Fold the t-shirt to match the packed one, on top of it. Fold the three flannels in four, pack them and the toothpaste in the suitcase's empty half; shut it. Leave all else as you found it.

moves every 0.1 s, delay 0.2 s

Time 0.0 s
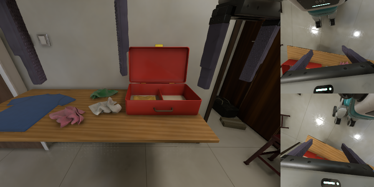C526 R551525311500600500405500467128e604486266 L475517298500600500405500468128e435477241 E481527

hold
E510501
E534504
E568507
E599511
E618513
E621513
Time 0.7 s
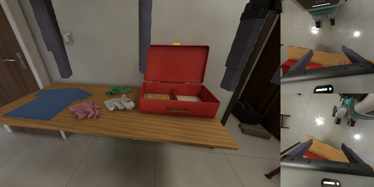C527 R565524301500600500401500485128e609486247 L488517302500600500401500485128e439477252 E491528

E607511
E577508
hold
hold
hold
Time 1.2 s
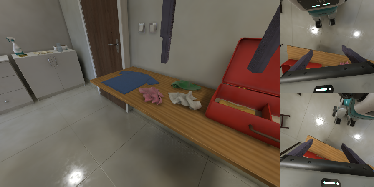C531 R594523255500600500408500540128e603485186 L530515297500600500408500540128e462475281 E524531

hold
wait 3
R500499500 L500499500
R500494500e500494500 L500494500e500494500
R500486500e500486500 L500487500e500486500
R500480500e500480500 L500480500e500481500
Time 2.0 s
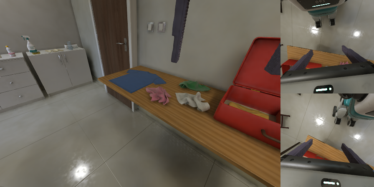C531 R595523251500600500410500543128e601484182 L532515296500600500410500544128e464475282 E526531

R500476500e499478501 L500475500e502480499
R500476500e499478501 L500476500e502480499
R500478500e499479501 L500478500e501480500
R500480500e500480500 L500480500e500480500
R500481500e500480500 L500481500e500480500
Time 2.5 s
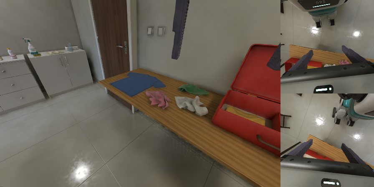C531 R595521251500600500410500543128e601484183 L532513296500600500410500544128e464475282 E526531

R500480500e500480500 L500480500e500480500
R500480500e500480500 L500480500e500480500
R500481500e501481500 L500481500e499480500
R500481500e501480500 L500481500e500480500
R500483500e501481499 L500483500e498480501
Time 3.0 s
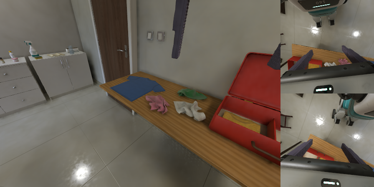C531 R595521251500600500410500543128e601484183 L532513296500600500410500544128e465475282 E526531

R500489500e502484498 L500489500e497482502
hold
hold
hold
hold
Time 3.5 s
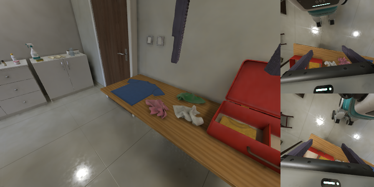C531 R595523251500600500410500543128e601485182 L532515296500600500410500544128e464475283 E526531

hold
L500499500 B501500501
B508500507
B520500517
B533501528
R501501504 B545502538
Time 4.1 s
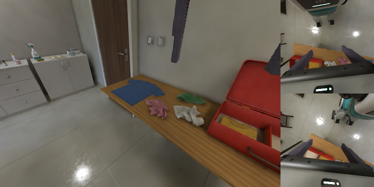C531 R595523251500600500410500543128e601485183 L532515296500600500410500544128e464476283 E526531

R500500503 B553502546
L499500502 B558502550
B561503552
B560503551
B556503548
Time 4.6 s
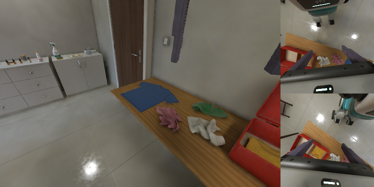C531 R595523251500600500410500543128e601484182 L532515296500600500410500544128e463475283 E526531

B549502543
B540501535
B528501525
B515501514
R499499497 L500499497
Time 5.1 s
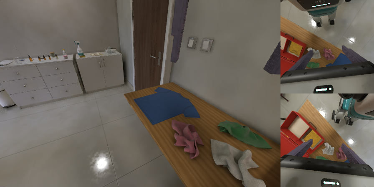C531 R595523251500600499410500543128e601484182 L532515296500600500410500544128e463475282 E526532

hold
hold
hold
hold
hold
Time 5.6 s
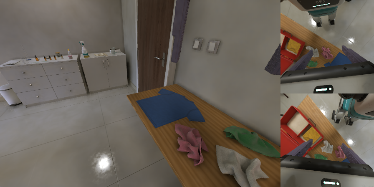C531 R595523251500600500410500543128e601484183 L532515296500600500410500544128e464475283 E526531

hold
B500500502
B501500508
B503500519
B505500530
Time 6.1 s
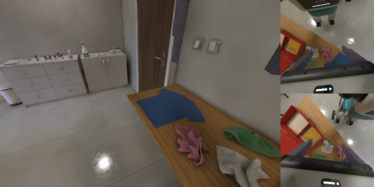C531 R595523251500600500410500543128e601484182 L532515296500600500410500544128e464475283 E526531

B507500539
R500500501 L499500501 B508500547
R500500501 B509501555
R499500501 B510501563
B511501569
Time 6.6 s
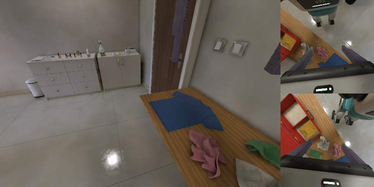C531 R595523251500600500410500543128e600484180 L532515296500600500410500544128e465475283 E526531

B512501573
B512501575
B512501577
L499500500 B513501577
B513500576
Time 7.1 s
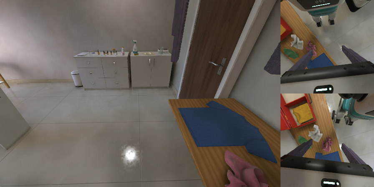C531 R595523251500600500410500543128e600484179 L532515296500600500410500544128e465475283 E526531

R500500501 B512500574
B511501570
B510501564
B509501558
B508500550
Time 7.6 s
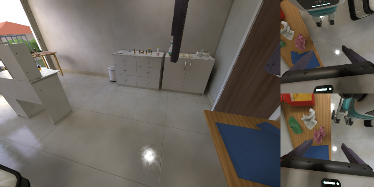C531 R595523252500600500410500543128e600484179 L532515296500600500410500544128e465475283 E526531

R501500499 B507500542
L501500499 B505500532
R500500499 B504500522
B502500512
R501500498 L501500499 B502500504
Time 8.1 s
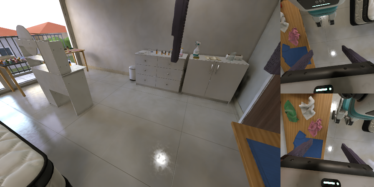C531 R595523251500600500410500543128e601484181 L532515296500600500410500544128e464475282 E526532

B507500500
R500500500 B514500499
B523500500
B531500500
B538500500
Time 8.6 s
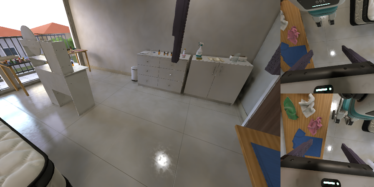C531 R595523251500600500410500543128e601485181 L532515296500600500410500544128e463475282 E526531

B544500500
B550500500
B556500500
B560500500
B563500500
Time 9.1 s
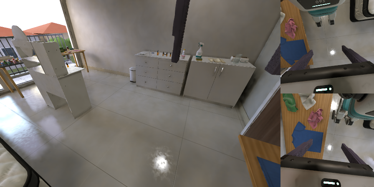C531 R595523251500600500410500543128e600484180 L532515296500600500410500544128e462475280 E526531

B566500500
B568500499
B569500499
B569500500
B568500500
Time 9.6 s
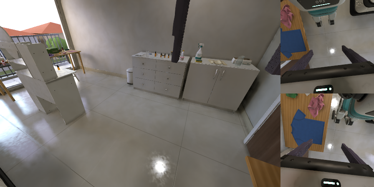C531 R595523251500600500410500543128e600484179 L532515296500600500410500544128e462475279 E526531

B567500500
B564500500
B560500500
B555500499
B550500499
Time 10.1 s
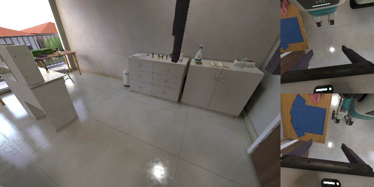C531 R595523251500600500410500543128e600484179 L532515296500600500410500544128e462475279 E526532

B544500500
B537500500
B530500500
B523500500
B515500500
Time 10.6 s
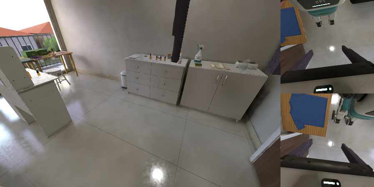C531 R595523251500600500410500543128e600484181 L532515296500600500410500544128e463475281 E526532

B507500500
B501500498
B500500494
B501500489
B502500484
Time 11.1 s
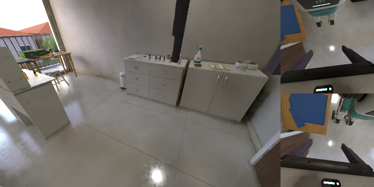C531 R595523251500600500410500543128e601484183 L532515296500600500410500544128e464475283 E526532

B502500478
R500500499 B502500472
B503500467
L501500500 B504500463
B504500459
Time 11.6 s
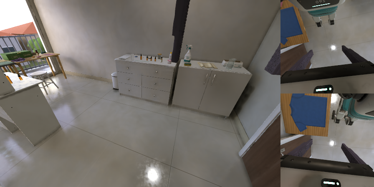C531 R595523251500600500410500543128e602484184 L532515296500600500410500544128e463475282 E526531

B504500454
R500500499 B504500449
B505500445
B505499441
B506499437
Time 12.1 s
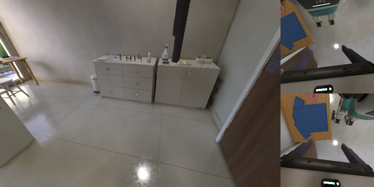C531 R595523251500600500410500543128e602485184 L532515296500600500410500544128e462476282 E526531

R501500499 B506500434
B506500431
L500500500 B506500428
B507499425
B507499423
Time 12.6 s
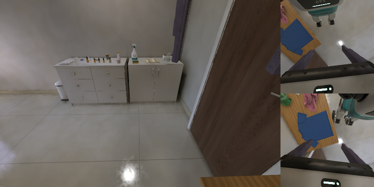C531 R595523251500600500410500543128e602485185 L532515296500600500410500544128e462476281 E526531

B507500421
B507500419
B507499418
B507499417
B507499416
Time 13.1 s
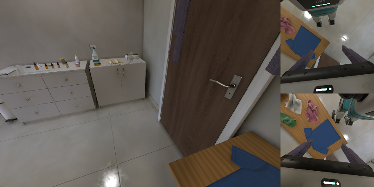C531 R595523251500600500410500543128e602485185 L533515296500600500410500544128e462476281 E526531

B507500416
B507500417
B508500417
B508499417
B507499418
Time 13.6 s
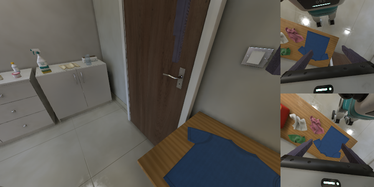C531 R595523251500600500410500543128e602485185 L533515296500600500410500544128e462476281 E526531

R500500499 B507499420
B507500422
B506500423
B506499426
B506499429
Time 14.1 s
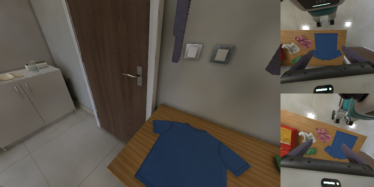C531 R595523251500600500410500543128e602485185 L533515296500600500410500544128e462476281 E526531

B506500432
B506500434
B506500438
B505500442
R500500501 B505500446
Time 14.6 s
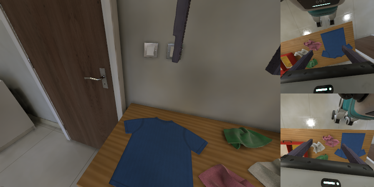C531 R595523251500600500410500543128e602485184 L533515296500600500410500544128e462476281 E526531

B504500451
B504499455
B504499459
B503500464
L499500500 B502500469
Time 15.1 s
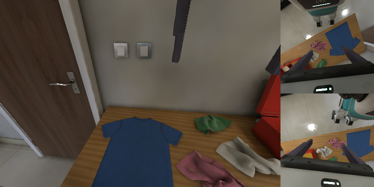C531 R595523251500600500410500543128e602485184 L533515296500600500410500544128e463476282 E526531

B502500474
B502500480
R500500501 B502500485
L499500501 B501500490
hold
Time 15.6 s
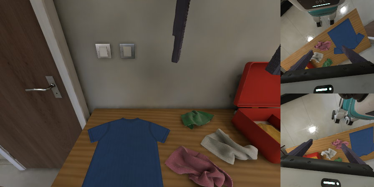C531 R595523251500600500410500543128e601485183 L532515295500600500410500544128e463475282 E526531

hold
hold
hold
hold
hold
E505512
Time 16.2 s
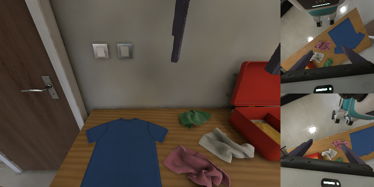C531 R595523251500600500410500543128e601484182 L532515296500600500410500544128e464475283 E526531

E514537
E524565
E530581
E528576
E519551
hold
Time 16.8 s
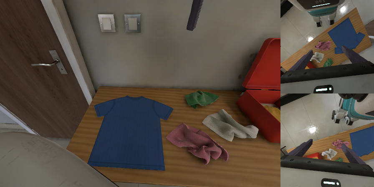C544 R596518245500600500414500551128e597480176 L538510295500600500414500551128e468471287 E531544

hold
hold
hold
hold
hold
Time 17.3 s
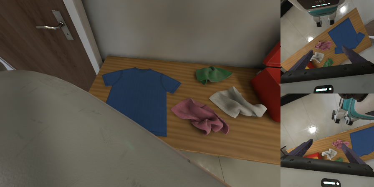C554 R597514241500600500417500556128e594476172 L542507294500600500417500556128e472467291 E534554

B500500501
B500500508
B501500522
B502500537
R499500502 L499500502 B502500550
B503500560
B503500566
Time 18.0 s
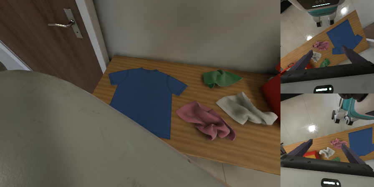C554 R597514241500600500417500556128e593476170 L542507294500600500417500556128e473467292 E534554

R500500501 B503500569
B503500568
B503500563
B502501555
B502501544
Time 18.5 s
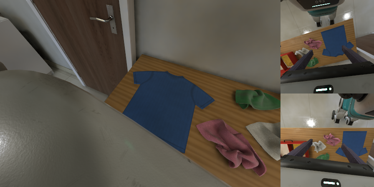C554 R597514242500600500417500556128e592476170 L542507295500600500417500556128e474467292 E534554

R500500499 B502500531
B501500515
R501500498 L502500498
hold
R500500499
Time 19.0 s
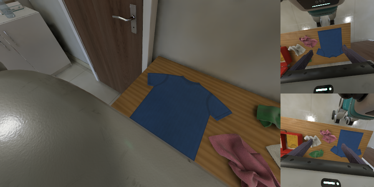C554 R597514241500600500417500556128e593476172 L542507294500600500417500556128e472467291 E534555

hold
hold
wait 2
R499500501
R498501502502501502500
R495502503504502504500
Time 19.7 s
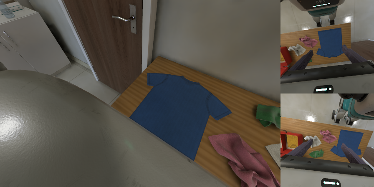C554 R597514241500600500417500556128e594476172 L542507294500600500417500556128e472467291 E534554

R493502504505503506500e499502492
R490502507507505508500e498502490
R487501510509506510500e500505488
R484499511510507513500e501507487
R482497513512509516500e500509485
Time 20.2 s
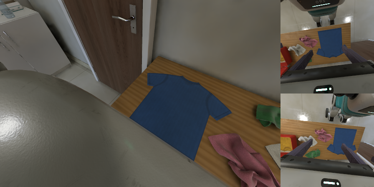C554 R593515244489599510422485561128e594477169 L542507294500600500417500556128e472467291 E534554

R481493516513510518500e501511483
R480488518514511521500e502512482
R479482520515513524500e502514481
R480475521515514528500e502517480
R483468521515515531500e503519480
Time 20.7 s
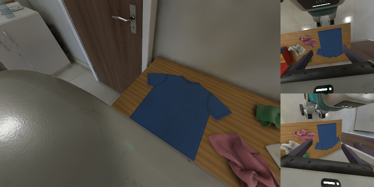C554 R583511253461584538446446565128e594483160 L542507294500600500417500556128e472467291 E534554

R489460520515516535500e504522480
R496453518515517539500e505524481
R506448516513517542500e505526482
R517446513511516546500e507527485
R529448511509514550500e508529487
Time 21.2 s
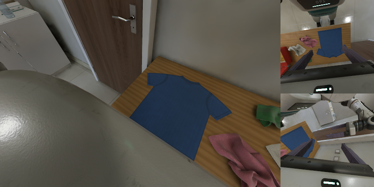C554 R577490263438533572515416552128e596493150 L542507294500600500417500556128e472467291 E534554

R541454508507513554500e509530491
R552465507504511557500e509531492
R559479509501508559500e511531496
R562498513497505561500e512531500
R560520519493501563500e513530504
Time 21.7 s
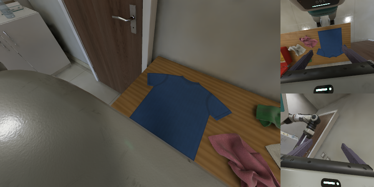C554 R598466269461468586591471530128e600509143 L542507294500600500417500556128e472467291 E534554

R550542526489498563500e514530507
R533562533484495563500e515529511
R511578538480492562500e516526514
R488593542475488561500e518522520
R466606544470486562500e520522529
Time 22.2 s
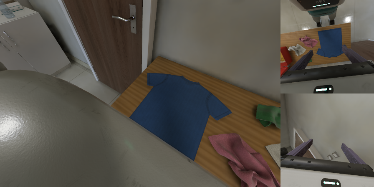C554 R623487283504469595555580524128e608525146 L542506294500600500417500556128e472467291 E534554

R448607538466486559500e521519535 Le499498500
R459586525469493550500e517514533
R477563514472501542500e514507529
R488555508473506536500e511504526
R489549505474509532500e509505527
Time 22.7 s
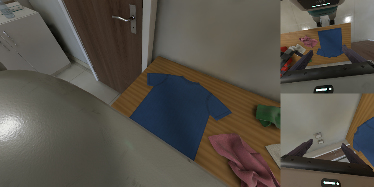C554 R604538302489524596453584473128e618536162 L542507294500600500417500556128e472467291 E534554

R488546502474511530500e509503526
R488544498474513527500e507499526
R489540494474514523500e506498526
R490538491474515520500e505496525
R491535489474517517500e504497526
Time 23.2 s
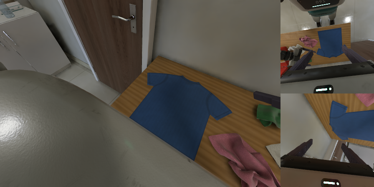C554 R598563303481560578412525460128e622538176 L542506294500600500417500556128e472467291 E534555

R492530487475518514500e504494524
R494527485477518511500e502493523
R496522484478518509500e502494521
R498519483479518506500e501494521
R499516483480517504500e499493520
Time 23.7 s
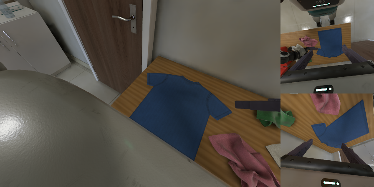C554 R593581296482585549402485490128e624535189 L542506294500600500417500556128e472467291 E534555

R501513483482517502500e499492519
R502510483484516500500e499492515
R503507485486515499500e498492516
R504505486487514498500
R504504487488513497500
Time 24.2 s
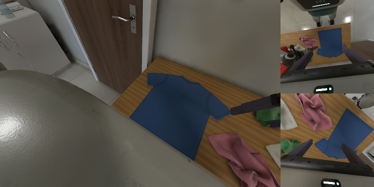C554 R594589286489597522405483528128e624531199 L542507294500600500417500556128e472467291 E534554

R504502489491511497500
R503501490492509497500
R503501492493508497500
R503500494495506498500
R502500496497504498500
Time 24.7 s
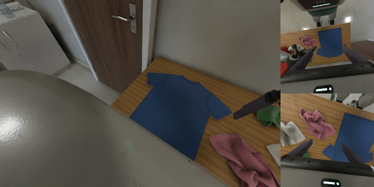C554 R596589280498600504414496550128e623528206 L542506294500600500417500556128e472467291 E534554

R501500497498502499500
hold
R500500500500500500500
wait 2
E496500
E476502
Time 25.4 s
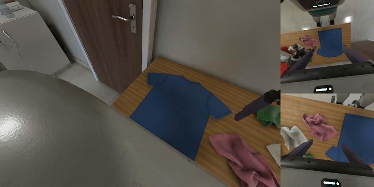C554 R597589278500600500417500555128e623527208 L542506294500600500417500556128e473467291 E534554

E445505
E417508
E404510
E414509
E443506
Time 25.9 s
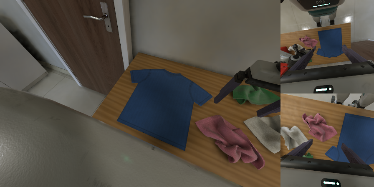C555 R582589301500600500406500533128e625527239 L525506303500600500406500535128e459467283 E520556

hold
hold
hold
hold
hold
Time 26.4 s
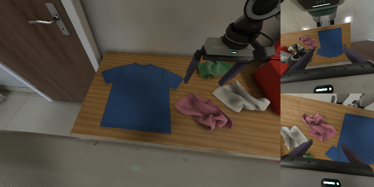C557 R563589319500600500400500509128e619526270 L507505307500600500400500510128e447466271 E506557

hold
R499501504500500500495e499497502 L501512498500500500494e492500505
R499503508501500500488 L503525495500500500485e484503511
R498505511 L504535493e482508517
R498506512501500500492 L505541491500500500476
R498505514 L505544490
R497505514502500500492 L505545489500500499468
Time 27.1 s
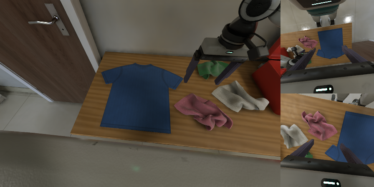C557 R562590323500600501400500508116e618527272 L508516306500600500400500510128e442468276 E506557

R497505514 L505545490
R498505514501500500492 L505544490499499500491e497513515
R498506514501500500500 L505544491e500513515
R498506514502500500492 L505545491500500500491e502509511
R497505513 L505545490e505507509
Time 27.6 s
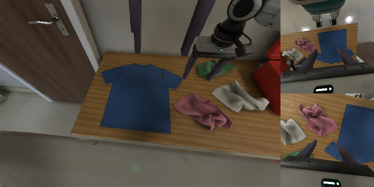C557 R561593330500600503400500508092e614528276 L511540300500600500400500509086e438473282 E506557

R498505513502501499492 L505544489500500499490e507508508
R498506514 L505544490e510508508
R497506515501500500492 L506544491500500500491e514509509
R497507515 L507545491e517510509
R498510515502500500492 L508544490500500500494e520511508
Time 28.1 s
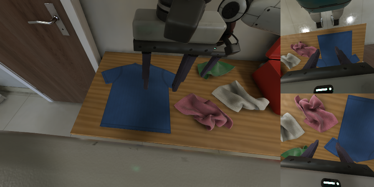C557 R559596338501600505400500509076e611529280 L513565294500600500400500509067e441478287 E506557

R497514517 L511543490e524512507
R496517519501500500491 L514542490500500499493e528514506
R496519520501500500500 L516542490e530515504
R496520521501500500491 L517541490500500499493
R497521520501500500500 L517541490
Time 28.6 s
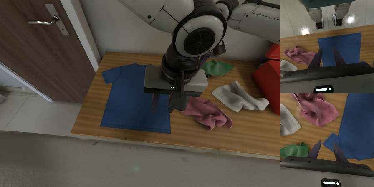C557 R557603347501600507400500509051e605532285 L519590289500600500400500509045e454485292 E506557

R497522519 L516542491500500500500e527530509
R497528515 L512543493e518541516
R497532510501500500500 L507542496e509546519
R498529505 L503535498e503539515
R500521503501500500497 L501525500e500528510
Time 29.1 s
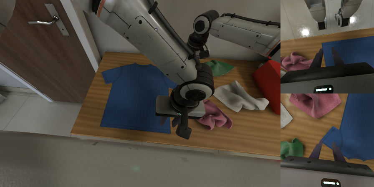C557 R555616358501600507400500509042e596539290 L527614284499600500400500509038e469500297 E506557

R500511501 L500513500e500515505
Le499504502
hold
hold
hold
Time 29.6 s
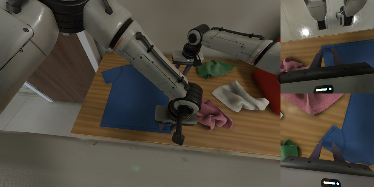C557 R555626359500600508400500509039e593544291 L528626283500600500400500509038e470514301 E506557

hold
R500503499 L499504500
R501507499499500500500 L499507500e499509503
R501509499498500500500 L500508499500499500500e498513504
R500508500498500500500 L500508500e497512504
Le499507502
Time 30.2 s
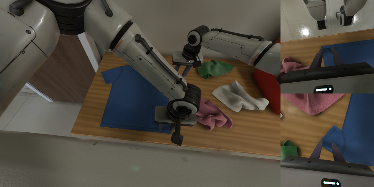C557 R555627359501600508400500509039e593544291 L528627283500600500400500509038e470515302 E506557

L500501500
R500500499 L500500499500500500497
hold
hold
L500500500500500500496
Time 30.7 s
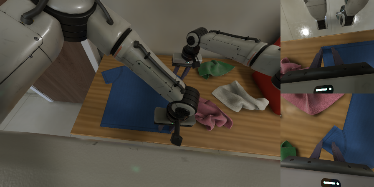C557 R555629359501600506400500509039e592545291 L528629283500600500400500508038e469519303 E506557

hold
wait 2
L500501500
R500501500 L500502500500500500503
hold
L500501500
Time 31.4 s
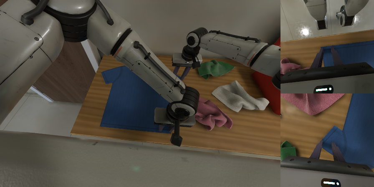C557 R555629359501600506400500509039e592545291 L528629283500600500400500508034e470519303 E506557

R500500500499499500496 L500501500500500500495
R499501501 L499502500
R499502501500500500500
hold
R501501500 L500502500
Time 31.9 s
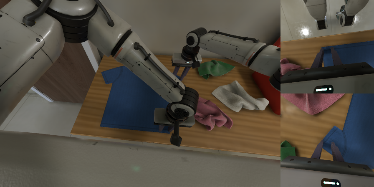C557 R555630359500600505400500508035e591546291 L528630283500600500400500508032e470519303 E506557

R500502500
R500502500500500500496 L499503500500500500496
R499502500 L498503500
R499502500500500500495 L498502500500500500496
R498502500
R498503500500500500496 L498503500500500500496
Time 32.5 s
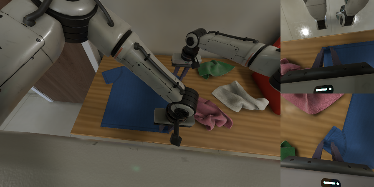C557 R555630359501600506400500508031e591546291 L528630283500600500400500508028e470519303 E506557

R498503500
R498503500500500500495 L498502500500500500496
R497503500 L497502500
R497502500500500500495 L497503501500500500496
R497503500 L497503501
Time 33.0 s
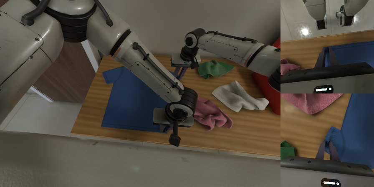C557 R554630359501600506400500508018e590546292 L527630283500600500400500508016e469519303 E506557

R497503500500500501497 L497503501500500500497
hold
R498503500499500500497 L497503501500500501497
R497503500 L496503501
R497503500500500500495
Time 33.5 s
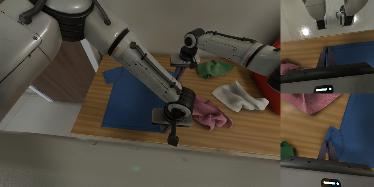C557 R553630359501600506400500508010e590546292 L526630283501600500400501508009e468519304 E506557

R497503500 L496503501500500500500
R498502500
R497502500
R498503500 L497503500
hold
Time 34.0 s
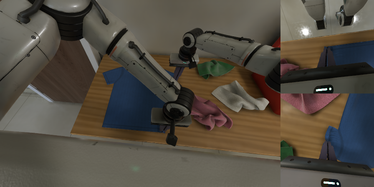C557 R552630359501600506400501509003e589546292 L525630283501600500400501508004e468518304 E506557

R499503500
hold
L498503501
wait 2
R497498500 L498501501500500499500
R495491500501500500500 L497499501500500496500e486504506
R493484501502500500500 L497497501500500493500e480505508
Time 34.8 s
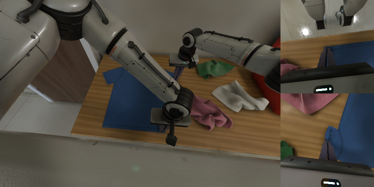C557 R552630359501600506400501509003e589546292 L525630283501600500400501508004e467518304 E506557

R493480501502500500500 L497495500499500492500
R490480501502500500500 L497494500499500492500e478500506
R487481501 L496494501499500492500
R484483502501500500500 L496495501499500492500
R482485502502500500500 L495495501499500493500
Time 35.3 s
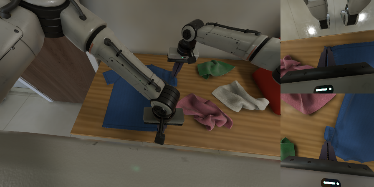C557 R547621359501600509400500509003e590542292 L523628283514599499401514508004e457519307 E506557

R482487501 L495495500499500493500
R481487502502500500500 L495495500499500493500
R480489502 L494496501500500493500
R478492502501499500500 L493497501500500493500
R478494502501500500500 L493497500499500493500
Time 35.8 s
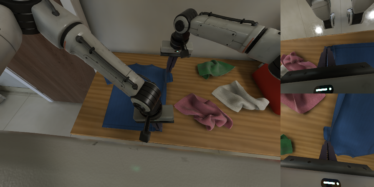C557 R537612360501599512400500509003e585539294 L521625284528596498404528508004e445518309 E506557

R477495502502500500500e486494504 L494497500499500493500
R477496502502500500500 L494498500499500494500
R478498502502500500500 L493498501499500494500e480503498
R478501502 L493499501500501493500e477505498
R477502502502500500500 L494499501500500493500
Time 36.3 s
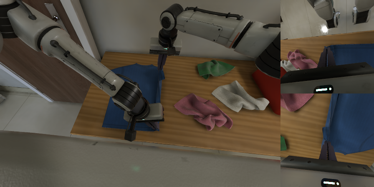C557 R525609361501599515400500509003e577536297 L517623284540592497409540507004e432521309 E506557

R476503502 L494500500499500493500
R477504502502500500500 L493500501499500493500
R479506503502500500500 L494501500499500493500
R480510502502500500500 L494502500499500493500
R480512502502500500500 L494502501499500492500
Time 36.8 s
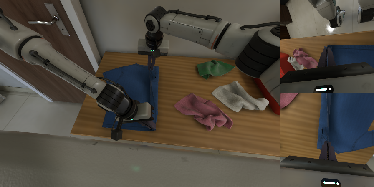C557 R512611362502598518400500509003e567538299 L513623284552585496415552507004e418525307 E506557

R481513502502500500500 L495502501500500492500
R483514501502500500500 L495503500500500492500
R486517501502499500500 L496504500499500491500
R489519501502499500500 L497505501499500491500
R492519501502500500500 L498505500499500492500
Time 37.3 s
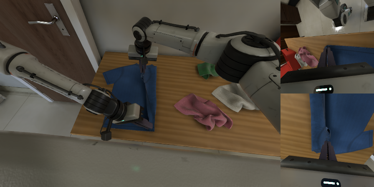C557 R502618363502598521400500509003e556542299 L510624285565576495424565507004e405534303 E506557

R494515501502500500500 L498504500499500494500
R496511500 L498503500500500496500
R498506500501500500500 L499502500500500498500
hold
hold
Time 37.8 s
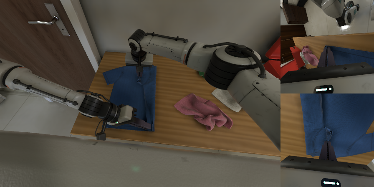C557 R498627363502597524400500508003e552547298 L509626285573568494432573506004e396541297 E506557

R499500500500500500510 L500499500
R498499500 L499498500500500499508
R498499501 L498497500
R498498501500500500518 L498497500500500500515
R497499500 L498497500500500500500
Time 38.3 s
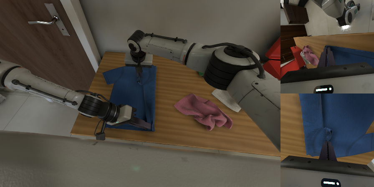C557 R498627363502597524400500508011e551547298 L509626285574567494433574506004e396541297 E506557

R497499501500501500503 L496497500500500500503
R494498501e491496500 L493497500
R490498501 L490498501
R486498502501500500500 L485498502500501499500
R483498501502500500500 L479497502500500499503
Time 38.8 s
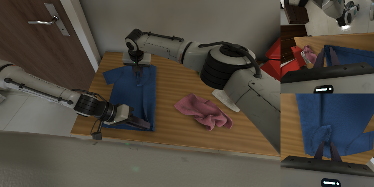C557 R495626364502597524400500509024e548546297 L506624285574567494433574506022e394539296 E506557

R482497501 L477497503500500500500
R484497501502500500500 L479497502
R491498500 L488498502500500501500
R497499500 L496500501
hold
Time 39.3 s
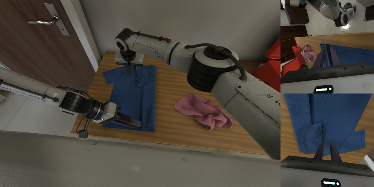C557 R487624364502596527400500509024e539546296 L496622286574567494434575506025e389529292 E506557

Le497503498
hold
Le497506497
Le494508495
R500501500 Le492510493
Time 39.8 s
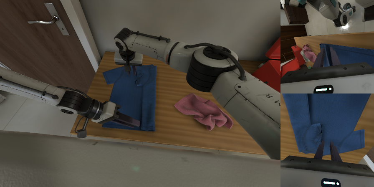C557 R486624364502596527400500509024e539546295 L495622286574567494433574506025e388529291 E506557

Le491513492
Le489515489
Le489519487
Le488521485
Le490520486
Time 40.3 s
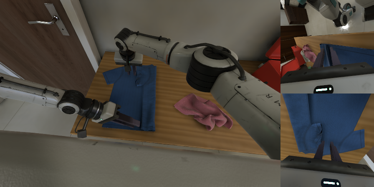C557 R486624365502596527400500509024e539546295 L495623286574567494433574506025e383535287 E506557

L500500500e491520486
Le492519486
Le494519486
R500498498499500500504 L495498502500500501503e493512486
R501492494 L482493507500500504500e489497485
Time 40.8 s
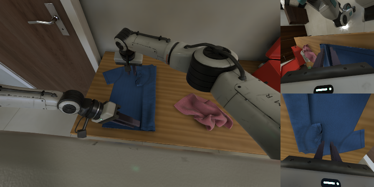C557 R486624365502596527400500509024e539546295 L495622286574567494433574506025e378546279 E506557

R503485490499500500506 L471487512501500507506
R506481486498500500500 L465483516501500510500
R509479484497500500504 L463481517501500511503
R510479483496500500500e522485504 L462481518501500512500
R510479483496500500500e520485503 L462481518501500512503
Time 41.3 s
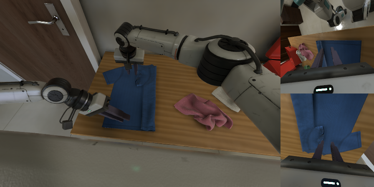C557 R488617359502597525400500509032e545542297 L482616292565576495424565507034e372543270 E506557

R509480483496500500500e517487502 L462481519501500512500
R510480481496500500504 L462481520501500512503
R511481476496500500500 L464482524501500513500
R511484470495500501500 L469485528502500514500
R510487463494500501500 L476488533503500514500
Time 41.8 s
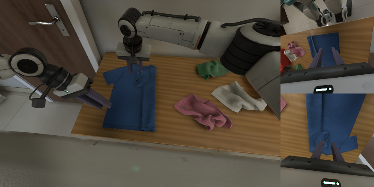C557 R494606349502598519400500509036e556536299 L460606302546589496412546508040e368536263 E506557

R510489457493500500500 L480490536504499515500
R510491455493500500500 L482491537505499515500
R511492455493500500500 L483491537505499515500
R510492455493500500500e519493496 L484492537504499515500e519488527
R509492459494500500500 L485492534504499513500
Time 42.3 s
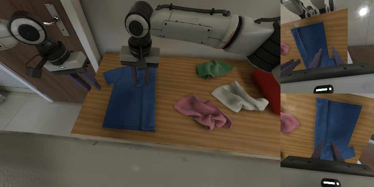C557 R500599327500600508400500509036e570533298 L448600321521598503403520509040e372532273 E506557

R507494467495500500500 L487493526504500510500
R504496478496500500500 L492496517503500507500
R502499490 L496499508
hold
hold
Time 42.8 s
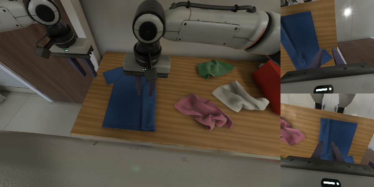C557 R504595310500600501400500509036e578530297 L441595335502600509400501509040e380527283 E506557

hold
B500500503
B500500516
B500500533
B500500545
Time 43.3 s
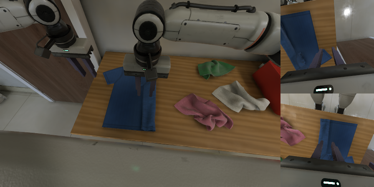C557 R504595310500600500400500509036e578531296 L441596335501600509400501509040e381527284 E506557

L499500500 B500500547
B500500538
R500500500 B500500520
L501500500500500501500
R501500500
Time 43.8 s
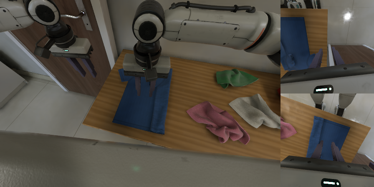C557 R504595310501600500400501509036e579531296 L441596335502600509400501509040e381527284 E506557

L501500500
hold
hold
hold
R506504510502501500497 L501501502
R513509521504502499491 L503501505500501500500
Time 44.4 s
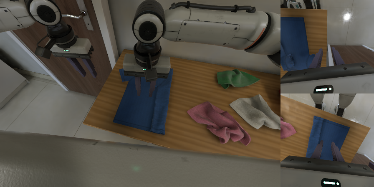C557 R504595310500600500400500509036e578531297 L441596335501600509400500509040e381527284 E506557

R519514530505503499500 L505502507500502500500
R522516536506504499485 L506503508
R524517538507504499500 L505503508501501500500
R524518538507504499495 L505502508501502499500
R523517538507504499500e508505497 L505502509
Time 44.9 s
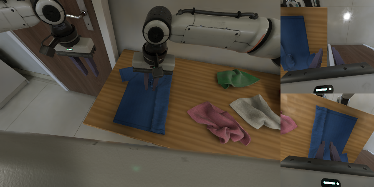C557 R511601322502600507401501513021e582533296 L443597338501600509401500511040e383527286 E506557

R524517538507504499494e508502497 L506503509500502500500
R524517538508503499500e507507497 L506503508
R523517538508503499500e503509499 L505503508501502500500
R520517534506503499500 L505502509
R516517529505503499500 L505502509501501499500
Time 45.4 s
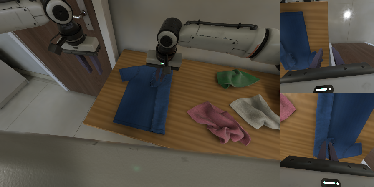C557 R525611343505598520402500520010e587537294 L446598343502600509401501514040e386528289 E506557

R509519521 L506502510501501499500
R502523514502500500503 L506504510501502500500
R496521511501500500503 L505504510
R491516510500500500503 L505503510501501500500
R485509508500500500503 L505503509502501500500
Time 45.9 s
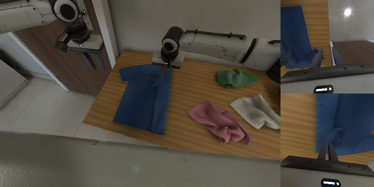C557 R531621358506596527403500524010e585542294 L449599348503599511401501517040e389528292 E506557

R480503506501500500496 L505502508502501500500e505499504
R478500505 L505502507e504498503
R478500506500500500500 L504502507501501500500e504500503
R477501506 L504503506501501500500e504502503
R477500506 L504503507501501499500e504501503
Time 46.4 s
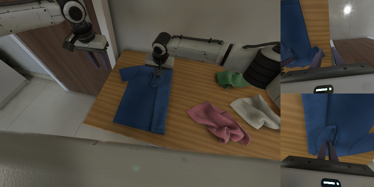C557 R523626362507596527403500524007e575546297 L452601353503599513402501519040e393529295 E506557

R478497503 L505503508501501500500
R480493498499500500505 L506504509502501500500
R487483486498500501500 L506504512502502500500
R493473475496500501510 L507504515502502500500
R497470469495500501500e516482501 L509504516502501500500
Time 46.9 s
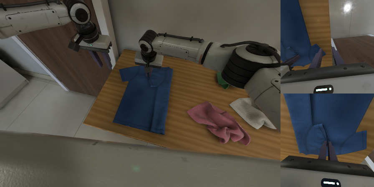C557 R511625363507596525403500524007e562546298 L454603357504599515402500521040e396530297 E506557

R496471468495500502505e517481500 L508505516502501499500
R492477465495500502500e511489500 L507505514502501499500
R486484462495500501500e504493500 L507505512502501500500
R480494460495500501500 L506506510
R476500460495500501506 L505507508
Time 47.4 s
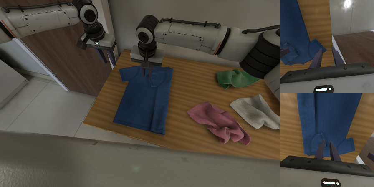C557 R507610347504598518403499524022e570538298 L459605365505598518403501524040e402532301 E506557

R474502459495500501500 L505506508501500500500
R474503459495500501500 L505506508
R474504460495500501500 L505506507501500499500
R473504460495500501505e481502501 L505506507
R473503460496500501500e482503500 L504506507501500500500
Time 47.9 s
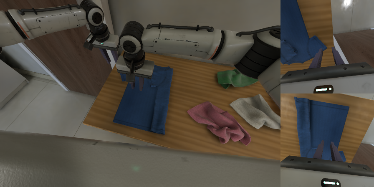C557 R494609325502599510403500524028e565539299 L462608370505598520403500524040e407533304 E506557

R474503460496500501503e481507499 L505506507502500500500
R475506461496500501500e479509498 L506508507
R476511465496500501500e479508498 L505513507501500500500
R482522475 L506521505
R488530486 L506527503502500500500
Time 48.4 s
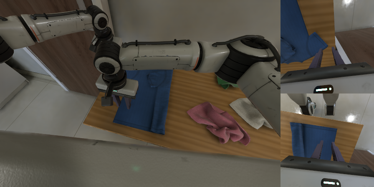C557 R480612302501600502403500524036e554543299 L465613374505598521403500524040e410536305 E506557

R492528492 L505524502
R494520494 L504517501e505505501
R497510497 L503508501
R499503500 L501502501
L500500500
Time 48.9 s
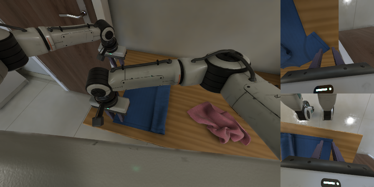C557 R473625294500600500403500524036e548549297 L467624376505597523403500524040e414541306 E506557

hold
R500500500 L500500500
R499504500 L502503502
R499507499500500500497 L505506503499500499497
R499508499 L506508502
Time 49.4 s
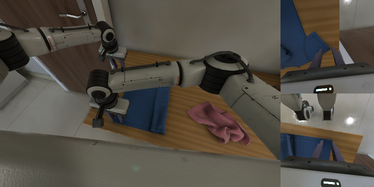C557 R473626294500600500403500524036e547550297 L468625376505597523403500524040e415541306 E506557

R498508500500500500497 L505507502
L503505502500501500500
hold
hold
hold
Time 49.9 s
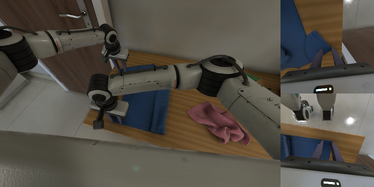C557 R472629293500600500403500524033e546552296 L470628377506597522403501525037e418544307 E506557

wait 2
R500501500
L500501500
R500502500 L500502500
L500502500
R500501500500500500496 L501501501500500500495
R501502500 L501502500
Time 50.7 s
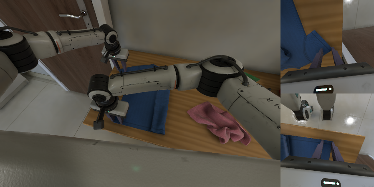C557 R472630293500600500403500524033e546552296 L470629377506597522403501525037e418544307 E506557

R502502499500500500490 L502502500500500500490
R503502499 L502502500
R503503500500500500490 L503502499500500500494
R503503500 L503502499
R503503499500500500495 L503503499499500500495
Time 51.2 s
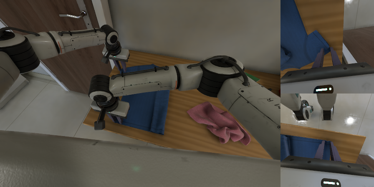C557 R473630293500600500403500524019e547552296 L471629378506597522403501525021e419544307 E506557

R504503499 L504503499
R504503499499500500496 L504503499500500500494
R504503499 L504504499
R504503499500500500497 L503503499500500500497
R504503499 L504504499
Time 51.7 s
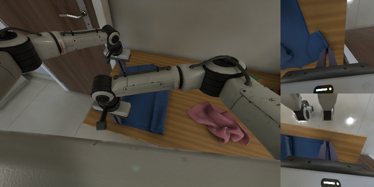C557 R474630293500600500403500524010e548552296 L473629378506597522403501525010e420545308 E506557

R504503499 L503504499499500500495
R504503499 L503504498
R504503500 L503504498
R504503500 L503504498
hold
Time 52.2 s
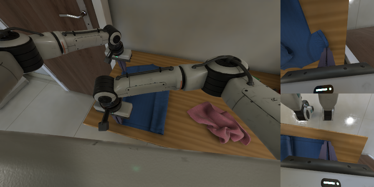C557 R475630293499600500403499524006e550553296 L474629377506597522403501524003e421545308 E506557

L502504499
hold
hold
hold
R502501500500500501500 L503498498500500500500
R503499499501500504500 L505492498501500500500
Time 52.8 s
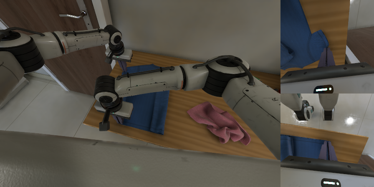C557 R476630293499600500403499524006e551553297 L475629377506597522403501524003e422545308 E506557

R503497499502500506500 L506484499502500500500
R503495499502500507500 L508479498
R503494499501500508500 L510478497501500500500
R503494500501500508500 L512480497502500500500
R504494499502500507500 L515482497
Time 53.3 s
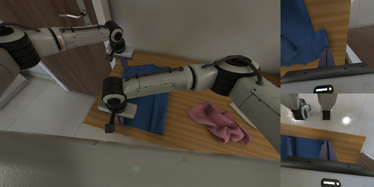C557 R477628292491600502403491524006e557553297 L477623376506597524403500524003e421542308 E506557

R505495499502500506500 L517485496501500499500
R505495499501500506500 L519486495501500499500
R505495499501500506495 L519487495502501500500e510490503
R506496498502500506500 L519489495
R506497498502500506500 L520490495501500499500
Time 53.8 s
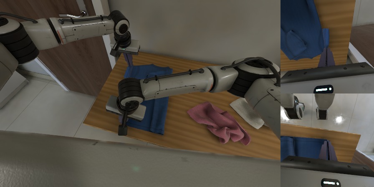C557 R479625292478597505406477524006e569554296 L486614374507596527403501524003e423538309 E506557

R506497499501500506500 L522493495501500499500
R506497499501500506500 L522494495
R506497498501500506500 L522494494502500500500
R507498498501500506500 L522494494
R506498499502500507500 L522497495502500500500
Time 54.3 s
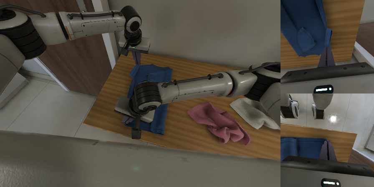C557 R482623291467594508409466523004e580555293 L497609371508595529403500525002e430535310 E506557

R506499498502500507500 L523500495
R507500498501500506500e519502491 L523502494501500499500e517498500
R507500498501500506500e518500491 L522502494502500499500
R506499499502500506500e519503489 L522502494
R506500498502500506500 L523504494501500500500
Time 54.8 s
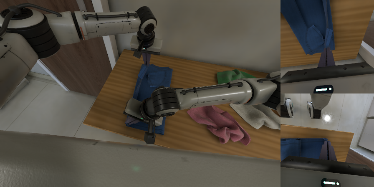C557 R486622290456589511414454522004e591557288 L510607368508594532403500524002e439534311 E506557

R506501498502500507500 L522508495502500500500
R506502499502500508500 L520510495
R505502499502500508500 L519511495502501499500
R505502499502500507500 L519513495
R505504498502500507500 L517515496502500499500
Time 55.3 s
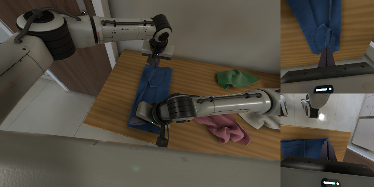C557 R490623289445582514420443520004e602560281 L522611365508593535403500524002e449536310 E506557

R504505498502500508500 L515517497
R503505499502500509500 L511520497502500500500
R503505500502500508500 L508520498502500500500
R503505500501500506500 L507517498502500499500
R502503499501500505500 L504512499
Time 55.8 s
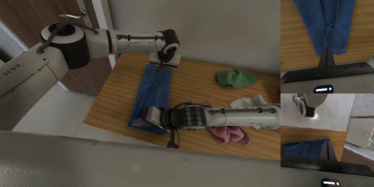C557 R492625288433573517430431518004e611564271 L531619363509592538403500525002e457542308 E506557

L502506499
R500501500
hold
hold
R500499500500500500510 L500500501500500500510
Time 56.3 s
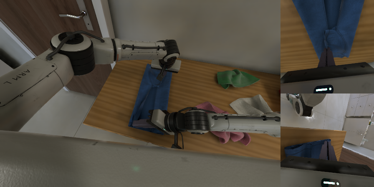C557 R493626288428567518435426516004e614565266 L533625362510591539403500525002e459545307 E506557

R501498500500500500507 L499500501500500500516
R501497500 L499500501
R502497500500501500513 L499499501500500501528
R502497500 L499499501
R502497499500500501511 L499499501500500500517
R502497499
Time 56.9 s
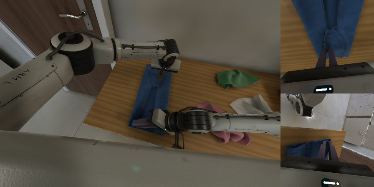C557 R493625288429568518435426517011e615565266 L532625363510592539403500524022e459545307 E506557

R504498499501500500513 L502500500501500500500
R510498498 L511500498502500500500e509498497
R516498496500500500500 L520501495502500499500e518499495
R519497495 L523501495502500499500
R520497495500499500503 L523501495502500500500
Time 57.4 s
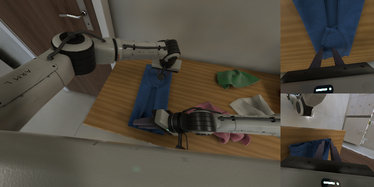C557 R496624288428567519435426516024e617563263 L534625363510591540403499525039e461545307 E506557

R520496496500498497500e513480493 L519498493501501500500
R519493497500498494500e509478499 L513494491501503501497
R516491501500496490500e503476509 L499486490499505502500
R514488503501493486500 L488480487497507504500
R513487503501492484500 L483477487496508504500
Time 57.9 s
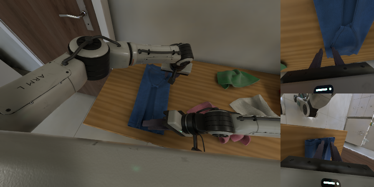C557 R507621285431570518432429515027e624554258 L545624359510590543404499526039e470545303 E506557

R512486504501493484503 L482477487495508505500
R512486504501493485500 L482477487495508505500
R513487504501493485504 L482478487495508505500e483481506
R513488504501491485500 L478481485495509505500
R512489503501489487500 L474486483495511505500
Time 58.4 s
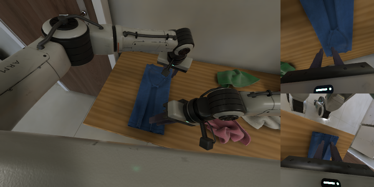C557 R514614287451586511413450503030e620540269 L537612352509593535409494541036e459537308 E506557

R511491503501487489500 L470491482495513504500
R511492502501486490500e492481509 L467494480495514504500
R511492502500486491500 L467496480495514504500
R511493502500485492503 L466497480495515505500
R511493502501485492500 L466497480495515505500
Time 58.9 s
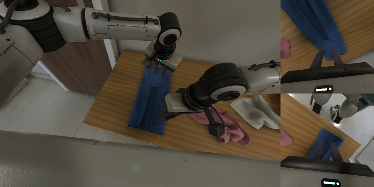C557 R521608289471595505406472482031e614529276 L522604342508596525421491561036e443530311 E506557

R511492502501486491500 L466496480494514505497
R511493502501486491500 L466496480494514505497
R511493502501485492500 L466497480495515504497e470494494
R511493502501485492500 L466497479495515504500
R510493502501486491500 L467496480495514504500
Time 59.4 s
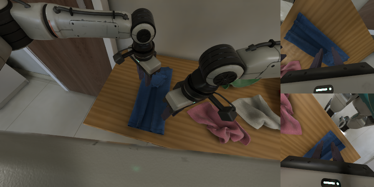C557 R528604290486599500411488456034e610523279 L503602331505599514442492581036e425528309 E506557

R508494502500489493500 L473497484496511504500
R506495501500492495500 L481498489497508503500
R504498500 L491499494498504502500
R501500500500499499500
hold
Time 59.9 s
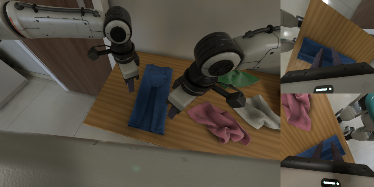C557 R532600291499600500423499436034e606519282 L487600321502600506463495593033e412526305 E506557

hold
R498504498501496501500 L500504495500504499500
R496508496501491502500 L501508488499509499500
R494511495501487502500e499504502 L502511481499513498500
R493513493502484503500 L504513477499516497500
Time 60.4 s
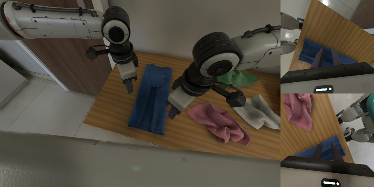C557 R532601291500600500426500433034e606519282 L486601320502600505466496594033e411527305 E506557

R492514493502483503500 L503514476499517497500
R492514493502484503500 L503515476499516497503
R492514493502484503500 L503514477499516497500
R492514493502483503503 L503514476498517498500e499506500
R492516493502483503500e500506502 L503516476499517498500e500506500
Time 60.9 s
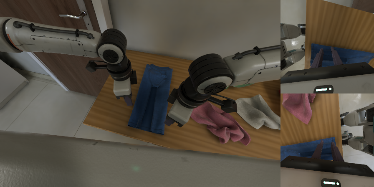C557 R529608287494600503448499415034e606524283 L488608308507600502495498600033e408532304 E506557

R492518493502485503500e497510503 L503518476499515497500
R493521495501490502500 L503522478499510498500
R494525497500495501500 L503525483499505499500
R496522498 L502522488
R497516499 L502515492
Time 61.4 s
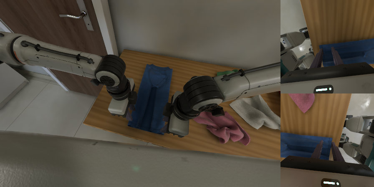C557 R524618283488599503474500403037e604530285 L490618295512599498523500597036e408537304 E506557

R498508500 L501508495500500500500
R500502500
L500500501500500500497
R500500500500500500497 L500500501500500500496
L500500500500500500509
R500500500
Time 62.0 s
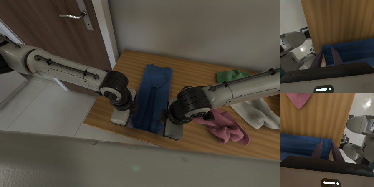C557 R523626283488599503475500403037e602535286 L491626291512599497524500597036e410542305 E506557

R500500500500500500496
hold
R500500500500500500503
hold
hold
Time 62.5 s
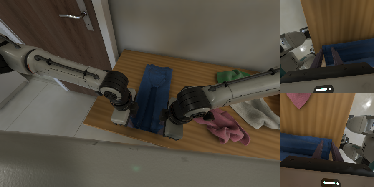C557 R523626283488599503475500403033e602535286 L491626291512599497524500597035e410542305 E506557

R501506500500499500507 L499505501500500500505
R502510500 L499510502
R502507500 L500508501
L500503499
R500501500
hold
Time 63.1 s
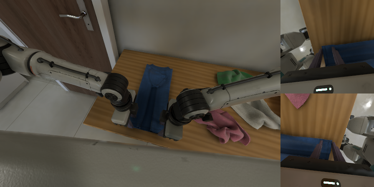C557 R523628283488599503476500403040e602537286 L490628291512599497524500597040e410543304 E506557

hold
hold
L500501500
L500502500
R500501500 L500503500
L501503500
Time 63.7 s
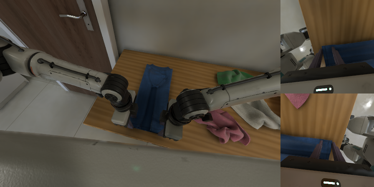C557 R523629283488599503476500403040e602537286 L490629291512599497524500597040e410544304 E506557

R500501500500500500495 L501503500500500500494
R500501501
R500501502500500500490 L500502501500500500490
R500501502 L501503502
R500501502500500500490 L501503503500500500490
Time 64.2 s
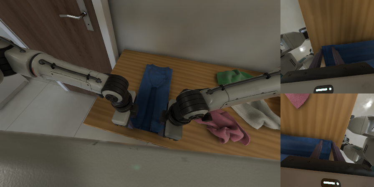C557 R523629283488599503476500403040e602537286 L490630291512599497524500597040e410544304 E506557

R500501503 L500502503500500500494
R501501503500500500493 L501502504500500500490
R501501503 L501503504
R501501503500500500496 L500503504501500500490
R501502503 L500502504
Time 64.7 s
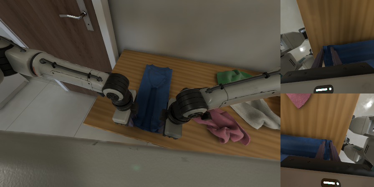C557 R524630285488599503476500403019e602537286 L491630293512599497525500597030e411544305 E506557

R501502503500500500495 L500503503500500501490
L500503503
R501502502500500499496 L500502503500500500495
R501502503 L500502504
R501501504 L500502504
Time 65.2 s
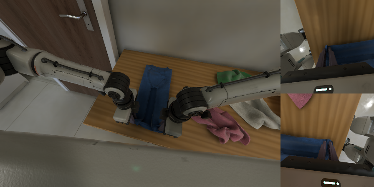C557 R524630286488599503476500403005e603537286 L491630294512599497525500597008e411544305 E506557

R501502504 L500502503
R501502503 L500502503
R501502502 L500502503
hold
hold
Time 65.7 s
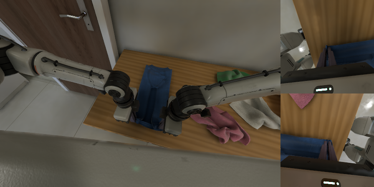C557 R524630287488599503477500403005e603537286 L492630295512599497525500597008e411544305 E506557

hold
R501503501
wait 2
R501495503501501500500 L500496503501500500500
R502487506 L501488506
R502480507502500499500 L502479507502500500500
R502475508503500499500 L502474508503500499500
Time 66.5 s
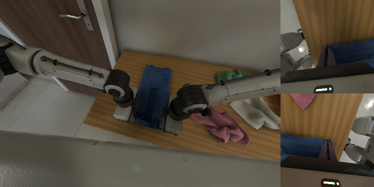C557 R524628288488599504476501403005e603537285 L492628296512599498525499597008e411543305 E506557

R503474511503500499500 L502474512503500499500
R504476515503500499500 L504476516503500500500
R504478518503500499500 L505478518503500500500
R505480520503500499500 L505480519503500499500
R506482522502500499500 L505482521503500499500
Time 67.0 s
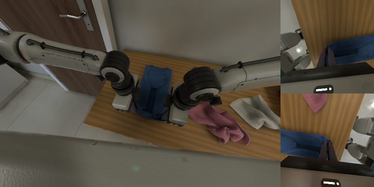C557 R526615294490599509476507403005e605529284 L493615303513599503524494597008e410536305 E506557

R506484523502500499500 L505484523
R506485524503500499500 L506485524502500500500
R506486524e502490497 L506487525503500499500
R506488525502500500500 L506488525503500499500e504491501
R506490526503500499500 L506489526503500499500
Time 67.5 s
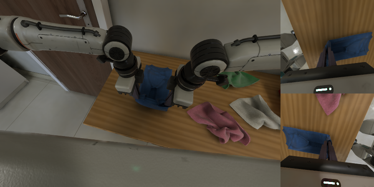C557 R529605307491599514476511404005e607523282 L496605315514599508524489596008e412531306 E506557

R507491527503500499500 L507491527
R507493527 L507493527502500500500
R507494527502501500500 L507494527503500500500
R507495527503501499500e498498502 L507495528503500499500
R507497527503500499500e496497503 L506497528503500499500
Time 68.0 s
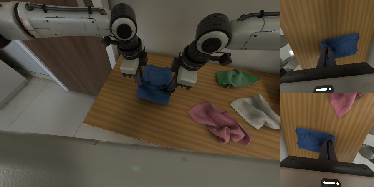C557 R533599322492598517476515404005e607520281 L500599330515598511524485596008e416528307 E506557

R507499528503500499500e496499503 L506499528503500499500
R507500528e495502504 L507501528503500499500
R507501528502500500500e494503505 L507501528503500499500
R507503528503500500500 L506503528503500500500
R507505527503500499500 L506504528503500500500
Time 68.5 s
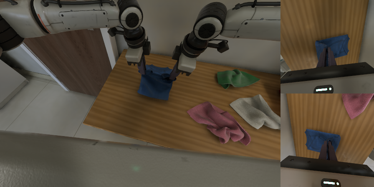C557 R536599337493597521476519405005e605521283 L504599345517597516524480595008e421529308 E506557

R507507527503500499500 L507506527503500499500
R507508527503500499500 L507509526503500499500
R507510526503500499500 L506511526503499499500
R506511525503500499500 L506511526503499499500
R506514524504500499500 L506514524503500499500
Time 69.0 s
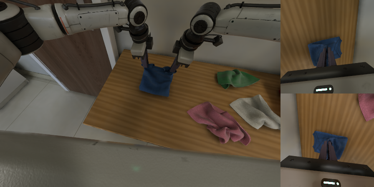C557 R540602352494596526476524406005e601524286 L507602360517596520524476594008e429532310 E506557

R506518522504500499500e493509505 L505518522504500499500
R505520520503500500500e492508505 L504520520504500499500
R505521518503500500500 L504521518504500499500e512511500
R504523514504500499500 L504524514504500499500e511511500
R503525510504501499500 L502525511504500499500e508512500
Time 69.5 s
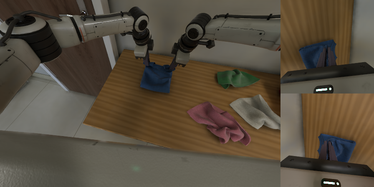C557 R543611365495595531477529407005e596529290 L510612373519595525523471593008e437538311 E506557

R501522506503500499500 L501522507503500500500
R501515505 L500514505502500500500
R501507502501500500500 L501507502
hold
L500500500501500500500
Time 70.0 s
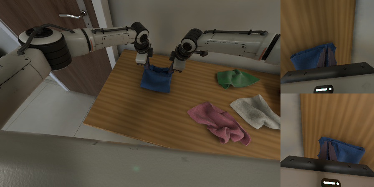C557 R544623369497594535477534409005e593535291 L511623377519594529523467591008e441544310 E506557

hold
hold
hold
R500500501
R500500501500500500509 L500499501500500500508
R500500501
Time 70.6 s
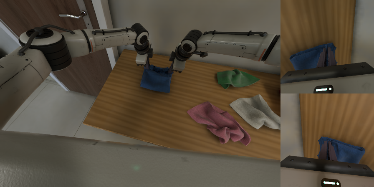C557 R544623369496593536477534409005e594536291 L511623377519593530523466591008e441544310 E506557

R500499501500500500517 L501499501500500499517
R499499501 L501499501
R499499503501500499512 L501499502500500500507
R501500507503500499500 L503500506502500500500
R503500512504500499500 L504501511504500499500
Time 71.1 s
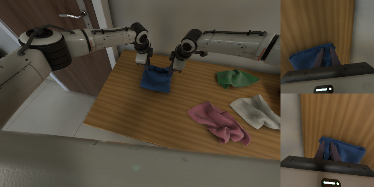C557 R544622370497593536477534409026e593536291 L511622378520593530523466591027e441544310 E506557

R504501516505500499500 L504502516506500498500
R504501518506500499505 L504501519506500498503
R505498518506500498500 L504498519506500499500
R506493516506500498503 L503493516505500499503
R506483508503500500500 L497483510
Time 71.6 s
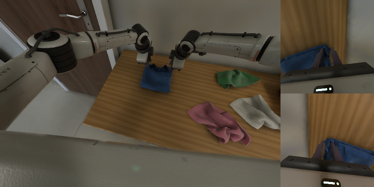C557 R546622377499590544478543412031e592537292 L513622386522590538522458588030e444546309 E506557

R505474499499500501500 L492473503499499500500
R500473490495500500500 L485472493496495500500
R495478483493501499504 L480476485494491501503e479480502
R492482477492501499500 L476481480492488501500e478480501
R491486474491501499500 L474483476491486501500
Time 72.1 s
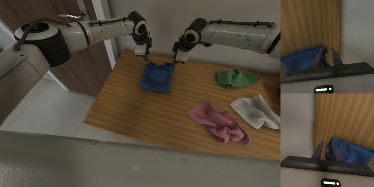C557 R548612378499590543478542412038e593533291 L509611387521590538517458589036e442541310 E506557

R490488473490501499500 L473485474491485501500
R488487473490501499504e495487501 L474485474491485501500
R489487473490501499500e494485501 L474485474491485501500
R489487473490501499500e494488501 L474485473490485501503
R488489473491501499500 L474485473490485501500
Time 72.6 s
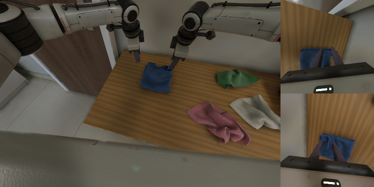C557 R542603363502596527477527407042e592526291 L495602374510595528492473596036e429532310 E506557

R487491475491501500504 L474486473491485501500
R485498478492500500500 L476487471492485500500e479489494
R482504482494500500500 L477489468492485500500e479489493
R480508483495500501500 L478490466492484501500
R480509484495500502500 L478491466492484501500
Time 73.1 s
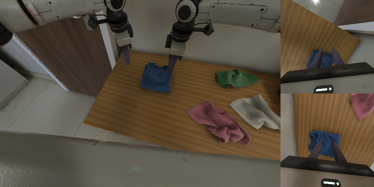C557 R535600350503599512476512404046e589522292 L481594358504599515465487593039e417527307 E506557

R480510484494500502500 L479491466493484500500
R480510485495500501503 L480491467493485500500
R483508488496500501500 L483493473494488500500
R489505491497500501500 L488495481495491500500
R495503496 L494498490497495500500
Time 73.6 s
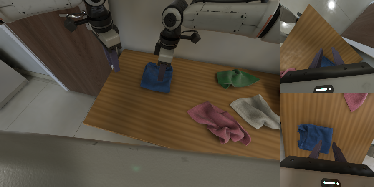C557 R524604341501600502476502403046e583525295 L469589340501600503439498579039e404523302 E506557

hold
R500500500 L500500500
hold
hold
hold
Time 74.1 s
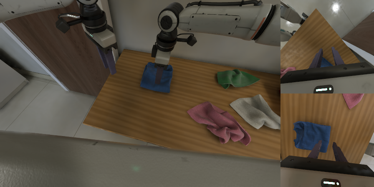C557 R522605339500600500476500403049e582526295 L467588336501600500434500575039e401523300 E506557

R501500503501505500500
R501501505502509500504
R501502507502513501500
R501502508503516501507e500498500
R501501509504517501500e500497500
R501501509504516501506e500498500
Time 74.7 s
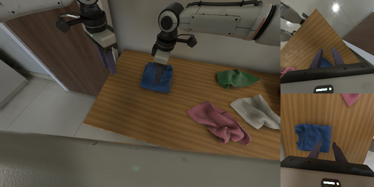C557 R522606341500600502464502407049e582526295 L467588336501600500434501575039e401523300 E506557

R501502510503516501500e499499500
R501502510503517500500e496499501
R501502509503517500500e496499501
R501501509504517501505
R502501509504517501500
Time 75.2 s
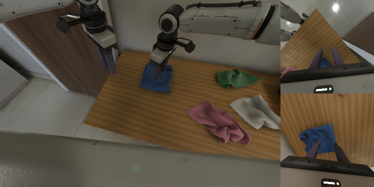C557 R523607346501600509436507424058e581525296 L467588336501600500434500575039e401523300 E506557

R502502509503516501503
R501503509503516501500
R501503509504516501500
R501504509505516502500
R502506509505517502503
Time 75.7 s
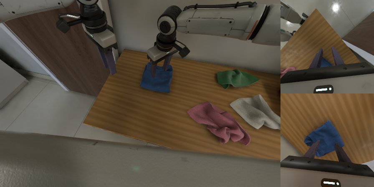C557 R523608351503599515415510449066e580526296 L467588336501600500434500575039e401523300 E506557

R502507509504517502500e498500500
R502507509505516503500e498501501
R502507509505515503500e500502500
R502508509505515503504
R501508509505516503500
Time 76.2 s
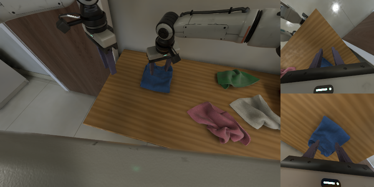C557 R524611356505597523403509479069e579527296 L467588336501600500434500575039e401523300 E506557

R501508509505516504500
R502507509505516504500
R503507509505515503503
R502507507504512502500
R501505505503509502500
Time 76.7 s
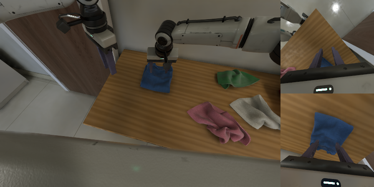C557 R525615361506595530401503511073e578530297 L467588336501600500434500575039e401523300 E506557

R500502503502505501500
R500500501
hold
hold
R502504503500500500492
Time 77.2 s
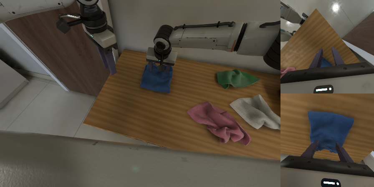C557 R526618364508594533403500525076e576531297 L467588336501600500434501575039e401523300 E506557

R504509507500500500480
R506513510500499500500e496506502
R507513512
R507509516501500499500
R505505518502500499500
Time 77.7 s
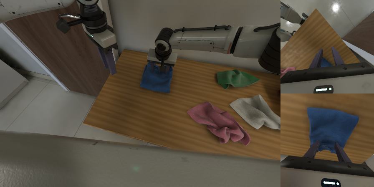C557 R528622367508594533403500524057e575533297 L467588336501600500434500575039e401523300 E506557

R504503518503500499500
R505501519504500499500
R505501520504500500500
R505502520504500500500
R506502521504500499500
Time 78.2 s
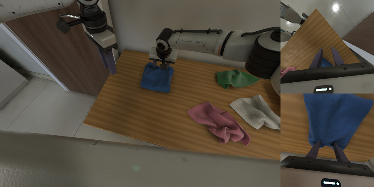C557 R531624377510592538403500524056e571537298 L467588336501600500434500575039e401523300 E506557

R505500521504499499497
R504492516503498498500
R504482512501496497500
R503476505499493497500e502486501
R501475497497491497500e508481499
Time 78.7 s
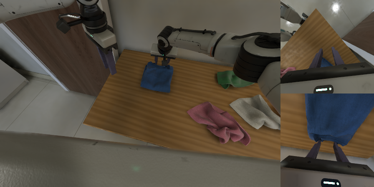C557 R533622387511590543402501522053e566541298 L467588336501600500434500575039e401523300 E506557

R500481489496488497500
R498488484495485497500
R497493481494485497500
R496494481493485497500
R497494481493484496500
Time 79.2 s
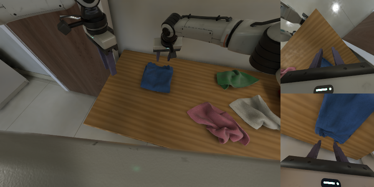C557 R533613383507592539400508499053e571534298 L467589336501600500434501575039e401524300 E506557

R497493481494484496500
R497493481494485497500
R497494481494485497497
R497494482494485497500e505492498
R497493482494485496500e503491498
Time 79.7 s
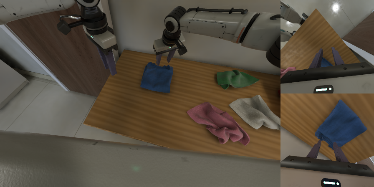C557 R531609372503596529406513469053e577530297 L467589336501600500434501575039e401524300 E506557

R496493481493485496497e500492499
R496494481493485497500
R496495481494484497500
R497495482494484497500
R496497482494485497500
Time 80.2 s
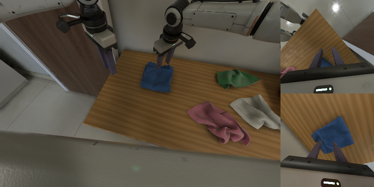C557 R530605362502598519420513441050e579525296 L467588336501600500434501575039e401523300 E506557

R494499482495485498500
R492502482495484499500
R492505482495484500500
R491506482495484500500
R490505483495484500500
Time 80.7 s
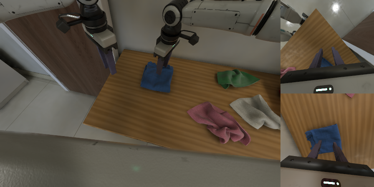C557 R526604352502600510443509418050e580525296 L467588336501600500434500575039e401523300 E506557

R490505483496484500500
R491506484496484500500e497500501
R493505487496487500500
R495503490497491500500
hold
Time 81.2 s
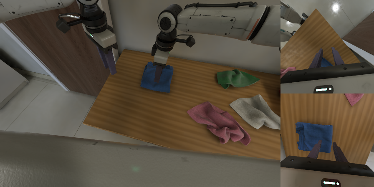C557 R521607343500600502470502405050e580527296 L467588336501600500434500575039e401523300 E506557

R499500499500499500500
hold
R500500500
R500501500500500500497
R500508500
R498517499
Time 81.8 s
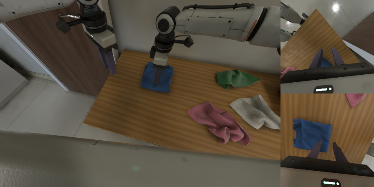C557 R520608341500600500476500403050e580527296 L467588336501600500434501575039e401523300 E506557

R497524499500501500494
R497527500500501500495
R498526500
R499521499
R500517500
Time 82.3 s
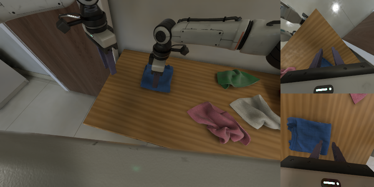C557 R519618340500600500475500403042e578532297 L467588336501600500434500575039e401523300 E506557

R500516500
R500513500e498503500
R500509500
hold
R500502500
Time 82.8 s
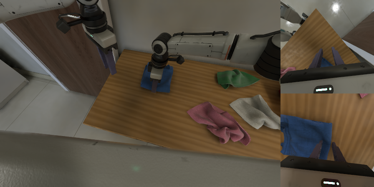C557 R519628340500600500475500403042e576538297 L467588336501600500434500575039e401523300 E506557

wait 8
R500502500
hold
R500502500500500500495
hold
R501501501500500500489
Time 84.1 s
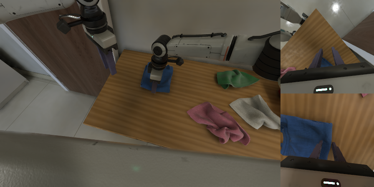C557 R519629340500600500475500403042e576538297 L467588336501600500434500575039e401524300 E506557

R501501502
R501502502499500501495
R501502502
R501502501499500500494
R501502502
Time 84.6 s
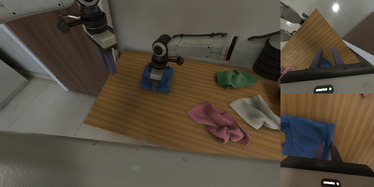C557 R519629341500600500475500403026e576538297 L467588336501600500434500575039e401524300 E506557

R501502502500500500495
R501502502500500500500
R501503502500500500494
R501503502
R501502502499500500497
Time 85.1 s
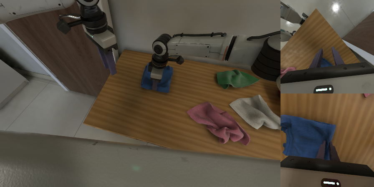C557 R520629343500600500475500403011e576539297 L467588336501600500434500575039e401524300 E506557

R501502502
R501503502
R501503503
R501502503
hold
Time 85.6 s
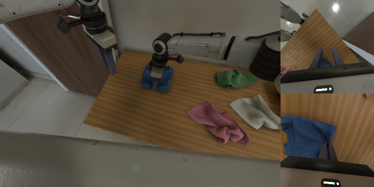C557 R520629344500600500475500403007e575539298 L467588336501600500434500575039e401524300 E506557

R501503501
hold
R501502501
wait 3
R501497501
R501491501
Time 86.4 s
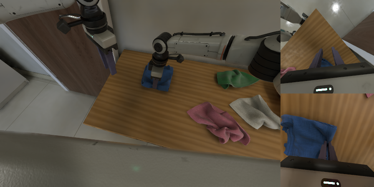C557 R520629344500600500475500403007e575539298 L467588336501600500434500575039e401524300 E506557

R501484502
R501479503
R501478503501500500495
R501478502
R501478503
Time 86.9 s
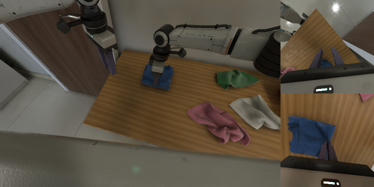C557 R520621345500600500475500403006e575536297 L467588336501600500434501575039e401524300 E506557

R501478502499499500500
R501477502
R501477501500500499500
R501474500e501483498
R501472499
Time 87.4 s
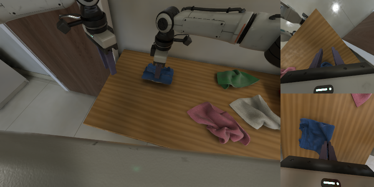C557 R521609347500600500476500403004e577530297 L467588336501600500434501575039e401523300 E506557

R501472498
R501472497
R502472497
R502472497
R502473496
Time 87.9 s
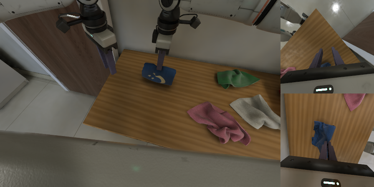C557 R522593346500600501476501403004e578522296 L467588336501600500434501575039e401523300 E506557

R502473495e502484496
R503472493e504484495
R503473492e505485494
R503474492
R503474493
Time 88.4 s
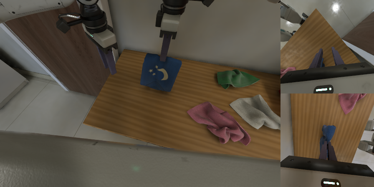C557 R523577343500600501476501403004e580514294 L467588336501600500434501575039e401523300 E506557

R502478494
R502485496
R501493498
R500498499
hold
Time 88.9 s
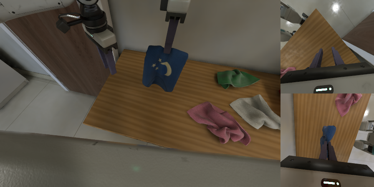C557 R524566340501600500476501403004e581508292 L467588336501600500434501575039e401523300 E506557

hold
hold
hold
hold
hold
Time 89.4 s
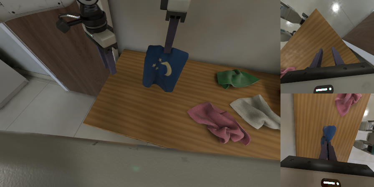C557 R524566339501600500476500403004e581508291 L467588336501600500434500575039e401523300 E506557

hold
hold
hold
hold
hold
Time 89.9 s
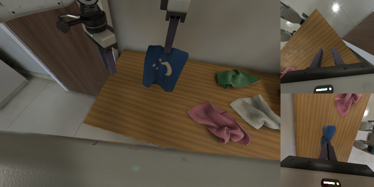C557 R524566339501600500476500403004e581508291 L467588336501600500434500575039e401523300 E506557

hold
hold
hold
hold
hold
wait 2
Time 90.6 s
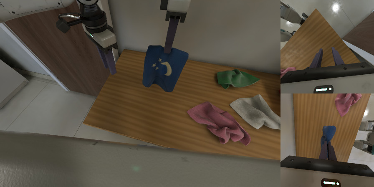C557 R524566339501600500476500403004e581508291 L467588336501600500434501575039e401523300 E506557

R503498499500504500500
R505497497500509500500
R507495495500514501500
R508494494500516500500
R509494494500517500500e508492494
R509494494500518500500
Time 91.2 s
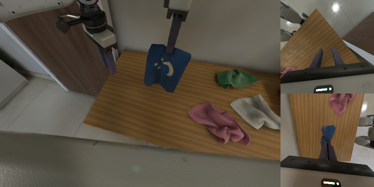C557 R527564338500600500460500408004e584507290 L467588336501600500434501575039e401523300 E506557

R508494494499518500500
R509494494499517500500
R509494494500517500500
R509494494500518500500
R508494494499518500500
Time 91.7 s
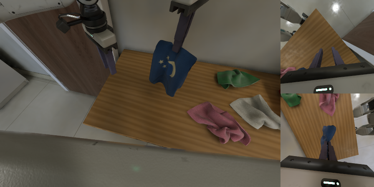C557 R532561335500600500433500426004e588504287 L467588336501600500434501575039e401523300 E506557

R509494494499517500500e508493492
R509494494500517500500
R508494494500518500500
R509494494500518500500
R509495494500517500500
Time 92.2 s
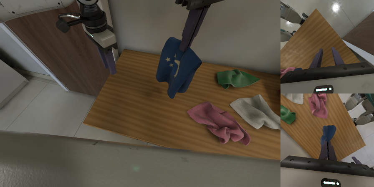C557 R537558331500600500412500453004e593501284 L467588336501600500434501575039e401523300 E506557

R508495494500517500500
R508495494500518500500
R508495493499518500500e507493491
R508496494499517500500
R508496494500517500500
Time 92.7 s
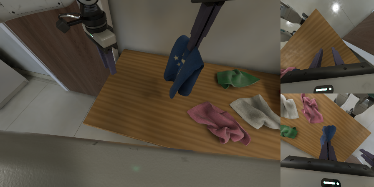C557 R541555328500600500401500485004e598499280 L467588336501600500434501575039e401523300 E506557

R508497494500518500500
R508498494500518500500
R508498494500517500500
R508498493500517500500
R507498493500517500500
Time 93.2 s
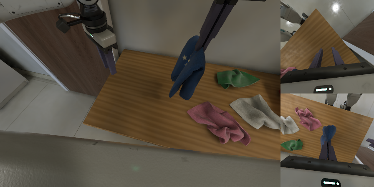C557 R546554324500600500402500519004e601497276 L467588336501600500434501575039e401523300 E506557

R507498494499518500500e505494491
R507498494499518500500
R508498494500517500500
R508498493500517500500
R508498494500518500500
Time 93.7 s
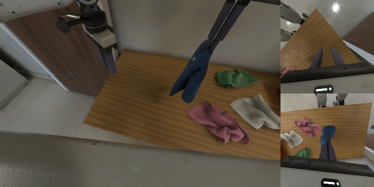C557 R550553321500600500413500550004e605495271 L467588336501600500434501575039e401523300 E506557

R507498494500518500500
R507498493500517500500
R508498493500517500500
R508498494499518500500
R508498494499518500500
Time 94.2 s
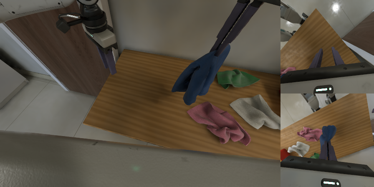C557 R554552317500600500435499576004e609494267 L467588336501600500434501575039e401523300 E506557

R507498494500517500500e504495490
R507498494500517500500
R507498493500518500500
R508498493500518500500
R508498494500517500500
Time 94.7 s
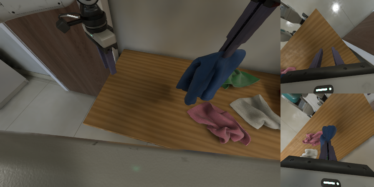C557 R558551314499600500464500593004e612492262 L467588336501600500434501575039e401523300 E506557

R508498494499517499500
R508498494499518499500
R507498494500517500500
R506499495500513500500
R504499496500510500500
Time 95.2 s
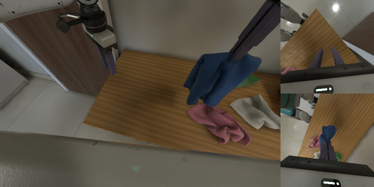C557 R563550310500600500497500600004e614492257 L467588336501600500434501575039e401523300 E506557

hold
hold
R500500500
R500500500500501500500e499497498
hold
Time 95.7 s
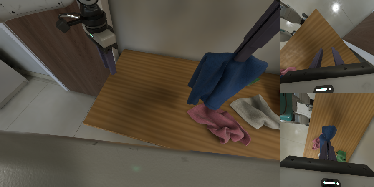C557 R564549309500600500508500600004e616492255 L467588336501600500434501575039e401523300 E506557

hold
hold
B500500499
B500500495
B499500489
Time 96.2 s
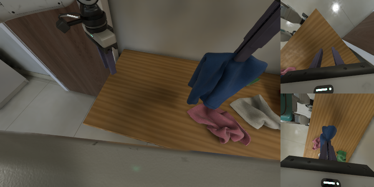C557 R564549309500600500509500600004e616491255 L467588336501600500434501575039e401523300 E506557

B498500483
B498500477
B498500471
R501500500 L501500500 B498500465
L501500500 B497500460
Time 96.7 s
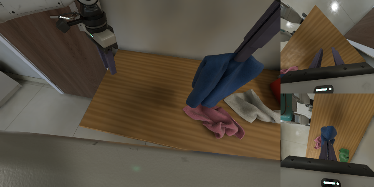C557 R564549309500600500509500600004e615491256 L467588336501600500434501575039e400523299 E506557

B497500455
B496500450
B496500445
B495501440
R501500499 L501500500 B495501436
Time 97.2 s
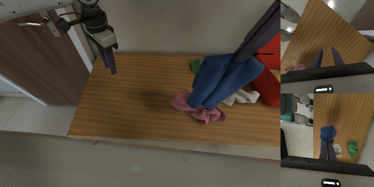C557 R565549309500600500509500600004e615491257 L467588336501600500434501575039e399523298 E506557

B495500433
B495500430
B495500426
B494501424
B494501422
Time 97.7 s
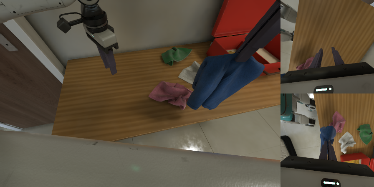C557 R565549309500600500509500600004e615492258 L467588336500600500434501575039e399523297 E506557

B494500420
B494500418
B494500417
B494501417
B494501417
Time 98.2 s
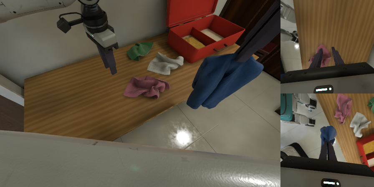C557 R565549309500600500509500600004e615492258 L467588336500600500434501575039e398523297 E506557

B494501417
B494500418
B494500420
B494500421
B494501423
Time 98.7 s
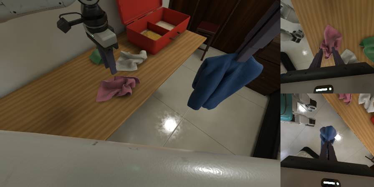C557 R565549309500600500509500600004e615492258 L467588336500600500434501575039e398523297 E506557

B494501426
B495500429
B495500433
B495500436
B496500440
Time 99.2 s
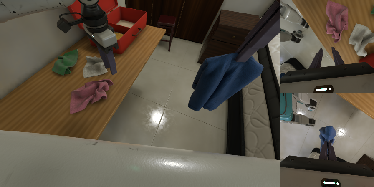C557 R565549309500600500509500600004e615492258 L467588336500600500434501575039e399523298 E506557

B496500445
B496500449
B497500454
R499499500 B497501459
L499500500 B497501465
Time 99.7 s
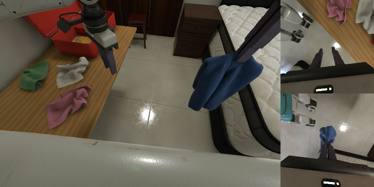C557 R565549309500600500509500600004e615492257 L467588336500600500434500575039e400523298 E506557

B498500471
B498500476
B499500482
R499500501 L499500500 B499500488
B500500494
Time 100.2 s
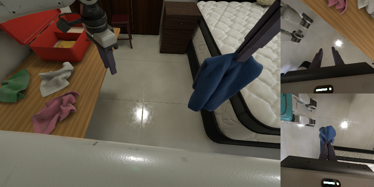C557 R564549309500600500509500600004e615491255 L467588336500600500434500575039e400523299 E506557

B503500498
B510500500
B521500501
B532500501
B541500500
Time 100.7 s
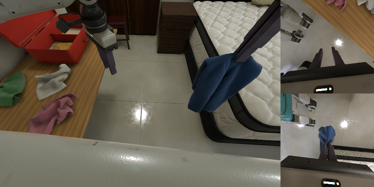C557 R564549309500600500509500600004e615492254 L467588336501600500434500576039e401523299 E506557

B548500500
B555500500
B560500500
B564500500
B566500500
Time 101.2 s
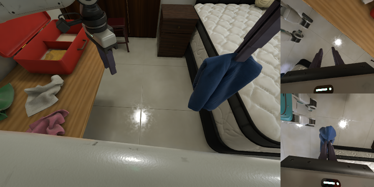C557 R564549309500600500509500600004e615491252 L467588336501600500434500575039e400523297 E506557

B566500500
B564500501
B560500501
B555500500
B549500500
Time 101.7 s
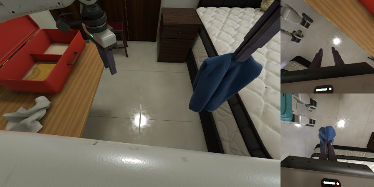C557 R564549309500600500509500600004e615491251 L467588336501600500434501575039e400523296 E506557

B542500500
B533500500
B524500500
R500499498 B513500500
B504500501
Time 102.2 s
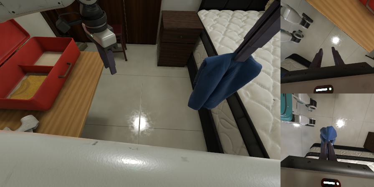C557 R564549309500600499509501600004e615491253 L467588336501600499434501575039e401523298 E506557

R500499498501500500500 B500500505
B501500512
B502500519
B503500525
R499500500 L499500500 B504500531
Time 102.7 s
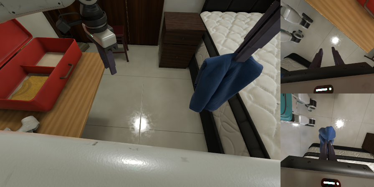C557 R564549309500600501509499600004e616492254 L467588336500600500434500575039e401523301 E506557

B505500538
R499500501 L499500500 B505500544
B506500549
B506500555
B506500560
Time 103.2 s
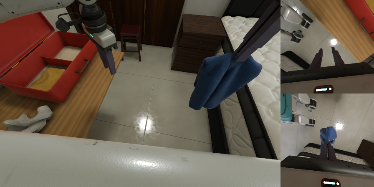C557 R564549309500600500509500600004e616491252 L467588336501600500434500575039e402523301 E506557

B507501564
L499500500 B508501568
R499500501500499500500 B508501572
B508500575
L500500499 B508500577
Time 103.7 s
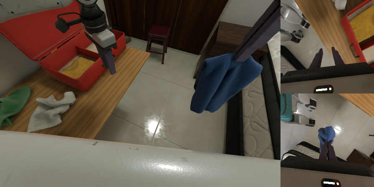C557 R564549309500600500509500600004e617491251 L466588336501600500434500575039e403523302 E506557

B509501579
B509501581
B509501582
B509500582
B509500582
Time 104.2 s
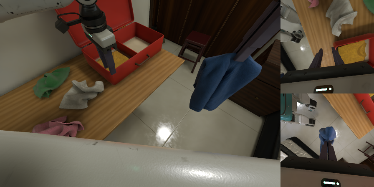C557 R564549309500600500509500600004e617491251 L466588336501600500434501575039e403523302 E506557

B509501581
B509501580
B509501578
B508501576
L500500500 B508500573
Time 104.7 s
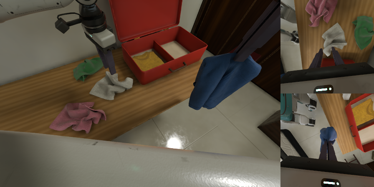C557 R564549309500600500509500600004e617491251 L466588336501600500434501575039e403523302 E506557

B508500569
B507500565
B506501561
R500499499 B506501557
B506500551
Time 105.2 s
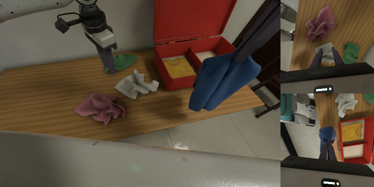C557 R564549309500600500509500600004e616491252 L466588336501600500434501575039e402523301 E506557

L501500500 B505500545
R501500500 B504500540
B504500534
B503500527
R501500500 B502500521
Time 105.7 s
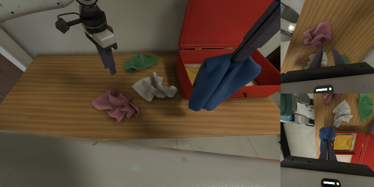C557 R564549309500600500509500600004e616491253 L467588336501600500434501575039e401523301 E506557

L501500500 B502500514
R501500499 B501500507
hold
hold
hold
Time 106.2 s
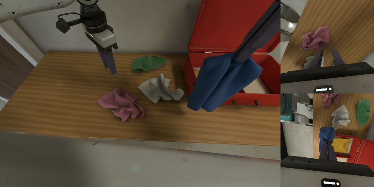C557 R564549309500600500509500600004e616491255 L467588336501600500434501575039e401523300 E506557

hold
E499500
E487496
E461487
E429476
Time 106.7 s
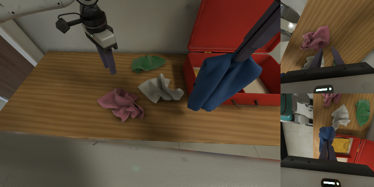C557 R564549309500600500508500600004e616492255 L466588336501600500434501575039e400523299 E506557

E404467
E395464
E406468
E435478
hold
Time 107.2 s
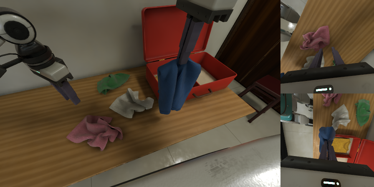C548 R527552327500600500466500594004e596494299 L427591311501600500409500542039e381526251 E481549

hold
hold
hold
hold
hold
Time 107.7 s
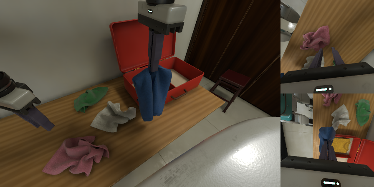C545 R510553329500600500451500587004e583495313 L414592297501600500403500526039e380527230 E472546

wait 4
R503496506501499501500
R506492513502498501500
R509489519502498501500
R510488523503498501500
R511487525504497502500
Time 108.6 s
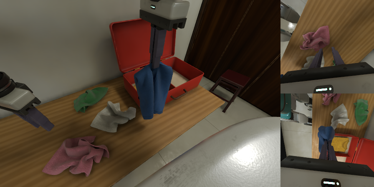C545 R512551333499600502450498586004e584496313 L414592297501600500403500526039e380527230 E471546

R510487526504497502500
R508490527505498502500
R504495528506499503500
R501498529506499504500
R500500530506499504500e502502500
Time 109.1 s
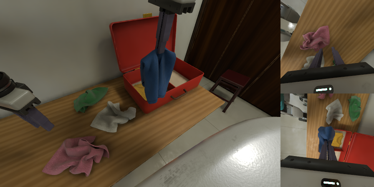C545 R517545348494599509446490584004e587498313 L414592297501600500403501526039e380527230 E471546

R499501530507500504500
R499500530508500504500
R499501530507500504500
R499501530507500504500
R498502530507500504500
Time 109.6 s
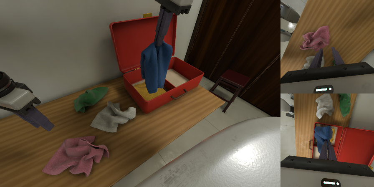C545 R517545364487597520447476581004e588500314 L414592297501600500403500526039e380527230 E471546

R497502529507500505500
R495504527507500505500
R493506525507500504500e500503502
R490508522507500504500
R488509520507500504500
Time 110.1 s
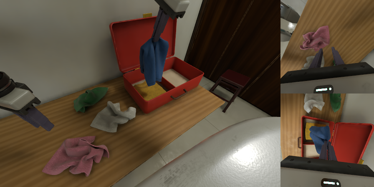C545 R515547380479593532450462578004e588504316 L414592297501600500403500526039e380527230 E471546

R487510520506500504500
R487510519506500504500
R488511519506500504500
R488512518506500504500
R490512516505500503500
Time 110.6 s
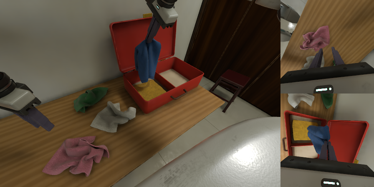C545 R508553391473587542453450573004e586506318 L414592297501600500403500526039e380527230 E471546

R492513512504500502500e498503502
R495514508503500502500
R497515506
R498516505501500501500
R497515504502500501500
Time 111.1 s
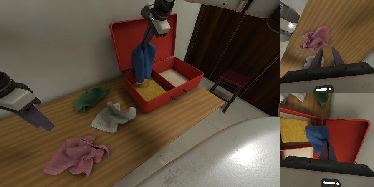C545 R504560398469582548455443569004e584509321 L414592297501600500403500526039e380527230 E471546

R498512503502500501500
R499509502
R499504501
hold
hold
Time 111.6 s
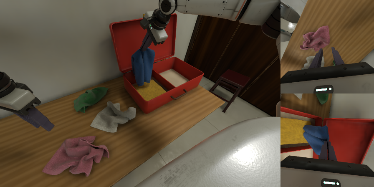C545 R502567400468581549456441568004e584513322 L414592297501600500403500526039e380527230 E471546

R500500500
hold
hold
hold
hold
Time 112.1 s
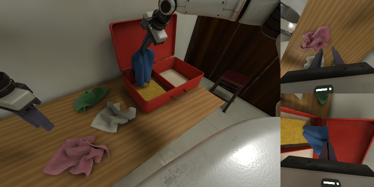C545 R502567400468581549456441568004e584513322 L414592297501600500403501526039e380527230 E471546

hold
hold
hold
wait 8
R498502505501500501500
R495504510502500501500
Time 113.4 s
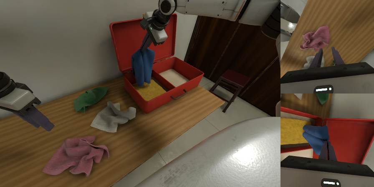C545 R502567400468581549456441568004e584513322 L414592297501600500403500526039e380527230 E471546

R492506514502500501500
R490508516502500501500
R492513514502500501500
R496515509502500501500e494503503
R501512498
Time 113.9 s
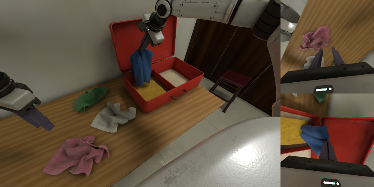C545 R499570406467580551457440567004e580514324 L414592297501600500403500526039e380527230 E471546

R507507489
R511503484
R511500482
R512500481
R512500481
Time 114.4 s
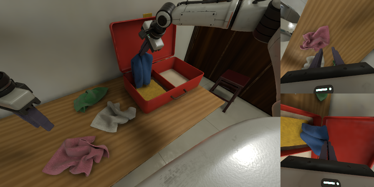C545 R501575404467578552457438566004e583516323 L414592297501600500403501526039e380527230 E471546

R512501481
R511503482
R511504482e516502491
R512504482e516502490
R512503482
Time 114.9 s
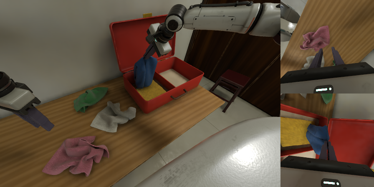C545 R507576393467578552457438566004e593517319 L414592297501600500403501526039e380527230 E471546

R511505482
R511507483
R511508483
R511508483
R511509483
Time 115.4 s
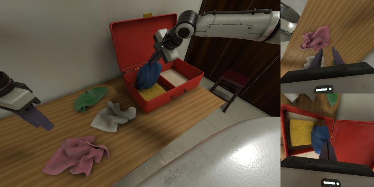C545 R514578383467579552457438566004e603520313 L414592297501600500403501526039e380527230 E471546

R510510483
R510511484499500500500
R510512485
R510513485499500499500
R509514485498500499500
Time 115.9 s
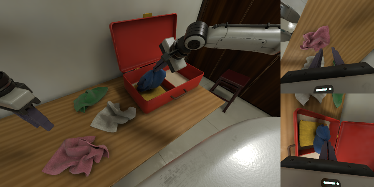C545 R520584374467579552457438566004e610526307 L414592297501600500403501526039e380527230 E471546

R509514486498500499500
R508516488497500498500
R506519491495500497500
R504520493494500496500
R503521495493500495500
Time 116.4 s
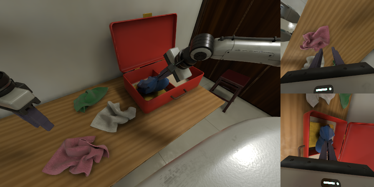C545 R525591366468581549456442569004e615531303 L414591297501600500403501526039e380527230 E471546

R502521496493500495500e491501511
R502522497492500495500e490499511
R501521499492500495500
R499519501491500494500
R499521501490500494500
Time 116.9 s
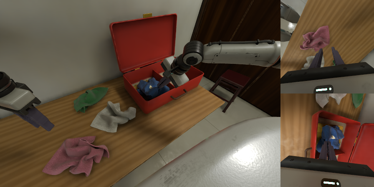C545 R527604363476590537452456576004e610531308 L414592297500600500403500526039e380527230 E471546

R499521502491500494500
R499521502491500494500
R498521502492500495500
R498517503494500496500
R499512502495500497500
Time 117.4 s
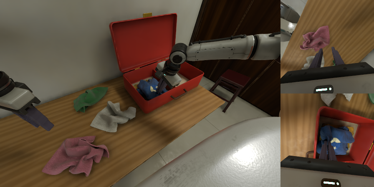C545 R526615364487597520448476582004e599528317 L414591297500600500403500526039e380527230 E471546

R499506501
hold
hold
hold
hold
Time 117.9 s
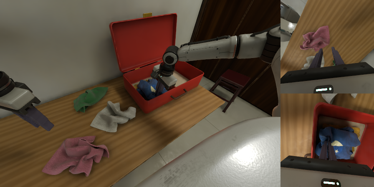C545 R525620365491599513447484583004e593528321 L414591297501600500403500526039e380527230 E471546

R501500501499500499510
R501499501499500499511
R500499500499500499500
R499498501498500499515
R499498501498499499500
R500497501
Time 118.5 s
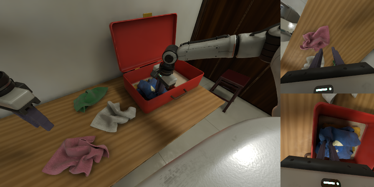C545 R525620365492599512447486583019e592528322 L414591297501600500403500526039e380527230 E471546

R500492501499500499500
R499485502498500498504
R498479502498500498500
R498476502497500499500e495489501
R499475503497498498500
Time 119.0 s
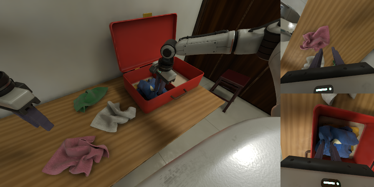C545 R525615366495600508446490583023e590527322 L414591297501600500403500526039e380527230 E471546

R499475505498495498504
R499479507499490498500
R500483508500485499500
R501487508500484499500
R501488508500484499503
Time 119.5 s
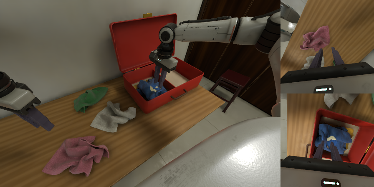C545 R525602369497600505436495577027e587522323 L414592297501600500403500526039e380527230 E471546

R500489509501483499500
R501489509501483499500
R501489508501484499500
R501489508500484499504e495495501
R501488509500484499500e494494501
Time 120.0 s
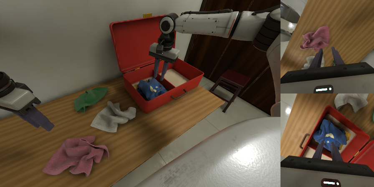C545 R525595373497600504415495553030e586521324 L414592297501600500403500526039e380527230 E471546

R500488508501484499500e495495501
R501489508501484499500
R501489508500484500500
R500492506500487500500
R500494505501491499503
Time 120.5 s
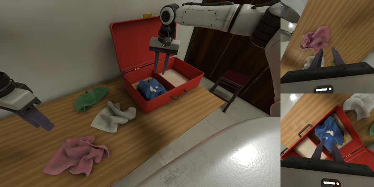C545 R525589378497600504403496524034e583519324 L414592297501600500403500526039e380527230 E471546

R500497503501495499500
hold
hold
hold
hold
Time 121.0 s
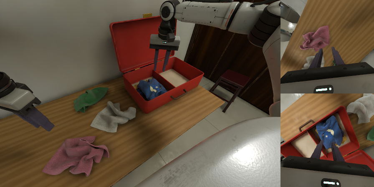C545 R525587380498600505401497512037e582519325 L414592297501600500403501526039e380527230 E471546

hold
R495499493499496500500 L504499500500496500500
R488499485499492500500 L507497501500492500500
R481498479500488500500 L510496502500488500500
R478498475500485499503e496495500 L513496502500486500500
R477498474499484499500e492493501 L514495501500485500500
R477498473499484499500 L513495501500484500503
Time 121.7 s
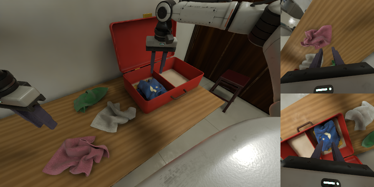C545 R519586372497600504400497498037e582518325 L418591297501600500401500511039e381527231 E471546

R476498473499484500500 L513495502500485500500
R476498474499484500500 L514495502500485500500
R477499474499484499500 L514495501500485500500
R477498473499484499503 L513496501500485500500
R477498473499484499500e485494502 L513496502500485500500
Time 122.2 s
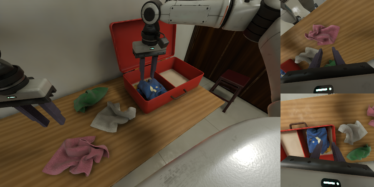C545 R506585358498600502406499467040e577516326 L425588298500600500402500482042e383524235 E471546

R477499473499484500500e484494502 L513495502500485500500
R477498473499484500500e483495502 L513495501500484500500
R477498475499484500500e482496502 L513496501500485500500
R481499480499487500500 L510497501500488499500
R487499485499491500500 L507497501500492499500
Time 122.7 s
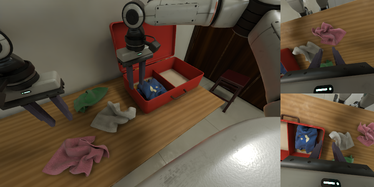C545 R493584343499600501420500440043e569513327 L433585299499600500411500454042e386522239 E471546

R493499492 L504498501500496500500
R498500498500499500500
hold
hold
hold
B500500496
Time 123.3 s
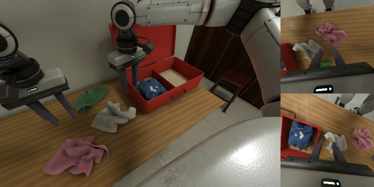C545 R489584337500600500428500431043e563512327 L435584299500600500417500445042e388521241 E471546

B500500490
B499500482
B499500475
R501500500 L501500500 B499500468
R501500500 B499500462
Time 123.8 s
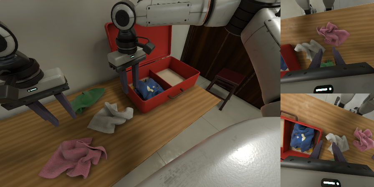C545 R489584337500600500428500431043e562512328 L435584299500600500417500445042e388521240 E471546

R501500500 B499500455
L501500500 B498500449
B498500444
B498500439
B498500434
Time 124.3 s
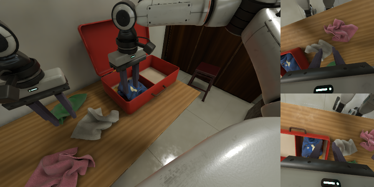C545 R489584337500600500428500431043e561512329 L436584299500600500417500445042e387521239 E471546

R501500500 L500500501 B498500430
B498500427
B498500424
B497501421
B497501419
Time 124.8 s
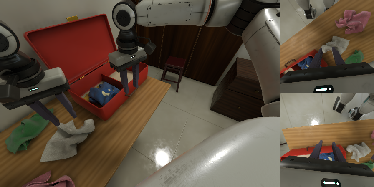C545 R489584337499600500428499431043e561512329 L436584300500600500417500445042e387521238 E471546

B497500418
B498500418
B498500419
B498500420
B497500421
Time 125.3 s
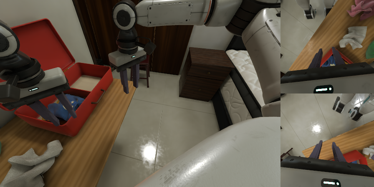C545 R489584337499600500428499431043e560512329 L435584300500600500417500445042e387521238 E471546

B497500423
B498500426
B498500430
B498501434
B498501438
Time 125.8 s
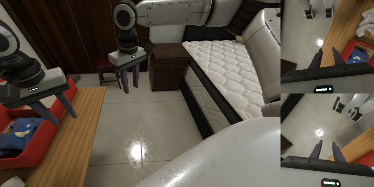C545 R489584337499600500428499431043e561512329 L435584300500600500417500445042e387521238 E471546

B498500443
B499500448
B499500454
R499500500 B499500461
L499500499 B499500468
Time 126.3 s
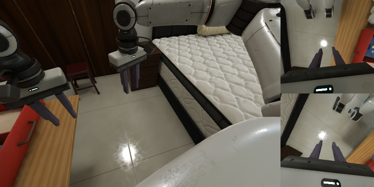C545 R489584337499600500428499431043e562512328 L435584300500600500417500445042e387521239 E471546

B499500474
B499500481
R499500500 B500500489
Le500497499
B508500500
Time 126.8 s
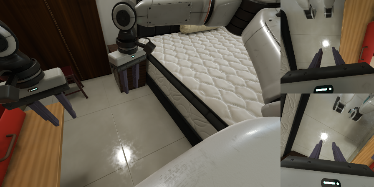C545 R489584337499600500428499431043e563512327 L435584299500600500417500445042e388521241 E471546

B521500500
B536500500
B547500500
R499501501 L499501501 B555500500
B558500500
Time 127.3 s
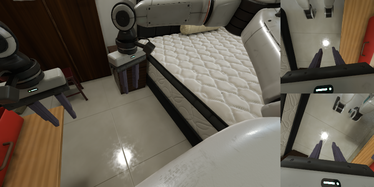C545 R489584337499600500428500431043e565512325 L435584300500600500417500445042e389520239 E471546

B556500500
B550500500
B540500500
B527500500
B513500500
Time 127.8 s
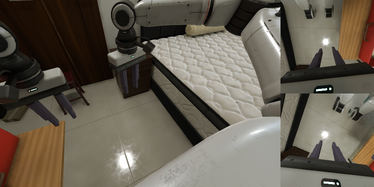C545 R489584337500600500428499431043e565512325 L435584299500600500417500445042e389520238 E471546

B503500503
B499500509
B500500517
B502500525
L499500500 B503500532
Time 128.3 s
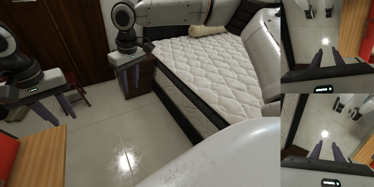C545 R489584337500600500428499431043e564512327 L435584299500600500417500445042e388520242 E471546

R499500500 B503500540
B503500547
L499500499 B504500553
B504500558
B504500563
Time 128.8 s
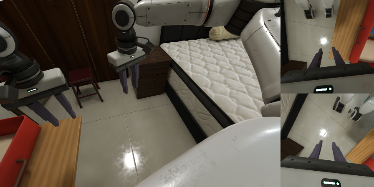C545 R488584337500600500428500431043e566512326 L435584299500600500417500445042e388520243 E471546

R499500499 L500500500500499500500 B505500568
B505500573
B505501576
B505501578
B506500580
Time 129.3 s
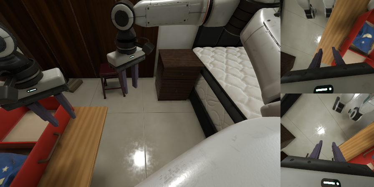C545 R488584337500600500428499431043e566512325 L435584299500600500417500444042e389520244 E471546

B506500581
L500500500 B505500581
B505501580
B505501578
B505500576
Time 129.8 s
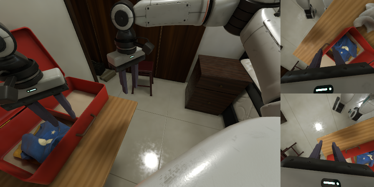C545 R488584337500600500428500431043e567512325 L435584299500600500417500444042e389520244 E471546

B505500574
B505500570
B505500565
B504500560
B504501555
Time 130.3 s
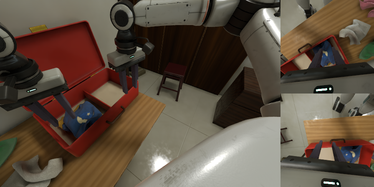C545 R488584337500600500428500431043e566512326 L435584299500600500417500444042e388520243 E471546

R501500500 B503501549
B503500542
L501500500 B502500534
B502500527
L501500501 B501500520
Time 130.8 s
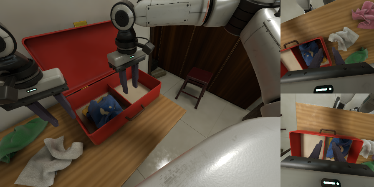C545 R488584337500600500428500431043e565512327 L435584299500600500417500444042e388520242 E471546

B501500512
R502500500 L501500500500501500500
hold
hold
hold
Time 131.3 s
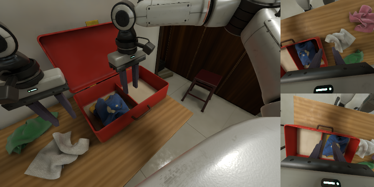C545 R489584337500600500428500431043e563512327 L435584299500600500417500445042e388520241 E471546

hold
E510500
E534500
E562500
E580500
E577500
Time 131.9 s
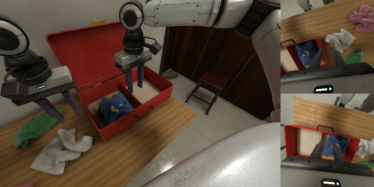C545 R497584338500600500422500437043e571512322 L441584304500600500413500451042e389520249 E476546

E553500
hold
hold
hold
hold
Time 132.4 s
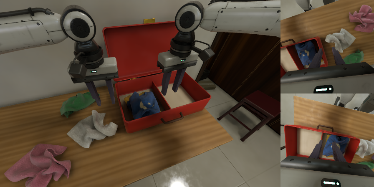C545 R531584333500600500407500464043e596512295 L467584319500600500402500481042e401520283 E494546

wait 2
R498503499499500504500 L508503501500499499500
R496506498497501508497 L517506501500498499497
R495509498496501511500 L525509502500496499500
R493511498495501513500 L529511502501496498500
R492511497495501514500 L531511502501496497500
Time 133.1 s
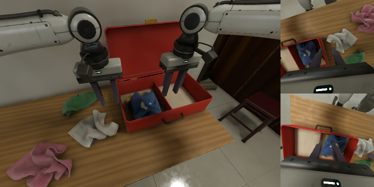C545 R531585332494600498407493465043e599515294 L471586319501600500402501480042e403521285 E494546

R492511497495501514497 L531511503501496497495
R493512497495502514500 L531511503501495497500
R493513498495502514500 L529512502500495498500e521504508
R494516498497501511500 L523516501500497498500e517504506
R496520498498500507500 L516520500501498499500
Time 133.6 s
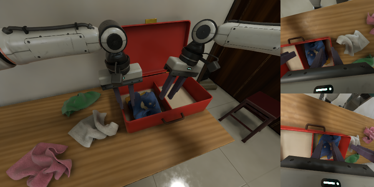C545 R526592331468594489411466469037e607525292 L488592320505600502404505471034e415524291 E494546

R497523498499500504500 L507523500
R498524500e500508501 L502524500500500499500
R500524500e497505503 L500524499
R500523500 L500523499
R500519499 L500519499
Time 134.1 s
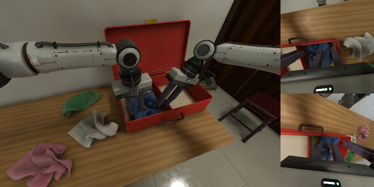C545 R524603330457589485416454471037e609532291 L495603321507600502406507468034e420529293 E494546

R499513500 L501513499
R499507500 L500506499
L500502500
hold
hold
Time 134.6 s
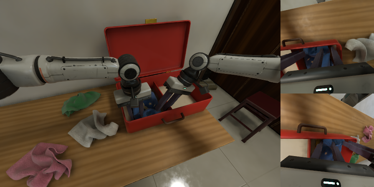C545 R524612330457589485416454471037e609536291 L495612320507600502405507468034e421534293 E494546

R501500500
R500502500 L500502500
R500504500 L500504500
R500505501 L500506500
R500505501 L500506500
R500505500 L500506500
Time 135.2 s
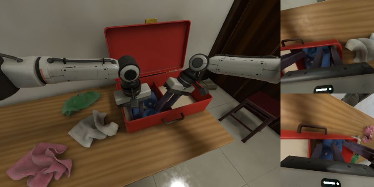C545 R524613330457589486416454471037e609536291 L495613320507600502405507468034e421534294 E494546

R500506500 L500506500
R500506500 L500505501
R500505500 L500505501
R500504501 L500506500
R500505501 L500506500
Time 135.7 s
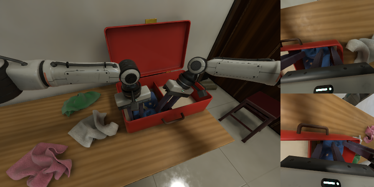C545 R524616330457589486416454471037e608537292 L495616320507600502405507468034e421536294 E494546

R500505500 L500505501
R500505500 L500505500
R499505500 L500506500
R499505500 L500506500500500501500
R500505501 L500506501
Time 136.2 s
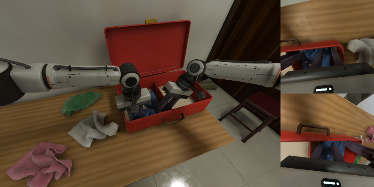C545 R524619330457589486416454471037e608539292 L495619320507600502405507468034e421538294 E494546

R500505501500500499497 L500506501
R500505500500500499509 L500505500
R500505500 L500505500
R500505500 L501506500
hold
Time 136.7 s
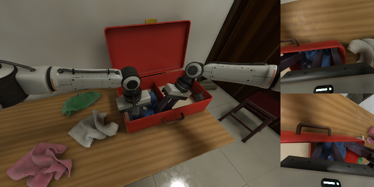C545 R524621331458589486415455471037e607540293 L495622321506600502405507468034e422540294 E494546

L500501500
hold
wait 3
R500500501500500500494 L500500500500500500494
hold
hold
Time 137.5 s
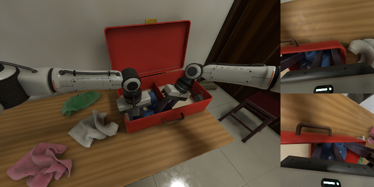C545 R524622331457589486415455471036e607540293 L496624321506600502405507468034e422540294 E494546

hold
hold
hold
hold
hold
hold
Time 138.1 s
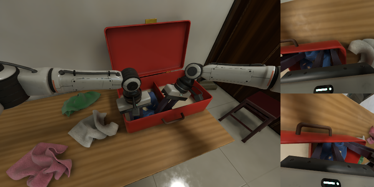C545 R524622331457589486415455471032e607540293 L496624321506600502405507468028e422540294 E494546

hold
R500500500500500500494 L500501500500500500494
hold
R500501500 L499500500
hold
hold
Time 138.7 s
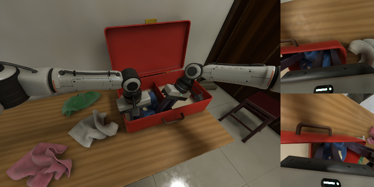C545 R524622331457589486415455471024e607540293 L496624321506600502405507468022e422541294 E494546

R500500500500500500494 L500500500500500500494
hold
R500500500500500500494 L500500500500500500494
hold
R500501500500501500496 L499501500500500500497
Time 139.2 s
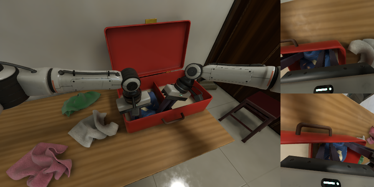C545 R524623331457589486415455471012e607541293 L495624321507600502405507468011e422540294 E494546

hold
hold
R500500500500500500495 L500500500500500500495
hold
L499500500
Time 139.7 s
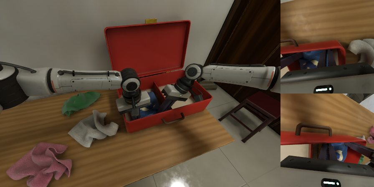C545 R524623331457589486415455472004e607541293 L495624321507600502405507468003e422541294 E494546

hold
R500501500
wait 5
R500494502 L499494501
R500487504 L499487503e500489501
R500480505500499500500e499489502 L499481504
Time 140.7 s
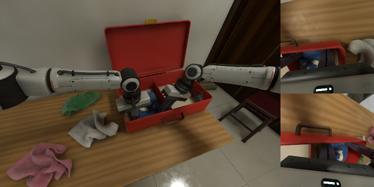C545 R524623331457589486415455472004e607541293 L495624321507600502405507468003e422540294 E494546

R500477505 L498477505
R499475506 L497475507
R499476507499500501500 L498475507
R499476508 L498475508
R498476509 L497476508
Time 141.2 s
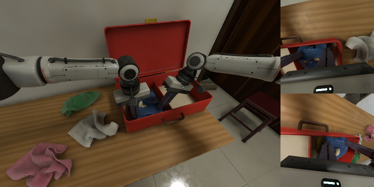C545 R524612333457589486415455471004e606535293 L494613323507600502405507468003e421534294 E494546

R498477509 L496476508
R498477509 L496476508
R498477509e494488503 L497476509501500501500
R499476509501499500500 L497477508
R498477509502499501500 L496477508502500501500
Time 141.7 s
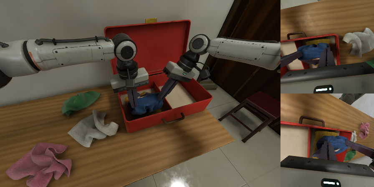C545 R523599338457589485416454472004e604531295 L492599328507600502405507468003e420528293 E494546

R497477510503500501500 L496476509503500501500
R498477510503501501500 L496476510503499501500
R498477510504500501500 L497477510503500501500e502485497
R497477511504500502500 L497477510504500501500
R497476511504500502500 L496477510505500502500
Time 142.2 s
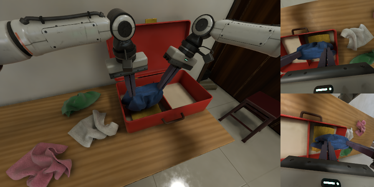C545 R522586343456589488416454470004e602526295 L490586333505600506405507468003e421522292 E494546

R498476510504500501500e497487499 L496477510504500502500
R498477510504500501500 L496477510504500501500
R497477510504500501500 L496476510504500501500
R497478510504500501500 L496477510504500502500
R498482508504500501500 L497482508503500502500
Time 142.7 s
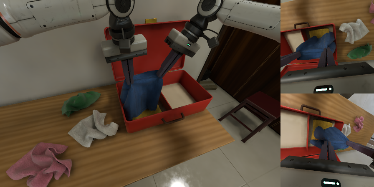C545 R520573349453588495418455466004e600521296 L489573338503599514405507469003e422514291 E494546

R499487506503500501500 L498488505503500501500
R500493504 L499493503
hold
hold
hold
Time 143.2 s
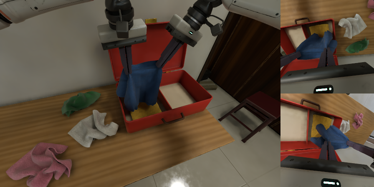C545 R519564353452588500418455464004e598518296 L487564342501598519405507469003e424510290 E494546

hold
hold
hold
hold
hold
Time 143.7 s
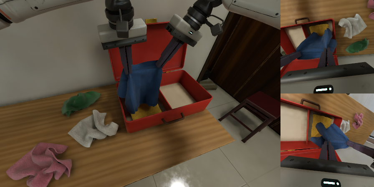C545 R519564353452588500418455464004e598518296 L487564342501598519405507469003e424510290 E494546

hold
hold
hold
hold
hold
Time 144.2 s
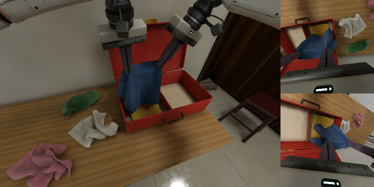C545 R519564353452588500418455464004e598518296 L487564342501598519405507469003e424510290 E494546

hold
hold
hold
hold
hold
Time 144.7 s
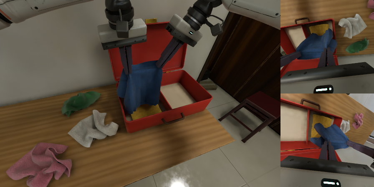C545 R519564353452588500418455464004e598518296 L487564342501598519405507469003e424510290 E494546

hold
hold
hold
hold
hold
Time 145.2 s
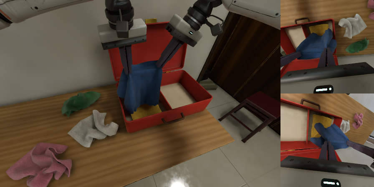C545 R519564353452588500418455464004e598518296 L487564342501598519405507469003e424510290 E494546

hold
hold
hold
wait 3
R501504504502500501500 L500504503501500500500
R501509508504500501500 L500509508503500501500
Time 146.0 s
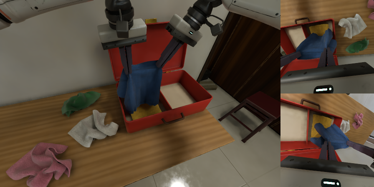C545 R519564353452588500418455464004e598518296 L487564342501598519405507469003e424510290 E494546

R501512511505500502500 L499513513505500502500
R500513514506500502500 L499514515506500502500
R497510518507500502500 L497510518507500502500e501502501
R495506521508501502500 L494506521508500502500e500499500
R493503521508500502500 L492503522508500502500
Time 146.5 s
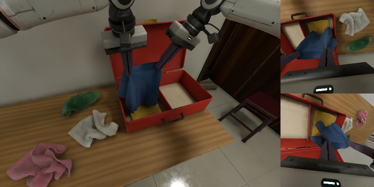C545 R519569358450586506419456461004e600521296 L487569347499597525405507470003e424513290 E494546

R493502521507500502500 L491502521507500502500
R493502522507500502500 L491502521507500503500
R493502522508500503500e495501503 L492502522507500503500
R493501521508501503500e495503504 L492501522507500502500
R493501521507501502500e493505505 L492501521507500502500
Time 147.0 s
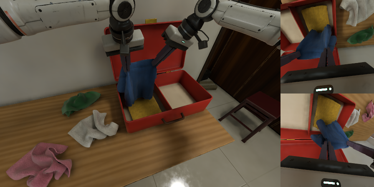C545 R515572369446583517421458455004e597525298 L483572358495592538405506471003e425513291 E494546

R493502522506500502500e490504506 L492501521507500502500
R492502522506500502500 L492501521506500502500
R493501521506500502500 L492501521505500502500
R493501521505500501500 L491501521505500502500
R492501521505500501500 L491501522506500502500
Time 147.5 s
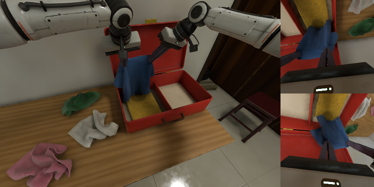C545 R511573381443577527423460450004e592527301 L479573370491587549404506472003e425515291 E494546

R492501521505501502500 L491501521505499502500
R494501517504501502500 L494500517504499501500
R497500512503500501500 L496500512503500501500
R499500506502500500500 L497500506
L499500501501500500500
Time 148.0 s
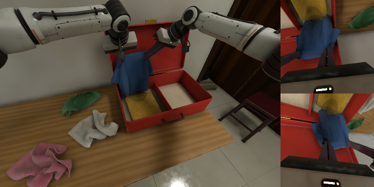C545 R506574392440573534424462447004e584530304 L475574381488582556404506472003e427518293 E494546

hold
R501499500
hold
hold
hold
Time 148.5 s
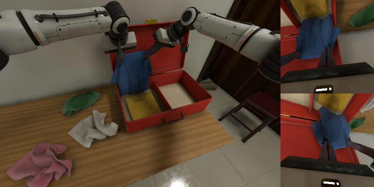C545 R506574394440572535424463446004e583531305 L474574383488581558404506472003e427518293 E494546

hold
hold
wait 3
R502495495499500499500 L501496495499500500500e500494498
R504491489498500499500 L503491489497500499500e500489497
R506486484496500498500 L505485484495500498500e499490497
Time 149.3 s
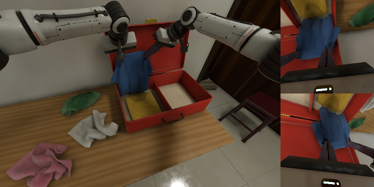C545 R506573393440572535424463447004e583531305 L474574383488581557404506472003e427518293 E494546

R507483481495500498500 L506483481494500498500e499490497
R507483479494500498500 L506484480494500499500
R507483479494500498500 L507483479494500499500
R507483479494499498500 L507483479494499498500
R507484479494499498500e505485495 L506484479495499498500
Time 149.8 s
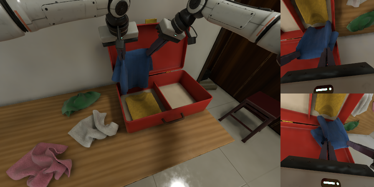C545 R509565384443577529422461450004e588525302 L477565373491586550404506472003e427513291 E494546

R507485480494498498500 L507486478495498498500
R506487480495496498500 L508487477494497498500
R506489481495496498500 L509489477494496498500
R507490481495496497500 L508491477495495498500
R507491480495495497500 L508491476495495498500e502490496
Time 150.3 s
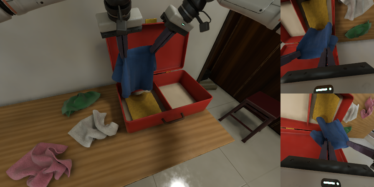C545 R513557373445581518423459451004e591518300 L482557361493591540406507468003e427508289 E494546

R506490480495495498500 L508490475495495498500
R506490481495495498500 L509491475495496498500
R507491481495495498500 L509491476495496497500
R506491481495495498500 L508491476494495497500
R506491481495495497500 L508491476494495498500
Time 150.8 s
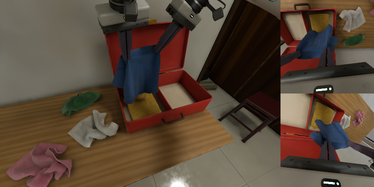C545 R516552362448585506425458449004e592516298 L486552347493595531409507459003e428504287 E494546

R506491481495495497500 L509491476495495498500
R506492481495494498500e499493498 L509492475496494498500
R505495481496493498500 L509494475496493498500
R505496482497492498500 L510497475497492498500e503493496
R504498483497491498500 L511498475497491498500e503492496
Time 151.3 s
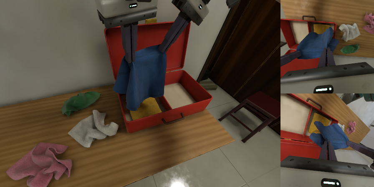C545 R520547351451587493429456445004e592513297 L492547334495597522414507449003e430501286 E494546

R503498483498490498500 L511498475497490498500
R503499483498490498500 L510499475497490498500
R504500483498491498500 L510499475498491498500
R504500483498491497500 L511499474498491498500
R504499482498490498500 L511499474497490498500
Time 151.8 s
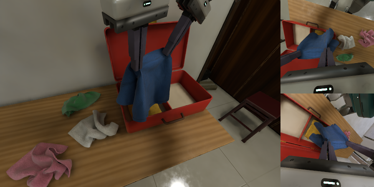C545 R522546342457588481438456436004e592512297 L497546320495599517425508435003e431497285 E494546

R503498483497490498500 L511499475497490498500
R503499484497491498500 L510499476497491498500
R502499487498492498500 L508499480498493498500
R502500490499495499500 L506499486499495499500e502494496
R501500495500497500500 L503500493499497500500
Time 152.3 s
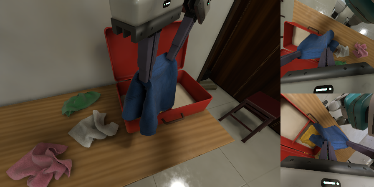C545 R524546332465589470448455427004e591512297 L503546306497599512438507422003e433495283 E494546

R501500499500499500500 L501500498499499500500
hold
hold
hold
hold
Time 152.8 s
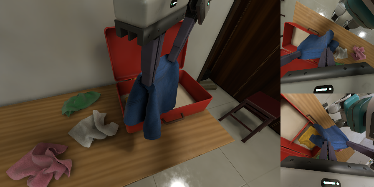C545 R524546330467589468450455426004e591512297 L504546304497599511440507420003e434494282 E494546

hold
hold
hold
hold
hold
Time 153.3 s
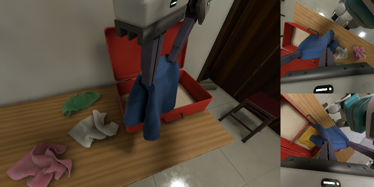C545 R524546330467589468450455426004e591512297 L504546304497599511440507420003e434494282 E494546

hold
hold
hold
hold
hold
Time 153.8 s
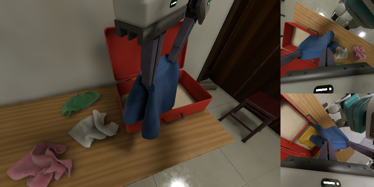C545 R524546330467589468450455426004e591512297 L504546304497599511440507420003e434494282 E494546

hold
hold
hold
hold
hold
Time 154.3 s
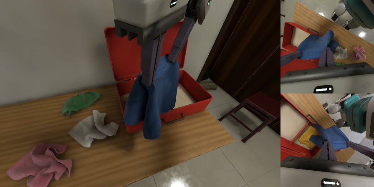C545 R524546330467589468450455426004e591512297 L504546304497599511440507420003e434494282 E494546

hold
hold
hold
hold
hold
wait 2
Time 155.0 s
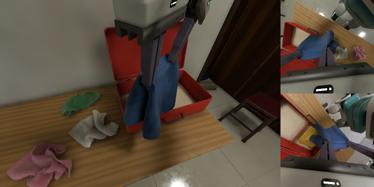C545 R524546330467589468450455426004e591512297 L504546304497599511440507420003e434494282 E494546

hold
R498499499500503500500e502496497 L496500501500503500500
R495499497500506500500 L491500503500506500500
R493499496500509500500 L487499505500508500500
R492499496500511500500 L486499506500510500500
R492499496500511500500 L485500507500512500500
R492499495500511500500 L484500507500512500500
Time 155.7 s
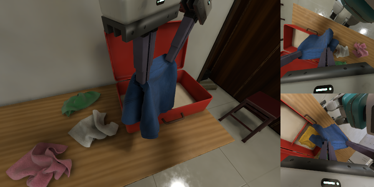C545 R522545329464589472442455432004e593511296 L500545305498599511432507427003e430495283 E494546

R491499495500512500500 L484499507500511500500
R491499495500512500500 L485499506500511501500
R491499496500512500500 L485499506500512501500
R491500496500512501500 L485499507500512500500
R491500495500512501500e507494493 L484500507500512500500e485504498
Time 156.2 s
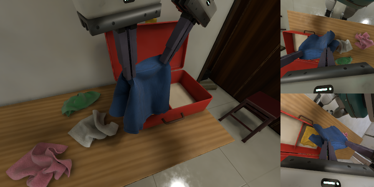C545 R517545326459589481428455446004e598510293 L492545309501599511417507444003e422498283 E494546

R492499495500512500500 L484500507500512500500e485499494
R492498495500511500500 L485499506500512500500e486496492
R492499495500511500500 L485499506500512500500e487500495
R491500495499512500500 L485499507500512500500e487504497
R491500495500512500500 L484500507500511500500
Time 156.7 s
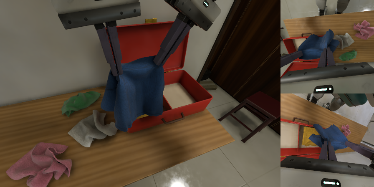C545 R512544324455589491418455464004e601507289 L483545313504599511407507465003e414500281 E494546

R491499495500512500500 L484500506500511501500
R492499496500512500500 L485499506500511501500
R494499497500509500500 L488499506500509500500
R496500497500506500500 L491500504500507500500
R498500498
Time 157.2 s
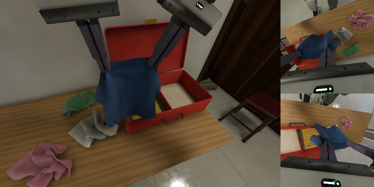C545 R507544321454589502412455483004e603504287 L475544316506599509401507485003e407503280 E494546

hold
R501500500499501500500
hold
R500500500500500500500
hold
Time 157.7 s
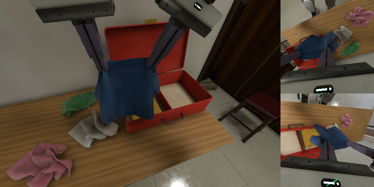C545 R506544321454589503412455487004e603503286 L473544317506599509401507490003e406504280 E494546

B500500502
B500500506
B499500512
B499500519
B498500525
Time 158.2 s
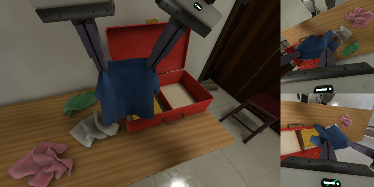C545 R506544321454589503412455486004e603504286 L473544317506599509401507490003e406504280 E494546

L498500500 B498500531
B498500536
B498500541
R500500501 B497500546
B497500551
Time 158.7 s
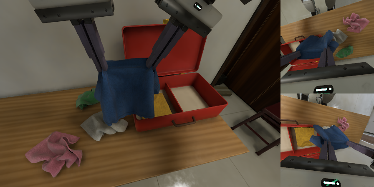C545 R506544321454589503412455486004e604504285 L473544317506599509401507490003e407504281 E494546

B497500556
R499499500 B497500561
B496499565
B496499568
B496500571
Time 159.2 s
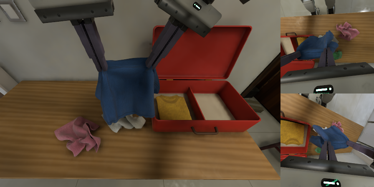C545 R506544321454589503412455487004e604503284 L473544317506599509401507490003e407504282 E494546

L499500500 B496500574
B495500576
B495500579
B495500581
B495499582
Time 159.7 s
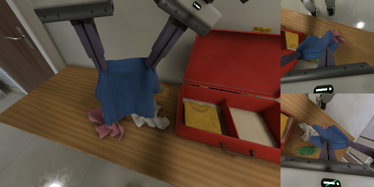C545 R506544321454589503412455487004e604503284 L473545317506599509401507490003e407504283 E494546

B495499582
B496500583
B496500583
B495499583
B495499582
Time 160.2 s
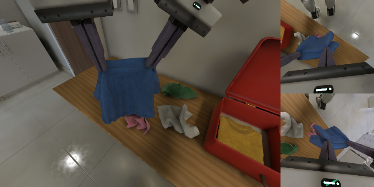C545 R506544321454589503412455487004e605503284 L473544317506599509401507490003e407504283 E494546

R501500499 L500499499 B495500580
B495500578
B496500576
B496500574
B496500571
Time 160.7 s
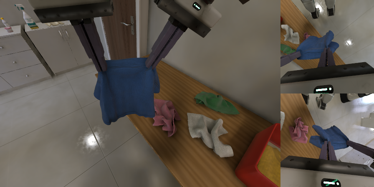C545 R506544321454589503412455487004e605503284 L473544317506599509401507490003e407504282 E494546

L500500500 B496499568
B496499564
B496500560
B497500556
B497500551
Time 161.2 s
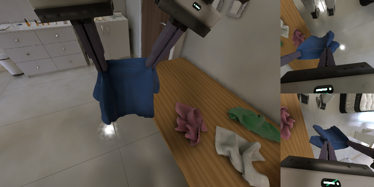C545 R506544321454589503412455487004e604503285 L473544317506599509401507490003e407504282 E494546

B498500546
B498500541
R501500500 B498500535
L501500500500500500500 B498500530
B498500524
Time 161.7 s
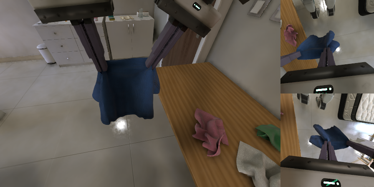C545 R506544321454589503412455487004e603503285 L473544317506599509401507490003e406504281 E494546

B499500518
R502499500 B500500512
B500500507
R501500500
hold
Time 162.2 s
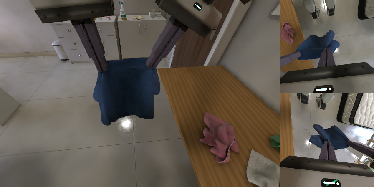C545 R506544321454589503412455487004e603503286 L473544317507599509401507490003e406504280 E494546

hold
hold
R500500500 L500500500
hold
hold
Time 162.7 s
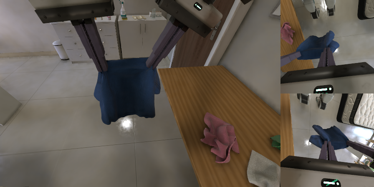C545 R506544321454589503412455487004e603504286 L473544317506599509401507490003e405504279 E494546

hold
hold
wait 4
B503500500
B508500501
L499500501500500500500 B516500502
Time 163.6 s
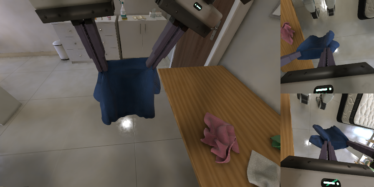C545 R506544321454589503412455487004e603504286 L473545317506599509401507490003e406504280 E494546

B523500502
B530500502
B536500503
B542500504
L500501501 B547500504
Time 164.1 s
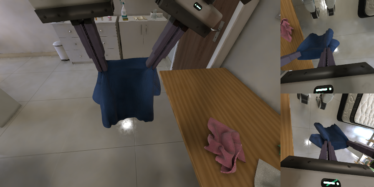C545 R506544321454589503412455487004e603504287 L473544317507599510401508491003e405504280 E494546

B552500505
B557501505
B561501505
B564500506
B567500506
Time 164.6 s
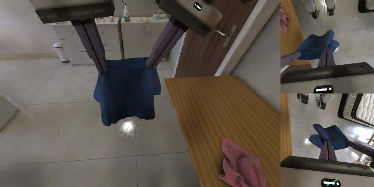C545 R506544321454589503412455487004e602504287 L473544317507599509401507491003e405504280 E494546

B569500506
B570501506
B570501507
B570500507
B569500506
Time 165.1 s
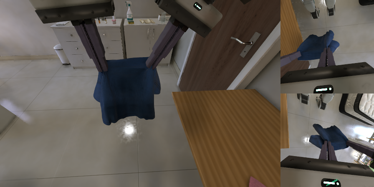C545 R506544321454589503412455487004e603504286 L473545317507599509401507491003e405504279 E494546

B568500506
B565501506
B562501506
B559500505
B555500505
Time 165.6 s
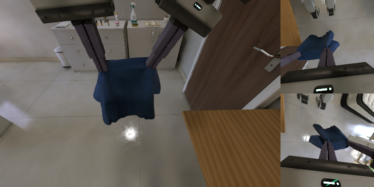C545 R506544321454589503412455487004e603504286 L473545317507599509401507491003e405504279 E494546

B550500504
B544500504
B539500504
B533500503
B526500502
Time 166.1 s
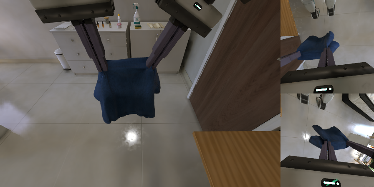C545 R506544321454589503412455487004e603504286 L473545317507599509401507491003e406504279 E494546

B519500502
B512500501
B506500500
B501500498
B499500493
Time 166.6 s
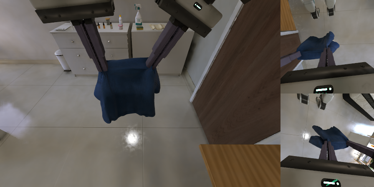C545 R506544321454589503412455487004e603504286 L473545317507599509401507491003e406504279 E494546

B500500486
B501500479
B501500473
R501500500 B501500468
B500500462
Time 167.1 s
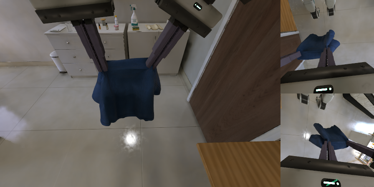C545 R506544321454589503412455487004e603504286 L473545317507599509401508491003e406504280 E494546

R501500500 L501500500 B500500456
B501500451
B501500446
R501500500 B501500441
B500500437
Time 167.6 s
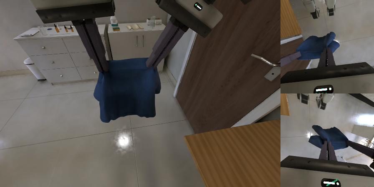C545 R506544321454589503412455487004e603504286 L473545317507599509401507490003e406504280 E494546

B500500433
R501500500500501500500 B501500430
B501500427
B501500424
B501500421
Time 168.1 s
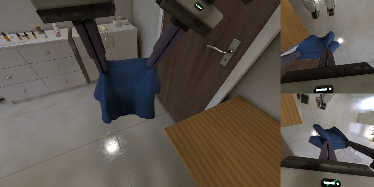C545 R507544321454589503412455487004e603504286 L473545317506599509401507490003e406504280 E494546

B501500420
B501500419
L500499500 B501500418
B500500417
B500500417
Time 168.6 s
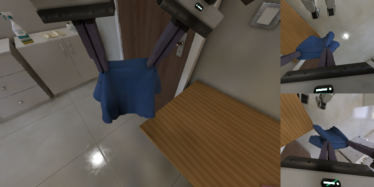C545 R507544321454589503412454487004e603504286 L473545317507599509401507490003e406504280 E494546

B501500418
B501500419
B501500421
B501500423
B501500425
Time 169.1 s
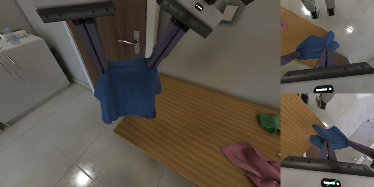C545 R507544321454589503412454487004e603504286 L473544317506599509401507490003e406504280 E494546

B501500428
B501500431
B501500435
B500500440
B500500444
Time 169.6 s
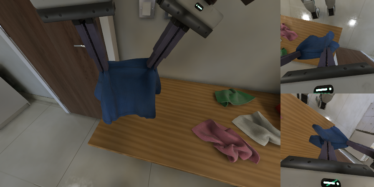C545 R507544321454589503412454487004e603504286 L473544317506599509401507490003e406504280 E494546

B501500449
L499500500 B501500454
R499500500 B500500460
B500500465
B500500471
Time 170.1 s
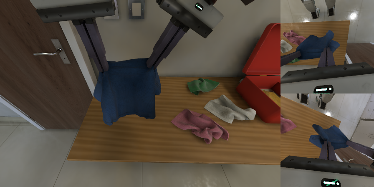C545 R507544321454589503412454487004e603504286 L473544317506599509401507490003e406504280 E494546

B501500477
L499500500 B501500483
R499500500 B500500489
hold
L499500499
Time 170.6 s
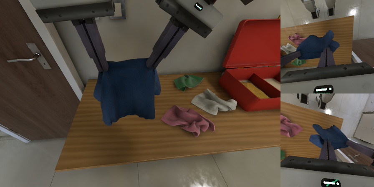C545 R506544321454589503412454487004e603504286 L473544317506599509401507490003e406504280 E494546

hold
hold
hold
hold
R500500500 E501504
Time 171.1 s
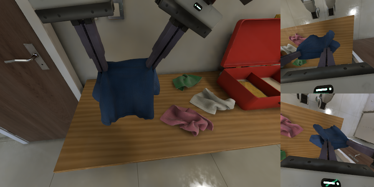C545 R506544320454589503412455487004e603504286 L473545317507599509401508490003e405504279 E494546

E508521
E517544
E523558
E520550
hold
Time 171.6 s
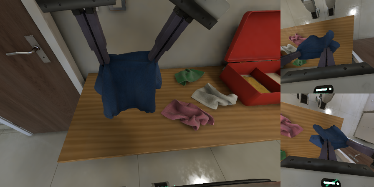C550 R509543321454589505412455490004e604502284 L476543319507599509401508493003e407503283 E496550

hold
hold
hold
hold
hold
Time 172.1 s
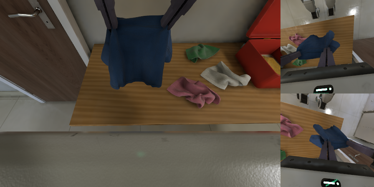C560 R515540323454589508411455496004e608499280 L482540322507599509400507500003e411499292 E500560

hold
R498505492498500500500 L498505491498500500500
R496510482495500500500 L495510482496500500500
R494514474493500500500 L493514474494499500500
R492517469492499499500 L491517469492499500500
R491519468492499499500 L491519467491500501500
R491519468491499500500e502503500 L491519467491500501500
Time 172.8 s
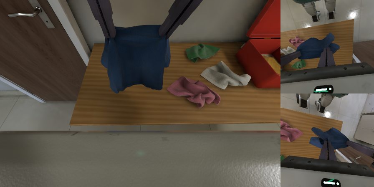C560 R513544316454589502411454498004e609500280 L480544315508600504400508499003e407502291 E500560

R493519468491499500500 L492520468491499500500
R494520470492499500500 L493520469492499500500
R495522475493500500500 L495522474493500500500e490509497
R498523479494500500500 L497523479494500500500
R499524482495500500500 L498524482494500500500
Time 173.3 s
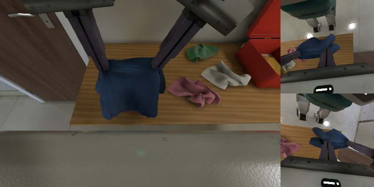C560 R509554298455589488411455503004e609503281 L475555297508599488400507496003e400508290 E500560

R499525483495500500500 L498524483495500500500
R499525483495500500500e503508502 L499525483495501500500
R499524483495500499500e502507503 L499524484495501500500
R499523486496500499500e500507504 L499523486496500500500
R499521489496500500500e501508503 L499521489497500500500
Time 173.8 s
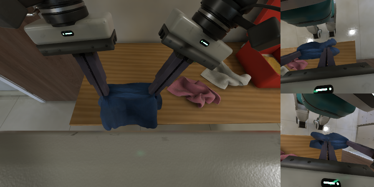C560 R508568288455587479411456508004e611508282 L475568287508597478400507496003e396515290 E500560

R500518494 L499518494498500500500
R501516502 L499516501
R500510511502500499500 L499510511502500501500
R500505519504501499500 L499505520504500501500
R500501524506501500500 L499501524505500500500
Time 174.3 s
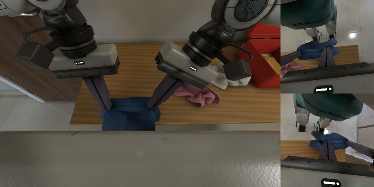C560 R507579283455586474411456510004e610512284 L474579282508596473400507495003e394521290 E500560

R500500526506500500500 L499500526506500500500
R500500527505500500500 L499500526506500501500
R500502527505500500500e497499503 L499502527506500501500
R500504527506500500500e496499503 L500504528506500500500
R499505527506501500500e496501504 L499506527506500500500
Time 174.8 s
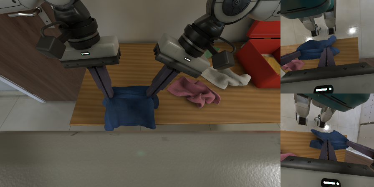C560 R507581296455588482411456506004e609513286 L474581295507598481400507496003e396521291 E500560

R499506527505501500500e495502505 L499506527505500500500
R500507528505500500500e495502505 L499507527505500500500
R500508527505500500500e495504505 L499508527505500501500
R500509526504500500500e495504505 L499509527505500501500
R500512525503500500500 L499512525504500500500
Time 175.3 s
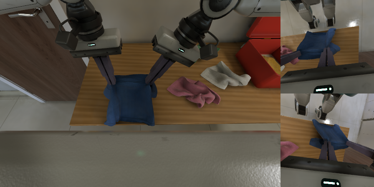C560 R507584311455589491411455501004e606514288 L473584310508599491400507496003e397522292 E500560

R500514524503501500500 L499515524503500500500
R500516523 L499516523502500500500
R500516523502500500500 L500516523503501500500
R500517523503500500500 L500516523e504506503
R500517522 L499517522502500500500e505504503
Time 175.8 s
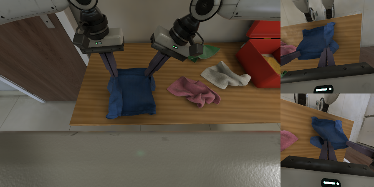C560 R506591325455589496411455499004e602518292 L473591324507600497400507497003e400526294 E500560

R500518520 L499519519
R500520517501501499500 L499520517
R500520515 L499520515501500500500
R500521514501500500500e491510506 L500521514
R500522514e492512505 L500522514
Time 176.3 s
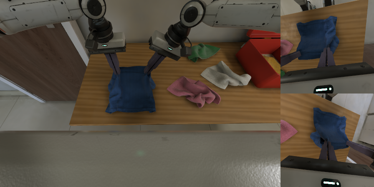C560 R506601336455589498411455498004e597525296 L473601336507600499400507497003e404530297 E500560

R500522514e491512505 L499522514
R500521512 L499521511
R500519509 L499519509
R500518507 L500518508
R501518506 L500518506
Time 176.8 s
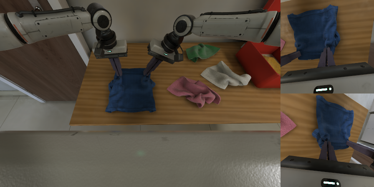C560 R506613344455589499411455497004e592532299 L472613343507600500400507497003e408536298 E500560

R501515505 L500515504
R500510503 L500510503
R500505501 L499505501
hold
R501500500 L500500500
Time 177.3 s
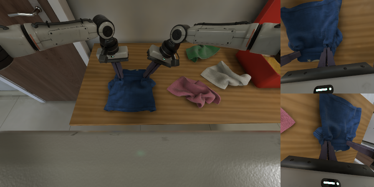C560 R506621347455589499411455497004e589537300 L473621346507600500400507497003e410541299 E500560

hold
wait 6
R500500500500500500510 L499500500500500500510
R500499500500500500514 L499499500500500501515
hold
R501498500499500500520 L500499500500500500521
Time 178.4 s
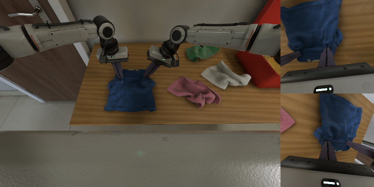C560 R506622347455589499411455497004e589538300 L472622346507600500400507497003e410541299 E500560

R501497500 L500498500500500500500
R501495500 L500496500500500500508
R504488499 L499488499
R507481498500500500504 L497480498
R509477496501499499500e510483496 L496476496500502500500e493485498
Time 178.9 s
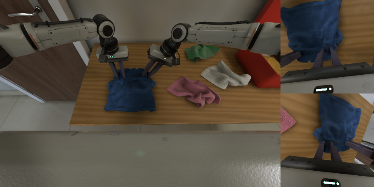C560 R507620347455589498411455498024e590537300 L472620346507600500400507497026e410540299 E500560

R509477494501497498500 L494476493500504500504
R509481490502492497500 L493480489500509500500
R509486485503487495504 L492485485501513500500
R508488483504484494500 L492489483501515500500
R507490483504484494500 L492490483501516500503
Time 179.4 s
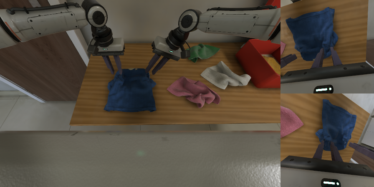C560 R512609343458591497410458489032e595530298 L469609342507600500401507507030e405534297 E500560

R507491484504484494500 L493491483501516501500
R507492484504484494503e499486499 L493492483500516501500
R507491484505484494500 L493492483500516500500
R506491483504484493500 L492491483501516500503
R507492483504485493500 L492491483501516500500
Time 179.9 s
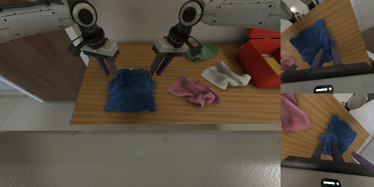C560 R516603334470595494414471458035e596523296 L465603332506600500407506537033e397532293 E500560

R507492483504485494503 L492491484500516500500e488494491
R507491484504485494500 L493492483500516500500e489492491
R507491483504484494500 L493492483501516500503e488495490
R506491483504484494500 L492491483501516500500
R506491484504485494500 L493491484501515501500
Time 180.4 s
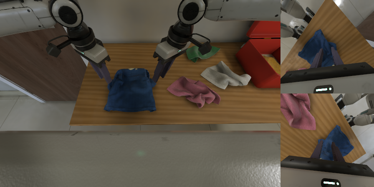C560 R520598325484599496428485432038e597517295 L461598323507600501424505564039e390528288 E500560

R505494487503488495500 L494494487500512501500
R504496491502491497503 L496495491500509500500
R502498495501495498500 L498497495
hold
hold
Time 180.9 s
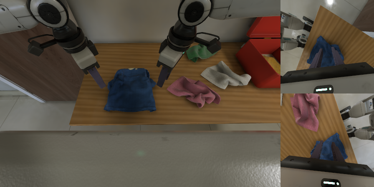C560 R523594318493600500445496417038e597512294 L458594316507600501440503580039e385527283 E500560

hold
R500500500
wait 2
R498505496500496500500 L500506497500505501500
R496511492500492499500 L500511494500509501500
R495516489500488498500e493502505 L500516491500512501500
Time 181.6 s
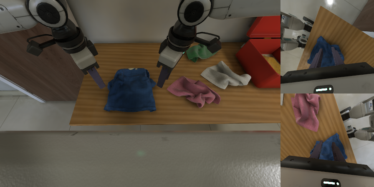C560 R523594318493600500445496417041e597512294 L458594316507600500440504580039e385527283 E500560

R494518488501486498500 L499519490501514501500
R493520487501485499500 L499520488501516502500
R493520486500484499500 L500520488500516502500
R494520486500484498500 L501520489500515501500
R494520487501485498497 L500520489500515501500
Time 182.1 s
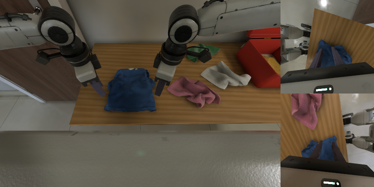C560 R519603312496600499465498406041e593515297 L457603311504600500461502592039e385531283 E500560

R493520487501485499500 L499520488501516502500
R493521486501485499500 L500521489501515502500
R495522489500488499500e488508506 L500522491500512501500e502506502
R497522493500492499500 L500522493500508501500
R499522496 L500522496500504500500
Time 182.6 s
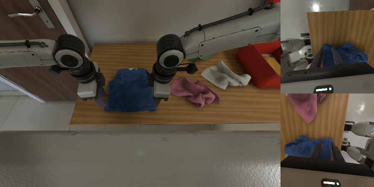C560 R516615304499600500495500400038e587521300 L457615304501600500490500599039e386536284 E500560

R500521498500499500500 L500521498
R500517499 L500517499
R500512500 L500512500
R500506500 L500506500
L500502500500500500497
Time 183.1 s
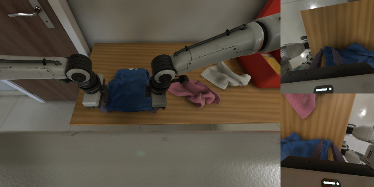C560 R515626302500600499503499400038e583527302 L457626302500600500498500600039e387541284 E500560

L500500500500500500496
L500500500500500500509
hold
hold
hold
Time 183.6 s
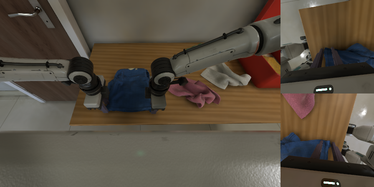C560 R515628302500600500502500400038e583528302 L457628302500600500498500600035e387542284 E500560

hold
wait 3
R500501500 L500501500
L500503500
R500501500 L500504500
R500501500500500500495 L500503500500500500494
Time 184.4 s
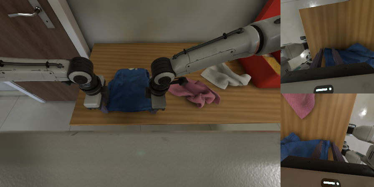C560 R515628302500600500502500400038e583528302 L457628302500600500498500600038e387542284 E500560

R500501501 L500504500
R500501502500500500490 L499504501500500500490
R500501502 L499503502
R500501503500500500490 L499503502499500500490
R500501503 L500503502499500501493
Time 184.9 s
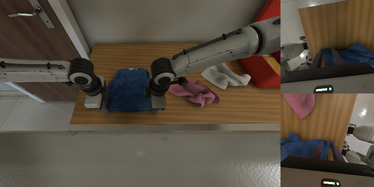C559 R515628302500600500502500400032e583528303 L457629303500600500498500600036e387542284 E500560

R500501502500500500494 L500503502500500501490
R500501503 L500503502
R500501503500500500495 L499504502499500500494
R500501503
R500502503500500500497 L499503502499500500497
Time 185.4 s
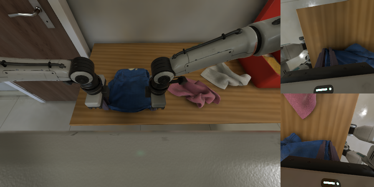C559 R515628303500600500502500400016e583528303 L457629304500600501498499600016e387542285 E500560

R500502503 L499503503
R500502503500500500495 L500504503
R500502504 L500504503
L499504503
R500502503 L499503503
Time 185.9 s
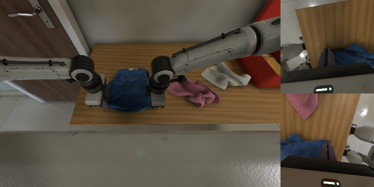C559 R515629305500600500503500400003e583528303 L457629305500600500498500600006e387542285 E500560

hold
hold
hold
hold
R501493502 L500493503
R501482505 L500483504
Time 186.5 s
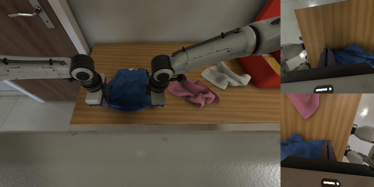C559 R515629306500600500502500400003e583529303 L457629306500600500498500600006e388542285 E500560

R500471506 L501472504500500500495
R500465506 L501464505
R500463507 L500462506
R501462508e503478495 L500462505
R501462508 L501462505
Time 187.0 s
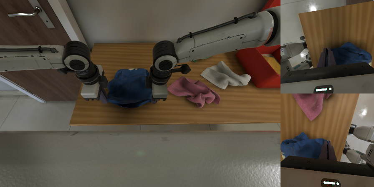C559 R515617308500600500502500400003e585523301 L458617308500600500498500600006e387537285 E500560

R501463507 L501463505500499501500
R501463506 L500464505e502481501
R501463506 L500463505501500500500e501480499
R501463505501500499500 L501462504
R500463505 L501462504
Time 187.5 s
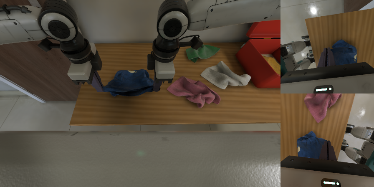C560 R516596312500600500502500400003e588512298 L458596311500600500497500600004e387527285 E500560

R500463505502500500500e500482493 L500463505501500500500
R501462504e500481492 L500463505
R501462504501500500500e500482492 L500462503501500501500
R501463505501500500500 L501462504
R501463504501500500500 L501463504501499500500
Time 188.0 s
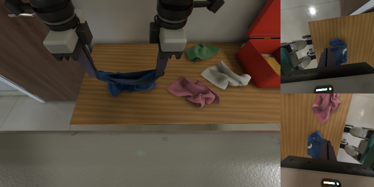C560 R516575315500600502502502400003e589502294 L458575313500600502498498600004e388518284 E500560

R500462503502500500500 L500463504502500500500
R500462502 L500462503502500500500e506478496
R501463502502500499500 L501462501502500500500e506470491
R501463500503500500500e496482490 L501463499503500500500e505467487
R501462497503500500500e497482489 L501463497503500500500e505470487
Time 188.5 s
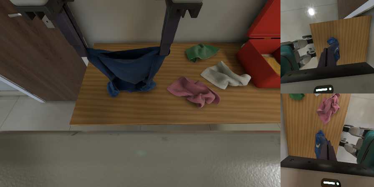C560 R516554317500600505502505400003e588494290 L458554315500600505497495600004e392508284 E500560

R502462496503500500500e497484489 L501462496503499500500e506471486
R501463496503500500500e496485489 L501462496503500500500e507473486
R501463496504500500500e495485489 L501462496503500500500e507474484
R501463495504500500500e494485489 L501463495504500500500e508475484
R501462495503500500500e493482486 L501463495504500500500e509475482
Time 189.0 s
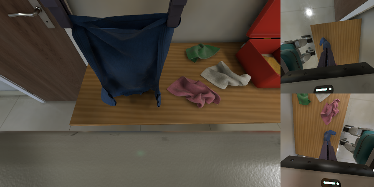C560 R517532315500599510502510401003e586485284 L459533314500599510498490599004e395491276 E500560

R501464495503500500500e493479482 L500464496503499500500e509478484
R501471496503500500500e494483484 L500470496503500500500e508485490
R501479498 L501479497
R501490500501500500500 L500490500501500501500
L500498501
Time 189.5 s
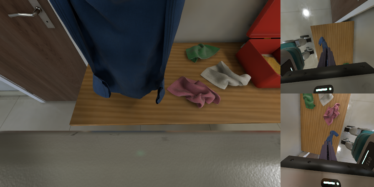C559 R518513313499599516502516401003e582476277 L459513311500599516497484599004e400479268 E500560

R500500500 L500500500
hold
hold
hold
hold
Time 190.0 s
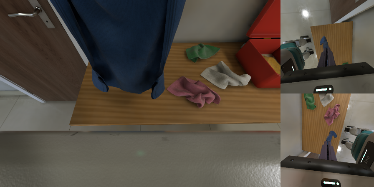C560 R518510312499599517502517401003e582475276 L459510311499599517498483598004e401478268 E500560

hold
hold
hold
hold
hold
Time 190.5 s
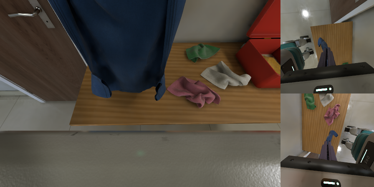C560 R518510312499599517502517401003e582475276 L459510311499599517498483598004e401478268 E500560

hold
hold
hold
hold
hold
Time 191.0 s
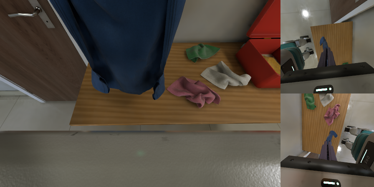C560 R518510312499599517502517401003e582475276 L459510311499599517498483598004e401478268 E500560

hold
hold
hold
hold
hold
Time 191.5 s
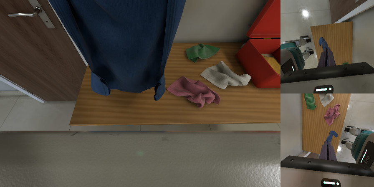C560 R518510312499599517502517401003e582475276 L459510311499599517498483598004e401478268 E500560

hold
hold
hold
hold
hold
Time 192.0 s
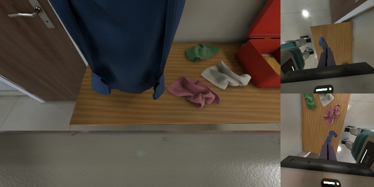C560 R518510312499599517502517401003e582475276 L459510311499599517498483598004e401478268 E500560

hold
hold
hold
hold
hold
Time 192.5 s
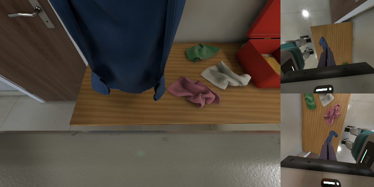C560 R518510312499599517502517401003e582475276 L459510311499599517498483598004e401478268 E500560

hold
hold
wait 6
R500502493 L500502493499500499500
R500504484498500499500 L500504484498500499500
R501505477496500499500 L501505476497500500500
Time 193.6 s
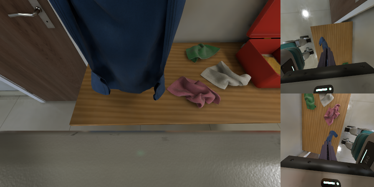C560 R518510312499599517502517401003e582475276 L459510311499599517498483598004e401478268 E500560

R501507473496500500500 L501506472496500500500
R502508470495500500500e509499494 L501507471495500500500e492500492
R501508470495499500500e508498493 L500508471494499499500e493500492
R501508474495499500500e507500496 L500509473495499499500e493501494
R501510478495500500500e506501498 L501510478496500500500e494502496
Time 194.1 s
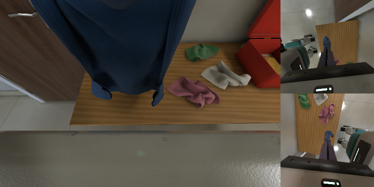C560 R518514300500599511502511401003e585475274 L460514298500599511498489599004e397479265 E500560

R500512484496500500500 L501512484496501500500e495503498
R500514489497500500500 L501514489496500500500
R500515492497500500500 L500515492497500500500
R500515495498500500500 L500515495497500500500
R500514504 L500514503
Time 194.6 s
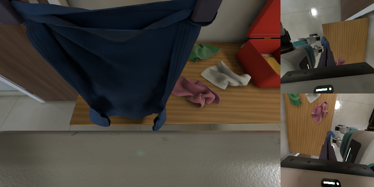C559 R519520289500600504503504400003e589475273 L460520287500600504497496600004e394480263 E500560

R500513513 L500513513501500499500
R500513518501500500500 L500513518
R500512519503500500500 L499512519502500500500
R500512521503500500500e500504505 L499512521503500500500e501503505
R500513523503500500500e499505505 L500513523503500500500e501503505
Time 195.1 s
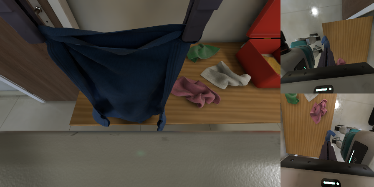C560 R519528292500600502503502400003e590479276 L460528291501600502497498600004e392484266 E500560

R499515525503500500500e499507507 L499515525503499500500
R499515527504500500500e499507508 L499515527504499500500
R500515527504500500500e499507508 L499515527504500500500
R499515526504500501500e499508508 L500515526504500500500
R499516526504500501500e499508508 L500516526504500500500
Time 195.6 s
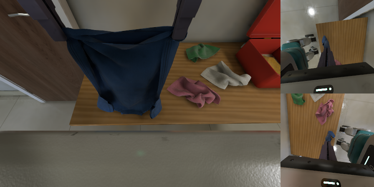C560 R518535305501600508503508400003e589482280 L459535304500600507497493600004e392487269 E500560

R500516526504500500500e498508508 L499516526504500500500
R500518525504500500500e498508508 L499518526504500500500
R499520525504500500500e498509508 L500519525504500500500
R500520526504500500500e497509508 L500520525504500500500
R500520526504500500500e497509508 L499521525504500500500
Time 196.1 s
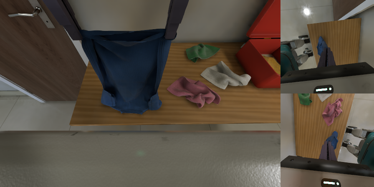C560 R518545320500599514503514401003e588487285 L459545318500599514497486599004e393491274 E500560

R499520525504500500500e497509508 L499520525504500500500
R499520525504500501500e497510508 L499520525504500500500
R500520525503500501500 L500520526504500500500
R500520525503500500500 L500520525504500500500
R499521525504500500500 L499521525503500500500
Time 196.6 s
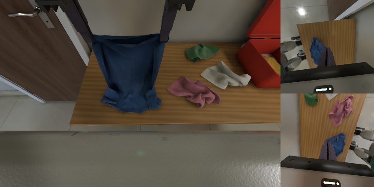C560 R518556334500598520503520402003e586492289 L459556332500598520497480598004e395496279 E500560

R499522524504500500500 L499521524503500500500
R500521524504500500500 L500522524504500500500
R500521524504500500500e495509507 L500522524504499500500
R499522524504500500500e494510507 L499521524504499500500
R499522524504500500500e494512507 L499522524504500500500
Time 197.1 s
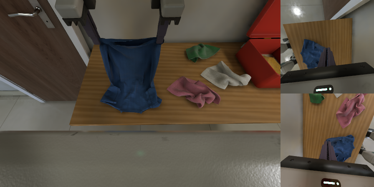C560 R517568348500597526503526403003e583499295 L458568346500597526498474597004e397502285 E500560

R500522523504500500500e494513507 L499523523504500500500
R500523523504500500500e494513507 L500522522504500500500
R500524522503500501500e494514507 L500523522504500500500
R499524521503499501500 L499524522504500500500
R499524521504499500500 L500525521503500500500e508511508
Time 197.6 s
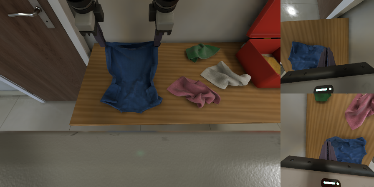C560 R517581361500595532503532405003e579506299 L458581359499595531497469595004e401508290 E500560

R500525521504500500500 L499525520503500500500e508511508
R500525521504500500500 L499524521504500500500e508513508
R500525520504500500500 L499525521504500500500
R500524520504500500500 L500525520504500500500
R499524520503500500500 L500524520504500500500
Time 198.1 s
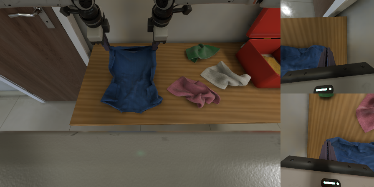C560 R517595373499593537503537407003e575515303 L458595371499593537497463593004e405515295 E500560

R500524519503500500500 L499524518503500500500
R500523517503500501500 L499523517503500500500
R500523516504500501500 L500522516503500500500
R499523516503500500500 L500522516503500500500
R500522516503500500500e486515502 L500523515503500500500e511512504
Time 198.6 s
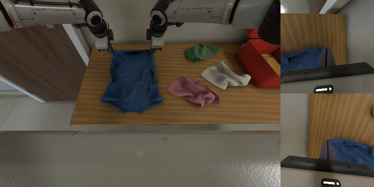C560 R517608383499591542503542409003e569526305 L457609381499591542497458591004e411525299 E500560

R499521514503500500500 L500522515503500500500
R500519513503500500500 L500519513503500500500
R500516511 L499516511
R500512509502500500500 L499512509502500500500
R500509506 L500508506
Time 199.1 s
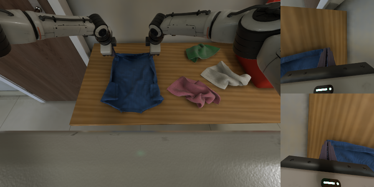C560 R516620391499589546503546411003e562535306 L457621390499589546497454589004e417533302 E500560

L500504503
R499501501
hold
hold
hold
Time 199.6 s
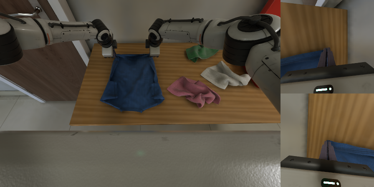C560 R516624394499588547503547412003e560539306 L457625392499588547497453588004e419536303 E500560

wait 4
R500500500500500500510 L500500501500500500510
R500501501500500500509 L500501501501500500508
R500501501501500500500 L501501501
R499501501501500500513 L500501501501500501500
R500500502501500501500 L500501502
R499501504502500501500 L500501503502500500504
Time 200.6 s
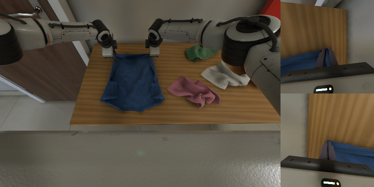C560 R516625394499588548503548412003e559540306 L457625393499588548497452588014e419537303 E500560

R500500509504500500500 L500500509504500500500
R500499515506500500500 L499499515505500500500
R500499518506500500500 L499499518506500500500
R500499519507500500500 L500499519507501500500
R499499519507500500500 L500499519508501500500
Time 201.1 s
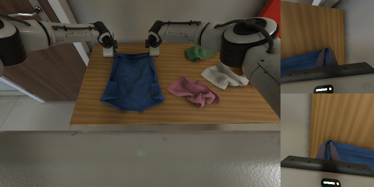C559 R516625398498585553502553415016e558541306 L457625397498585552498448585017e421538303 E500560

R500498519507500500504 L499497519507500500504
R500492514505500500500 L499491515504499500500
R501484509502500500505 L499485509502500500504
R501476503499500500500 L498477502499500500500e497485501
R502474495496500500504 L497473495496500500504e494479501
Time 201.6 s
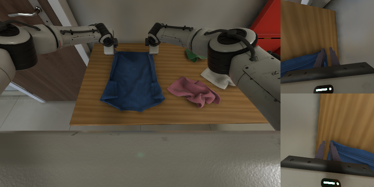C560 R516623408498579562502562421020e553545305 L457623406498579562498438579021e425541303 E500560

R504475484492500500500 L498474483493500500500
R505478473490500500504 L497479472490500500505
R505481466488500500500 L496481466488500500500
R505482462487500500505 L496482463487500500504
R505483461487500499500e518475497 L497483461487500500500
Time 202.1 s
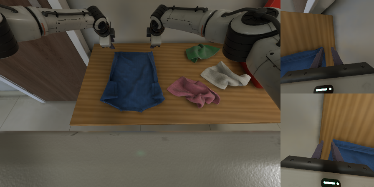C560 R517610402498584554502554416033e560535306 L455611400499584554498446584034e419531303 E500560

R505484462488500499500e514476497 L497484462487500500500e486481492
R504487469489500500500e511484497 L497486469489500499500
R504491478492500500500 L498490478492500500500
R502496488495500500500 L499496489
L500499497499500500503
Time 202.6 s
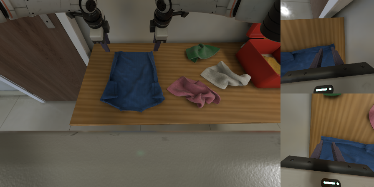C559 R520601383499594535503535406038e570523305 L454601381499594535498465594038e410521299 E500560

hold
hold
hold
R500500500
hold
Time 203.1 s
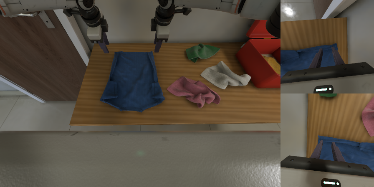C560 R521600380499595531503531405038e571522304 L453600378499595532498468595041e409520298 E500560

hold
B504500501
B516500504
B529500506
B534500507
L500502501499500500500 B527500505
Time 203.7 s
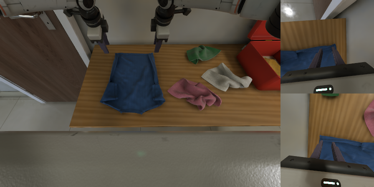C559 R521599380499595531503531405038e571522303 L453599378499595532498468595041e410520298 E500560

B512500502
hold
hold
hold
hold
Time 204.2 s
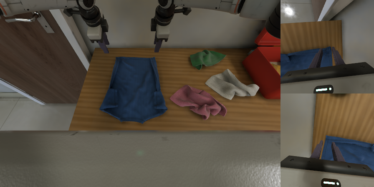C559 R521600380499595531503531405038e571522305 L453600378499595531498469595041e410520299 E500560

hold
L501499498500499500500
R500501500500504501500 L505499492499496499500
R500502500500508503500 L510499485498492498497
R500503500501511504500 L515497478498488497500
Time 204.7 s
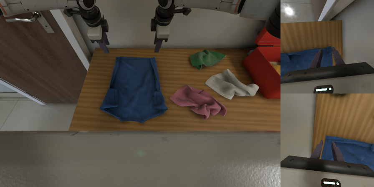C560 R521600380499595531502531405038e571522304 L454600377499595531497469595041e410520298 E500560

R500503500501513504500 L519496472497485496500
R500503500500514505500 L520496470497484496500
R500503500500515505497 L520497471496484496500e505490500
R501503500501515505500 L520497471496485496500
R500503500501514505500 L521497470496485496500
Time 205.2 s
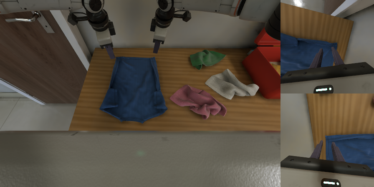C560 R521601380499595532477530408038e572523305 L463598363498596526470474592038e409517298 E500560

R500503500501514505500 L520497470497484496500
R500503500501514505500 L520497471497484496500
R501503500500515504500e499499499 L520497470496484496500
R501503500500515505497 L520497470496484496497e509492501
R500503501501514505500 L521498472496484497500
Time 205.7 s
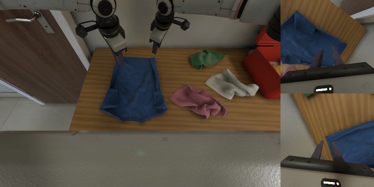C560 R521603380499594533449528419035e573523305 L474596347498598520442482580038e412513298 E500560

R500504501501515505500 L522500473497484497497
R499505501500515505500 L524504474497484497500
R498505502500515505500 L524506476497484498500
R498506503500515506500 L525508478497485499500
R498507503500515506500 L526510480497485500500e528501506
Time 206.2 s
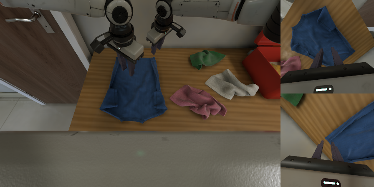C560 R521605380500594534426523437032e572524305 L487597332498599514420490559035e418510299 E500560

R498506503500516505500e493502501 L526512482497485500500e529501505
R498506504500516505500e492502501 L525512482498485500500
R498506504500515506500e495504501 L525512482498485500500
R498507503500515506500 L526512482498485500500
R498507504500516506500 L526512482497486500500
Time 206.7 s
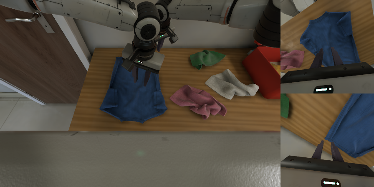C560 R520609382500594534408514463032e569526305 L501603321495600508406492534035e433511302 E500560

R497506504500515506497 L526512482497486500500
R497507504500515505500 L526513482498485500500
R498509503501514505500 L524515482498486500500
R499514503501510504500 L517521487499491500500
R500518503500506502500 L510525492499495499500e513513500
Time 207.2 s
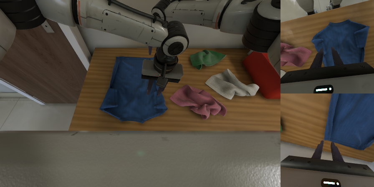C560 R518613384500594534400503491032e566529306 L516610311492600502400492506035e449516303 E500560

R499517503 L505523496
R499513501 L502517498
R500506500 L500509499
hold
L500500500
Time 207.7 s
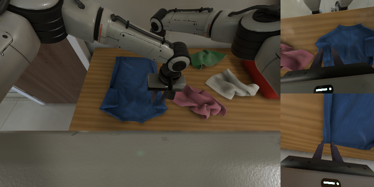C560 R518621385500594534400500499029e563535306 L520621308493600500400493499035e456522303 E500560

R500500501
hold
hold
R499505501500500502500 L499506499500500500497
R499511504500500503500 L499512498
R500514505500500503500 L499514498
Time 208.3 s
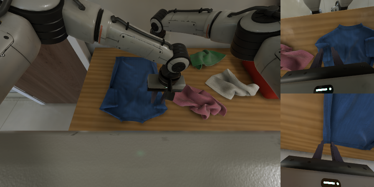C560 R518621386500594534400500499029e563535306 L520621308493600500400493499035e456523303 E500560

R499512504500500503500 L499513498
R499507503
R499502501500500501500 L500502499
hold
hold
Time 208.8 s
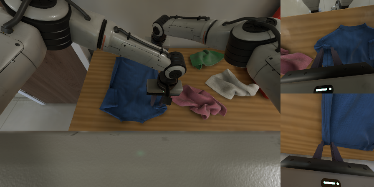C560 R518626388495594534400495499029e562540306 L519627307493600500400493500032e456526303 E500560

hold
R500501500 L500501500
R500502500 L500502500
R500503501 L500502500
R500502501500500500497 L499503500501500501494
R500502501 L500503500
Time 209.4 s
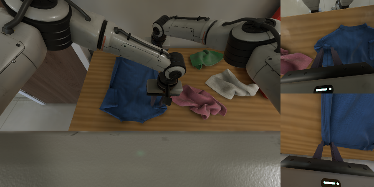C560 R518627388495594534400495499029e562541306 L519627306493600500400493499032e456527303 E500560

R501503501500500500491 L501503500500500500490
L501503500
R502501500500500500491 L501502500500500500494
R503501501 L502502500
R503502501500500500496 L502503500500500500494
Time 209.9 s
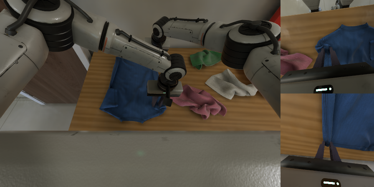C559 R518628388495594534400495499020e561542306 L520628307493600500400493499022e457527303 E500560

R502503501 L503503500
R503503501500500500497 L502502500500500501497
R503503501 L503502500
R503503500500500500495 L503503500499500500495
R504503500 L503503500
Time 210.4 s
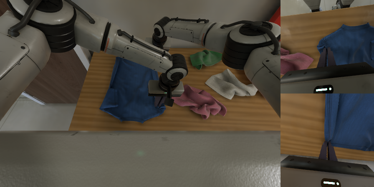C559 R519628389495594534400495499005e562542306 L521628307493600501400493499006e458528303 E500560

R503503500 L503503500500500500500
R503504500 L503502500
R503503500
L502503500
L502502500
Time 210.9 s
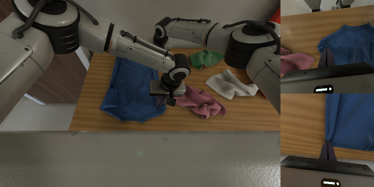C559 R520628389494594535400494499003e563542306 L522628307492600500400492499003e460528303 E500560

hold
hold
R500501500 L497498500500502499500
R498498500 L493493501499503497500
R496495500 L489487502499504496500
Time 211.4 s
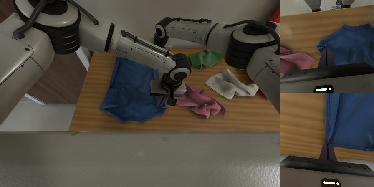C559 R520628389494594534400494499003e563542306 L522628307493600500400493499003e460528303 E500560

R494492501500501499500 L487484502499505496500
R493493500 L484487502499505496500
R492495500500500499500 L482491502499506496500
R492496501501500498500 L480494502499506496500
R492497501502500498500 L479495503499506496500e471494500
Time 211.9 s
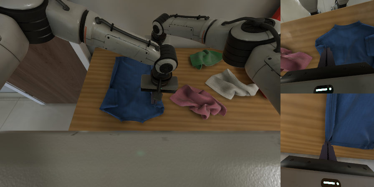C560 R517625388496594534400495500003e561541306 L515621307500600500400500508003e448524304 E500560

R491498500502500498500 L479496503499507496500
R491498500 L479497502499507496500
R492498500502500499500 L479497502499506496500
R492498500502500498500 L479497502499506496500
R492499500 L479499502499507496500
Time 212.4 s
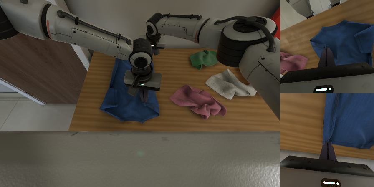C560 R513624389498593537400498500003e557540306 L503619309508600498402508520003e431522304 E500560

R491500500501500499500 L479503502499507496500
R491502500 L480506502499506496500e473504493
R492503500 L480508502499506495500e475504492
R491504500 L480509503500506496500e474506491
R491504500 L480509502500506496500e477509491
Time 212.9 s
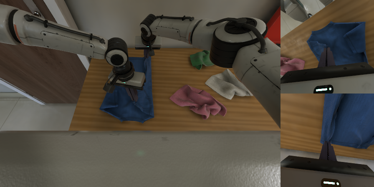C560 R508624389500592539400500500003e552540305 L492620310516599495407517532003e415524301 E500560

R491503500 L481509502499506496500
R492503500 L482509502499506496500
R493503500 L484507502500505497500
R495502500 L489505501500503498500
L495503500
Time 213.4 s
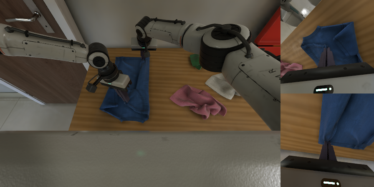C560 R503625389500592539400500500003e546543304 L481625311523597492413525542003e402528295 E500560

hold
L500500500500501500500
hold
hold
hold
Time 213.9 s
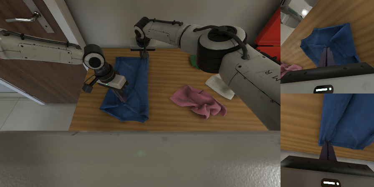C560 R502626389500592539400500500003e545544304 L479626311524597491414526544003e399529294 E500560

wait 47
R499500500500500500510 L499500501500500500510
R498499500500500500513 L498499501500500500513
R498499499 L498498500
R498499500500500500518 L498498500500499500518
R496499501501500500500 L497499501
R492500500 L495500503
R488500500503500500500 L493500504
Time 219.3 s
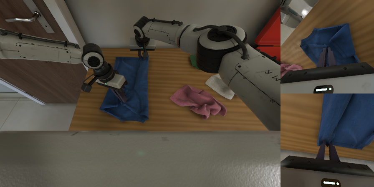C560 R501625389500592539400500500021e544543304 L479625311524597491414526543018e398529293 E500560

R485499500504499500500 L490499504
R486496498503499500500 L487496505501499500500
R491491495501500500505 L483491507502497501504
R500483487498500500500e515479506 L477483510503495502500e486486488
R508474482495500500507 L472475513504492504507
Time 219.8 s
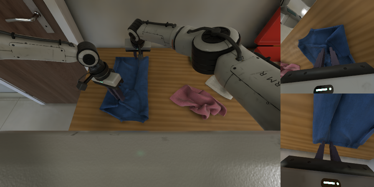C560 R495625388500590543400500499021e541543303 L474624314525597492413526543021e394529291 E500560

R512471478494500500500 L470471513505491504500
R512471477493500500510 L469471513506491504509
R511472474492500500500 L470473516506491504500
R509475469492500500500 L472476520505490504500
R506482462492499500500e522478498 L478483527505490505500
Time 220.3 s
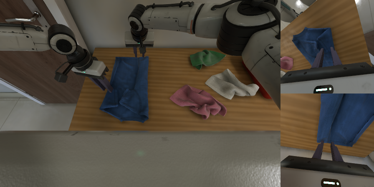C560 R499611379500593536400500499031e553530306 L458611320519598504407517532030e384521281 E500560

R502489455491497500500 L484490533505490505500
R501493451491497499500 L487494536505490504500e509493508
R500494450491497499500 L487494537506491504500e510492508
R499494451491497499500 L487494537506491504500
R498495451491497499500 L490495536505491504500
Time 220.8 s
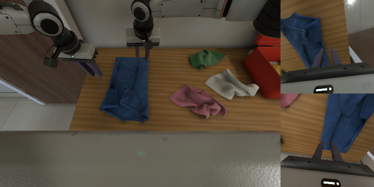C560 R501603357499597523400500496031e565520305 L447603336510598516401507514030e384516279 E500560

R490499455492497499500e499494499 L497500538505492502500
R479504459492497498500 L506504540505494501500
R469509464494498497500 L514509540505497500500
R464511469496499497500 L520512540504500499500
R462512472496498498500 L523514539504500498500e531511521
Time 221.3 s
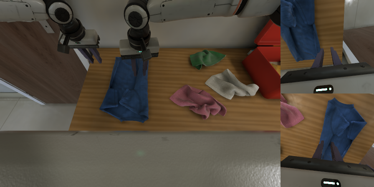C559 R497601332501600508401502490031e566517304 L444602357501597526400501499030e393516288 E500560

R462513473496498498500 L524514539504500498500
R462513474497498498500e459511496 L523514538504500498500
R464515476497498498500e461510493 L522516534504500498500
R474521483 L517521524
R485526492 L512525513
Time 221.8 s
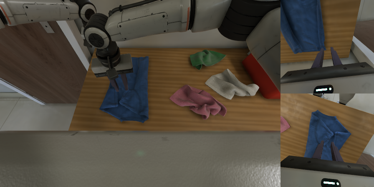C560 R476608315506600501401506486031e544522304 L456609378504595532400504498030e410524299 E500560

R492524497 L508521507
R495518498 L505516503
R497509499 L503508501
R499502500 L501502501
hold
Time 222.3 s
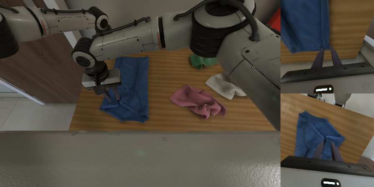C560 R468620310507600500401507485031e534530302 L462620386504594534400505498030e420533303 E500560

hold
R500503502 L500503500
R499506503 L501505500
R499508504 L502507501500501500500
R499509505 L502508501500501500497
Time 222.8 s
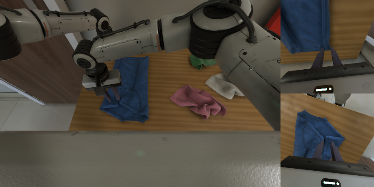C560 R467621311507600500401507485031e534530302 L462621386504594534400505499030e421534303 E500560

R499510506 L502508501
R499510506 L502508501
R499508505 L501507501
R499505503 L501505501
R500502502 L501502501
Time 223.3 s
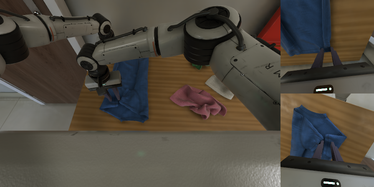C560 R467626313507600500401507485031e532534301 L463625387505594534400505500026e423537303 E500560

hold
hold
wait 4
R500501500 L500501500
R500502500 L500502501
hold
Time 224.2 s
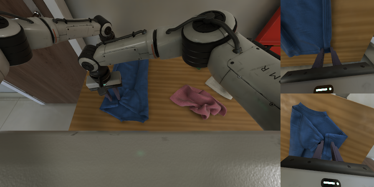C560 R467627314507600500401507485031e532535301 L464626387505594534400505500027e424538304 E500560

R499501500500500500496 L500501500501500500496
hold
R499501499500500500490 L498501500500500500490
R498501499 L498501501
R497501500500500500495 L498502501500500500490
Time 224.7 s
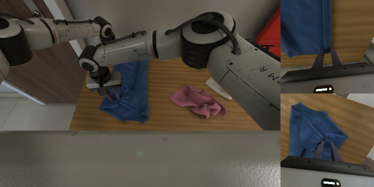C560 R466628314507600500401507485020e532536301 L464627387505594535400505500027e423538303 E500560

R497501500 L498503501500500500497
R497501499500500500495 L497503501500500500493
R498501499 L498503501
R498501500500500500497 L498503500500500500497
R497502500 L498503500
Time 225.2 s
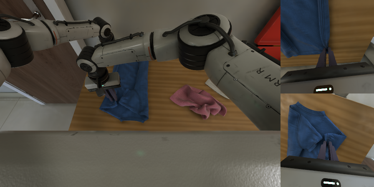C559 R465628314507600500401507485011e530537300 L462628388505594535400505500009e423539303 E500560

R497502500500500500495 L497503500499500500495
R497502500 L497503500
L497503500
R498501500 L497504500
R498502499
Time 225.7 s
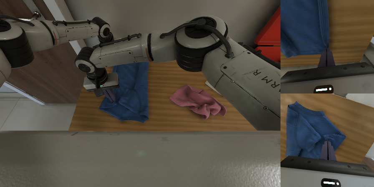C559 R464628314507600500401507485002e529537300 L462628388505594534400506500002e423540303 E500560

R498502499
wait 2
R502498499500499501500 L499501500
R505493499499498502500 L501499500
R509488501499497503500 L503496500
R511486501499495504500 L505493500500500501500
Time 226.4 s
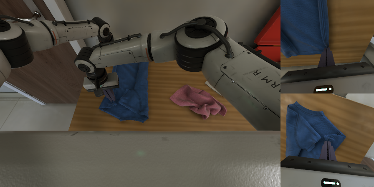C559 R464628314506600500401506485002e529537300 L461628388505594534400506500002e423539303 E500560

R513487501499495504500 L507493500501500501500
R515489501499495504500 L509494500501500501500
R516491501499494505500 L511495500502500502500
R517493501498494506500 L512496500502500502500
R518495501498494506500e530495504 L512497500502499502500
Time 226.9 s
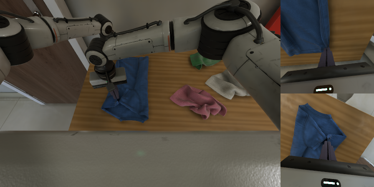C560 R470621314499600499403499477002e542532304 L465625388504594535400504499002e425538304 E500560

R518497501499494505500e529497503 L511498500502500502500
R518499501499494505500e530501502 L512499500502500502500
R518502501498494506500e529505501 L512501500
R518506502498494505500e529506499 L512503500501500501500
R517507502499494505500 L512502501
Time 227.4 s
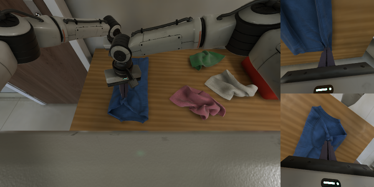C559 R480620315488599496407488466002e559532306 L471625388500592539400500499002e430537305 E500560

R516508501499494505500 L512503500
R516508500499494505500 L511504500
R513507501499496505500 L509504500
R510505501499497503500 L506503500
L504502500
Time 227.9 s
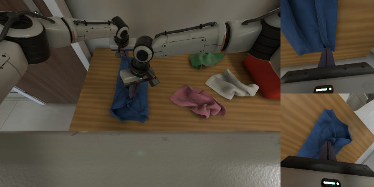C560 R489623316479597492413478456002e574535305 L478625388499592539400500499002e435538305 E500560

R501501500
R500500500500500500500 L500500500
hold
hold
hold
R502498500500500501500
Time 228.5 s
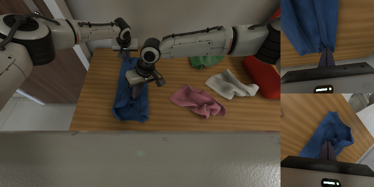C560 R492624316476597491415475454002e577537304 L480626388499592539400500499002e437539305 E500560

R504495500
R505492499
R505491498
R506492499500503500500
R508494500499506500500
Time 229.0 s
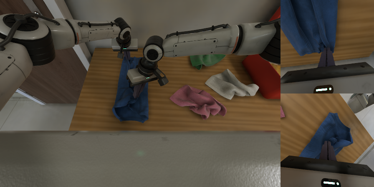C560 R494621316476597491415474454002e580536303 L480626388499592539400500499002e437539305 E500560

R508498502499510500500
R507501502498513500500
R507503502498515500500e507495498
R508504502498514500500e506495498
R505507502499510500500e505501498
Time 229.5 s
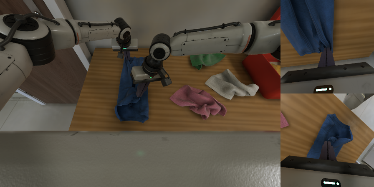C560 R498620316474596493408473470002e584534302 L480626388499592539400500499002e437539305 E500560

R503509502500505500500e502507499
R501509501e500505500
R500507501e497502501
Re500502500
hold
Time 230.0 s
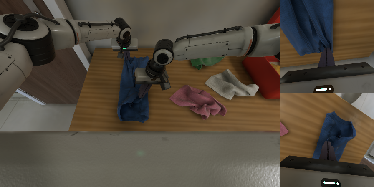C560 R500624317474596496405473482002e586534301 L479626388499592539400500499002e437539305 E500560

R500500500
hold
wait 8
R500500500500501500500
hold
hold
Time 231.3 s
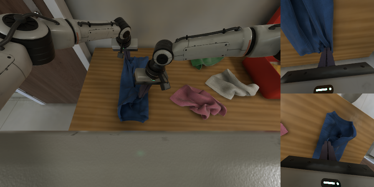C560 R500624317474596496405473482002e586535302 L480626388499592539400500499002e437539305 E500560

hold
R499497500
R498493500499500499500
R496491499
R495490499
R493490498
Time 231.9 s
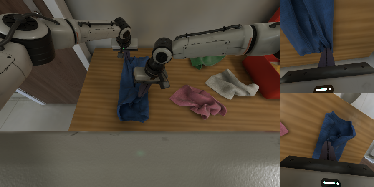C560 R499622317475597495405474483002e586534302 L479626388499592539400500499002e437539305 E500560

R491491498
R489493498
R489495497
R489496497500501500500
R489496498
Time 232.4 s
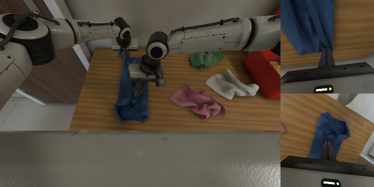C560 R494617316475597495405474482002e582532303 L480626388499592539400500499002e437539305 E500560

R490500497
R492505496
R497510497
R502511499
R505511500
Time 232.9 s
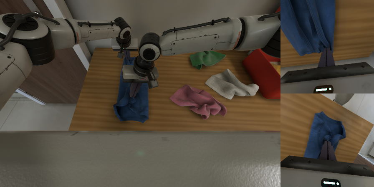C560 R489618314475597495405474483002e578532304 L480626388499592539400500499002e437539305 E500560

R507511500e504502499
R506509500
R504506500
hold
hold
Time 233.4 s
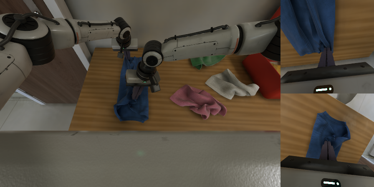C560 R492623314475597495405474483002e579534304 L480626388499592539400500499002e437539305 E500560

hold
R500500500500500500510 L500500500500500500510
R500500500500500500509 L500500500499500500512
L500499500
R500499500500499500507 L501499500500500500518
R501499500 L503499500
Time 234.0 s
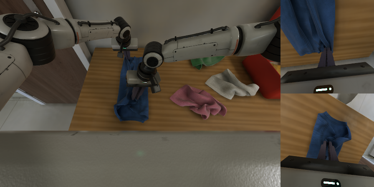C560 R492624314475597495405474483012e579535304 L479625388499592539400500499002e437539305 E500560

R503499500500500500507 L505499500
R505499500 L507499500
R506498500500500500511 L509499500500500499504
R506497499 L510498500
R507495498501499500504 L509495499499501500503
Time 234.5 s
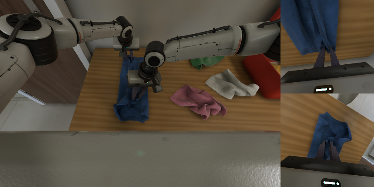C560 R494623314475597495405474482022e580534303 L482625388499592539400500499024e439539305 E500560

R509488498502495499500 L506485496498503501500e503488501
R511480497503490497504 L502475493497505502503
R511477496504488497500 L497473488496507503500
R510479495504488497503 L494476484496509503503
R509484494504487498500 L491481479496512503500
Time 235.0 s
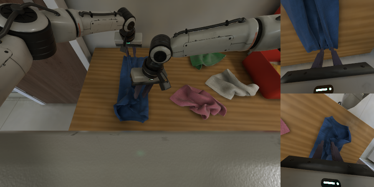C560 R499617313477597496407477472030e584530302 L485617386500593536400498505030e440535305 E500560

R509490493503487498500 L488486475496515503500
R509493493502487498500 L487489473495516502500
R508493493502488498504e504491497 L487491472495515502504e473486495
R507494493503488499500 L487492472496515503500
R508494492503488499503 L487491472496516503500
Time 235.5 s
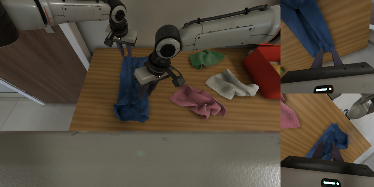C560 R504609309482598498416483448037e588525300 L479608373504596528405494531037e426526304 E500560

R508494493502488499500 L487491473495516503500
R508494494502488498500 L486492473495516503505
R508494493502488498500 L487491473496516503500
R507494493502488499504 L487491471496515503500e482491491
R507495492502487499500 L488493470496515503500e482491490
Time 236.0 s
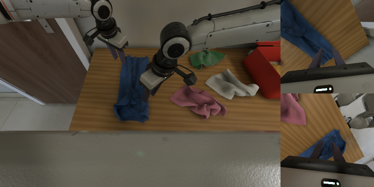C560 R508606305484599499430488430040e591522299 L472603358505598520419492559042e412520299 E500560

R507496492502487499500 L488495469496516502500e481493489
R505497492502487499500 L489498466496516501500
R503498492502487499500 L490500462497516501503
R502500491502486499500 L492502460498516501500
R502501490502486499503 L493503459498516500504
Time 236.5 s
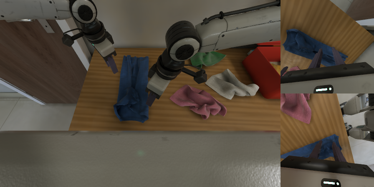C560 R512604301486599499450493414044e594520297 L466600340507599512441494581042e400516293 E500560

R501501490502486499500 L493503458497516500500e482500486
R501501491502486499500e497496501 L493504457497516500500e483498485
R501501490501486499500 L493504457497517500500
R501501491501486499500 L493504457498517500500
R501501491502486499500 L493504458498516500500
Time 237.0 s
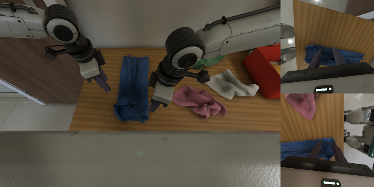C560 R512604296488599500475497403047e594519297 L462602316509599506469497595046e389516284 E500560

R501501491502486499500 L493504459497515500500
R501501492501489499500 L495503466498513500500
R500501494501492499500 L496503476499509500500
R500500497 L498502488499505500500
R500500500500499500500
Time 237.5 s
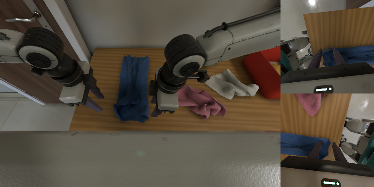C560 R513605291490599500499500400047e593519298 L458604295511599501497499600046e381519277 E500560

hold
R500500500
R500500500500500500503 L500501500500500500503
R499504499502500500500 L503507499501500500500
R498508499503500501505 L505515499503500500506e506502507
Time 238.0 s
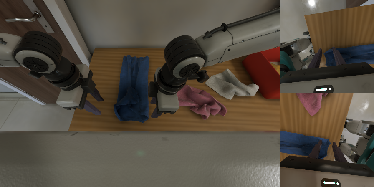C560 R513605291490599500501500400047e592519298 L458604293511599500500500600046e380520276 E500560

R498511498505500501500 L507522499505499499500
R498513498506501501500 L509525499506499499500
R496513498506501501500 L510525498506500499500
R496513498505500501500e492504505 L511521498505500499500
R497511498e492503503 L513513498503500499500
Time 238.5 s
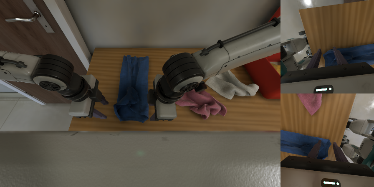C559 R512610290489599508500508400052e591521299 L462615293511599508499492600052e383523280 E500560

R498509498501500500503 L513507497501500500503
R497508500 L513504498
R497508499 L513503498
R497508499 L513504497
R497507499 L513503497
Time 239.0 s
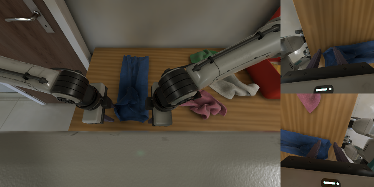C560 R510615289488599512500512401055e586523301 L469620291512599511499489599052e389527287 E500560

R497507499 L513502497
R496507500 L512502497
R495507500 L510503497
R495508500 L508503497
R496509499 L501504497
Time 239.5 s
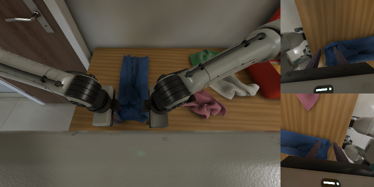C560 R508619289488599512500512401055e584526302 L475622290512599511499489599055e397529293 E500560

R496510499 L495505497
R496508500 L493505498e495499497
R497506501 L494504499
hold
R500501500
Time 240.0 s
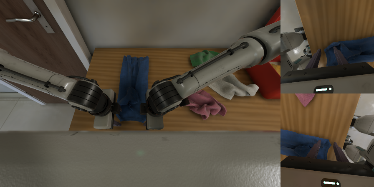C560 R506625289488599512500512401055e580531303 L475625288512599511499489599055e398532293 E500560

hold
R500500500
L500499500
L501493500
L501486501501500500506
L501479502
L501476502501501500524
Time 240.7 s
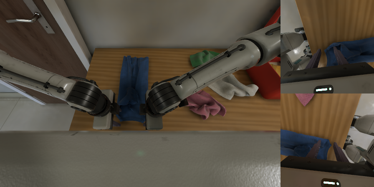C560 R506626289488599512500512401055e580532303 L475624288512599511499489599055e397531293 E500560

L499481505
L496488510500500500521
L493493513
L492496513500500500518
L491500512
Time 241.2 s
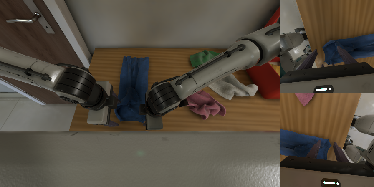C560 R506626289488599512500512401055e580532304 L474614291512598513500487599100e395525291 E500560

L492505510
L493514506
L494522502500500500496
L496524499
L500520498500500500487
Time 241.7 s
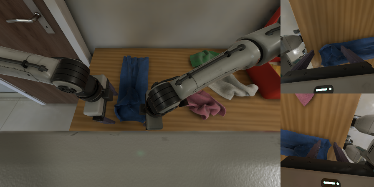C560 R506626289488599512500512401055e580532304 L470616297512598512500487599118e390526287 E500560

L504512497
L508505496500500500478e508501507
L510501495
L510500494500500500488
L509501494
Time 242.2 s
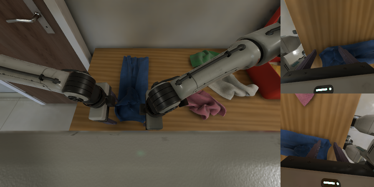C560 R506625289488599512500512401055e580531303 L470625295512598512500488599096e392530289 E500560

L507502494500500500485
L505502493
L503502493500500500493
L502502494
L501501495
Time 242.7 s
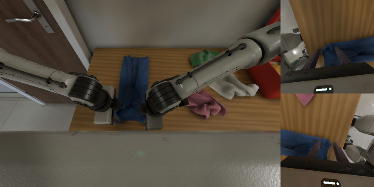C560 R506625289488599512500512401055e580531303 L475625292512599512500488599069e397532293 E500560

hold
hold
hold
R500502500 L499503500
R500505500 L498505500500500500497
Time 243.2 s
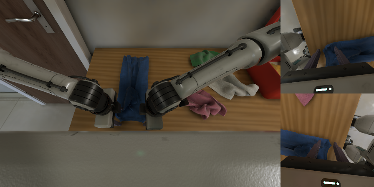C560 R506625289488599512500512401055e580531303 L475625290512599512500488599062e398532293 E500560

R500506500 L498505499500499500497
R500506500 L498504499
hold
L500501500
hold
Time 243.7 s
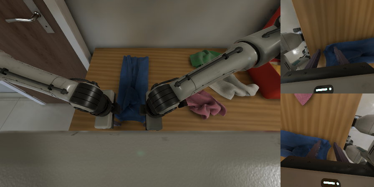C560 R506628289488599512500512401055e580533304 L474628290512599512499488599059e397534293 E500560

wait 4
R500501500 L500501500
R499502501 L500502500
R499503501 L500502500
R500502500500500500494 L500502500500500500496
R500501500 L500502501
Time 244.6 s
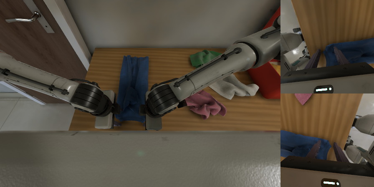C560 R505628289488599512500512401055e579533304 L474628290512599512499488599059e397534293 E500560

R500501501500500500489 L500502502500500500490
R500501502
R500500504500500500493 L500501502500500500495
R500500503 L500502503
R500500503500500501494 L501501503501500499494
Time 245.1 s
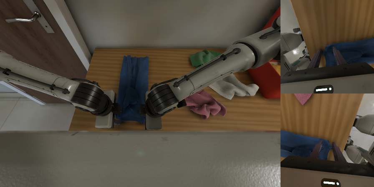C560 R505628289488599512500512401040e579534304 L474628290512599512499488599044e397534293 E500560

R500501503
R500501503500500500495 L500502502500500500494
R500501503 L500502503
R500501503500500500496 L500501503500500500495
L500501504
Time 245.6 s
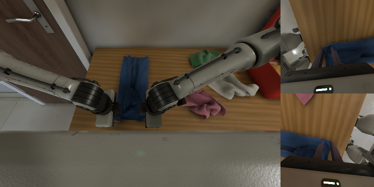C559 R505629291487598512500512401029e580534303 L475629291512599512499488599032e397534293 E500560

R500500502500500500494 L500502503501500500494
R500501503
R500501503500500500495 L500501501500500500495
R500501503 L500502502
R500501503500500500496 L500502502499500500493
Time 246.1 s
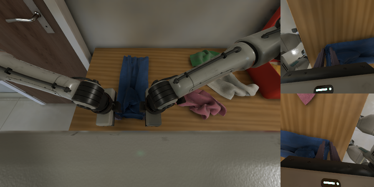C559 R505629292487598512500512401014e581533303 L475629293512598513499487599017e397534293 E500560

R500501503 L499502502
R500501503500500500497 L499502501500500500497
R500501503 L499502502
R500501503500500500495
R500501503 L499502502
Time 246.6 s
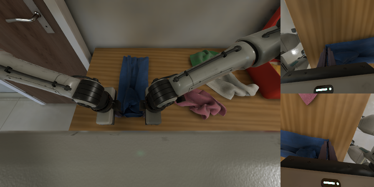C559 R505629294487598512501512401006e581533303 L475629294512598513499487599006e397534293 E500560

R500501503 L499502503
R500501503
hold
hold
hold
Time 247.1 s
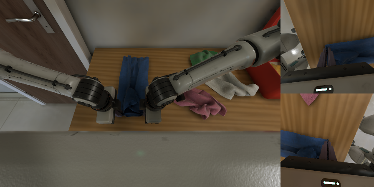C559 R505629295487598512501512401003e581533303 L475629294512598513499487599006e397534293 E500560

hold
R500497500499500500500 L499498501498500500500
R500493499497500499500 L499493500497500500500
R499489498496500499500 L500489499496500501500
R499486496496500500500 L500486497495500501495
R500481492494500500500 L500481493494500500500
R501477488492500499500 L500477489493500500500
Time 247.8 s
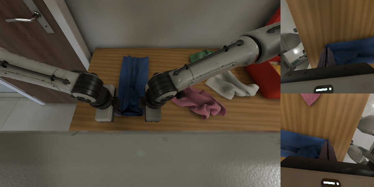C560 R505626294488599509501509400003e582531303 L475626294512599509499491600005e397532292 E500560

R501475486492500499500 L500475486492500501500
R501474486492500499500 L501474486492500501500
R501474485491500499500 L501474486491500501500
R500474485491500499500 L500474485491500501500
R501474486491500499500 L500474485491500500500
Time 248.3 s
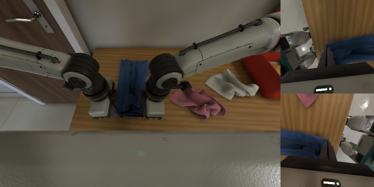C560 R505613288489599496501496400003e584525302 L475613288511599496499504600003e395525291 E500560

R501474486491500500500e504490497 L500474485491500500500e498488496
R500474485491500500500 L501474486491500500500
R501474485491500500500 L501473486491500500500
R501474486491501500500 L500474486491500501500
R500475487491500500500 L501475486492500500500
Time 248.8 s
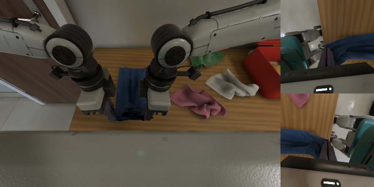C560 R506598280490597480501480402003e586520300 L475598280511597480499521598003e394519289 E500560

R500480489493500500500 L501480488493500500500
R500486491495500500500 L500486492494500500500
R500492495 L500493496
R500498499
L500500500
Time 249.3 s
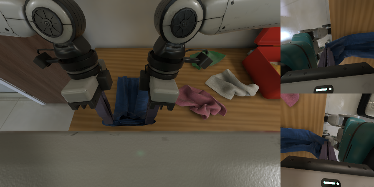C560 R506586273490594467500467406003e588518299 L475586273511594466499534594003e394516288 E500560

hold
hold
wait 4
R500499507499500499500 L500499507
R500498515 L500498515
R500498522e499499500 L499498521e503498502
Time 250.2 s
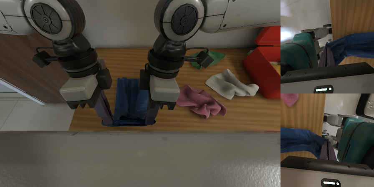C560 R506585274490594466500466406003e588518299 L475585274511593466499534594003e393516288 E500560

R500498526e499499500 L499498525500501500500e504497502
R500499528e498501501 L499498528
R499500529e496502502 L499499529
R499501529 L499501529
R500502529 L499502529
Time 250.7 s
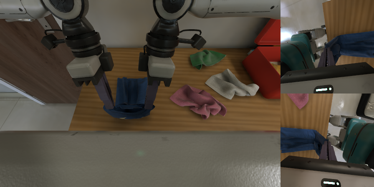C560 R506584287490593465500465406003e587518300 L475584287511593465500535594003e395516289 E500560

R500504529 L500504530
R499506529 L500506529
R499507529 L499508529
R500509529e492504503 L499509528
R500510528e491503503 L500510528
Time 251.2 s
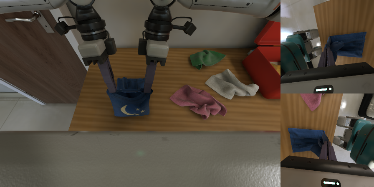C560 R505586303490593465500465406003e583521302 L475586303511593465500535594003e400518293 E500560

R500510527 L500510528
R500513526 L499513526
R499516524 L499515524e510505505
R499517522 L499517522
R500518520 L500518520
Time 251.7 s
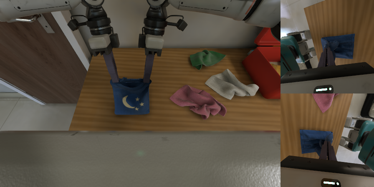C560 R505593318490593465500465406003e577525304 L474593318511593465500535594003e406523297 E500560

R500519520 L500520519
R500520519 L499520520
R500519517 L499519517
R500519515501500500500 L500518514
R500519512e490508501 L500518512
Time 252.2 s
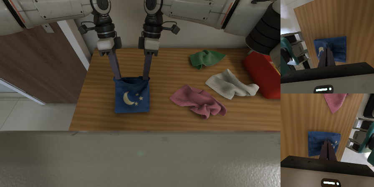C560 R505603329490593465500465406003e570531305 L474603329511593465500535594003e413528300 E500560

R500519511e490506500 L500519511
R500518511 L500519510
R500518510 L500519510
R500517508 L500517509
R500516506 L500515507
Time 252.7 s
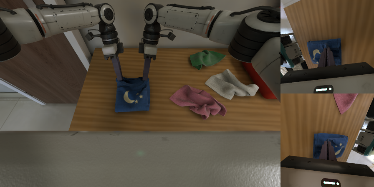C560 R505614336490593465501465406003e563537306 L474614336511593465500535594003e419534303 E500560

R500514504 L500513504
R500512503 L500513502
R500509502 L499510502501500501500
R500507501 L499507502
L500503500500500500500
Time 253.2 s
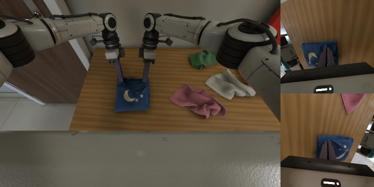C560 R505622339490593466500466406003e559542305 L474622339511593466500534594003e423540303 E500560

L500501500
R501500500
hold
hold
hold
hold
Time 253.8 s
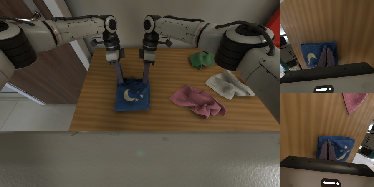C560 R505623339490594466500466406003e558543305 L474623339510594466500534594003e423541303 E500560

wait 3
R500501502500500500510 L500500502500500500510
R500501504501500500515 L500501503501500500515
R499501505502500500500 L500502504502500500500
R499501506502500500527 L500502506502500500527e501497500
R500501506502500500500 L500501507502500500500e502496500
R500501506502500500515 L500501506502500500512
R499501506502500500500 L500501506502500500500
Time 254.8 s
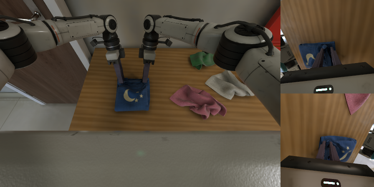C559 R505623341490594468500468405027e557543305 L474623341510594468499532595030e424540303 E500560

R499502506502500500506 L500502506502500500506
R500501505502500500500 L500501505502500500500
R500501504 L500501503
R500500502501500500500
hold
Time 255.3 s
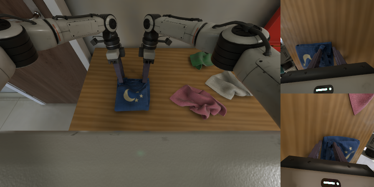C560 R505624344490595472500471404048e556543305 L474624344510595472499528596048e425540304 E500560

hold
hold
hold
R500501500503500501493 L499500500503500500493
R501501500506500501487 L499501500506500500487
R501501501507500500500 L500501502507500500500
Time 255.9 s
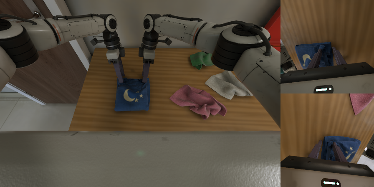C560 R505624345490596472500472404048e556543305 L474624344510595472499528596048e425540304 E500560

R500501504506500500500e509493501 L500501505507499499486
R499501507505500500500 L500501507505499499500
R500500509503500500500 L500501508503500500500
R501501509502500500500 L500500509503500500500
R500501508503500501500 L500500509503500500500
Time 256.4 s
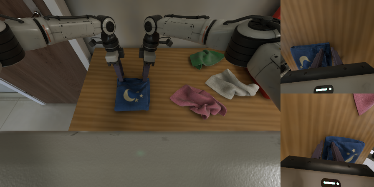C560 R505624346490598483501483401035e563540306 L473624346511598483499517599034e419538302 E500560

R499501508503500501500 L500501509503500500500
R500500509503500500497 L500501508503500500500
R500500507 L500501506
R500500505501500500500 L500500505501500500500
R500501502501500500500
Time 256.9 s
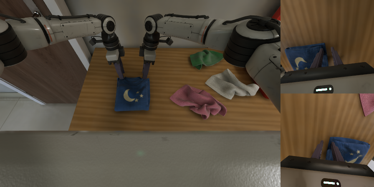C560 R505625351489599488501488401035e562540306 L473625351511599489499511599034e420538303 E500560

hold
hold
hold
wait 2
R500496500500500500503 L499496499
R500491499499500500509 L499492498499501500506
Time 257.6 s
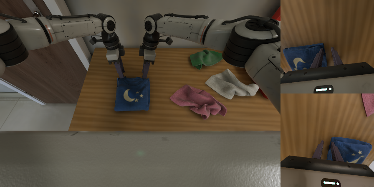C560 R505625352489599490501490401032e562540306 L473625352511599490499510599034e420538303 E500560

R500488497 L499488497e498491500
R500487495498500499505 L500488495499501500511e499489501
R500491490 L500491490499500500500e495492500
R499497486499500500503 L499497486498500500506
R500502486499500500500 L498501487
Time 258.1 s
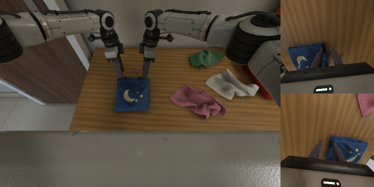C560 R505621351490599488501488401045e562538306 L473621351511599488500512599042e419535303 E500560

R500504489499500500500 L499504489
R500508493499500500500 L499508493
R500511497 L499512498
R500513500 L500513500
R500512500 L501512499
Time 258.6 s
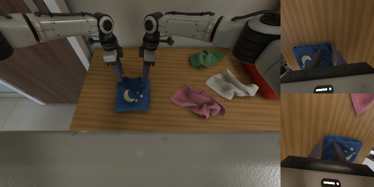C559 R505622345490599486501486401048e566538306 L472622345511599487500513599048e415535301 E500560

R500509500 L500509499
R500506500 L500506500
R500503500 L500504500
hold
hold
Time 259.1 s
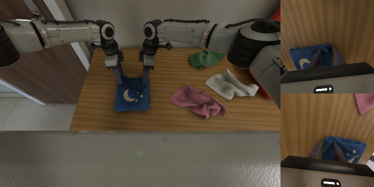C560 R505627345490598486501486401048e565542305 L472627345511599487500513599048e416538301 E500560

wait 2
R500501500 L500501500
R500502500 L500503500
R500502500 L500504500
R500502500 L500503500
L500503500
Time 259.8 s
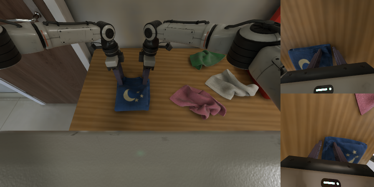C560 R505628345490598486501486401048e565542305 L473628344511599487500513599048e416539301 E500560

R500502500
L500503499
R500502500500500500495 L500504499500500500495
R499502499
R500502499500500500490 L500504498499500500490
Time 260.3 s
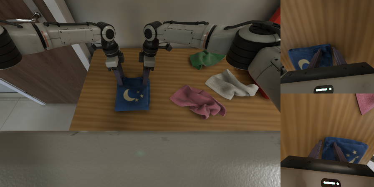C559 R505629345490598486501486401048e565542305 L473629345511599487500513599048e416539302 E500560

R500502498 L500504497
R500502498500500500495 L500503497500500500495
R500502498 L500503497
R500502498500500500495 L500504497500500500495
R500503498 L500504497
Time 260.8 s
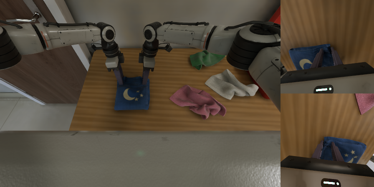C559 R504629344489598486501486401034e566542305 L473629344511599487500513599033e416539302 E500560

R500503498500500500495 L500504497500500501495
R501503497 L500504496
R501503498500500499495 L500504497500500500495
R500504497 L500504497
R500504497500500500494 L500504497500500500494
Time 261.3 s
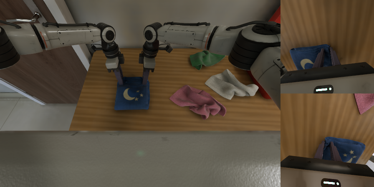C559 R504629343489598486501486401020e567542305 L473629342510599487500513599020e415539301 E500560

R501503497500500500500 L500504496
R501503498500500500495 L500505497499500500495
R500503497 L499505496
R500504497500500499496 L499505496499501500496
R500504497 L499504496
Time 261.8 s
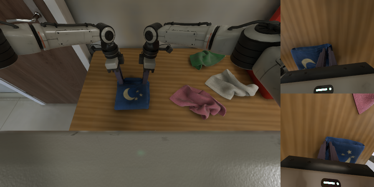C559 R505628342489598486501486401011e568542305 L473628342511599487499513599011e414539301 E500560

R500504496 L500505496
R501504496499500500500 L500505496
R501504497 L500504496
R500503497 L499504496
hold
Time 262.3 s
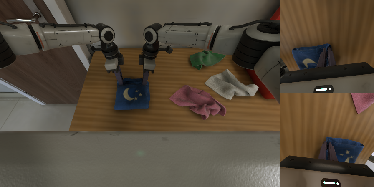C559 R505628341489599487501487401007e569542305 L473628341511598487500513599007e413539301 E500560

hold
L500505498500500501500
hold
hold
L500505498499500500500
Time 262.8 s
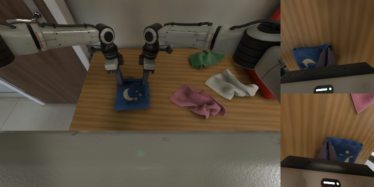C559 R504628340489599486501486401007e569542305 L473628340511599487500513599007e413538301 E500560

hold
hold
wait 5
R501501498 L500502497
R501498498500500500500 L500498496500500500500
R500495498501500500500 L500495497501500500500
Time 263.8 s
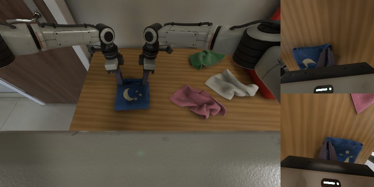C559 R505628340489599486501486401007e569542305 L473628340511599487500513599007e413538301 E500560

R500491497 L500492498
R500489498501500499500 L500490498501500500500
R500489498502501499500 L500488497
R500487497503500500500 L500486496502500500500
R500485495503500500500 L501485495503500500500
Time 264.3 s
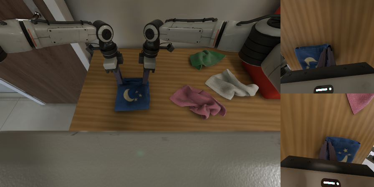C560 R505624339490599488501488401006e571539305 L473624338511599489500512599005e410536300 E500560

R500483493503500500500 L500483494504500500500
R500481493503500500500 L500482493504500500500
R500481493504500500500 L500481492503500500500
R500482493504500500500 L500482493503500500500
R500486494503500500500e506487498 L500485495503500500500e494488496
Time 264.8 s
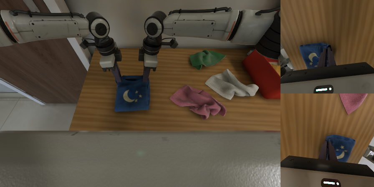C560 R505614336490599495500495400006e576533304 L473615335511599495499505600005e405531297 E500560

R500490496502500500500 L500490495502500500500
R500495498 L500495497
hold
hold
hold
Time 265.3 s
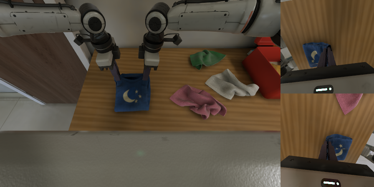C560 R505608333490599500500500400006e579527303 L473608333511599499499501600005e402525295 E500560

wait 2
R499495496 L500495497
R499489491 L500489492
R500483488 L500483488501500501500
R501481486 L501481486
R501480485 L501480486
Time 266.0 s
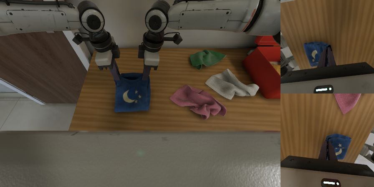C560 R505606331490599499500499400006e580526303 L473606331511599499499501600005e401524295 E500560

R500480484 L500480485
R500480483500500500500 L500480484
R500481483 L500481483500500500500e493487493
R499483482 L500482482
R500484481e504487496 L500484481
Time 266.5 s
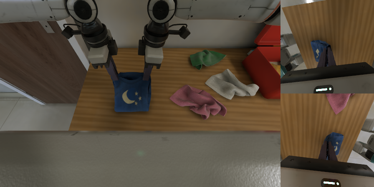C560 R505595323490599500500500400006e584520301 L473595323510600500499500600005e398519292 E500560

R500484481 L501484480
R500483481 L501483480
R500481482500499500500 L500482482500500500500
R501479484501499500500 L501479485501500500500
R502475489502500500500 L502474489502500500500
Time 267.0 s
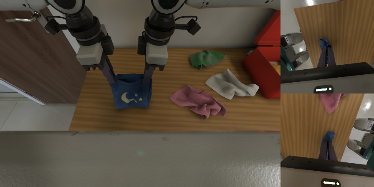C560 R505585312490599500500500400006e586514299 L473585312510600501499499600005e395513288 E500560

R502471493504500500500 L503471493503500500500e500483493
R503469495504500500500e503480491 L503469495504500500500e501481492
R503469496504500500500 L503469496505501500500
R503468497505500500500 L503469497505500500500
R504469499506500500500 L504469498505500500500
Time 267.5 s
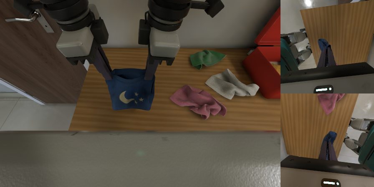C560 R506570307489599506501506400006e588505296 L474570307510599506499494600005e394505285 E500560

R505469500506500500500 L505469500506500500500
R505470500506500500500 L505470500507500500500
R504476500505500500500 L504475500505500500500e504484493
R502483500504500499500 L503482500504500500500
R501491500 L502492500
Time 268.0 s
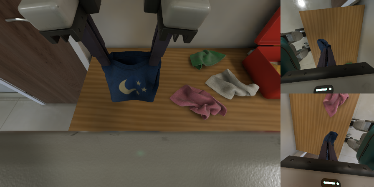C560 R508553306489598517501517401006e590497290 L476553306510598518499482598005e396497281 E500560

L500498500
L500500501
hold
R500500500
hold
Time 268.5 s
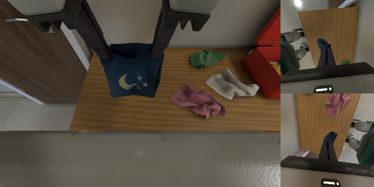C560 R509548306490597520501520402006e590494289 L477548306510597521499479598005e397493280 E500560

hold
hold
hold
hold
hold
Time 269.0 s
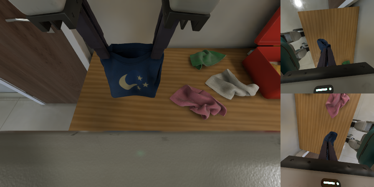C560 R509548306490597520501520402006e590494289 L477549306510597521499479598005e397494280 E500560

hold
hold
hold
hold
hold
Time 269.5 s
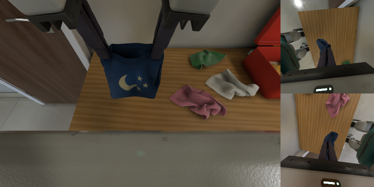C560 R509548306490597520501520402006e590494289 L477549306510597521499479598005e397494280 E500560

hold
hold
hold
hold
B499500497
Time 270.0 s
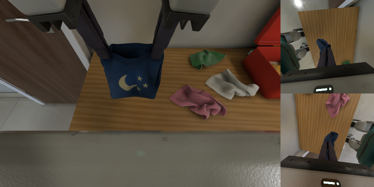C560 R509548306490597520501520402006e590494289 L477549306510597521499479598005e397494280 E500560

B499500491
B499500483
B499500477
B498500471
B498500465
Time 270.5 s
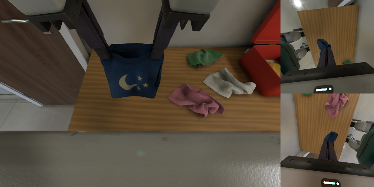C559 R509548306490597520501520402006e590494289 L477549306510597521499479598005e397494280 E500560

R501500500 B497500458
R501500500 L501500500 B497500453
B496500448
B496500443
B496501438
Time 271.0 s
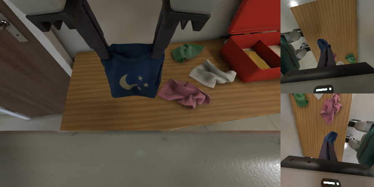C560 R509549306490597520501520402006e590494289 L477549306510597521499479598005e397493280 E500560

B496501434
B495500430
R501500500 B495500427
B495500424
R500500500500501500500 B495500421
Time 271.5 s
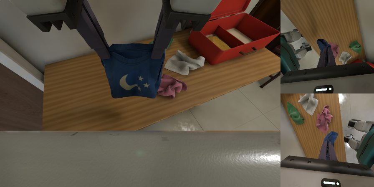C560 R509548306490597520501520402006e590494289 L477549306510597521499479598005e397493280 E500560

L500500500 B495501419
L501500500500501500500 B494501419
R500500500500500500495 B494500418
B495500418
B495501418
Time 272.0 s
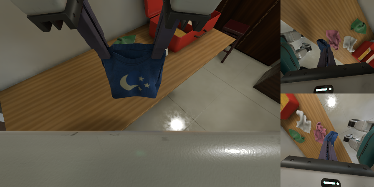C560 R509549306490597520500520402006e590494289 L478549306510597521500479598005e397493280 E500560

B494501419
B494500420
R500499499 B495500422
B495500424
B495500427
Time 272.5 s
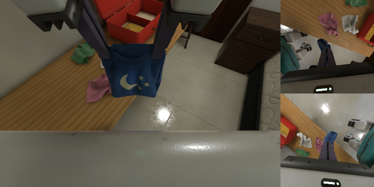C560 R509549306490597520500520402004e591495289 L478549306510597521500479598005e397494280 E500560

B496500431
B496501435
B496501440
B496500444
B497500449
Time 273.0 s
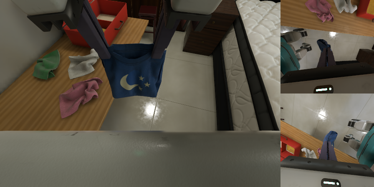C560 R509548306489597520500520402004e590494289 L478549306510597521500479598005e397494280 E500560

L500500500 B497500455
L499500500 B497500461
R499500500 B498500466
B498500472
B498500479
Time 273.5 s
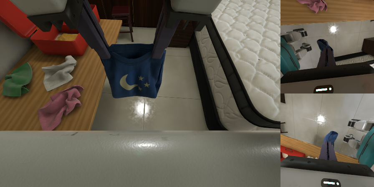C560 R509548306490597520500520402004e590494289 L478549306510597521500479598005e397494280 E500560

L499500500 B499500486
R499500500 L499500499500499500500 B500500492
R499500500 L499500500
R500500500500500500500
hold
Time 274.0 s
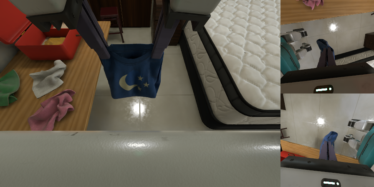C559 R509549306490597520500520402004e590494289 L477549306510597521499479598005e397494280 E500560

hold
hold
hold
B504500500
B511500501
B519500501
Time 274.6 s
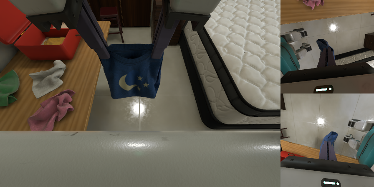C559 R509548306490597520501520402004e590494289 L477549306510597521499479598005e397494280 E500560

B527500501
B534500501
B540500502
B545500502
B551500502
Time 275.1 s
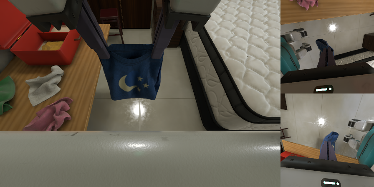C559 R509548306490597520501521402004e590494287 L477549306510597521499479598005e397494278 E500560

B556500502
B560500503
B563500503
B566501503
B568501503
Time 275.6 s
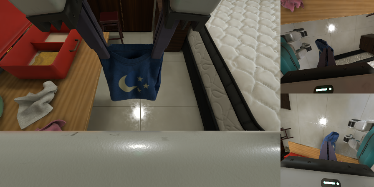C559 R509549306490597520501520402004e590494285 L477549306510597521499479598005e397494276 E500560

B569500503
B570500503
B570500503
B568500503
B566500503
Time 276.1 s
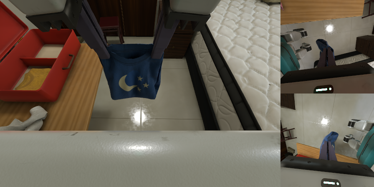C559 R509549306490597520501520402004e590494285 L477549306510597521499479598005e397494276 E500560

B564500503
B560500503
B556500503
B551500502
B546500502
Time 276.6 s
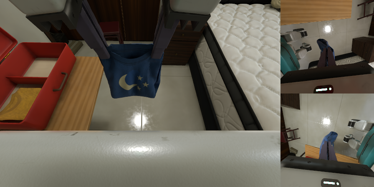C560 R509549306490597520501520402004e590494286 L477549306510597521499479598005e397493277 E500560

B540501502
B534500501
B527500501
B520500501
B512500501
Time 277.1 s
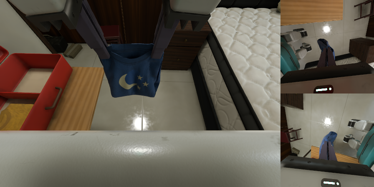C560 R509549306490597520501520402004e590494287 L477549306510597521499479598005e397494278 E500560

hold
B501500503
B501500510
B502500518
B503500525
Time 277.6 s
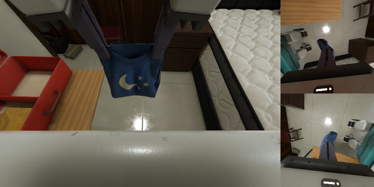C559 R509548306490597520501521402004e590495289 L477549306510597521499479598005e397494281 E500560

R499500500 B504500533
B504500540
L499500500 B505500546
B506501552
B507501558
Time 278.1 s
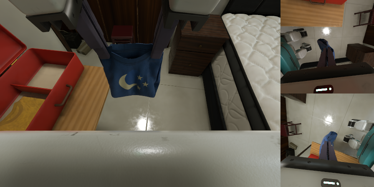C560 R509549306490597520501520402004e591494287 L477549306510597521499479598005e398494281 E500560

L499500500 B507500564
R499500500500499500500 B507500568
B507501572
B508501575
B508500577
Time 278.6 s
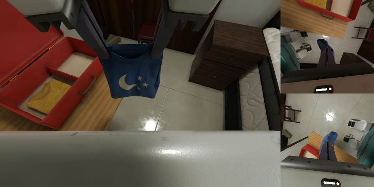C560 R509549306489597520501520402004e592494286 L477549306510597521499479598005e398494282 E500560

B508500579
B508501581
B509501582
L499500500500499500500 B509501581
B508500580
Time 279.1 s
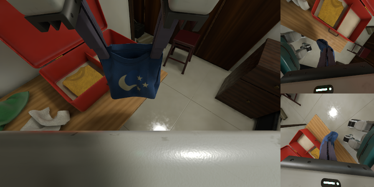C560 R508549306490597520501520402004e592495286 L477549306510597521499479598005e399494282 E500560

B508500578
B508501575
B508501572
B507501569
B507500565
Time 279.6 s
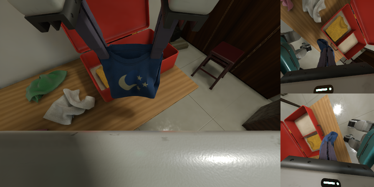C560 R509549306490597520501520402004e592495286 L477549306510597521498479598005e399494282 E500560

B506500559
B505500553
B505500548
R501499499 B505500542
L501500500 B504500534
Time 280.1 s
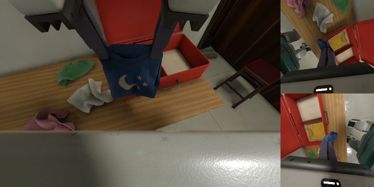C560 R509549306490597520501520402004e591494287 L477549306510597521498479598005e398494281 E500560

B503500527
B502500520
B501500512
L501500501500501500500
R501500500
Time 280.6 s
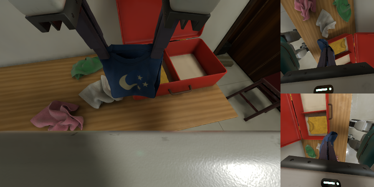C560 R509548306490597520501520402004e590495289 L477549306510597521498479598005e397494280 E500560

hold
hold
hold
hold
hold
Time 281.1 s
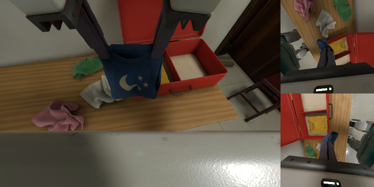C560 R509548306489597520501520402004e590495289 L477549306510597521499479598005e397494280 E500560

hold
R503500504500499500500 L503500503500499500500
R507500508500498500500 L507499506
R510499512500498500500 L510499509500498500500
R512499514500498500500 L511499511500497500500
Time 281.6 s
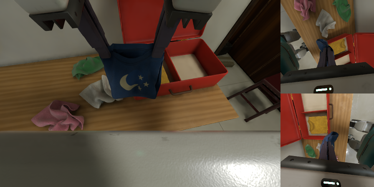C559 R510548307489597520502520402004e591495289 L478549307510597521499479598005e398494280 E500560

R512499514500497500500 L512499512500497500500
R512499514501497500500 L512499512500497499500
R512499515501497500500 L512499511501497499500
R512500515500497500500 L512499511501498500500
R512500514500497500500 L512500512500498500500
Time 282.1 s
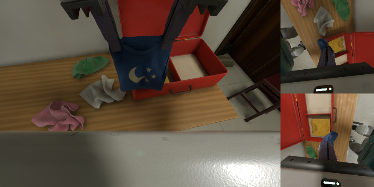C560 R516548315488597520506521402004e596499288 L484548313509597521493480598005e404492284 E500560

R512499515501497500500 L512500512500497500500
R511500515501497500500 L511500512500497500500
R510501514 L511500511500497499500
R509501514500498499500 L510501511
R509501514500497499500e503501499 L509501511501498500500e512497503
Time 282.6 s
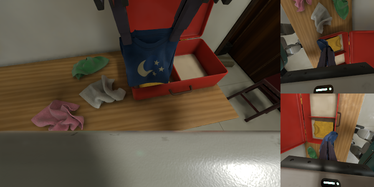C560 R523548323487597519511521403004e600503288 L491548320508597521489480597005e412492288 E500560

R509502514500497500500 L509502512501497500500e513496502
R509501514501498500500 L509502512
R509502514501498500500 L509501511500498500500
R509502514500497500500 L509501511500497500500
R509502514500497500500 L509502511
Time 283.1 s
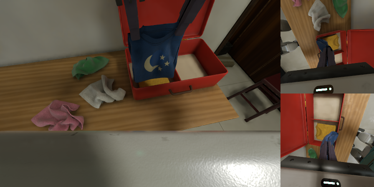C560 R528549331487597519515521403004e602504288 L496549326507597522485479597005e419491290 E500560

R509502514500498500500 L509503512501498500500
R508504513500498500500 L509504511500497500500
R508506512501498500500 L508505510
R506510509501498500500 L506510508501499500500
R503515505 L503516504501499499500
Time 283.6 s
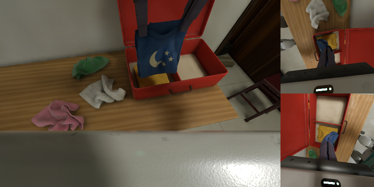C560 R532551339485597518520521404004e603507288 L501550332506597522480480596005e426492293 E500560

R501518503 L501518501
R500519501e503505500 L500518501
R500519499 L501519500
R501518499 L500519499
R500518499 L500518499e500504502
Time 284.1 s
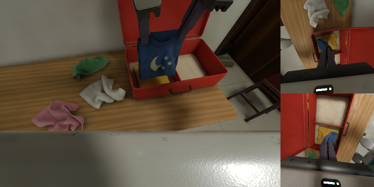C560 R534560341485597518521521404004e605511288 L503560334506597523479479596005e427496295 E500560

R499518500 L500518499
R500517499 L500517499
R501517498 L500517499
R501516499 L500516499
R500516499 L500516498
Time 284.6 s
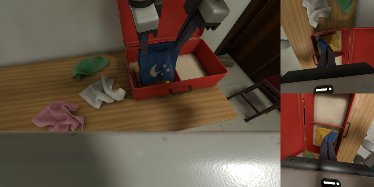C560 R534570340485597518521521405004e606516288 L503570333506597523479479595005e426500297 E500560

R500513499 L500513499
R500509499 L500509499
R500505499 L500504499
L500501500
hold
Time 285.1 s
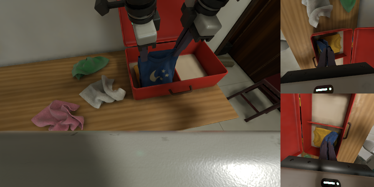C560 R534577340485597518521521405004e608519288 L503577333506597523479479596005e426503298 E500560

hold
hold
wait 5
R500500498 L500500498500500501500
R501500496 L501501496
R502501494 L502501494
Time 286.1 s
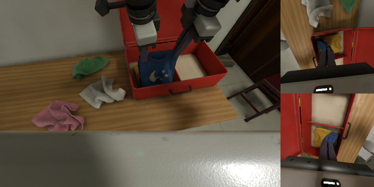C560 R534577340485597518521521405004e608520288 L503577333506597523479479595005e426503298 E500560

R502501493499499500500 L502501493
R502501493 L502501493
R502501493e504498496 L502502493499500500500
R501503493e503497496 L501503493e502497499
R501504493 L501504493
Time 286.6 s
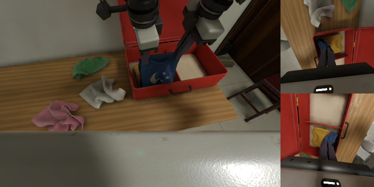C560 R535577336485597518521521405004e609520287 L504578329506597523479479596005e427503298 E500560

R501505495 L501505495
R501508497 L501508497
R501509499 L500509499
R500509501 L500509501
R498508506 L498508507
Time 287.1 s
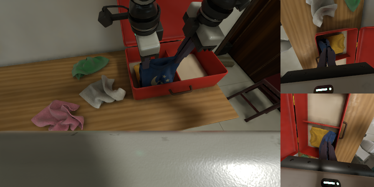C560 R535580334485597517521520404004e611520285 L504581327506597522479480596005e427503298 E500560

R497508512 L497507512
R497508514 L497507514500499500500
R497507515 L497508515
R497507516 L497508516
R496508517 L496508517
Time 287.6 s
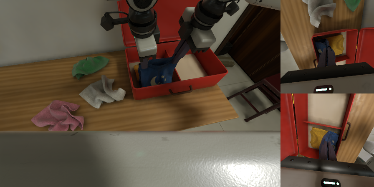C560 R534585339485597517522520404004e609522288 L503585332505597522479480596005e427506300 E500560

R496508517 L496508517
R496508517501500500500 L496508517501500500500
R496510517 L496510517e502505502
R497511516502500500500 L496511516501500500500
R497511516 L497511515502500500500
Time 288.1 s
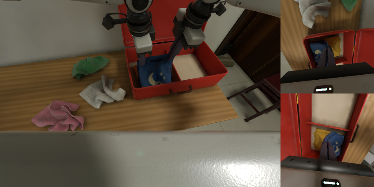C560 R532590348485597517521520404004e604525292 L501590341505597522479479595005e427510301 E500560

R497512515502500500500 L497512515502500501500
R497512515 L497512516502500501500
R497512515502500501500 L497512515502500500500
R497513513502500501500e495504503 L497513513502500500500
R497513511 L497513511
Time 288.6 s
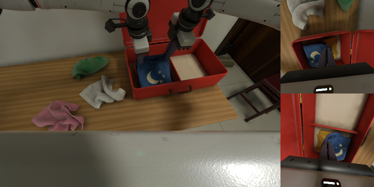C560 R530596357485597520521523405004e599528295 L499596350504597525479477595005e429514302 E500560

R498513511502499500500 L498514510501500500500
R498514510 L497514511502500500500
R498514510502500500500 L497514510
R498514510 L498514510502500500500
R498514509501500501500 L498514509e504504501
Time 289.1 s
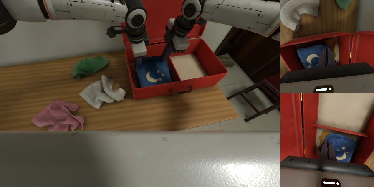C560 R529604363484596522521526406004e596532297 L497604356504596527479474594005e430520304 E500560

R498514508502500501500 L498514508501500500500e504505501
R499514508 L499513507501500501500
R498514507 L499514506
R498513506501500500500 L498513506501500500500
R499513506 L498513506
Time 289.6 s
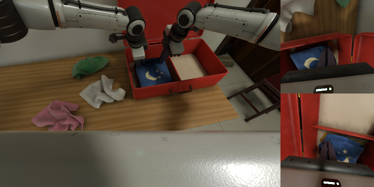C560 R528612368484596525521528406004e593536299 L497612360503596529479472594005e432524305 E500560

R500511505501500500500 L499511505501500500500
R499508504 L499508503
L499504502
hold
R500501500
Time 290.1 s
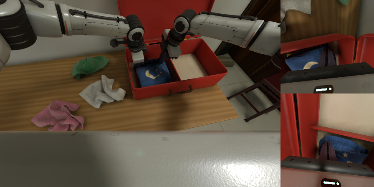C560 R527617370483595526520529406004e590540300 L496617363503595530480471594005e433528305 E500560

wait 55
R500502501 L500501501
R500503502 L500502502
R500504503 L500504503
R501504504 L499504503499500499500
R501504505500499499500 L499504504
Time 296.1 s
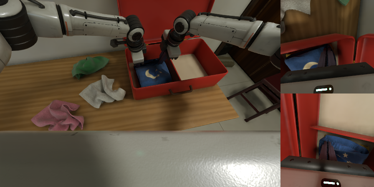C559 R527618370483595526520529406004e590540300 L496618364503595530479471594005e434528305 E500560

R501505505499500499510 L498504504499500500504
R501504505499500499505 L499504504499500500500
R500503505500500500513 L499503504499500500511
R500503505500500500500 L499502504
R500503505500500499518 L500502503499500500505
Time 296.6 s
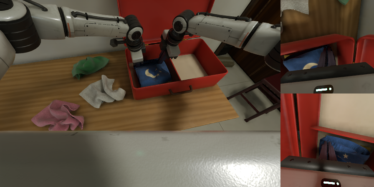C559 R527619372484596524521527406004e587541301 L495619365504596529479473594006e434530305 E500560

R500503503 L499501503
R500503502
R500503502499500500500 L500502502
hold
L499502502
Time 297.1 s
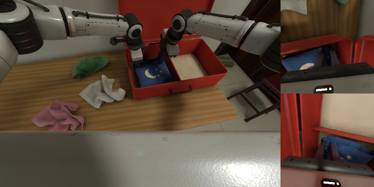C559 R527619374484596524521527406022e585541302 L495619367504596528479474594021e435531305 E500560

R501502502 L499502502
R500503503 L499502503
R500503503
R500502503501501500500 L499503503
R500503505501501500497 L499503505501500500497
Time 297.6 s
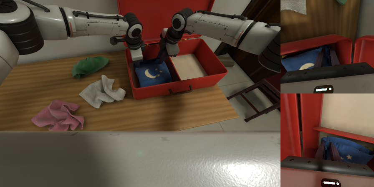C559 R527619375484596523522526406022e584541302 L495619367504596527479474594022e435531305 E500560

R500503507501500500496e496499501 L499502507501500500509
R499503508502500500509e495499502 L498503508
R498504509e494500502 L498503508501500500500
R498503508 L498503508502500500500
R499503508501500500500 L498503509502500501497
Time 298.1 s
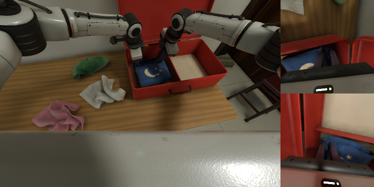C559 R526620377484596524521527406018e583542302 L494620370505596528479474594020e436532306 E500560

R499504508502500500500 L497504509
R499504507502500500497 L498504507501500501509
R499504506 L498504506501499500500
R499505504500500500496
R500505502500500501509
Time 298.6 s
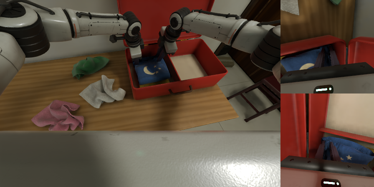C559 R526619381484595526521529407021e580541303 L494619373504595530480471594017e437533306 E500560

R500504501
hold
hold
hold
hold
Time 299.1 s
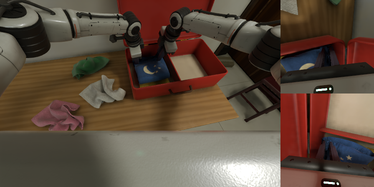C559 R525619381483595526521529407017e579542303 L493619374504595530479471593020e437533306 E500560

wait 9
R501505499 L500504499
R501505497 L500504497
R502505495 L500505495
R502506493 L501505493
R502506492 L501505493500501501500
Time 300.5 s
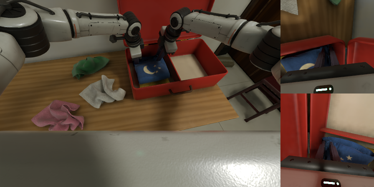C559 R525619381483595527521530407020e580542303 L493619374504595531479471593019e437533306 E500560

R503507492499500499500 L501506493
R503507492 L502506492
R503507492e503502500 L501506492e500497500
R503507493e504501499 L501507493
R503508494 L501507494
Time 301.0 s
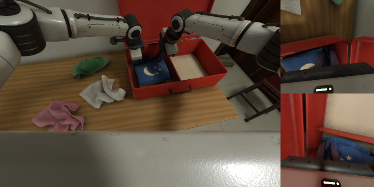C559 R526619378483595527521530407020e584541302 L494619371504595532480469593019e435532306 E500560

hold
R502507498499501499500
hold
hold
hold
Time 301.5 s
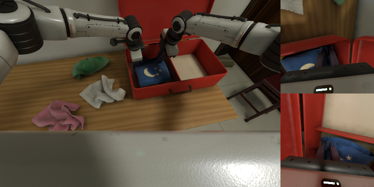C559 R526619376483595527520530407020e585541302 L494619369504595532480469593019e435531306 E500560

hold
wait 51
R501505499499500500500 L500505499499500500500
R502503498498500500500 L500502498498500500503
R502500498498500499503 L500499498497500500500
R502496497498500499500 L500496497
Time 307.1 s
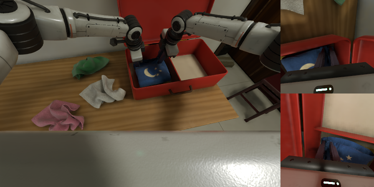C559 R527619376484595526520529407020e585541302 L495619369504595531480470593019e435531305 E500560

R501491496498500500500 L501491496498500500500
R501487496498500500500 L501487496
R501484496 L501484496499500500500
R501483495499500499500 L501483495498500499503
R501482494498500499500 L502482494498500499500
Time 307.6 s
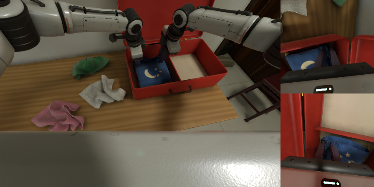C560 R527615374484596523521526406023e586539301 L495615367504596528480474594022e434529305 E500560

R501482494498500500507 L501482493498500500505
R503483490498500500500 L502483489498500500500e498488499
R504484485497500499514 L503483485497500499506e498486499
R504485480496499499500e509488496 L504485481496500499500e498492500
R504487479496500499507e510489495 L505487479496500499503e495491498
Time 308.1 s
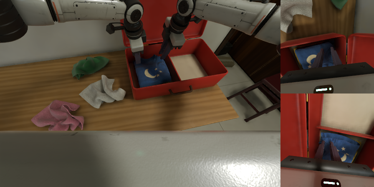C560 R528605369485597520521522405024e588534301 L496605362505597524479478595036e432523304 E500560

R504491482496500499500e508493496 L504491482497500499500
R503493488497500500500 L502493488498500500500
R501497494 L501497494498500500500
R500499498
L500501500
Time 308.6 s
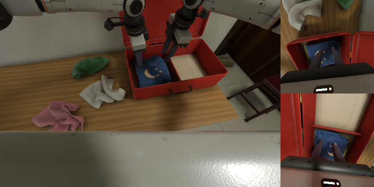C560 R530599360486598514521517404040e593529299 L498599353506598519479483596039e430518303 E500560

hold
hold
hold
R500505499498500499516 L502504499498500500517
R500509497496500499540 L503509497496500499540
R499513496495500499540 L503513496495500498540
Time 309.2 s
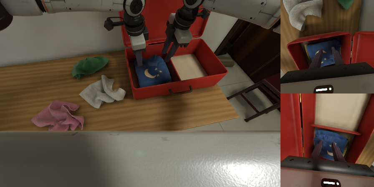C560 R530599360487598513521516404040e593529298 L498599353506598518479484596039e430518303 E500560

R499515495494500499540 L504515496494500498540
R499516494493500499540 L504516496494500499540
R499516494493500499540 L504515495494500499540
R500513495495500498540 L503512496495500499540
R500509497497500499533 L502509498496499499540
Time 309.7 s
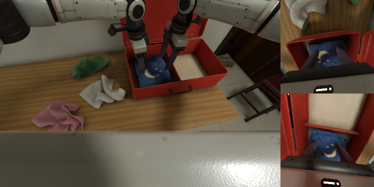C560 R530607357489599502522504402082e589533300 L500607351509599507479495598079e432524305 E500560

L502505499498500499540
R500501500499500500500 L501501500500500500540
L500500500500500500530
hold
hold
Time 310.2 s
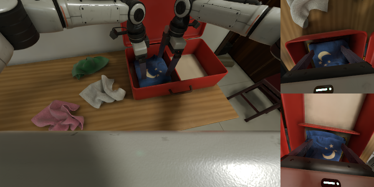C560 R530610356490599497522499402126e586535302 L501610350510599502478500598119e434528305 E500560

hold
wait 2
R500502500 L500501500
R500504500 L500503500
R500505500 L500505500
R500505500 L500506500
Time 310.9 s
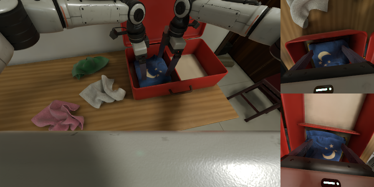C560 R530610356490599497522500402126e586535302 L501610350510599502478500598126e434528305 E500560

R500505500 L500506500501500500500
R500506500 L500505500
R500506499 L500505500
R500506499 L500506500
R500506500 L500506500
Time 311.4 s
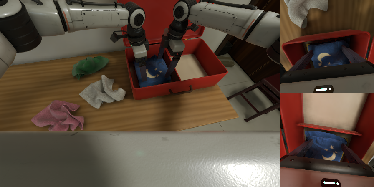C560 R530613356490599497522500402126e586537302 L501613350510599503478499598126e434530305 E500560

R500506500 L500506500
R500505500 L500506500
R500505500501500500500 L500506500
R500506500 L500505500
R500506500e500499500 L499505500e501499501
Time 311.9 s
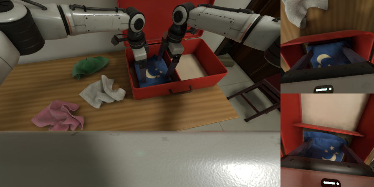C560 R530616356490599497522500402126e585538302 L501616350510599503479500598126e434532305 E500560

R500506501 L499506500
R500505501 L500505500
R500506500 L500506500
R500506500 L500506500
R500506500 L500506500
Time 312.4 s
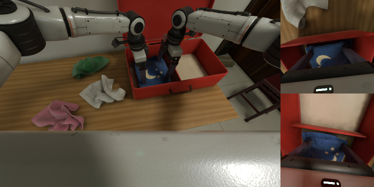C560 R530619356490599498522500402126e585539302 L501619350510599503478500598126e435532305 E500560

L500506500
R501505500
hold
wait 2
R501499500 L499499500
R501493499 L499493500
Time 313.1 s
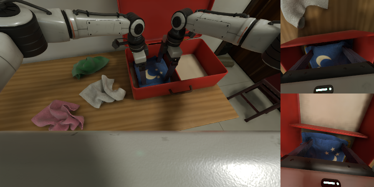C559 R530620357490599498522500402126e585540302 L501620350511599502478500598126e435533306 E500560

R500487500500500499500 L500487500
R500481500 L500481501500500501500
R499478500 L500479500
R500478499499500500488 L500479499500500500487
R500475497 L499475497e496483499
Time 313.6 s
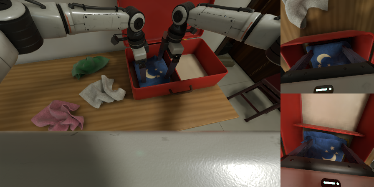C560 R530615356490600498522500402126e586537302 L500614350510599502478500598126e434530305 E500560

R500472495500500500475 L499472495500500500475
R500470494e505483498 L498470494
R498472493500501500474e505483497 L496472493500500500487
R493478490500503499500 L486478488499498501500
R487485486499505499492 L476485484499495501491
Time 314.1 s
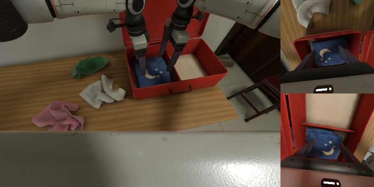C559 R530600354490600498522500402101e588530301 L500600348510599503478499598101e432522304 E500560

R482491482499507499500 L467491481499494501500
R479495480500508498493 L462495479499493502493e463489488
R478498480500508498500 L461497478499493502500e464490486
R478498480500508498493 L461498477498493502493e464493484
R479498480499509498500 L460498478498493502500e465494482
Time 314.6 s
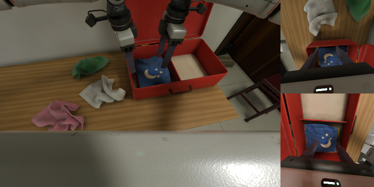C560 R522592346493600499511500401077e587525301 L486592339507600503470499595076e416515300 E500560

R479498479499509498492 L460498478499492502493
R478498479500508498500 L460498478499492502500
R478498480500508499493 L461498478498493502493
R478498481500508499500 L461497478498493502500
R479498480500508498493e483493503 L460498478498493503492
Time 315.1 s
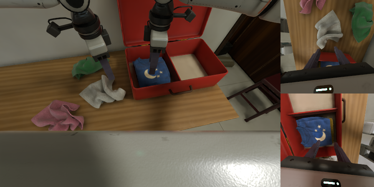C560 R510591334497600500495500400062e581522303 L464591326504600503456499590062e396512289 E500560

R478497479499509498500e480492503 L460498478499493502500
R479498480499508499497e483494502 L462497479499493502497
R484498485500506499500 L469498483499494502500
R489499489500505499500 L479499488499496502500
R494500494 L489500494499498501500
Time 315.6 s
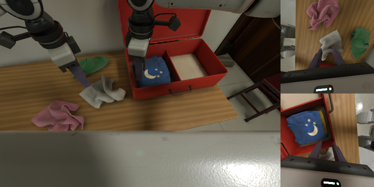C559 R499590323500600500478500402045e572519304 L442589314501600501444499583044e379514273 E500560

L497500498
hold
R500500500
L500500500
B499500496
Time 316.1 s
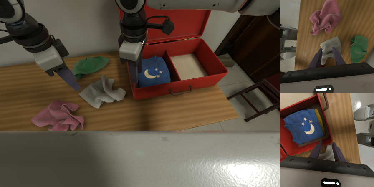C560 R496590320501600500474500403045e568518304 L436589311500600500441499581044e375516267 E500560

B499500488
B498500480
B497500472
R501500500 B496500464
L501500500 B495500457
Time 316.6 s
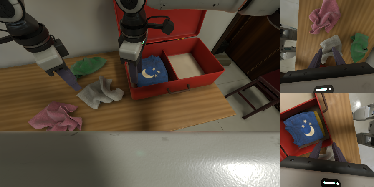C560 R495590320501600500474500403045e569518304 L436589311500600500441499581044e375516267 E500560

L501500501 B494500451
B493500444
B493501438
B492501433
B492501430
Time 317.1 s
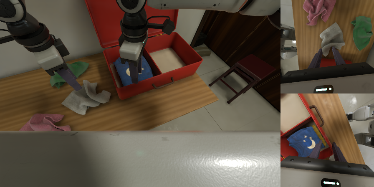C560 R496590320501600500474500403045e569518304 L436589311500600500441500581044e375516268 E500560

R501500500 B492500426
L501500500 B491500423
B491501421
B491501420
B491501419
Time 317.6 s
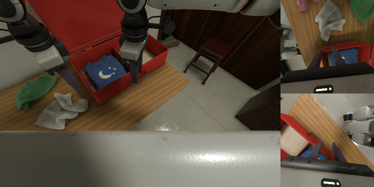C560 R496590320500600500474500403045e569518304 L437589311499600500441500581044e375515268 E500560

B491501420
B491501422
B491500424
B491500427
B492500430
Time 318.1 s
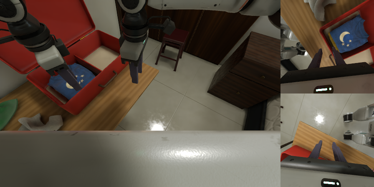C560 R496590320500600500474500403045e569518304 L437589311499600500441500581044e375515268 E500560

B493501435
B493501441
L499500500 B494500447
B495500453
R499500500 B496500460
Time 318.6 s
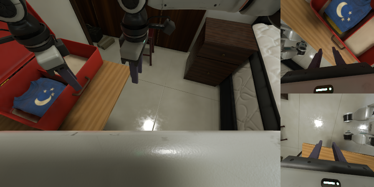C560 R496590320500600500474500403045e569518304 L437589311499600500441500581044e375515268 E500560

B496500467
B497500475
B498500483
R499500500 L499500499 B499500491
Le500495498
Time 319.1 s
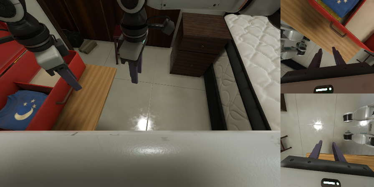C559 R496590320500600500474500403045e569518304 L436589311499600500441499581044e375516268 E500560

hold
hold
hold
hold
hold
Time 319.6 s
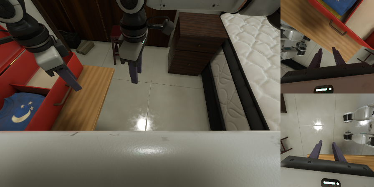C560 R495590320501600500474500403045e568518304 L436589311500600500441499581044e375514267 E500560

B493500500
B481500500
B467500500
B456500500
B447500500
B442500500
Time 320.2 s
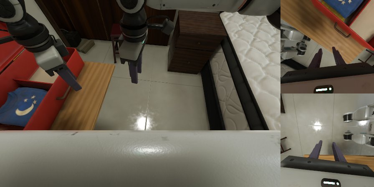C560 R495590320501600500474500403045e568518307 L436589310500600500441500581044e375514270 E500560

B439500500
B440500501
B444500501
B451500500
B460500500
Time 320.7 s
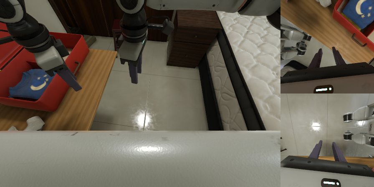C559 R495590320501600500474500403045e568518308 L436589311499600500441499581044e375514271 E500560

B472500500
B485500500
B496500501
B501500506
B503500513
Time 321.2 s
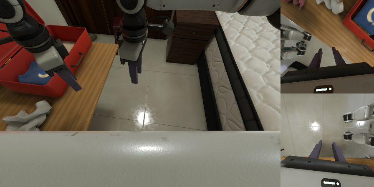C559 R495590320501600500474500403045e569518305 L436589311499600501441499581044e375515268 E500560

B503500521
B503500528
R499500500 B504500535
L499500499 B505500542
B506500548
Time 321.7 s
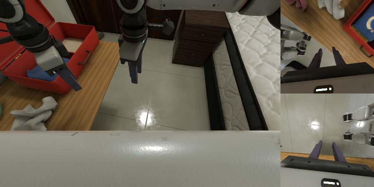C560 R495590320500600500474500403045e570518303 L436589311499600500441499581044e376514269 E500560

B506501554
B507501559
R499500500 B508500564
B509500568
L500500500 B509501572
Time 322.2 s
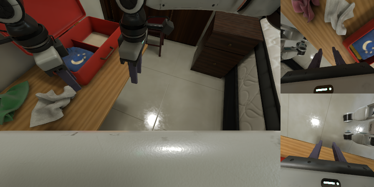C559 R495590320501600500474500403045e570518302 L436589310500600500441499581044e376515270 E500560

B509501575
B510501578
B510501580
B510501581
B510500581
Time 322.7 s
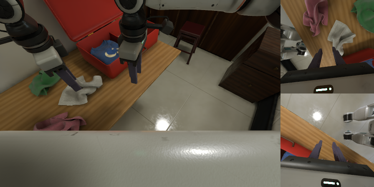C559 R495590320501600500474500403045e571518302 L436589310500600500441499581044e376515270 E500560

B510500581
R500500500 B510501581
B510501579
B510501577
B509501574
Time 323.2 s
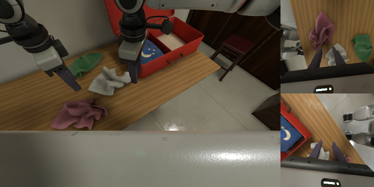C560 R495590320501600500474500403045e571518302 L436589310500600500441499581044e376515270 E500560

B509501571
B508500567
B508500562
B507500557
B507500551
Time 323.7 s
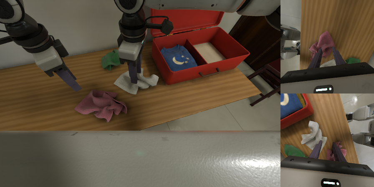C560 R495590320501600500474500403045e570518302 L436589310500600500441500581044e376515269 E500560

B506500545
R501500500 B505501539
B504501533
L500500500 B503500526
L501500501 B502500518
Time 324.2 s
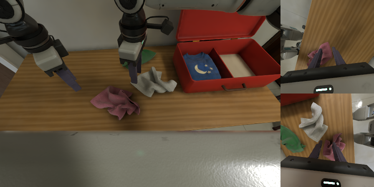C560 R495590320501600500474500403045e569518303 L436589310500600500441499581044e376515268 E500560

R502500500 B501500511
R501500500 L501500500
hold
hold
hold
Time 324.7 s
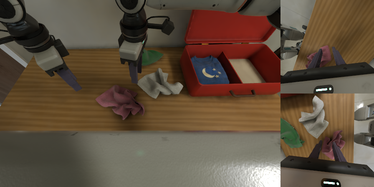C560 R496590320501600500474500403045e569518304 L436589311500600500441499581044e375514267 E500560

R500502500500500500497 L500502500500500500497
R498511501499502500500 L503511502499498499500
R497521503498504501500 L507521504499496499492
R495531505498506501500 L509532506498494498500
R495538505498507501490 L511538508498493498495
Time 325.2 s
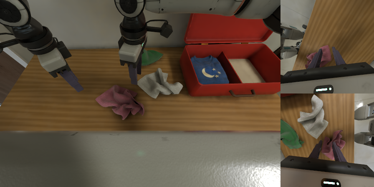C559 R495593321500600499472499404045e568520305 L437593311500600500439501579038e375515268 E500560

R494540505498507501500 L512541508498493498500
R494539505498507502500e493521501 L512540507498493498500e511512517
R496533504498505501500e495516500 L508533505499495498500e510510513
R497525502499503501500 L505525503500497498500
R498520500 L502520501500499499500
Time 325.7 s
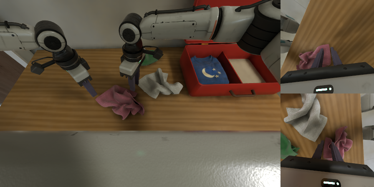C560 R492614323498600494460494408031e565531306 L443614315504600495430506571031e381522278 E500560

R500518500 L501517501
R501517501 L500517500
R500516500 L500516500
R500513500 L500513500
R500510500 L500510500
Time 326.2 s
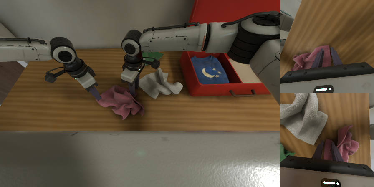C560 R491624324497600494459493409031e563538306 L444624315505600495429507570031e383527281 E500560

L500505500
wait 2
R500500500
L500500500
R500501500 L500501500
L500503500
R500501500 L500503500
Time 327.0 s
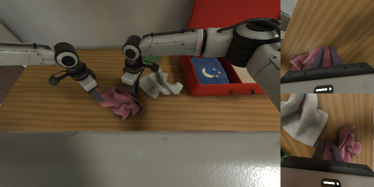C560 R491628323497600494459493409031e562541306 L444628315505600495429507570031e384529282 E500560

R500501500 L500503500
L500503500
R500501500500500500494 L500504499500500500495
hold
R499501499 L501503499
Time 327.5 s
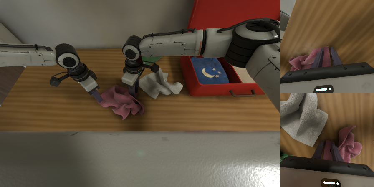C559 R491628324497600494459493409031e562541306 L444629316505600495429507570031e384530282 E500560

hold
R500501500 L499502500
hold
L500503500500500500497
R500501500 L500503500500500500509
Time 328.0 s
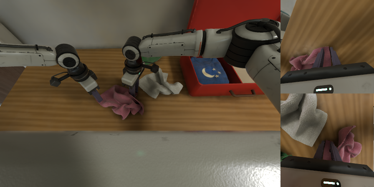C559 R491628323497600494459493409025e562541306 L444629315505600495429507570026e384530282 E500560

R500502500500500500496 L499502500500500501497
L500502499
R499501499500500499495 L501503499500500500493
R499501498 L501503498
R499501498500500500496 L501502498500499500490
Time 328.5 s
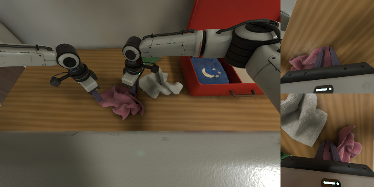C559 R491629323497600494459493409017e562541306 L445629315505600495429507570023e384530282 E500560

R499501498 L502502497
R499502498500500500496 L502502497500500500490
R499502497 L501503497500500500495
R499502497500500500497 L501503497500500500493
R499502497 L502503497
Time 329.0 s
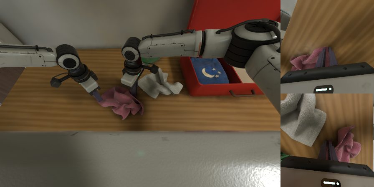C559 R491629322497600494459493409008e562541306 L445629315505600496429507570011e384530282 E500560

R499501497 L501503496
R499502497 L501503496
R499502498 L501503497
R498502498 L501503497
L501503497
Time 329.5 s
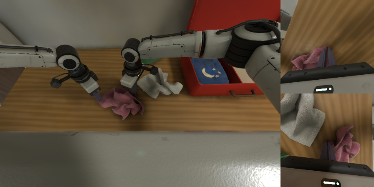C559 R490629321497600494459493409001e562541306 L446628314505600496429507570007e384530282 E500560

R499501498 L501503498499500500500
hold
R500502499 L500503498
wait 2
R500499499501500499500 L500502498
R500497499502500498507 L500501498
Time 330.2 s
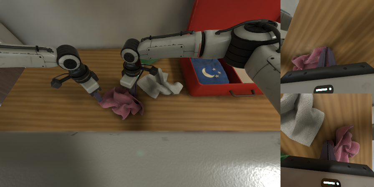C559 R490629321497600494459493409001e562541306 L447628314505600496429507570007e384530282 E500560

R500494499503500498500 L500499499
R500491500503500498516 L500497499499500501500
R500490501503500499500 L500496499
R499489500501500500514 L500494500500500500495
R500488500500500500500 L500493500
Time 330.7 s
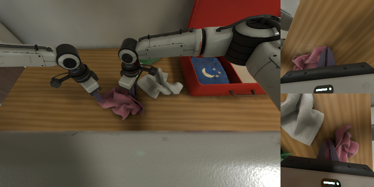C560 R490626320500600498459498409017e561539306 L447627313505600495429507570006e384529282 E500560

R500488500500500500507 L500494500
R500490500 L500495500
R500493500 L500496500
hold
R500499500
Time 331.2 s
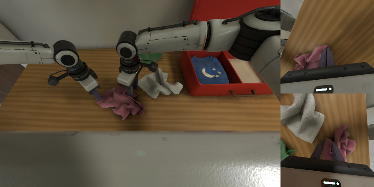C560 R490620320500600500459499409038e562535306 L447624313505600495429507570002e384528281 E500560

L500500500
hold
R500501500500500500497
R500503501500504500500
R501505503500508500492
R502508504501511499500
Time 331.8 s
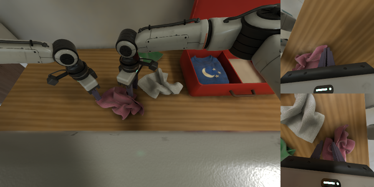C560 R490619321500600499458499409038e562535306 L447624313505600495429507570002e383528281 E500560

R502510503501512499500
R501510502500508500500e498502500
R501510501
R499509500
R499508498
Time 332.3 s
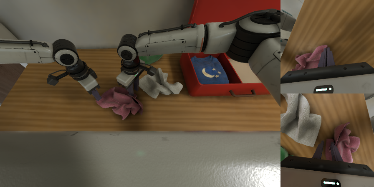C560 R491624322501600500443500418030e561537306 L447624313505600495429507570002e383528281 E500560

R498505496
R496503494
R496502494
R496502495
R498502497
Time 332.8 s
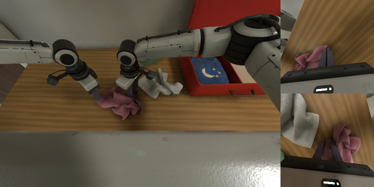C560 R490627320500600500443500418030e560539306 L447624313505600495429507570002e383528281 E500560

R499503499
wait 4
R500501500
R500502500
hold
hold
hold
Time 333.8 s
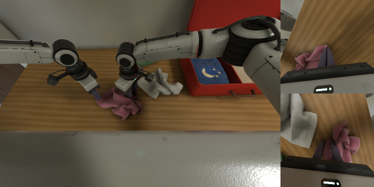C560 R489628319500600500443500418030e560540306 L447624313505600495429507570002e383528281 E500560

R500502500500500500497
hold
R499502499500500500493
hold
R500503499500500500496
R499503498
R499502499500500499496
R499502498
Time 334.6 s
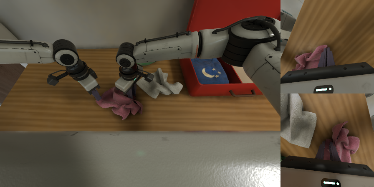C559 R488628319500600500443500418019e560540306 L447624313505600495429507570002e383528281 E500560

R499503498500500500496
hold
R499502498500500500497
hold
R500503498500500499497
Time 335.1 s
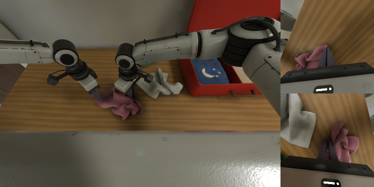C559 R488628318500600500443500418011e559540306 L447624313505600495429507570002e383528281 E500560

R499503498
R499503498
hold
R499503498
hold
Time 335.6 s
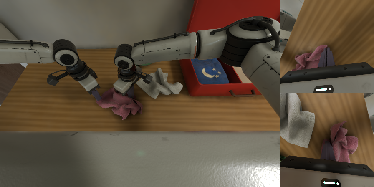C559 R487628317500600500443500418000e558540306 L447624313505600495429507570002e383528281 E500560

R500503498
R500503498
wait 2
R501503501
R503503503
R505504506
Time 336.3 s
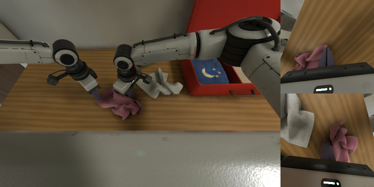C559 R487628317500600500443501418000e558540306 L447624313505600495429507570002e383528281 E500560

R507504509
R508504510
R509504509
R509504509
R508504509500501500500
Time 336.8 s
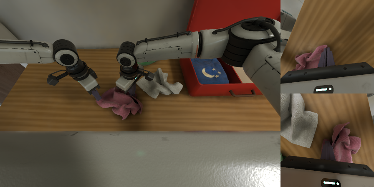C559 R489628321500600500444500417000e560540306 L447624313505600495429507570002e383528282 E500560

R507501508
R505497506500500499509
R503492504
R501488501500500499532
R501487500
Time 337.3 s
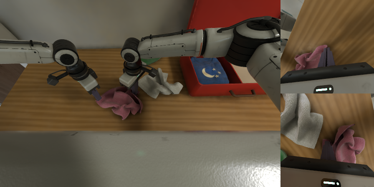C560 R492627324500600499443499418000e562540306 L447624313505600495429507570002e383528281 E500560

R500488500500500500540
R500491500500500500540
R500493500500500500540
R500496500500500500527
hold
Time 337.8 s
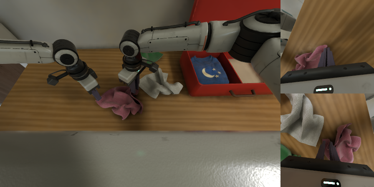C560 R492621324500600500443500418028e563537306 L447624313505600495429507570002e383528281 E500560

hold
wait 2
R501500502500498500496
R502500504500496500489
R503500506500494500500
R503500507500493500481
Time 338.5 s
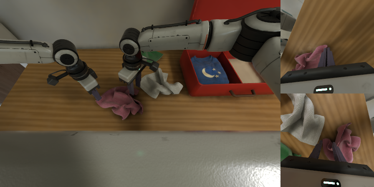C560 R493621325500600500445500416044e563536306 L447624313505600495429507570002e383528281 E500560

R504500507500493500500
R503501506501493500500e501498500
R502505504e500500500
R501508502500498500500e499503500
R500510500e498504500
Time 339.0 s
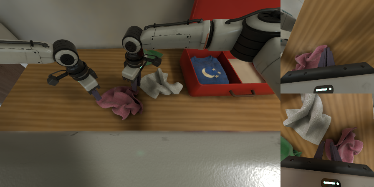C560 R494621328500600500456500410025e564537306 L447624313505600495429507570002e383528281 E500560

R500510500
R500510500
R500509500
R500508500
R500506500
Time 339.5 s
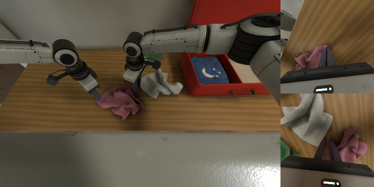C560 R494626328500600500457500410025e563538306 L447624313505600495429507570002e383528281 E500560

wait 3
R500501500
hold
R500502500
hold
R500502500
hold
R500502500
hold
hold
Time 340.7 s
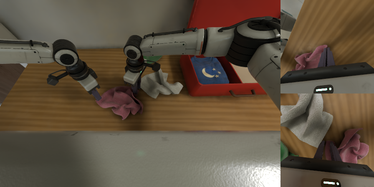C559 R494628328500600500457500410025e563540306 L447624313505600495429507570002e383528281 E500560

R500503499497501502497
R499503499494501503495
R499503499494500503500
R499503498495500502500
R499503497497500501496
R499504497499500501490
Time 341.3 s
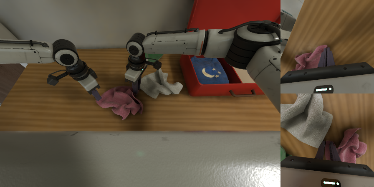C559 R494629328496600493457492410020e564542305 L447624313505600495429507570002e383528281 E500560

R499504496
R499503496499500500497
R499503496
R498503496
R498503496
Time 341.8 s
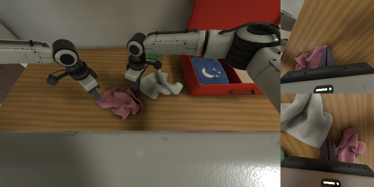C559 R494629327495600491456490411005e564543305 L447624313505600495429507570002e383528281 E500560

R499503496500500500495
R499503496
R499503496
hold
hold
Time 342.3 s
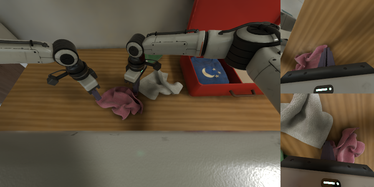C559 R493629326495600492456491411000e564543305 L447624313505600495429507570002e383528281 E500560

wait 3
R499500498499499500500
R499497498
R500493499
R500489499500500500521
R499486499501500499500
R498484500503499498540
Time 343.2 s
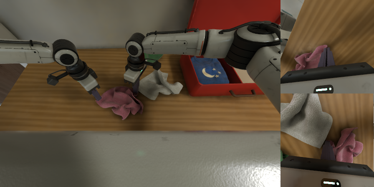C560 R493627325496599491457490410000e564542305 L447624313505600495429507570002e384528281 E500560

R498484499504499498500
R499485499505500498540e499485501
R500488499504500498538
R499491499502500498500
R499495500
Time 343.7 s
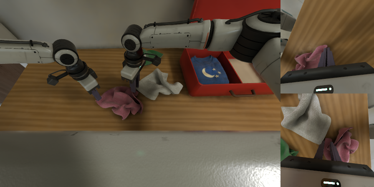C560 R492619325498600497457497410034e564536306 L447624313505600495429507570002e383528281 E500560

R500498500
hold
hold
R501497499501499500500 L499493500500501500500
R503492499501498500500 L498486499501503501500
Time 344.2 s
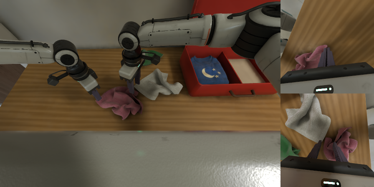C560 R492617325500600499457499410050e563534306 L447624313505600495429507570002e384528281 E500560

R504488498500496500500 L497480498502505502500
R505487497500495500500 L496476498502506502500
R505487497501495501500 L496474498501506502500
R505487497501496501500 L496473498502506502500
R504488496500496502500 L498472498502507501500e497486493
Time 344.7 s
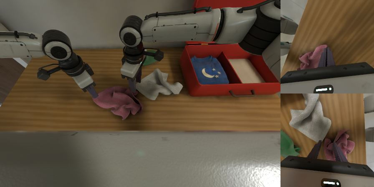C560 R494611324500600500463500407050e566532306 L445614312502600498434503575002e382524279 E500560

R503490495500495505500 L500471497502508501500e497486493
R503491495500494507500 L501469497502509501500e499487494
R503492495501494508500 L502467497502510501500e499487494
R502493494501495508500 L502467497502510501500e499487494
R501493494500494508500 L503467496502510501500e499487494
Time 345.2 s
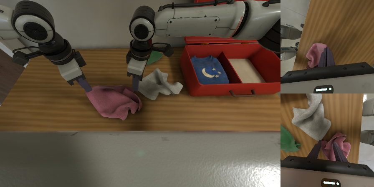C560 R496605321491600501472498404050e574529305 L445597311500600502446498584002e380517275 E500560

R501493494500494509500 L503467497502510500500e499487493
R502494494500495509500 L503467497502510500500
R502494494500495509500 L503467497502510501500
R502494494501494508500e520502492 L503467497502509501500e502494499
R502494494501494508500 L503467498502508501500e502487496
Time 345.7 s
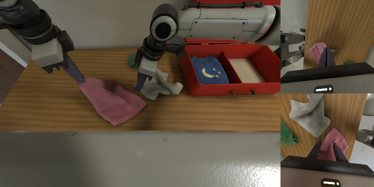C560 R497601318475597500483496402050e586531301 L446579309500600507463494593002e379510271 E500560

R501494493501495509500 L503467499502508501500
R502495492502496509500 L504466499503508501500
R502495492502496508500 L504467499503508501500
R501495493502495508500 L503467499502508501500
R501495493501495509500 L504467499502508501500
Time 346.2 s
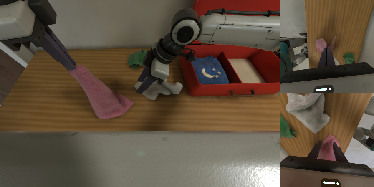C560 R498598314459591500494497400050e598534296 L448560308499599512478489597002e380503269 E500560

R502495493501496509500 L504467500503507501500e507484496
R502496492502496508500 L504468499503507502500
R501496494502496507500 L503474499502506501500
R500497496501497505500 L502482500501504500500
R500499498 L501491500
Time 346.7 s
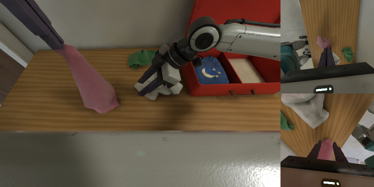C559 R499595310445584499502500400050e607538290 L450542308499599516492484598002e384496268 E500560

L500497500500501501500
hold
hold
hold
hold
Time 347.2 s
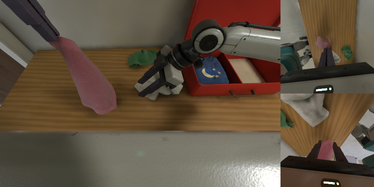C560 R499595309443582498504501400050e610539288 L450538307499599516495483598002e385494268 E500560

hold
hold
hold
hold
hold
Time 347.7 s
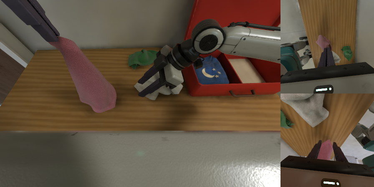C560 R499595309443582498504500400050e610539288 L450538307499599516495483598002e385494268 E500560

hold
hold
hold
hold
hold
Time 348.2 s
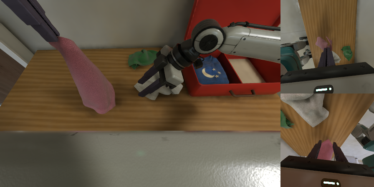C560 R499595309443582498504500400050e610539288 L450538307499599516495483598002e385494268 E500560

hold
hold
hold
hold
hold
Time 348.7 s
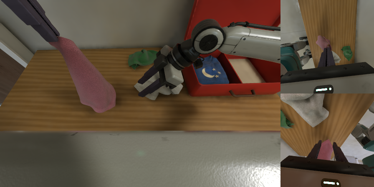C560 R499595309443582498504500400050e610539288 L450538307499599516495483598002e385494268 E500560

hold
hold
hold
hold
hold
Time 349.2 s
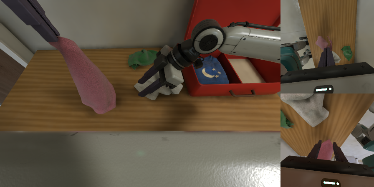C560 R499595309443582498504500400050e610539288 L450538307499599516495483598002e385494268 E500560

hold
hold
hold
hold
hold
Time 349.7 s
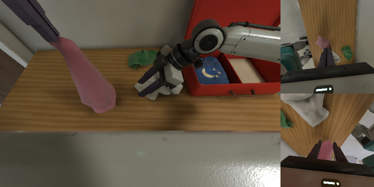C560 R499595309443582498504500400050e610539288 L450538307499599516495483598002e385494268 E500560

hold
hold
hold
hold
hold
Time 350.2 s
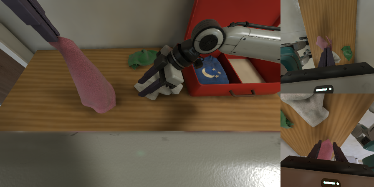C560 R499595309443582498504500400050e610539288 L450538307499599516495483598002e385494268 E500560

hold
hold
hold
hold
hold
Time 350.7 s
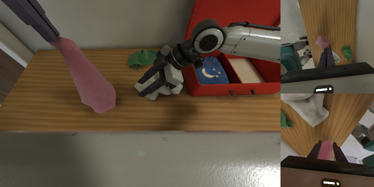C560 R499595309443582498504500400050e610539288 L450538307499599516495483598002e385494268 E500560

hold
hold
hold
hold
hold
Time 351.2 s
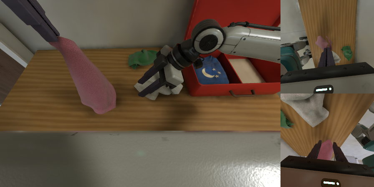C560 R499595309443582498504500400050e610539288 L450538307499599516495483598002e385494268 E500560

hold
hold
hold
hold
hold
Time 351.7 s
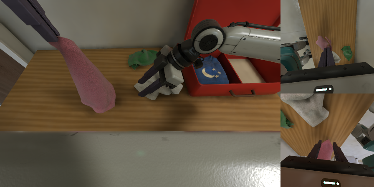C560 R499595309443582498504500400050e610539288 L450538307499599516495483598002e385494268 E500560

hold
hold
hold
hold
hold
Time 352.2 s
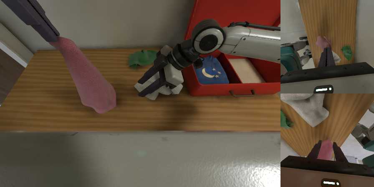C560 R499595309443582498504500400050e610539288 L450538307499599516495483598002e385494268 E500560

hold
hold
hold
hold
hold
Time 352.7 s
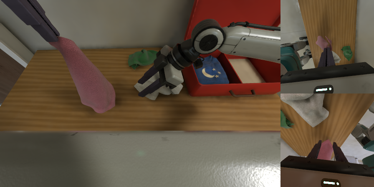C560 R499595309443582498504500400050e610539288 L450538307499599516495483598002e385494268 E500560

hold
hold
hold
hold
hold
hold
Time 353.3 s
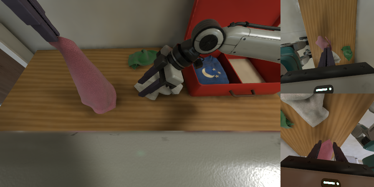C560 R499595309443582498504500400050e610539288 L450538307499599516495483598002e385494268 E500560

hold
hold
hold
hold
hold
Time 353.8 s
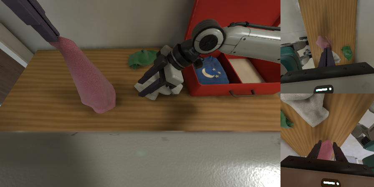C560 R499595309443582498504500400050e610539288 L450538307499599516495483598002e385494268 E500560

hold
hold
hold
hold
hold
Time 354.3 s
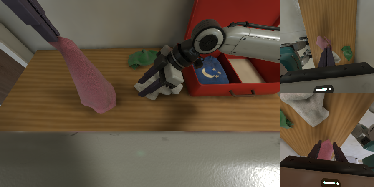C560 R499595309443582498504500400050e610539288 L450538307499599516495483598002e385494268 E500560

R500500500500499501500 L501500500501505500500
R500500501500498502500 L502499500501510500500
R500499501499497502500 L502499499500514500500
R500499501499496503497 L503499499500517500500
R500499502500495503500 L503498499500517499500
R500499502500495503500 L503498498500517500500
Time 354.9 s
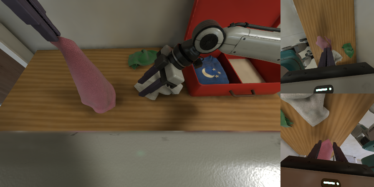C560 R499595309441581496507500400050e610540287 L451538307501599517508483598002e384495268 E500560

R499499501499496503500 L503498498500518500500e498501498
R500499501499496503500 L503498499500518500500
R500499501500496503500 L503498499501517500500
R500499501500496503500 L503499499501517500500
R500499501500495503500 L503499499500518499500
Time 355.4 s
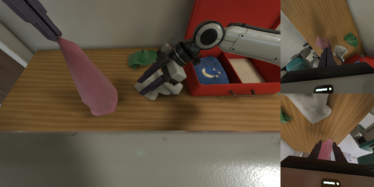C560 R499594310437577489516500401047e610543287 L453537307507599516540483590002e383497268 E500560

R499499501499495503497 L503499499500518499500
R499499501499496503500 L502499499500517500500
R499500501499496503500 L502499498500517501500
R499499501499496503500 L503499498500518500500
R499499502499496503500 L503500498500518500500e500502502
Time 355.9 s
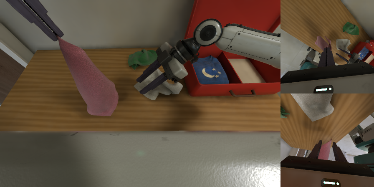C560 R499594311434573483524500403047e610545287 L454537306513598513567482572002e382500269 E500560

R499499502499496503500 L503500499500517500500
R499499501499496503500 L503499499501517500500
R499499502500496503500 L503500498500518500500
R498500502500495502500 L503500498500518500500
R499500501499495502497 L503499499500517500500
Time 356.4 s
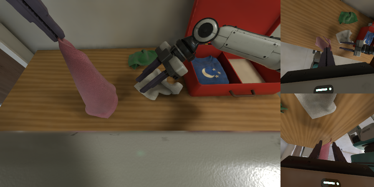C560 R498593312431569476532499405044e608548287 L456536305516598509587482546002e383502271 E500560

R499499501498496503500 L502499499500517500500
R499499501498496503500 L502500498500517500500e502501503
R498499502499496503500 L503500498500518500500
R498499502499496503500 L503500498501518500500
R498499501499496503500 L503500498500517500500
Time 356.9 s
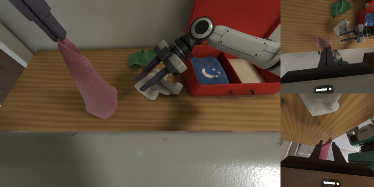C560 R498593312430565469540499409041e605550289 L457536304518598503597482514002e384504274 E500560

R498499501499496503500 L502500498500517500500
R499499502499496502497e493500505 L502500498500518500500
R499499501498496502500 L503500498500518500500
R498499501499496503500 L503500498500517500500e505499504
R498500501499495503500 L503500498500517500500
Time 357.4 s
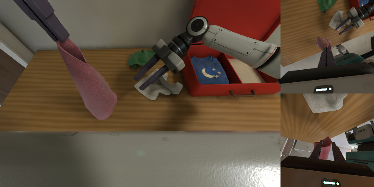C560 R497592313430560462548500412041e602552291 L459536303518598497596482481002e386505277 E500560

R498500502498495502500 L503500497501517500500
R498499502498496502500 L503500498500517500500
R498499502499496503500 L502500498500518500500
R498499502499495503500 L503500498500518500500
R498499501498495502500 L502500498500517500500
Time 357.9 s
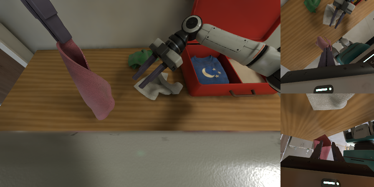C560 R496592314431555454555499417038e597554293 L460536302516598492585482450002e389506281 E500560

R498499501498495502500 L502500497500517500500e506499505
R498499502498495502497 L503500497500518500500
R498499501498495502500 L503500498501518500500
R498499501498495502500 L502500498500517500500
R498500502499496502500 L502500498500513500500
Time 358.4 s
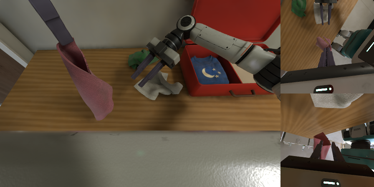C560 R495591315433550445563500422038e590555296 L462536301512598487563482425002e393507284 E500560

L501500498500509500500e504498502
R500500500500499501500 L501500499500505500500
R500499500 L501499500500502500500
hold
hold
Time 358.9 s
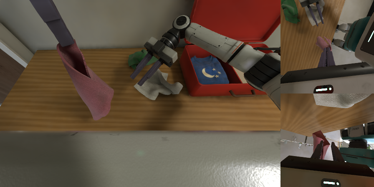C560 R494591316435547440568500426035e586556298 L463536300509598485546483413002e395507286 E500560

hold
hold
hold
hold
hold
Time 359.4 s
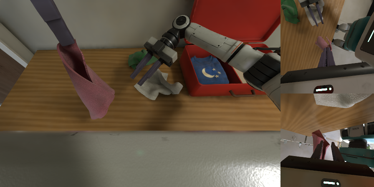C560 R494591316435547440568500426035e585556298 L463536300509598485545483413002e396507286 E500560

hold
hold
hold
hold
hold
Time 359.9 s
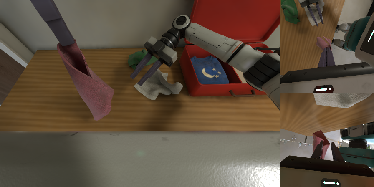C560 R494591316435547440568500426035e585556298 L463536300509598485546483413002e396507286 E500560

hold
hold
hold
hold
hold
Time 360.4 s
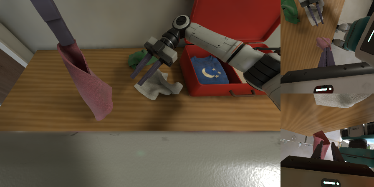C560 R494591316435547440568500426035e585556298 L463536300509598485546482413002e396507286 E500560

hold
hold
hold
hold
hold
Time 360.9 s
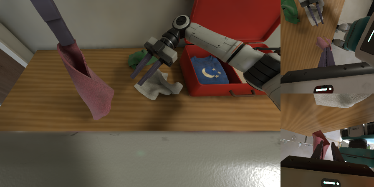C560 R494591316435547440568500426035e585556298 L463536300509598485546482413002e396507286 E500560

hold
hold
hold
R496496497499498499497
R491492494497496498500
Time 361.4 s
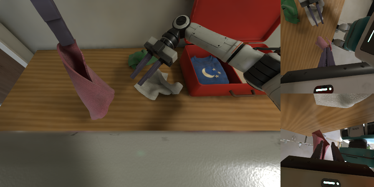C560 R494591316435547440568500426035e585556298 L463536300509598485546482413002e396507286 E500560

R486488491496494498500
R484485490496493498493e478490509
R483484489496492498500
R483484489496492498496
R483486489497493498500
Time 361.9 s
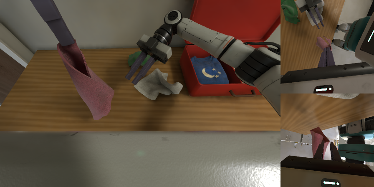C560 R489586312442545433574494433026e578553301 L463536300509598485546483413002e396507286 E500560

R485490488497494499500
R488496488
R490502488499499500500
R492506488
R493507489
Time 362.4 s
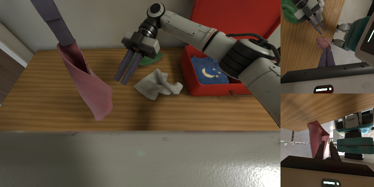C560 R480580306451543424581489442022e566551304 L463536300509598485545483413002e396507286 E500560

R495505492
R496504494
hold
R499501499
hold
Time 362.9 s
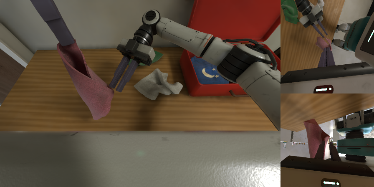C560 R476582300452542423581488442022e566554303 L463536300509598485546482413002e396507286 E500560

hold
hold
R499501497
R497502495e502498500
R496503493
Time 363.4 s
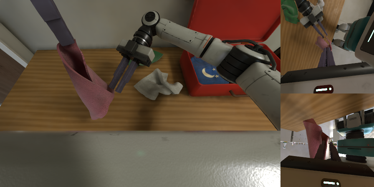C560 R476583300452542423581488442022e566554303 L463536300509598485546482413002e396507286 E500560

R495504492
R495505491
R495505491500500500495
R496504493
R497503495
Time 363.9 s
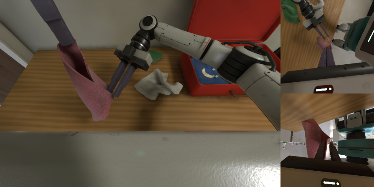C560 R474585296452542423581488442022e567555302 L463536300509598485546482413002e396507286 E500560

hold
hold
R500499500500500500493
hold
R500500500500500500497
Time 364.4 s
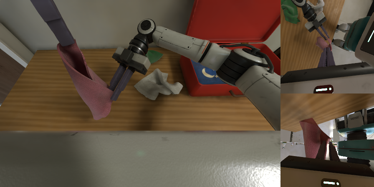C560 R473586294452542423581488442017e567556302 L463536300509598485546482413002e396507286 E500560

hold
hold
hold
hold
hold
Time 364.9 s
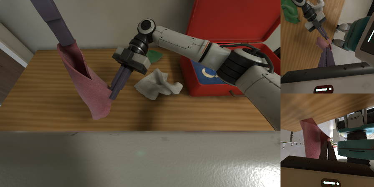C560 R473586294452542423581488442004e567556302 L463536300509598485546482413002e396507286 E500560

hold
hold
hold
hold
hold
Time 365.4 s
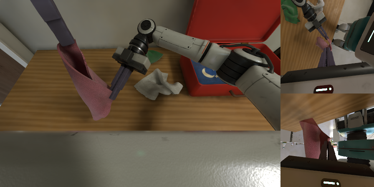C560 R473586294452542423581488442004e567556302 L463536300509598485546482413002e396507286 E500560

hold
hold
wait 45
R501498501501501499500 L499501500500496500500
R502497502502502498500 L497501501500491500500
R503496503504504497500 L496501502500487500500
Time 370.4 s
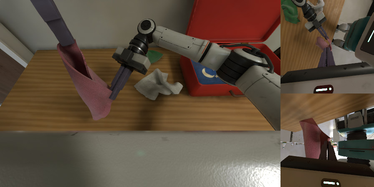C560 R473586294452542423581488442004e567556302 L463536300509598485546482413002e396507286 E500560

R504495504504505496500 L495501502500484500500
R505495504504505495500 L495501502500483501500
R504495504504504495500 L495501502500483501500e491497491
R504495504504504496500 L495501502500482500500e491497490
R505495505504505496500 L495501502500482500500e491499491
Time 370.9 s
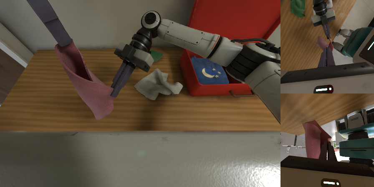C560 R475584295449551430576487436004e572552303 L460537301512598487566483427002e392507284 E500560

R505494504504505495500 L495502503500483500500e492499492
R504494504504505495500 L495502503500483500500
R504495504504504495500 L495502503500482500500
R505494505504504496500 L495502503500482500500
R506493505505505495500 L495502503500483500500
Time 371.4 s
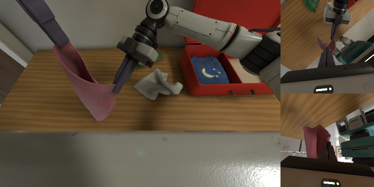C560 R477580298449560439569486428004e577546303 L458538302515598492587483453002e387506279 E500560

R506492505505505495500e508481500 L495503503500483500500
R505492505504505495500 L494503504500482501500
R505493506504505495500 L494503504500482500500
R506493506505505495500 L495503504500483500500
R506492506505506495500 L494503504500483500500
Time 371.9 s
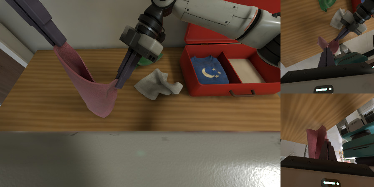C559 R480577301450570450560487421004e582537303 L455539304517599498597483485002e384507275 E500560

R506492505505506495500 L494504504500483500500e495498492
R506493505504505495500 L494504504500483500500
R506493506504505494500 L495503504500482500500
R506492506505505494500 L495503504500482500500
R505492506505505494500 L494504504500483500500
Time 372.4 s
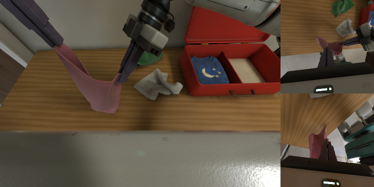C560 R483572304452579462550489414004e585529302 L452541306517599503597483517002e380507271 E500560

R505492506505506495500 L495504504500483500500
R505492505505506495500 L495505505500483500500
R506492506505505494500 L495505505500483500500
R505492506505505494500 L495504504500482500500e497497494
R504492506505506494500 L495504504500482500500
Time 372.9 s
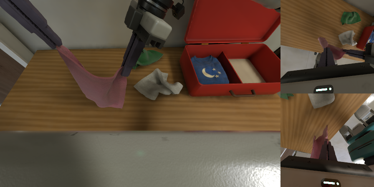C560 R486568307457587475540493409004e585521301 L449543309515598509586483548002e379507269 E500560

R505492505505506494500 L495504504500483500500
R505492506505505495500 L495505504500483500500
R505492507505505495500 L495505504500483500500
R505492506505506494500 L495505504500483500500
R505492506506506494500e495481495 L495505503500482499500
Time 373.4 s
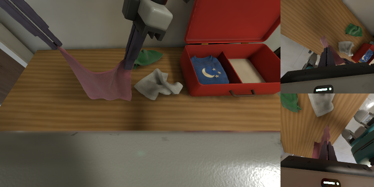C560 R489564310465593487529498404004e584513300 L446546311511598513565483574002e377507267 E500560

R505492506506506494500 L495506503500482498500
R505492505505507494500 L495506504499483498500
R505492506505507494500 L496506504499483498500
R505492506506506493500 L496506504500483498500e498498496
R505492506506506493500 L495506503500483498500
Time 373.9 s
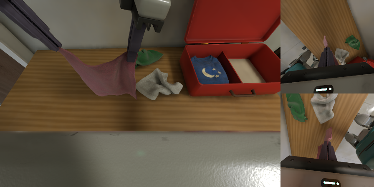C559 R492559314476597501518505402004e581503297 L443549313509598516537482591002e376508266 E500560

R504491506506506494500 L495506503499483498500
R504492506506506494500 L496506504499483498500
R504494505504505495500 L497505503500486499500
R503495503503504497500 L497503502500490499500
L499502501
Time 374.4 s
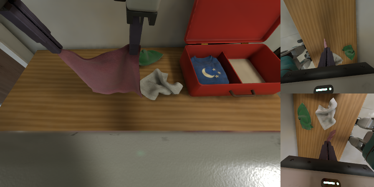C560 R494555317488598514507515401004e576495295 L441553315507598517505482598002e375508264 E500560

hold
L500500500
hold
L500499500500499500500
hold
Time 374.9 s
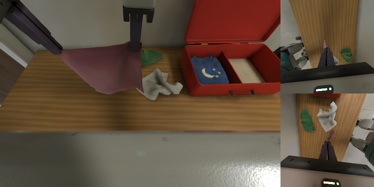C560 R495554318492598517504518402004e575494294 L440554315506598518496482598002e375509264 E500560

L500500500
hold
hold
hold
hold
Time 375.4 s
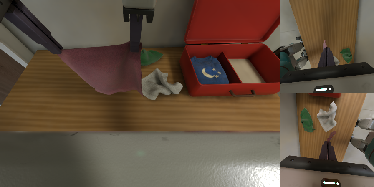C560 R495554318492598517504518402004e575494294 L440554315506598518495482598002e375509264 E500560

hold
hold
hold
hold
hold
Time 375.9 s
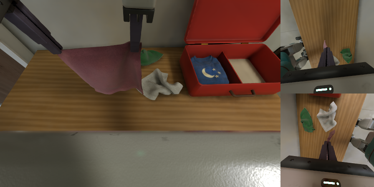C560 R495554318492598517504518402004e575494294 L440554315506598518496482598002e375509264 E500560

hold
hold
hold
hold
hold
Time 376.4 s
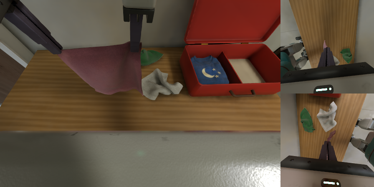C560 R495554318492598517504518402004e575494294 L440554315506598518496482598002e375509264 E500560

hold
hold
hold
hold
hold
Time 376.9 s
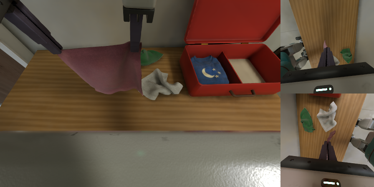C560 R495554318492598517504518402004e575494294 L440554315506598518496482598002e375509264 E500560

hold
R498503503500500499500 L498502502
R497506506 L496504505499500500500
R495509508499500499500 L495506509
R494511510 L494506510499499501500
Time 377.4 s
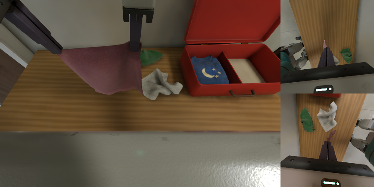C559 R495554318492598517505518402004e574494294 L440554316506598518496482598002e375509264 E500560

R494512510499500500500 L494506510
R493512510499500499500 L494507510
R493511510499500499500 L493507510499500500500
R493511510 L492507510498499500500
R495512508499500500500 L494508508
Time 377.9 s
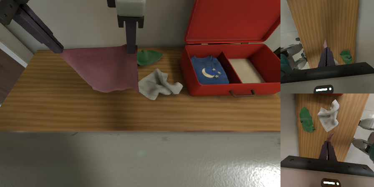C560 R491560323494599515505515401004e569498297 L437557321505599516495484599002e375511266 E500560

R496513505e493504502 L496509505499500501500
R497512502499500500500 L498510502499500501500e500501500
R499511499498500500500 L499512499498500500500e499501499
R500512496 L499512496
R499512495498500500500 L499511495498499500500
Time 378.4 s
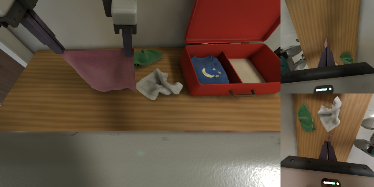C560 R489566327495599513505513401004e565500299 L434562324504599513495487599002e376512267 E500560

R500509492497501500500 L500509491497499500500
R501506489497501500500 L501506488496500499500
R501503487497500500500 L501504486496500499500
R500502486497500500500 L500503485497500500500
R501503486497500500500 L500503485497500500500
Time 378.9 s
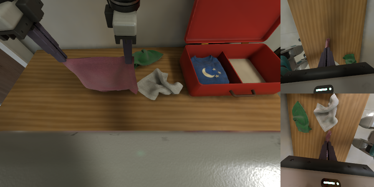C560 R489572323495600508504508400004e565503300 L434567320505600509495492600002e374514266 E500560

R501503486496500499500 L501502485496500500500
R501503486496500499500 L501503486496500500500
R500504486496500500500 L501504486496500500500
R500505486496500500500 L501505485495500500500
R500507487496500500500e500502501 L500507486495500500500
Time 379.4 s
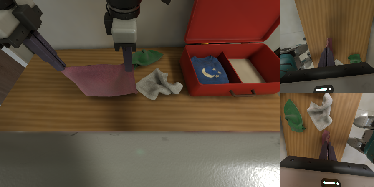C560 R489573315496600502505502400004e566504301 L434569312505600503495498600002e373515264 E500560

R500509487495500500500e501502501 L500510486495500500500
R501510487495500500500 L501511486495500499500
R501511488495500500500 L501511487495500499500
R501511488495500500500 L500510487495500500500
R501510487495500500500 L500510487495500500500
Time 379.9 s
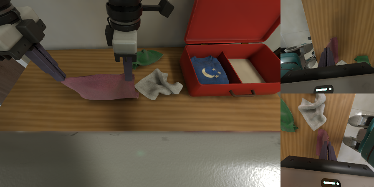C560 R489578308496600494504494400004e567506301 L434574305506600494495506600002e372517263 E500560

R500510487495500500500 L501511487495500500500
R500511488495500500500 L501511487495500500500
R501512488495500499500 L501511487495500500500
R501512488496500499500 L501512488495500500500e499501499
R500513489496500500500 L500513489495500499500
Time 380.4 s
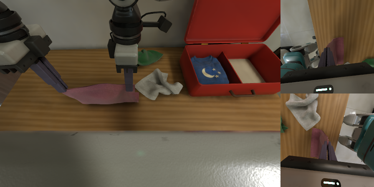C560 R490584301496599484504485401004e567511303 L435580297506599485495515599002e371520262 E500560

R500513490496500500500 L500513490496500499500
R501513490496500500500 L500513490496500500500
R501513490496500500500 L500513490496500500500
R501514490496500500500e500506501 L501514490496500500500
R500514490496500500500e500506501 L501514490496500500500
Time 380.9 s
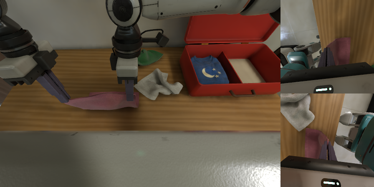C560 R490591295496597477504477403004e567516304 L435587291506597477496523597002e370522261 E500560

R500513490496500500500 L500512491496500500500
R500510492497500500500 L500510493496499500500
R500507494498500500500 L500508494
R500504497 L501504497499500500500
hold
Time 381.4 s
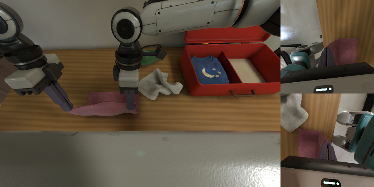C560 R490598290497595470504470405004e567521305 L435594286507595470495530595002e370524262 E500560

hold
hold
hold
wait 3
R501500503499500500500 L500500504499500500500
R503501506498500500500 L500501510498500500500
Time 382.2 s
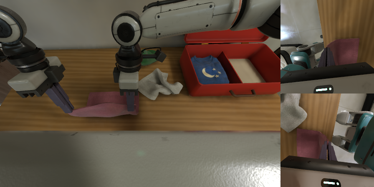C560 R490599289497595469504469405004e567521305 L435595285506595469495531595002e370524262 E500560

R504502510497500500500 L501502514497500499500
R505502512497500500500 L501502516497501499500
R505502512497500500500 L501502517497501500500
R504502512497500500500 L501503518497500500500e510495515
R503504513497500500500 L500505518498500500500e510496514
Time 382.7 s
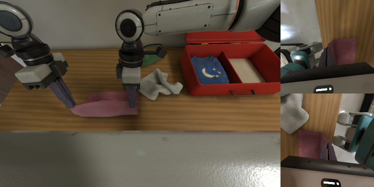C560 R492599293497594466504466406004e568524305 L436595291507594466496534594002e373525267 E500560

R502506514497500500500 L500506518498500500500e509500513
R501508514498500500500 L500509517497500500500e510503514
R500509514498500500500 L499510517497500500500e510506514
R500509515498500499500 L499510517498500500500e510505513
R499510515498500500500 L499511517498500500500
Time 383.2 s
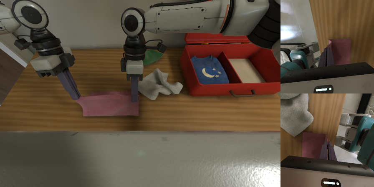C560 R493602300496592460504460408004e567528306 L436598301507592461496540592002e378524275 E500560

R499510514497500500500 L499512516498500500500
R500510513497500500500 L499511515498500500500
R500511512498500500500 L499512514497500500500
R499512511498500500500 L500513513
R499512511498500500500 L500514512498500500500
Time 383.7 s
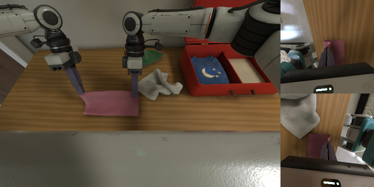C560 R493608308497589455504455411004e562533306 L435605310507590456496544590002e384528282 E500560

R500512510498500500500 L499514512498500500500
R500513510498500500500 L499514511497500500500
R499513510498500500500 L500513511
R500511509 L500513509499500500500
R500510506 L500513507499500500500
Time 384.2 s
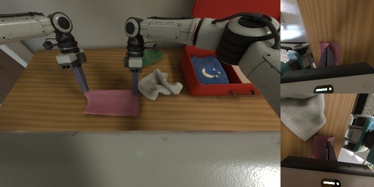C560 R493615314497587451504451413004e555539306 L435612317508587452496549587002e391533288 E500560

R500510505500500499500 L500512506
R499510505 L499512505
R500510504500500500500 L499512504
R500510503 L500511504e507504505
R500510503 L500511504e508503506
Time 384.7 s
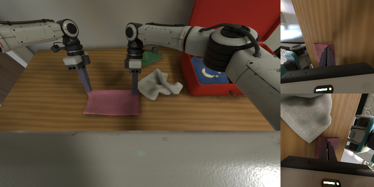C560 R493621318497586450504450414004e550544305 L435619321508586450496550587002e396537292 E500560

R500509503 L500511504
R500507503 L500510503
R500505503 L500507502
R500503501 L500503501
R500501500
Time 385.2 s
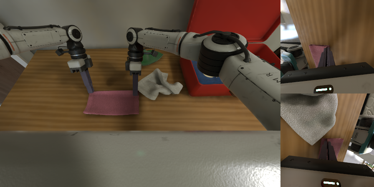C560 R493625320497586450504450414004e547547304 L435625323508586450496550587002e399539293 E500560

hold
hold
R500500502500500500504 L500501502500500500510
R500500503501500500512 L500501503501500501513
R499500503 L500500503502500501500
R500499504502500500516 L500499504503500500510
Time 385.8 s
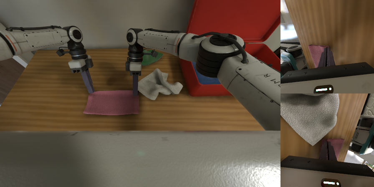C559 R493626320497587450504450413004e546547303 L435626324508586450496550587002e400540294 E500560

R500499506504500501500e504492503 L500498506503500500500
R500499509506500501500 L500497506504500500500
R500499510507500500500 L500497507505500500500
R499498510508500500500 L499496507506500500504
R500493511509500500500 L499492505508500501500
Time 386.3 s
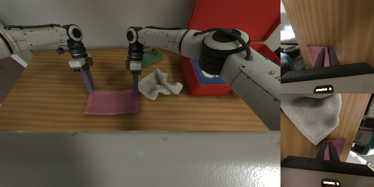C560 R492626323497590456504456410020e548545304 L435626326507589455496545589021e398539293 E500560

R501488509510500501507 L499488504509500501505
R501481506511500501500 L498482503510500500500
R502476504512501500504 L498479501511499500505
R504474502511504499500 L498479498511496501500
R506476499509508499500e520473499 L498481496510492501503e482485483
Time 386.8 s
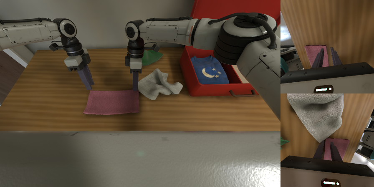C560 R493621328496596473505473404027e556537306 L434620329506595470496531595030e391533289 E500560

R508482496507513499500 L499487495507487501500
R510487494504516498504 L500492494504484501500
R511489494502518497500 L501495493503482501500
R511490494502518497500 L501496493502482502505
R510490493502518498500 L500496492502482501500
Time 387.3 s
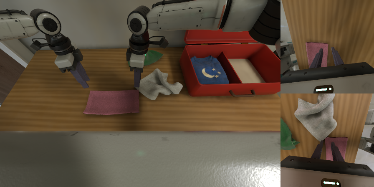C559 R496609327495599490486489402035e567524305 L433611327507599487477514596038e382527279 E500560

R510490493502518498503e509485496 L500496493502482501500
R510490493502518497500e508483495 L500496493502482501500
R511490493502518497500 L500497493502482501505
R511490493502518498500 L501497493502482501500e495494492
R512492493502519498504 L501498493502481501500
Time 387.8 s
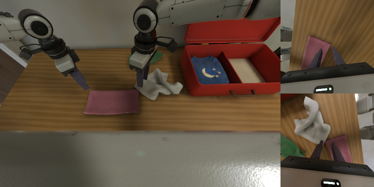C560 R502603324497600496452495412038e573516303 L434609323508600495445509583043e377526273 E500560

R512493492501519498500 L501500493501481501500
R513494492500518499500 L501502493499482500504
R514495492500518500500e512490494 L502503493498482499500
R515495492500518500504 L503503493498482499500
R515496491500518500500 L502504493499482499500
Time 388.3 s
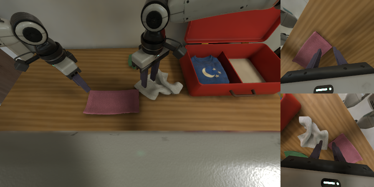C560 R509599319500600500424500435042e579510300 L434608319507600500419506558052e375524270 E500560

R514496491500519500500 L502505494499482499504
R514496492499519499500 L502504494498481499500
R515496492499518499503 L503504493498481499500
R515496491500518500500 L503504493498482499500
R514496491500518500500e513491491 L502504494498483499500
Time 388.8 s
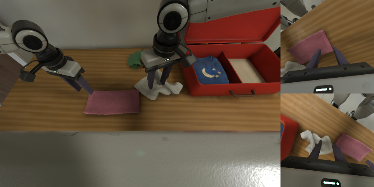C560 R517597315500600500406500466046e586506297 L435610315509600500404509526056e373526268 E500560

R511497493500514500500e509492492 L502503495499486499500
R508498495499510500500 L501502496499490499503
L500501498499494500500
R501499500500501500500 L500500499500498500500
R500500500
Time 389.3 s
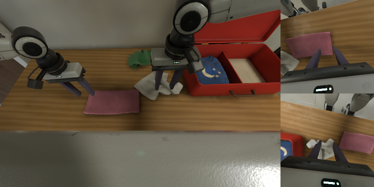C560 R524595311500600500400500494049e593502292 L436612312511599500401511497056e372527266 E500560

L500500500
hold
hold
L500503500
L500507500500500500497
L500511500500500501500
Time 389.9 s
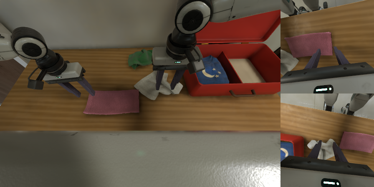C560 R524594311500600500400500495049e593502292 L437612312511599500401511495059e372527266 E500560

L500513500
L500513500500500501500e503501505
L499513500e502499504
L499513501e503503504
L499514500500501501500
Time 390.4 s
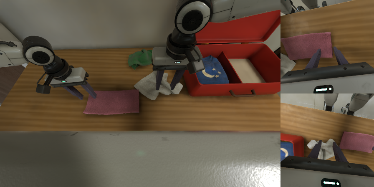C560 R524595311500600500400500495049e593503292 L437619312509600500401509495056e373529268 E500560

L500513500
L500512500
L500510500
L500507500
L500504500
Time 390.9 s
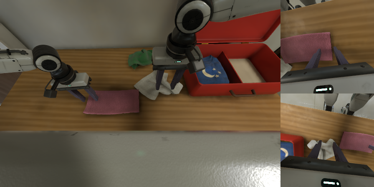C560 R524594311500600500400500495049e593502292 L436626312509600500400509496056e374530270 E500560

hold
hold
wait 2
L500502500
L500503500
L501504500
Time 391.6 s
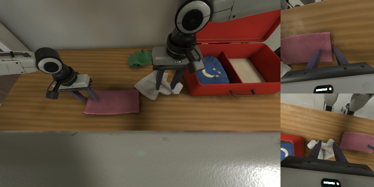C560 R524594311500600500400500495049e593502292 L436627312509600500400509496056e375531271 E500560

L501504500
L500504500
L500504499
hold
hold
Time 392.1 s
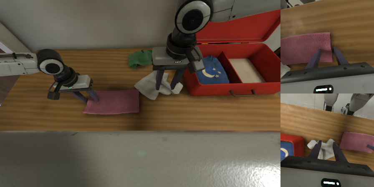C559 R524594311500600500400500495049e593502292 L436629312509600500400509496055e375532271 E500560

L501520499500499502494
L502533499500499503490
L503535499499499501500
L499503503499500500500
L498502501500500501508
L498504501
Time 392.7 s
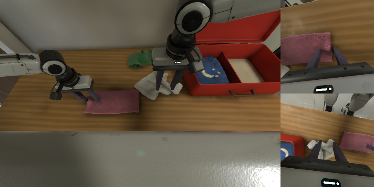C559 R524595311499600500400500495049e593503293 L437629313507600501400507496047e375532273 E500560

hold
hold
hold
hold
hold
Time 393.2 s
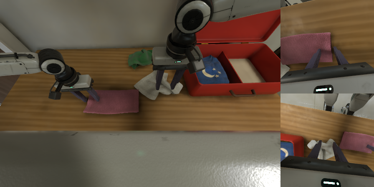C559 R524594311500600500400500495049e593502292 L437628313507600502400507496055e375532272 E500560

hold
L499503499499500500497
hold
hold
hold
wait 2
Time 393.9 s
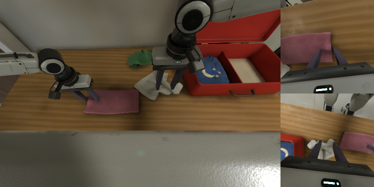C559 R524594311500600500400500495049e593502292 L437628313508600501400508496053e375532272 E500560

hold
L499503499499499502497
L499503499499499503493
L499503499
L500503499499500501495
L501503499
L501504499500500501496
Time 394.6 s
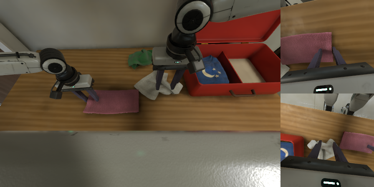C559 R524594311500600500400500495049e593502292 L437628313506600501400506495046e376532273 E500560

L502504500500500500500
L501503499499500500496
L502504499499499499500
L502504499500499499496
L502503499
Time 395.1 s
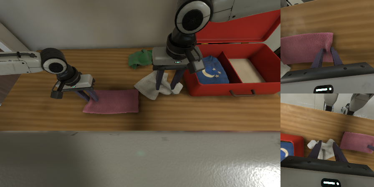C559 R524594311500600500400500495049e593502292 L438628313507600500400507496033e376532273 E500560

L502504499500500500496
L502504500499500499500
L502503499499500498496
L503504499500500498500
L502504499500500498496
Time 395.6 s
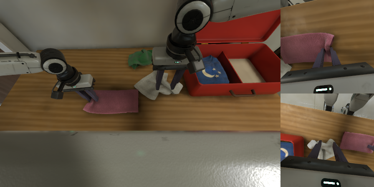C559 R524594311500600500400500495049e593502292 L439628313509600501401509495025e376532273 E500560

L502503499500500498500
L502504499500500498495
L503504499500500497500
L502504499499500497494
L502503499
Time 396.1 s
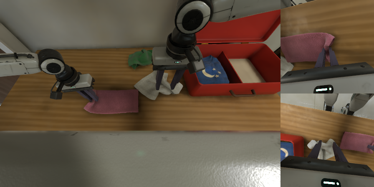C559 R524594311500600500400500495049e593502292 L440628313514599501401514495016e375533271 E500560

L503503499499500500493
L503503499
L503504499500500500494
L502504499500500500494
L502504499499500501495
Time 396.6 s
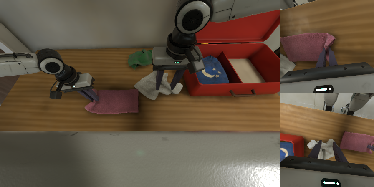C559 R524594311500600500400500495049e593502292 L442628313517599501402517495012e375533271 E500560

hold
hold
hold
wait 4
R503499500 L501500499
R507499500 L503495499
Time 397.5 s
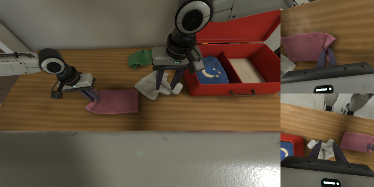C559 R524594311500600500400500495049e593502292 L442628314516599501401516495011e375533272 E500560

R510498499 L504490499500501501500
R512498499 L505486499500501502500
R513498499 L506484500499500502500
R513497498 L507483501499500503500e507490509
R514497498500501499500 L510483501500500505500e510487513
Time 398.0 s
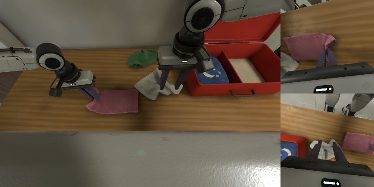C560 R529593310500600500400500495049e597502290 L444622313514599501401514496009e376532272 E500560

R514498499 L512483500500500506500
R514498498 L512484500499500507500
R514498498 L513484501499500507500
R515498498 L513484501500500508500
R515498498 L514486500500500508500
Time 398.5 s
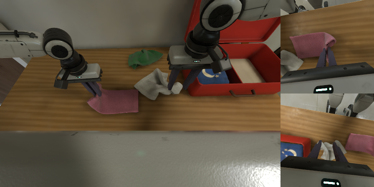C560 R537592309500600500400500496049e604503285 L450613313504600500400504495009e382526279 E500560

R515498498 L516488500500500508500
R515498498e513498488 L517491500499500509500
R516498497 L518493501499500509500
R516498497 L519493501500501509500
R515498497 L519495500500501509500
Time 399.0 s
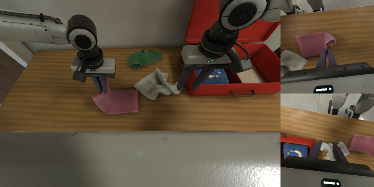C560 R545591308500600500400500496049e611504280 L459607314488599499401488496009e396520291 E500560

R515497498 L518498500500500509500
R515498498 L517503500500500508500e536497513
R513499498 L517506500500500507500
R512499498 L516507501500500507500
R513499498 L515508500499500507500
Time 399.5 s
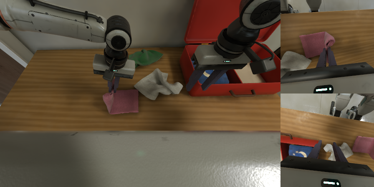C560 R553590307500600500400500496049e618506273 L469606314472596499404472496008e416518300 E500560

R513499498 L515509500500500507500
R511498498 L515510500500500506500
R510498498 L512511501500500505500
R509499498 L510512501500500505500
R508499498 L510513500500500505500
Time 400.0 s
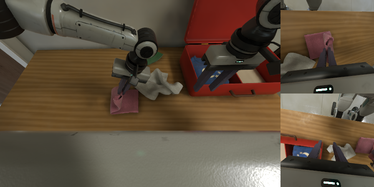C560 R560589306500600500400500496049e623508267 L477611314460592498408460496008e433521304 E500560

R507499499 L510513500500500504500
R506499499 L508511501500500503500
R505499499 L505507501
L503503500501500501500
L501501500
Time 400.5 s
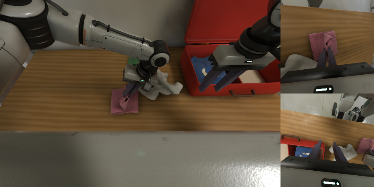C560 R564588305500600500400500496049e625510264 L482617314454589497411454496008e445527305 E500560

hold
hold
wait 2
L501503500
L501506500499500500500
L502509500499500499500
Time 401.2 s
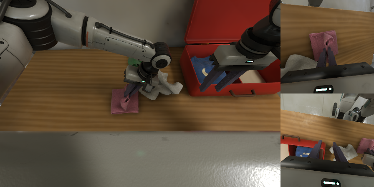C560 R564588305500600500400500496049e626510263 L483618314454589498412453496008e446528305 E500560

L502511501500500498500
L502510501501500498500
L503507501500500497507
L503503500500500497500e495498500
L502499500500500496518e494494500
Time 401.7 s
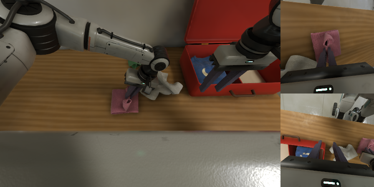C560 R564588305500600500400500496049e626510263 L484622315456590498410456496008e446531305 E500560

Re500498499 L502498500500500496500
L502497500500500496528
L502497500500500496500
L502496500500500496506
L502492500501500494500
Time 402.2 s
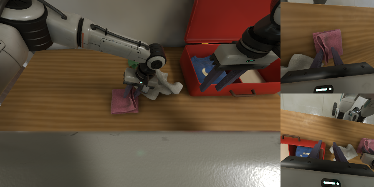C560 R564588305500600500400500496049e626510263 L485622315463593498407463496036e443529305 E500560

L501488500501500493505
L499487501500500493500
L500488500500500494503
L500489500500500495500
L500492500500500496500
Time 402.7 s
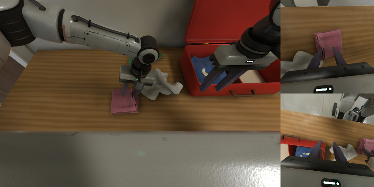C560 R564588305500600500400500496049e626510263 L486617315474596499404474496047e434525305 E500560

L500496500
hold
hold
R494501499500495500500 L496496500500500498500
R486502499500489500503 L492490501500500496500
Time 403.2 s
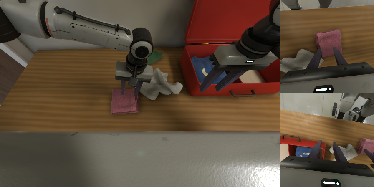C560 R564588305500600500400500496049e626510263 L486614315479598499402479496050e429524304 E500560

R480502498500485500500 L489485502500500495500
R476502498500483501500 L487483503500500494500
R474504498501482501500 L484484503500502494500
R472505498501482500500e481491521 L480486503500504495500
R469505497501482500500e477490523 L476488504500507496500
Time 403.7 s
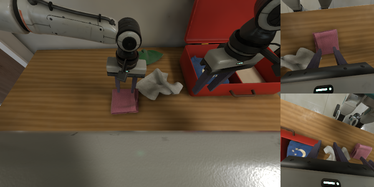C560 R556589304500600500403500475052e621508269 L481608316487599499401487496050e419521302 E500560

R467506497502482500500e474493524 L473491504499510497500
R466507498503481500500e473495524 L472493504499511497500
R466507498503481500500e472496523 L471493504499511497500
R466507497502482500500e470497522 L471493505499511498500
R465507498502482500500 L472494505500511498500
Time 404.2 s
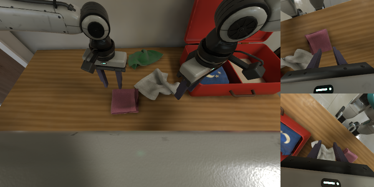C560 R539592303500600503418502443052e608504282 L468602318495600500401495511050e401519294 E500560

R465508498502482500500 L473494505500511498500
R465509498503482499500 L474495505500511499500
R465510498503482499500 L476497505500511500500
R464511498503482499500 L478498505500511500500
R464511498503482499500e460503513 L479499506500510500500
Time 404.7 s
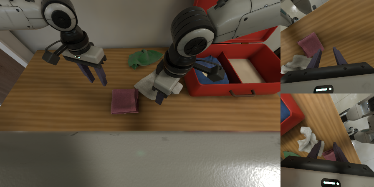C560 R520597301500600508443507418052e590503294 L453599320500600500405500532050e388520284 E500560

R463511498502482499500e460502510 L479499506500510500500
R464511498502482498500e461506509 L478499506500511501500
R464512498503482498500e462508507 L479499506500511501500
R465513498503483499500 L481499505500510500500
R468514499502485499500 L482499505500509500500
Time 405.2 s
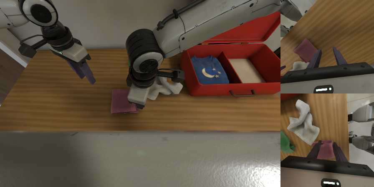C560 R499603300500599512475512404052e567506301 L440598323500600500414500551050e381522278 E500560

R474517499501488499500 L486499504500508500500
R481520499501492500500 L491500503500507500500
R487521499501494500500 L495500503500505501500
R491520500500496500500 L497500502500503501500
R495517501 L498500501500502500500
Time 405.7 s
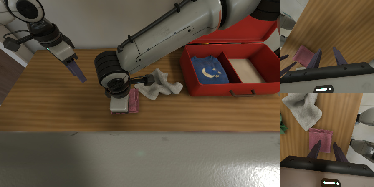C560 R483612299499599515501515401052e550513303 L432597326500600500424500565050e378523274 E500560

R499516500
R500515500
R500515500e495505500
R500512500e496504500
R500508500
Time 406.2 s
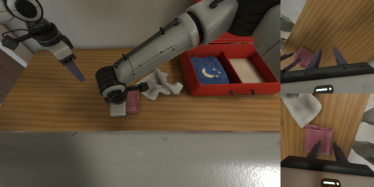C560 R481622299499599515505515401052e546519304 L431597326500600500426500567050e378523274 E500560

hold
R500501500
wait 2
R500501500
hold
R500502500
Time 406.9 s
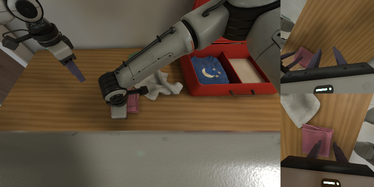C560 R481626299499599515505515401052e545521304 L431597326500600500426500567050e378523274 E500560

hold
R500502501
R500502501
R500502500
hold
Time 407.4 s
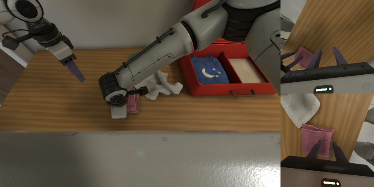C560 R481627299499599515504515401052e545522304 L431597326500600500426500567050e378523274 E500560

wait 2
R500502500
hold
R500502501
R500502501
hold
R500503500
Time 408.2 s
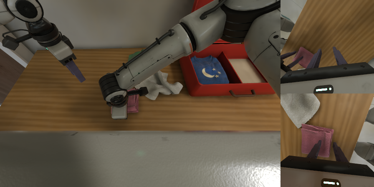C559 R481627299499599516505516401052e544522304 L431597326500600500426500567050e378523274 E500560

hold
hold
hold
R500502501501499500496
R500503501501499500492
R500503501501500500500
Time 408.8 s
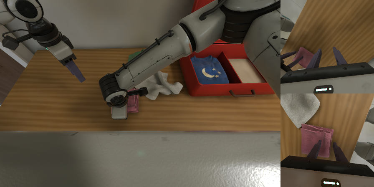C559 R481628299499599516505516401052e544522304 L431597326500600500426500567050e378523274 E500560

R500502502501501500488
R501503501501500500500
R501503501501500500496
R500503502502500500500
R500503502502500500495
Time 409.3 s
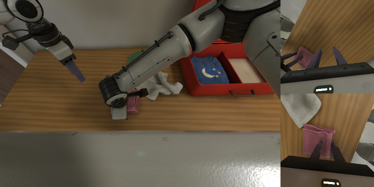C559 R481628300499598520505520402036e543522304 L431597326500600500426500567050e378523274 E500560

R500502502502500500500
R501503502502500500496
R501503503502500500500
R501502502502500500496
R501502503
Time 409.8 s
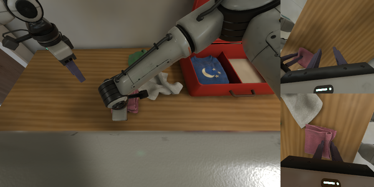C559 R481628301498597524505525403028e542521303 L431597326500600500426500567050e378523274 E500560

R500502503500500499494
R500502503
R501502503500500500495
R501502504
R501503504500500500494
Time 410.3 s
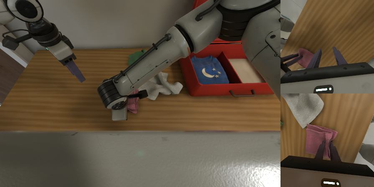C559 R480627302499597526505526404018e541521303 L431597326500600500426500567050e378523274 E500560

R501503504
R501503503500501499495
R501502503
R501503503499500500494
R502503504
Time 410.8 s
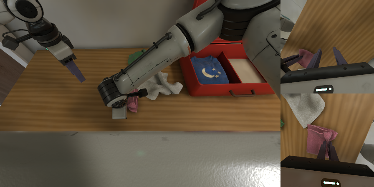C559 R480627303499596526505526404012e542521303 L431597326500600500426500567050e378523274 E500560

R502504503500500499495
R502504503500500499495
hold
hold
hold
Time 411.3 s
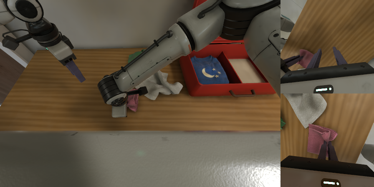C559 R480626305498597526505526404008e543521303 L431597326500600500426500567050e378523274 E500560

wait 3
R503502501
R503499502501501499500
R503495502
R503491502501501499500
R504489502502501500500
R504487502
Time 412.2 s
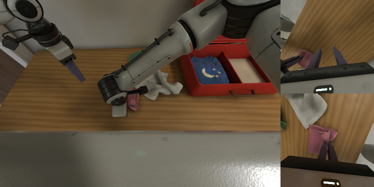C560 R481625305499596526505526404008e543520303 L431597326500600500426500567050e378523274 E500560

R506484504503500500500e506485498
R508482506504500500500e506483497
R509482506504500500500
R509482506504500500500
R509482506504501500500
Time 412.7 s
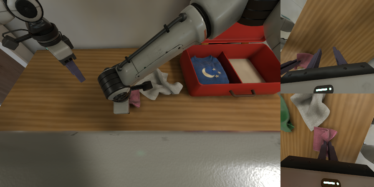C560 R484617307499595530504530405008e546513302 L431597326500600500426500567050e378523274 E500560

R508482505504501499500
R506485504504500499500
R505490504
R503495502
R501499500501500500500
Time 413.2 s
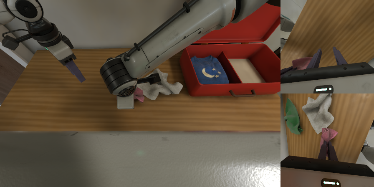C560 R488607310499593537504537407008e551506301 L431597326500600500426500567050e378523274 E500560

hold
hold
R500500501
hold
R502496501
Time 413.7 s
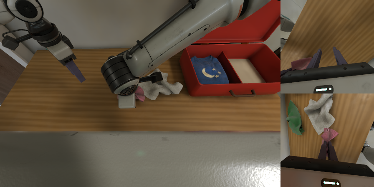C560 R489606310499593537504537407008e552505301 L431597326500600500426500567050e378523274 E500560

R505489501502500501500
R509482502
R514476504502500500500e518482493
R516473505502500500500e521480491
R516472504503500500500e523482491
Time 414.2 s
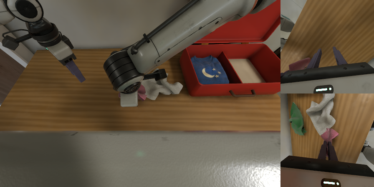C560 R491602311498592539504539408008e556502300 L431597326500600500426500567050e378523274 E500560

R516473504e523484490
R518474505502500500500e525485489 Le501496500
R523476507502500500500e530488488
R532480509503500500500e537491487
R538483510e542495484
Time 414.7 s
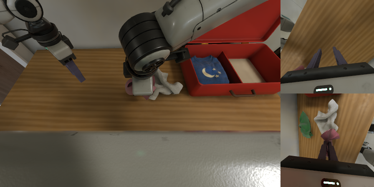C560 R501587313498591541504541409008e570493294 L431597326500600500426500567050e378522274 E500560

R541485511502500499500e544498482
R542487512e543502479
R542487512502501499500e543504477
R543487512502501499500e541507475
R542487513503501499500e539509473
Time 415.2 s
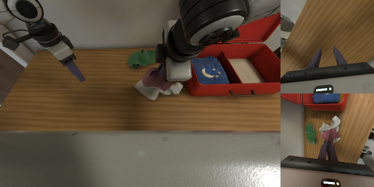C560 R521577319497590544504544410008e593491285 L431597326500600500426500567050e378522274 E500560

R542488512e536512472
R542488513502500499500e534514472
R543491513502500499500e531517472
R544494514502501499500
R543496514
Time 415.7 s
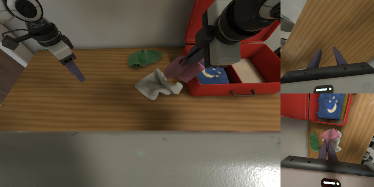C560 R545570326498589546504546411008e616498270 L431597326500600500426500567050e378522274 E500560

R543497514502501499500
R543498514
R543498515
R543499515501500498500e511515481
R544499515502501498500e509513482
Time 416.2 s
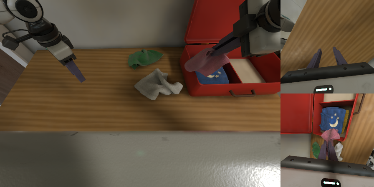C560 R569568333499588548503548412008e629510256 L431597326500600500426500567050e378522274 E500560

R543498515
R543499514
R543499514502500499500
R543499514
R543499514502501499500
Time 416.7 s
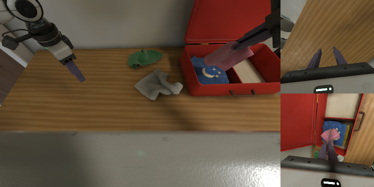C560 R593568342501587549503549413008e634518247 L431597326500600500426500567050e378522274 E500560

R543499515
R540500514
R534501512
R529502510
R528502510
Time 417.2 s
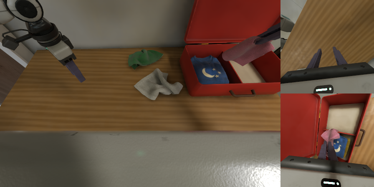C560 R616568349501587550504550413008e635522244 L431597326500600500426500567050e378522274 E500560

R528502510
R528503509501500499500
R529503509
R529503510
R528504510
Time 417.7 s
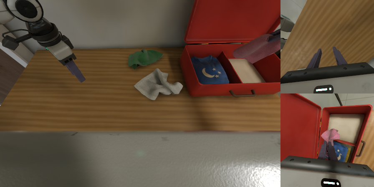C560 R632569355502587550504550413008e635522247 L431597326500600500426500567050e378522274 E500560

R528505510
R526507509
R522512507
R515517506e498500507
R508521504
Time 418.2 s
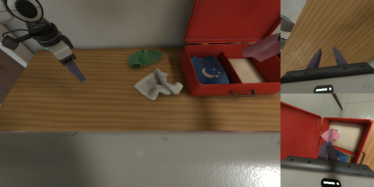C560 R648572360502587550504550413008e633521253 L431597326500600500426500567050e378522274 E500560

R503522502
R502524501
R501524502
R501523502
R502520501
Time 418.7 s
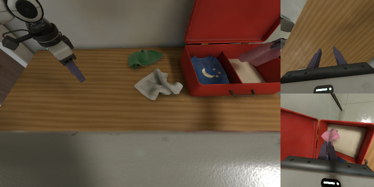C560 R653584362502587550504550413008e632523256 L431597326500600500426500567050e378522274 E500560

R502516501
R501510501
R500504501
hold
hold
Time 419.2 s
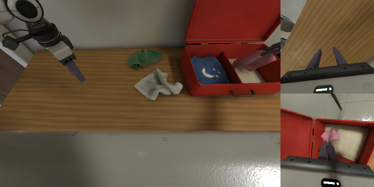C560 R653594363502587550504550413008e632526257 L431597326500600500426500567050e378522274 E500560

hold
E490497
E466491
E439483
E425479
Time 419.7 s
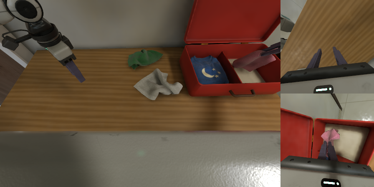C559 R652594364502587550505550413008e632526258 L430597326500600500426500567050e377522273 E499560

R500500500 E434481
hold
hold
hold
hold
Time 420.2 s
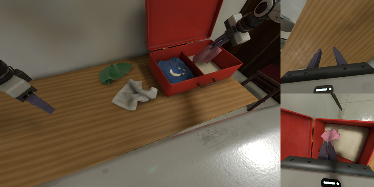C554 R603596404486587548532550419008e617527297 L405599298500600500408500540050e371523231 E481555

hold
hold
hold
hold
hold
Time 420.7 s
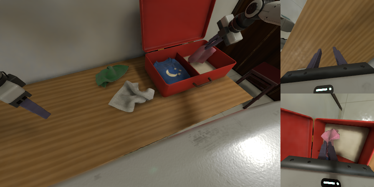C554 R600596406485587548533550420008e616528299 L403599296500600500408500538050e371524228 E480554

hold
R498498504
R496496508502500501500
R495494511503501501500
R494493514504501501500
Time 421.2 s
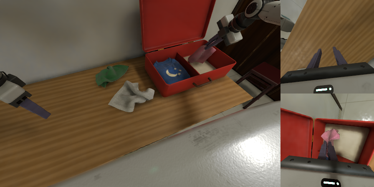C554 R599596407485587548533550420008e615528300 L403599296500600500408500538050e371524228 E480554

R493494515
R493494515503500501500
R494496515503500501500e489496511
R494498514503500500500e489498511
R494499514503500500500e490502511
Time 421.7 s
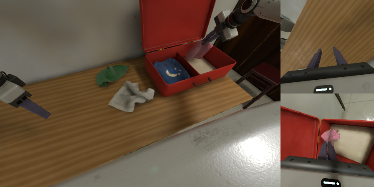C554 R596593414484584552532554422008e611527304 L403599296500600500408500538050e371524228 E480554

R495502514
R495502514502500501500
R495503513502500501500
R496503511
R498506507502500500500
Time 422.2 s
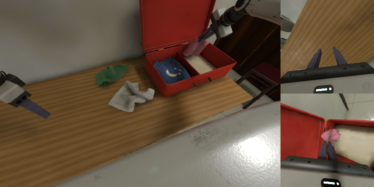C554 R593593421483583554532556424008e604528310 L403599296500600500408500538050e371524228 E480554

R499507503
R501508500
R502507496
R503507493
R504507490500500500500
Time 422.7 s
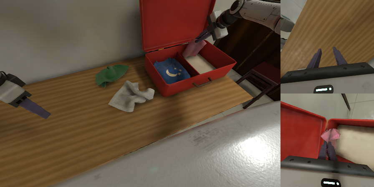C554 R591596424483582555532558425008e600530313 L403599296500600500408500538050e371524228 E480554

R505507488499500500500
R505506488
R505507488499500501500
R505508487
R504510487499499500500
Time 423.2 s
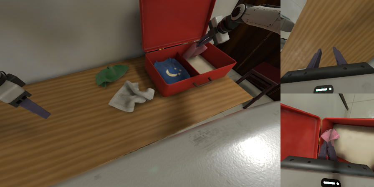C554 R594600419484582554532557424008e607530308 L403599296500600500408500538050e371524228 E480554

R505510488498499500500
R505511488
R505511488499500500500e507499494
R505511488498500500500
R504511489498500500500
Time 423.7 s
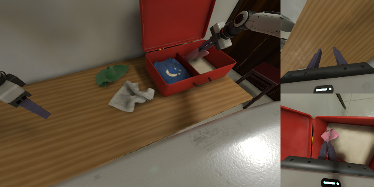C554 R597605412483584552532554422008e612532304 L403599296500600500408500538050e371524228 E480554

R504514489498499500500
R505514490498499500500
R504513491497500500500
R503513491497500499500
R503512491497500499500
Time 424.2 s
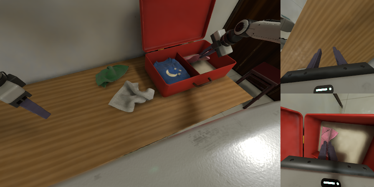C554 R599613406483586549533552421008e614533301 L403599296500600500408500538050e371524228 E480554

R503512492497500500500
R502512494497499500500
R502512495497499499500
R502512496497500499500
R501509496497500500500
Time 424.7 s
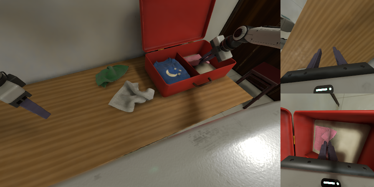C554 R601620402483588544533547419008e614535301 L403599296500600500408500538050e371524228 E480554

R501506497
hold
R501501500499500499500
hold
hold
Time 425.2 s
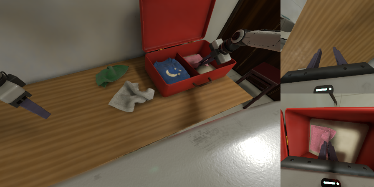C554 R602624400483589541534545417008e613536302 L403599296500600500408500538050e371524228 E480554

R500500499499500500508
R500500498499500500510
R501500497498500499509
R502500496498500499520
R501499497498500500500
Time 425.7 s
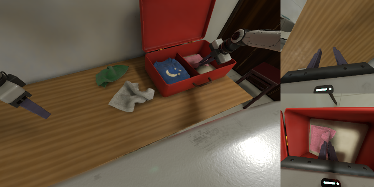C554 R602624399484590540534544417018e613536302 L403599296500600500408500538050e371524228 E480554

R502499495498500499515
R502498494497500499500
R504497492496500499519
R504496491496500498500
R504495491496500498500
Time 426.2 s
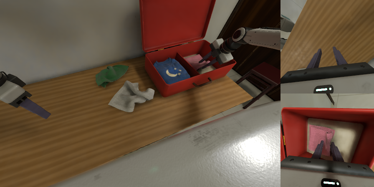C554 R603623397485592536535539415036e614535302 L403599296500600500408500538050e371524228 E480554

R502492492496500499500
R501487494497499499503
R501482496
R500477497
R499476497
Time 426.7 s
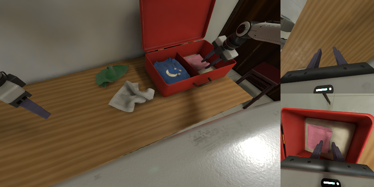C554 R604618393487595530537533413039e615533300 L403599296500600500408500538050e371524228 E480554

R499476498
R498474497
R496471496500500500504e504490494
R495469495
R494469495500500500505
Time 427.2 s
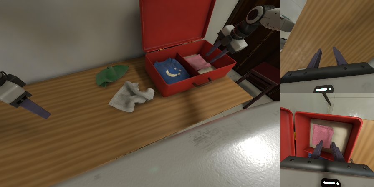C554 R604604391487594530537533413039e618530297 L403599296500600500408500538050e371524228 E480554

R496476496
R497483497
R498491498
hold
hold
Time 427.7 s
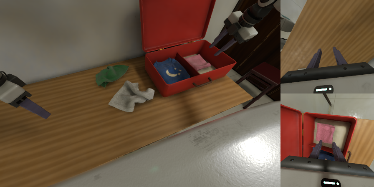C554 R601590389488594530537533413044e620526294 L403599296500600500408500538050e371524228 E480554

hold
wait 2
R488500496499500500500 L505500502500501500500
R474499492498500500500 L511500505
R464498489497500499500 L516501508500502500500
R457498486496500499503 L518501510500503500500
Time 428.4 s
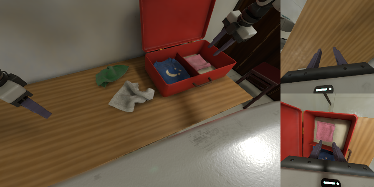C554 R598590387488595529537532413044e620526294 L405599296500600500408500539050e371524229 E480554

R454497485496500499500e493491507 L519501511500503500500
R454498484497500499504e491488509 L519501510500503500500
R454498484497500499500e489490511 L519501510500503500500
R454498484496500499500 L520501510500503499500
R454498485496500499500 L520501510500502499500
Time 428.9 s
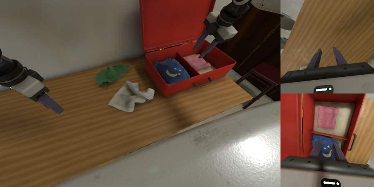C554 R574589379490597524537526411048e617523297 L415599302499600499410500544050e375523238 E480554

R453498485496500499500 L520501510500502500500
R453499485496499499500 L520501511501503500500
R454501486496499499503e475488518 L522502511501503500500
R454505486496498499500e471488519 L524503512500503500500
R454507487496496498500 L526503513500503500500
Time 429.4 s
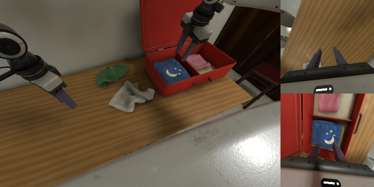C554 R548588371493598517538518409048e607518305 L426600308500600500412500548050e380523247 E480554

R454510488495495498500 L528503513500503500500e518498521
R454511489495495499500 L529503513500503500500
R455512489496495499500 L529504514500503499500
R455513489496495498500e460500515 L530504514501503499500
R454512489496495498500e456502514 L530504513501503500500
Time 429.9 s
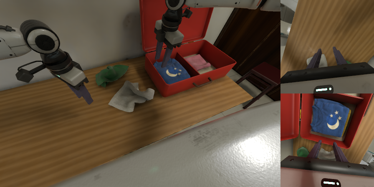C554 R522593364496600508545509411051e589514316 L441602315499600499415500553050e390523260 E480554

R456512489496495498500e458505511 L528504513500503500500
R465510491497496499500e466505507 L523503511500503500500
R475507494498497500500 L516502508
R487503497499499500500 L509501503
L503500501
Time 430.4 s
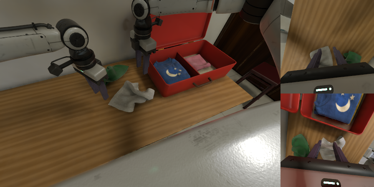C554 R500599358500600500553501415051e566516323 L456604321499600499418500558050e402524270 E480554

hold
hold
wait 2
L499500500
hold
hold
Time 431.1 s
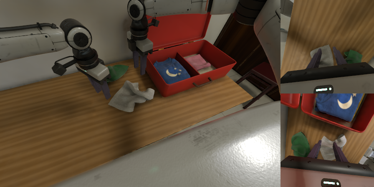C554 R498600358500600500553500415051e563517323 L457604322500600500418500558050e404525271 E480554

hold
R498505500500504500500 L501504501500498500500
R496511501499509500497 L503509502500495499500
R495517501499513500500 L504514503500493499500
R494520502499516500500 L505516504500492499497
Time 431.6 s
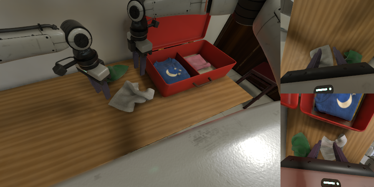C554 R497601358500600500550500413051e563517323 L457605322500600500417500556050e404525271 E480554

R494521502500517499500 L506516505500491499500
R494521501500517499500 L505517505500491499500e506506504
R494521501499516500500 L504518504500492499500
R495522501499514500500 L505518504500493499500
R497520501500509500500e492508501 L503518503500495500500
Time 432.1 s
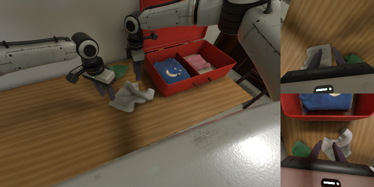C554 R494613358500600498521498402048e557523325 L460614325502600499409502542047e406530273 E480554

R498517501501504500500 L501516501
R499516500 L500514500
R500517500 L500514501
R501516500 L500515500
R500516500 L500514500
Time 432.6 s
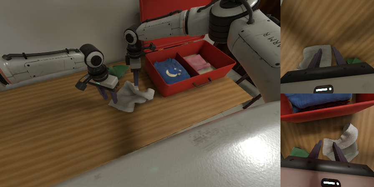C554 R493623358500600498509498400048e554528325 L461624326502600499407502536047e409535275 E480554

R500513500 L500512500
R500509500 L500509500
R500504500
hold
hold
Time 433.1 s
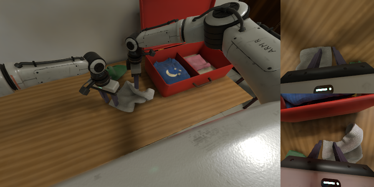C554 R493630358500600498509498400048e553533325 L461630326502600499407502537047e410539275 E480554

R500500500 L500500500
R500501500 L500502500
R500502500 L500503500
R500502500 L500504500
R500502500 L500504500
R500502500 L500504500
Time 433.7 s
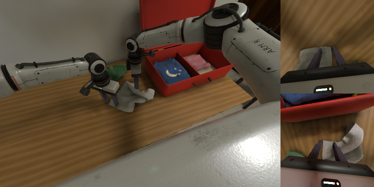C554 R493631359500600498509498400048e552533325 L461631326502600499407502537047e410540275 E480554

R500503500
L500504500
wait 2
R500503500499501500496 L500504500500500501497
R500503500499501500492 L500504500500499501493
R500503499 L501504499
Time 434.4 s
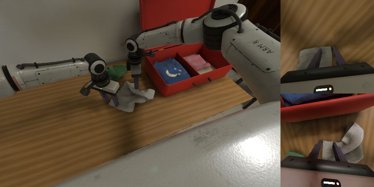C554 R493631359500600498509498400048e552534325 L461631326503600499407503537047e410541275 E480554

R500503498500500500488 L501504499500500501496
R500502497 L501504499
R501502499500500500496 L501504499500500500495
R500503498 L502504499
R500503498499500500496 L502504499500500500497
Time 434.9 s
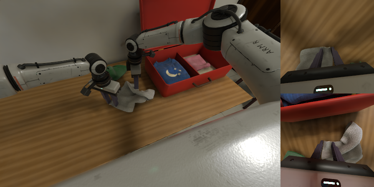C554 R493631358500600497509497400036e552534326 L462631326502600499407503536036e410541275 E480554

R501503497 L502504498
R501503497500500500496 L502504498499500500496
L503504498
R501503498499500500496 L502504498499500500496
R501503497 L503504498
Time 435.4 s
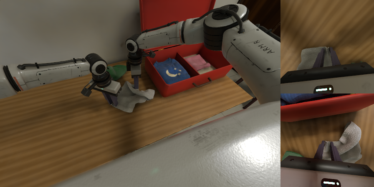C554 R493631357500600496509496400024e553534325 L463631325503600499407504536024e410541275 E480554

R501503497499500500496 L502504498500500500496
R500503497498500499500 L503504498500500499500
R500503497498500499496 L502504498499500499496
R500503496 L503504498499501499500
R501503497499500500496 L502504498499501499497
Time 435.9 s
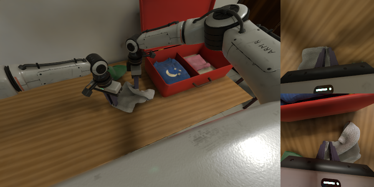C554 R493631356500600495509495401016e553534325 L464631325504600499407504536015e410541275 E480554

R501502497 L503504498499500499500
R501503497499500500497 L502504498499500500497
R501503496 L503504498
R501502496 L503504498
hold
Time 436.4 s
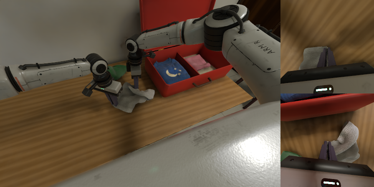C554 R493631355500600493509493401005e553534325 L465631325506600498407506536006e410541275 E480554

R501503498 L502504498
R501503498499501500490 L502504498
hold
R501503499500500499500
hold
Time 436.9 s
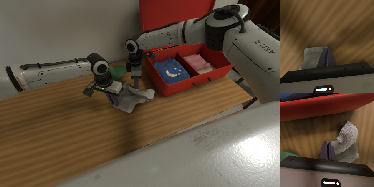C554 R493631354500600493509493401004e554534326 L466631324506600498407506536006e411541276 E480554

hold
R502499499500499500500 L501500498500501500500
R502495498501499500500 L500496498500502501500
R503491498502498500500 L499492499501504502490
R503487499503497500500 L499488500501505502500
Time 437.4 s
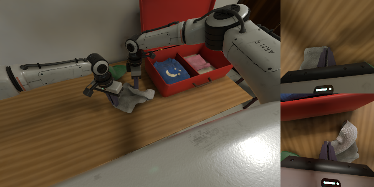C554 R493631353500600493509493401004e554534325 L466631324506600498407506537005e411541275 E480554

R502485499503497500500 L499486500501505502500
R502486499503498500500 L499486500501505502500
R504486499502497500500e506487499 L497485499501506502500
R505485498501496500500 L496484498500508502500
R506483497500496500500 L495484498500509501500
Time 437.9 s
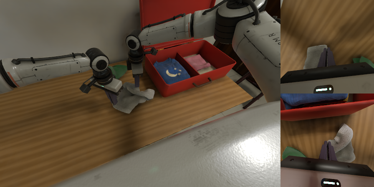C554 R495624353500600498514498401004e558528325 L465624324502600499410502544004e410537275 E480554

R507483496500496500500 L495484498500510500500
R507484496500496500500 L495484498500510500500e495489497
R508484497500496500500 L495483498500510500500e497487498
R508484496500496500500 L496484498500511501500
R507483496501496500500e509487497 L496484498501510501500
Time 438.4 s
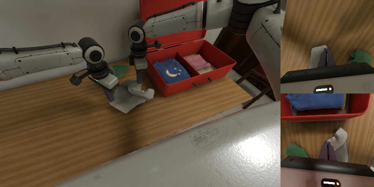C554 R498614351500600500521500402004e564522324 L463615323501600500419501559004e408531274 E480554

R506484496501496500500 L496484498501510501500
R506484495501496501500 L497484497501510501500
R506484495502496501500 L498484498502509501500
R507484495502497501500 L498483498502509501500
R506484495502497501500 L497484497502509501500
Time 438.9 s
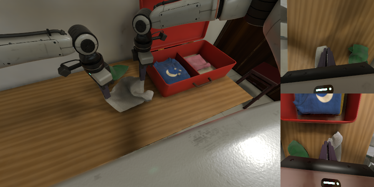C554 R502605349499600501528501404004e570516322 L461606321499600501432499573004e405526272 E480554

R506484496502497500500 L498485497502509501500
R505487496502497500500 L498487498502507501500
R503491497 L499491499501505501500
R502496499 L499496500
L500499500500501500500
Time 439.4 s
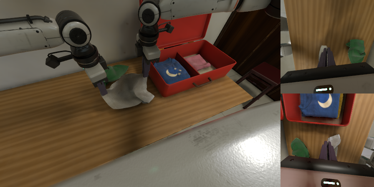C554 R505597346498600505533506406004e576512320 L460597320498600506444494583004e402521270 E480554

hold
hold
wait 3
R500500500501499500500
R500499499 L500499499500501500500
R501496497500499501500 L500497498501502500500
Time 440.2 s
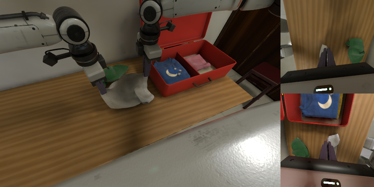C554 R506596346498600505533506406004e577512320 L459596320498600506446494584004e402521269 E480554

R501493496500499501500e505494497 L500493497501503500500
R502491494501499501500 L499490496501504500500
R503490493501498501500 L499490495501505500500
R503490493501498501500 L500489494501506500500
R503489494501498501500 L500488495501505500500
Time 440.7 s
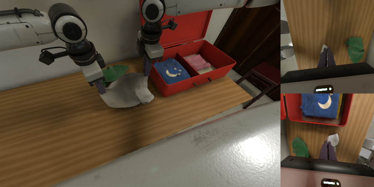C554 R506593344497600507534507406004e579510318 L459594319498600507449493586004e401519268 E480554

R503489493501498501500 L500489495501505500500
R503489493500498501500 L500490494501505501500
R503489493500498501500 L500489494501505501500
R503490493501498501500 L500489495501504500500
R503491493501499501500 L500490494501503499500
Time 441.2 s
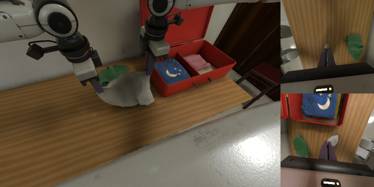C554 R508587340494600508537510408004e584508316 L459588316499600510458491590004e399517266 E480554

R503492493500499501500 L501492494
R503492493 L501492495500502500500
R504492492 L501492495
R503492492500500501500e506496495 L501492494
R503492493e505495495 L501492494e498493496
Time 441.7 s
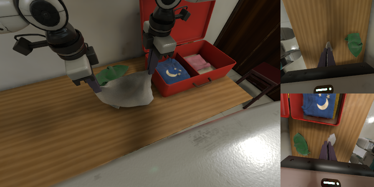C554 R510582336492599509539511408004e588507314 L459582312500599511462489592004e397514264 E480554

R503493493e505496496 L501493494e498493495
R503493493 L501493494500500499500
R503493492 L501493494
R503493493 L501493495
R503494495 L502494496501501500500
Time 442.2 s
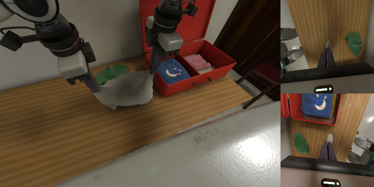C554 R512578332491599509538511408004e591505311 L460578309500599511462490592004e396511262 E480554

R502496497499500501500 L501496497
hold
R500500500
hold
hold
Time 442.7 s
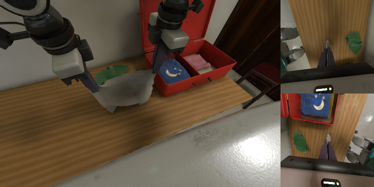C554 R513575330491599508538511408004e593504310 L460575307501599512462489592004e395510261 E480554

hold
hold
hold
hold
hold
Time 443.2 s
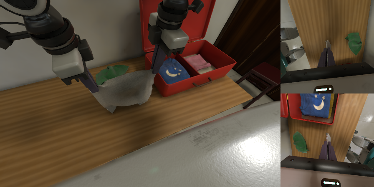C554 R513575330491599508538511408004e593504310 L460575307501599512462489592004e395510261 E480554

hold
R498497502501499500500 L498496503
R495493506 L496493506
R493489509501500500500 L493490509501500500500
R492488510501500501500 L491488512502500501500
R492487511502500501500 L491487513
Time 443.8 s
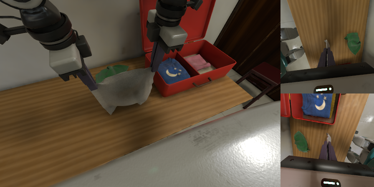C554 R512573332491599509538512408004e592504311 L459573309501599512462489592004e395510261 E480554

R492488511 L492488512
R493490509502499500500 L493490509501500501500
R495493506 L495493506
R498496503 L498496504
L500498502501501500500
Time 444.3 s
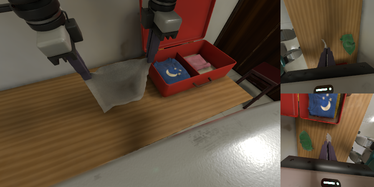C554 R508567337490599511539514409004e588501312 L455567315500599514462487592004e396508260 E480554

L500500500
R500500500
hold
L500500500
hold
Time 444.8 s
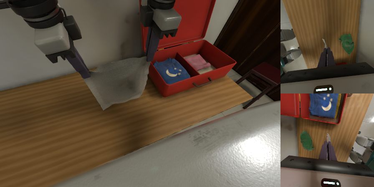C554 R507566337490599511539514409004e587501312 L454566316500599515462486592004e396508260 E480554

hold
hold
hold
hold
hold
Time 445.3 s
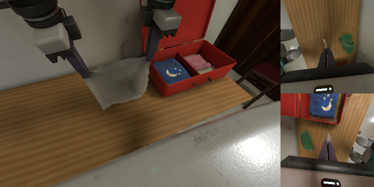C554 R507566337490599511539514409004e587501312 L454566315500599515462486592004e395508260 E480554

hold
hold
hold
R500505500499500500500e499499500 L500505499500500500500
R501511499 L501511498499500500500
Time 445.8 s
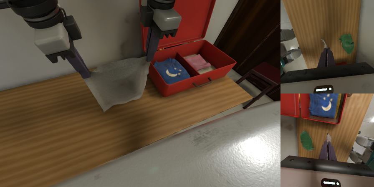C554 R507566337490599511539514409004e587501312 L454566315500599515462486592004e395508260 E480554

R501516498499500500500 L501517498
R502519496498501500500 L502520496498500499500e498506501
R503518493497501499500 L503518492497500499500
R504514488496500499500 L504514488497500499500
R506510484496500499500 L506510484497501498500
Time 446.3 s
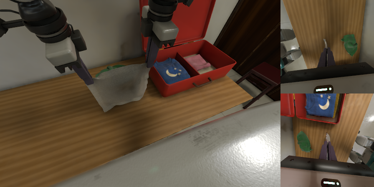C554 R508574336491599508538511408004e587503313 L455574314500599512461489592004e395511260 E480554

R508507482496500499500 L508507482496501498500
R508505481495499498500 L508505481495500498500
R508505480495499498500e503499498 L508505481495500498500
R507507481495500498500 L508507482495501498500
R507509482495500498500 L508509482495501498500
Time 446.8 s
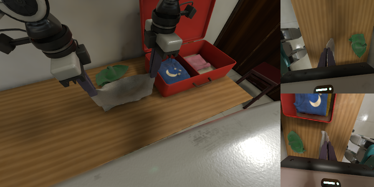C554 R512579327493600500538503408004e589505313 L459579305504600505461497592004e393513260 E480554

R507512483494500498500 L507511483495500498500
R507512485494500498500 L506512484494500498500
R505510488495500498500 L505510487495500498500
R504507491497500498500 L504507491497500498500
R502503495 L502503496498500499500
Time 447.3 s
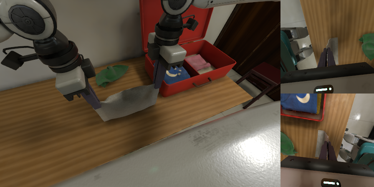C554 R515585317497600491538493408004e591507313 L463585295507600496462507592004e393517261 E480554

L500501499
hold
hold
L500500500
hold
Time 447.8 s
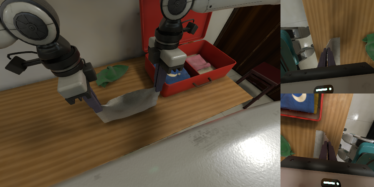C554 R516586316498599490538491408004e591508313 L463586294508599494462509592004e392518261 E480554

hold
hold
hold
hold
hold
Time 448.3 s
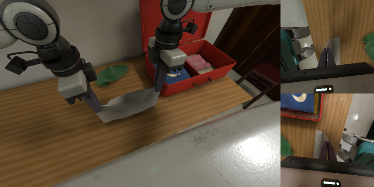C554 R516586316498599490538491408004e591508313 L463586294508599494462509592004e392518261 E480554

hold
hold
R502504496498500499500 L502504496498500499500
R503509491496500499500 L503508491497500498500e499501499
R505513487495500498500 L504512488495500498500e499504500
R506515486494499497500 L506515486494500498500
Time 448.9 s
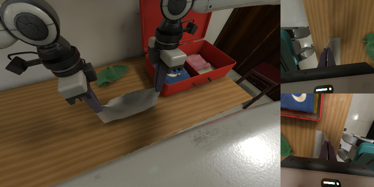C554 R516587315499599489538490408004e591508313 L464587293509599493462510592004e392519261 E480554

R506516486494499498500e498503502 L507517486494500497500
R505518487494500498500e498505503 L505517487495500497500
R505518487494500498500 L505518487495500498500
R505518487494500498500 L505519487494500498500
R506518488495500498500 L505518487494500498500
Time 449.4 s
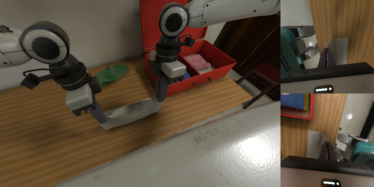C554 R519595308503598479538480410004e590511315 L467595286513598484462520590004e392523262 E480554

R505518488495500498500 L505517488495500498500
R504514490496500498500 L504514490496500498500
R503510493497500498500 L503510493497500498500
R501505496 L501505496
hold
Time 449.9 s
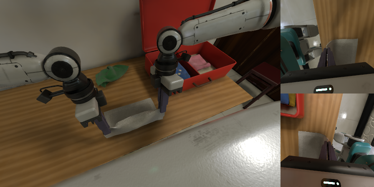C554 R522604301506595470537470412004e589517317 L469604279516595475463529588004e392530263 E480554

L500500500
hold
hold
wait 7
R500501504498500500500 L498501505498500500500
R499502508497500499500 L496502510497500499500
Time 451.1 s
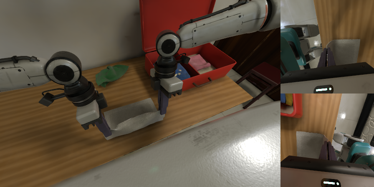C554 R522606300507595469537469412004e589517317 L470606279517595474463531588004e392531262 E480554

R498503511497501498500 L495503515496500498500
R497503513497500498500 L493504518496500498500
R497505514496500499500e488502505 L493505518496500499500
R496508515496500499500 L493507517496500499500
R495510516496500498500 L493510517497500498500
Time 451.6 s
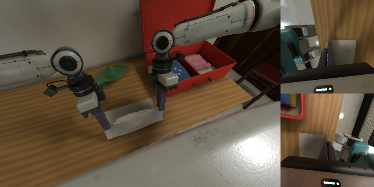C554 R521607306509593464536464414004e586519319 L467607286519593468464537586004e393534264 E480554

R494511516496500498500 L494511516497500498500
R493512515497500499500 L494512515496500499500
R494513514497500499500 L494513515496500499500e510507507
R495514514497500498500 L495514514497500499500e510506507
R495515513497500498500 L494516512497500499500
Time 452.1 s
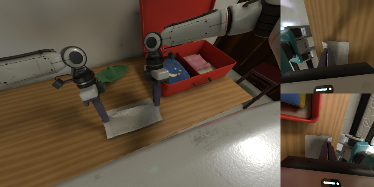C554 R518613314511590458535457417004e578523322 L463613295522590461465544583004e397539267 E480554

R495516512496500499500 L495516512496500498500
R495516512496500499500 L495516512497500498500
R496518510 L496518510498500499500
R496518508 L496518508
R497515507 L497515506
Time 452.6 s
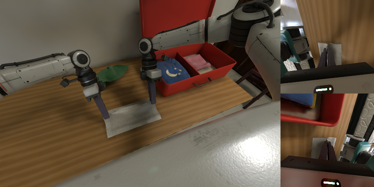C554 R515622321514586452533450420004e569531325 L460622302524587456467550580004e403544270 E480554

R498511505e492504501 L498511504
R499506502 L499506502
hold
L500500500
hold
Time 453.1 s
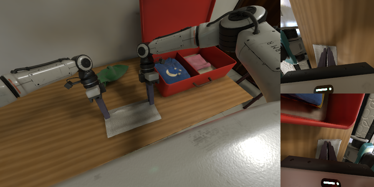C554 R514628324514587452534451420004e564535325 L459628304524586456467550580004e406549272 E480554

R500500500499500499500
hold
hold
R501500502
R500499506500500500514 L500499501500500500514
R499498508 L499498504
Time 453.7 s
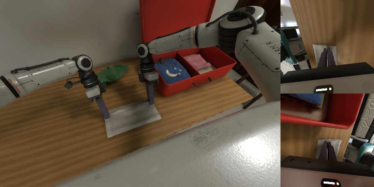C554 R514628324514586452533450420004e564535325 L459628304524587456467550580004e406548272 E480554

R498496508500500500520 L497496507500500500520
R497493508501500500500 L497493507501500501500
R497492507502500501500 L498492506502500501500
R498495504 L499495504
R500498502501500500504 L499498502501500500504
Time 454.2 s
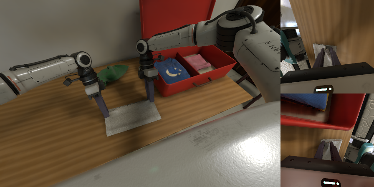C554 R513625328514587453533451419024e562535325 L458625307523587457466549581024e407547272 E480554

R499496503502500501500 L499496503501500501500
R498493505503500501500 L498493505502500501500
R498493505502500501500 L498493505503500501500
R498495503502500501500 L498495504e498493499
L499498502501500500500e500494501
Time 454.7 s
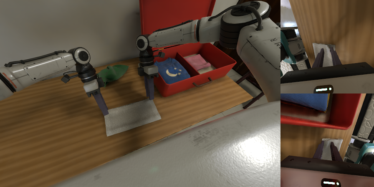C554 R512623331513589456534455418028e563532325 L457623309522589460466546582028e406545273 E480554

R500500501500500500503 L500500500500500500503
hold
hold
L500500500
hold
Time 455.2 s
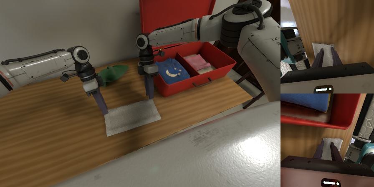C554 R512622331512590457534456417028e564532325 L457622310522589461465544583031e406544272 E480554

hold
L500500500
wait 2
R499490497504500502500 L497489500504500502500
R497478495508501503503 L492476499508500503503
R496468494511501504500e521470494 L489466498511500504500
R496467493512502504505 L486463498512501505504
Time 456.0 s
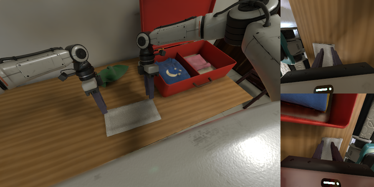C554 R512619330510592461535460415031e566530325 L456619309520591465465540584031e405542272 E480554

R498475493510508503500 L483471496510501504500
R499486494507513501500 L482482493508500503500
R500495495506515500500 L482490493506500502500
R501498495506515500505 L482492493504500502500e485491484
R501498495505515500500 L482494493504500502500e487491485
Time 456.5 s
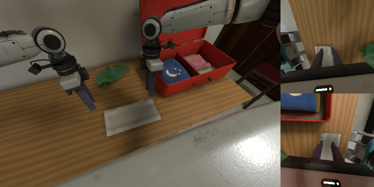C554 R510606327502598479523479405036e577517321 L447604307513598483463520591035e391530262 E480554

R501498495505516500500 L482494493504500502503
R501499495505516500500e507491495 L482494492504500502500
R501498495505515500504e506490495 L482493492505500502500
R501498495505515500500e505492496 L483494492505500502500
R501499495505516500500e504493496 L482494493504500502500
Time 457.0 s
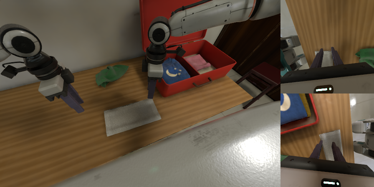C554 R511605324497599490494490401045e582513318 L437600303509599492462511592037e383526253 E480554

R501500496504516500500e502493497 L482494493504500502500
R501500496503516500504 L481494493504500502503
R502500496503516500500 L481494492503500502500
R502502497502516500500 L480494492502500501500
R501504498500516500500 L479494492
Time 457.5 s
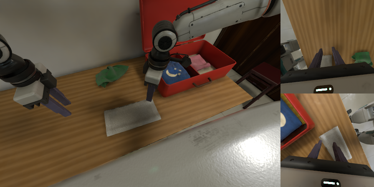C554 R512605322495600499464498407049e584509316 L427597299506600501462501592041e376525241 E480554

R501505500499516500500 L478495492
R502506500498516500500 L478495492
R502506500498517500503 L478495492500500501504
R502506499498517500500 L478494492
R502506500498516500500e504511502 L478494492500500500505
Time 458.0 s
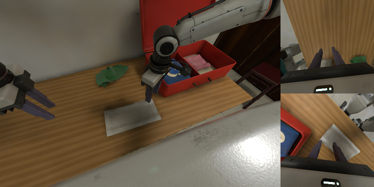C554 R512608321495600500437497422049e584509316 L415594294505600502462500592041e372525230 E480554

R502506500498516500500 L477495492
R502506500498516501500 L477495492
R501505500498516501500 L478494492
R501505500498516500500 L479494492e498497485
R501505500499513500500 L483496494500500501503
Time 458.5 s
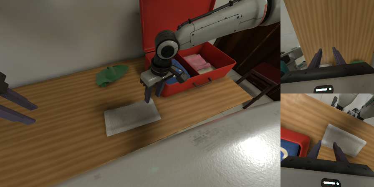C554 R513611321494600498416494446052e586513317 L403591290505600503462499592046e369526220 E480554

R501503500499509500500 L488497496
R501501500 L494499497
R500501500500501500500 L498500499
hold
hold
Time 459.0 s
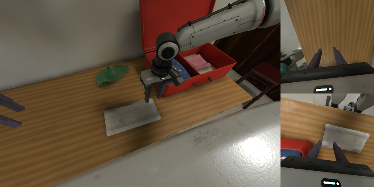C554 R514612321494600497408493462052e587514317 L396589287504600503462499592049e368525214 E480554

hold
R500499500
hold
R500499500
hold
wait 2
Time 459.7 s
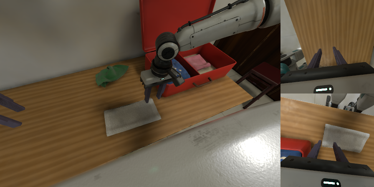C554 R514612321494600498408493462052e586514317 L396589287504600503462499592049e368525214 E480554

R500509499
R501520499e500513504
R501529499e500525506
R501532499e498525506
R501527499e498518504
R501519499e499511502
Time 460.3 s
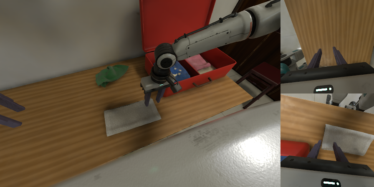C554 R514622320494600497408493462052e586520319 L396589287504600503462499592049e368525214 E480554

R500512499e497506502
R500506500
hold
R500501500
hold
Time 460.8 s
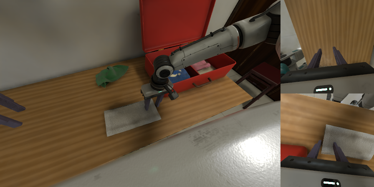C554 R514630320494600497408493462052e584526320 L396589287504600503462499592049e368525215 E480554

hold
hold
hold
R500501500
hold
hold
hold
R500501500
R500502500
hold
hold
R500502500
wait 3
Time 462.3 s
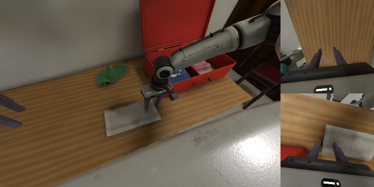C554 R514631320493600498408493462052e584527320 L396589287504600503462499592049e368525215 E480554

R500502500500499500497
R500502500500499500493
R499501500
R498501499499500500488
R498502499
R499502499500500500496
R498502499
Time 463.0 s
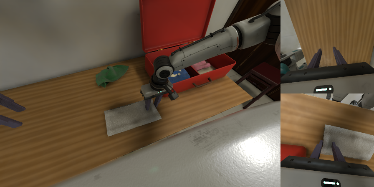C554 R514631320493600497408492461040e584527320 L396589287504600503462499592049e368525215 E480554

R498502499499500501496
R498502499
R499502499500500501497
R498502499500500501500
R498502499499500501495
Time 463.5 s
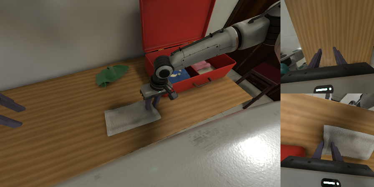C554 R513631320491600496408490461032e585527320 L396589287504600503462499592049e368525215 E480554

R498502499499500501500
R499502499499500501496
R498502499499500502500
R498502499499500502496
R498502498499500503500
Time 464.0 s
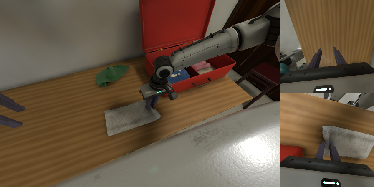C554 R512631319489599495409488461020e585528320 L396589287504600503462499592049e368525215 E480554

R498502498499500503495
R498502498499500502500
R498502498499500501495
R498501499
R498502499500500500495
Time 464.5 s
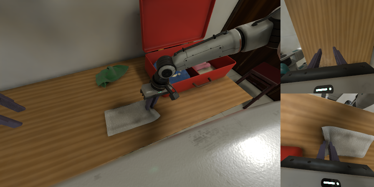C554 R510631319484598493409483461014e588529319 L396589287504600503462499592049e368525215 E480554

R498502499
R498502498500500499495
R498502498500500499495
R499503499500500500495
hold
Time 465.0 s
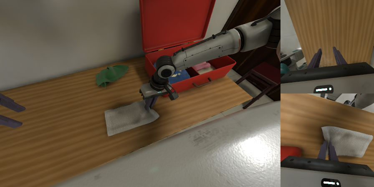C554 R509630318484598493409482462010e587529320 L396589287504600503462499592049e368525215 E480554

hold
hold
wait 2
R499499499500501499500
R498494498500501498500
R496490498500500497500
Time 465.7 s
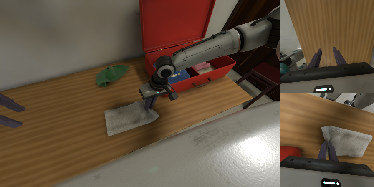C554 R509630318483598493410482461009e587529320 L396589287504600503462499592049e368525215 E480554

R495487498501500497500
R495485498501501497500
R493485497501500497500
R491485497502500495500
R490484496502500494500e476484504
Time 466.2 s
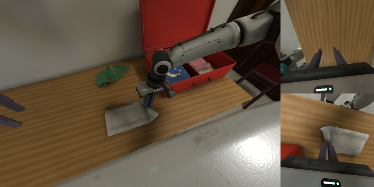C554 R507624317487599494408486463008e584526321 L396589287504600503462499592049e368525214 E480554

R489484497502500494500
R489485496502500494500
R488485496503500493500
R487485496503500493500
R486487495503500493500
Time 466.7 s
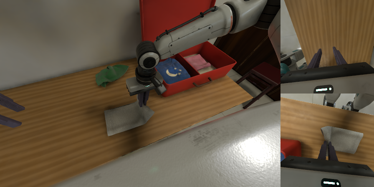C554 R501615315497600498407497462008e572518322 L396589287504600503462499592049e368525215 E480554

R485490495503500493500
R484492495503500493500 L500500500
R484494494503500493500
R483495494503500493500
R483495494503500493500
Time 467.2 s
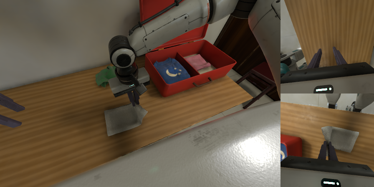C554 R493608312511599504408511462008e554513322 L396589287504600503462499592049e368525215 E480554

R484499494503500493500
R485503494502499494500
R485506495502499494500e468503491
R485507495503500494500
R485507495503500495500
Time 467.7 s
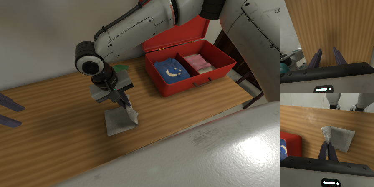C554 R484607309523597509410525463008e536513319 L396589287504600503462499592049e368525215 E480554

R486507495503500495500
R487508496502500495500
R488510496502500496500
R489511496502500497500
R490512497502500497500
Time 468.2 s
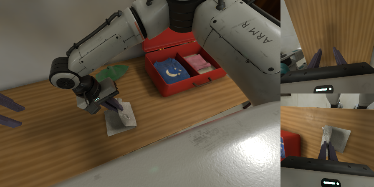C554 R476611306533593513414536464008e520517313 L396589287504600503462499592049e368525215 E480554

R490512497501499497500
R490512497501499497500
R492509498501500498500e490516495
R495506498501500499500e494515498
R497504499
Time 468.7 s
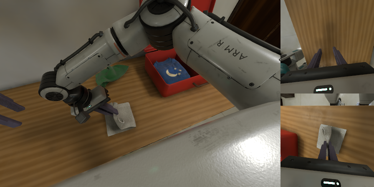C554 R470618304539591515416541465008e510524308 L396589287504600503462499592049e368525215 E480554

hold
hold
R501499500500500499500
hold
R500500500
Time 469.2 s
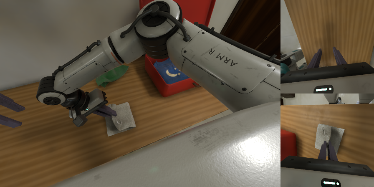C554 R468620304539591516416542465008e509528308 L396589287504600503462499592049e368525215 E480554

hold
R499503500500500501500
R498506499499500503500
R497509499498500505500
R496510499498500506500
R496510498498500506500
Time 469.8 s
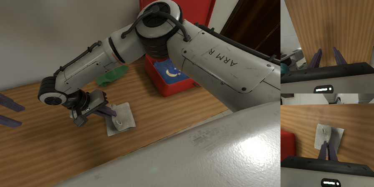C554 R468621303538591515416541465008e510528308 L396589287504600503462499592049e368525215 E480554

R496508498498500506507
R497504499498500505500
R498500499499500503518
R497499499499500503500
R497498499499500503512
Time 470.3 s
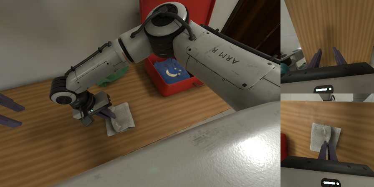C554 R466625303528595511412530464008e514530312 L396589287504600503462499592049e368525214 E480554

R498497500499500503500
R498496500499500503506
R499492499498500503500
R500488499498500504506
R500486500498500505500
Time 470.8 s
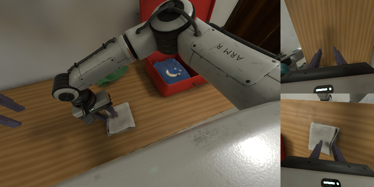C554 R465624302522597510410524463042e517529313 L396589287504600503462499592049e368525214 E480554

R500487500498500505500
R500490500498500504500
R500492500
hold
R500499500500500500503
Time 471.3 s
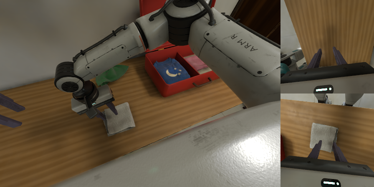C554 R465617302514599506409515462048e524525317 L396589287504600503462499592049e368525214 E480554

hold
hold
hold
hold
hold
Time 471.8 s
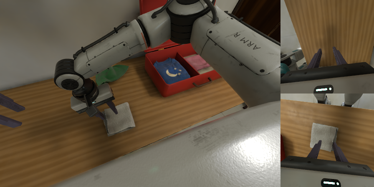C554 R465616302513599506408514462051e524524317 L396589287504600503462499592049e368525214 E480554

R501500499499495501500e503497501
R502499498499490502500
R504499498499486502500
R504499498499484502500
R504499497499483503500
R504499497499482503500
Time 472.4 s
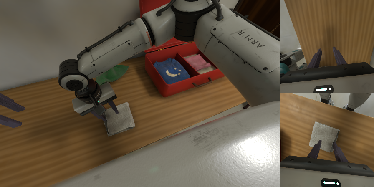C554 R466616302510599506416512447051e527523318 L396589287504600503462499592049e368525215 E480554

R504498497499482503500
R504498497499483503500e510497503
R504499497499483502500e510497503
R505499497499482502500e510499503
R504500496499482502500e510499503
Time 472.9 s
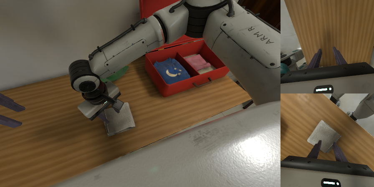C554 R468615300502600506438506422051e533522320 L396589287504600503462499592049e368525214 E480554

R505500497500483501500
R505501496501482500500
R505501495502482499500
R505502495503483499500
R505502495503483499500
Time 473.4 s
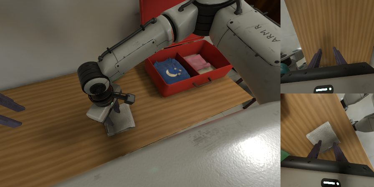C554 R471615298497600506468505405051e537522322 L396589287504600503462499592049e368525214 E480554

R505502495503482499500
R506502494503482499500
R506502495503483499500
R505502495502483499500e500495499
R505502495502483499500
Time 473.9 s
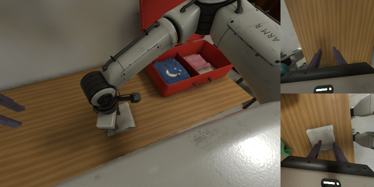C554 R474616295496599511502511401051e537521321 L396589287504600503462499592049e368525214 E480554

R505504495503483499500
R505510494502484499500
R504516494501486499500
R503517497501492499500
R501515498
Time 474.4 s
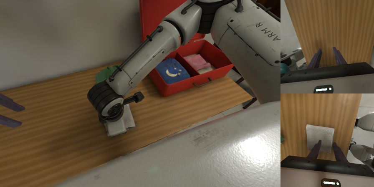C554 R477619292494599514534515407051e537520321 L396589287504600503462499592049e368525215 E480554

R500513499500500500500
R500512500
R500510501
R500507500
R500504500
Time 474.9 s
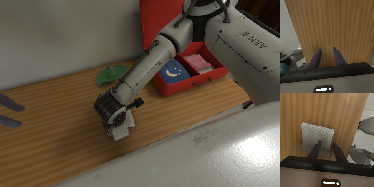C554 R477627291494599514538515409051e535525321 L396589287504600503462499592049e368525214 E480554

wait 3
R500501500
R500502500
hold
R500502500
R500502500
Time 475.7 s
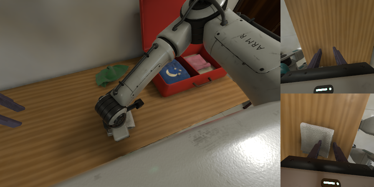C554 R477629291494599514538516409051e534527321 L396589287504600503462499592049e368525215 E480554

R500502500
R500502500
hold
R500502501
hold
R500502500
hold
R500502500500500500497
hold
R500503501501500500493
hold
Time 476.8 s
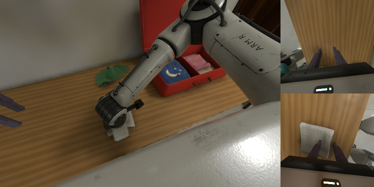C554 R477629291494599515538516409051e534527321 L396589287504600503462499592049e368525215 E480554

R499502502501499500489
R500503501501499501500
R500503501502500501495
R499503502
R500503502502500500496
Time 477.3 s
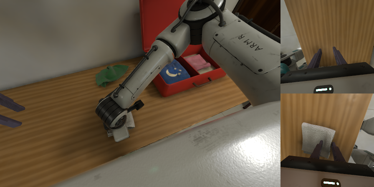C554 R477629292492598518538519410040e534527321 L396589287504600503462499592049e368525215 E480554

R500503503502500501500
R500503502502500501495
R499502503502500501500
R500503502501500500496
R500502503
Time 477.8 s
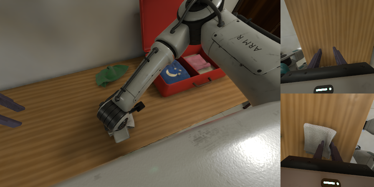C554 R476629293490597522537524410027e532527321 L396589287504600503462499592049e368525215 E480554

R500502502500500500496
R499502503
R500503502500500499495
R499502503
R500502503499500500495
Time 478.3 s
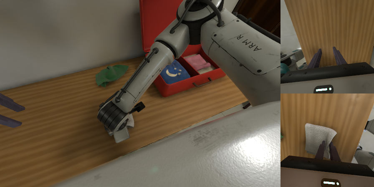C554 R476629294489597524537526411020e532527321 L396589287504600503462499592049e368525215 E480554

R499502503
R499502503500500500495
R499502503
R499502504500500499496
R499502504
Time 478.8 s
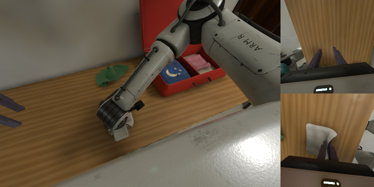C554 R475629295490597523537526411011e533527321 L396589287504600503462499592049e368525215 E480554

R499502503500500500500
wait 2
R500502501500500500495
hold
R500502502
hold
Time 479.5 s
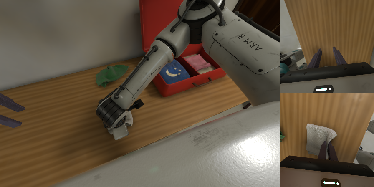C554 R475629296490597524537526411009e533526321 L396589287504600503462499592049e368525215 E480554

hold
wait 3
R500499502
R501495502
R501492502501500500500
R502489503502500500500
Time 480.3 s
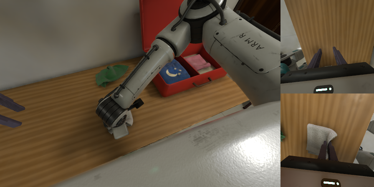C554 R475628297490597524537526411008e533526321 L396589287504600503462499592049e368525215 E480554

R503485504502501501500
R504483506503501501500
R506481508504500501500e507484499
R507480509504500501500e511482500
R507479510504500501500e513483500
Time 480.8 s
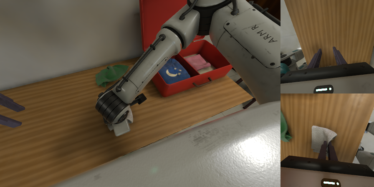C554 R477620299489596527536530412008e536521321 L396589287504600503462499592049e368525214 E480554

R508479510504500501500e513484499
R508478510504500502500e516484499
R508478511504500502500e516484498
R510476513
R512474514502500500500
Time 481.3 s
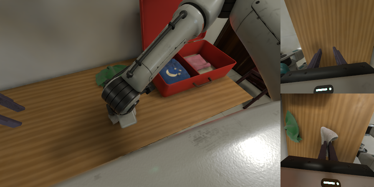C554 R481608304486593534536536414008e544512321 L396589287504600503462499592049e368525215 E480554

R513473514503500501500
R513474515
R513474515502501501500
R513474514502500500500
R510479511502500500500
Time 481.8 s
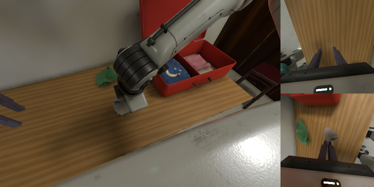C554 R488594312485592537535540415008e558504319 L396589287504600503462499592049e368525214 E480554

R507485509502500501500
R504493505
R501498502
hold
hold
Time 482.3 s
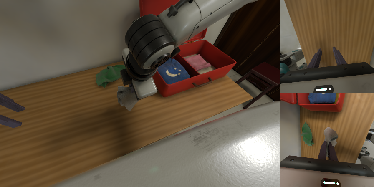C554 R492586316484591538535542416008e569500317 L396589287504600503462499592049e368525214 E480554

hold
hold
R500500500501500500500
hold
hold
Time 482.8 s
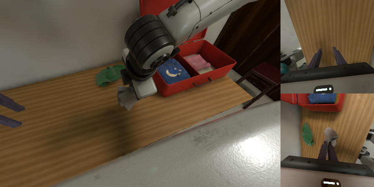C554 R492586317484591539535542416008e569500317 L396589287504600503462499592049e368525214 E480554

hold
hold
hold
hold
R507494507
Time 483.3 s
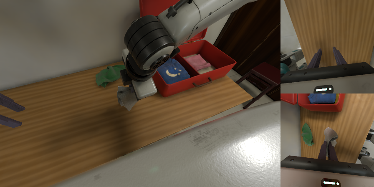C554 R492586317484591539535542416008e569500317 L396589287504600503462499592049e368525214 E480554

R515489514502500501500e524496493
R522484519503501501500
R526481523503501500500
R528480525503500500500
R529480525503500500500
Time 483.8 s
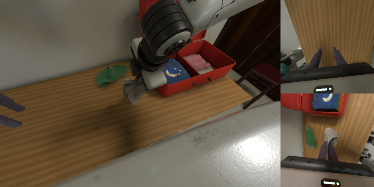C554 R499581323484590541534544417008e578499314 L396589287504600503462499592049e368525215 E480554

R529482525503501500500
R530485526503501500500
R533490528
R535494529502501500500e531517482
R536496529e528516481
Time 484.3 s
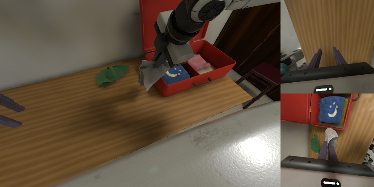C554 R516571337484588544534547419008e600505306 L396589287504600503462499592049e368525214 E480554

R536496529502500499500
R537498529502500499500
R537499529502501500500
R537499529502501500500
R537498529
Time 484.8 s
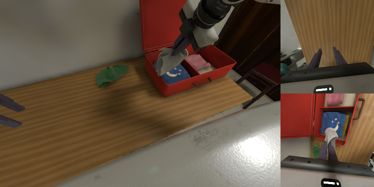C554 R536569354484588545534548419008e615515296 L396589287504600503462499592049e368525214 E480554

R536498529502501499500
R536498529
R537498530
R537499530503500500500e504504494
R536500529
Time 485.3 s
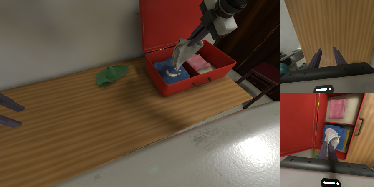C554 R557568370485587547533549419008e622523290 L396589287504600503462499592049e368525214 E480554

R536499530
R535501530
R535502531502501500500
R534502532
R534502532
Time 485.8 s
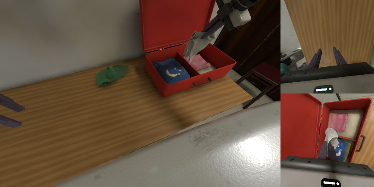C554 R576569387485586548533550420008e623524289 L396589287504600503462499592049e368525214 E480554

R534504532502500500500e490493513
R532505532503500500500
R522507530
R510513527503501500500
R500516525504501501500
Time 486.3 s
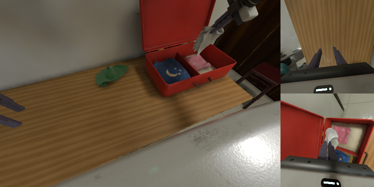C554 R595571404485585550533552421008e618521296 L396589287504600503462499592049e368525214 E480554

R495517523
R494517521503500501500
R493517520503500501500
R494515517503500501500
R495512513503500501500
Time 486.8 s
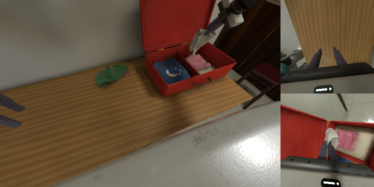C554 R594580417484583553532555423008e609523305 L396589287504600503462499592049e368525214 E480554

R497508510
R497506507
hold
R499501501
hold
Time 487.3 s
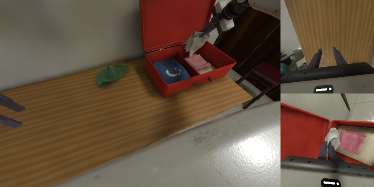C554 R591586423483582555531557424008e603527310 L396589287504600503462499592049e368525214 E480554

R501500500501500500500
hold
hold
hold
R499502502
R498504503
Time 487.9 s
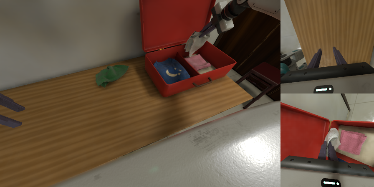C554 R592586423483582555531558425008e603527310 L396589287504600503462499592049e368525214 E480554

R498506503
R499508501
R501509499
R502509497500499501500
R503509493
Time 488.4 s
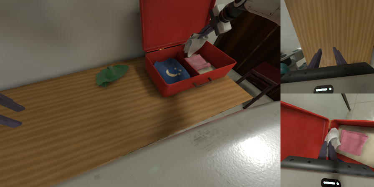C554 R591589424483582555531558425008e602528311 L396589287504600503462499592049e368525214 E480554

R505509489500500500500e511497493
R505508488e512496492
R505507488499500500500e511499492
R505509488e511502493
R505511487499500500500
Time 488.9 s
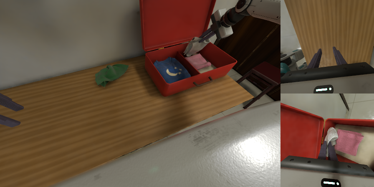C554 R593593419483582554532557424008e606527308 L396587287504600503462499592049e368525215 E480554

R505511487499500500500
R505510488498499500500
R506512488
R505512488499499500500
R505513488498500500500
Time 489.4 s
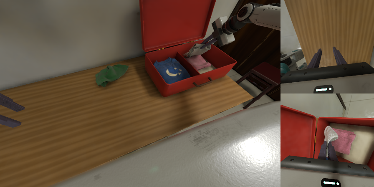C554 R596599412483584551532554422008e611529304 L396588287504600503462499592049e368525215 E480554

R504513489497500500500
R504513490497499500500
R504513490498499500500
R504514490498500500500
R504514491497500500500
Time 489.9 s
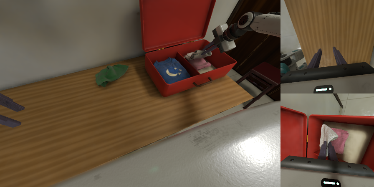C554 R599607406482586548533551421008e615531301 L396588287504600503462499592049e368525214 E480554

R503513493497499499500
R502512494497499499500
R502512495497500500500
R502512495497500500500
R501510496497500499500
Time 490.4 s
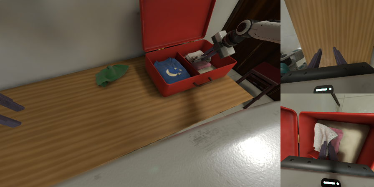C554 R600614402483588544534547419008e615533300 L396588287504600503462499592049e368525214 E480554

R501506498
R501504498
R500501499499500500500
R500500500
hold
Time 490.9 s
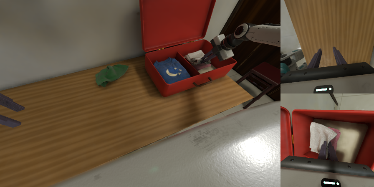C554 R601618400483590541534545417008e615534301 L396588287504600503462499592049e368525215 E480554

hold
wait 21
R499495502
R498490504500500500500
R496485505501500499500e498491501
R495483507
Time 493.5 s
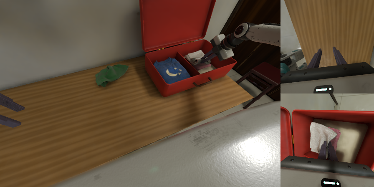C554 R601617401483590541534544417008e614534301 L396588287504600503462499592049e368525215 E480554

R494481508501500500500
R494481509502500500500
R493481510502500501500
R491480511502500501500
R490480512502500501500
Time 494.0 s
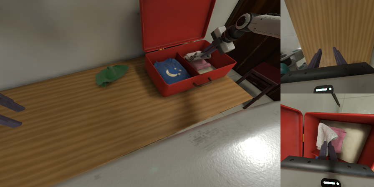C554 R598608404483589544534547418008e613531302 L396589287504600503462499592049e368525214 E480554

R490480512502500501500
R490481512502500501500
R489482512502500501500
R490482512502501500500
R489482511502500500500
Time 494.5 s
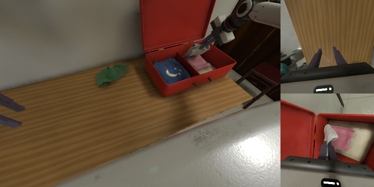C554 R593597411482587546534550420008e610528305 L396589287504600503462499592049e368525215 E480554

R489483510502500501500
R489484510
R490486510501500501500
R490490509
R493494508501499501500
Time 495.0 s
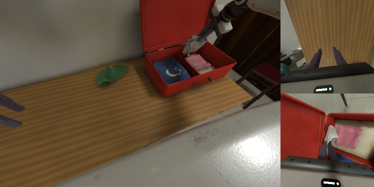C554 R587588417481585549533552421008e605526309 L396589287504600503462499592049e368525215 E480554

R495496506e492497507
hold
hold
hold
hold
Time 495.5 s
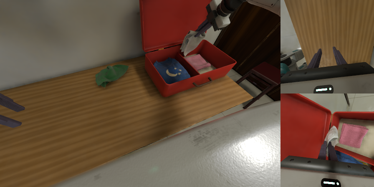C554 R583584420480585549533553422008e600524312 L396589287504600503462499592049e368525214 E480554

hold
hold
hold
hold
hold
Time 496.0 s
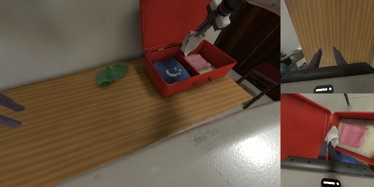C554 R583584420480585549533553422008e600524312 L396588287504600503462499592049e368525215 E480554

hold
hold
hold
hold
hold
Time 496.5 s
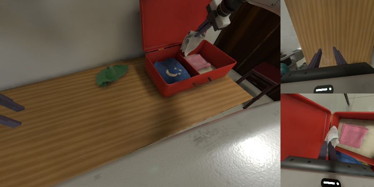C554 R583584420480585549533553422008e600524312 L396589287504600503462499592049e368525214 E480554

hold
hold
hold
hold
hold
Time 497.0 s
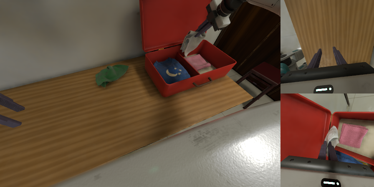C554 R583584420480585549533553422008e600524312 L396589287504600503462499592049e368525214 E480554

hold
R499502501
R498504501
R497506502
R498508502
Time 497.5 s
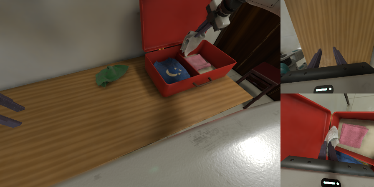C554 R583585420480585549533553422008e600524312 L396589287504600503462499592049e368525215 E480554

R499508500
R501506498
R504504495
R506503493500500501500
R508501492
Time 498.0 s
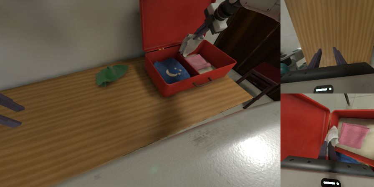C554 R583589420480585549533553422008e600526312 L396589287504600503462499592049e368525214 E480554

R508501491
R509500490500500500500
R509500490
R508501490
R508501491500500500500
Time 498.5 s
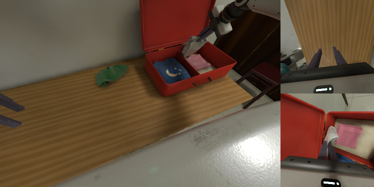C554 R587589415479585548533553421008e606526308 L396589287504600503462499592049e368525214 E480554

R509500491499500500500
R509500491
R507500493
R505500495
R502500497
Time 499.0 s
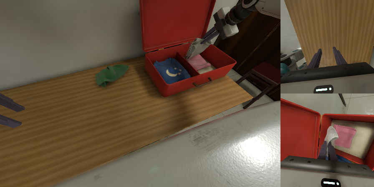C554 R592590410480586547533552421008e611526304 L396589287504600503462499592049e368525214 E480554

R500500499
hold
hold
hold
hold
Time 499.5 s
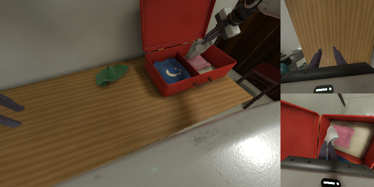C554 R593590409480586547533552421008e613527302 L396589287504600503462499592049e368525214 E480554

hold
hold
R500500500
hold
hold
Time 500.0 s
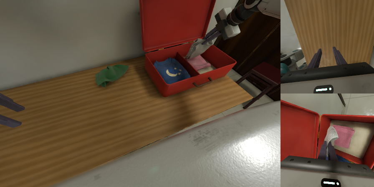C554 R593590409480586547533552421008e613527302 L396589287504600503462499592049e368525214 E480554

hold
R500501503
R499503506501500500500e495496505
R498505508e494499505
R499506509502501500500e495502505
R499508509
R500507508
R501507506
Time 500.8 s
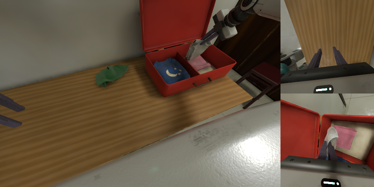C554 R592593412480585548533552421008e610527305 L396589287504600503462499592049e368525215 E480554

R502508504
R504509499
R505509495
R506510492
R507510490500500500500
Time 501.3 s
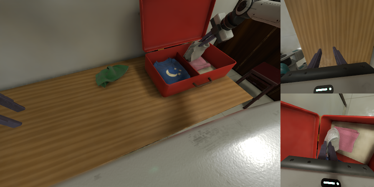C554 R593597414480585549532553421008e608529307 L396589287504600503462499592049e368525214 E480554

R507510490
R506510490499500500500
R505511490
R506512490499500500500
R506513490499500500500
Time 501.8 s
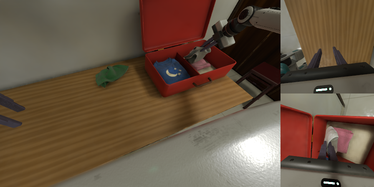C554 R596603409480586548533552421008e612531303 L396589287504600503462499592049e368525214 E480554

R506513490498500499500
R505513490498500499500
R504513491498500499500
R504513492498500499500
R504512493498500499500
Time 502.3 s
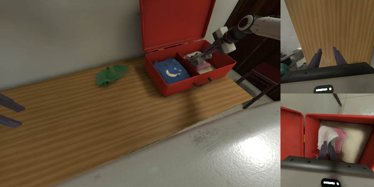C554 R600610404482587545533549419008e615533300 L396589287504600503462499592049e368525214 E480554

R503511494497500499500
R502511494497500499500
R502509495498500499500
R502507496498500499500
R501504498
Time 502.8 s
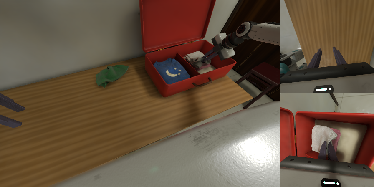C554 R601616400483589542534545418008e615534300 L396589287504600503462499592049e368525214 E480554

R500501500499500500500
hold
hold
hold
hold
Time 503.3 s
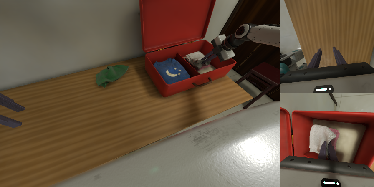C554 R602618399483590541534544417008e615534300 L396589287504600503462499592049e368525215 E480554

hold
hold
hold
hold
hold
hold
hold
hold
hold
R500501499
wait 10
R501500499499500500508
R501500498499500500510
R501500497498500499500
R501500497498500499517
R501499497498500499500e498495502 Le500500500
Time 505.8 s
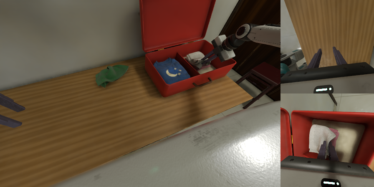C554 R602618398483590540534544417018e616534300 L396589287504600503462499592049e368525215 E480554

R502499496498500499505
R502498494497500499500
R504497492496500499503
R504496491496500498500
R504495491496500498500
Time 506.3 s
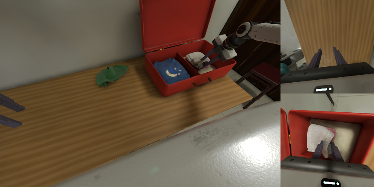C554 R603618396485592536535539415037e615533300 L396589287504600503462499592049e368525215 E480554

R503491492496500499500
R502486494497500499503
R500481495
R499477496
R498474497
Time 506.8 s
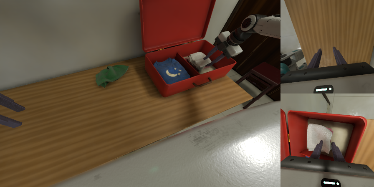C554 R605612392488595530536532413039e617531299 L396589287504600503462499592049e368525214 E480554

R496473497500500500504
R495471496
R494470496
R494475497
R495483498
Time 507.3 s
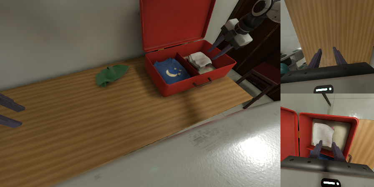C554 R603597390488595530536533413043e619528295 L396589287504600503462499592049e368525215 E480554

R498492499
hold
hold
hold
R496505506500500501493e495496506
R492510512501500501480e492495509
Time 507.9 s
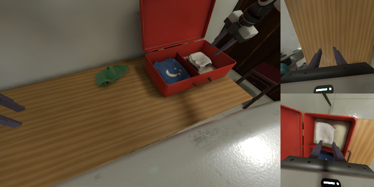C554 R602590389488595530536532413043e620527294 L396589287504600503462499592049e368525214 E480554

R489514518503500501500
R487518521503500501467
R487519523503500501500
R487518524504500501490
R487518522504500501500
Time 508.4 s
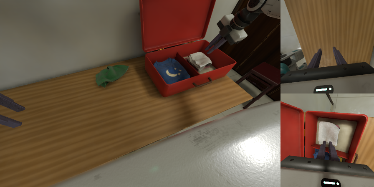C554 R597597396486594533536535413010e615526300 L396589287504600503462499592049e368525215 E480554

R488518519503500501500
R491518515502500501500
R494518512502500501500
R496517509
R497516506501500500500
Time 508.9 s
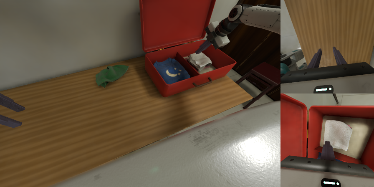C554 R590607407484591537535540415000e606530308 L396589287504600503462499592049e368525214 E480554

R498514503
R500513501
R500513500
R500513500
R500510500
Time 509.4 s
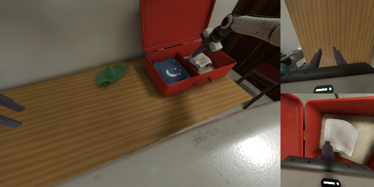C554 R589615410484591539535542416000e603535311 L396589287504600503462499592049e368525215 E480554

R500507500
R500504500e498499502
hold
hold
hold
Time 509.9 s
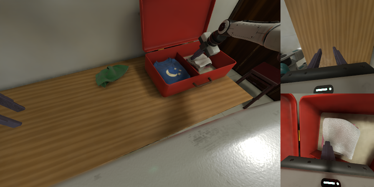C554 R589620410484591539535542416000e602537312 L396589287504600503462499592049e368525215 E480554

R501494498 L501500502
R501486497 L503500504
R502479495 L504500506501500500500
R501474494 L505500507502500500500
R499471492 L506501509502501501500
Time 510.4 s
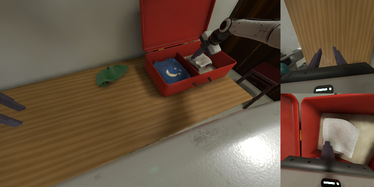C554 R589617409484591539535542416000e603535311 L397589288504600503462499592049e368525215 E480554

R495470490501500501510 L508502511502502502500
R491468487502500501508e517485484 L510503514504505503500
R486467483502500501511e517484482 L513504516505508504500
R480469481e515490482 L514505517506509505500
R474475481501499501511e512497486 L515506520506508504500
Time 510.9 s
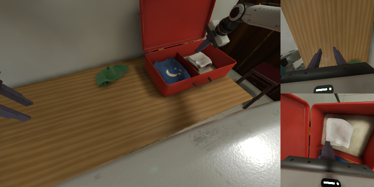C554 R587601404483590540534544417000e611528304 L400589294502600507466494594049e369525220 E480554

R466484481502498501500e508496490 L516506521507508502500
R460491481502497501506 L516507522507508501500
R457495481502497501500 L516507522507508501500
R457497482502497502505 L516507522507507501500
R457497482501497502500 L517507522507507501500
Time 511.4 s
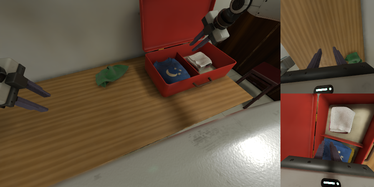C554 R571589393481588544536548420023e617524297 L409593305498598519482481596049e371525228 E480554

R457497481501497501506 L517508522507507500500
R457497481502496501500 L516508522507507500500
R457499482502496502503e492492508 L515507521507508500500e505502510
R458502485502497502500 L515507520507507500500
R458505488503496502500 L513507519507506500500
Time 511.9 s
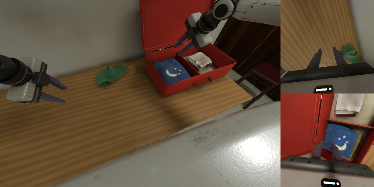C554 R547587383477586546539551424034e616523299 L418597317500595532496468595049e374528236 E480554

R458510490503495502500 L512507518506506500500
R460513492503496502504 L511506517506505500500
R460515494503496502500 L511507516506505499500
R460515494503495502500e478499517 L511507516505505499500
R461514494503495503500e477500516 L511506516505504499500
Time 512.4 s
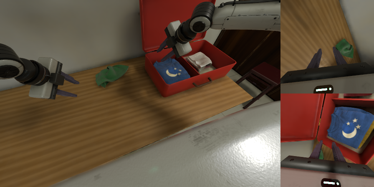C554 R524591376471582549543557429041e607521306 L425601328504590542507457590049e376530241 E480554

R462514495503496503503 L511506516506504499500
R466516496503496502500 L509507515506504500500
R471516499502497501500 L508508513505504500500
R478518502501498501500 L507508512504504499500
R483519505501498501500 L505508511503503499500
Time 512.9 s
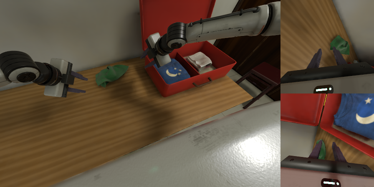C554 R503600373464578550546562437044e594522315 L431605337509586551514448584049e378534245 E480554

R488516505501499501500 L503506509503502499500
R491511503501499501500 L503505506
R496505502 L501502503501500500500
L500500501501500500500
R500500500 L500500500
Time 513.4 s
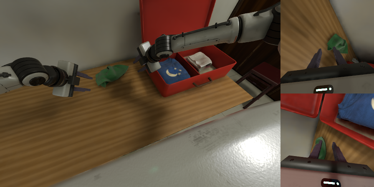C554 R494609375461577551547564439044e586527320 L434609342513583555517444581049e379538247 E480554

hold
hold
hold
R499500502501496498500
R497500504503492496500
R496500506504489494500e492491502
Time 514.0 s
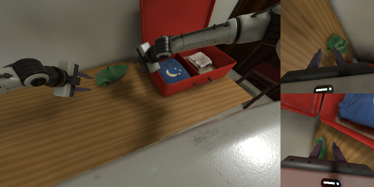C554 R493609375461577551547564439044e586528320 L434609342513582556517443580049e379538247 E480554

R495500506504487492500
R494499507504486492500
R494500507504486492500e492496502
R494500507504485492500e494502502
R494501507504485492497
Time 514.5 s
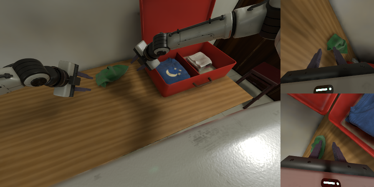C554 R491609378459578547566561456044e581523321 L434609342513582556517443580049e379538247 E480554

R494500507504485492500
R495500507505486492500
R494501507505486492500
R494502507504485492500
R494504507504485492500
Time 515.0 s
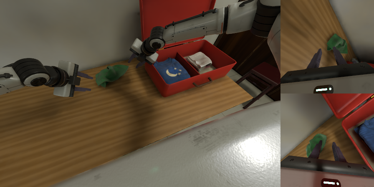C554 R488609382459581542583552481044e576523322 L434609342513582556517443580049e379538247 E480554

R494506507505486492500
R493507507505486492500
R493508507504485492500
R493508507504485492500
R494508507505485491500
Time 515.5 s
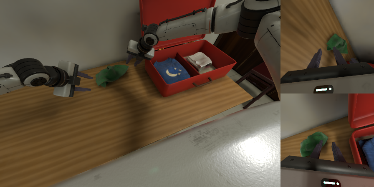C554 R484612386461584538592538510041e569525324 L434609342513582556517443580049e379538247 E480554

R493508508505485492500
R493508507504486492500e483506501
R495506506503489494500
R496503504503492496500
R498502502502496498500
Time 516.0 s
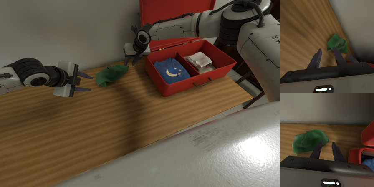C554 R480616390464587534590522538041e561530325 L434609342513582556517443580049e379538247 E480554

hold
hold
hold
R499503501
R498507503
R497510503
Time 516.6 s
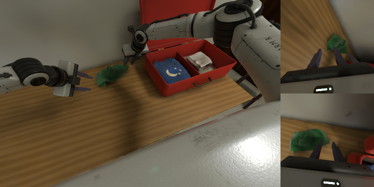C554 R479617391465587533587518546041e558531325 L434608342513582556517443580049e379538247 E480554

R496511503
R495511504500500499500
R496511504
R495511504
R496511504500500500496
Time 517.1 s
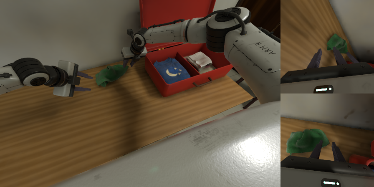C554 R477622393465588533587517545041e555536325 L434608342513582556517443580049e379538247 E480554

R496509503
R498507503
R499504502
hold
hold
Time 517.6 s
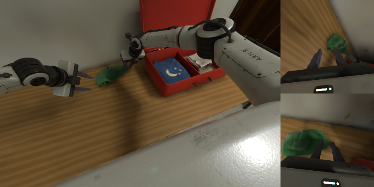C554 R475627395466588533587517545037e550541325 L434608342513582556517443580049e379538247 E480554

R500499500500500500493
hold
R500500500500500500493
R500500500
hold
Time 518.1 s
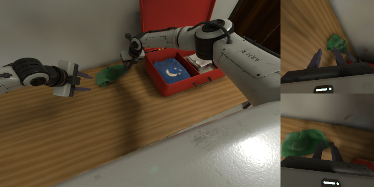C554 R475628395466588533587517546030e550541325 L434608342513582556517443580049e379538247 E480554

hold
R500500500500500500493
hold
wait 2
R500500500500500500494
hold
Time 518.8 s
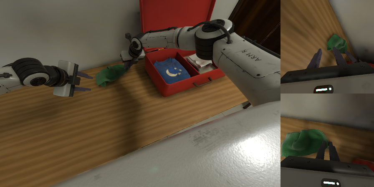C554 R475628395466588533587517546016e550541325 L434608342513582556517443580049e379538247 E480554

hold
hold
R500500500500500500496
hold
hold
hold
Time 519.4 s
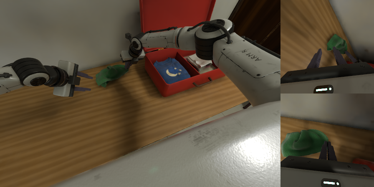C554 R475628395466588533587517546004e550541325 L434608342513582556517443580049e379538247 E480554

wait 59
R500499500
R499498499
R499496499
R499496498
R500496498500500501500
R500496498
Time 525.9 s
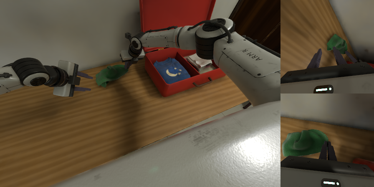C554 R475627394466588533587517545004e550541325 L434608342513582556517443580049e379538247 E480554

R499496499
R499497499
hold
hold
hold
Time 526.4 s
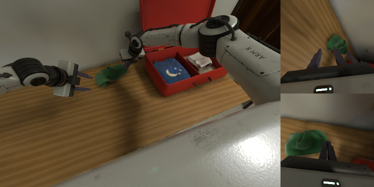C554 R475625393465588533587518545004e551539325 L434608342513582556517443580049e379538247 E480554

R500500500500500500505
hold
hold
hold
R500500500500500500495
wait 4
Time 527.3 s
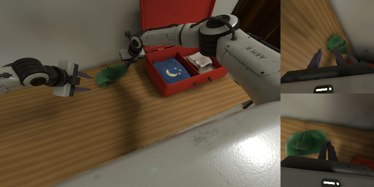C554 R475625393465588533587518545008e551539325 L434608342513582556517443580049e379538247 E480554

hold
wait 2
R499495497499501500500e500493500 L499499498499500499500
R498488494498503501500e501487501 L498498496498500497497
R498483491497505501500 L497497494498499496500
R498480490496506501500 L497497492497499495500
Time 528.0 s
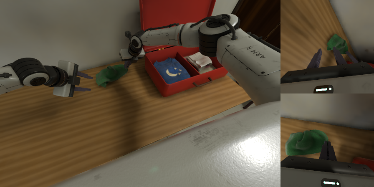C554 R474624393465588533588518545003e551538325 L434608342513582555517443581049e379537247 E480554

R497479489496506501500 L497496491497500495500
R496478488495506501500 L496495492497500494500
R497479488495506501500 L496496492497499494500
R497479488496506502500 L496497492496499495500
R498479488496507502500e504482498 L498497491496500495497
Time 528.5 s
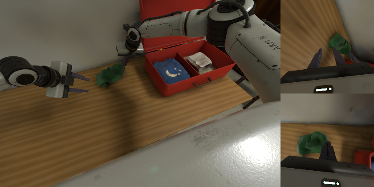C554 R473614387467589530591522534003e553530325 L432607338521583551511446584046e376537242 E480554

R498478487495507501500e500482498 L498496492497500494500
R498476484493508501500e503484497 L499496490497499494500
R500474482493510502500e506482497 L500496489496499493496e496496492
R502473480493511503500e508482497 L501495488495499493500e498497492
R502473480492511502500e507483496 L501495489495499493500e496500492
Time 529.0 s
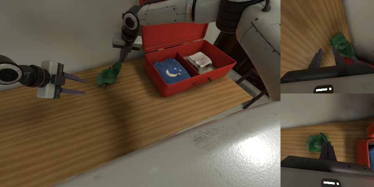C554 R472601380468591527594528519003e556520324 L431605333529584546504451587043e374537237 E480554

R501474480492510502500e507483495 L502497488495500493500
R501474480492510502500e507482494 L501496488496500493500
R502474480492511502500 L501495488496499493500
R502473480492511502500 L501495489496499493497
R503474480493511503500 L502496489495499493500
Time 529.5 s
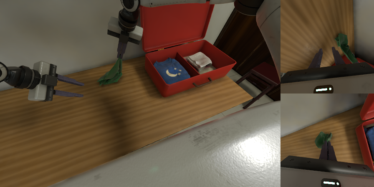C554 R473586369469593520594533495003e560510322 L431602326540583539497459591042e372537233 E480554

R504475479493511503500 L503496489495499493500
R505475478492511502500 L504496489496499493500
R506476478491512502500e510485492 L505496489496500493500
R507477478491512503500 L506496489496500493500
R509477478492511503500 L507495489496499493500
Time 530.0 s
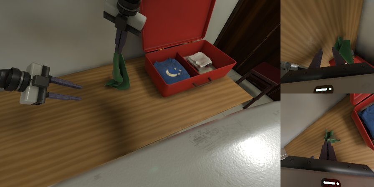C554 R475572357468594514589535471003e565503318 L433600320550580533490467594042e371538228 E480554

R509477477492511502500 L507496489496499493500
R509477477492512502500 L507496489496500493500
R508477478491512502500e513488490 L507496489496500494500
R509477478491512503500e513488489 L507496489496499494497
R509478477492512503500 L507496489496499493500
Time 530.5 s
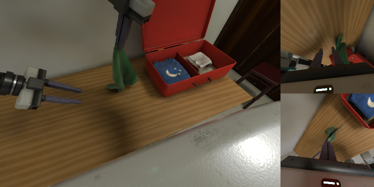C554 R479559345466594508578533447003e573496314 L436597314560575528485476596039e370539225 E480554

R509479477492512502500 L507496490496499493500
R509481478491511502500 L507496491496500493500
R509484479492510502500 L508496491495500493500
R510487479493511502500e515494489 L508496492495499493500
R510488478492511502500e516495488 L508497493496499493500
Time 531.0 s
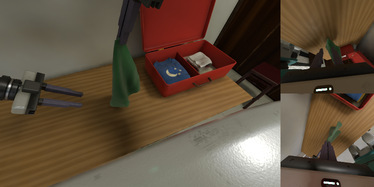C554 R484547332462592501562526426003e581491308 L440595308569568523481486597036e369541222 E480554

R511488478492511503500e517498490 L509497492496499493500e500501498
R511489480492510502500e516499490 L508497493496499493500e500500498
R508491484494508502500 L507497494497500494500
R505494488496506501500 L504499496497500496500
R503496494497503500500 L502499498
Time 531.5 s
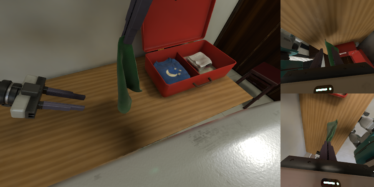C554 R490540321457590497543517412003e591489302 L445593304577560519478497598036e369542220 E480554

L501500500500500499500
L500500500
hold
hold
hold
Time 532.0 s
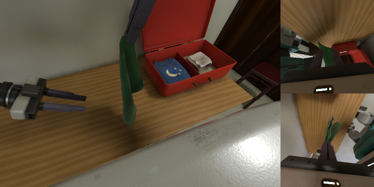C554 R492538317456590495539514409003e593489301 L446593303580557518478500598036e369542220 E480554

hold
hold
hold
R500500500500501500500
hold
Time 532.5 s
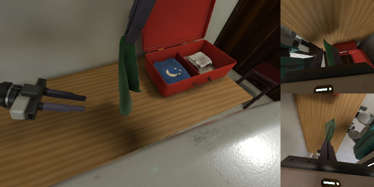C554 R492538317457590495539514409003e593489301 L446592303580557518478500598036e369542220 E480554

hold
hold
hold
hold
hold
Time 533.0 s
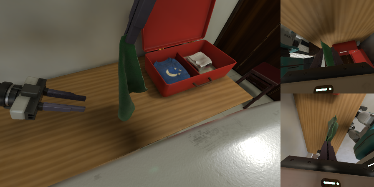C554 R492538317457590495538514409003e593489301 L446593303580557518478500598036e369542220 E480554

hold
hold
hold
hold
hold
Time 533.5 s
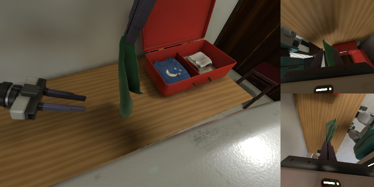C554 R492538317456590495538514409003e593489301 L446593303580557518478500598036e369542220 E480554

hold
hold
hold
hold
hold
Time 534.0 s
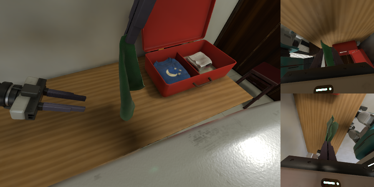C554 R492538317456590495538514409003e593489301 L446593303580557518478500598036e369542220 E480554

hold
hold
hold
hold
hold
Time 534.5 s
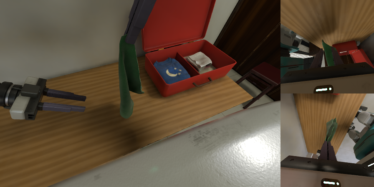C554 R492538317456590495538514409003e593489301 L446593303580557518478500598036e369542220 E480554

hold
hold
hold
hold
hold
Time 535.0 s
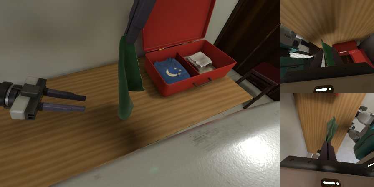C554 R492538317456590495538514409003e593489301 L446593303580557518478500598036e369542220 E480554

hold
hold
hold
hold
hold
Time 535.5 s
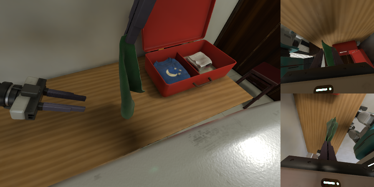C554 R492538317456590495538514409003e593489301 L446593303580557518478500598036e369542220 E480554

hold
hold
hold
hold
hold
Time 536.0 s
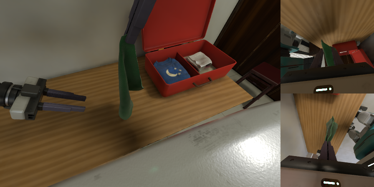C554 R492538317456590495538514409003e593489301 L446593303580557518478500598036e369542220 E480554

hold
hold
hold
hold
hold
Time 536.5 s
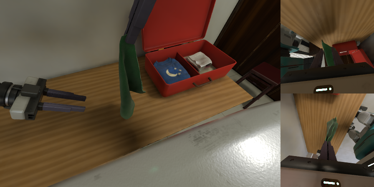C554 R492538317456590495538514409003e593489301 L446593303580557518478500598036e369542220 E480554

hold
hold
hold
hold
hold
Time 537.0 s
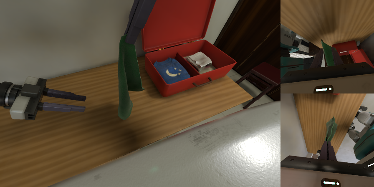C554 R492538317456590495538514409003e593489301 L446593303580557518478500598036e369542220 E480554

hold
hold
hold
hold
hold
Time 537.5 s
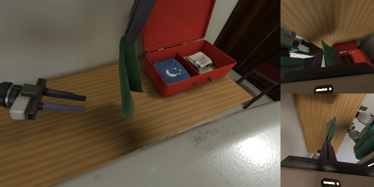C554 R492538317456590495538514409003e593489301 L446593303580557518478500598036e369542220 E480554

hold
hold
hold
hold
hold
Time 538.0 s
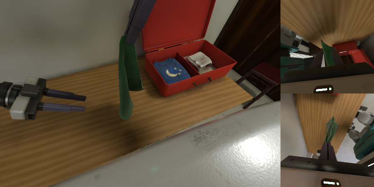C554 R492538317456590495538514409003e593489301 L446593303580557518478500598036e369542220 E480554

hold
hold
hold
hold
hold
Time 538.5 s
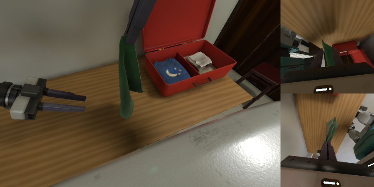C554 R492538317456590495538514409003e593489301 L446593303580557518478500598036e369542220 E480554

hold
hold
hold
hold
hold
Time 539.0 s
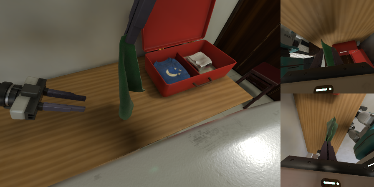C554 R492538317456590495538514409003e593489301 L446593303580557518478500598036e369542220 E480554

hold
hold
hold
hold
hold
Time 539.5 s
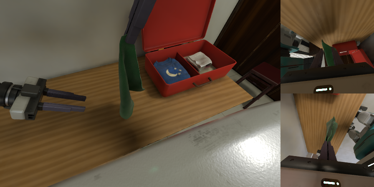C554 R492538317456590495538514409003e593489301 L446593303580557518478500598036e369542220 E480554

hold
hold
hold
hold
hold
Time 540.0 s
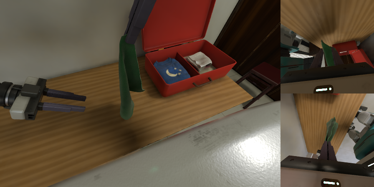C554 R492538317456590495538514409003e593489301 L446593303580557518478500598036e369542220 E480554

hold
hold
hold
hold
hold
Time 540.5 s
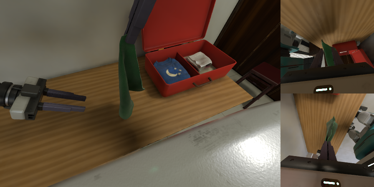C554 R492538317456590495538514409003e593489301 L446593303580557518478500598036e369542220 E480554

hold
hold
hold
R500500500498504500500 L500500500500499500500
R500500500496509499500 L501500499500499500497
R500500500494513499500 L501500498500498500500
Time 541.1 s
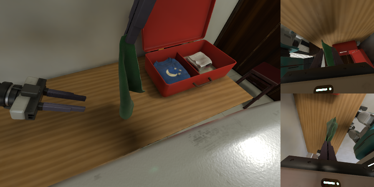C554 R492538317456590495538514409003e593489301 L446593303580557518478500598036e369542220 E480554

R500500500492515499500 L501500497500498500500
R500499500491516498500e497493496 L502500498500498499500
R500499501492516498500 L502500498500498499500
R500500500492516498500 L501500497500497500500
R500500500492516498500 L501500498500497500500
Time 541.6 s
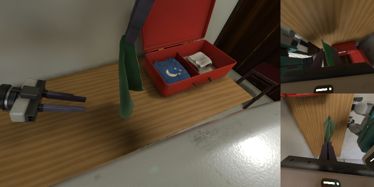C554 R492538317457590495515501401003e592487299 L447592302580557521475500597033e368542218 E480554

R500500500492516498500e498501503 L501500498500498500500
R500500500492516498500 L501500498500498499500
R501500501491516499500 L501500498500498499500
R500499500491516499500e499501501 L501499497500498500500
R500499500492516498500e498503503 L502500497500497500500
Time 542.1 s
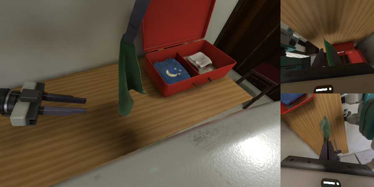C554 R492538317459591494484486402003e590486299 L447593301579556525470500595033e368542214 E480554

R500500501492516498500 L502500498
R500500500492516498500 L501500498500498500500
R500500500493516498500 L501500498500498500500
R500500500493516498500 L501500497500498499500
R500500500492516498500e499502503 L501500498500498499500
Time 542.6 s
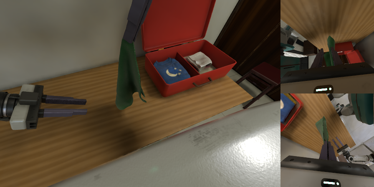C554 R492537318460591492455472415003e590486300 L448592299578556528466500594033e368542212 E480554

R500500500492516498500 L501500498500498500500
R501500501492516498500 L502500498500498500500
R501499500493516498500e499500500 L501500498501498500500
R500500500493517498500e500502503 L501500497500498500497
R500501500493517498500 L501500497500498499500
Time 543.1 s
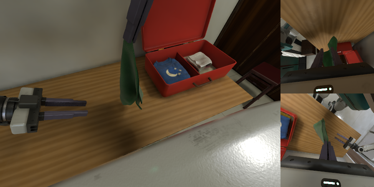C554 R492538318461592490431464438003e589486300 L449592298577556531462500593033e368541209 E480554

R501500500492516498500 L501500498500498499500
R500500500492516498500e498501501 L501500498500498500500
R500500500493516498500e499503503 L502500498500498500500
R501500500493516498500 L502500498500498500500
R501499500492516498500 L501500498500498500500
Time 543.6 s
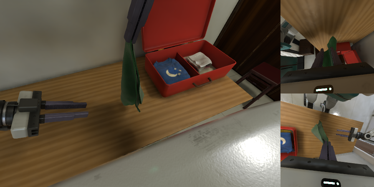C554 R492538318462592490414461468003e588486301 L450593297576555534459500591030e368541206 E480554

R500500500492517498500 L501500498500498499500
R500500500493517497500e498499500 L501500498500498499500
R500500500493516497500 L501500498500498500500
R500500500493516498500e498501501 L501500498501498500500
R500500500493516498500 L501500498501498500500
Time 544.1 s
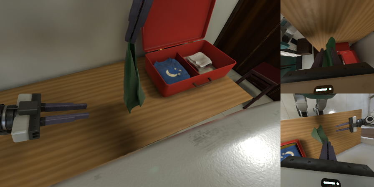C554 R492538318463592489407463502003e588486301 L450593296575554538455501589030e368541204 E480554

R500500500493516497500 L501500498500498500500
R500499500493517497500e498499501 L501500498500498500500
R500500500493517497500 L501500498500498500500
R501501501493516497500e500504503 L501500498500498499500
R500500500493516498500 L501500498500498499500
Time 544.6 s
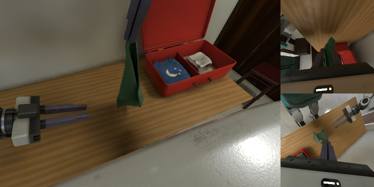C554 R492538318464592488412470536003e587485301 L451593295573554541451500587030e368540202 E480554

R500500500493517498500 L501500498500498500500
R500499500493517497500
R500500500493516497500e498499501 L501500498500498500500
R500500500494515497500e500503504 L502500498500498499500
R500500500495513498500
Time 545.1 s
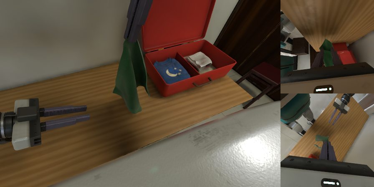C554 R492537318465593487427481565003e586485301 L451592294572554544448500586030e368540200 E480554

R500500500496510499500 L500500499500499500500
hold
hold
hold
hold
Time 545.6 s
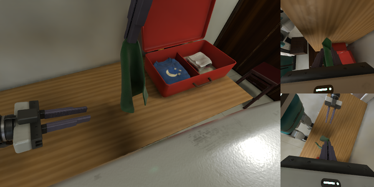C554 R492538318465593486441489580003e586486302 L452593293571553546446500584030e368540198 E480554

hold
hold
hold
hold
hold
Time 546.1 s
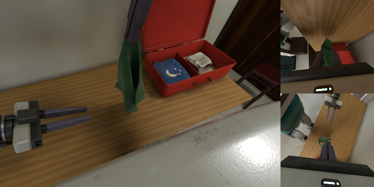C554 R492538318465593486441489580003e586486302 L452593293571553545446500584030e368540198 E480554

hold
hold
hold
hold
hold
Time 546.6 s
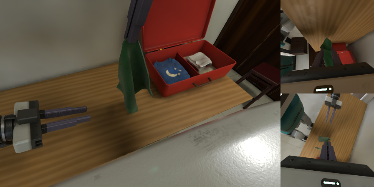C554 R492538318465593486441489580003e586486302 L452593293571553545446500584030e368540198 E480554

hold
hold
hold
hold
hold
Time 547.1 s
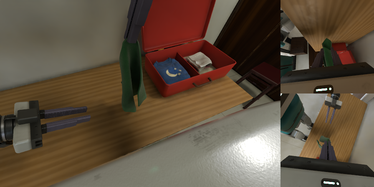C554 R492538318465593486441489580003e586486302 L452593293571553545446500584030e368540198 E480554

hold
hold
hold
hold
hold
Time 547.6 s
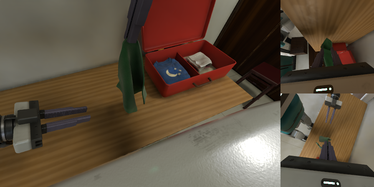C554 R492538318465593486441489580003e586486302 L452593293571553545446500584030e368540198 E480554

hold
hold
hold
hold
hold
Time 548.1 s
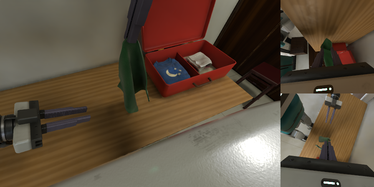C554 R492538318465593486441489580003e586486302 L452593293571553545446500584030e368540198 E480554

hold
hold
hold
hold
hold
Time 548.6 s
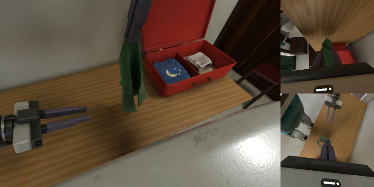C554 R492538318465593486441489580003e586486302 L452593293571553545446500584030e368540198 E480554

hold
hold
hold
hold
hold
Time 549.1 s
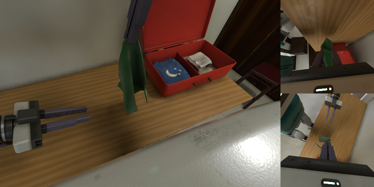C554 R492538318465593486441489580003e586486302 L452593293571553545446500584030e368540198 E480554

hold
hold
hold
hold
hold
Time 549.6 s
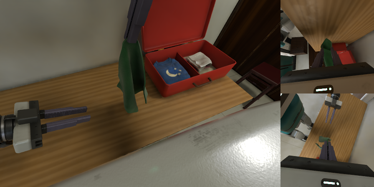C554 R492538318465593486441489580003e586486302 L452593293571553545446500584030e368540198 E480554

hold
hold
hold
hold
hold
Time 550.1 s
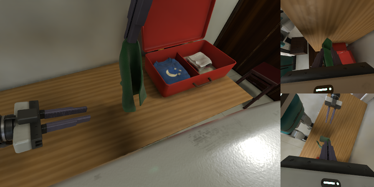C554 R492538318465593486441489580003e586486302 L452593293571553545446500584030e368540198 E480554

hold
hold
hold
hold
hold
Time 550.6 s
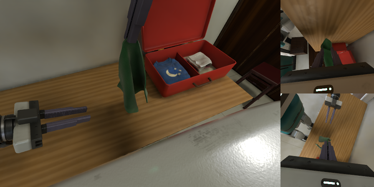C554 R492538318465593486441489580003e586486302 L452593293571553545446500584030e368540198 E480554

hold
hold
hold
hold
hold
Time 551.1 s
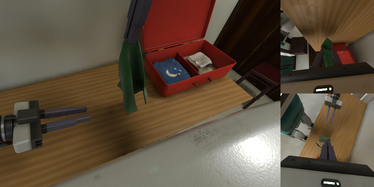C554 R492538318465593486441489580003e586486302 L452593293571553545446500584030e368540198 E480554

hold
hold
hold
hold
hold
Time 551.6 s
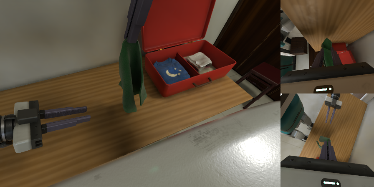C554 R492538318465593486441489580003e586486302 L452593293571553545446500584030e368540198 E480554

hold
hold
hold
hold
hold
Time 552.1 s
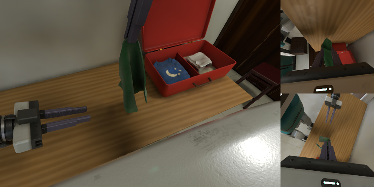C554 R492538318465593486441489580003e586486302 L452593293571553545446500584030e368540198 E480554

hold
hold
hold
hold
hold
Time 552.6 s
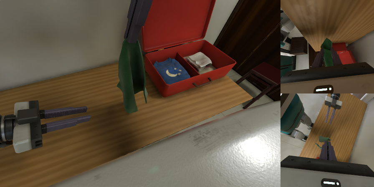C554 R492538318465593486441489580003e586486302 L452593293571553545446500584030e368540198 E480554

hold
hold
hold
hold
hold
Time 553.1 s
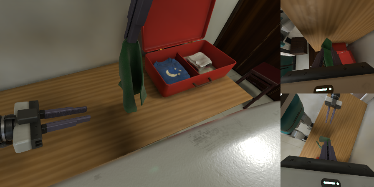C554 R492538318465593486441489580003e586486302 L452593293571553545446500584030e368540198 E480554

hold
hold
hold
hold
hold
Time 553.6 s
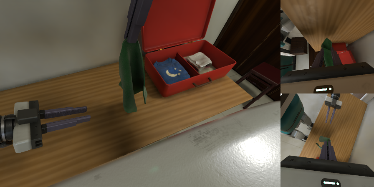C554 R492538318465593486441489580003e586486302 L452593293571553545446500584030e368540198 E480554

hold
hold
hold
hold
hold
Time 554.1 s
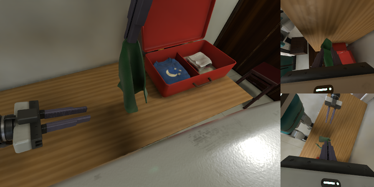C554 R492538318465593486441489580003e586486302 L452593293571553545446500584030e368540198 E480554

hold
hold
hold
hold
hold
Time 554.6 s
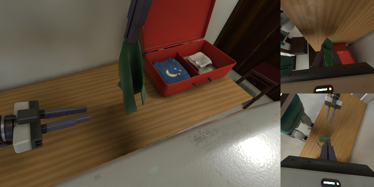C554 R492538318465593486441489580003e586486302 L452593293571553545446500584030e368540198 E480554

hold
hold
hold
hold
hold
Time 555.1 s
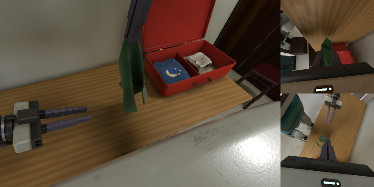C554 R492538318465593486441489580003e586486302 L452593293571553545446500584030e368540198 E480554

hold
hold
hold
hold
hold
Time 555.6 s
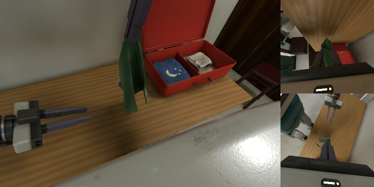C554 R492538318465593486441489580003e586486302 L452593293571553545446500584030e368540198 E480554

hold
hold
hold
hold
hold
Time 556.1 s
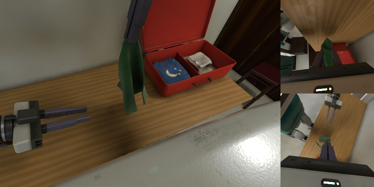C554 R492538318465593486441489580003e586486302 L452593293571553545446500584030e368540198 E480554

hold
hold
hold
hold
hold
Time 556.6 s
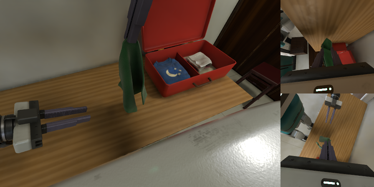C554 R492538318465593486441489580003e586486302 L452593293571553545446500584030e368540198 E480554

hold
hold
hold
hold
hold
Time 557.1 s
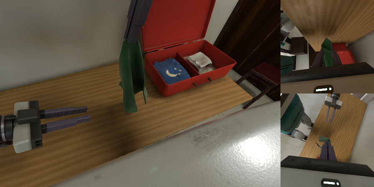C554 R492538318465593486441489580003e586486302 L452593293571553545446500584030e368540198 E480554

hold
hold
hold
hold
R500500500500497500500 L501500500
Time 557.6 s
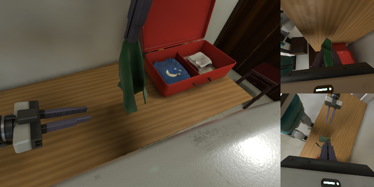C554 R492538318465593486441489580003e586486302 L452593293571553545446500584030e368540198 E480554

R501500500499493500500 L502500500500501500500
R501500499499489500500 L502500500
R500500499500486500500 L502501500500501500500
R500499499500485500500 L502501499500502500500
R501500498500485499500 L502500499
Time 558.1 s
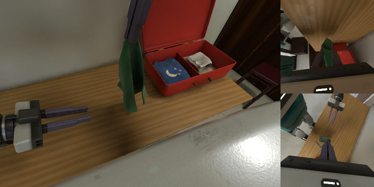C554 R493538318466592482433490573003e585487303 L452593293572553545447500585030e368540199 E480554

R501500498500485499500 L502500500500501500500
R501500499500485500500e490502505 L502500500500501500500
R500500499500485500500 L502500499500502500500
R500500499500485500500 L502500499
R501500499500485500500 L502500500500501500500
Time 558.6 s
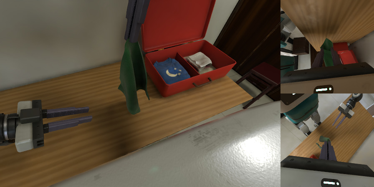C554 R493538317473593474415490551003e580489307 L454593293573553543449500586030e368540200 E480554

R501500499500485500500 L503500500500502500497
R501500499500485500500 L502500500
R501501499500485500500 L502500499500501500500
R500500498500485500500e489500502 L503500499500501500500
R501500498500485500500 L503500500500502500500
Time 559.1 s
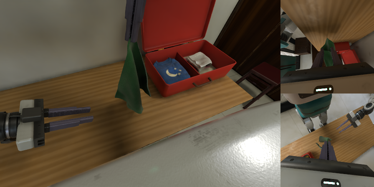C554 R493538316482593467404490525003e574491310 L455593292574553541452500588030e368540201 E480554

R501500498500485500500 L502500500
R500500499500485500500 L502500500500501500500
R500500498500485500500 L503499500500502500500
R501500498500485500500 L503499500
R501500498500485500500 L503500500500501500500
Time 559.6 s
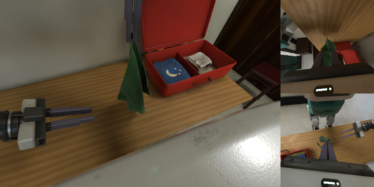C554 R494538316492592463401490496003e567492312 L456593292575553539454500589027e368541203 E480554

R501500498500485500500 L503500500500502500500
R501500498501485500500e489498500 L502500500
R501500499500485500500 L502500500500501500500
R500500499500488500500 L502500500500501500500
R500500499500492500500 L502500500
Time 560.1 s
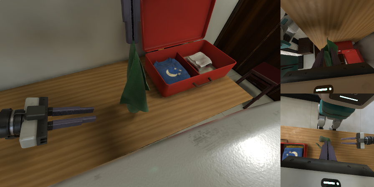C554 R494538315502593462406489468003e561493313 L458593292576553536457500590027e368541205 E480554

R500500499500496500500
hold
hold
hold
hold
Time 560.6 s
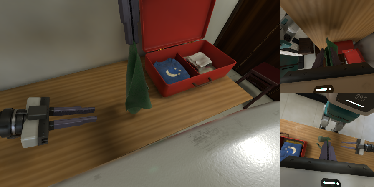C554 R494538314507593463411489456003e558493314 L459593292577553536458500591027e368541206 E480554

hold
hold
hold
hold
hold
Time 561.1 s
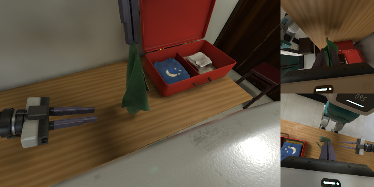C554 R494538314507592463411489456003e558493314 L458593292577553536458500591027e368541206 E480554

hold
hold
hold
hold
hold
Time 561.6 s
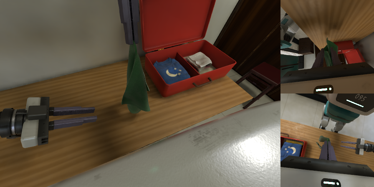C554 R494538314507593463411489456003e558493314 L458593292577553536458500591027e368541206 E480554

hold
hold
hold
hold
hold
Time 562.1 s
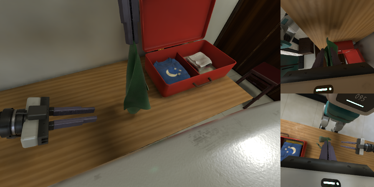C554 R494538314507593463411489456003e558493314 L458593292577553536458500591027e368541206 E480554

hold
hold
hold
hold
hold
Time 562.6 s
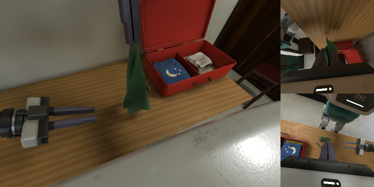C554 R494538314507593463411489456003e558493314 L458593292577553536458500591027e368541206 E480554

hold
hold
hold
hold
hold
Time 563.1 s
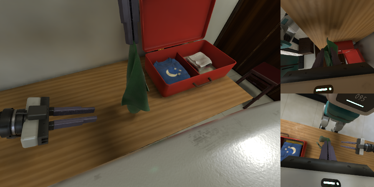C554 R494538314507593463411489456003e558493314 L458593292577553536458500591027e368541206 E480554

hold
hold
hold
hold
hold
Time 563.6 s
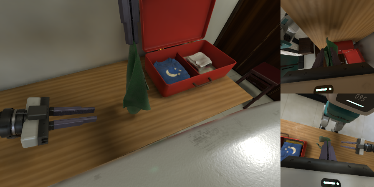C554 R494538314507593463411489456003e558493314 L458593292577553536458500591027e368541206 E480554

hold
hold
hold
hold
hold
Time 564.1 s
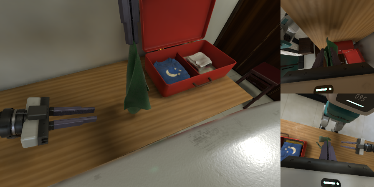C554 R494538314507593463411489456003e558493314 L458593292577553536458500591027e368541206 E480554

hold
hold
hold
hold
hold
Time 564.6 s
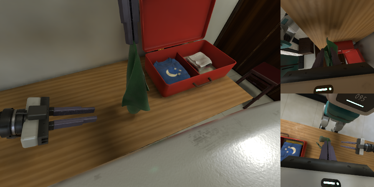C554 R494538314507593463411489456003e558493314 L458593292577553536458500591027e368541206 E480554

hold
hold
hold
hold
hold
hold
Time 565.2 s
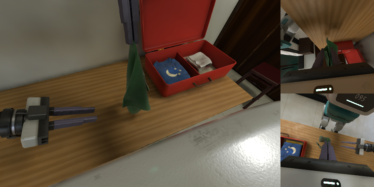C554 R494538314507593463411489456003e558493314 L458593292577553536458500591027e368541206 E480554

hold
hold
hold
hold
hold
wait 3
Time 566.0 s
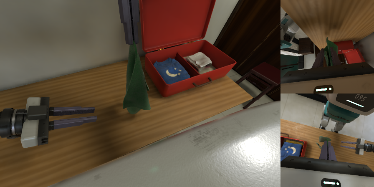C554 R494538314507593463411489456003e558493314 L458593292577553536458500591027e368541206 E480554

hold
hold
hold
hold
hold
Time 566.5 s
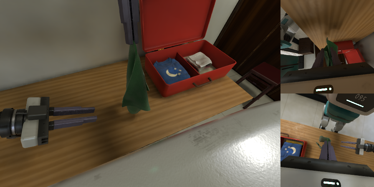C554 R494538314507593463411489456003e558493314 L458593292577553536458500591027e368541206 E480554

hold
hold
hold
hold
hold
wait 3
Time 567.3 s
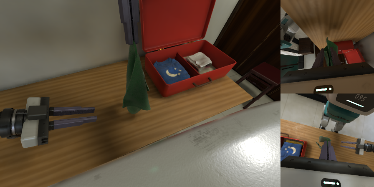C554 R494538314507593463411489456003e558493314 L458593292577553536458500591027e368541206 E480554

hold
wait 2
L506496500499498498500
L513493501498494496500
L519491501497491495500
L522489501496490494503
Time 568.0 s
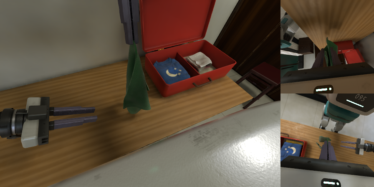C554 R494538314507592463411489456003e558493314 L459592292577553536457501590027e368541206 E480554

L523488501496489493500e500493510
L523488501496490493500e501491515
L521492502497493495500
L518497504498496497500
L516500506
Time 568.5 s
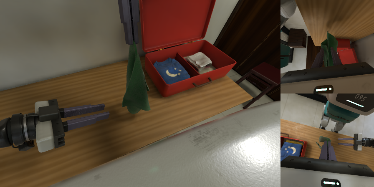C554 R494538314507593463411489456003e558493314 L471586293575547547442513580030e367539210 E480554

L514502508
L511503507
L508502504
L504501502
L501500501
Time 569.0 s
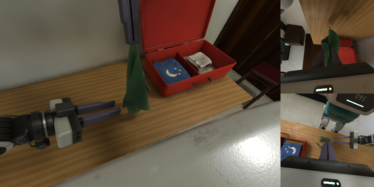C554 R494538314507593463411489456003e558493314 L480586296574546549439516578030e369542220 E480554

hold
hold
L502501501
L504503503
L505504504
L506505505
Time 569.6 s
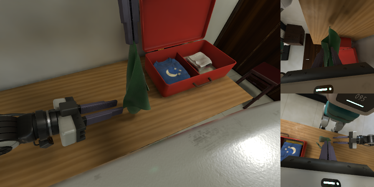C554 R494538314507593463411489456003e558493314 L481586297574546549439516578030e370543222 E480554

L507505505
L507505505500499500500
L507505505
L506504505
L505504504
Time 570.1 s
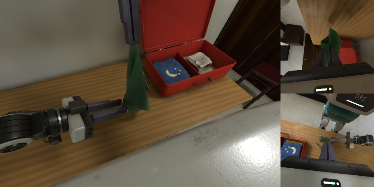C554 R494538314507593463411489456003e558493314 L485589299574546549439516578030e371548227 E480554

L504503503
hold
hold
L500500500500500500484
hold
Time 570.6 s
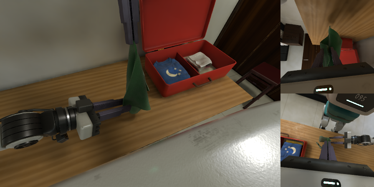C554 R494538314507593463411489456003e558493314 L487591301574546549439516577030e373551230 E480554

hold
hold
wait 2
L500500500500500500486
hold
hold
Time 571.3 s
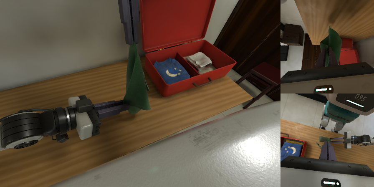C554 R494538314507593463411489456003e558493314 L487591301574546549439516577014e373551230 E480554

hold
hold
hold
hold
hold
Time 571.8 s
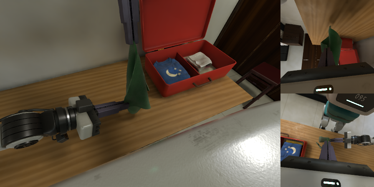C554 R494538314507593463411489456003e558493314 L487591301574546549439516577003e373551230 E480554

hold
hold
hold
R501501502500503500500 L496498500499501503500
R502502503500508500500 L492496500498501505500
R504503505500511500500 L489494501498502507500
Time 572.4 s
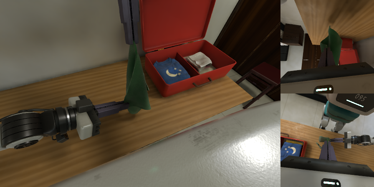C554 R494538314507593463411489456003e558493314 L487591301574546549439516577003e373551230 E480554

R504503505500513501500 L487494501498502509500
R504504506500515501500 L486493501497502510500e499471505
R504504506500515500500 L486492500497503510500
R503504506500515500500e515499497 L486492501497503510500
R503504506500515501500e516498496 L485493501497502510500
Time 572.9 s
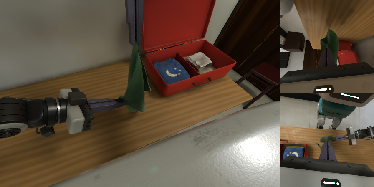C554 R496539317498593462403489477003e565494314 L481588302568558545439510579003e372538232 E480554

R504504506500516501500 L486492501498502510500
R503504506500516500500 L487491501498503510500
R503505507500515500500 L487491503497503509500
R503505507500515500500 L487491504497502509500
R503506507500515501500 L488490504498502510500
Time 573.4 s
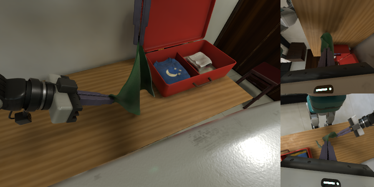C554 R498542320487592464401488506003e573494313 L473583302558572538442503581003e372528233 E480554

R503506507500515501500 L488490504498503510500
R502506507500515500500 L488489505498503510500
R502506508500515500500 L488489505497502510500
R502507508500515500500e513499494 L488490505497502510500
R503507507500515501500 L489490505498503509500
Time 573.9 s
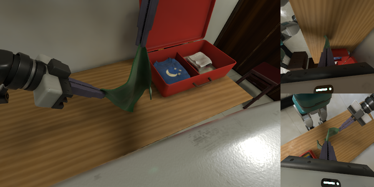C554 R499545324477592470407488534003e581496311 L466577304546583532446497584003e375521237 E480554

R502506507501515501500 L489489505498502509500
R502507507500515500500 L489489505498502510500
R503508507500515500500 L490489506497503510500e512482511
R502508507500515500500 L490490507497503510500
R502509507500515501500 L491489507498502510500
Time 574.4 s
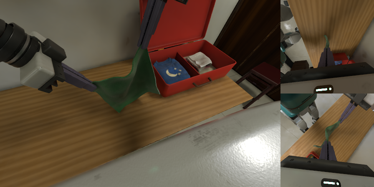C554 R501549328468592478420487559003e588496309 L460571307531592526450493587003e380513243 E480554

R502510508500515501500 L491489507498502510500
R501509508500515500500 L491489507498503510500
R501509507500515500500 L491489507498503510500
R501509507501515500500e507497493 L491489506498502510500
R502508507500514501500 L492489506498502509500
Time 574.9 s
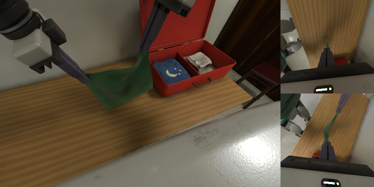C554 R502554332463592488440487579003e593498306 L454565311514597519457489589003e387505249 E480554

R502506506500512501500 L494492505498502507500
R501505504500509500500 L495494504499502506500
R500503502 L497497502
L499499501500500501500
hold
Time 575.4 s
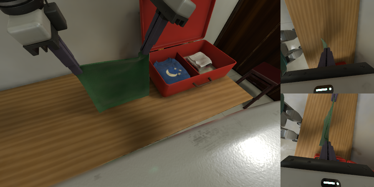C554 R502558335460592497461486591003e597497304 L450560314500599515462486591003e394500254 E480554

hold
hold
hold
hold
hold
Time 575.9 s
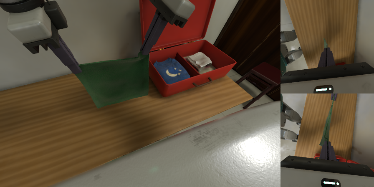C554 R502558336460592497461486591003e596497304 L450560314499599515462486591003e395500254 E480554

hold
hold
hold
hold
hold
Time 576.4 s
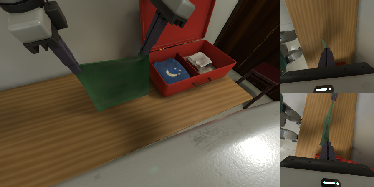C554 R502558336460592497461486591003e597497304 L450560314499599515462486591003e395500254 E480554

hold
hold
hold
hold
hold
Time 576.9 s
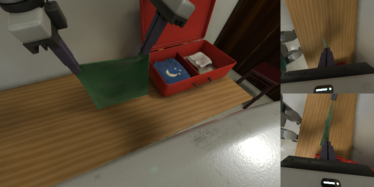C554 R502558336460592497461486591003e596497304 L450560314499599515462486591003e395500254 E480554

hold
hold
hold
hold
hold
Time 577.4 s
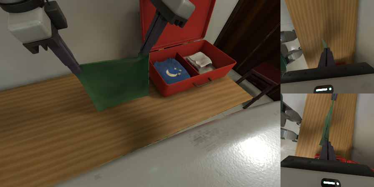C554 R502558336460592497461486591003e596497304 L450560314499599515462486591003e395500254 E480554

hold
hold
hold
hold
hold
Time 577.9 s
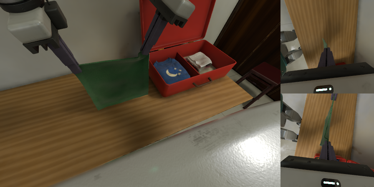C554 R502558336460592497461486591003e597497304 L450560314499599515462486591003e395500254 E480554

hold
hold
R500505501 L499504501
R500511503500501500500 L499509502
R499516504 L498513504
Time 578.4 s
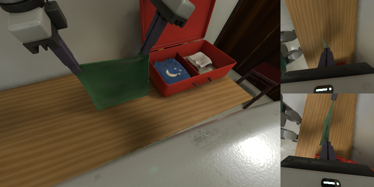C554 R502558336460592497461486591003e597497304 L450560314499599515462486591003e395500254 E480554

R499519505 L498514505500501500500e499504502
R499520505 L498515505
R499520504 L498515504
R500516502499501499500 L499513501500500499500
R501512499 L500510499499500499500
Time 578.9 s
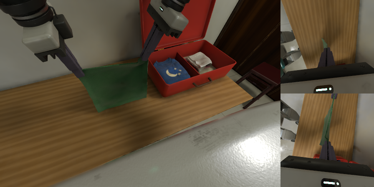C554 R502567338460592497462486591003e596500306 L449567316499599514462486592003e394502256 E480554

R502509497498500499500e498500501 L501509497498500499500
R503508495497500499500 L503508494498500499500
R504505490497500499500e504505500 L504506489497501499500
R506504485497500499500e508510500 L505504486497501499500
R507503484497500499500 L507503484497500499500
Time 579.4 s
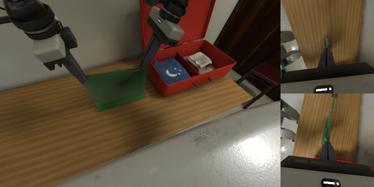C554 R502574337462592495462490592003e595502308 L450573315501599512462489592003e393506256 E480554

R507503484497500498500 L507502483497500499500
R507503483497500498500 L507502482496501499500
R507502482497500499500 L507502482496500498500e499497497
R507502483496500499500 L507503483497500498500e498498497
R507504483496500498500 L507503483497500499500
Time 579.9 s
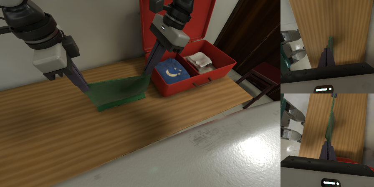C554 R506576328464593490462495592003e599505307 L453574306503600506462495592003e392506255 E480554

R507506484496500498500 L506506484496500499500
R507508485496500498500 L506508485495501498500
R506509485495500498500 L507509485495501498500
R505510486495500498500 L506510486495500498500
R505508489496500498500 L504508489496500498500
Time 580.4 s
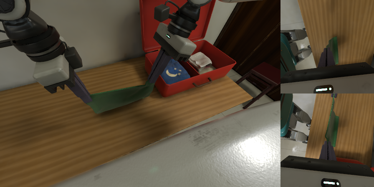C554 R510579319466593484462502592003e603506305 L457577297506600500462503592003e391507255 E480554

R503506492 L503506492497500498500
R502503495 L502503496
R501501499499500500500
hold
hold
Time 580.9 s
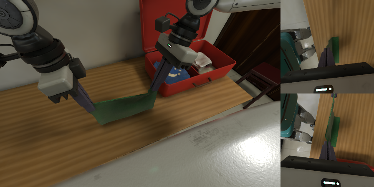C554 R512583313469593479462508592003e604508305 L459581292509599494462509592003e390510255 E480554

hold
hold
hold
hold
hold
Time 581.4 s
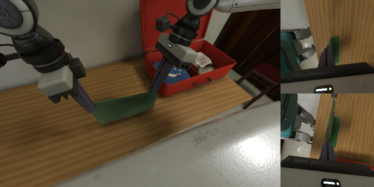C554 R512583314468592478462509592003e604508305 L459581292509599494462509592003e390509255 E480554

hold
hold
hold
R501504496499500499500 L501504496498500500500
R503508492497500498500 L503508492497500499500
R505512489495501498500 L505511488496500498500
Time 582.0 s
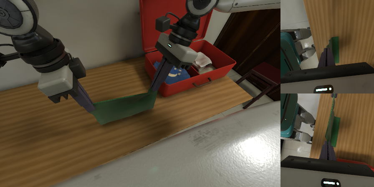C554 R512583314468592478462509592003e604508305 L459581292509599494462509592003e390509255 E480554

R505514487494501498500 L505513487494500498500e500505502
R505515487495500497500e501511504 L505516487494500498500
R505516488495499497500 L505517488495500498500
R505518489495500497500 L504517488494500498500
R504518489495500497500 L504518490494500498500
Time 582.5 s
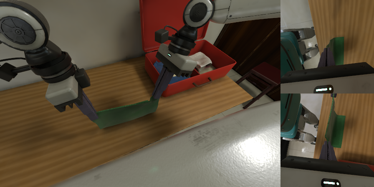C554 R514589308472591471463518591003e604511306 L462587286512598486462518591003e390512256 E480554

R504518489495499496500 L504518490495500498500
R504517491495500496500 L504518491495500497500
R502515496495500495500 L500516497494500497500
R500511500495500494500 L497513504494500498500
R497507506496500494500 L494510510494500498500
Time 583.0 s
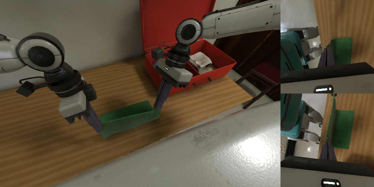C554 R517599302478590462464529589003e601515310 L464597280516596476463528589003e390519259 E480554

R496505510497500494500 L492508514495500498500
R495506513497500495500 L492509516496500498500
R495509515497500495500 L492510516497500499500
R494510516498500496500 L493510515497500499500e506505506
R494511516498500496500 L493511515497500499500
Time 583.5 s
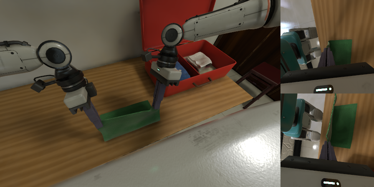C554 R515603305488589455467539586003e590516316 L461603286520592466465539585002e391526261 E480554

R494512515498501496500e483512509 L493511516498500499500
R494512515498501496500 L494512515497500499500
R495514514498501496500 L494514513497500499500
R496515513498501497500 L494515512497500499500
R496515512498500497500 L494515512498500499500
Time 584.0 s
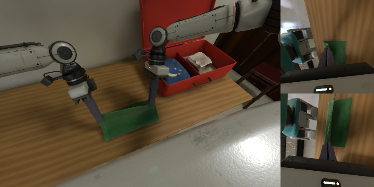C554 R511609314494587451471545584003e580521321 L457609294522590461466544583002e395531265 E480554

R496516512498500496500 L495516512498500500500
R496517511499500496500 L495517511498500500500
R496517510499501497500 L496517510498500499500
R497518509500501498500 L496518508
R498518507501500498500 L496519507
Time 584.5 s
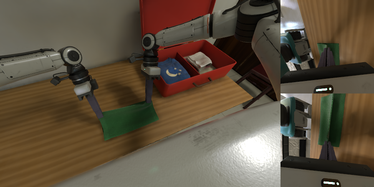C554 R509618321499585447475551582003e569528324 L454618301523587457467549581002e400538269 E480554

R498515505 L497516506
R499511504 L498511504
R500506503 L499505502
hold
R501500500500500499500
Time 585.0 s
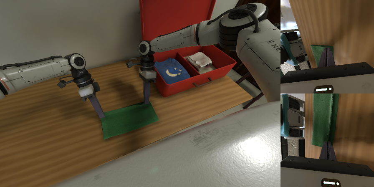C554 R507627324501585447476551583003e563534325 L453627305524587456467550580003e404544271 E480554

hold
hold
R499499502500500500510 L498499502500500501510
R498497505500500500517 L498497504500500501517
R498495506501500500500 L498495505
R498493505502499500521 L497493506501500501521e501492501
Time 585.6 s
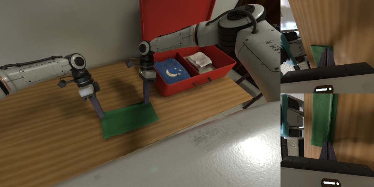C554 R507627325501585448477551583003e563534325 L452627305524587456466549580003e404544271 E480554

R497491505503498500500 L497491506502500501500e499489500
R496491505503498501504 L499491505503500501508
R497493504 L499493504
R498495503501500500500 L499495504501500501500
R499498501501500500500
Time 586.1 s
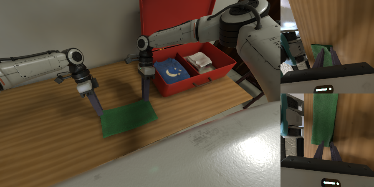C554 R506623328501587451475548584026e563531325 L451623308522589459465546582026e404541272 E480554

L500499500
R500500500
hold
R500499500500499500503 L500499500501500500503
R499495500503497502500e503490499 L498494500503501500500
R499489499506494503505 L496487499505501501505
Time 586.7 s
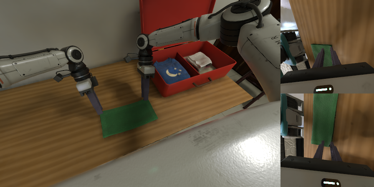C554 R505622328501588452475547585026e563531325 L451622309522589460465546582026e404540272 E480554

R499483497508491504500 L495481498506500502500
R499481497509489506500 L494478498508500503500
R499480497509488506500 L492477499509500503500
R499481496509488506505 L492477498508500503504
R499486496508487506500 L490481496507500503500e486482486
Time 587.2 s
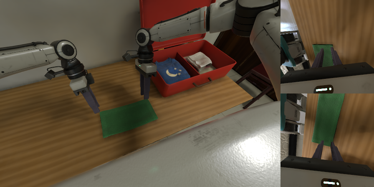C554 R505615327501593463460534585031e567523324 L449614308518593469465536586031e397533267 E480554

R501491496507486505500 L487485494507500503500e485484484
R502494496505486504500 L485488491506500502500e484487482
R503497495504485503505 L484491490505500502500
R503498495504484503500 L483493490505500502500
R503499495504484504500 L483493491505500502503
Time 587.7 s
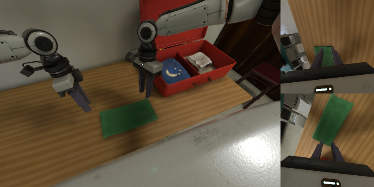C554 R505608325498597477437517576036e574516322 L442604306513598483463520591035e388524258 E480554

R503499494504485504500e507496497 L484492490505500502500
R503499494504485504505 L484492490505500503504
R503499495504484503500 L483493490505500503500
R503499495504484503500 L483493491504500502500
R502499495504485503500 L483493490504500502500
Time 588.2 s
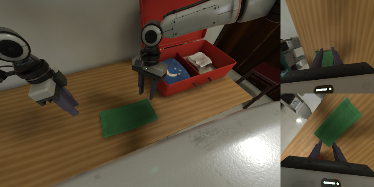C554 R507607322497599484416506554046e578515320 L433600300509599494462509592039e380520247 E480554

R502500495504485503503 L482492489504500502503
R503501495504484503500 L481493489503500501500e490497476
R503503495503484502500 L480494489e492497478
R503504496502484501500 L479494489
R503505496502484501500 L479494488500500501503
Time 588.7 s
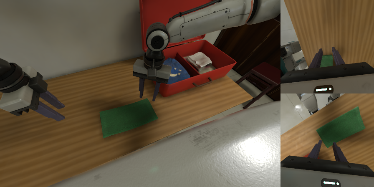C554 R508607320495599491403497526049e582515319 L423596294506600502462500592042e374519234 E480554

R502504495503484501500e503498499 L479494487
R502504495503484501504 L479494487
R502504496502484501500 L478494488
R502505496502483501500 L478494489
R503505496503483501500 L478494488
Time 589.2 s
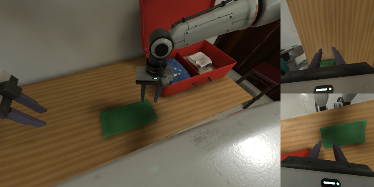C554 R509609317495600494400495495049e583515319 L411592287505600503462499592045e370520221 E480554

R503504496503485501500 L479494488500500500503
R502504496502488501500 L483496490
R501503498501491501500 L489497494
R501501499 L494498497
R500500499500499500500
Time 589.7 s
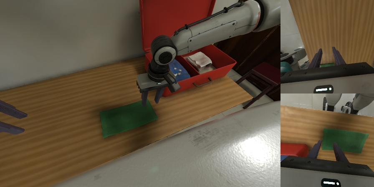C554 R511612315494600497406493466053e585517319 L400589281505600503462499593045e368523210 E480554

R500500500
hold
hold
hold
R500509501
R500520503e494506504
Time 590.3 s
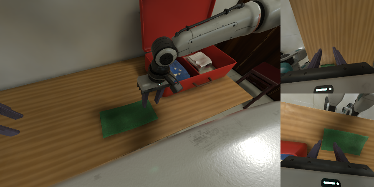C554 R511612315494600497408493462053e585517319 L399589280505600503462500592048e368523208 E480554

R499529505
R499532505
R500527503
R499518502
R500511501
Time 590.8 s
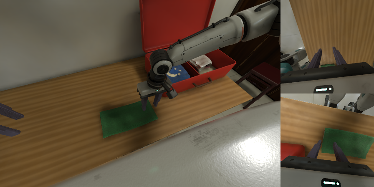C554 R511624316494600497408493462053e582523321 L399589280505600503462500592048e368524209 E480554

R500506501
hold
R500501500
hold
hold
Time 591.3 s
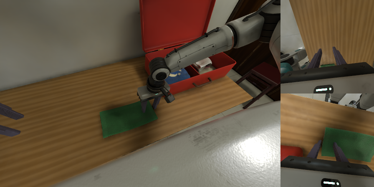C554 R510630317494600497408493462053e580526322 L399589280505600503462500592048e368524209 E480554

hold
R500501500
R500502500
hold
hold
R500502500
hold
R500502500
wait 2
R500502500500500499496
R500502500500500499492
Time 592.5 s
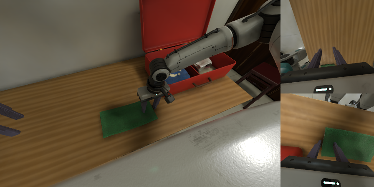C554 R510631317493600497408493462053e581527322 L399589280505600503462499592048e368524209 E480554

R499502500
R498502499500500500488
R499502499
R499502499499500500496
R498502499
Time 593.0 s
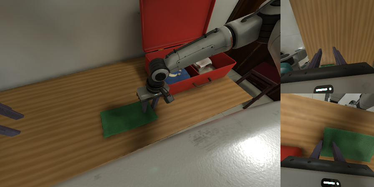C554 R510631317493600497408493462041e580527322 L399589280505600503462499592048e368524209 E480554

R498502499500500501496
R498502498500500501500
R499502499499500501496
R498502498
R498503499499500501496
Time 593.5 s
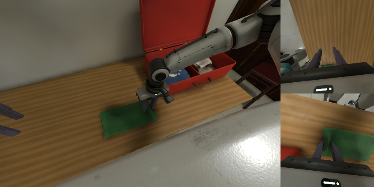C554 R509630316491600496408491462029e580527322 L399589280505600503462499592048e368524209 E480554

R498502499
R498502499500500501496
R497502498499500502500
R498502499499500503496
R498503499499500503500
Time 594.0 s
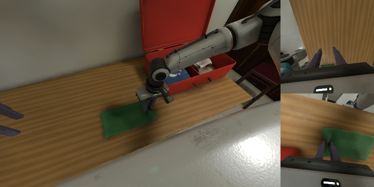C554 R508630316489599495408488462021e581528322 L399589280505600503462499592048e368524209 E480554

R498502499499500502495
R498502499499500502500
R498503499499500501495
R498502498
R498503498500500500494
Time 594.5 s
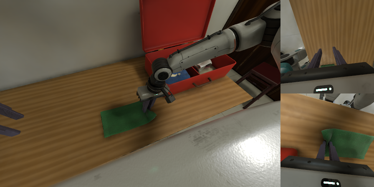C554 R506630315484599493409483462013e583529321 L399589280505600503462499592048e368524209 E480554

R497503498
R498503499500500500495
R498504499499500500495
hold
R499505499
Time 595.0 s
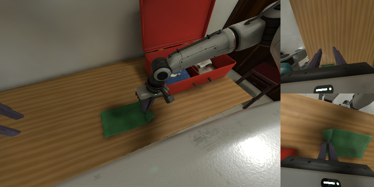C554 R505630315484598493409482462009e583529321 L399589280505600503462499592048e368524209 E480554

hold
hold
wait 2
R498501499
R496495498
R495490499500500499500
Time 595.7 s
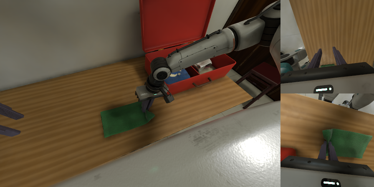C554 R505629315484598493409482462008e583529321 L399589280505600503462499592048e368524209 E480554

R493485499
R492482498
R493481497e495488500
R492479498
R490478498
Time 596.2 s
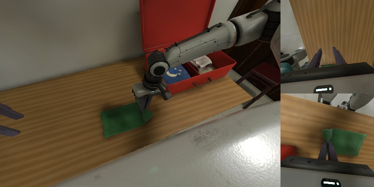C554 R502623314485599493409483462008e581525321 L399589280505600503462500592048e368524209 E480554

R489476497
R489474497
R488474497
R488475497
R488475497e492485498
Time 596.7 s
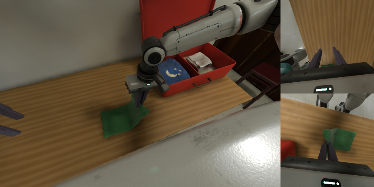C554 R497610312485599493409483462008e578519321 L399590280505600503462500592048e368524209 E480554

R489474498501501501500
R490473498501504501500
R491472499502507502500
R493471501503509502500
R494470501503511502500
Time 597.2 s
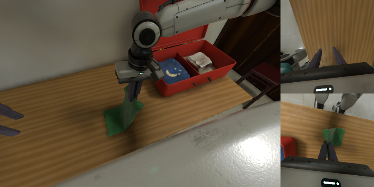C554 R490595311484599495408483465008e574511320 L399589280505600503462500592048e368524209 E480554

R494470501503513503500e501480491
R495470501504513503500
R498472503504514503500
R501474505503515503500
R505477507503516503500
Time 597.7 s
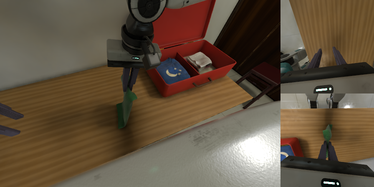C554 R487578311479598505403480483008e575501316 L399589280505600503462500592048e368524209 E480554

R509479509503516502500
R512481510503516502500
R513482510503517502500e511488488
R512482510503517502500e510488488
R512482510503516502500e509490489
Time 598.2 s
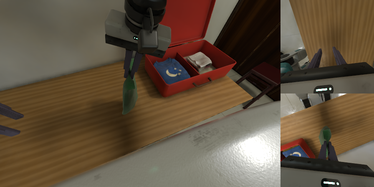C554 R490566315477596518404475511008e580494311 L399589280505600503462500592048e368524209 E480554

R512483510503516502500
R512482510503517503500
R512482510503517503500
R512483509503516502500
R510486508503513501500
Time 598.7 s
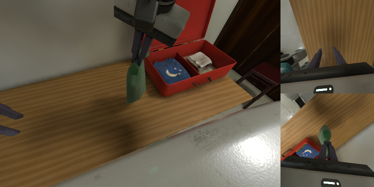C554 R497555321480593530413469538008e585489305 L399589280505600503462500592048e368523208 E480554

R507490506502509501500
R503495503501505501500
hold
R500500500
hold
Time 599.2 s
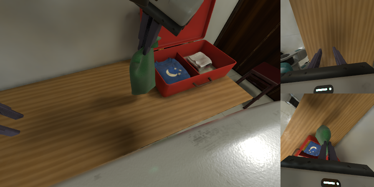C554 R502549324484591537423465554008e587486301 L399589280505600503462500592048e368523208 E480554

hold
hold
hold
hold
hold
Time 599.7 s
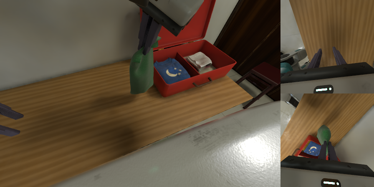C554 R502549324485591537423465554008e587486301 L399589280505600503462500592048e368523208 E480554

hold
hold
hold
hold
hold
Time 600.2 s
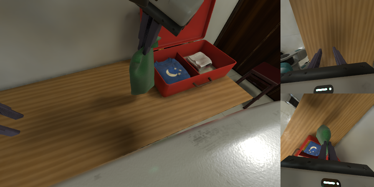C554 R502549324485591537423465554008e587486301 L399589280505600503462500592048e368523209 E480554

hold
hold
hold
hold
hold
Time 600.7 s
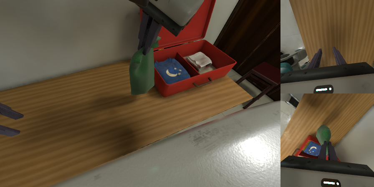C554 R502549324485591537423465554008e587486301 L399589280505600503462500592048e368523209 E480554

hold
hold
hold
hold
hold
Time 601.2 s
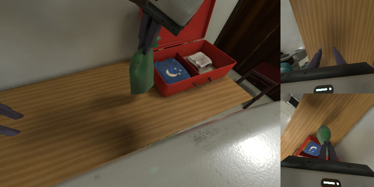C554 R502549324485591537423465554008e587486301 L399589280505600503462500592048e368523209 E480554

hold
hold
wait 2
R506498504500503501500
R513496508501506502500
R519494512501508504500
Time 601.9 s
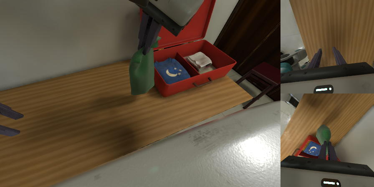C554 R502549324485591537423465554008e587486301 L399589280505600503462500592048e368523208 E480554

R522493514501508504500e523508492
R524493515501509504500e522508491
R524493515501509504500e521510492
R523493515501509504500e520511493
R524493515501510504500e519511492
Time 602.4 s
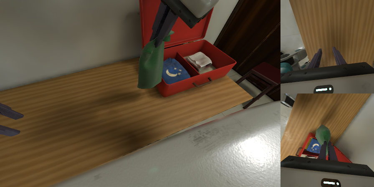C554 R512546331484590541433459563008e598490298 L399589280505600503462500592048e368523208 E480554

R524493515502510504500
R523493515502509504500
R524494515501507503500
R525495516501506503500
R526497516501506502500
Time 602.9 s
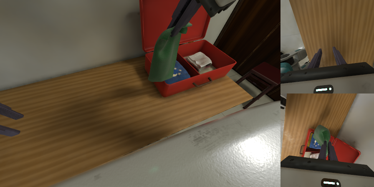C554 R525542339484587546448453571008e608497294 L399589280505600503462500592048e368524208 E480554

R528498516501505502500
R529499517501504502500
R529500517501503501500e513515491
R529500516501503501500e512514491
R529499516501503501500e510514493
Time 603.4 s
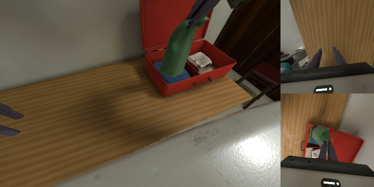C554 R540540349484586548457450575008e617507290 L399589280505600503462500592048e368524208 E480554

R529500516501503501500
R529500517501503501500
R529500517501503501500
R528499516501503501500
R528499516501503501500
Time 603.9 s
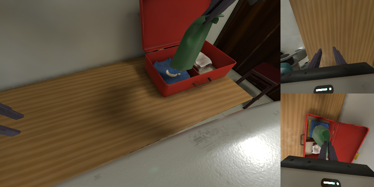C554 R556541358484585550461448576008e623516286 L399589280505600503462500592048e368524208 E480554

R529500517501503501500
R529500517501503500500
R529500516501503500500
R527500515501503501500
R526501515
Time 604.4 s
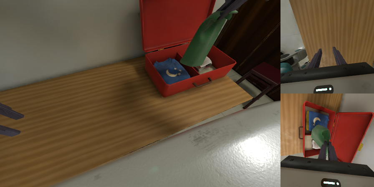C554 R572541367485584552465446577008e625522284 L399589280505600503462500592048e368524208 E480554

R524501514
R523501514500501500500
R523502513
R523502513
R523502513
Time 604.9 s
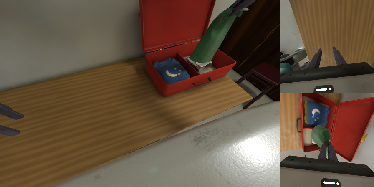C554 R586541375486584553468446578007e626524283 L399589280505600503462500592048e368524208 E480554

R522502514
R522503514e499494499
R522503513e499494499
R518504511e499500501
R512509508499500501500e499501501
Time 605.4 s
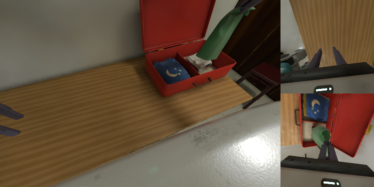C554 R599543383486584552467446578008e626522284 L399589280505600503462500592048e368524208 E480554

R508512506
R505513504499500501500
R503515503499500502500
R502515504499499502500
R502512503
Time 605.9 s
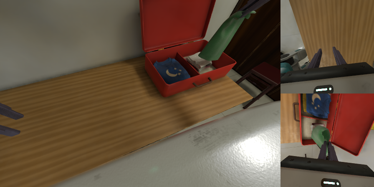C554 R606548387484585551467447578008e625522285 L399589280505600503462499592048e368524209 E480554

R502508502500500501500
hold
hold
hold
hold
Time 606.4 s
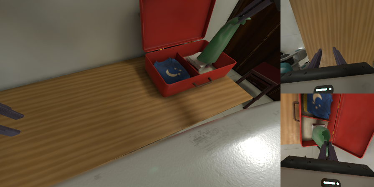C554 R607553389482585550467447578008e625524285 L399589280505600503462500592048e368524208 E480554

R500500500
hold
hold
hold
hold
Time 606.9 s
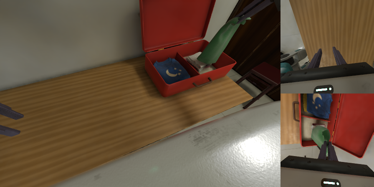C554 R606553389482585550467447578008e625524285 L399589280505600503462500592048e368524208 E480554

hold
hold
hold
hold
hold
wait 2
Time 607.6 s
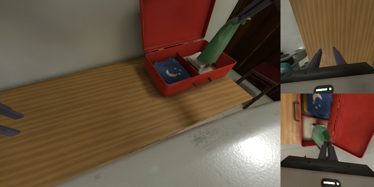C554 R606553389482585550467447578008e625524285 L399589280505600503462500592048e368524209 E480554

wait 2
R501501497499500500500
R502502494
R504504491498501500500
R504504489
R504504489498500500500
R505506488
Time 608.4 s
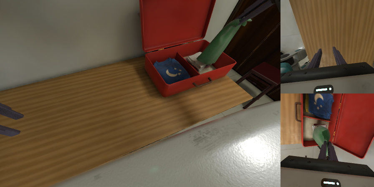C554 R608554386482586549467448579008e626525284 L399589280505600503462500592048e368524209 E480554

R504507490498500500500
R503508493
R501509495
R501511496499500500500
R501511498498500500500
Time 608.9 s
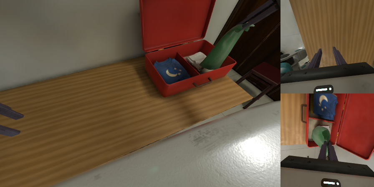C554 R610558381482587546467450580008e628529281 L399589280505600503462500592048e368524208 E480554

R501511499
R499508503
R497507507
R496505510
R495504512
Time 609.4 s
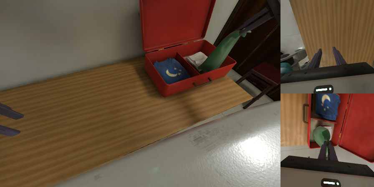C554 R610563380482588545466452581008e629531280 L399589280505600503462500592048e368524209 E480554

R495502512
R495502512
R494502513
R494501514501501500500
R494501514
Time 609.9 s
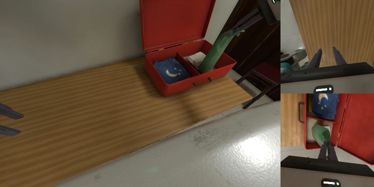C554 R607565386482588545466452581008e626527284 L399589280505600503462500592048e368524209 E480554

R495501514
R495501514501500500500
R494500514
R494500514501501501500
R494501514501501501500
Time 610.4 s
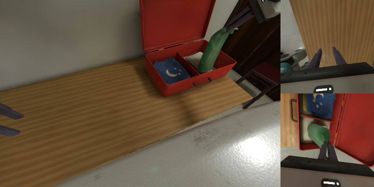C554 R604566394482587546467451580008e622523290 L399589280505600503462500592048e368523208 E480554

R496501511501500500500
R497500508501500500500
R498499504
hold
hold
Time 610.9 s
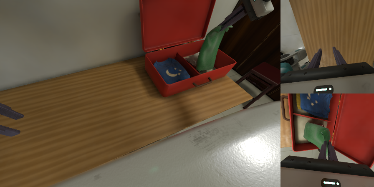C554 R601567401482586547467449580008e618520295 L399589280505600503462500592048e368524208 E480554

hold
hold
hold
hold
hold
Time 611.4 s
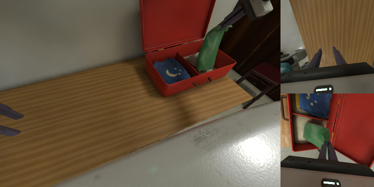C554 R601566401482586548467449579007e618520295 L399589280505600503462500592048e368524209 E480554

hold
R499501504
R498502508501501501500
R496502512502501501500
R496501514502500501500
R496502514502500501500
R496503514
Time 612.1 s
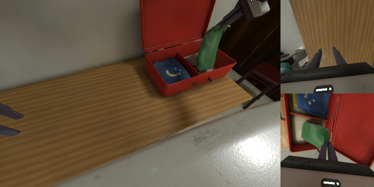C554 R600567404481585549468448579007e617520297 L399589280505600503462500592048e368524208 E480554

R496504514502501500500
R495506513
R496509512
R496509512501500501500
R497510511
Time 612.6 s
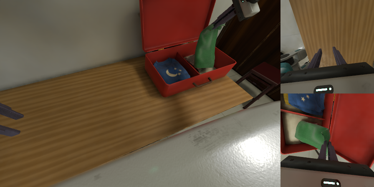C554 R598569412481584551468446578007e611520302 L399589280505600503462500592048e368524209 E480554

R497510511502501501500
R496510511
R497511509
R497512508501500500500e492502509
R498513507
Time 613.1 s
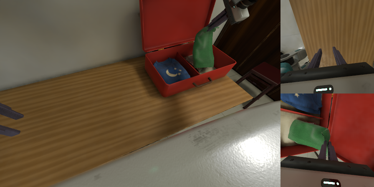C554 R595575418480583552469444577007e606522307 L399589280505600503462499592048e368524208 E480554

R498513506
R497514505501500501500
R498514505
R499514505
R499511504
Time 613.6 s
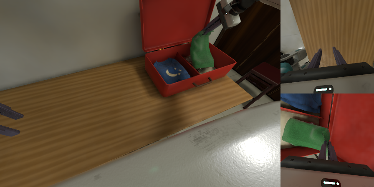C554 R594582421480582553469443576007e602525311 L399589280505600503462500592048e368523208 E480554

R499507503501500500500
R499503502
hold
hold
R501500500
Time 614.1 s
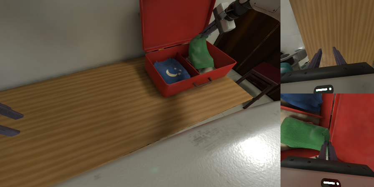C554 R593588423480582554468443576007e601527312 L399589280505600503462500592048e368523208 E480554

hold
hold
R501496498500499500500
R502492496501498499500
R503488494501497498500
R503485492500496498500
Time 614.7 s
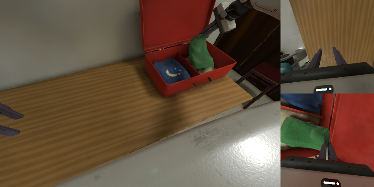C554 R594587423479582553467443575007e601527312 L399589280505600503462500592048e368523208 E480554

R504485492500496497500
R504485492500496497500
R504485492500495497500
R504485492501495497500
R503486491501494496500
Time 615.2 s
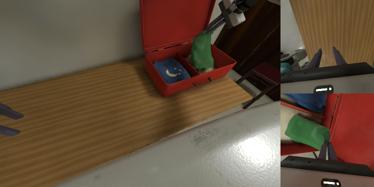C554 R596579418480583552459445573007e605524309 L399589280505600503462500592048e368523209 E480554

R504486491500494495500e505491493
R504487491500493495500
R504488490501492495500
R505490490501491494500
R505490490501491493500
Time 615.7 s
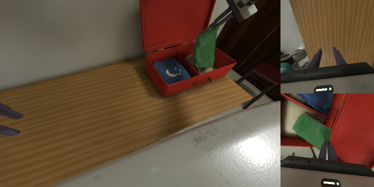C554 R598571413481584551447448567007e609520305 L399589280505600503462500592048e368523208 E480554

R504489490501491493500
R504489491501491494500
R502492496500492495500
R500496501500493496500
R498498503501495497500
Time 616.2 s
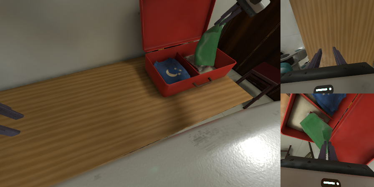C554 R601565408483585549431454556007e613519301 L399589280505600503462500592048e368524209 E480554

R499499503501497498500
hold
R500500501500499499500
hold
hold
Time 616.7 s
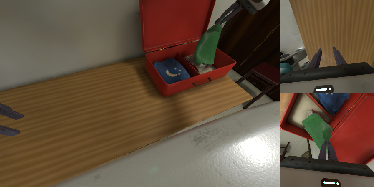C554 R600564409483586549426456551007e611518302 L399589280505600503462500592048e368524208 E480554

hold
hold
hold
hold
hold
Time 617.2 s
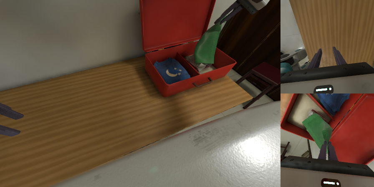C554 R600564410483586549425457551007e611518302 L399589280505600503462500592048e368524208 E480554

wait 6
R501498497
R502495494500500500500
R503492491499501500500
R503491490499501500500
R503490489499501501500
R504491489499501501500
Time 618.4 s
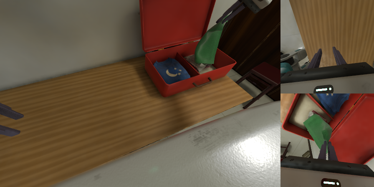C554 R601562407484586549426457552007e613518300 L399589280505600503462500592048e368524209 E480554

R504492489499501500500
R504492488499502500500
R504493487498502501500
R505494487499502501500
R505496487499503501500e508500490
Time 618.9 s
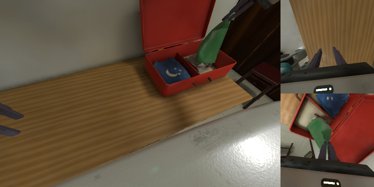C554 R603558401484586548428457555007e617518296 L399589280505600503462500592048e368524208 E480554

R505496487498503501500
R505496487498503501500
R505497487499502501500
R505498487499502501500
R505499489499502501500
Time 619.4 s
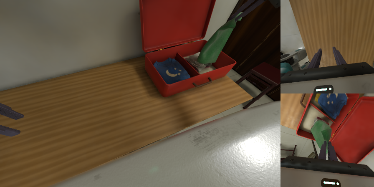C554 R606555394485587546432457559007e621519291 L399589280505600503462500592048e368524209 E480554

R503500490498502501500
R503501490
R503501490499501500500
R504501490
R504501490499502501500
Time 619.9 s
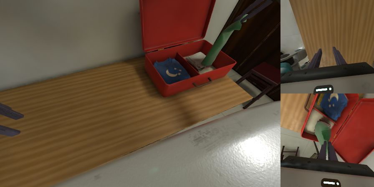C554 R608555387485588545435457562007e624522287 L399589280505600503462500592048e368524208 E480554

R504501490
R502500492
R502500495499501500500
hold
R500500499
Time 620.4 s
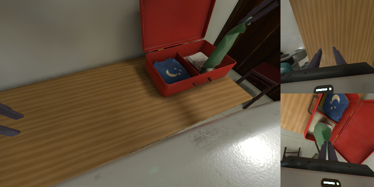C554 R610555382485588545436456563007e626526283 L399589280505600503462500592048e368524208 E480554

hold
R500500500
hold
hold
hold
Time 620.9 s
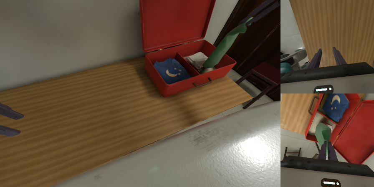C554 R610555382485588545436457564007e627526283 L399589280505600503462500592048e368524209 E480554

hold
hold
hold
hold
hold
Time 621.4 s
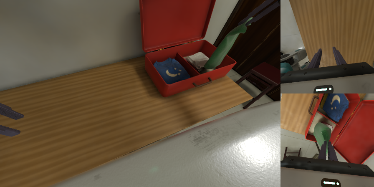C554 R610555382485588544436457564007e627526283 L399589280505600503462500592048e368524209 E480554

hold
hold
hold
hold
hold
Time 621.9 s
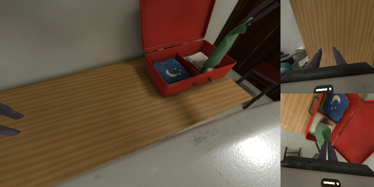C554 R610555382485588544436457564007e627526283 L399589280505600503462500592048e368524209 E480554

hold
hold
hold
hold
hold
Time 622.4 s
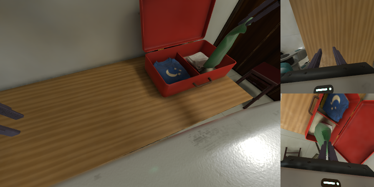C554 R610555382485588544436457564007e627526283 L399589280505600503462500592048e368524209 E480554

R499502501
R498503503
R497505505
R496506506
R497507505
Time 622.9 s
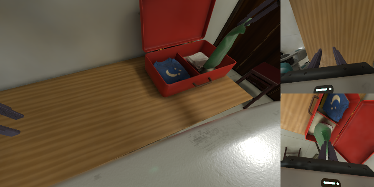C554 R610556382485588545436457564007e626526284 L399589280505600503462500592048e368524209 E480554

R498507504
R498507504
R498507505
R497506507501501500500
R496504510
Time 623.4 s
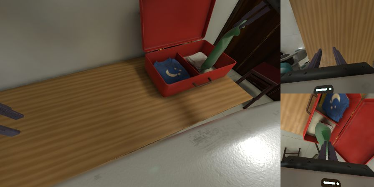C554 R608560385485588544436457564007e626526285 L399589280505600503462500592048e368524209 E480554

R495503511501500500500
R495502512501500501500
R496502512501500501500
R496502512502501501500
R495503511
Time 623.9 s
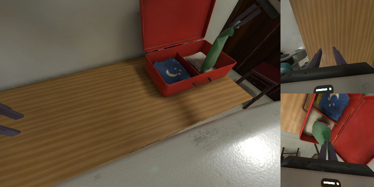C554 R606562390485588546437456563007e624524288 L399589280505600503462500592048e368524208 E480554

R495504512e494492506
R495505513501501500500
R495505513501501501500
R495507512501501501500
R495507513
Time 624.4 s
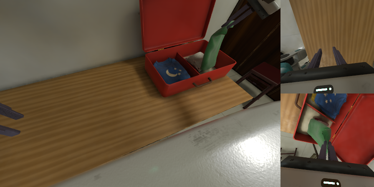C554 R603564397484586548437454563007e621521292 L399589280505600503462500592048e368524208 E480554

R495507512501501501500
R495507512
R495508512501501501500
R495509512502501501500
R496509513502501501500
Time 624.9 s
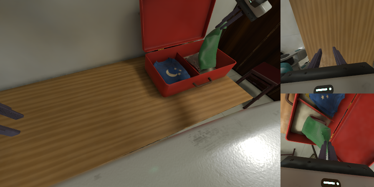C554 R601568404484586549439452563007e617520297 L399589280505600503462499592048e368524209 E480554

R495509513
R495509512501501501500
R495510512
R496510511501501502500
R495511511
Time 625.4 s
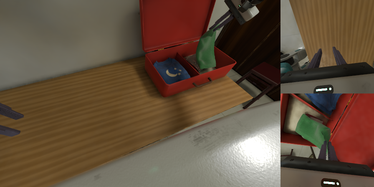C554 R598573411483584551440450563007e612520301 L399589280505600503462500592048e368524208 E480554

R496512510501501501500
R496512510501501501500
R497512510501501502500
R496512509501500502500
R497510507
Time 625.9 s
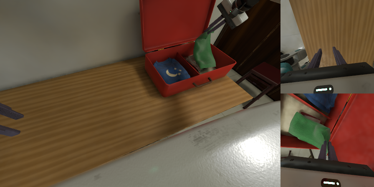C554 R595580417482584552442448563007e607523307 L399589280505600503462500592048e368524209 E480554

R497506505
R499503503
hold
hold
hold
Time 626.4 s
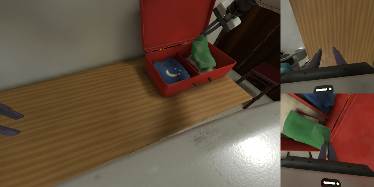C554 R594584420481583552442447562007e604525310 L399589280505600503462500592048e368524208 E480554

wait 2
R498499501
R496497502501499500500
R494496502
R493496502501498500500
R493496503502498500500
R493496503502498500500
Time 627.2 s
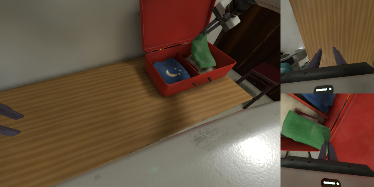C554 R592583421480583553441447561007e604525310 L399589280505600503462500592048e368524209 E480554

R493495503502498499500e498495502
R493496504502498499500
R494497503502498500500
R496498502502498500500
hold
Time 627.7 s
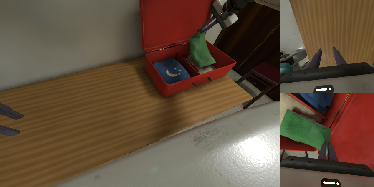C554 R588581423479581554438446557007e602523311 L399589280505600503462500592048e368523209 E480554

R500499501
hold
hold
hold
hold
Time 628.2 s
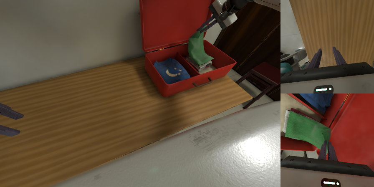C554 R587581423479581555437446555007e602524311 L399589280505600503462500592048e368523208 E480554

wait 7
R501503500500500501500
R502507500499502501500
R503511500499503502500
R504513501499503502500
R505514501498504502500
R505513500498504503500
R505512498499504503500
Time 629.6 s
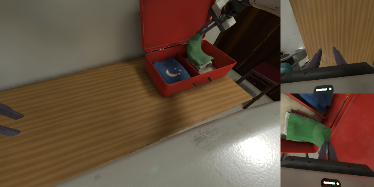C554 R589585423479581554440445559007e602526311 L399589280505600503462500592048e368524209 E480554

R506512495499505502500
R506512493498504502500
R506510492498504503500
R506509491498504503500
R506509491498504502500
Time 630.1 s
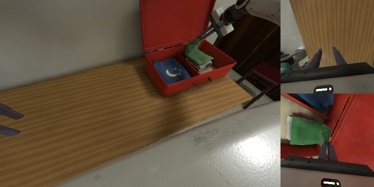C554 R592592421480582553447445565007e603528311 L399589280505600503462500592048e368523209 E480554

R506508491498504502500
R505508490498503502500
R506507489499503501500
R506507489499503501500e510497490
R506507488498503501500e508497493
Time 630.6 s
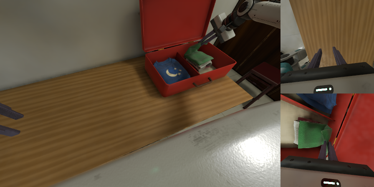C554 R595597416480583551454446570007e608529307 L399589280505600503462500592048e368524208 E480554

R506507489498502502500
R506508489498502502500
R505508489498502501500
R505507489497502501500
R504507489497502502500
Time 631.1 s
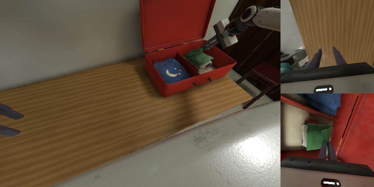C554 R598601410480584550458446574007e613529303 L399589280505600503462500592048e368524208 E480554

R504506491498502502500
R503505494498502501500
hold
hold
hold
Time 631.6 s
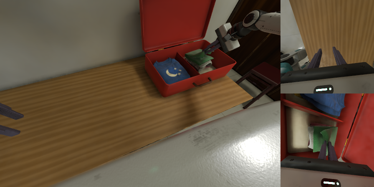C554 R601605405480586547462449577007e615530300 L399589280505600503462500592048e368524209 E480554

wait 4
R500502499
R500504497499501499500
R501505496498501499500
R501504496497500499506
R501503496497500499500
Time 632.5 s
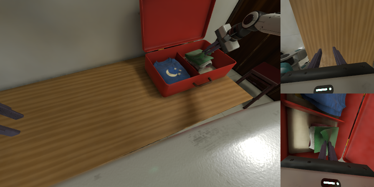C554 R601606404481586547462450578007e616530300 L399589280505600503462500592048e368524209 E480554

R501501496497500499516
R501499497498500499500
R501499497498500499508
R502499495497500499500
R503497494497500499504
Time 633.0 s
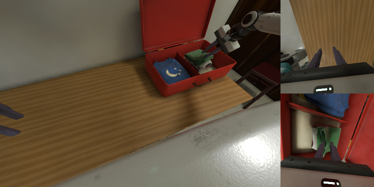C554 R601607402482589543461454580023e615530300 L399589280505600503462500592048e368524209 E480554

R503496493497500498500
R503496491497500498503
R503495491497500499500
R503493492497500499500
R502486494498499499500
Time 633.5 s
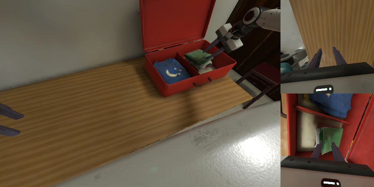C554 R603605399485591538460459582038e616529299 L399589280505600503462500592048e368523208 E480554

R500479494
R499476494500499499500
R500477495500498499500
R500481496
R500487497
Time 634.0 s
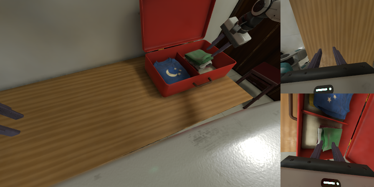C554 R604596395486593535458462583038e618527296 L399589280505600503462500592048e368524209 E480554

R500493498
hold
hold
hold
R500503503500500500495
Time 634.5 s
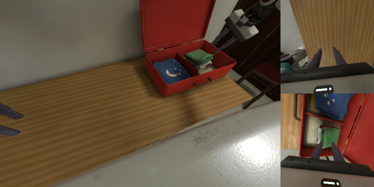C554 R604590393486593535457462582038e619526295 L399589280505600503462500592048e368524209 E480554

R500507505500500500483
R499510507501500501500
R499511508501501501472
R500511508501501501500
R500511509501501501490
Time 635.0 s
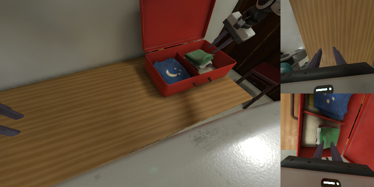C554 R603593396485592536457462582017e618526296 L399589280505600503462500592048e368523209 E480554

R500512508501501501500
R500513507
R501513504
R501514502
R501514500
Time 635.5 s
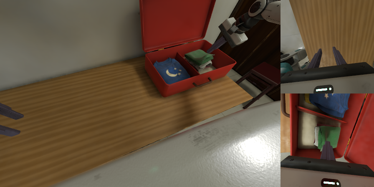C554 R603600400484592537459460582000e615528300 L399589280505600503462500592048e368523208 E480554

R501514500
R501513500
R501512499
R501510498
R501510497
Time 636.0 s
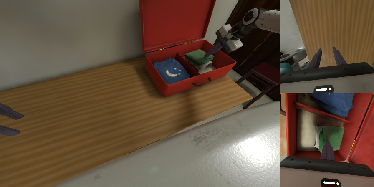C554 R604608400485592537459460582000e614530301 L399589280505600503462500592048e368524208 E480554

R501510497
R501509497
R500501497
R500492497
R500486497
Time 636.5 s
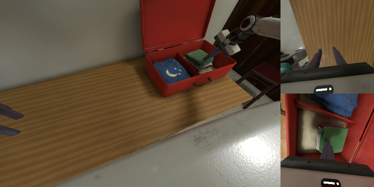C554 R604613399484592537459460582000e615532301 L399589280505600503462500592048e368524209 E480554

R500484497
R498483498e503493495
R497482497500499500500e503491495
R495479495501497499500
R494477493501496498500
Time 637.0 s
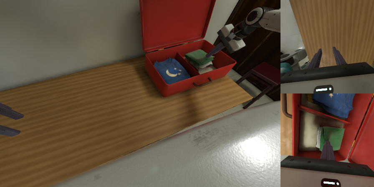C554 R604605397484592537459460582000e617530298 L399589280505600503462500592048e368524208 E480554

R494475492501495498500
R494476492500495498500
R494481494500496498500
R496487496500497499500
R498493498
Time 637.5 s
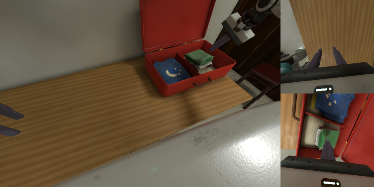C554 R601592393485591538451460577000e620527294 L399589280505600503462500592048e368524209 E480554

hold
hold
hold
R499500496499495499500
R498499492499490497510
R498498490498487496508
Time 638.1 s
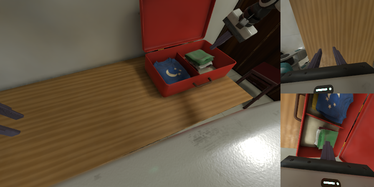C554 R600589392484591537449460576000e621527293 L399589280505600503462500592048e368524209 E480554

R498497488497484496509
R498497487497483496500
R498497486497483495500
R498497486497483495503
R498498487497483495507
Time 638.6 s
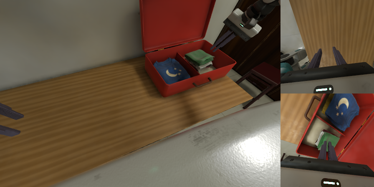C554 R599588387482594529428467562008e621527292 L399589280505600503462500592048e368524208 E480554

R497498487497483495500
R497498487497483495503
R498497487497483496500
R498497486496483496503e498494501
R498498486496483495500
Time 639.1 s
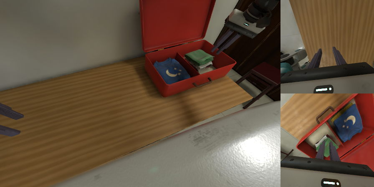C554 R598587379484597518409478536018e621526293 L399589280505600503462500592048e368524209 E480554

R498499486497483495503
R498500486497483495500
R499499486497483495503
R498499487497483496500
R498500486497483496503
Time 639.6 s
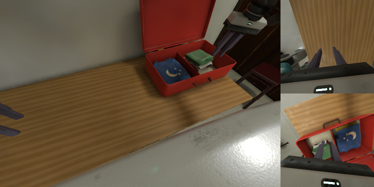C554 R597585371488599508401488505024e620525293 L399589280505600503462500592048e368524209 E480554

R499501486497483495500
R498500486497483495503
R498500486496483495500
R498500487497483495503
R498500487497483496500
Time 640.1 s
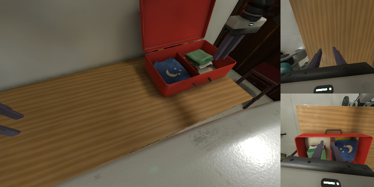C554 R596585364496600500404496472033e621525292 L399589280505600503462500592048e368524209 E480554

R499500486497483496503
R498500486497483495500
R498500486496483495503e500497499
R498501486497483495500e501497498
R498501486497483495500
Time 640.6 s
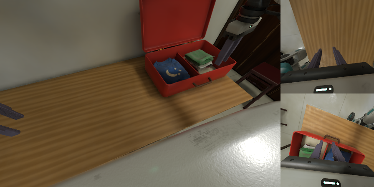C554 R595585356507600495418502443039e621525292 L399589280505600503462500592048e368524209 E480554

R498501486497483496500
R498501486497483496505
R498501486496483495500
R498501486497483495503
R497501486497483495500
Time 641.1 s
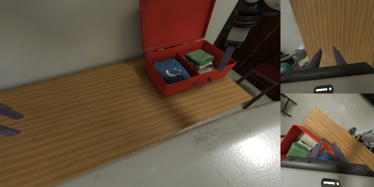C554 R594586348518598493442505419047e623525290 L399589280505600503462500592048e368524208 E480554

R498500486497484495500
R498501486496484496500
R498501486497483496505
R498501486497483495500
R498501487497484495500
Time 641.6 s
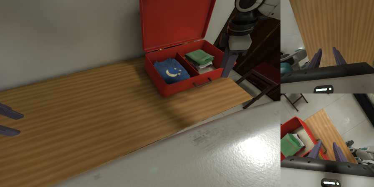C554 R592586340529596495472504404050e624527288 L399589280505600503462500592048e368524209 E480554

R498501489497487497500
R499500492498491498500
R499500496499495499500
hold
hold
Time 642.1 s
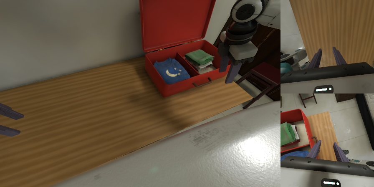C554 R592587334537593500499501400055e625528287 L399589280505600503462500592048e368524209 E480554

hold
B500500503
B500500510
B500500521
B500500532
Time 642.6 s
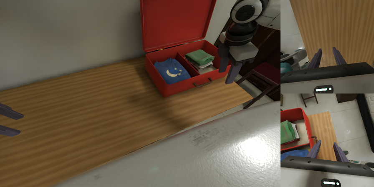C554 R591587334537593500500500400055e625528286 L399589280505600503462500592048e368524209 E480554

L499500499 B500500543
R499500501 B500500552
B500500559
B500500565
B500500571
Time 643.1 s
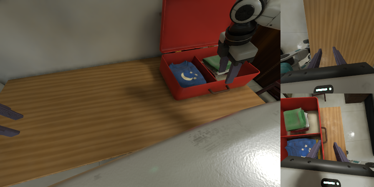C554 R591587334537593500500500400055e626528284 L398589280505600503462500592048e368524211 E480554

R499500500 L500500499 B500500574
B500500576
R500500500500499500500 B500500577
B500500576
B500500572
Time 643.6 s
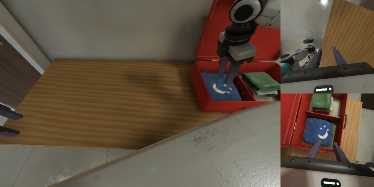C554 R591587334537593500500500400055e627528284 L398589280505600503462499592048e368524212 E480554

B500500568
B500500562
B500500555
B500500546
R501500500 L500500501 B500500536
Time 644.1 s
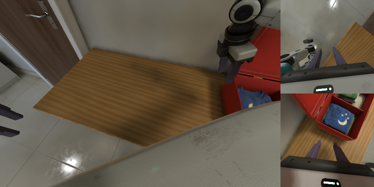C554 R591587334537593500501500400055e626528285 L399589280505600503462499592048e368524211 E480554

B500500526
R501500499 B500500515
R501500499500501500500 L501500501
hold
hold
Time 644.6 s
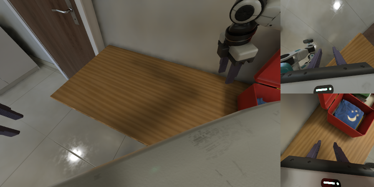C554 R591587334537593500501500400055e625528287 L399589280505600503462499592048e368524208 E480554

hold
hold
E488495
E462484
E428470
E398458
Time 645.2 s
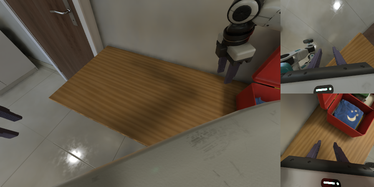C553 R589587336537593501503500400055e623528290 L397589278505600503460500591048e369524205 E478554

E380450
E378450
E393456
E423468
hold
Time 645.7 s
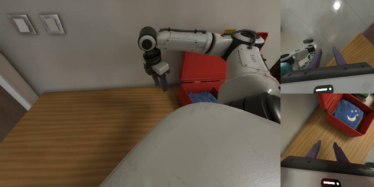C540 R519592365531593521556500417055e573533344 L389594213503600505417500555048e403528136 E446540

hold
hold
hold
hold
hold
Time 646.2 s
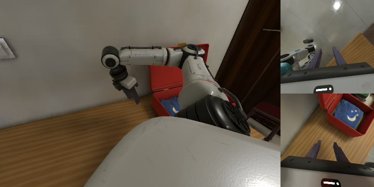C535 R491593365526593527572500430055e548535356 L394596190502600505407500537048e424530118 E434535

hold
R498504507502502498500
R496509515504505495500
R494513522506508493500
R493515526508509491500
R494516527509508490500
R496516527509507491500
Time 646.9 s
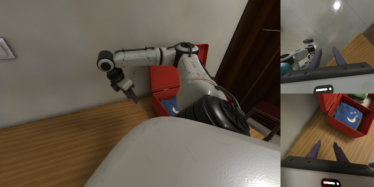C535 R489597371534589529566499425055e541533357 L394596190502600505407499537048e424530118 E434535

R499516527508506490500
R503516526508505489500
R505516526508504488500
R506516526509504488500e467508496
R508516526508504488500e469511495
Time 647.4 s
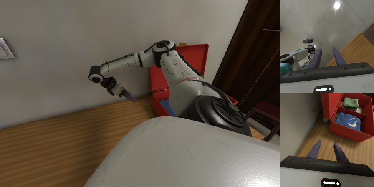C535 R488606386556575536555499417055e521532358 L394596190502600505407499537048e424530118 E434535

R512517526508504488500e470516494
R520519525508503488500e480519495
R526519524507502489500e491523497 Le500501500
R530518524506502489500e496526497
R530518523506501490500e497530498
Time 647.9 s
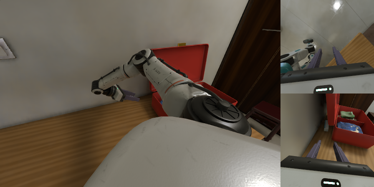C535 R495616400575553540548500412055e505540355 L394596190502600505407500537048e424530118 E434535

R524515518505501492500e498526497
R517510512503501494500e498518496
R509505506
hold
hold
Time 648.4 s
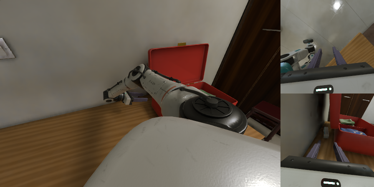C535 R509624411584535542544500410055e503554353 L394596190502600505407499537048e424530118 E434535

hold
R504501503501500500500
R510503506501500499500
R514505508
R516506510500501499500
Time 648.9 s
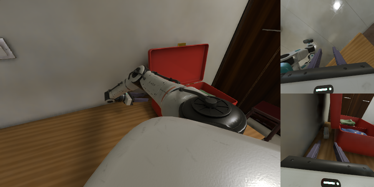C535 R510625412584534542545500410055e503554353 L394596190502600505407500537048e424530118 E434535

R518506510501501499500e508510501
R518507510501500499500e510509501
R518506510501500499500
R517506510501501499500
R517507511
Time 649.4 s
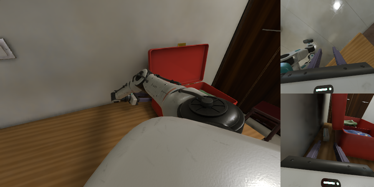C535 R519628417585532541544500410055e507558353 L394596190502600505407499537048e424530118 E434535

R516507510500500499500
R513505508
R509504506500499499500
R505502503
R501501501
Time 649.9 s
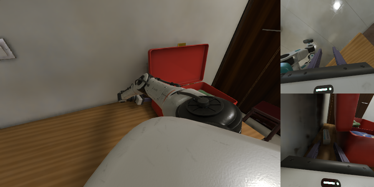C535 R528631422586530541543500410055e508563353 L394596190502600505407500537048e424530118 E434535

hold
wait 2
R502500501
R504501502
R505501503
R505501503
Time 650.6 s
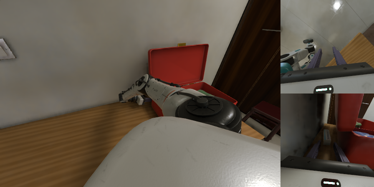C535 R530632423586529541543500410055e509563353 L394596190502600505407500537048e424530118 E434535

R505501502
R505501502
R505501503
R505501503
R505501502
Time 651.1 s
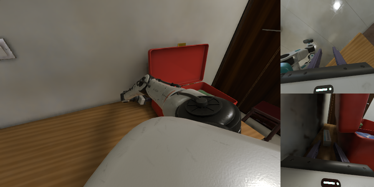C535 R532633425586529541543500410055e510564353 L394596190502600505407500537048e424530118 E434535

R505501502
R505501502
R505501502500501500500
R505501502
R505501502
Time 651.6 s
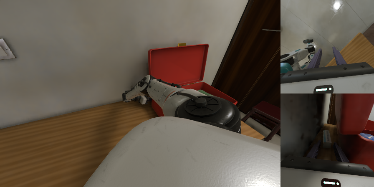C535 R535633426586529541543500410055e511565353 L394596190502600505407500537048e424530118 E434535

R505501502
R505501503
R505501502
R504500502
R502500501
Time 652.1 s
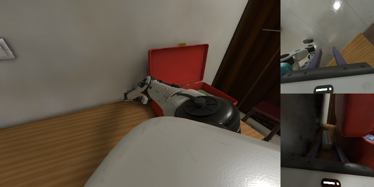C535 R538634427587529541542500409055e512566353 L394596190502600505407500537048e424530118 E434535

hold
hold
R500500500500500500497
R500500500500500500496
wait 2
R500500500500500500497
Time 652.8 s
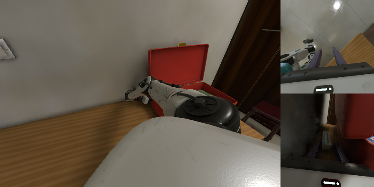C535 R539634428587529541542500409055e512566353 L394596190502600505407500537048e424530118 E434535

hold
R500500500500500500497
hold
R500500500500500500497
hold
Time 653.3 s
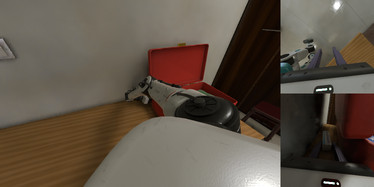C535 R539634428587529541542500409045e512566353 L394596190502600505407500537048e424530118 E434535

R500500500500500500497
hold
R500500500500500500497
hold
R500500500500500500497
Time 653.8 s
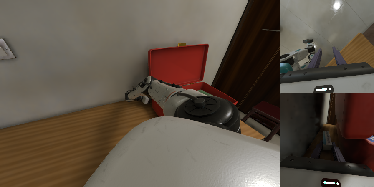C535 R539634428587529541542500409039e512566353 L394596190502600505407500537048e424530118 E434535

hold
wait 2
R494500497
R487499494
R480499491
R477498490
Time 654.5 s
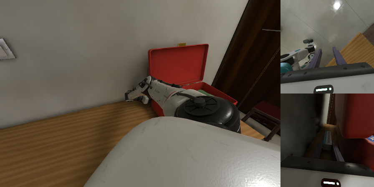C535 R538634427587529541542500409035e512566353 L394596190502600505407500537048e424530118 E434535

R477498489
R476499488500499500500
R476499488
R476499488
R477500488
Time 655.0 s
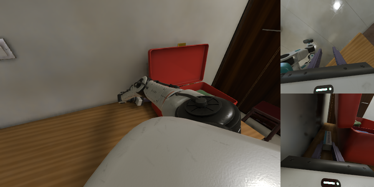C535 R526633422586530541543500410035e507565351 L394596190502600505407500537048e424530118 E434535

R477500488
R477500488
R477500488
R478500486501498499500
R480500484501496499500
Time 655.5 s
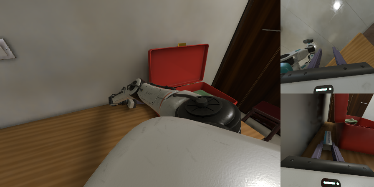C535 R513633415586530541543500410035e499567348 L394596190502600505407500537048e424530118 E434535

R481500482500495500500
R482500482500494500500
R482499482500494500500e496491502
R482500481500495500500
R482500481500495500500
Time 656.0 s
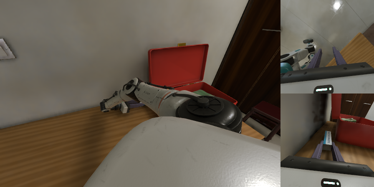C535 R501633406583529548550501414035e496565347 L394596190502600505407500537048e424530118 E434535

R484500481500494500500
R486500480500492499500
R489501478500491499500
R492501478500491500500
R494500479500490500500
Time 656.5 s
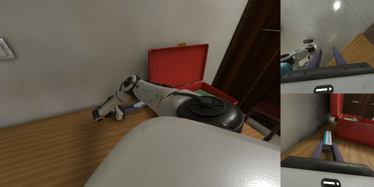C535 R492633395576529559561500421035e495562347 L394596190502600505407500537048e424530118 E434535

R494501479500490500500
R494501479500491499500e497497499
R494501483500493499500
R496501488500495500500
R498501494
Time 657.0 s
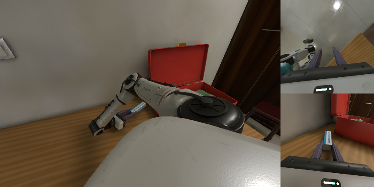C535 R488634383563529572575500434035e495560348 L394596190502600505407500537048e424530118 E434535

hold
hold
R500501500499500500517
hold
hold
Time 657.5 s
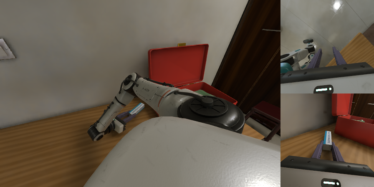C535 R487634380560529575578500438035e495560348 L394596190502600505407500537048e424530118 E434535

hold
hold
hold
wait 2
R501499501497500503500
R502499503494500506500
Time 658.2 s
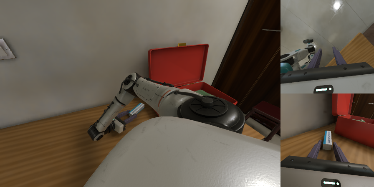C535 R487634380560529575578500438052e495560348 L394596190502600505407500537048e424530118 E434535

R503499504491500508500
R504500505488500509500
R504500505487500510500
R504499505487500510500
R504499505487500510500
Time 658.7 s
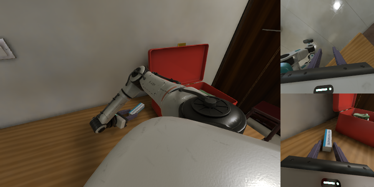C535 R488634382555546570578500438052e504554353 L394596190502600505407500537048e424530118 E434535

R504500505488500510500
R505500505488500510500
R504501505487500510500
R504502505487500510500
R504502505488500510500
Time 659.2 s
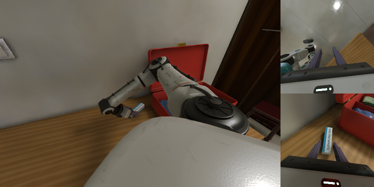C535 R490634384544571555578501438052e524546358 L394596190502600505407500537048e424530118 E434535

R505502505488500510500
R505502505487500510500
R504502505487500510500
R504502505488500510500
R503502505491500508500
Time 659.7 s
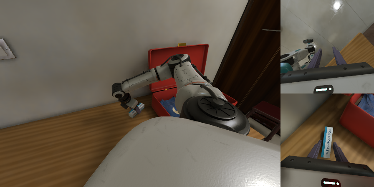C535 R493635387528589535578500438052e542543357 L394596190502600505407500537048e424530118 E434535

R503501503493500506500
hold
R500500501
hold
hold
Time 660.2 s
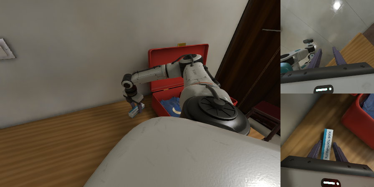C535 R494635389516597520578500438052e551543355 L394596190502600505407500537048e424530118 E434535

R501500500500500500497
hold
hold
hold
R499500500500500500497
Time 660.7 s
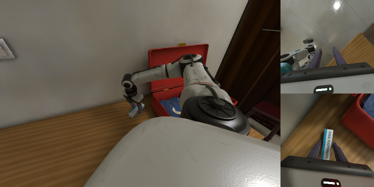C535 R494635389516597521578500438052e551543355 L394596190502600505407500537048e424530118 E434535

hold
R500500500500500500497
hold
R500500500500500500497
hold
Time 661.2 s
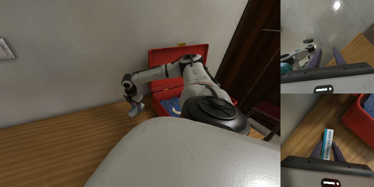C535 R494635389516597521578500438042e551543355 L394596190502600505407500537048e424530118 E434535

R500500500500500500497
hold
R500500500500500500497
hold
hold
hold
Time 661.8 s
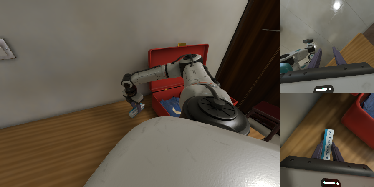C535 R494635389516597521578500438035e551543355 L394596190502600505407500537048e424530118 E434535

R500490498
R500480496500499500500
R500471493500498499500
R501465491500497499500
R503464489500496500500
R505465486500496500500
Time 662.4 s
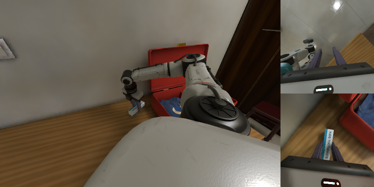C535 R494627387516596521579500439035e553542355 L394596190502600505407500537048e424530118 E434535

R505465485499495500500
R504465486499495499500
R504466486500495499500
R504467486500495500500e506503496
R504473489500496500500e504503497
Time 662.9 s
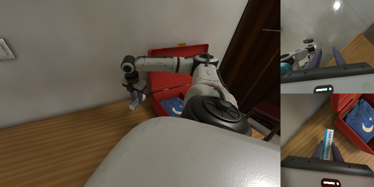C535 R496607380514597522584500446035e561542352 L394596190502600505407500537048e424530118 E434535

R503481492e501501499
R501490496499499499500e499499499
Re499500500
hold
hold
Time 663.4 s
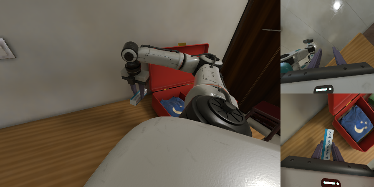C535 R498594375512597523588500452035e563542351 L394596190502600505407499537048e424530118 E434535

R500500500 B500500499
B500500494
B500500484
B500500473
R501500500 L500500501 B500500462
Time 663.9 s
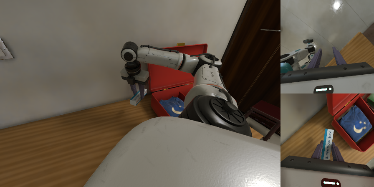C535 R498595375513597523588499452035e562542351 L394596190502600505407500537048e425530117 E434535

R501500500 B500500452
R501500500 L500500501 B500500444
R501500500 B500500437
B500500431
B500500427
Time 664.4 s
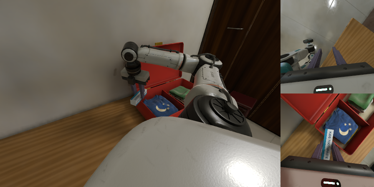C535 R498595375513597522588500452035e560542352 L394596190502600505407500537048e426530116 E434535

R501500500 L500500501 B500500425
B500500424
B500500425
B500500428
B500500432
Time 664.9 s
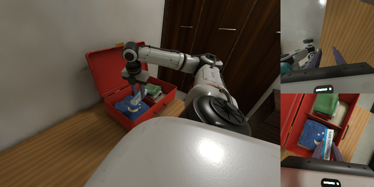C535 R499595375513597522588500452035e560543352 L394596190502600505407500537048e427530115 E434535

L500500499 B500500438
B500500445
R499499500 B500500454
B500500464
R499500500 L500500499 B500500475
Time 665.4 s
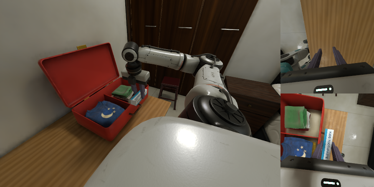C535 R499595375513597522588500452035e561543351 L394596190502600505407500537048e425530116 E434535

R499500500 B500500485
L500500499
R499499499
hold
R500500500
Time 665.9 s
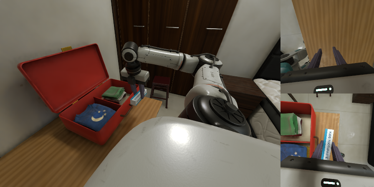C535 R498595375513597522588500452035e563542350 L394596190502600505407500537048e424530118 E434535

hold
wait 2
E505501
E526504
E555508
E579511
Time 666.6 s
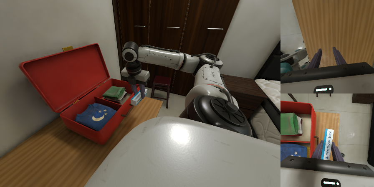C535 R500595375513597522587499451035e564542350 L394596191502600505408500539048e422530119 E435536

E585512
E569510
hold
hold
hold
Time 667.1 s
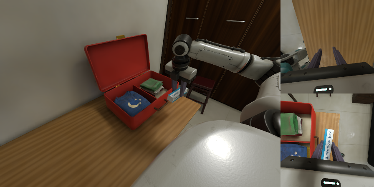C538 R554593365520597516563499422035e605541318 L388595234504600504429500570048e388529155 E457539

hold
hold
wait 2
R499500510500499500500
R498500521500498500500
R497500530500498500500
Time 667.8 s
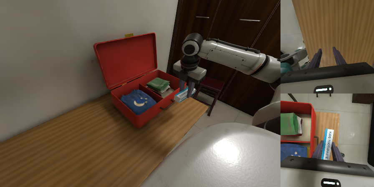C538 R559593363521597515560500420035e608541314 L388595238504600504431500573048e385529160 E459539

R496499536501497500500
R496499539501497500500
R497500539500497500500
R497500539501497500500
R496501539501497500500
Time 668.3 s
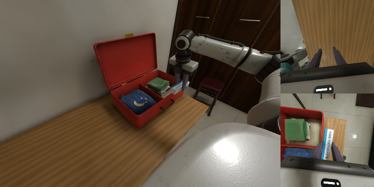C538 R557593382520597516564499423035e601538321 L388595238504600504431499573048e385529160 E459539

R495506538501497500500
R495511535
R496512527501499500500
R497510519
R499506510
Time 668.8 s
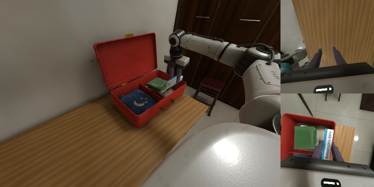C538 R555597402519597516567499425035e589536330 L388595238504600504431499573048e385529160 E459539

hold
hold
hold
R500506499
R501513499
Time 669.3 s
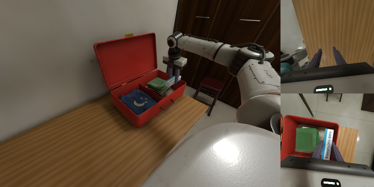C538 R555599405519597517567500426035e585536333 L388595238504600504431499573048e385529160 E459539

R502519498501500500500e503501498
R501523498
R500524499
R501525500
R500525500
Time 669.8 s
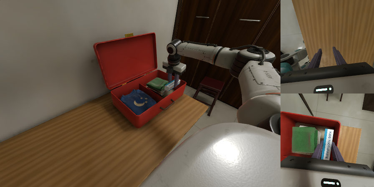C538 R555608405519596518567501426035e587537332 L388595238504600504431500573048e385529160 E459539

R500525500
R500524500
R500523500
R499519500
R500514500
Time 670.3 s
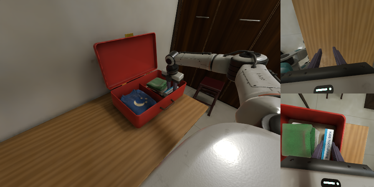C538 R555622405519596518567500426035e585541333 L388595238504600504431499573048e385529160 E459539

R500507500
hold
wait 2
R500500500
R500501500
R501503500
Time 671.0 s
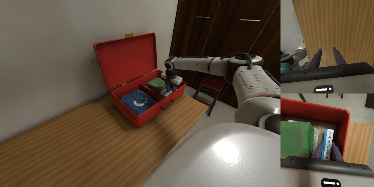C538 R555627405519596518567501426035e584542333 L388595238504600504431500573048e385529160 E459539

R501504500
R500504500
R499504500499500500500
R500504500
R500504500
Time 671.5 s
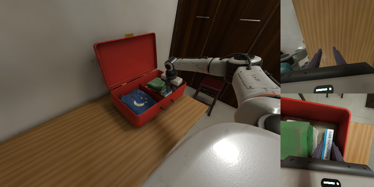C538 R555629405519596518567501426035e584543333 L388595238504600504431500573048e385529160 E459539

R500503500
R500502500
R500502500
hold
hold
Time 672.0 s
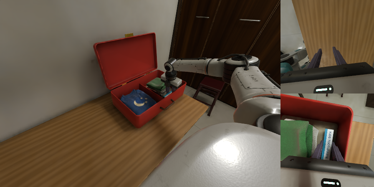C538 R555631405519597517567500426035e583543334 L388595238504600504431500573048e385529160 E459539

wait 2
R500500499
hold
R500501500
R500502500
R500502500
R500503500
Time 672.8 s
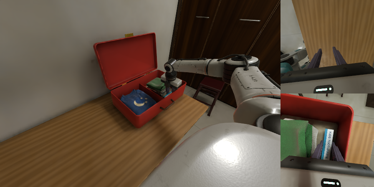C538 R555632405519597517567500426035e583544334 L388595238504600504431499573048e385529160 E459539

hold
R500500500
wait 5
R500500500500500500508
hold
hold
hold
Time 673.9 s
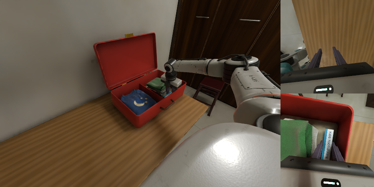C538 R555632405519597517567500426035e583544334 L388595238504600504431500573048e385529160 E459539

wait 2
R499491500
R499480499
R499471499
R499466499
R499464499
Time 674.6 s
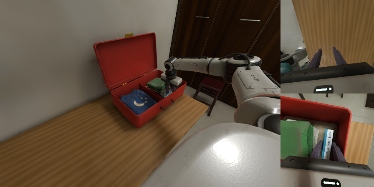C538 R555627404519597517567500426043e584543333 L388595238504600504431500573048e385529160 E459539

R498464499
R496465499500501500500
R494465499501503502503
R490466499503507505500
R485468500505510507506
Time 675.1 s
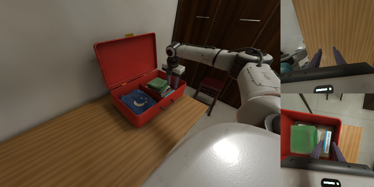C538 R554608404519597518567501425043e586539332 L388595238504600504431500573048e385529160 E459539

R482470500505512508500
R482472501505512509504
R486477501505510508500
R490484500504507505500e502494498
R495492500
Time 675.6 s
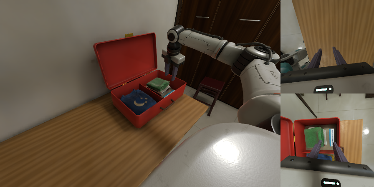C538 R546590404510597523551515415050e588536331 L388595238504600504431500573048e385529160 E459539

R498498500500501501500
hold
R500500500
R499499500
R497496501501502503500
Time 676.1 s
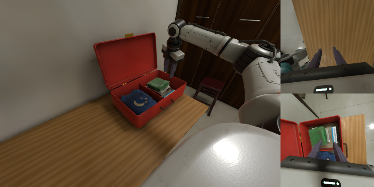C538 R543586404506596526544521413050e588534331 L388595238504600504431500573048e385529160 E459539

R494491503501505507504
R491487503502507511500
R489485503502508513506
R489484504502509513500
R488484504502510513500
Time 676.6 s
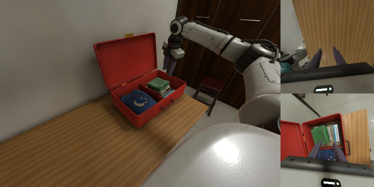C538 R540582405499596528536526410050e589534330 L388595238504600504431500573048e385529160 E459539

R488484504502510514500
R488484504502509514505
R489484504502509514500
R489484504502509513500
R488484504502509513500
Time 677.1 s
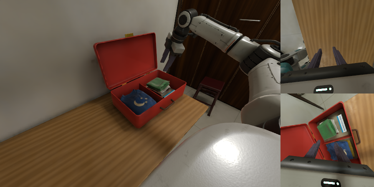C538 R534573407479592533511536407061e592534328 L388595238504600504431500573048e385529160 E459539

R488484504502509514505
R488484504502509514500
R488483504502509514500
R488484504503509513500
R487484505503509513505
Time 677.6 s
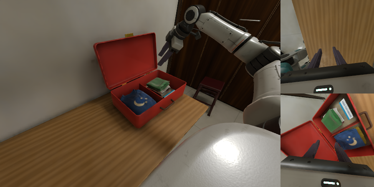C538 R527564409463583542484539409066e596535326 L388595238504600504431500573048e385529160 E459539

R486483506502509514500
R485483507502508515500
R483483509502507515500
R482482510502506515504
R480482511502506515500
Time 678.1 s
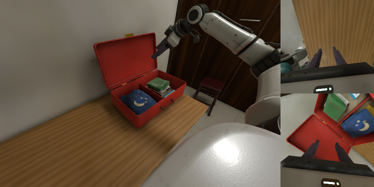C538 R520555412451569553459535416071e598536324 L388595238504600504431500573048e385529160 E459539

R479482512502506516503
R478482512502506516500
R479482512502506515500
R479482512502505515500
R479482512502505516505
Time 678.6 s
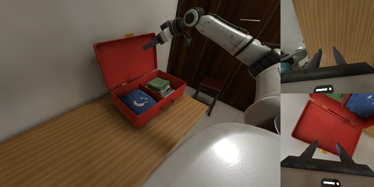C538 R509545418440551561440522423078e597536325 L388595238504600504431500573048e385529160 E459539

R480482512502506516500
R481483512502506515500e492497505
R483486509502505512500
R488490506502503508500
R494496503501501504500
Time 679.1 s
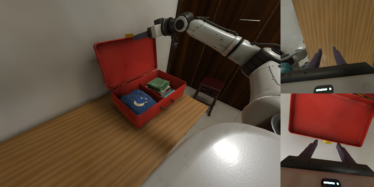C538 R497535425435530569428505430083e593536328 L388595238504600504431499573048e385529160 E459539

R499498501500501502500
hold
hold
R500501501
R498501502
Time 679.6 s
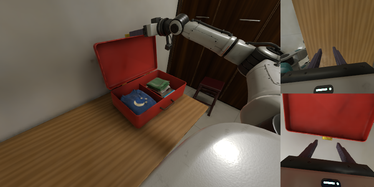C538 R494532427435524572426500433083e591536329 L388595238504600504431500573048e385529160 E459539

R497501503
R497501504
R496501505
R496501504
R496501504
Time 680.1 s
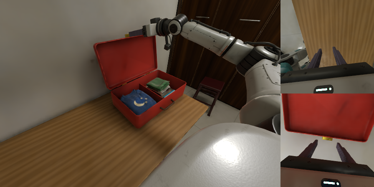C538 R493533428435524572426500433083e590536330 L388595238504600504431500573048e385529160 E459539

R497501504
R496501504500500500497
R496501504500500500497
R496501504
R497501504
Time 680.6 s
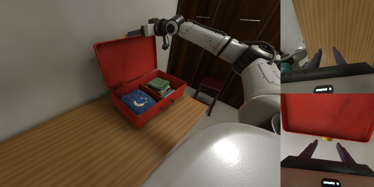C538 R491533430435524572426500433083e587535331 L388595238504600504431500573048e385529160 E459539

R497501504
R496501504
R496501504
R497501504500500499500
R497501504
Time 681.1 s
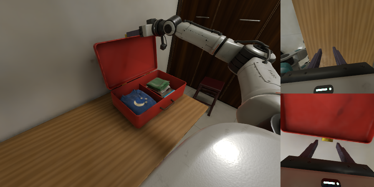C538 R489534432435524572426500433080e585535333 L388595238504600504431500573048e385529160 E459539

R496500504
R496501504
R497501504
R497502504
R496502504
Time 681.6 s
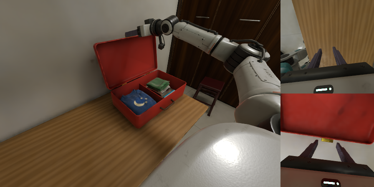C538 R487534435435525572426500433080e582535334 L388595238504600504431500573048e385529160 E459539

R496501504
R496501504
R497502504
R497502504
R496501504
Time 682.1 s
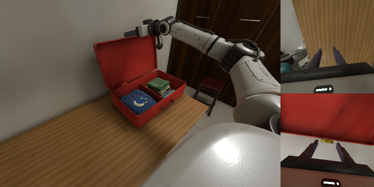C538 R485535437435525572426500433080e579535336 L388595238504600504431500573048e385529160 E459539

R496501504
R497501504
R497501504
R496501504
R496502504e496496501
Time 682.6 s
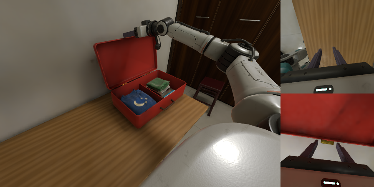C538 R483536439435525572426500433080e577535337 L388595238504600504431500573048e385529160 E459539

R497502504
R497501504
R496502504
R496501504
hold
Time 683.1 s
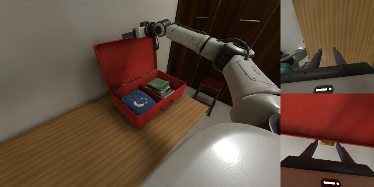C538 R481538441435525572426500433080e574535338 L388595238504600504431500573048e385529160 E459539

hold
hold
R500500500500500500496
hold
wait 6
R500500500500500500496
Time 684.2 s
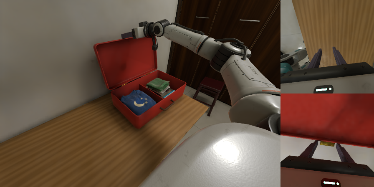C538 R480538442435525572426500433079e572535338 L388595238504600504431500573048e385529160 E459539

hold
R500500500500500500496
hold
R500500500500500500496
hold
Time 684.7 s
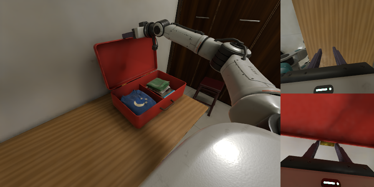C538 R480538442435525572426500433068e572535338 L388595238504600504431500573048e385529160 E459539

R500500500500500500496
hold
R500500500500500500496
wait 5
R505498495
R509497490
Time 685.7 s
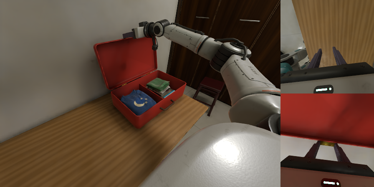C538 R480538442435525572426500433060e572535338 L388595238504600504431500573048e385529160 E459539

R513496485500500501500
R516495482
R517496481
R517497481
R517498481
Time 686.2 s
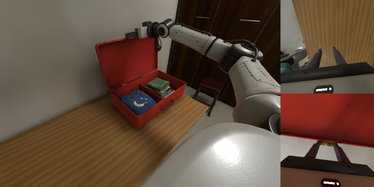C538 R485536436435524572425500433060e580535335 L388595238504600504431500573048e385529160 E459539

R517499481
R517501481
R517502481
R517503481
R517504482
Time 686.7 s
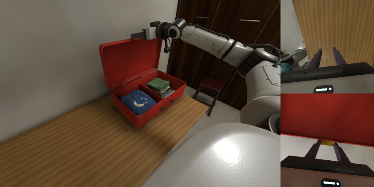C538 R494535426435523572426500433060e593537328 L388595238504600504431500573048e385529160 E459539

R517505482
R517506482
R517508482e517506483
R517508483e517506483
R517510483e516505482
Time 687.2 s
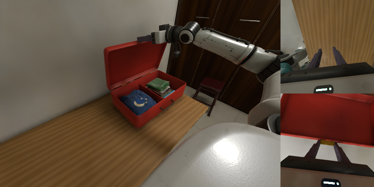C538 R503537416435523572426500433060e603538319 L388595238504600504431500573048e385529160 E459539

R516510484e514504482
R513509487e511504486
R509507492e507503490 Le499501500
R505504496
hold
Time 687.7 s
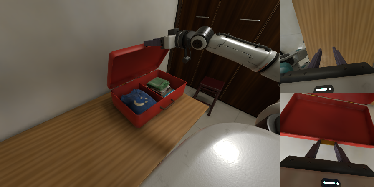C538 R512540407435523572426500433060e611540310 L388594238504600504431500573048e385529160 E459539

hold
hold
R505504497
R509508493
R513512489498500499500
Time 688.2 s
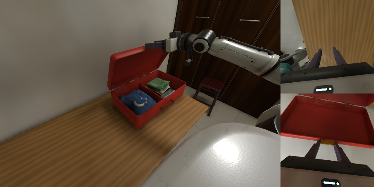C538 R513542405435523572426500433060e612541308 L388595238504600504431500573048e385530160 E459539

R516515486
R517516485
R516517486
R516517487
R516518487
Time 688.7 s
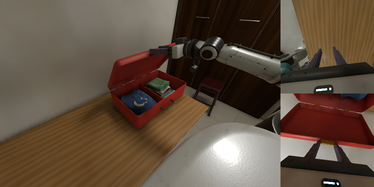C538 R519548398435524572426501433060e618543299 L388595238504600504431500573048e385530160 E459539

R515519487
R515520487
R515520488e506501480
R514520489e505500481 Le501496500
R513521489e504497483
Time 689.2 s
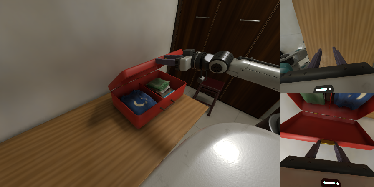C538 R527557390435524572426501433060e623544287 L388595238504600504431500573048e385530160 E459539

R513521490e504493484
R512522490e503493486
R512523491e502492489
R511523491e502491490
R510524492
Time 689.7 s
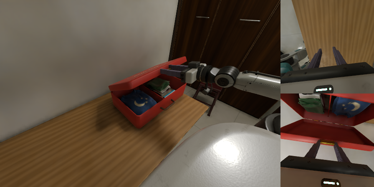C538 R533568383435524572426500433060e625543277 L388595238504600504431500573048e385529160 E459539

R509523492
R509524493
R508525493e500493502
R508525494e500493503 Le500500499
R507526494e499498504
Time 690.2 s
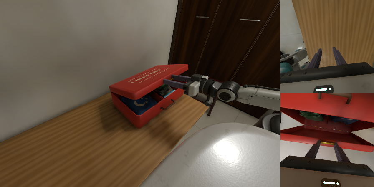C538 R537581378435524572426500433060e625542273 L388594238504600504431500573048e385529160 E459539

R507525495e499503503
R506521496
R505515497
R504509498
hold
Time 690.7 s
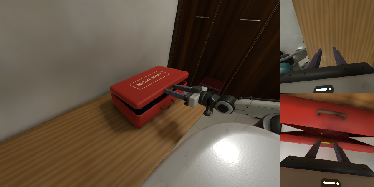C538 R540594375435524572426500433060e625543274 L388595238504600504431500573048e385529160 E459539

hold
hold
R503503499
R503504499
R503505499
R503507499
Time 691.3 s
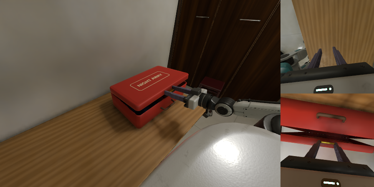C538 R540596375435524572426500433060e625544274 L388595238504600504431500573048e385529160 E459539

R503508499
R503508500
R502508500
R502508500
R502508500
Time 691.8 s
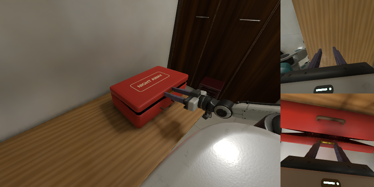C538 R540598375435523572426500433060e625545275 L388595238504600504431500573048e385529160 E459539

R502507500
R502508500
R502508500498500498500
R502507501
R502507501
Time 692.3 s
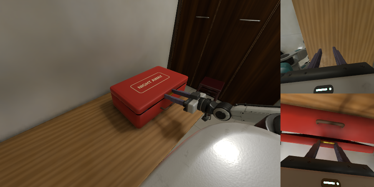C538 R541602374435523572426500433060e625546276 L388595238504600504431500573048e385529160 E459539

R502507501
R501507501
R501507501
R501508501
R502509501
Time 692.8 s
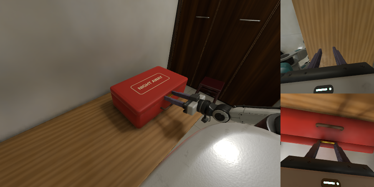C538 R541604374435524572426500433060e625546277 L388595238504600504431499573048e385529160 E459539

R502510501
R501501501499500499500
hold
hold
hold
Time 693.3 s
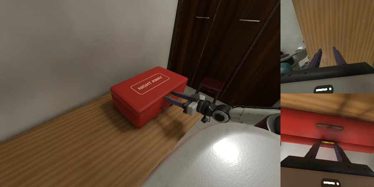C538 R541604374435524572426500433060e625546278 L388595238504600504431499573048e385529160 E459539

hold
hold
R501501501499500499524
hold
hold
hold
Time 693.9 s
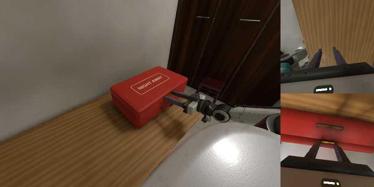C538 R541604374435524572426500433060e625546277 L388595238504600504431499573048e385529160 E459539

hold
hold
hold
hold
R506498493500500500503
R513495486500500500508
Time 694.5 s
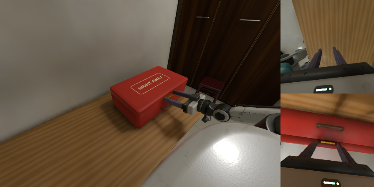C538 R541605374435525572426500433084e625546277 L388595238504600504431500573048e385529160 E459539

R520490481499500499500
R524485481497500498511
R526482482496500496500
R525482485495500495500
R520484489495500496500
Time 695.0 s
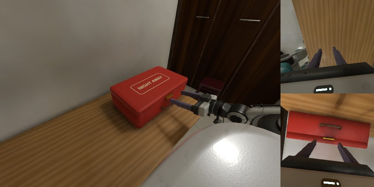C538 R551599366436529571426500433095e625533271 L388595238504600504431500573048e385529160 E459539

R514489492496500497500
R508494496
hold
hold
hold
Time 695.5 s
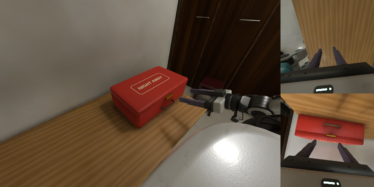C538 R559593361438538569426500433095e621513267 L388595238504600504431500573048e385529160 E459539

hold
hold
hold
R501500500
hold
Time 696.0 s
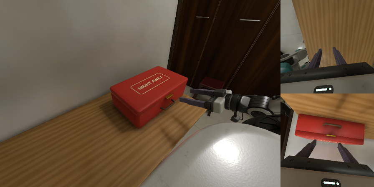C538 R559593361438538569426500433095e621513267 L388595238504600504431500573048e385529160 E459539

hold
hold
hold
hold
hold
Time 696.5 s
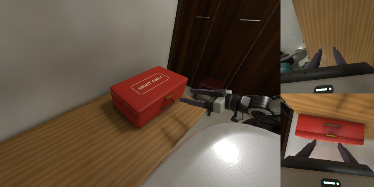C538 R560593361438538569426500433095e621513267 L388595238504600504431500573048e385529160 E459539

done
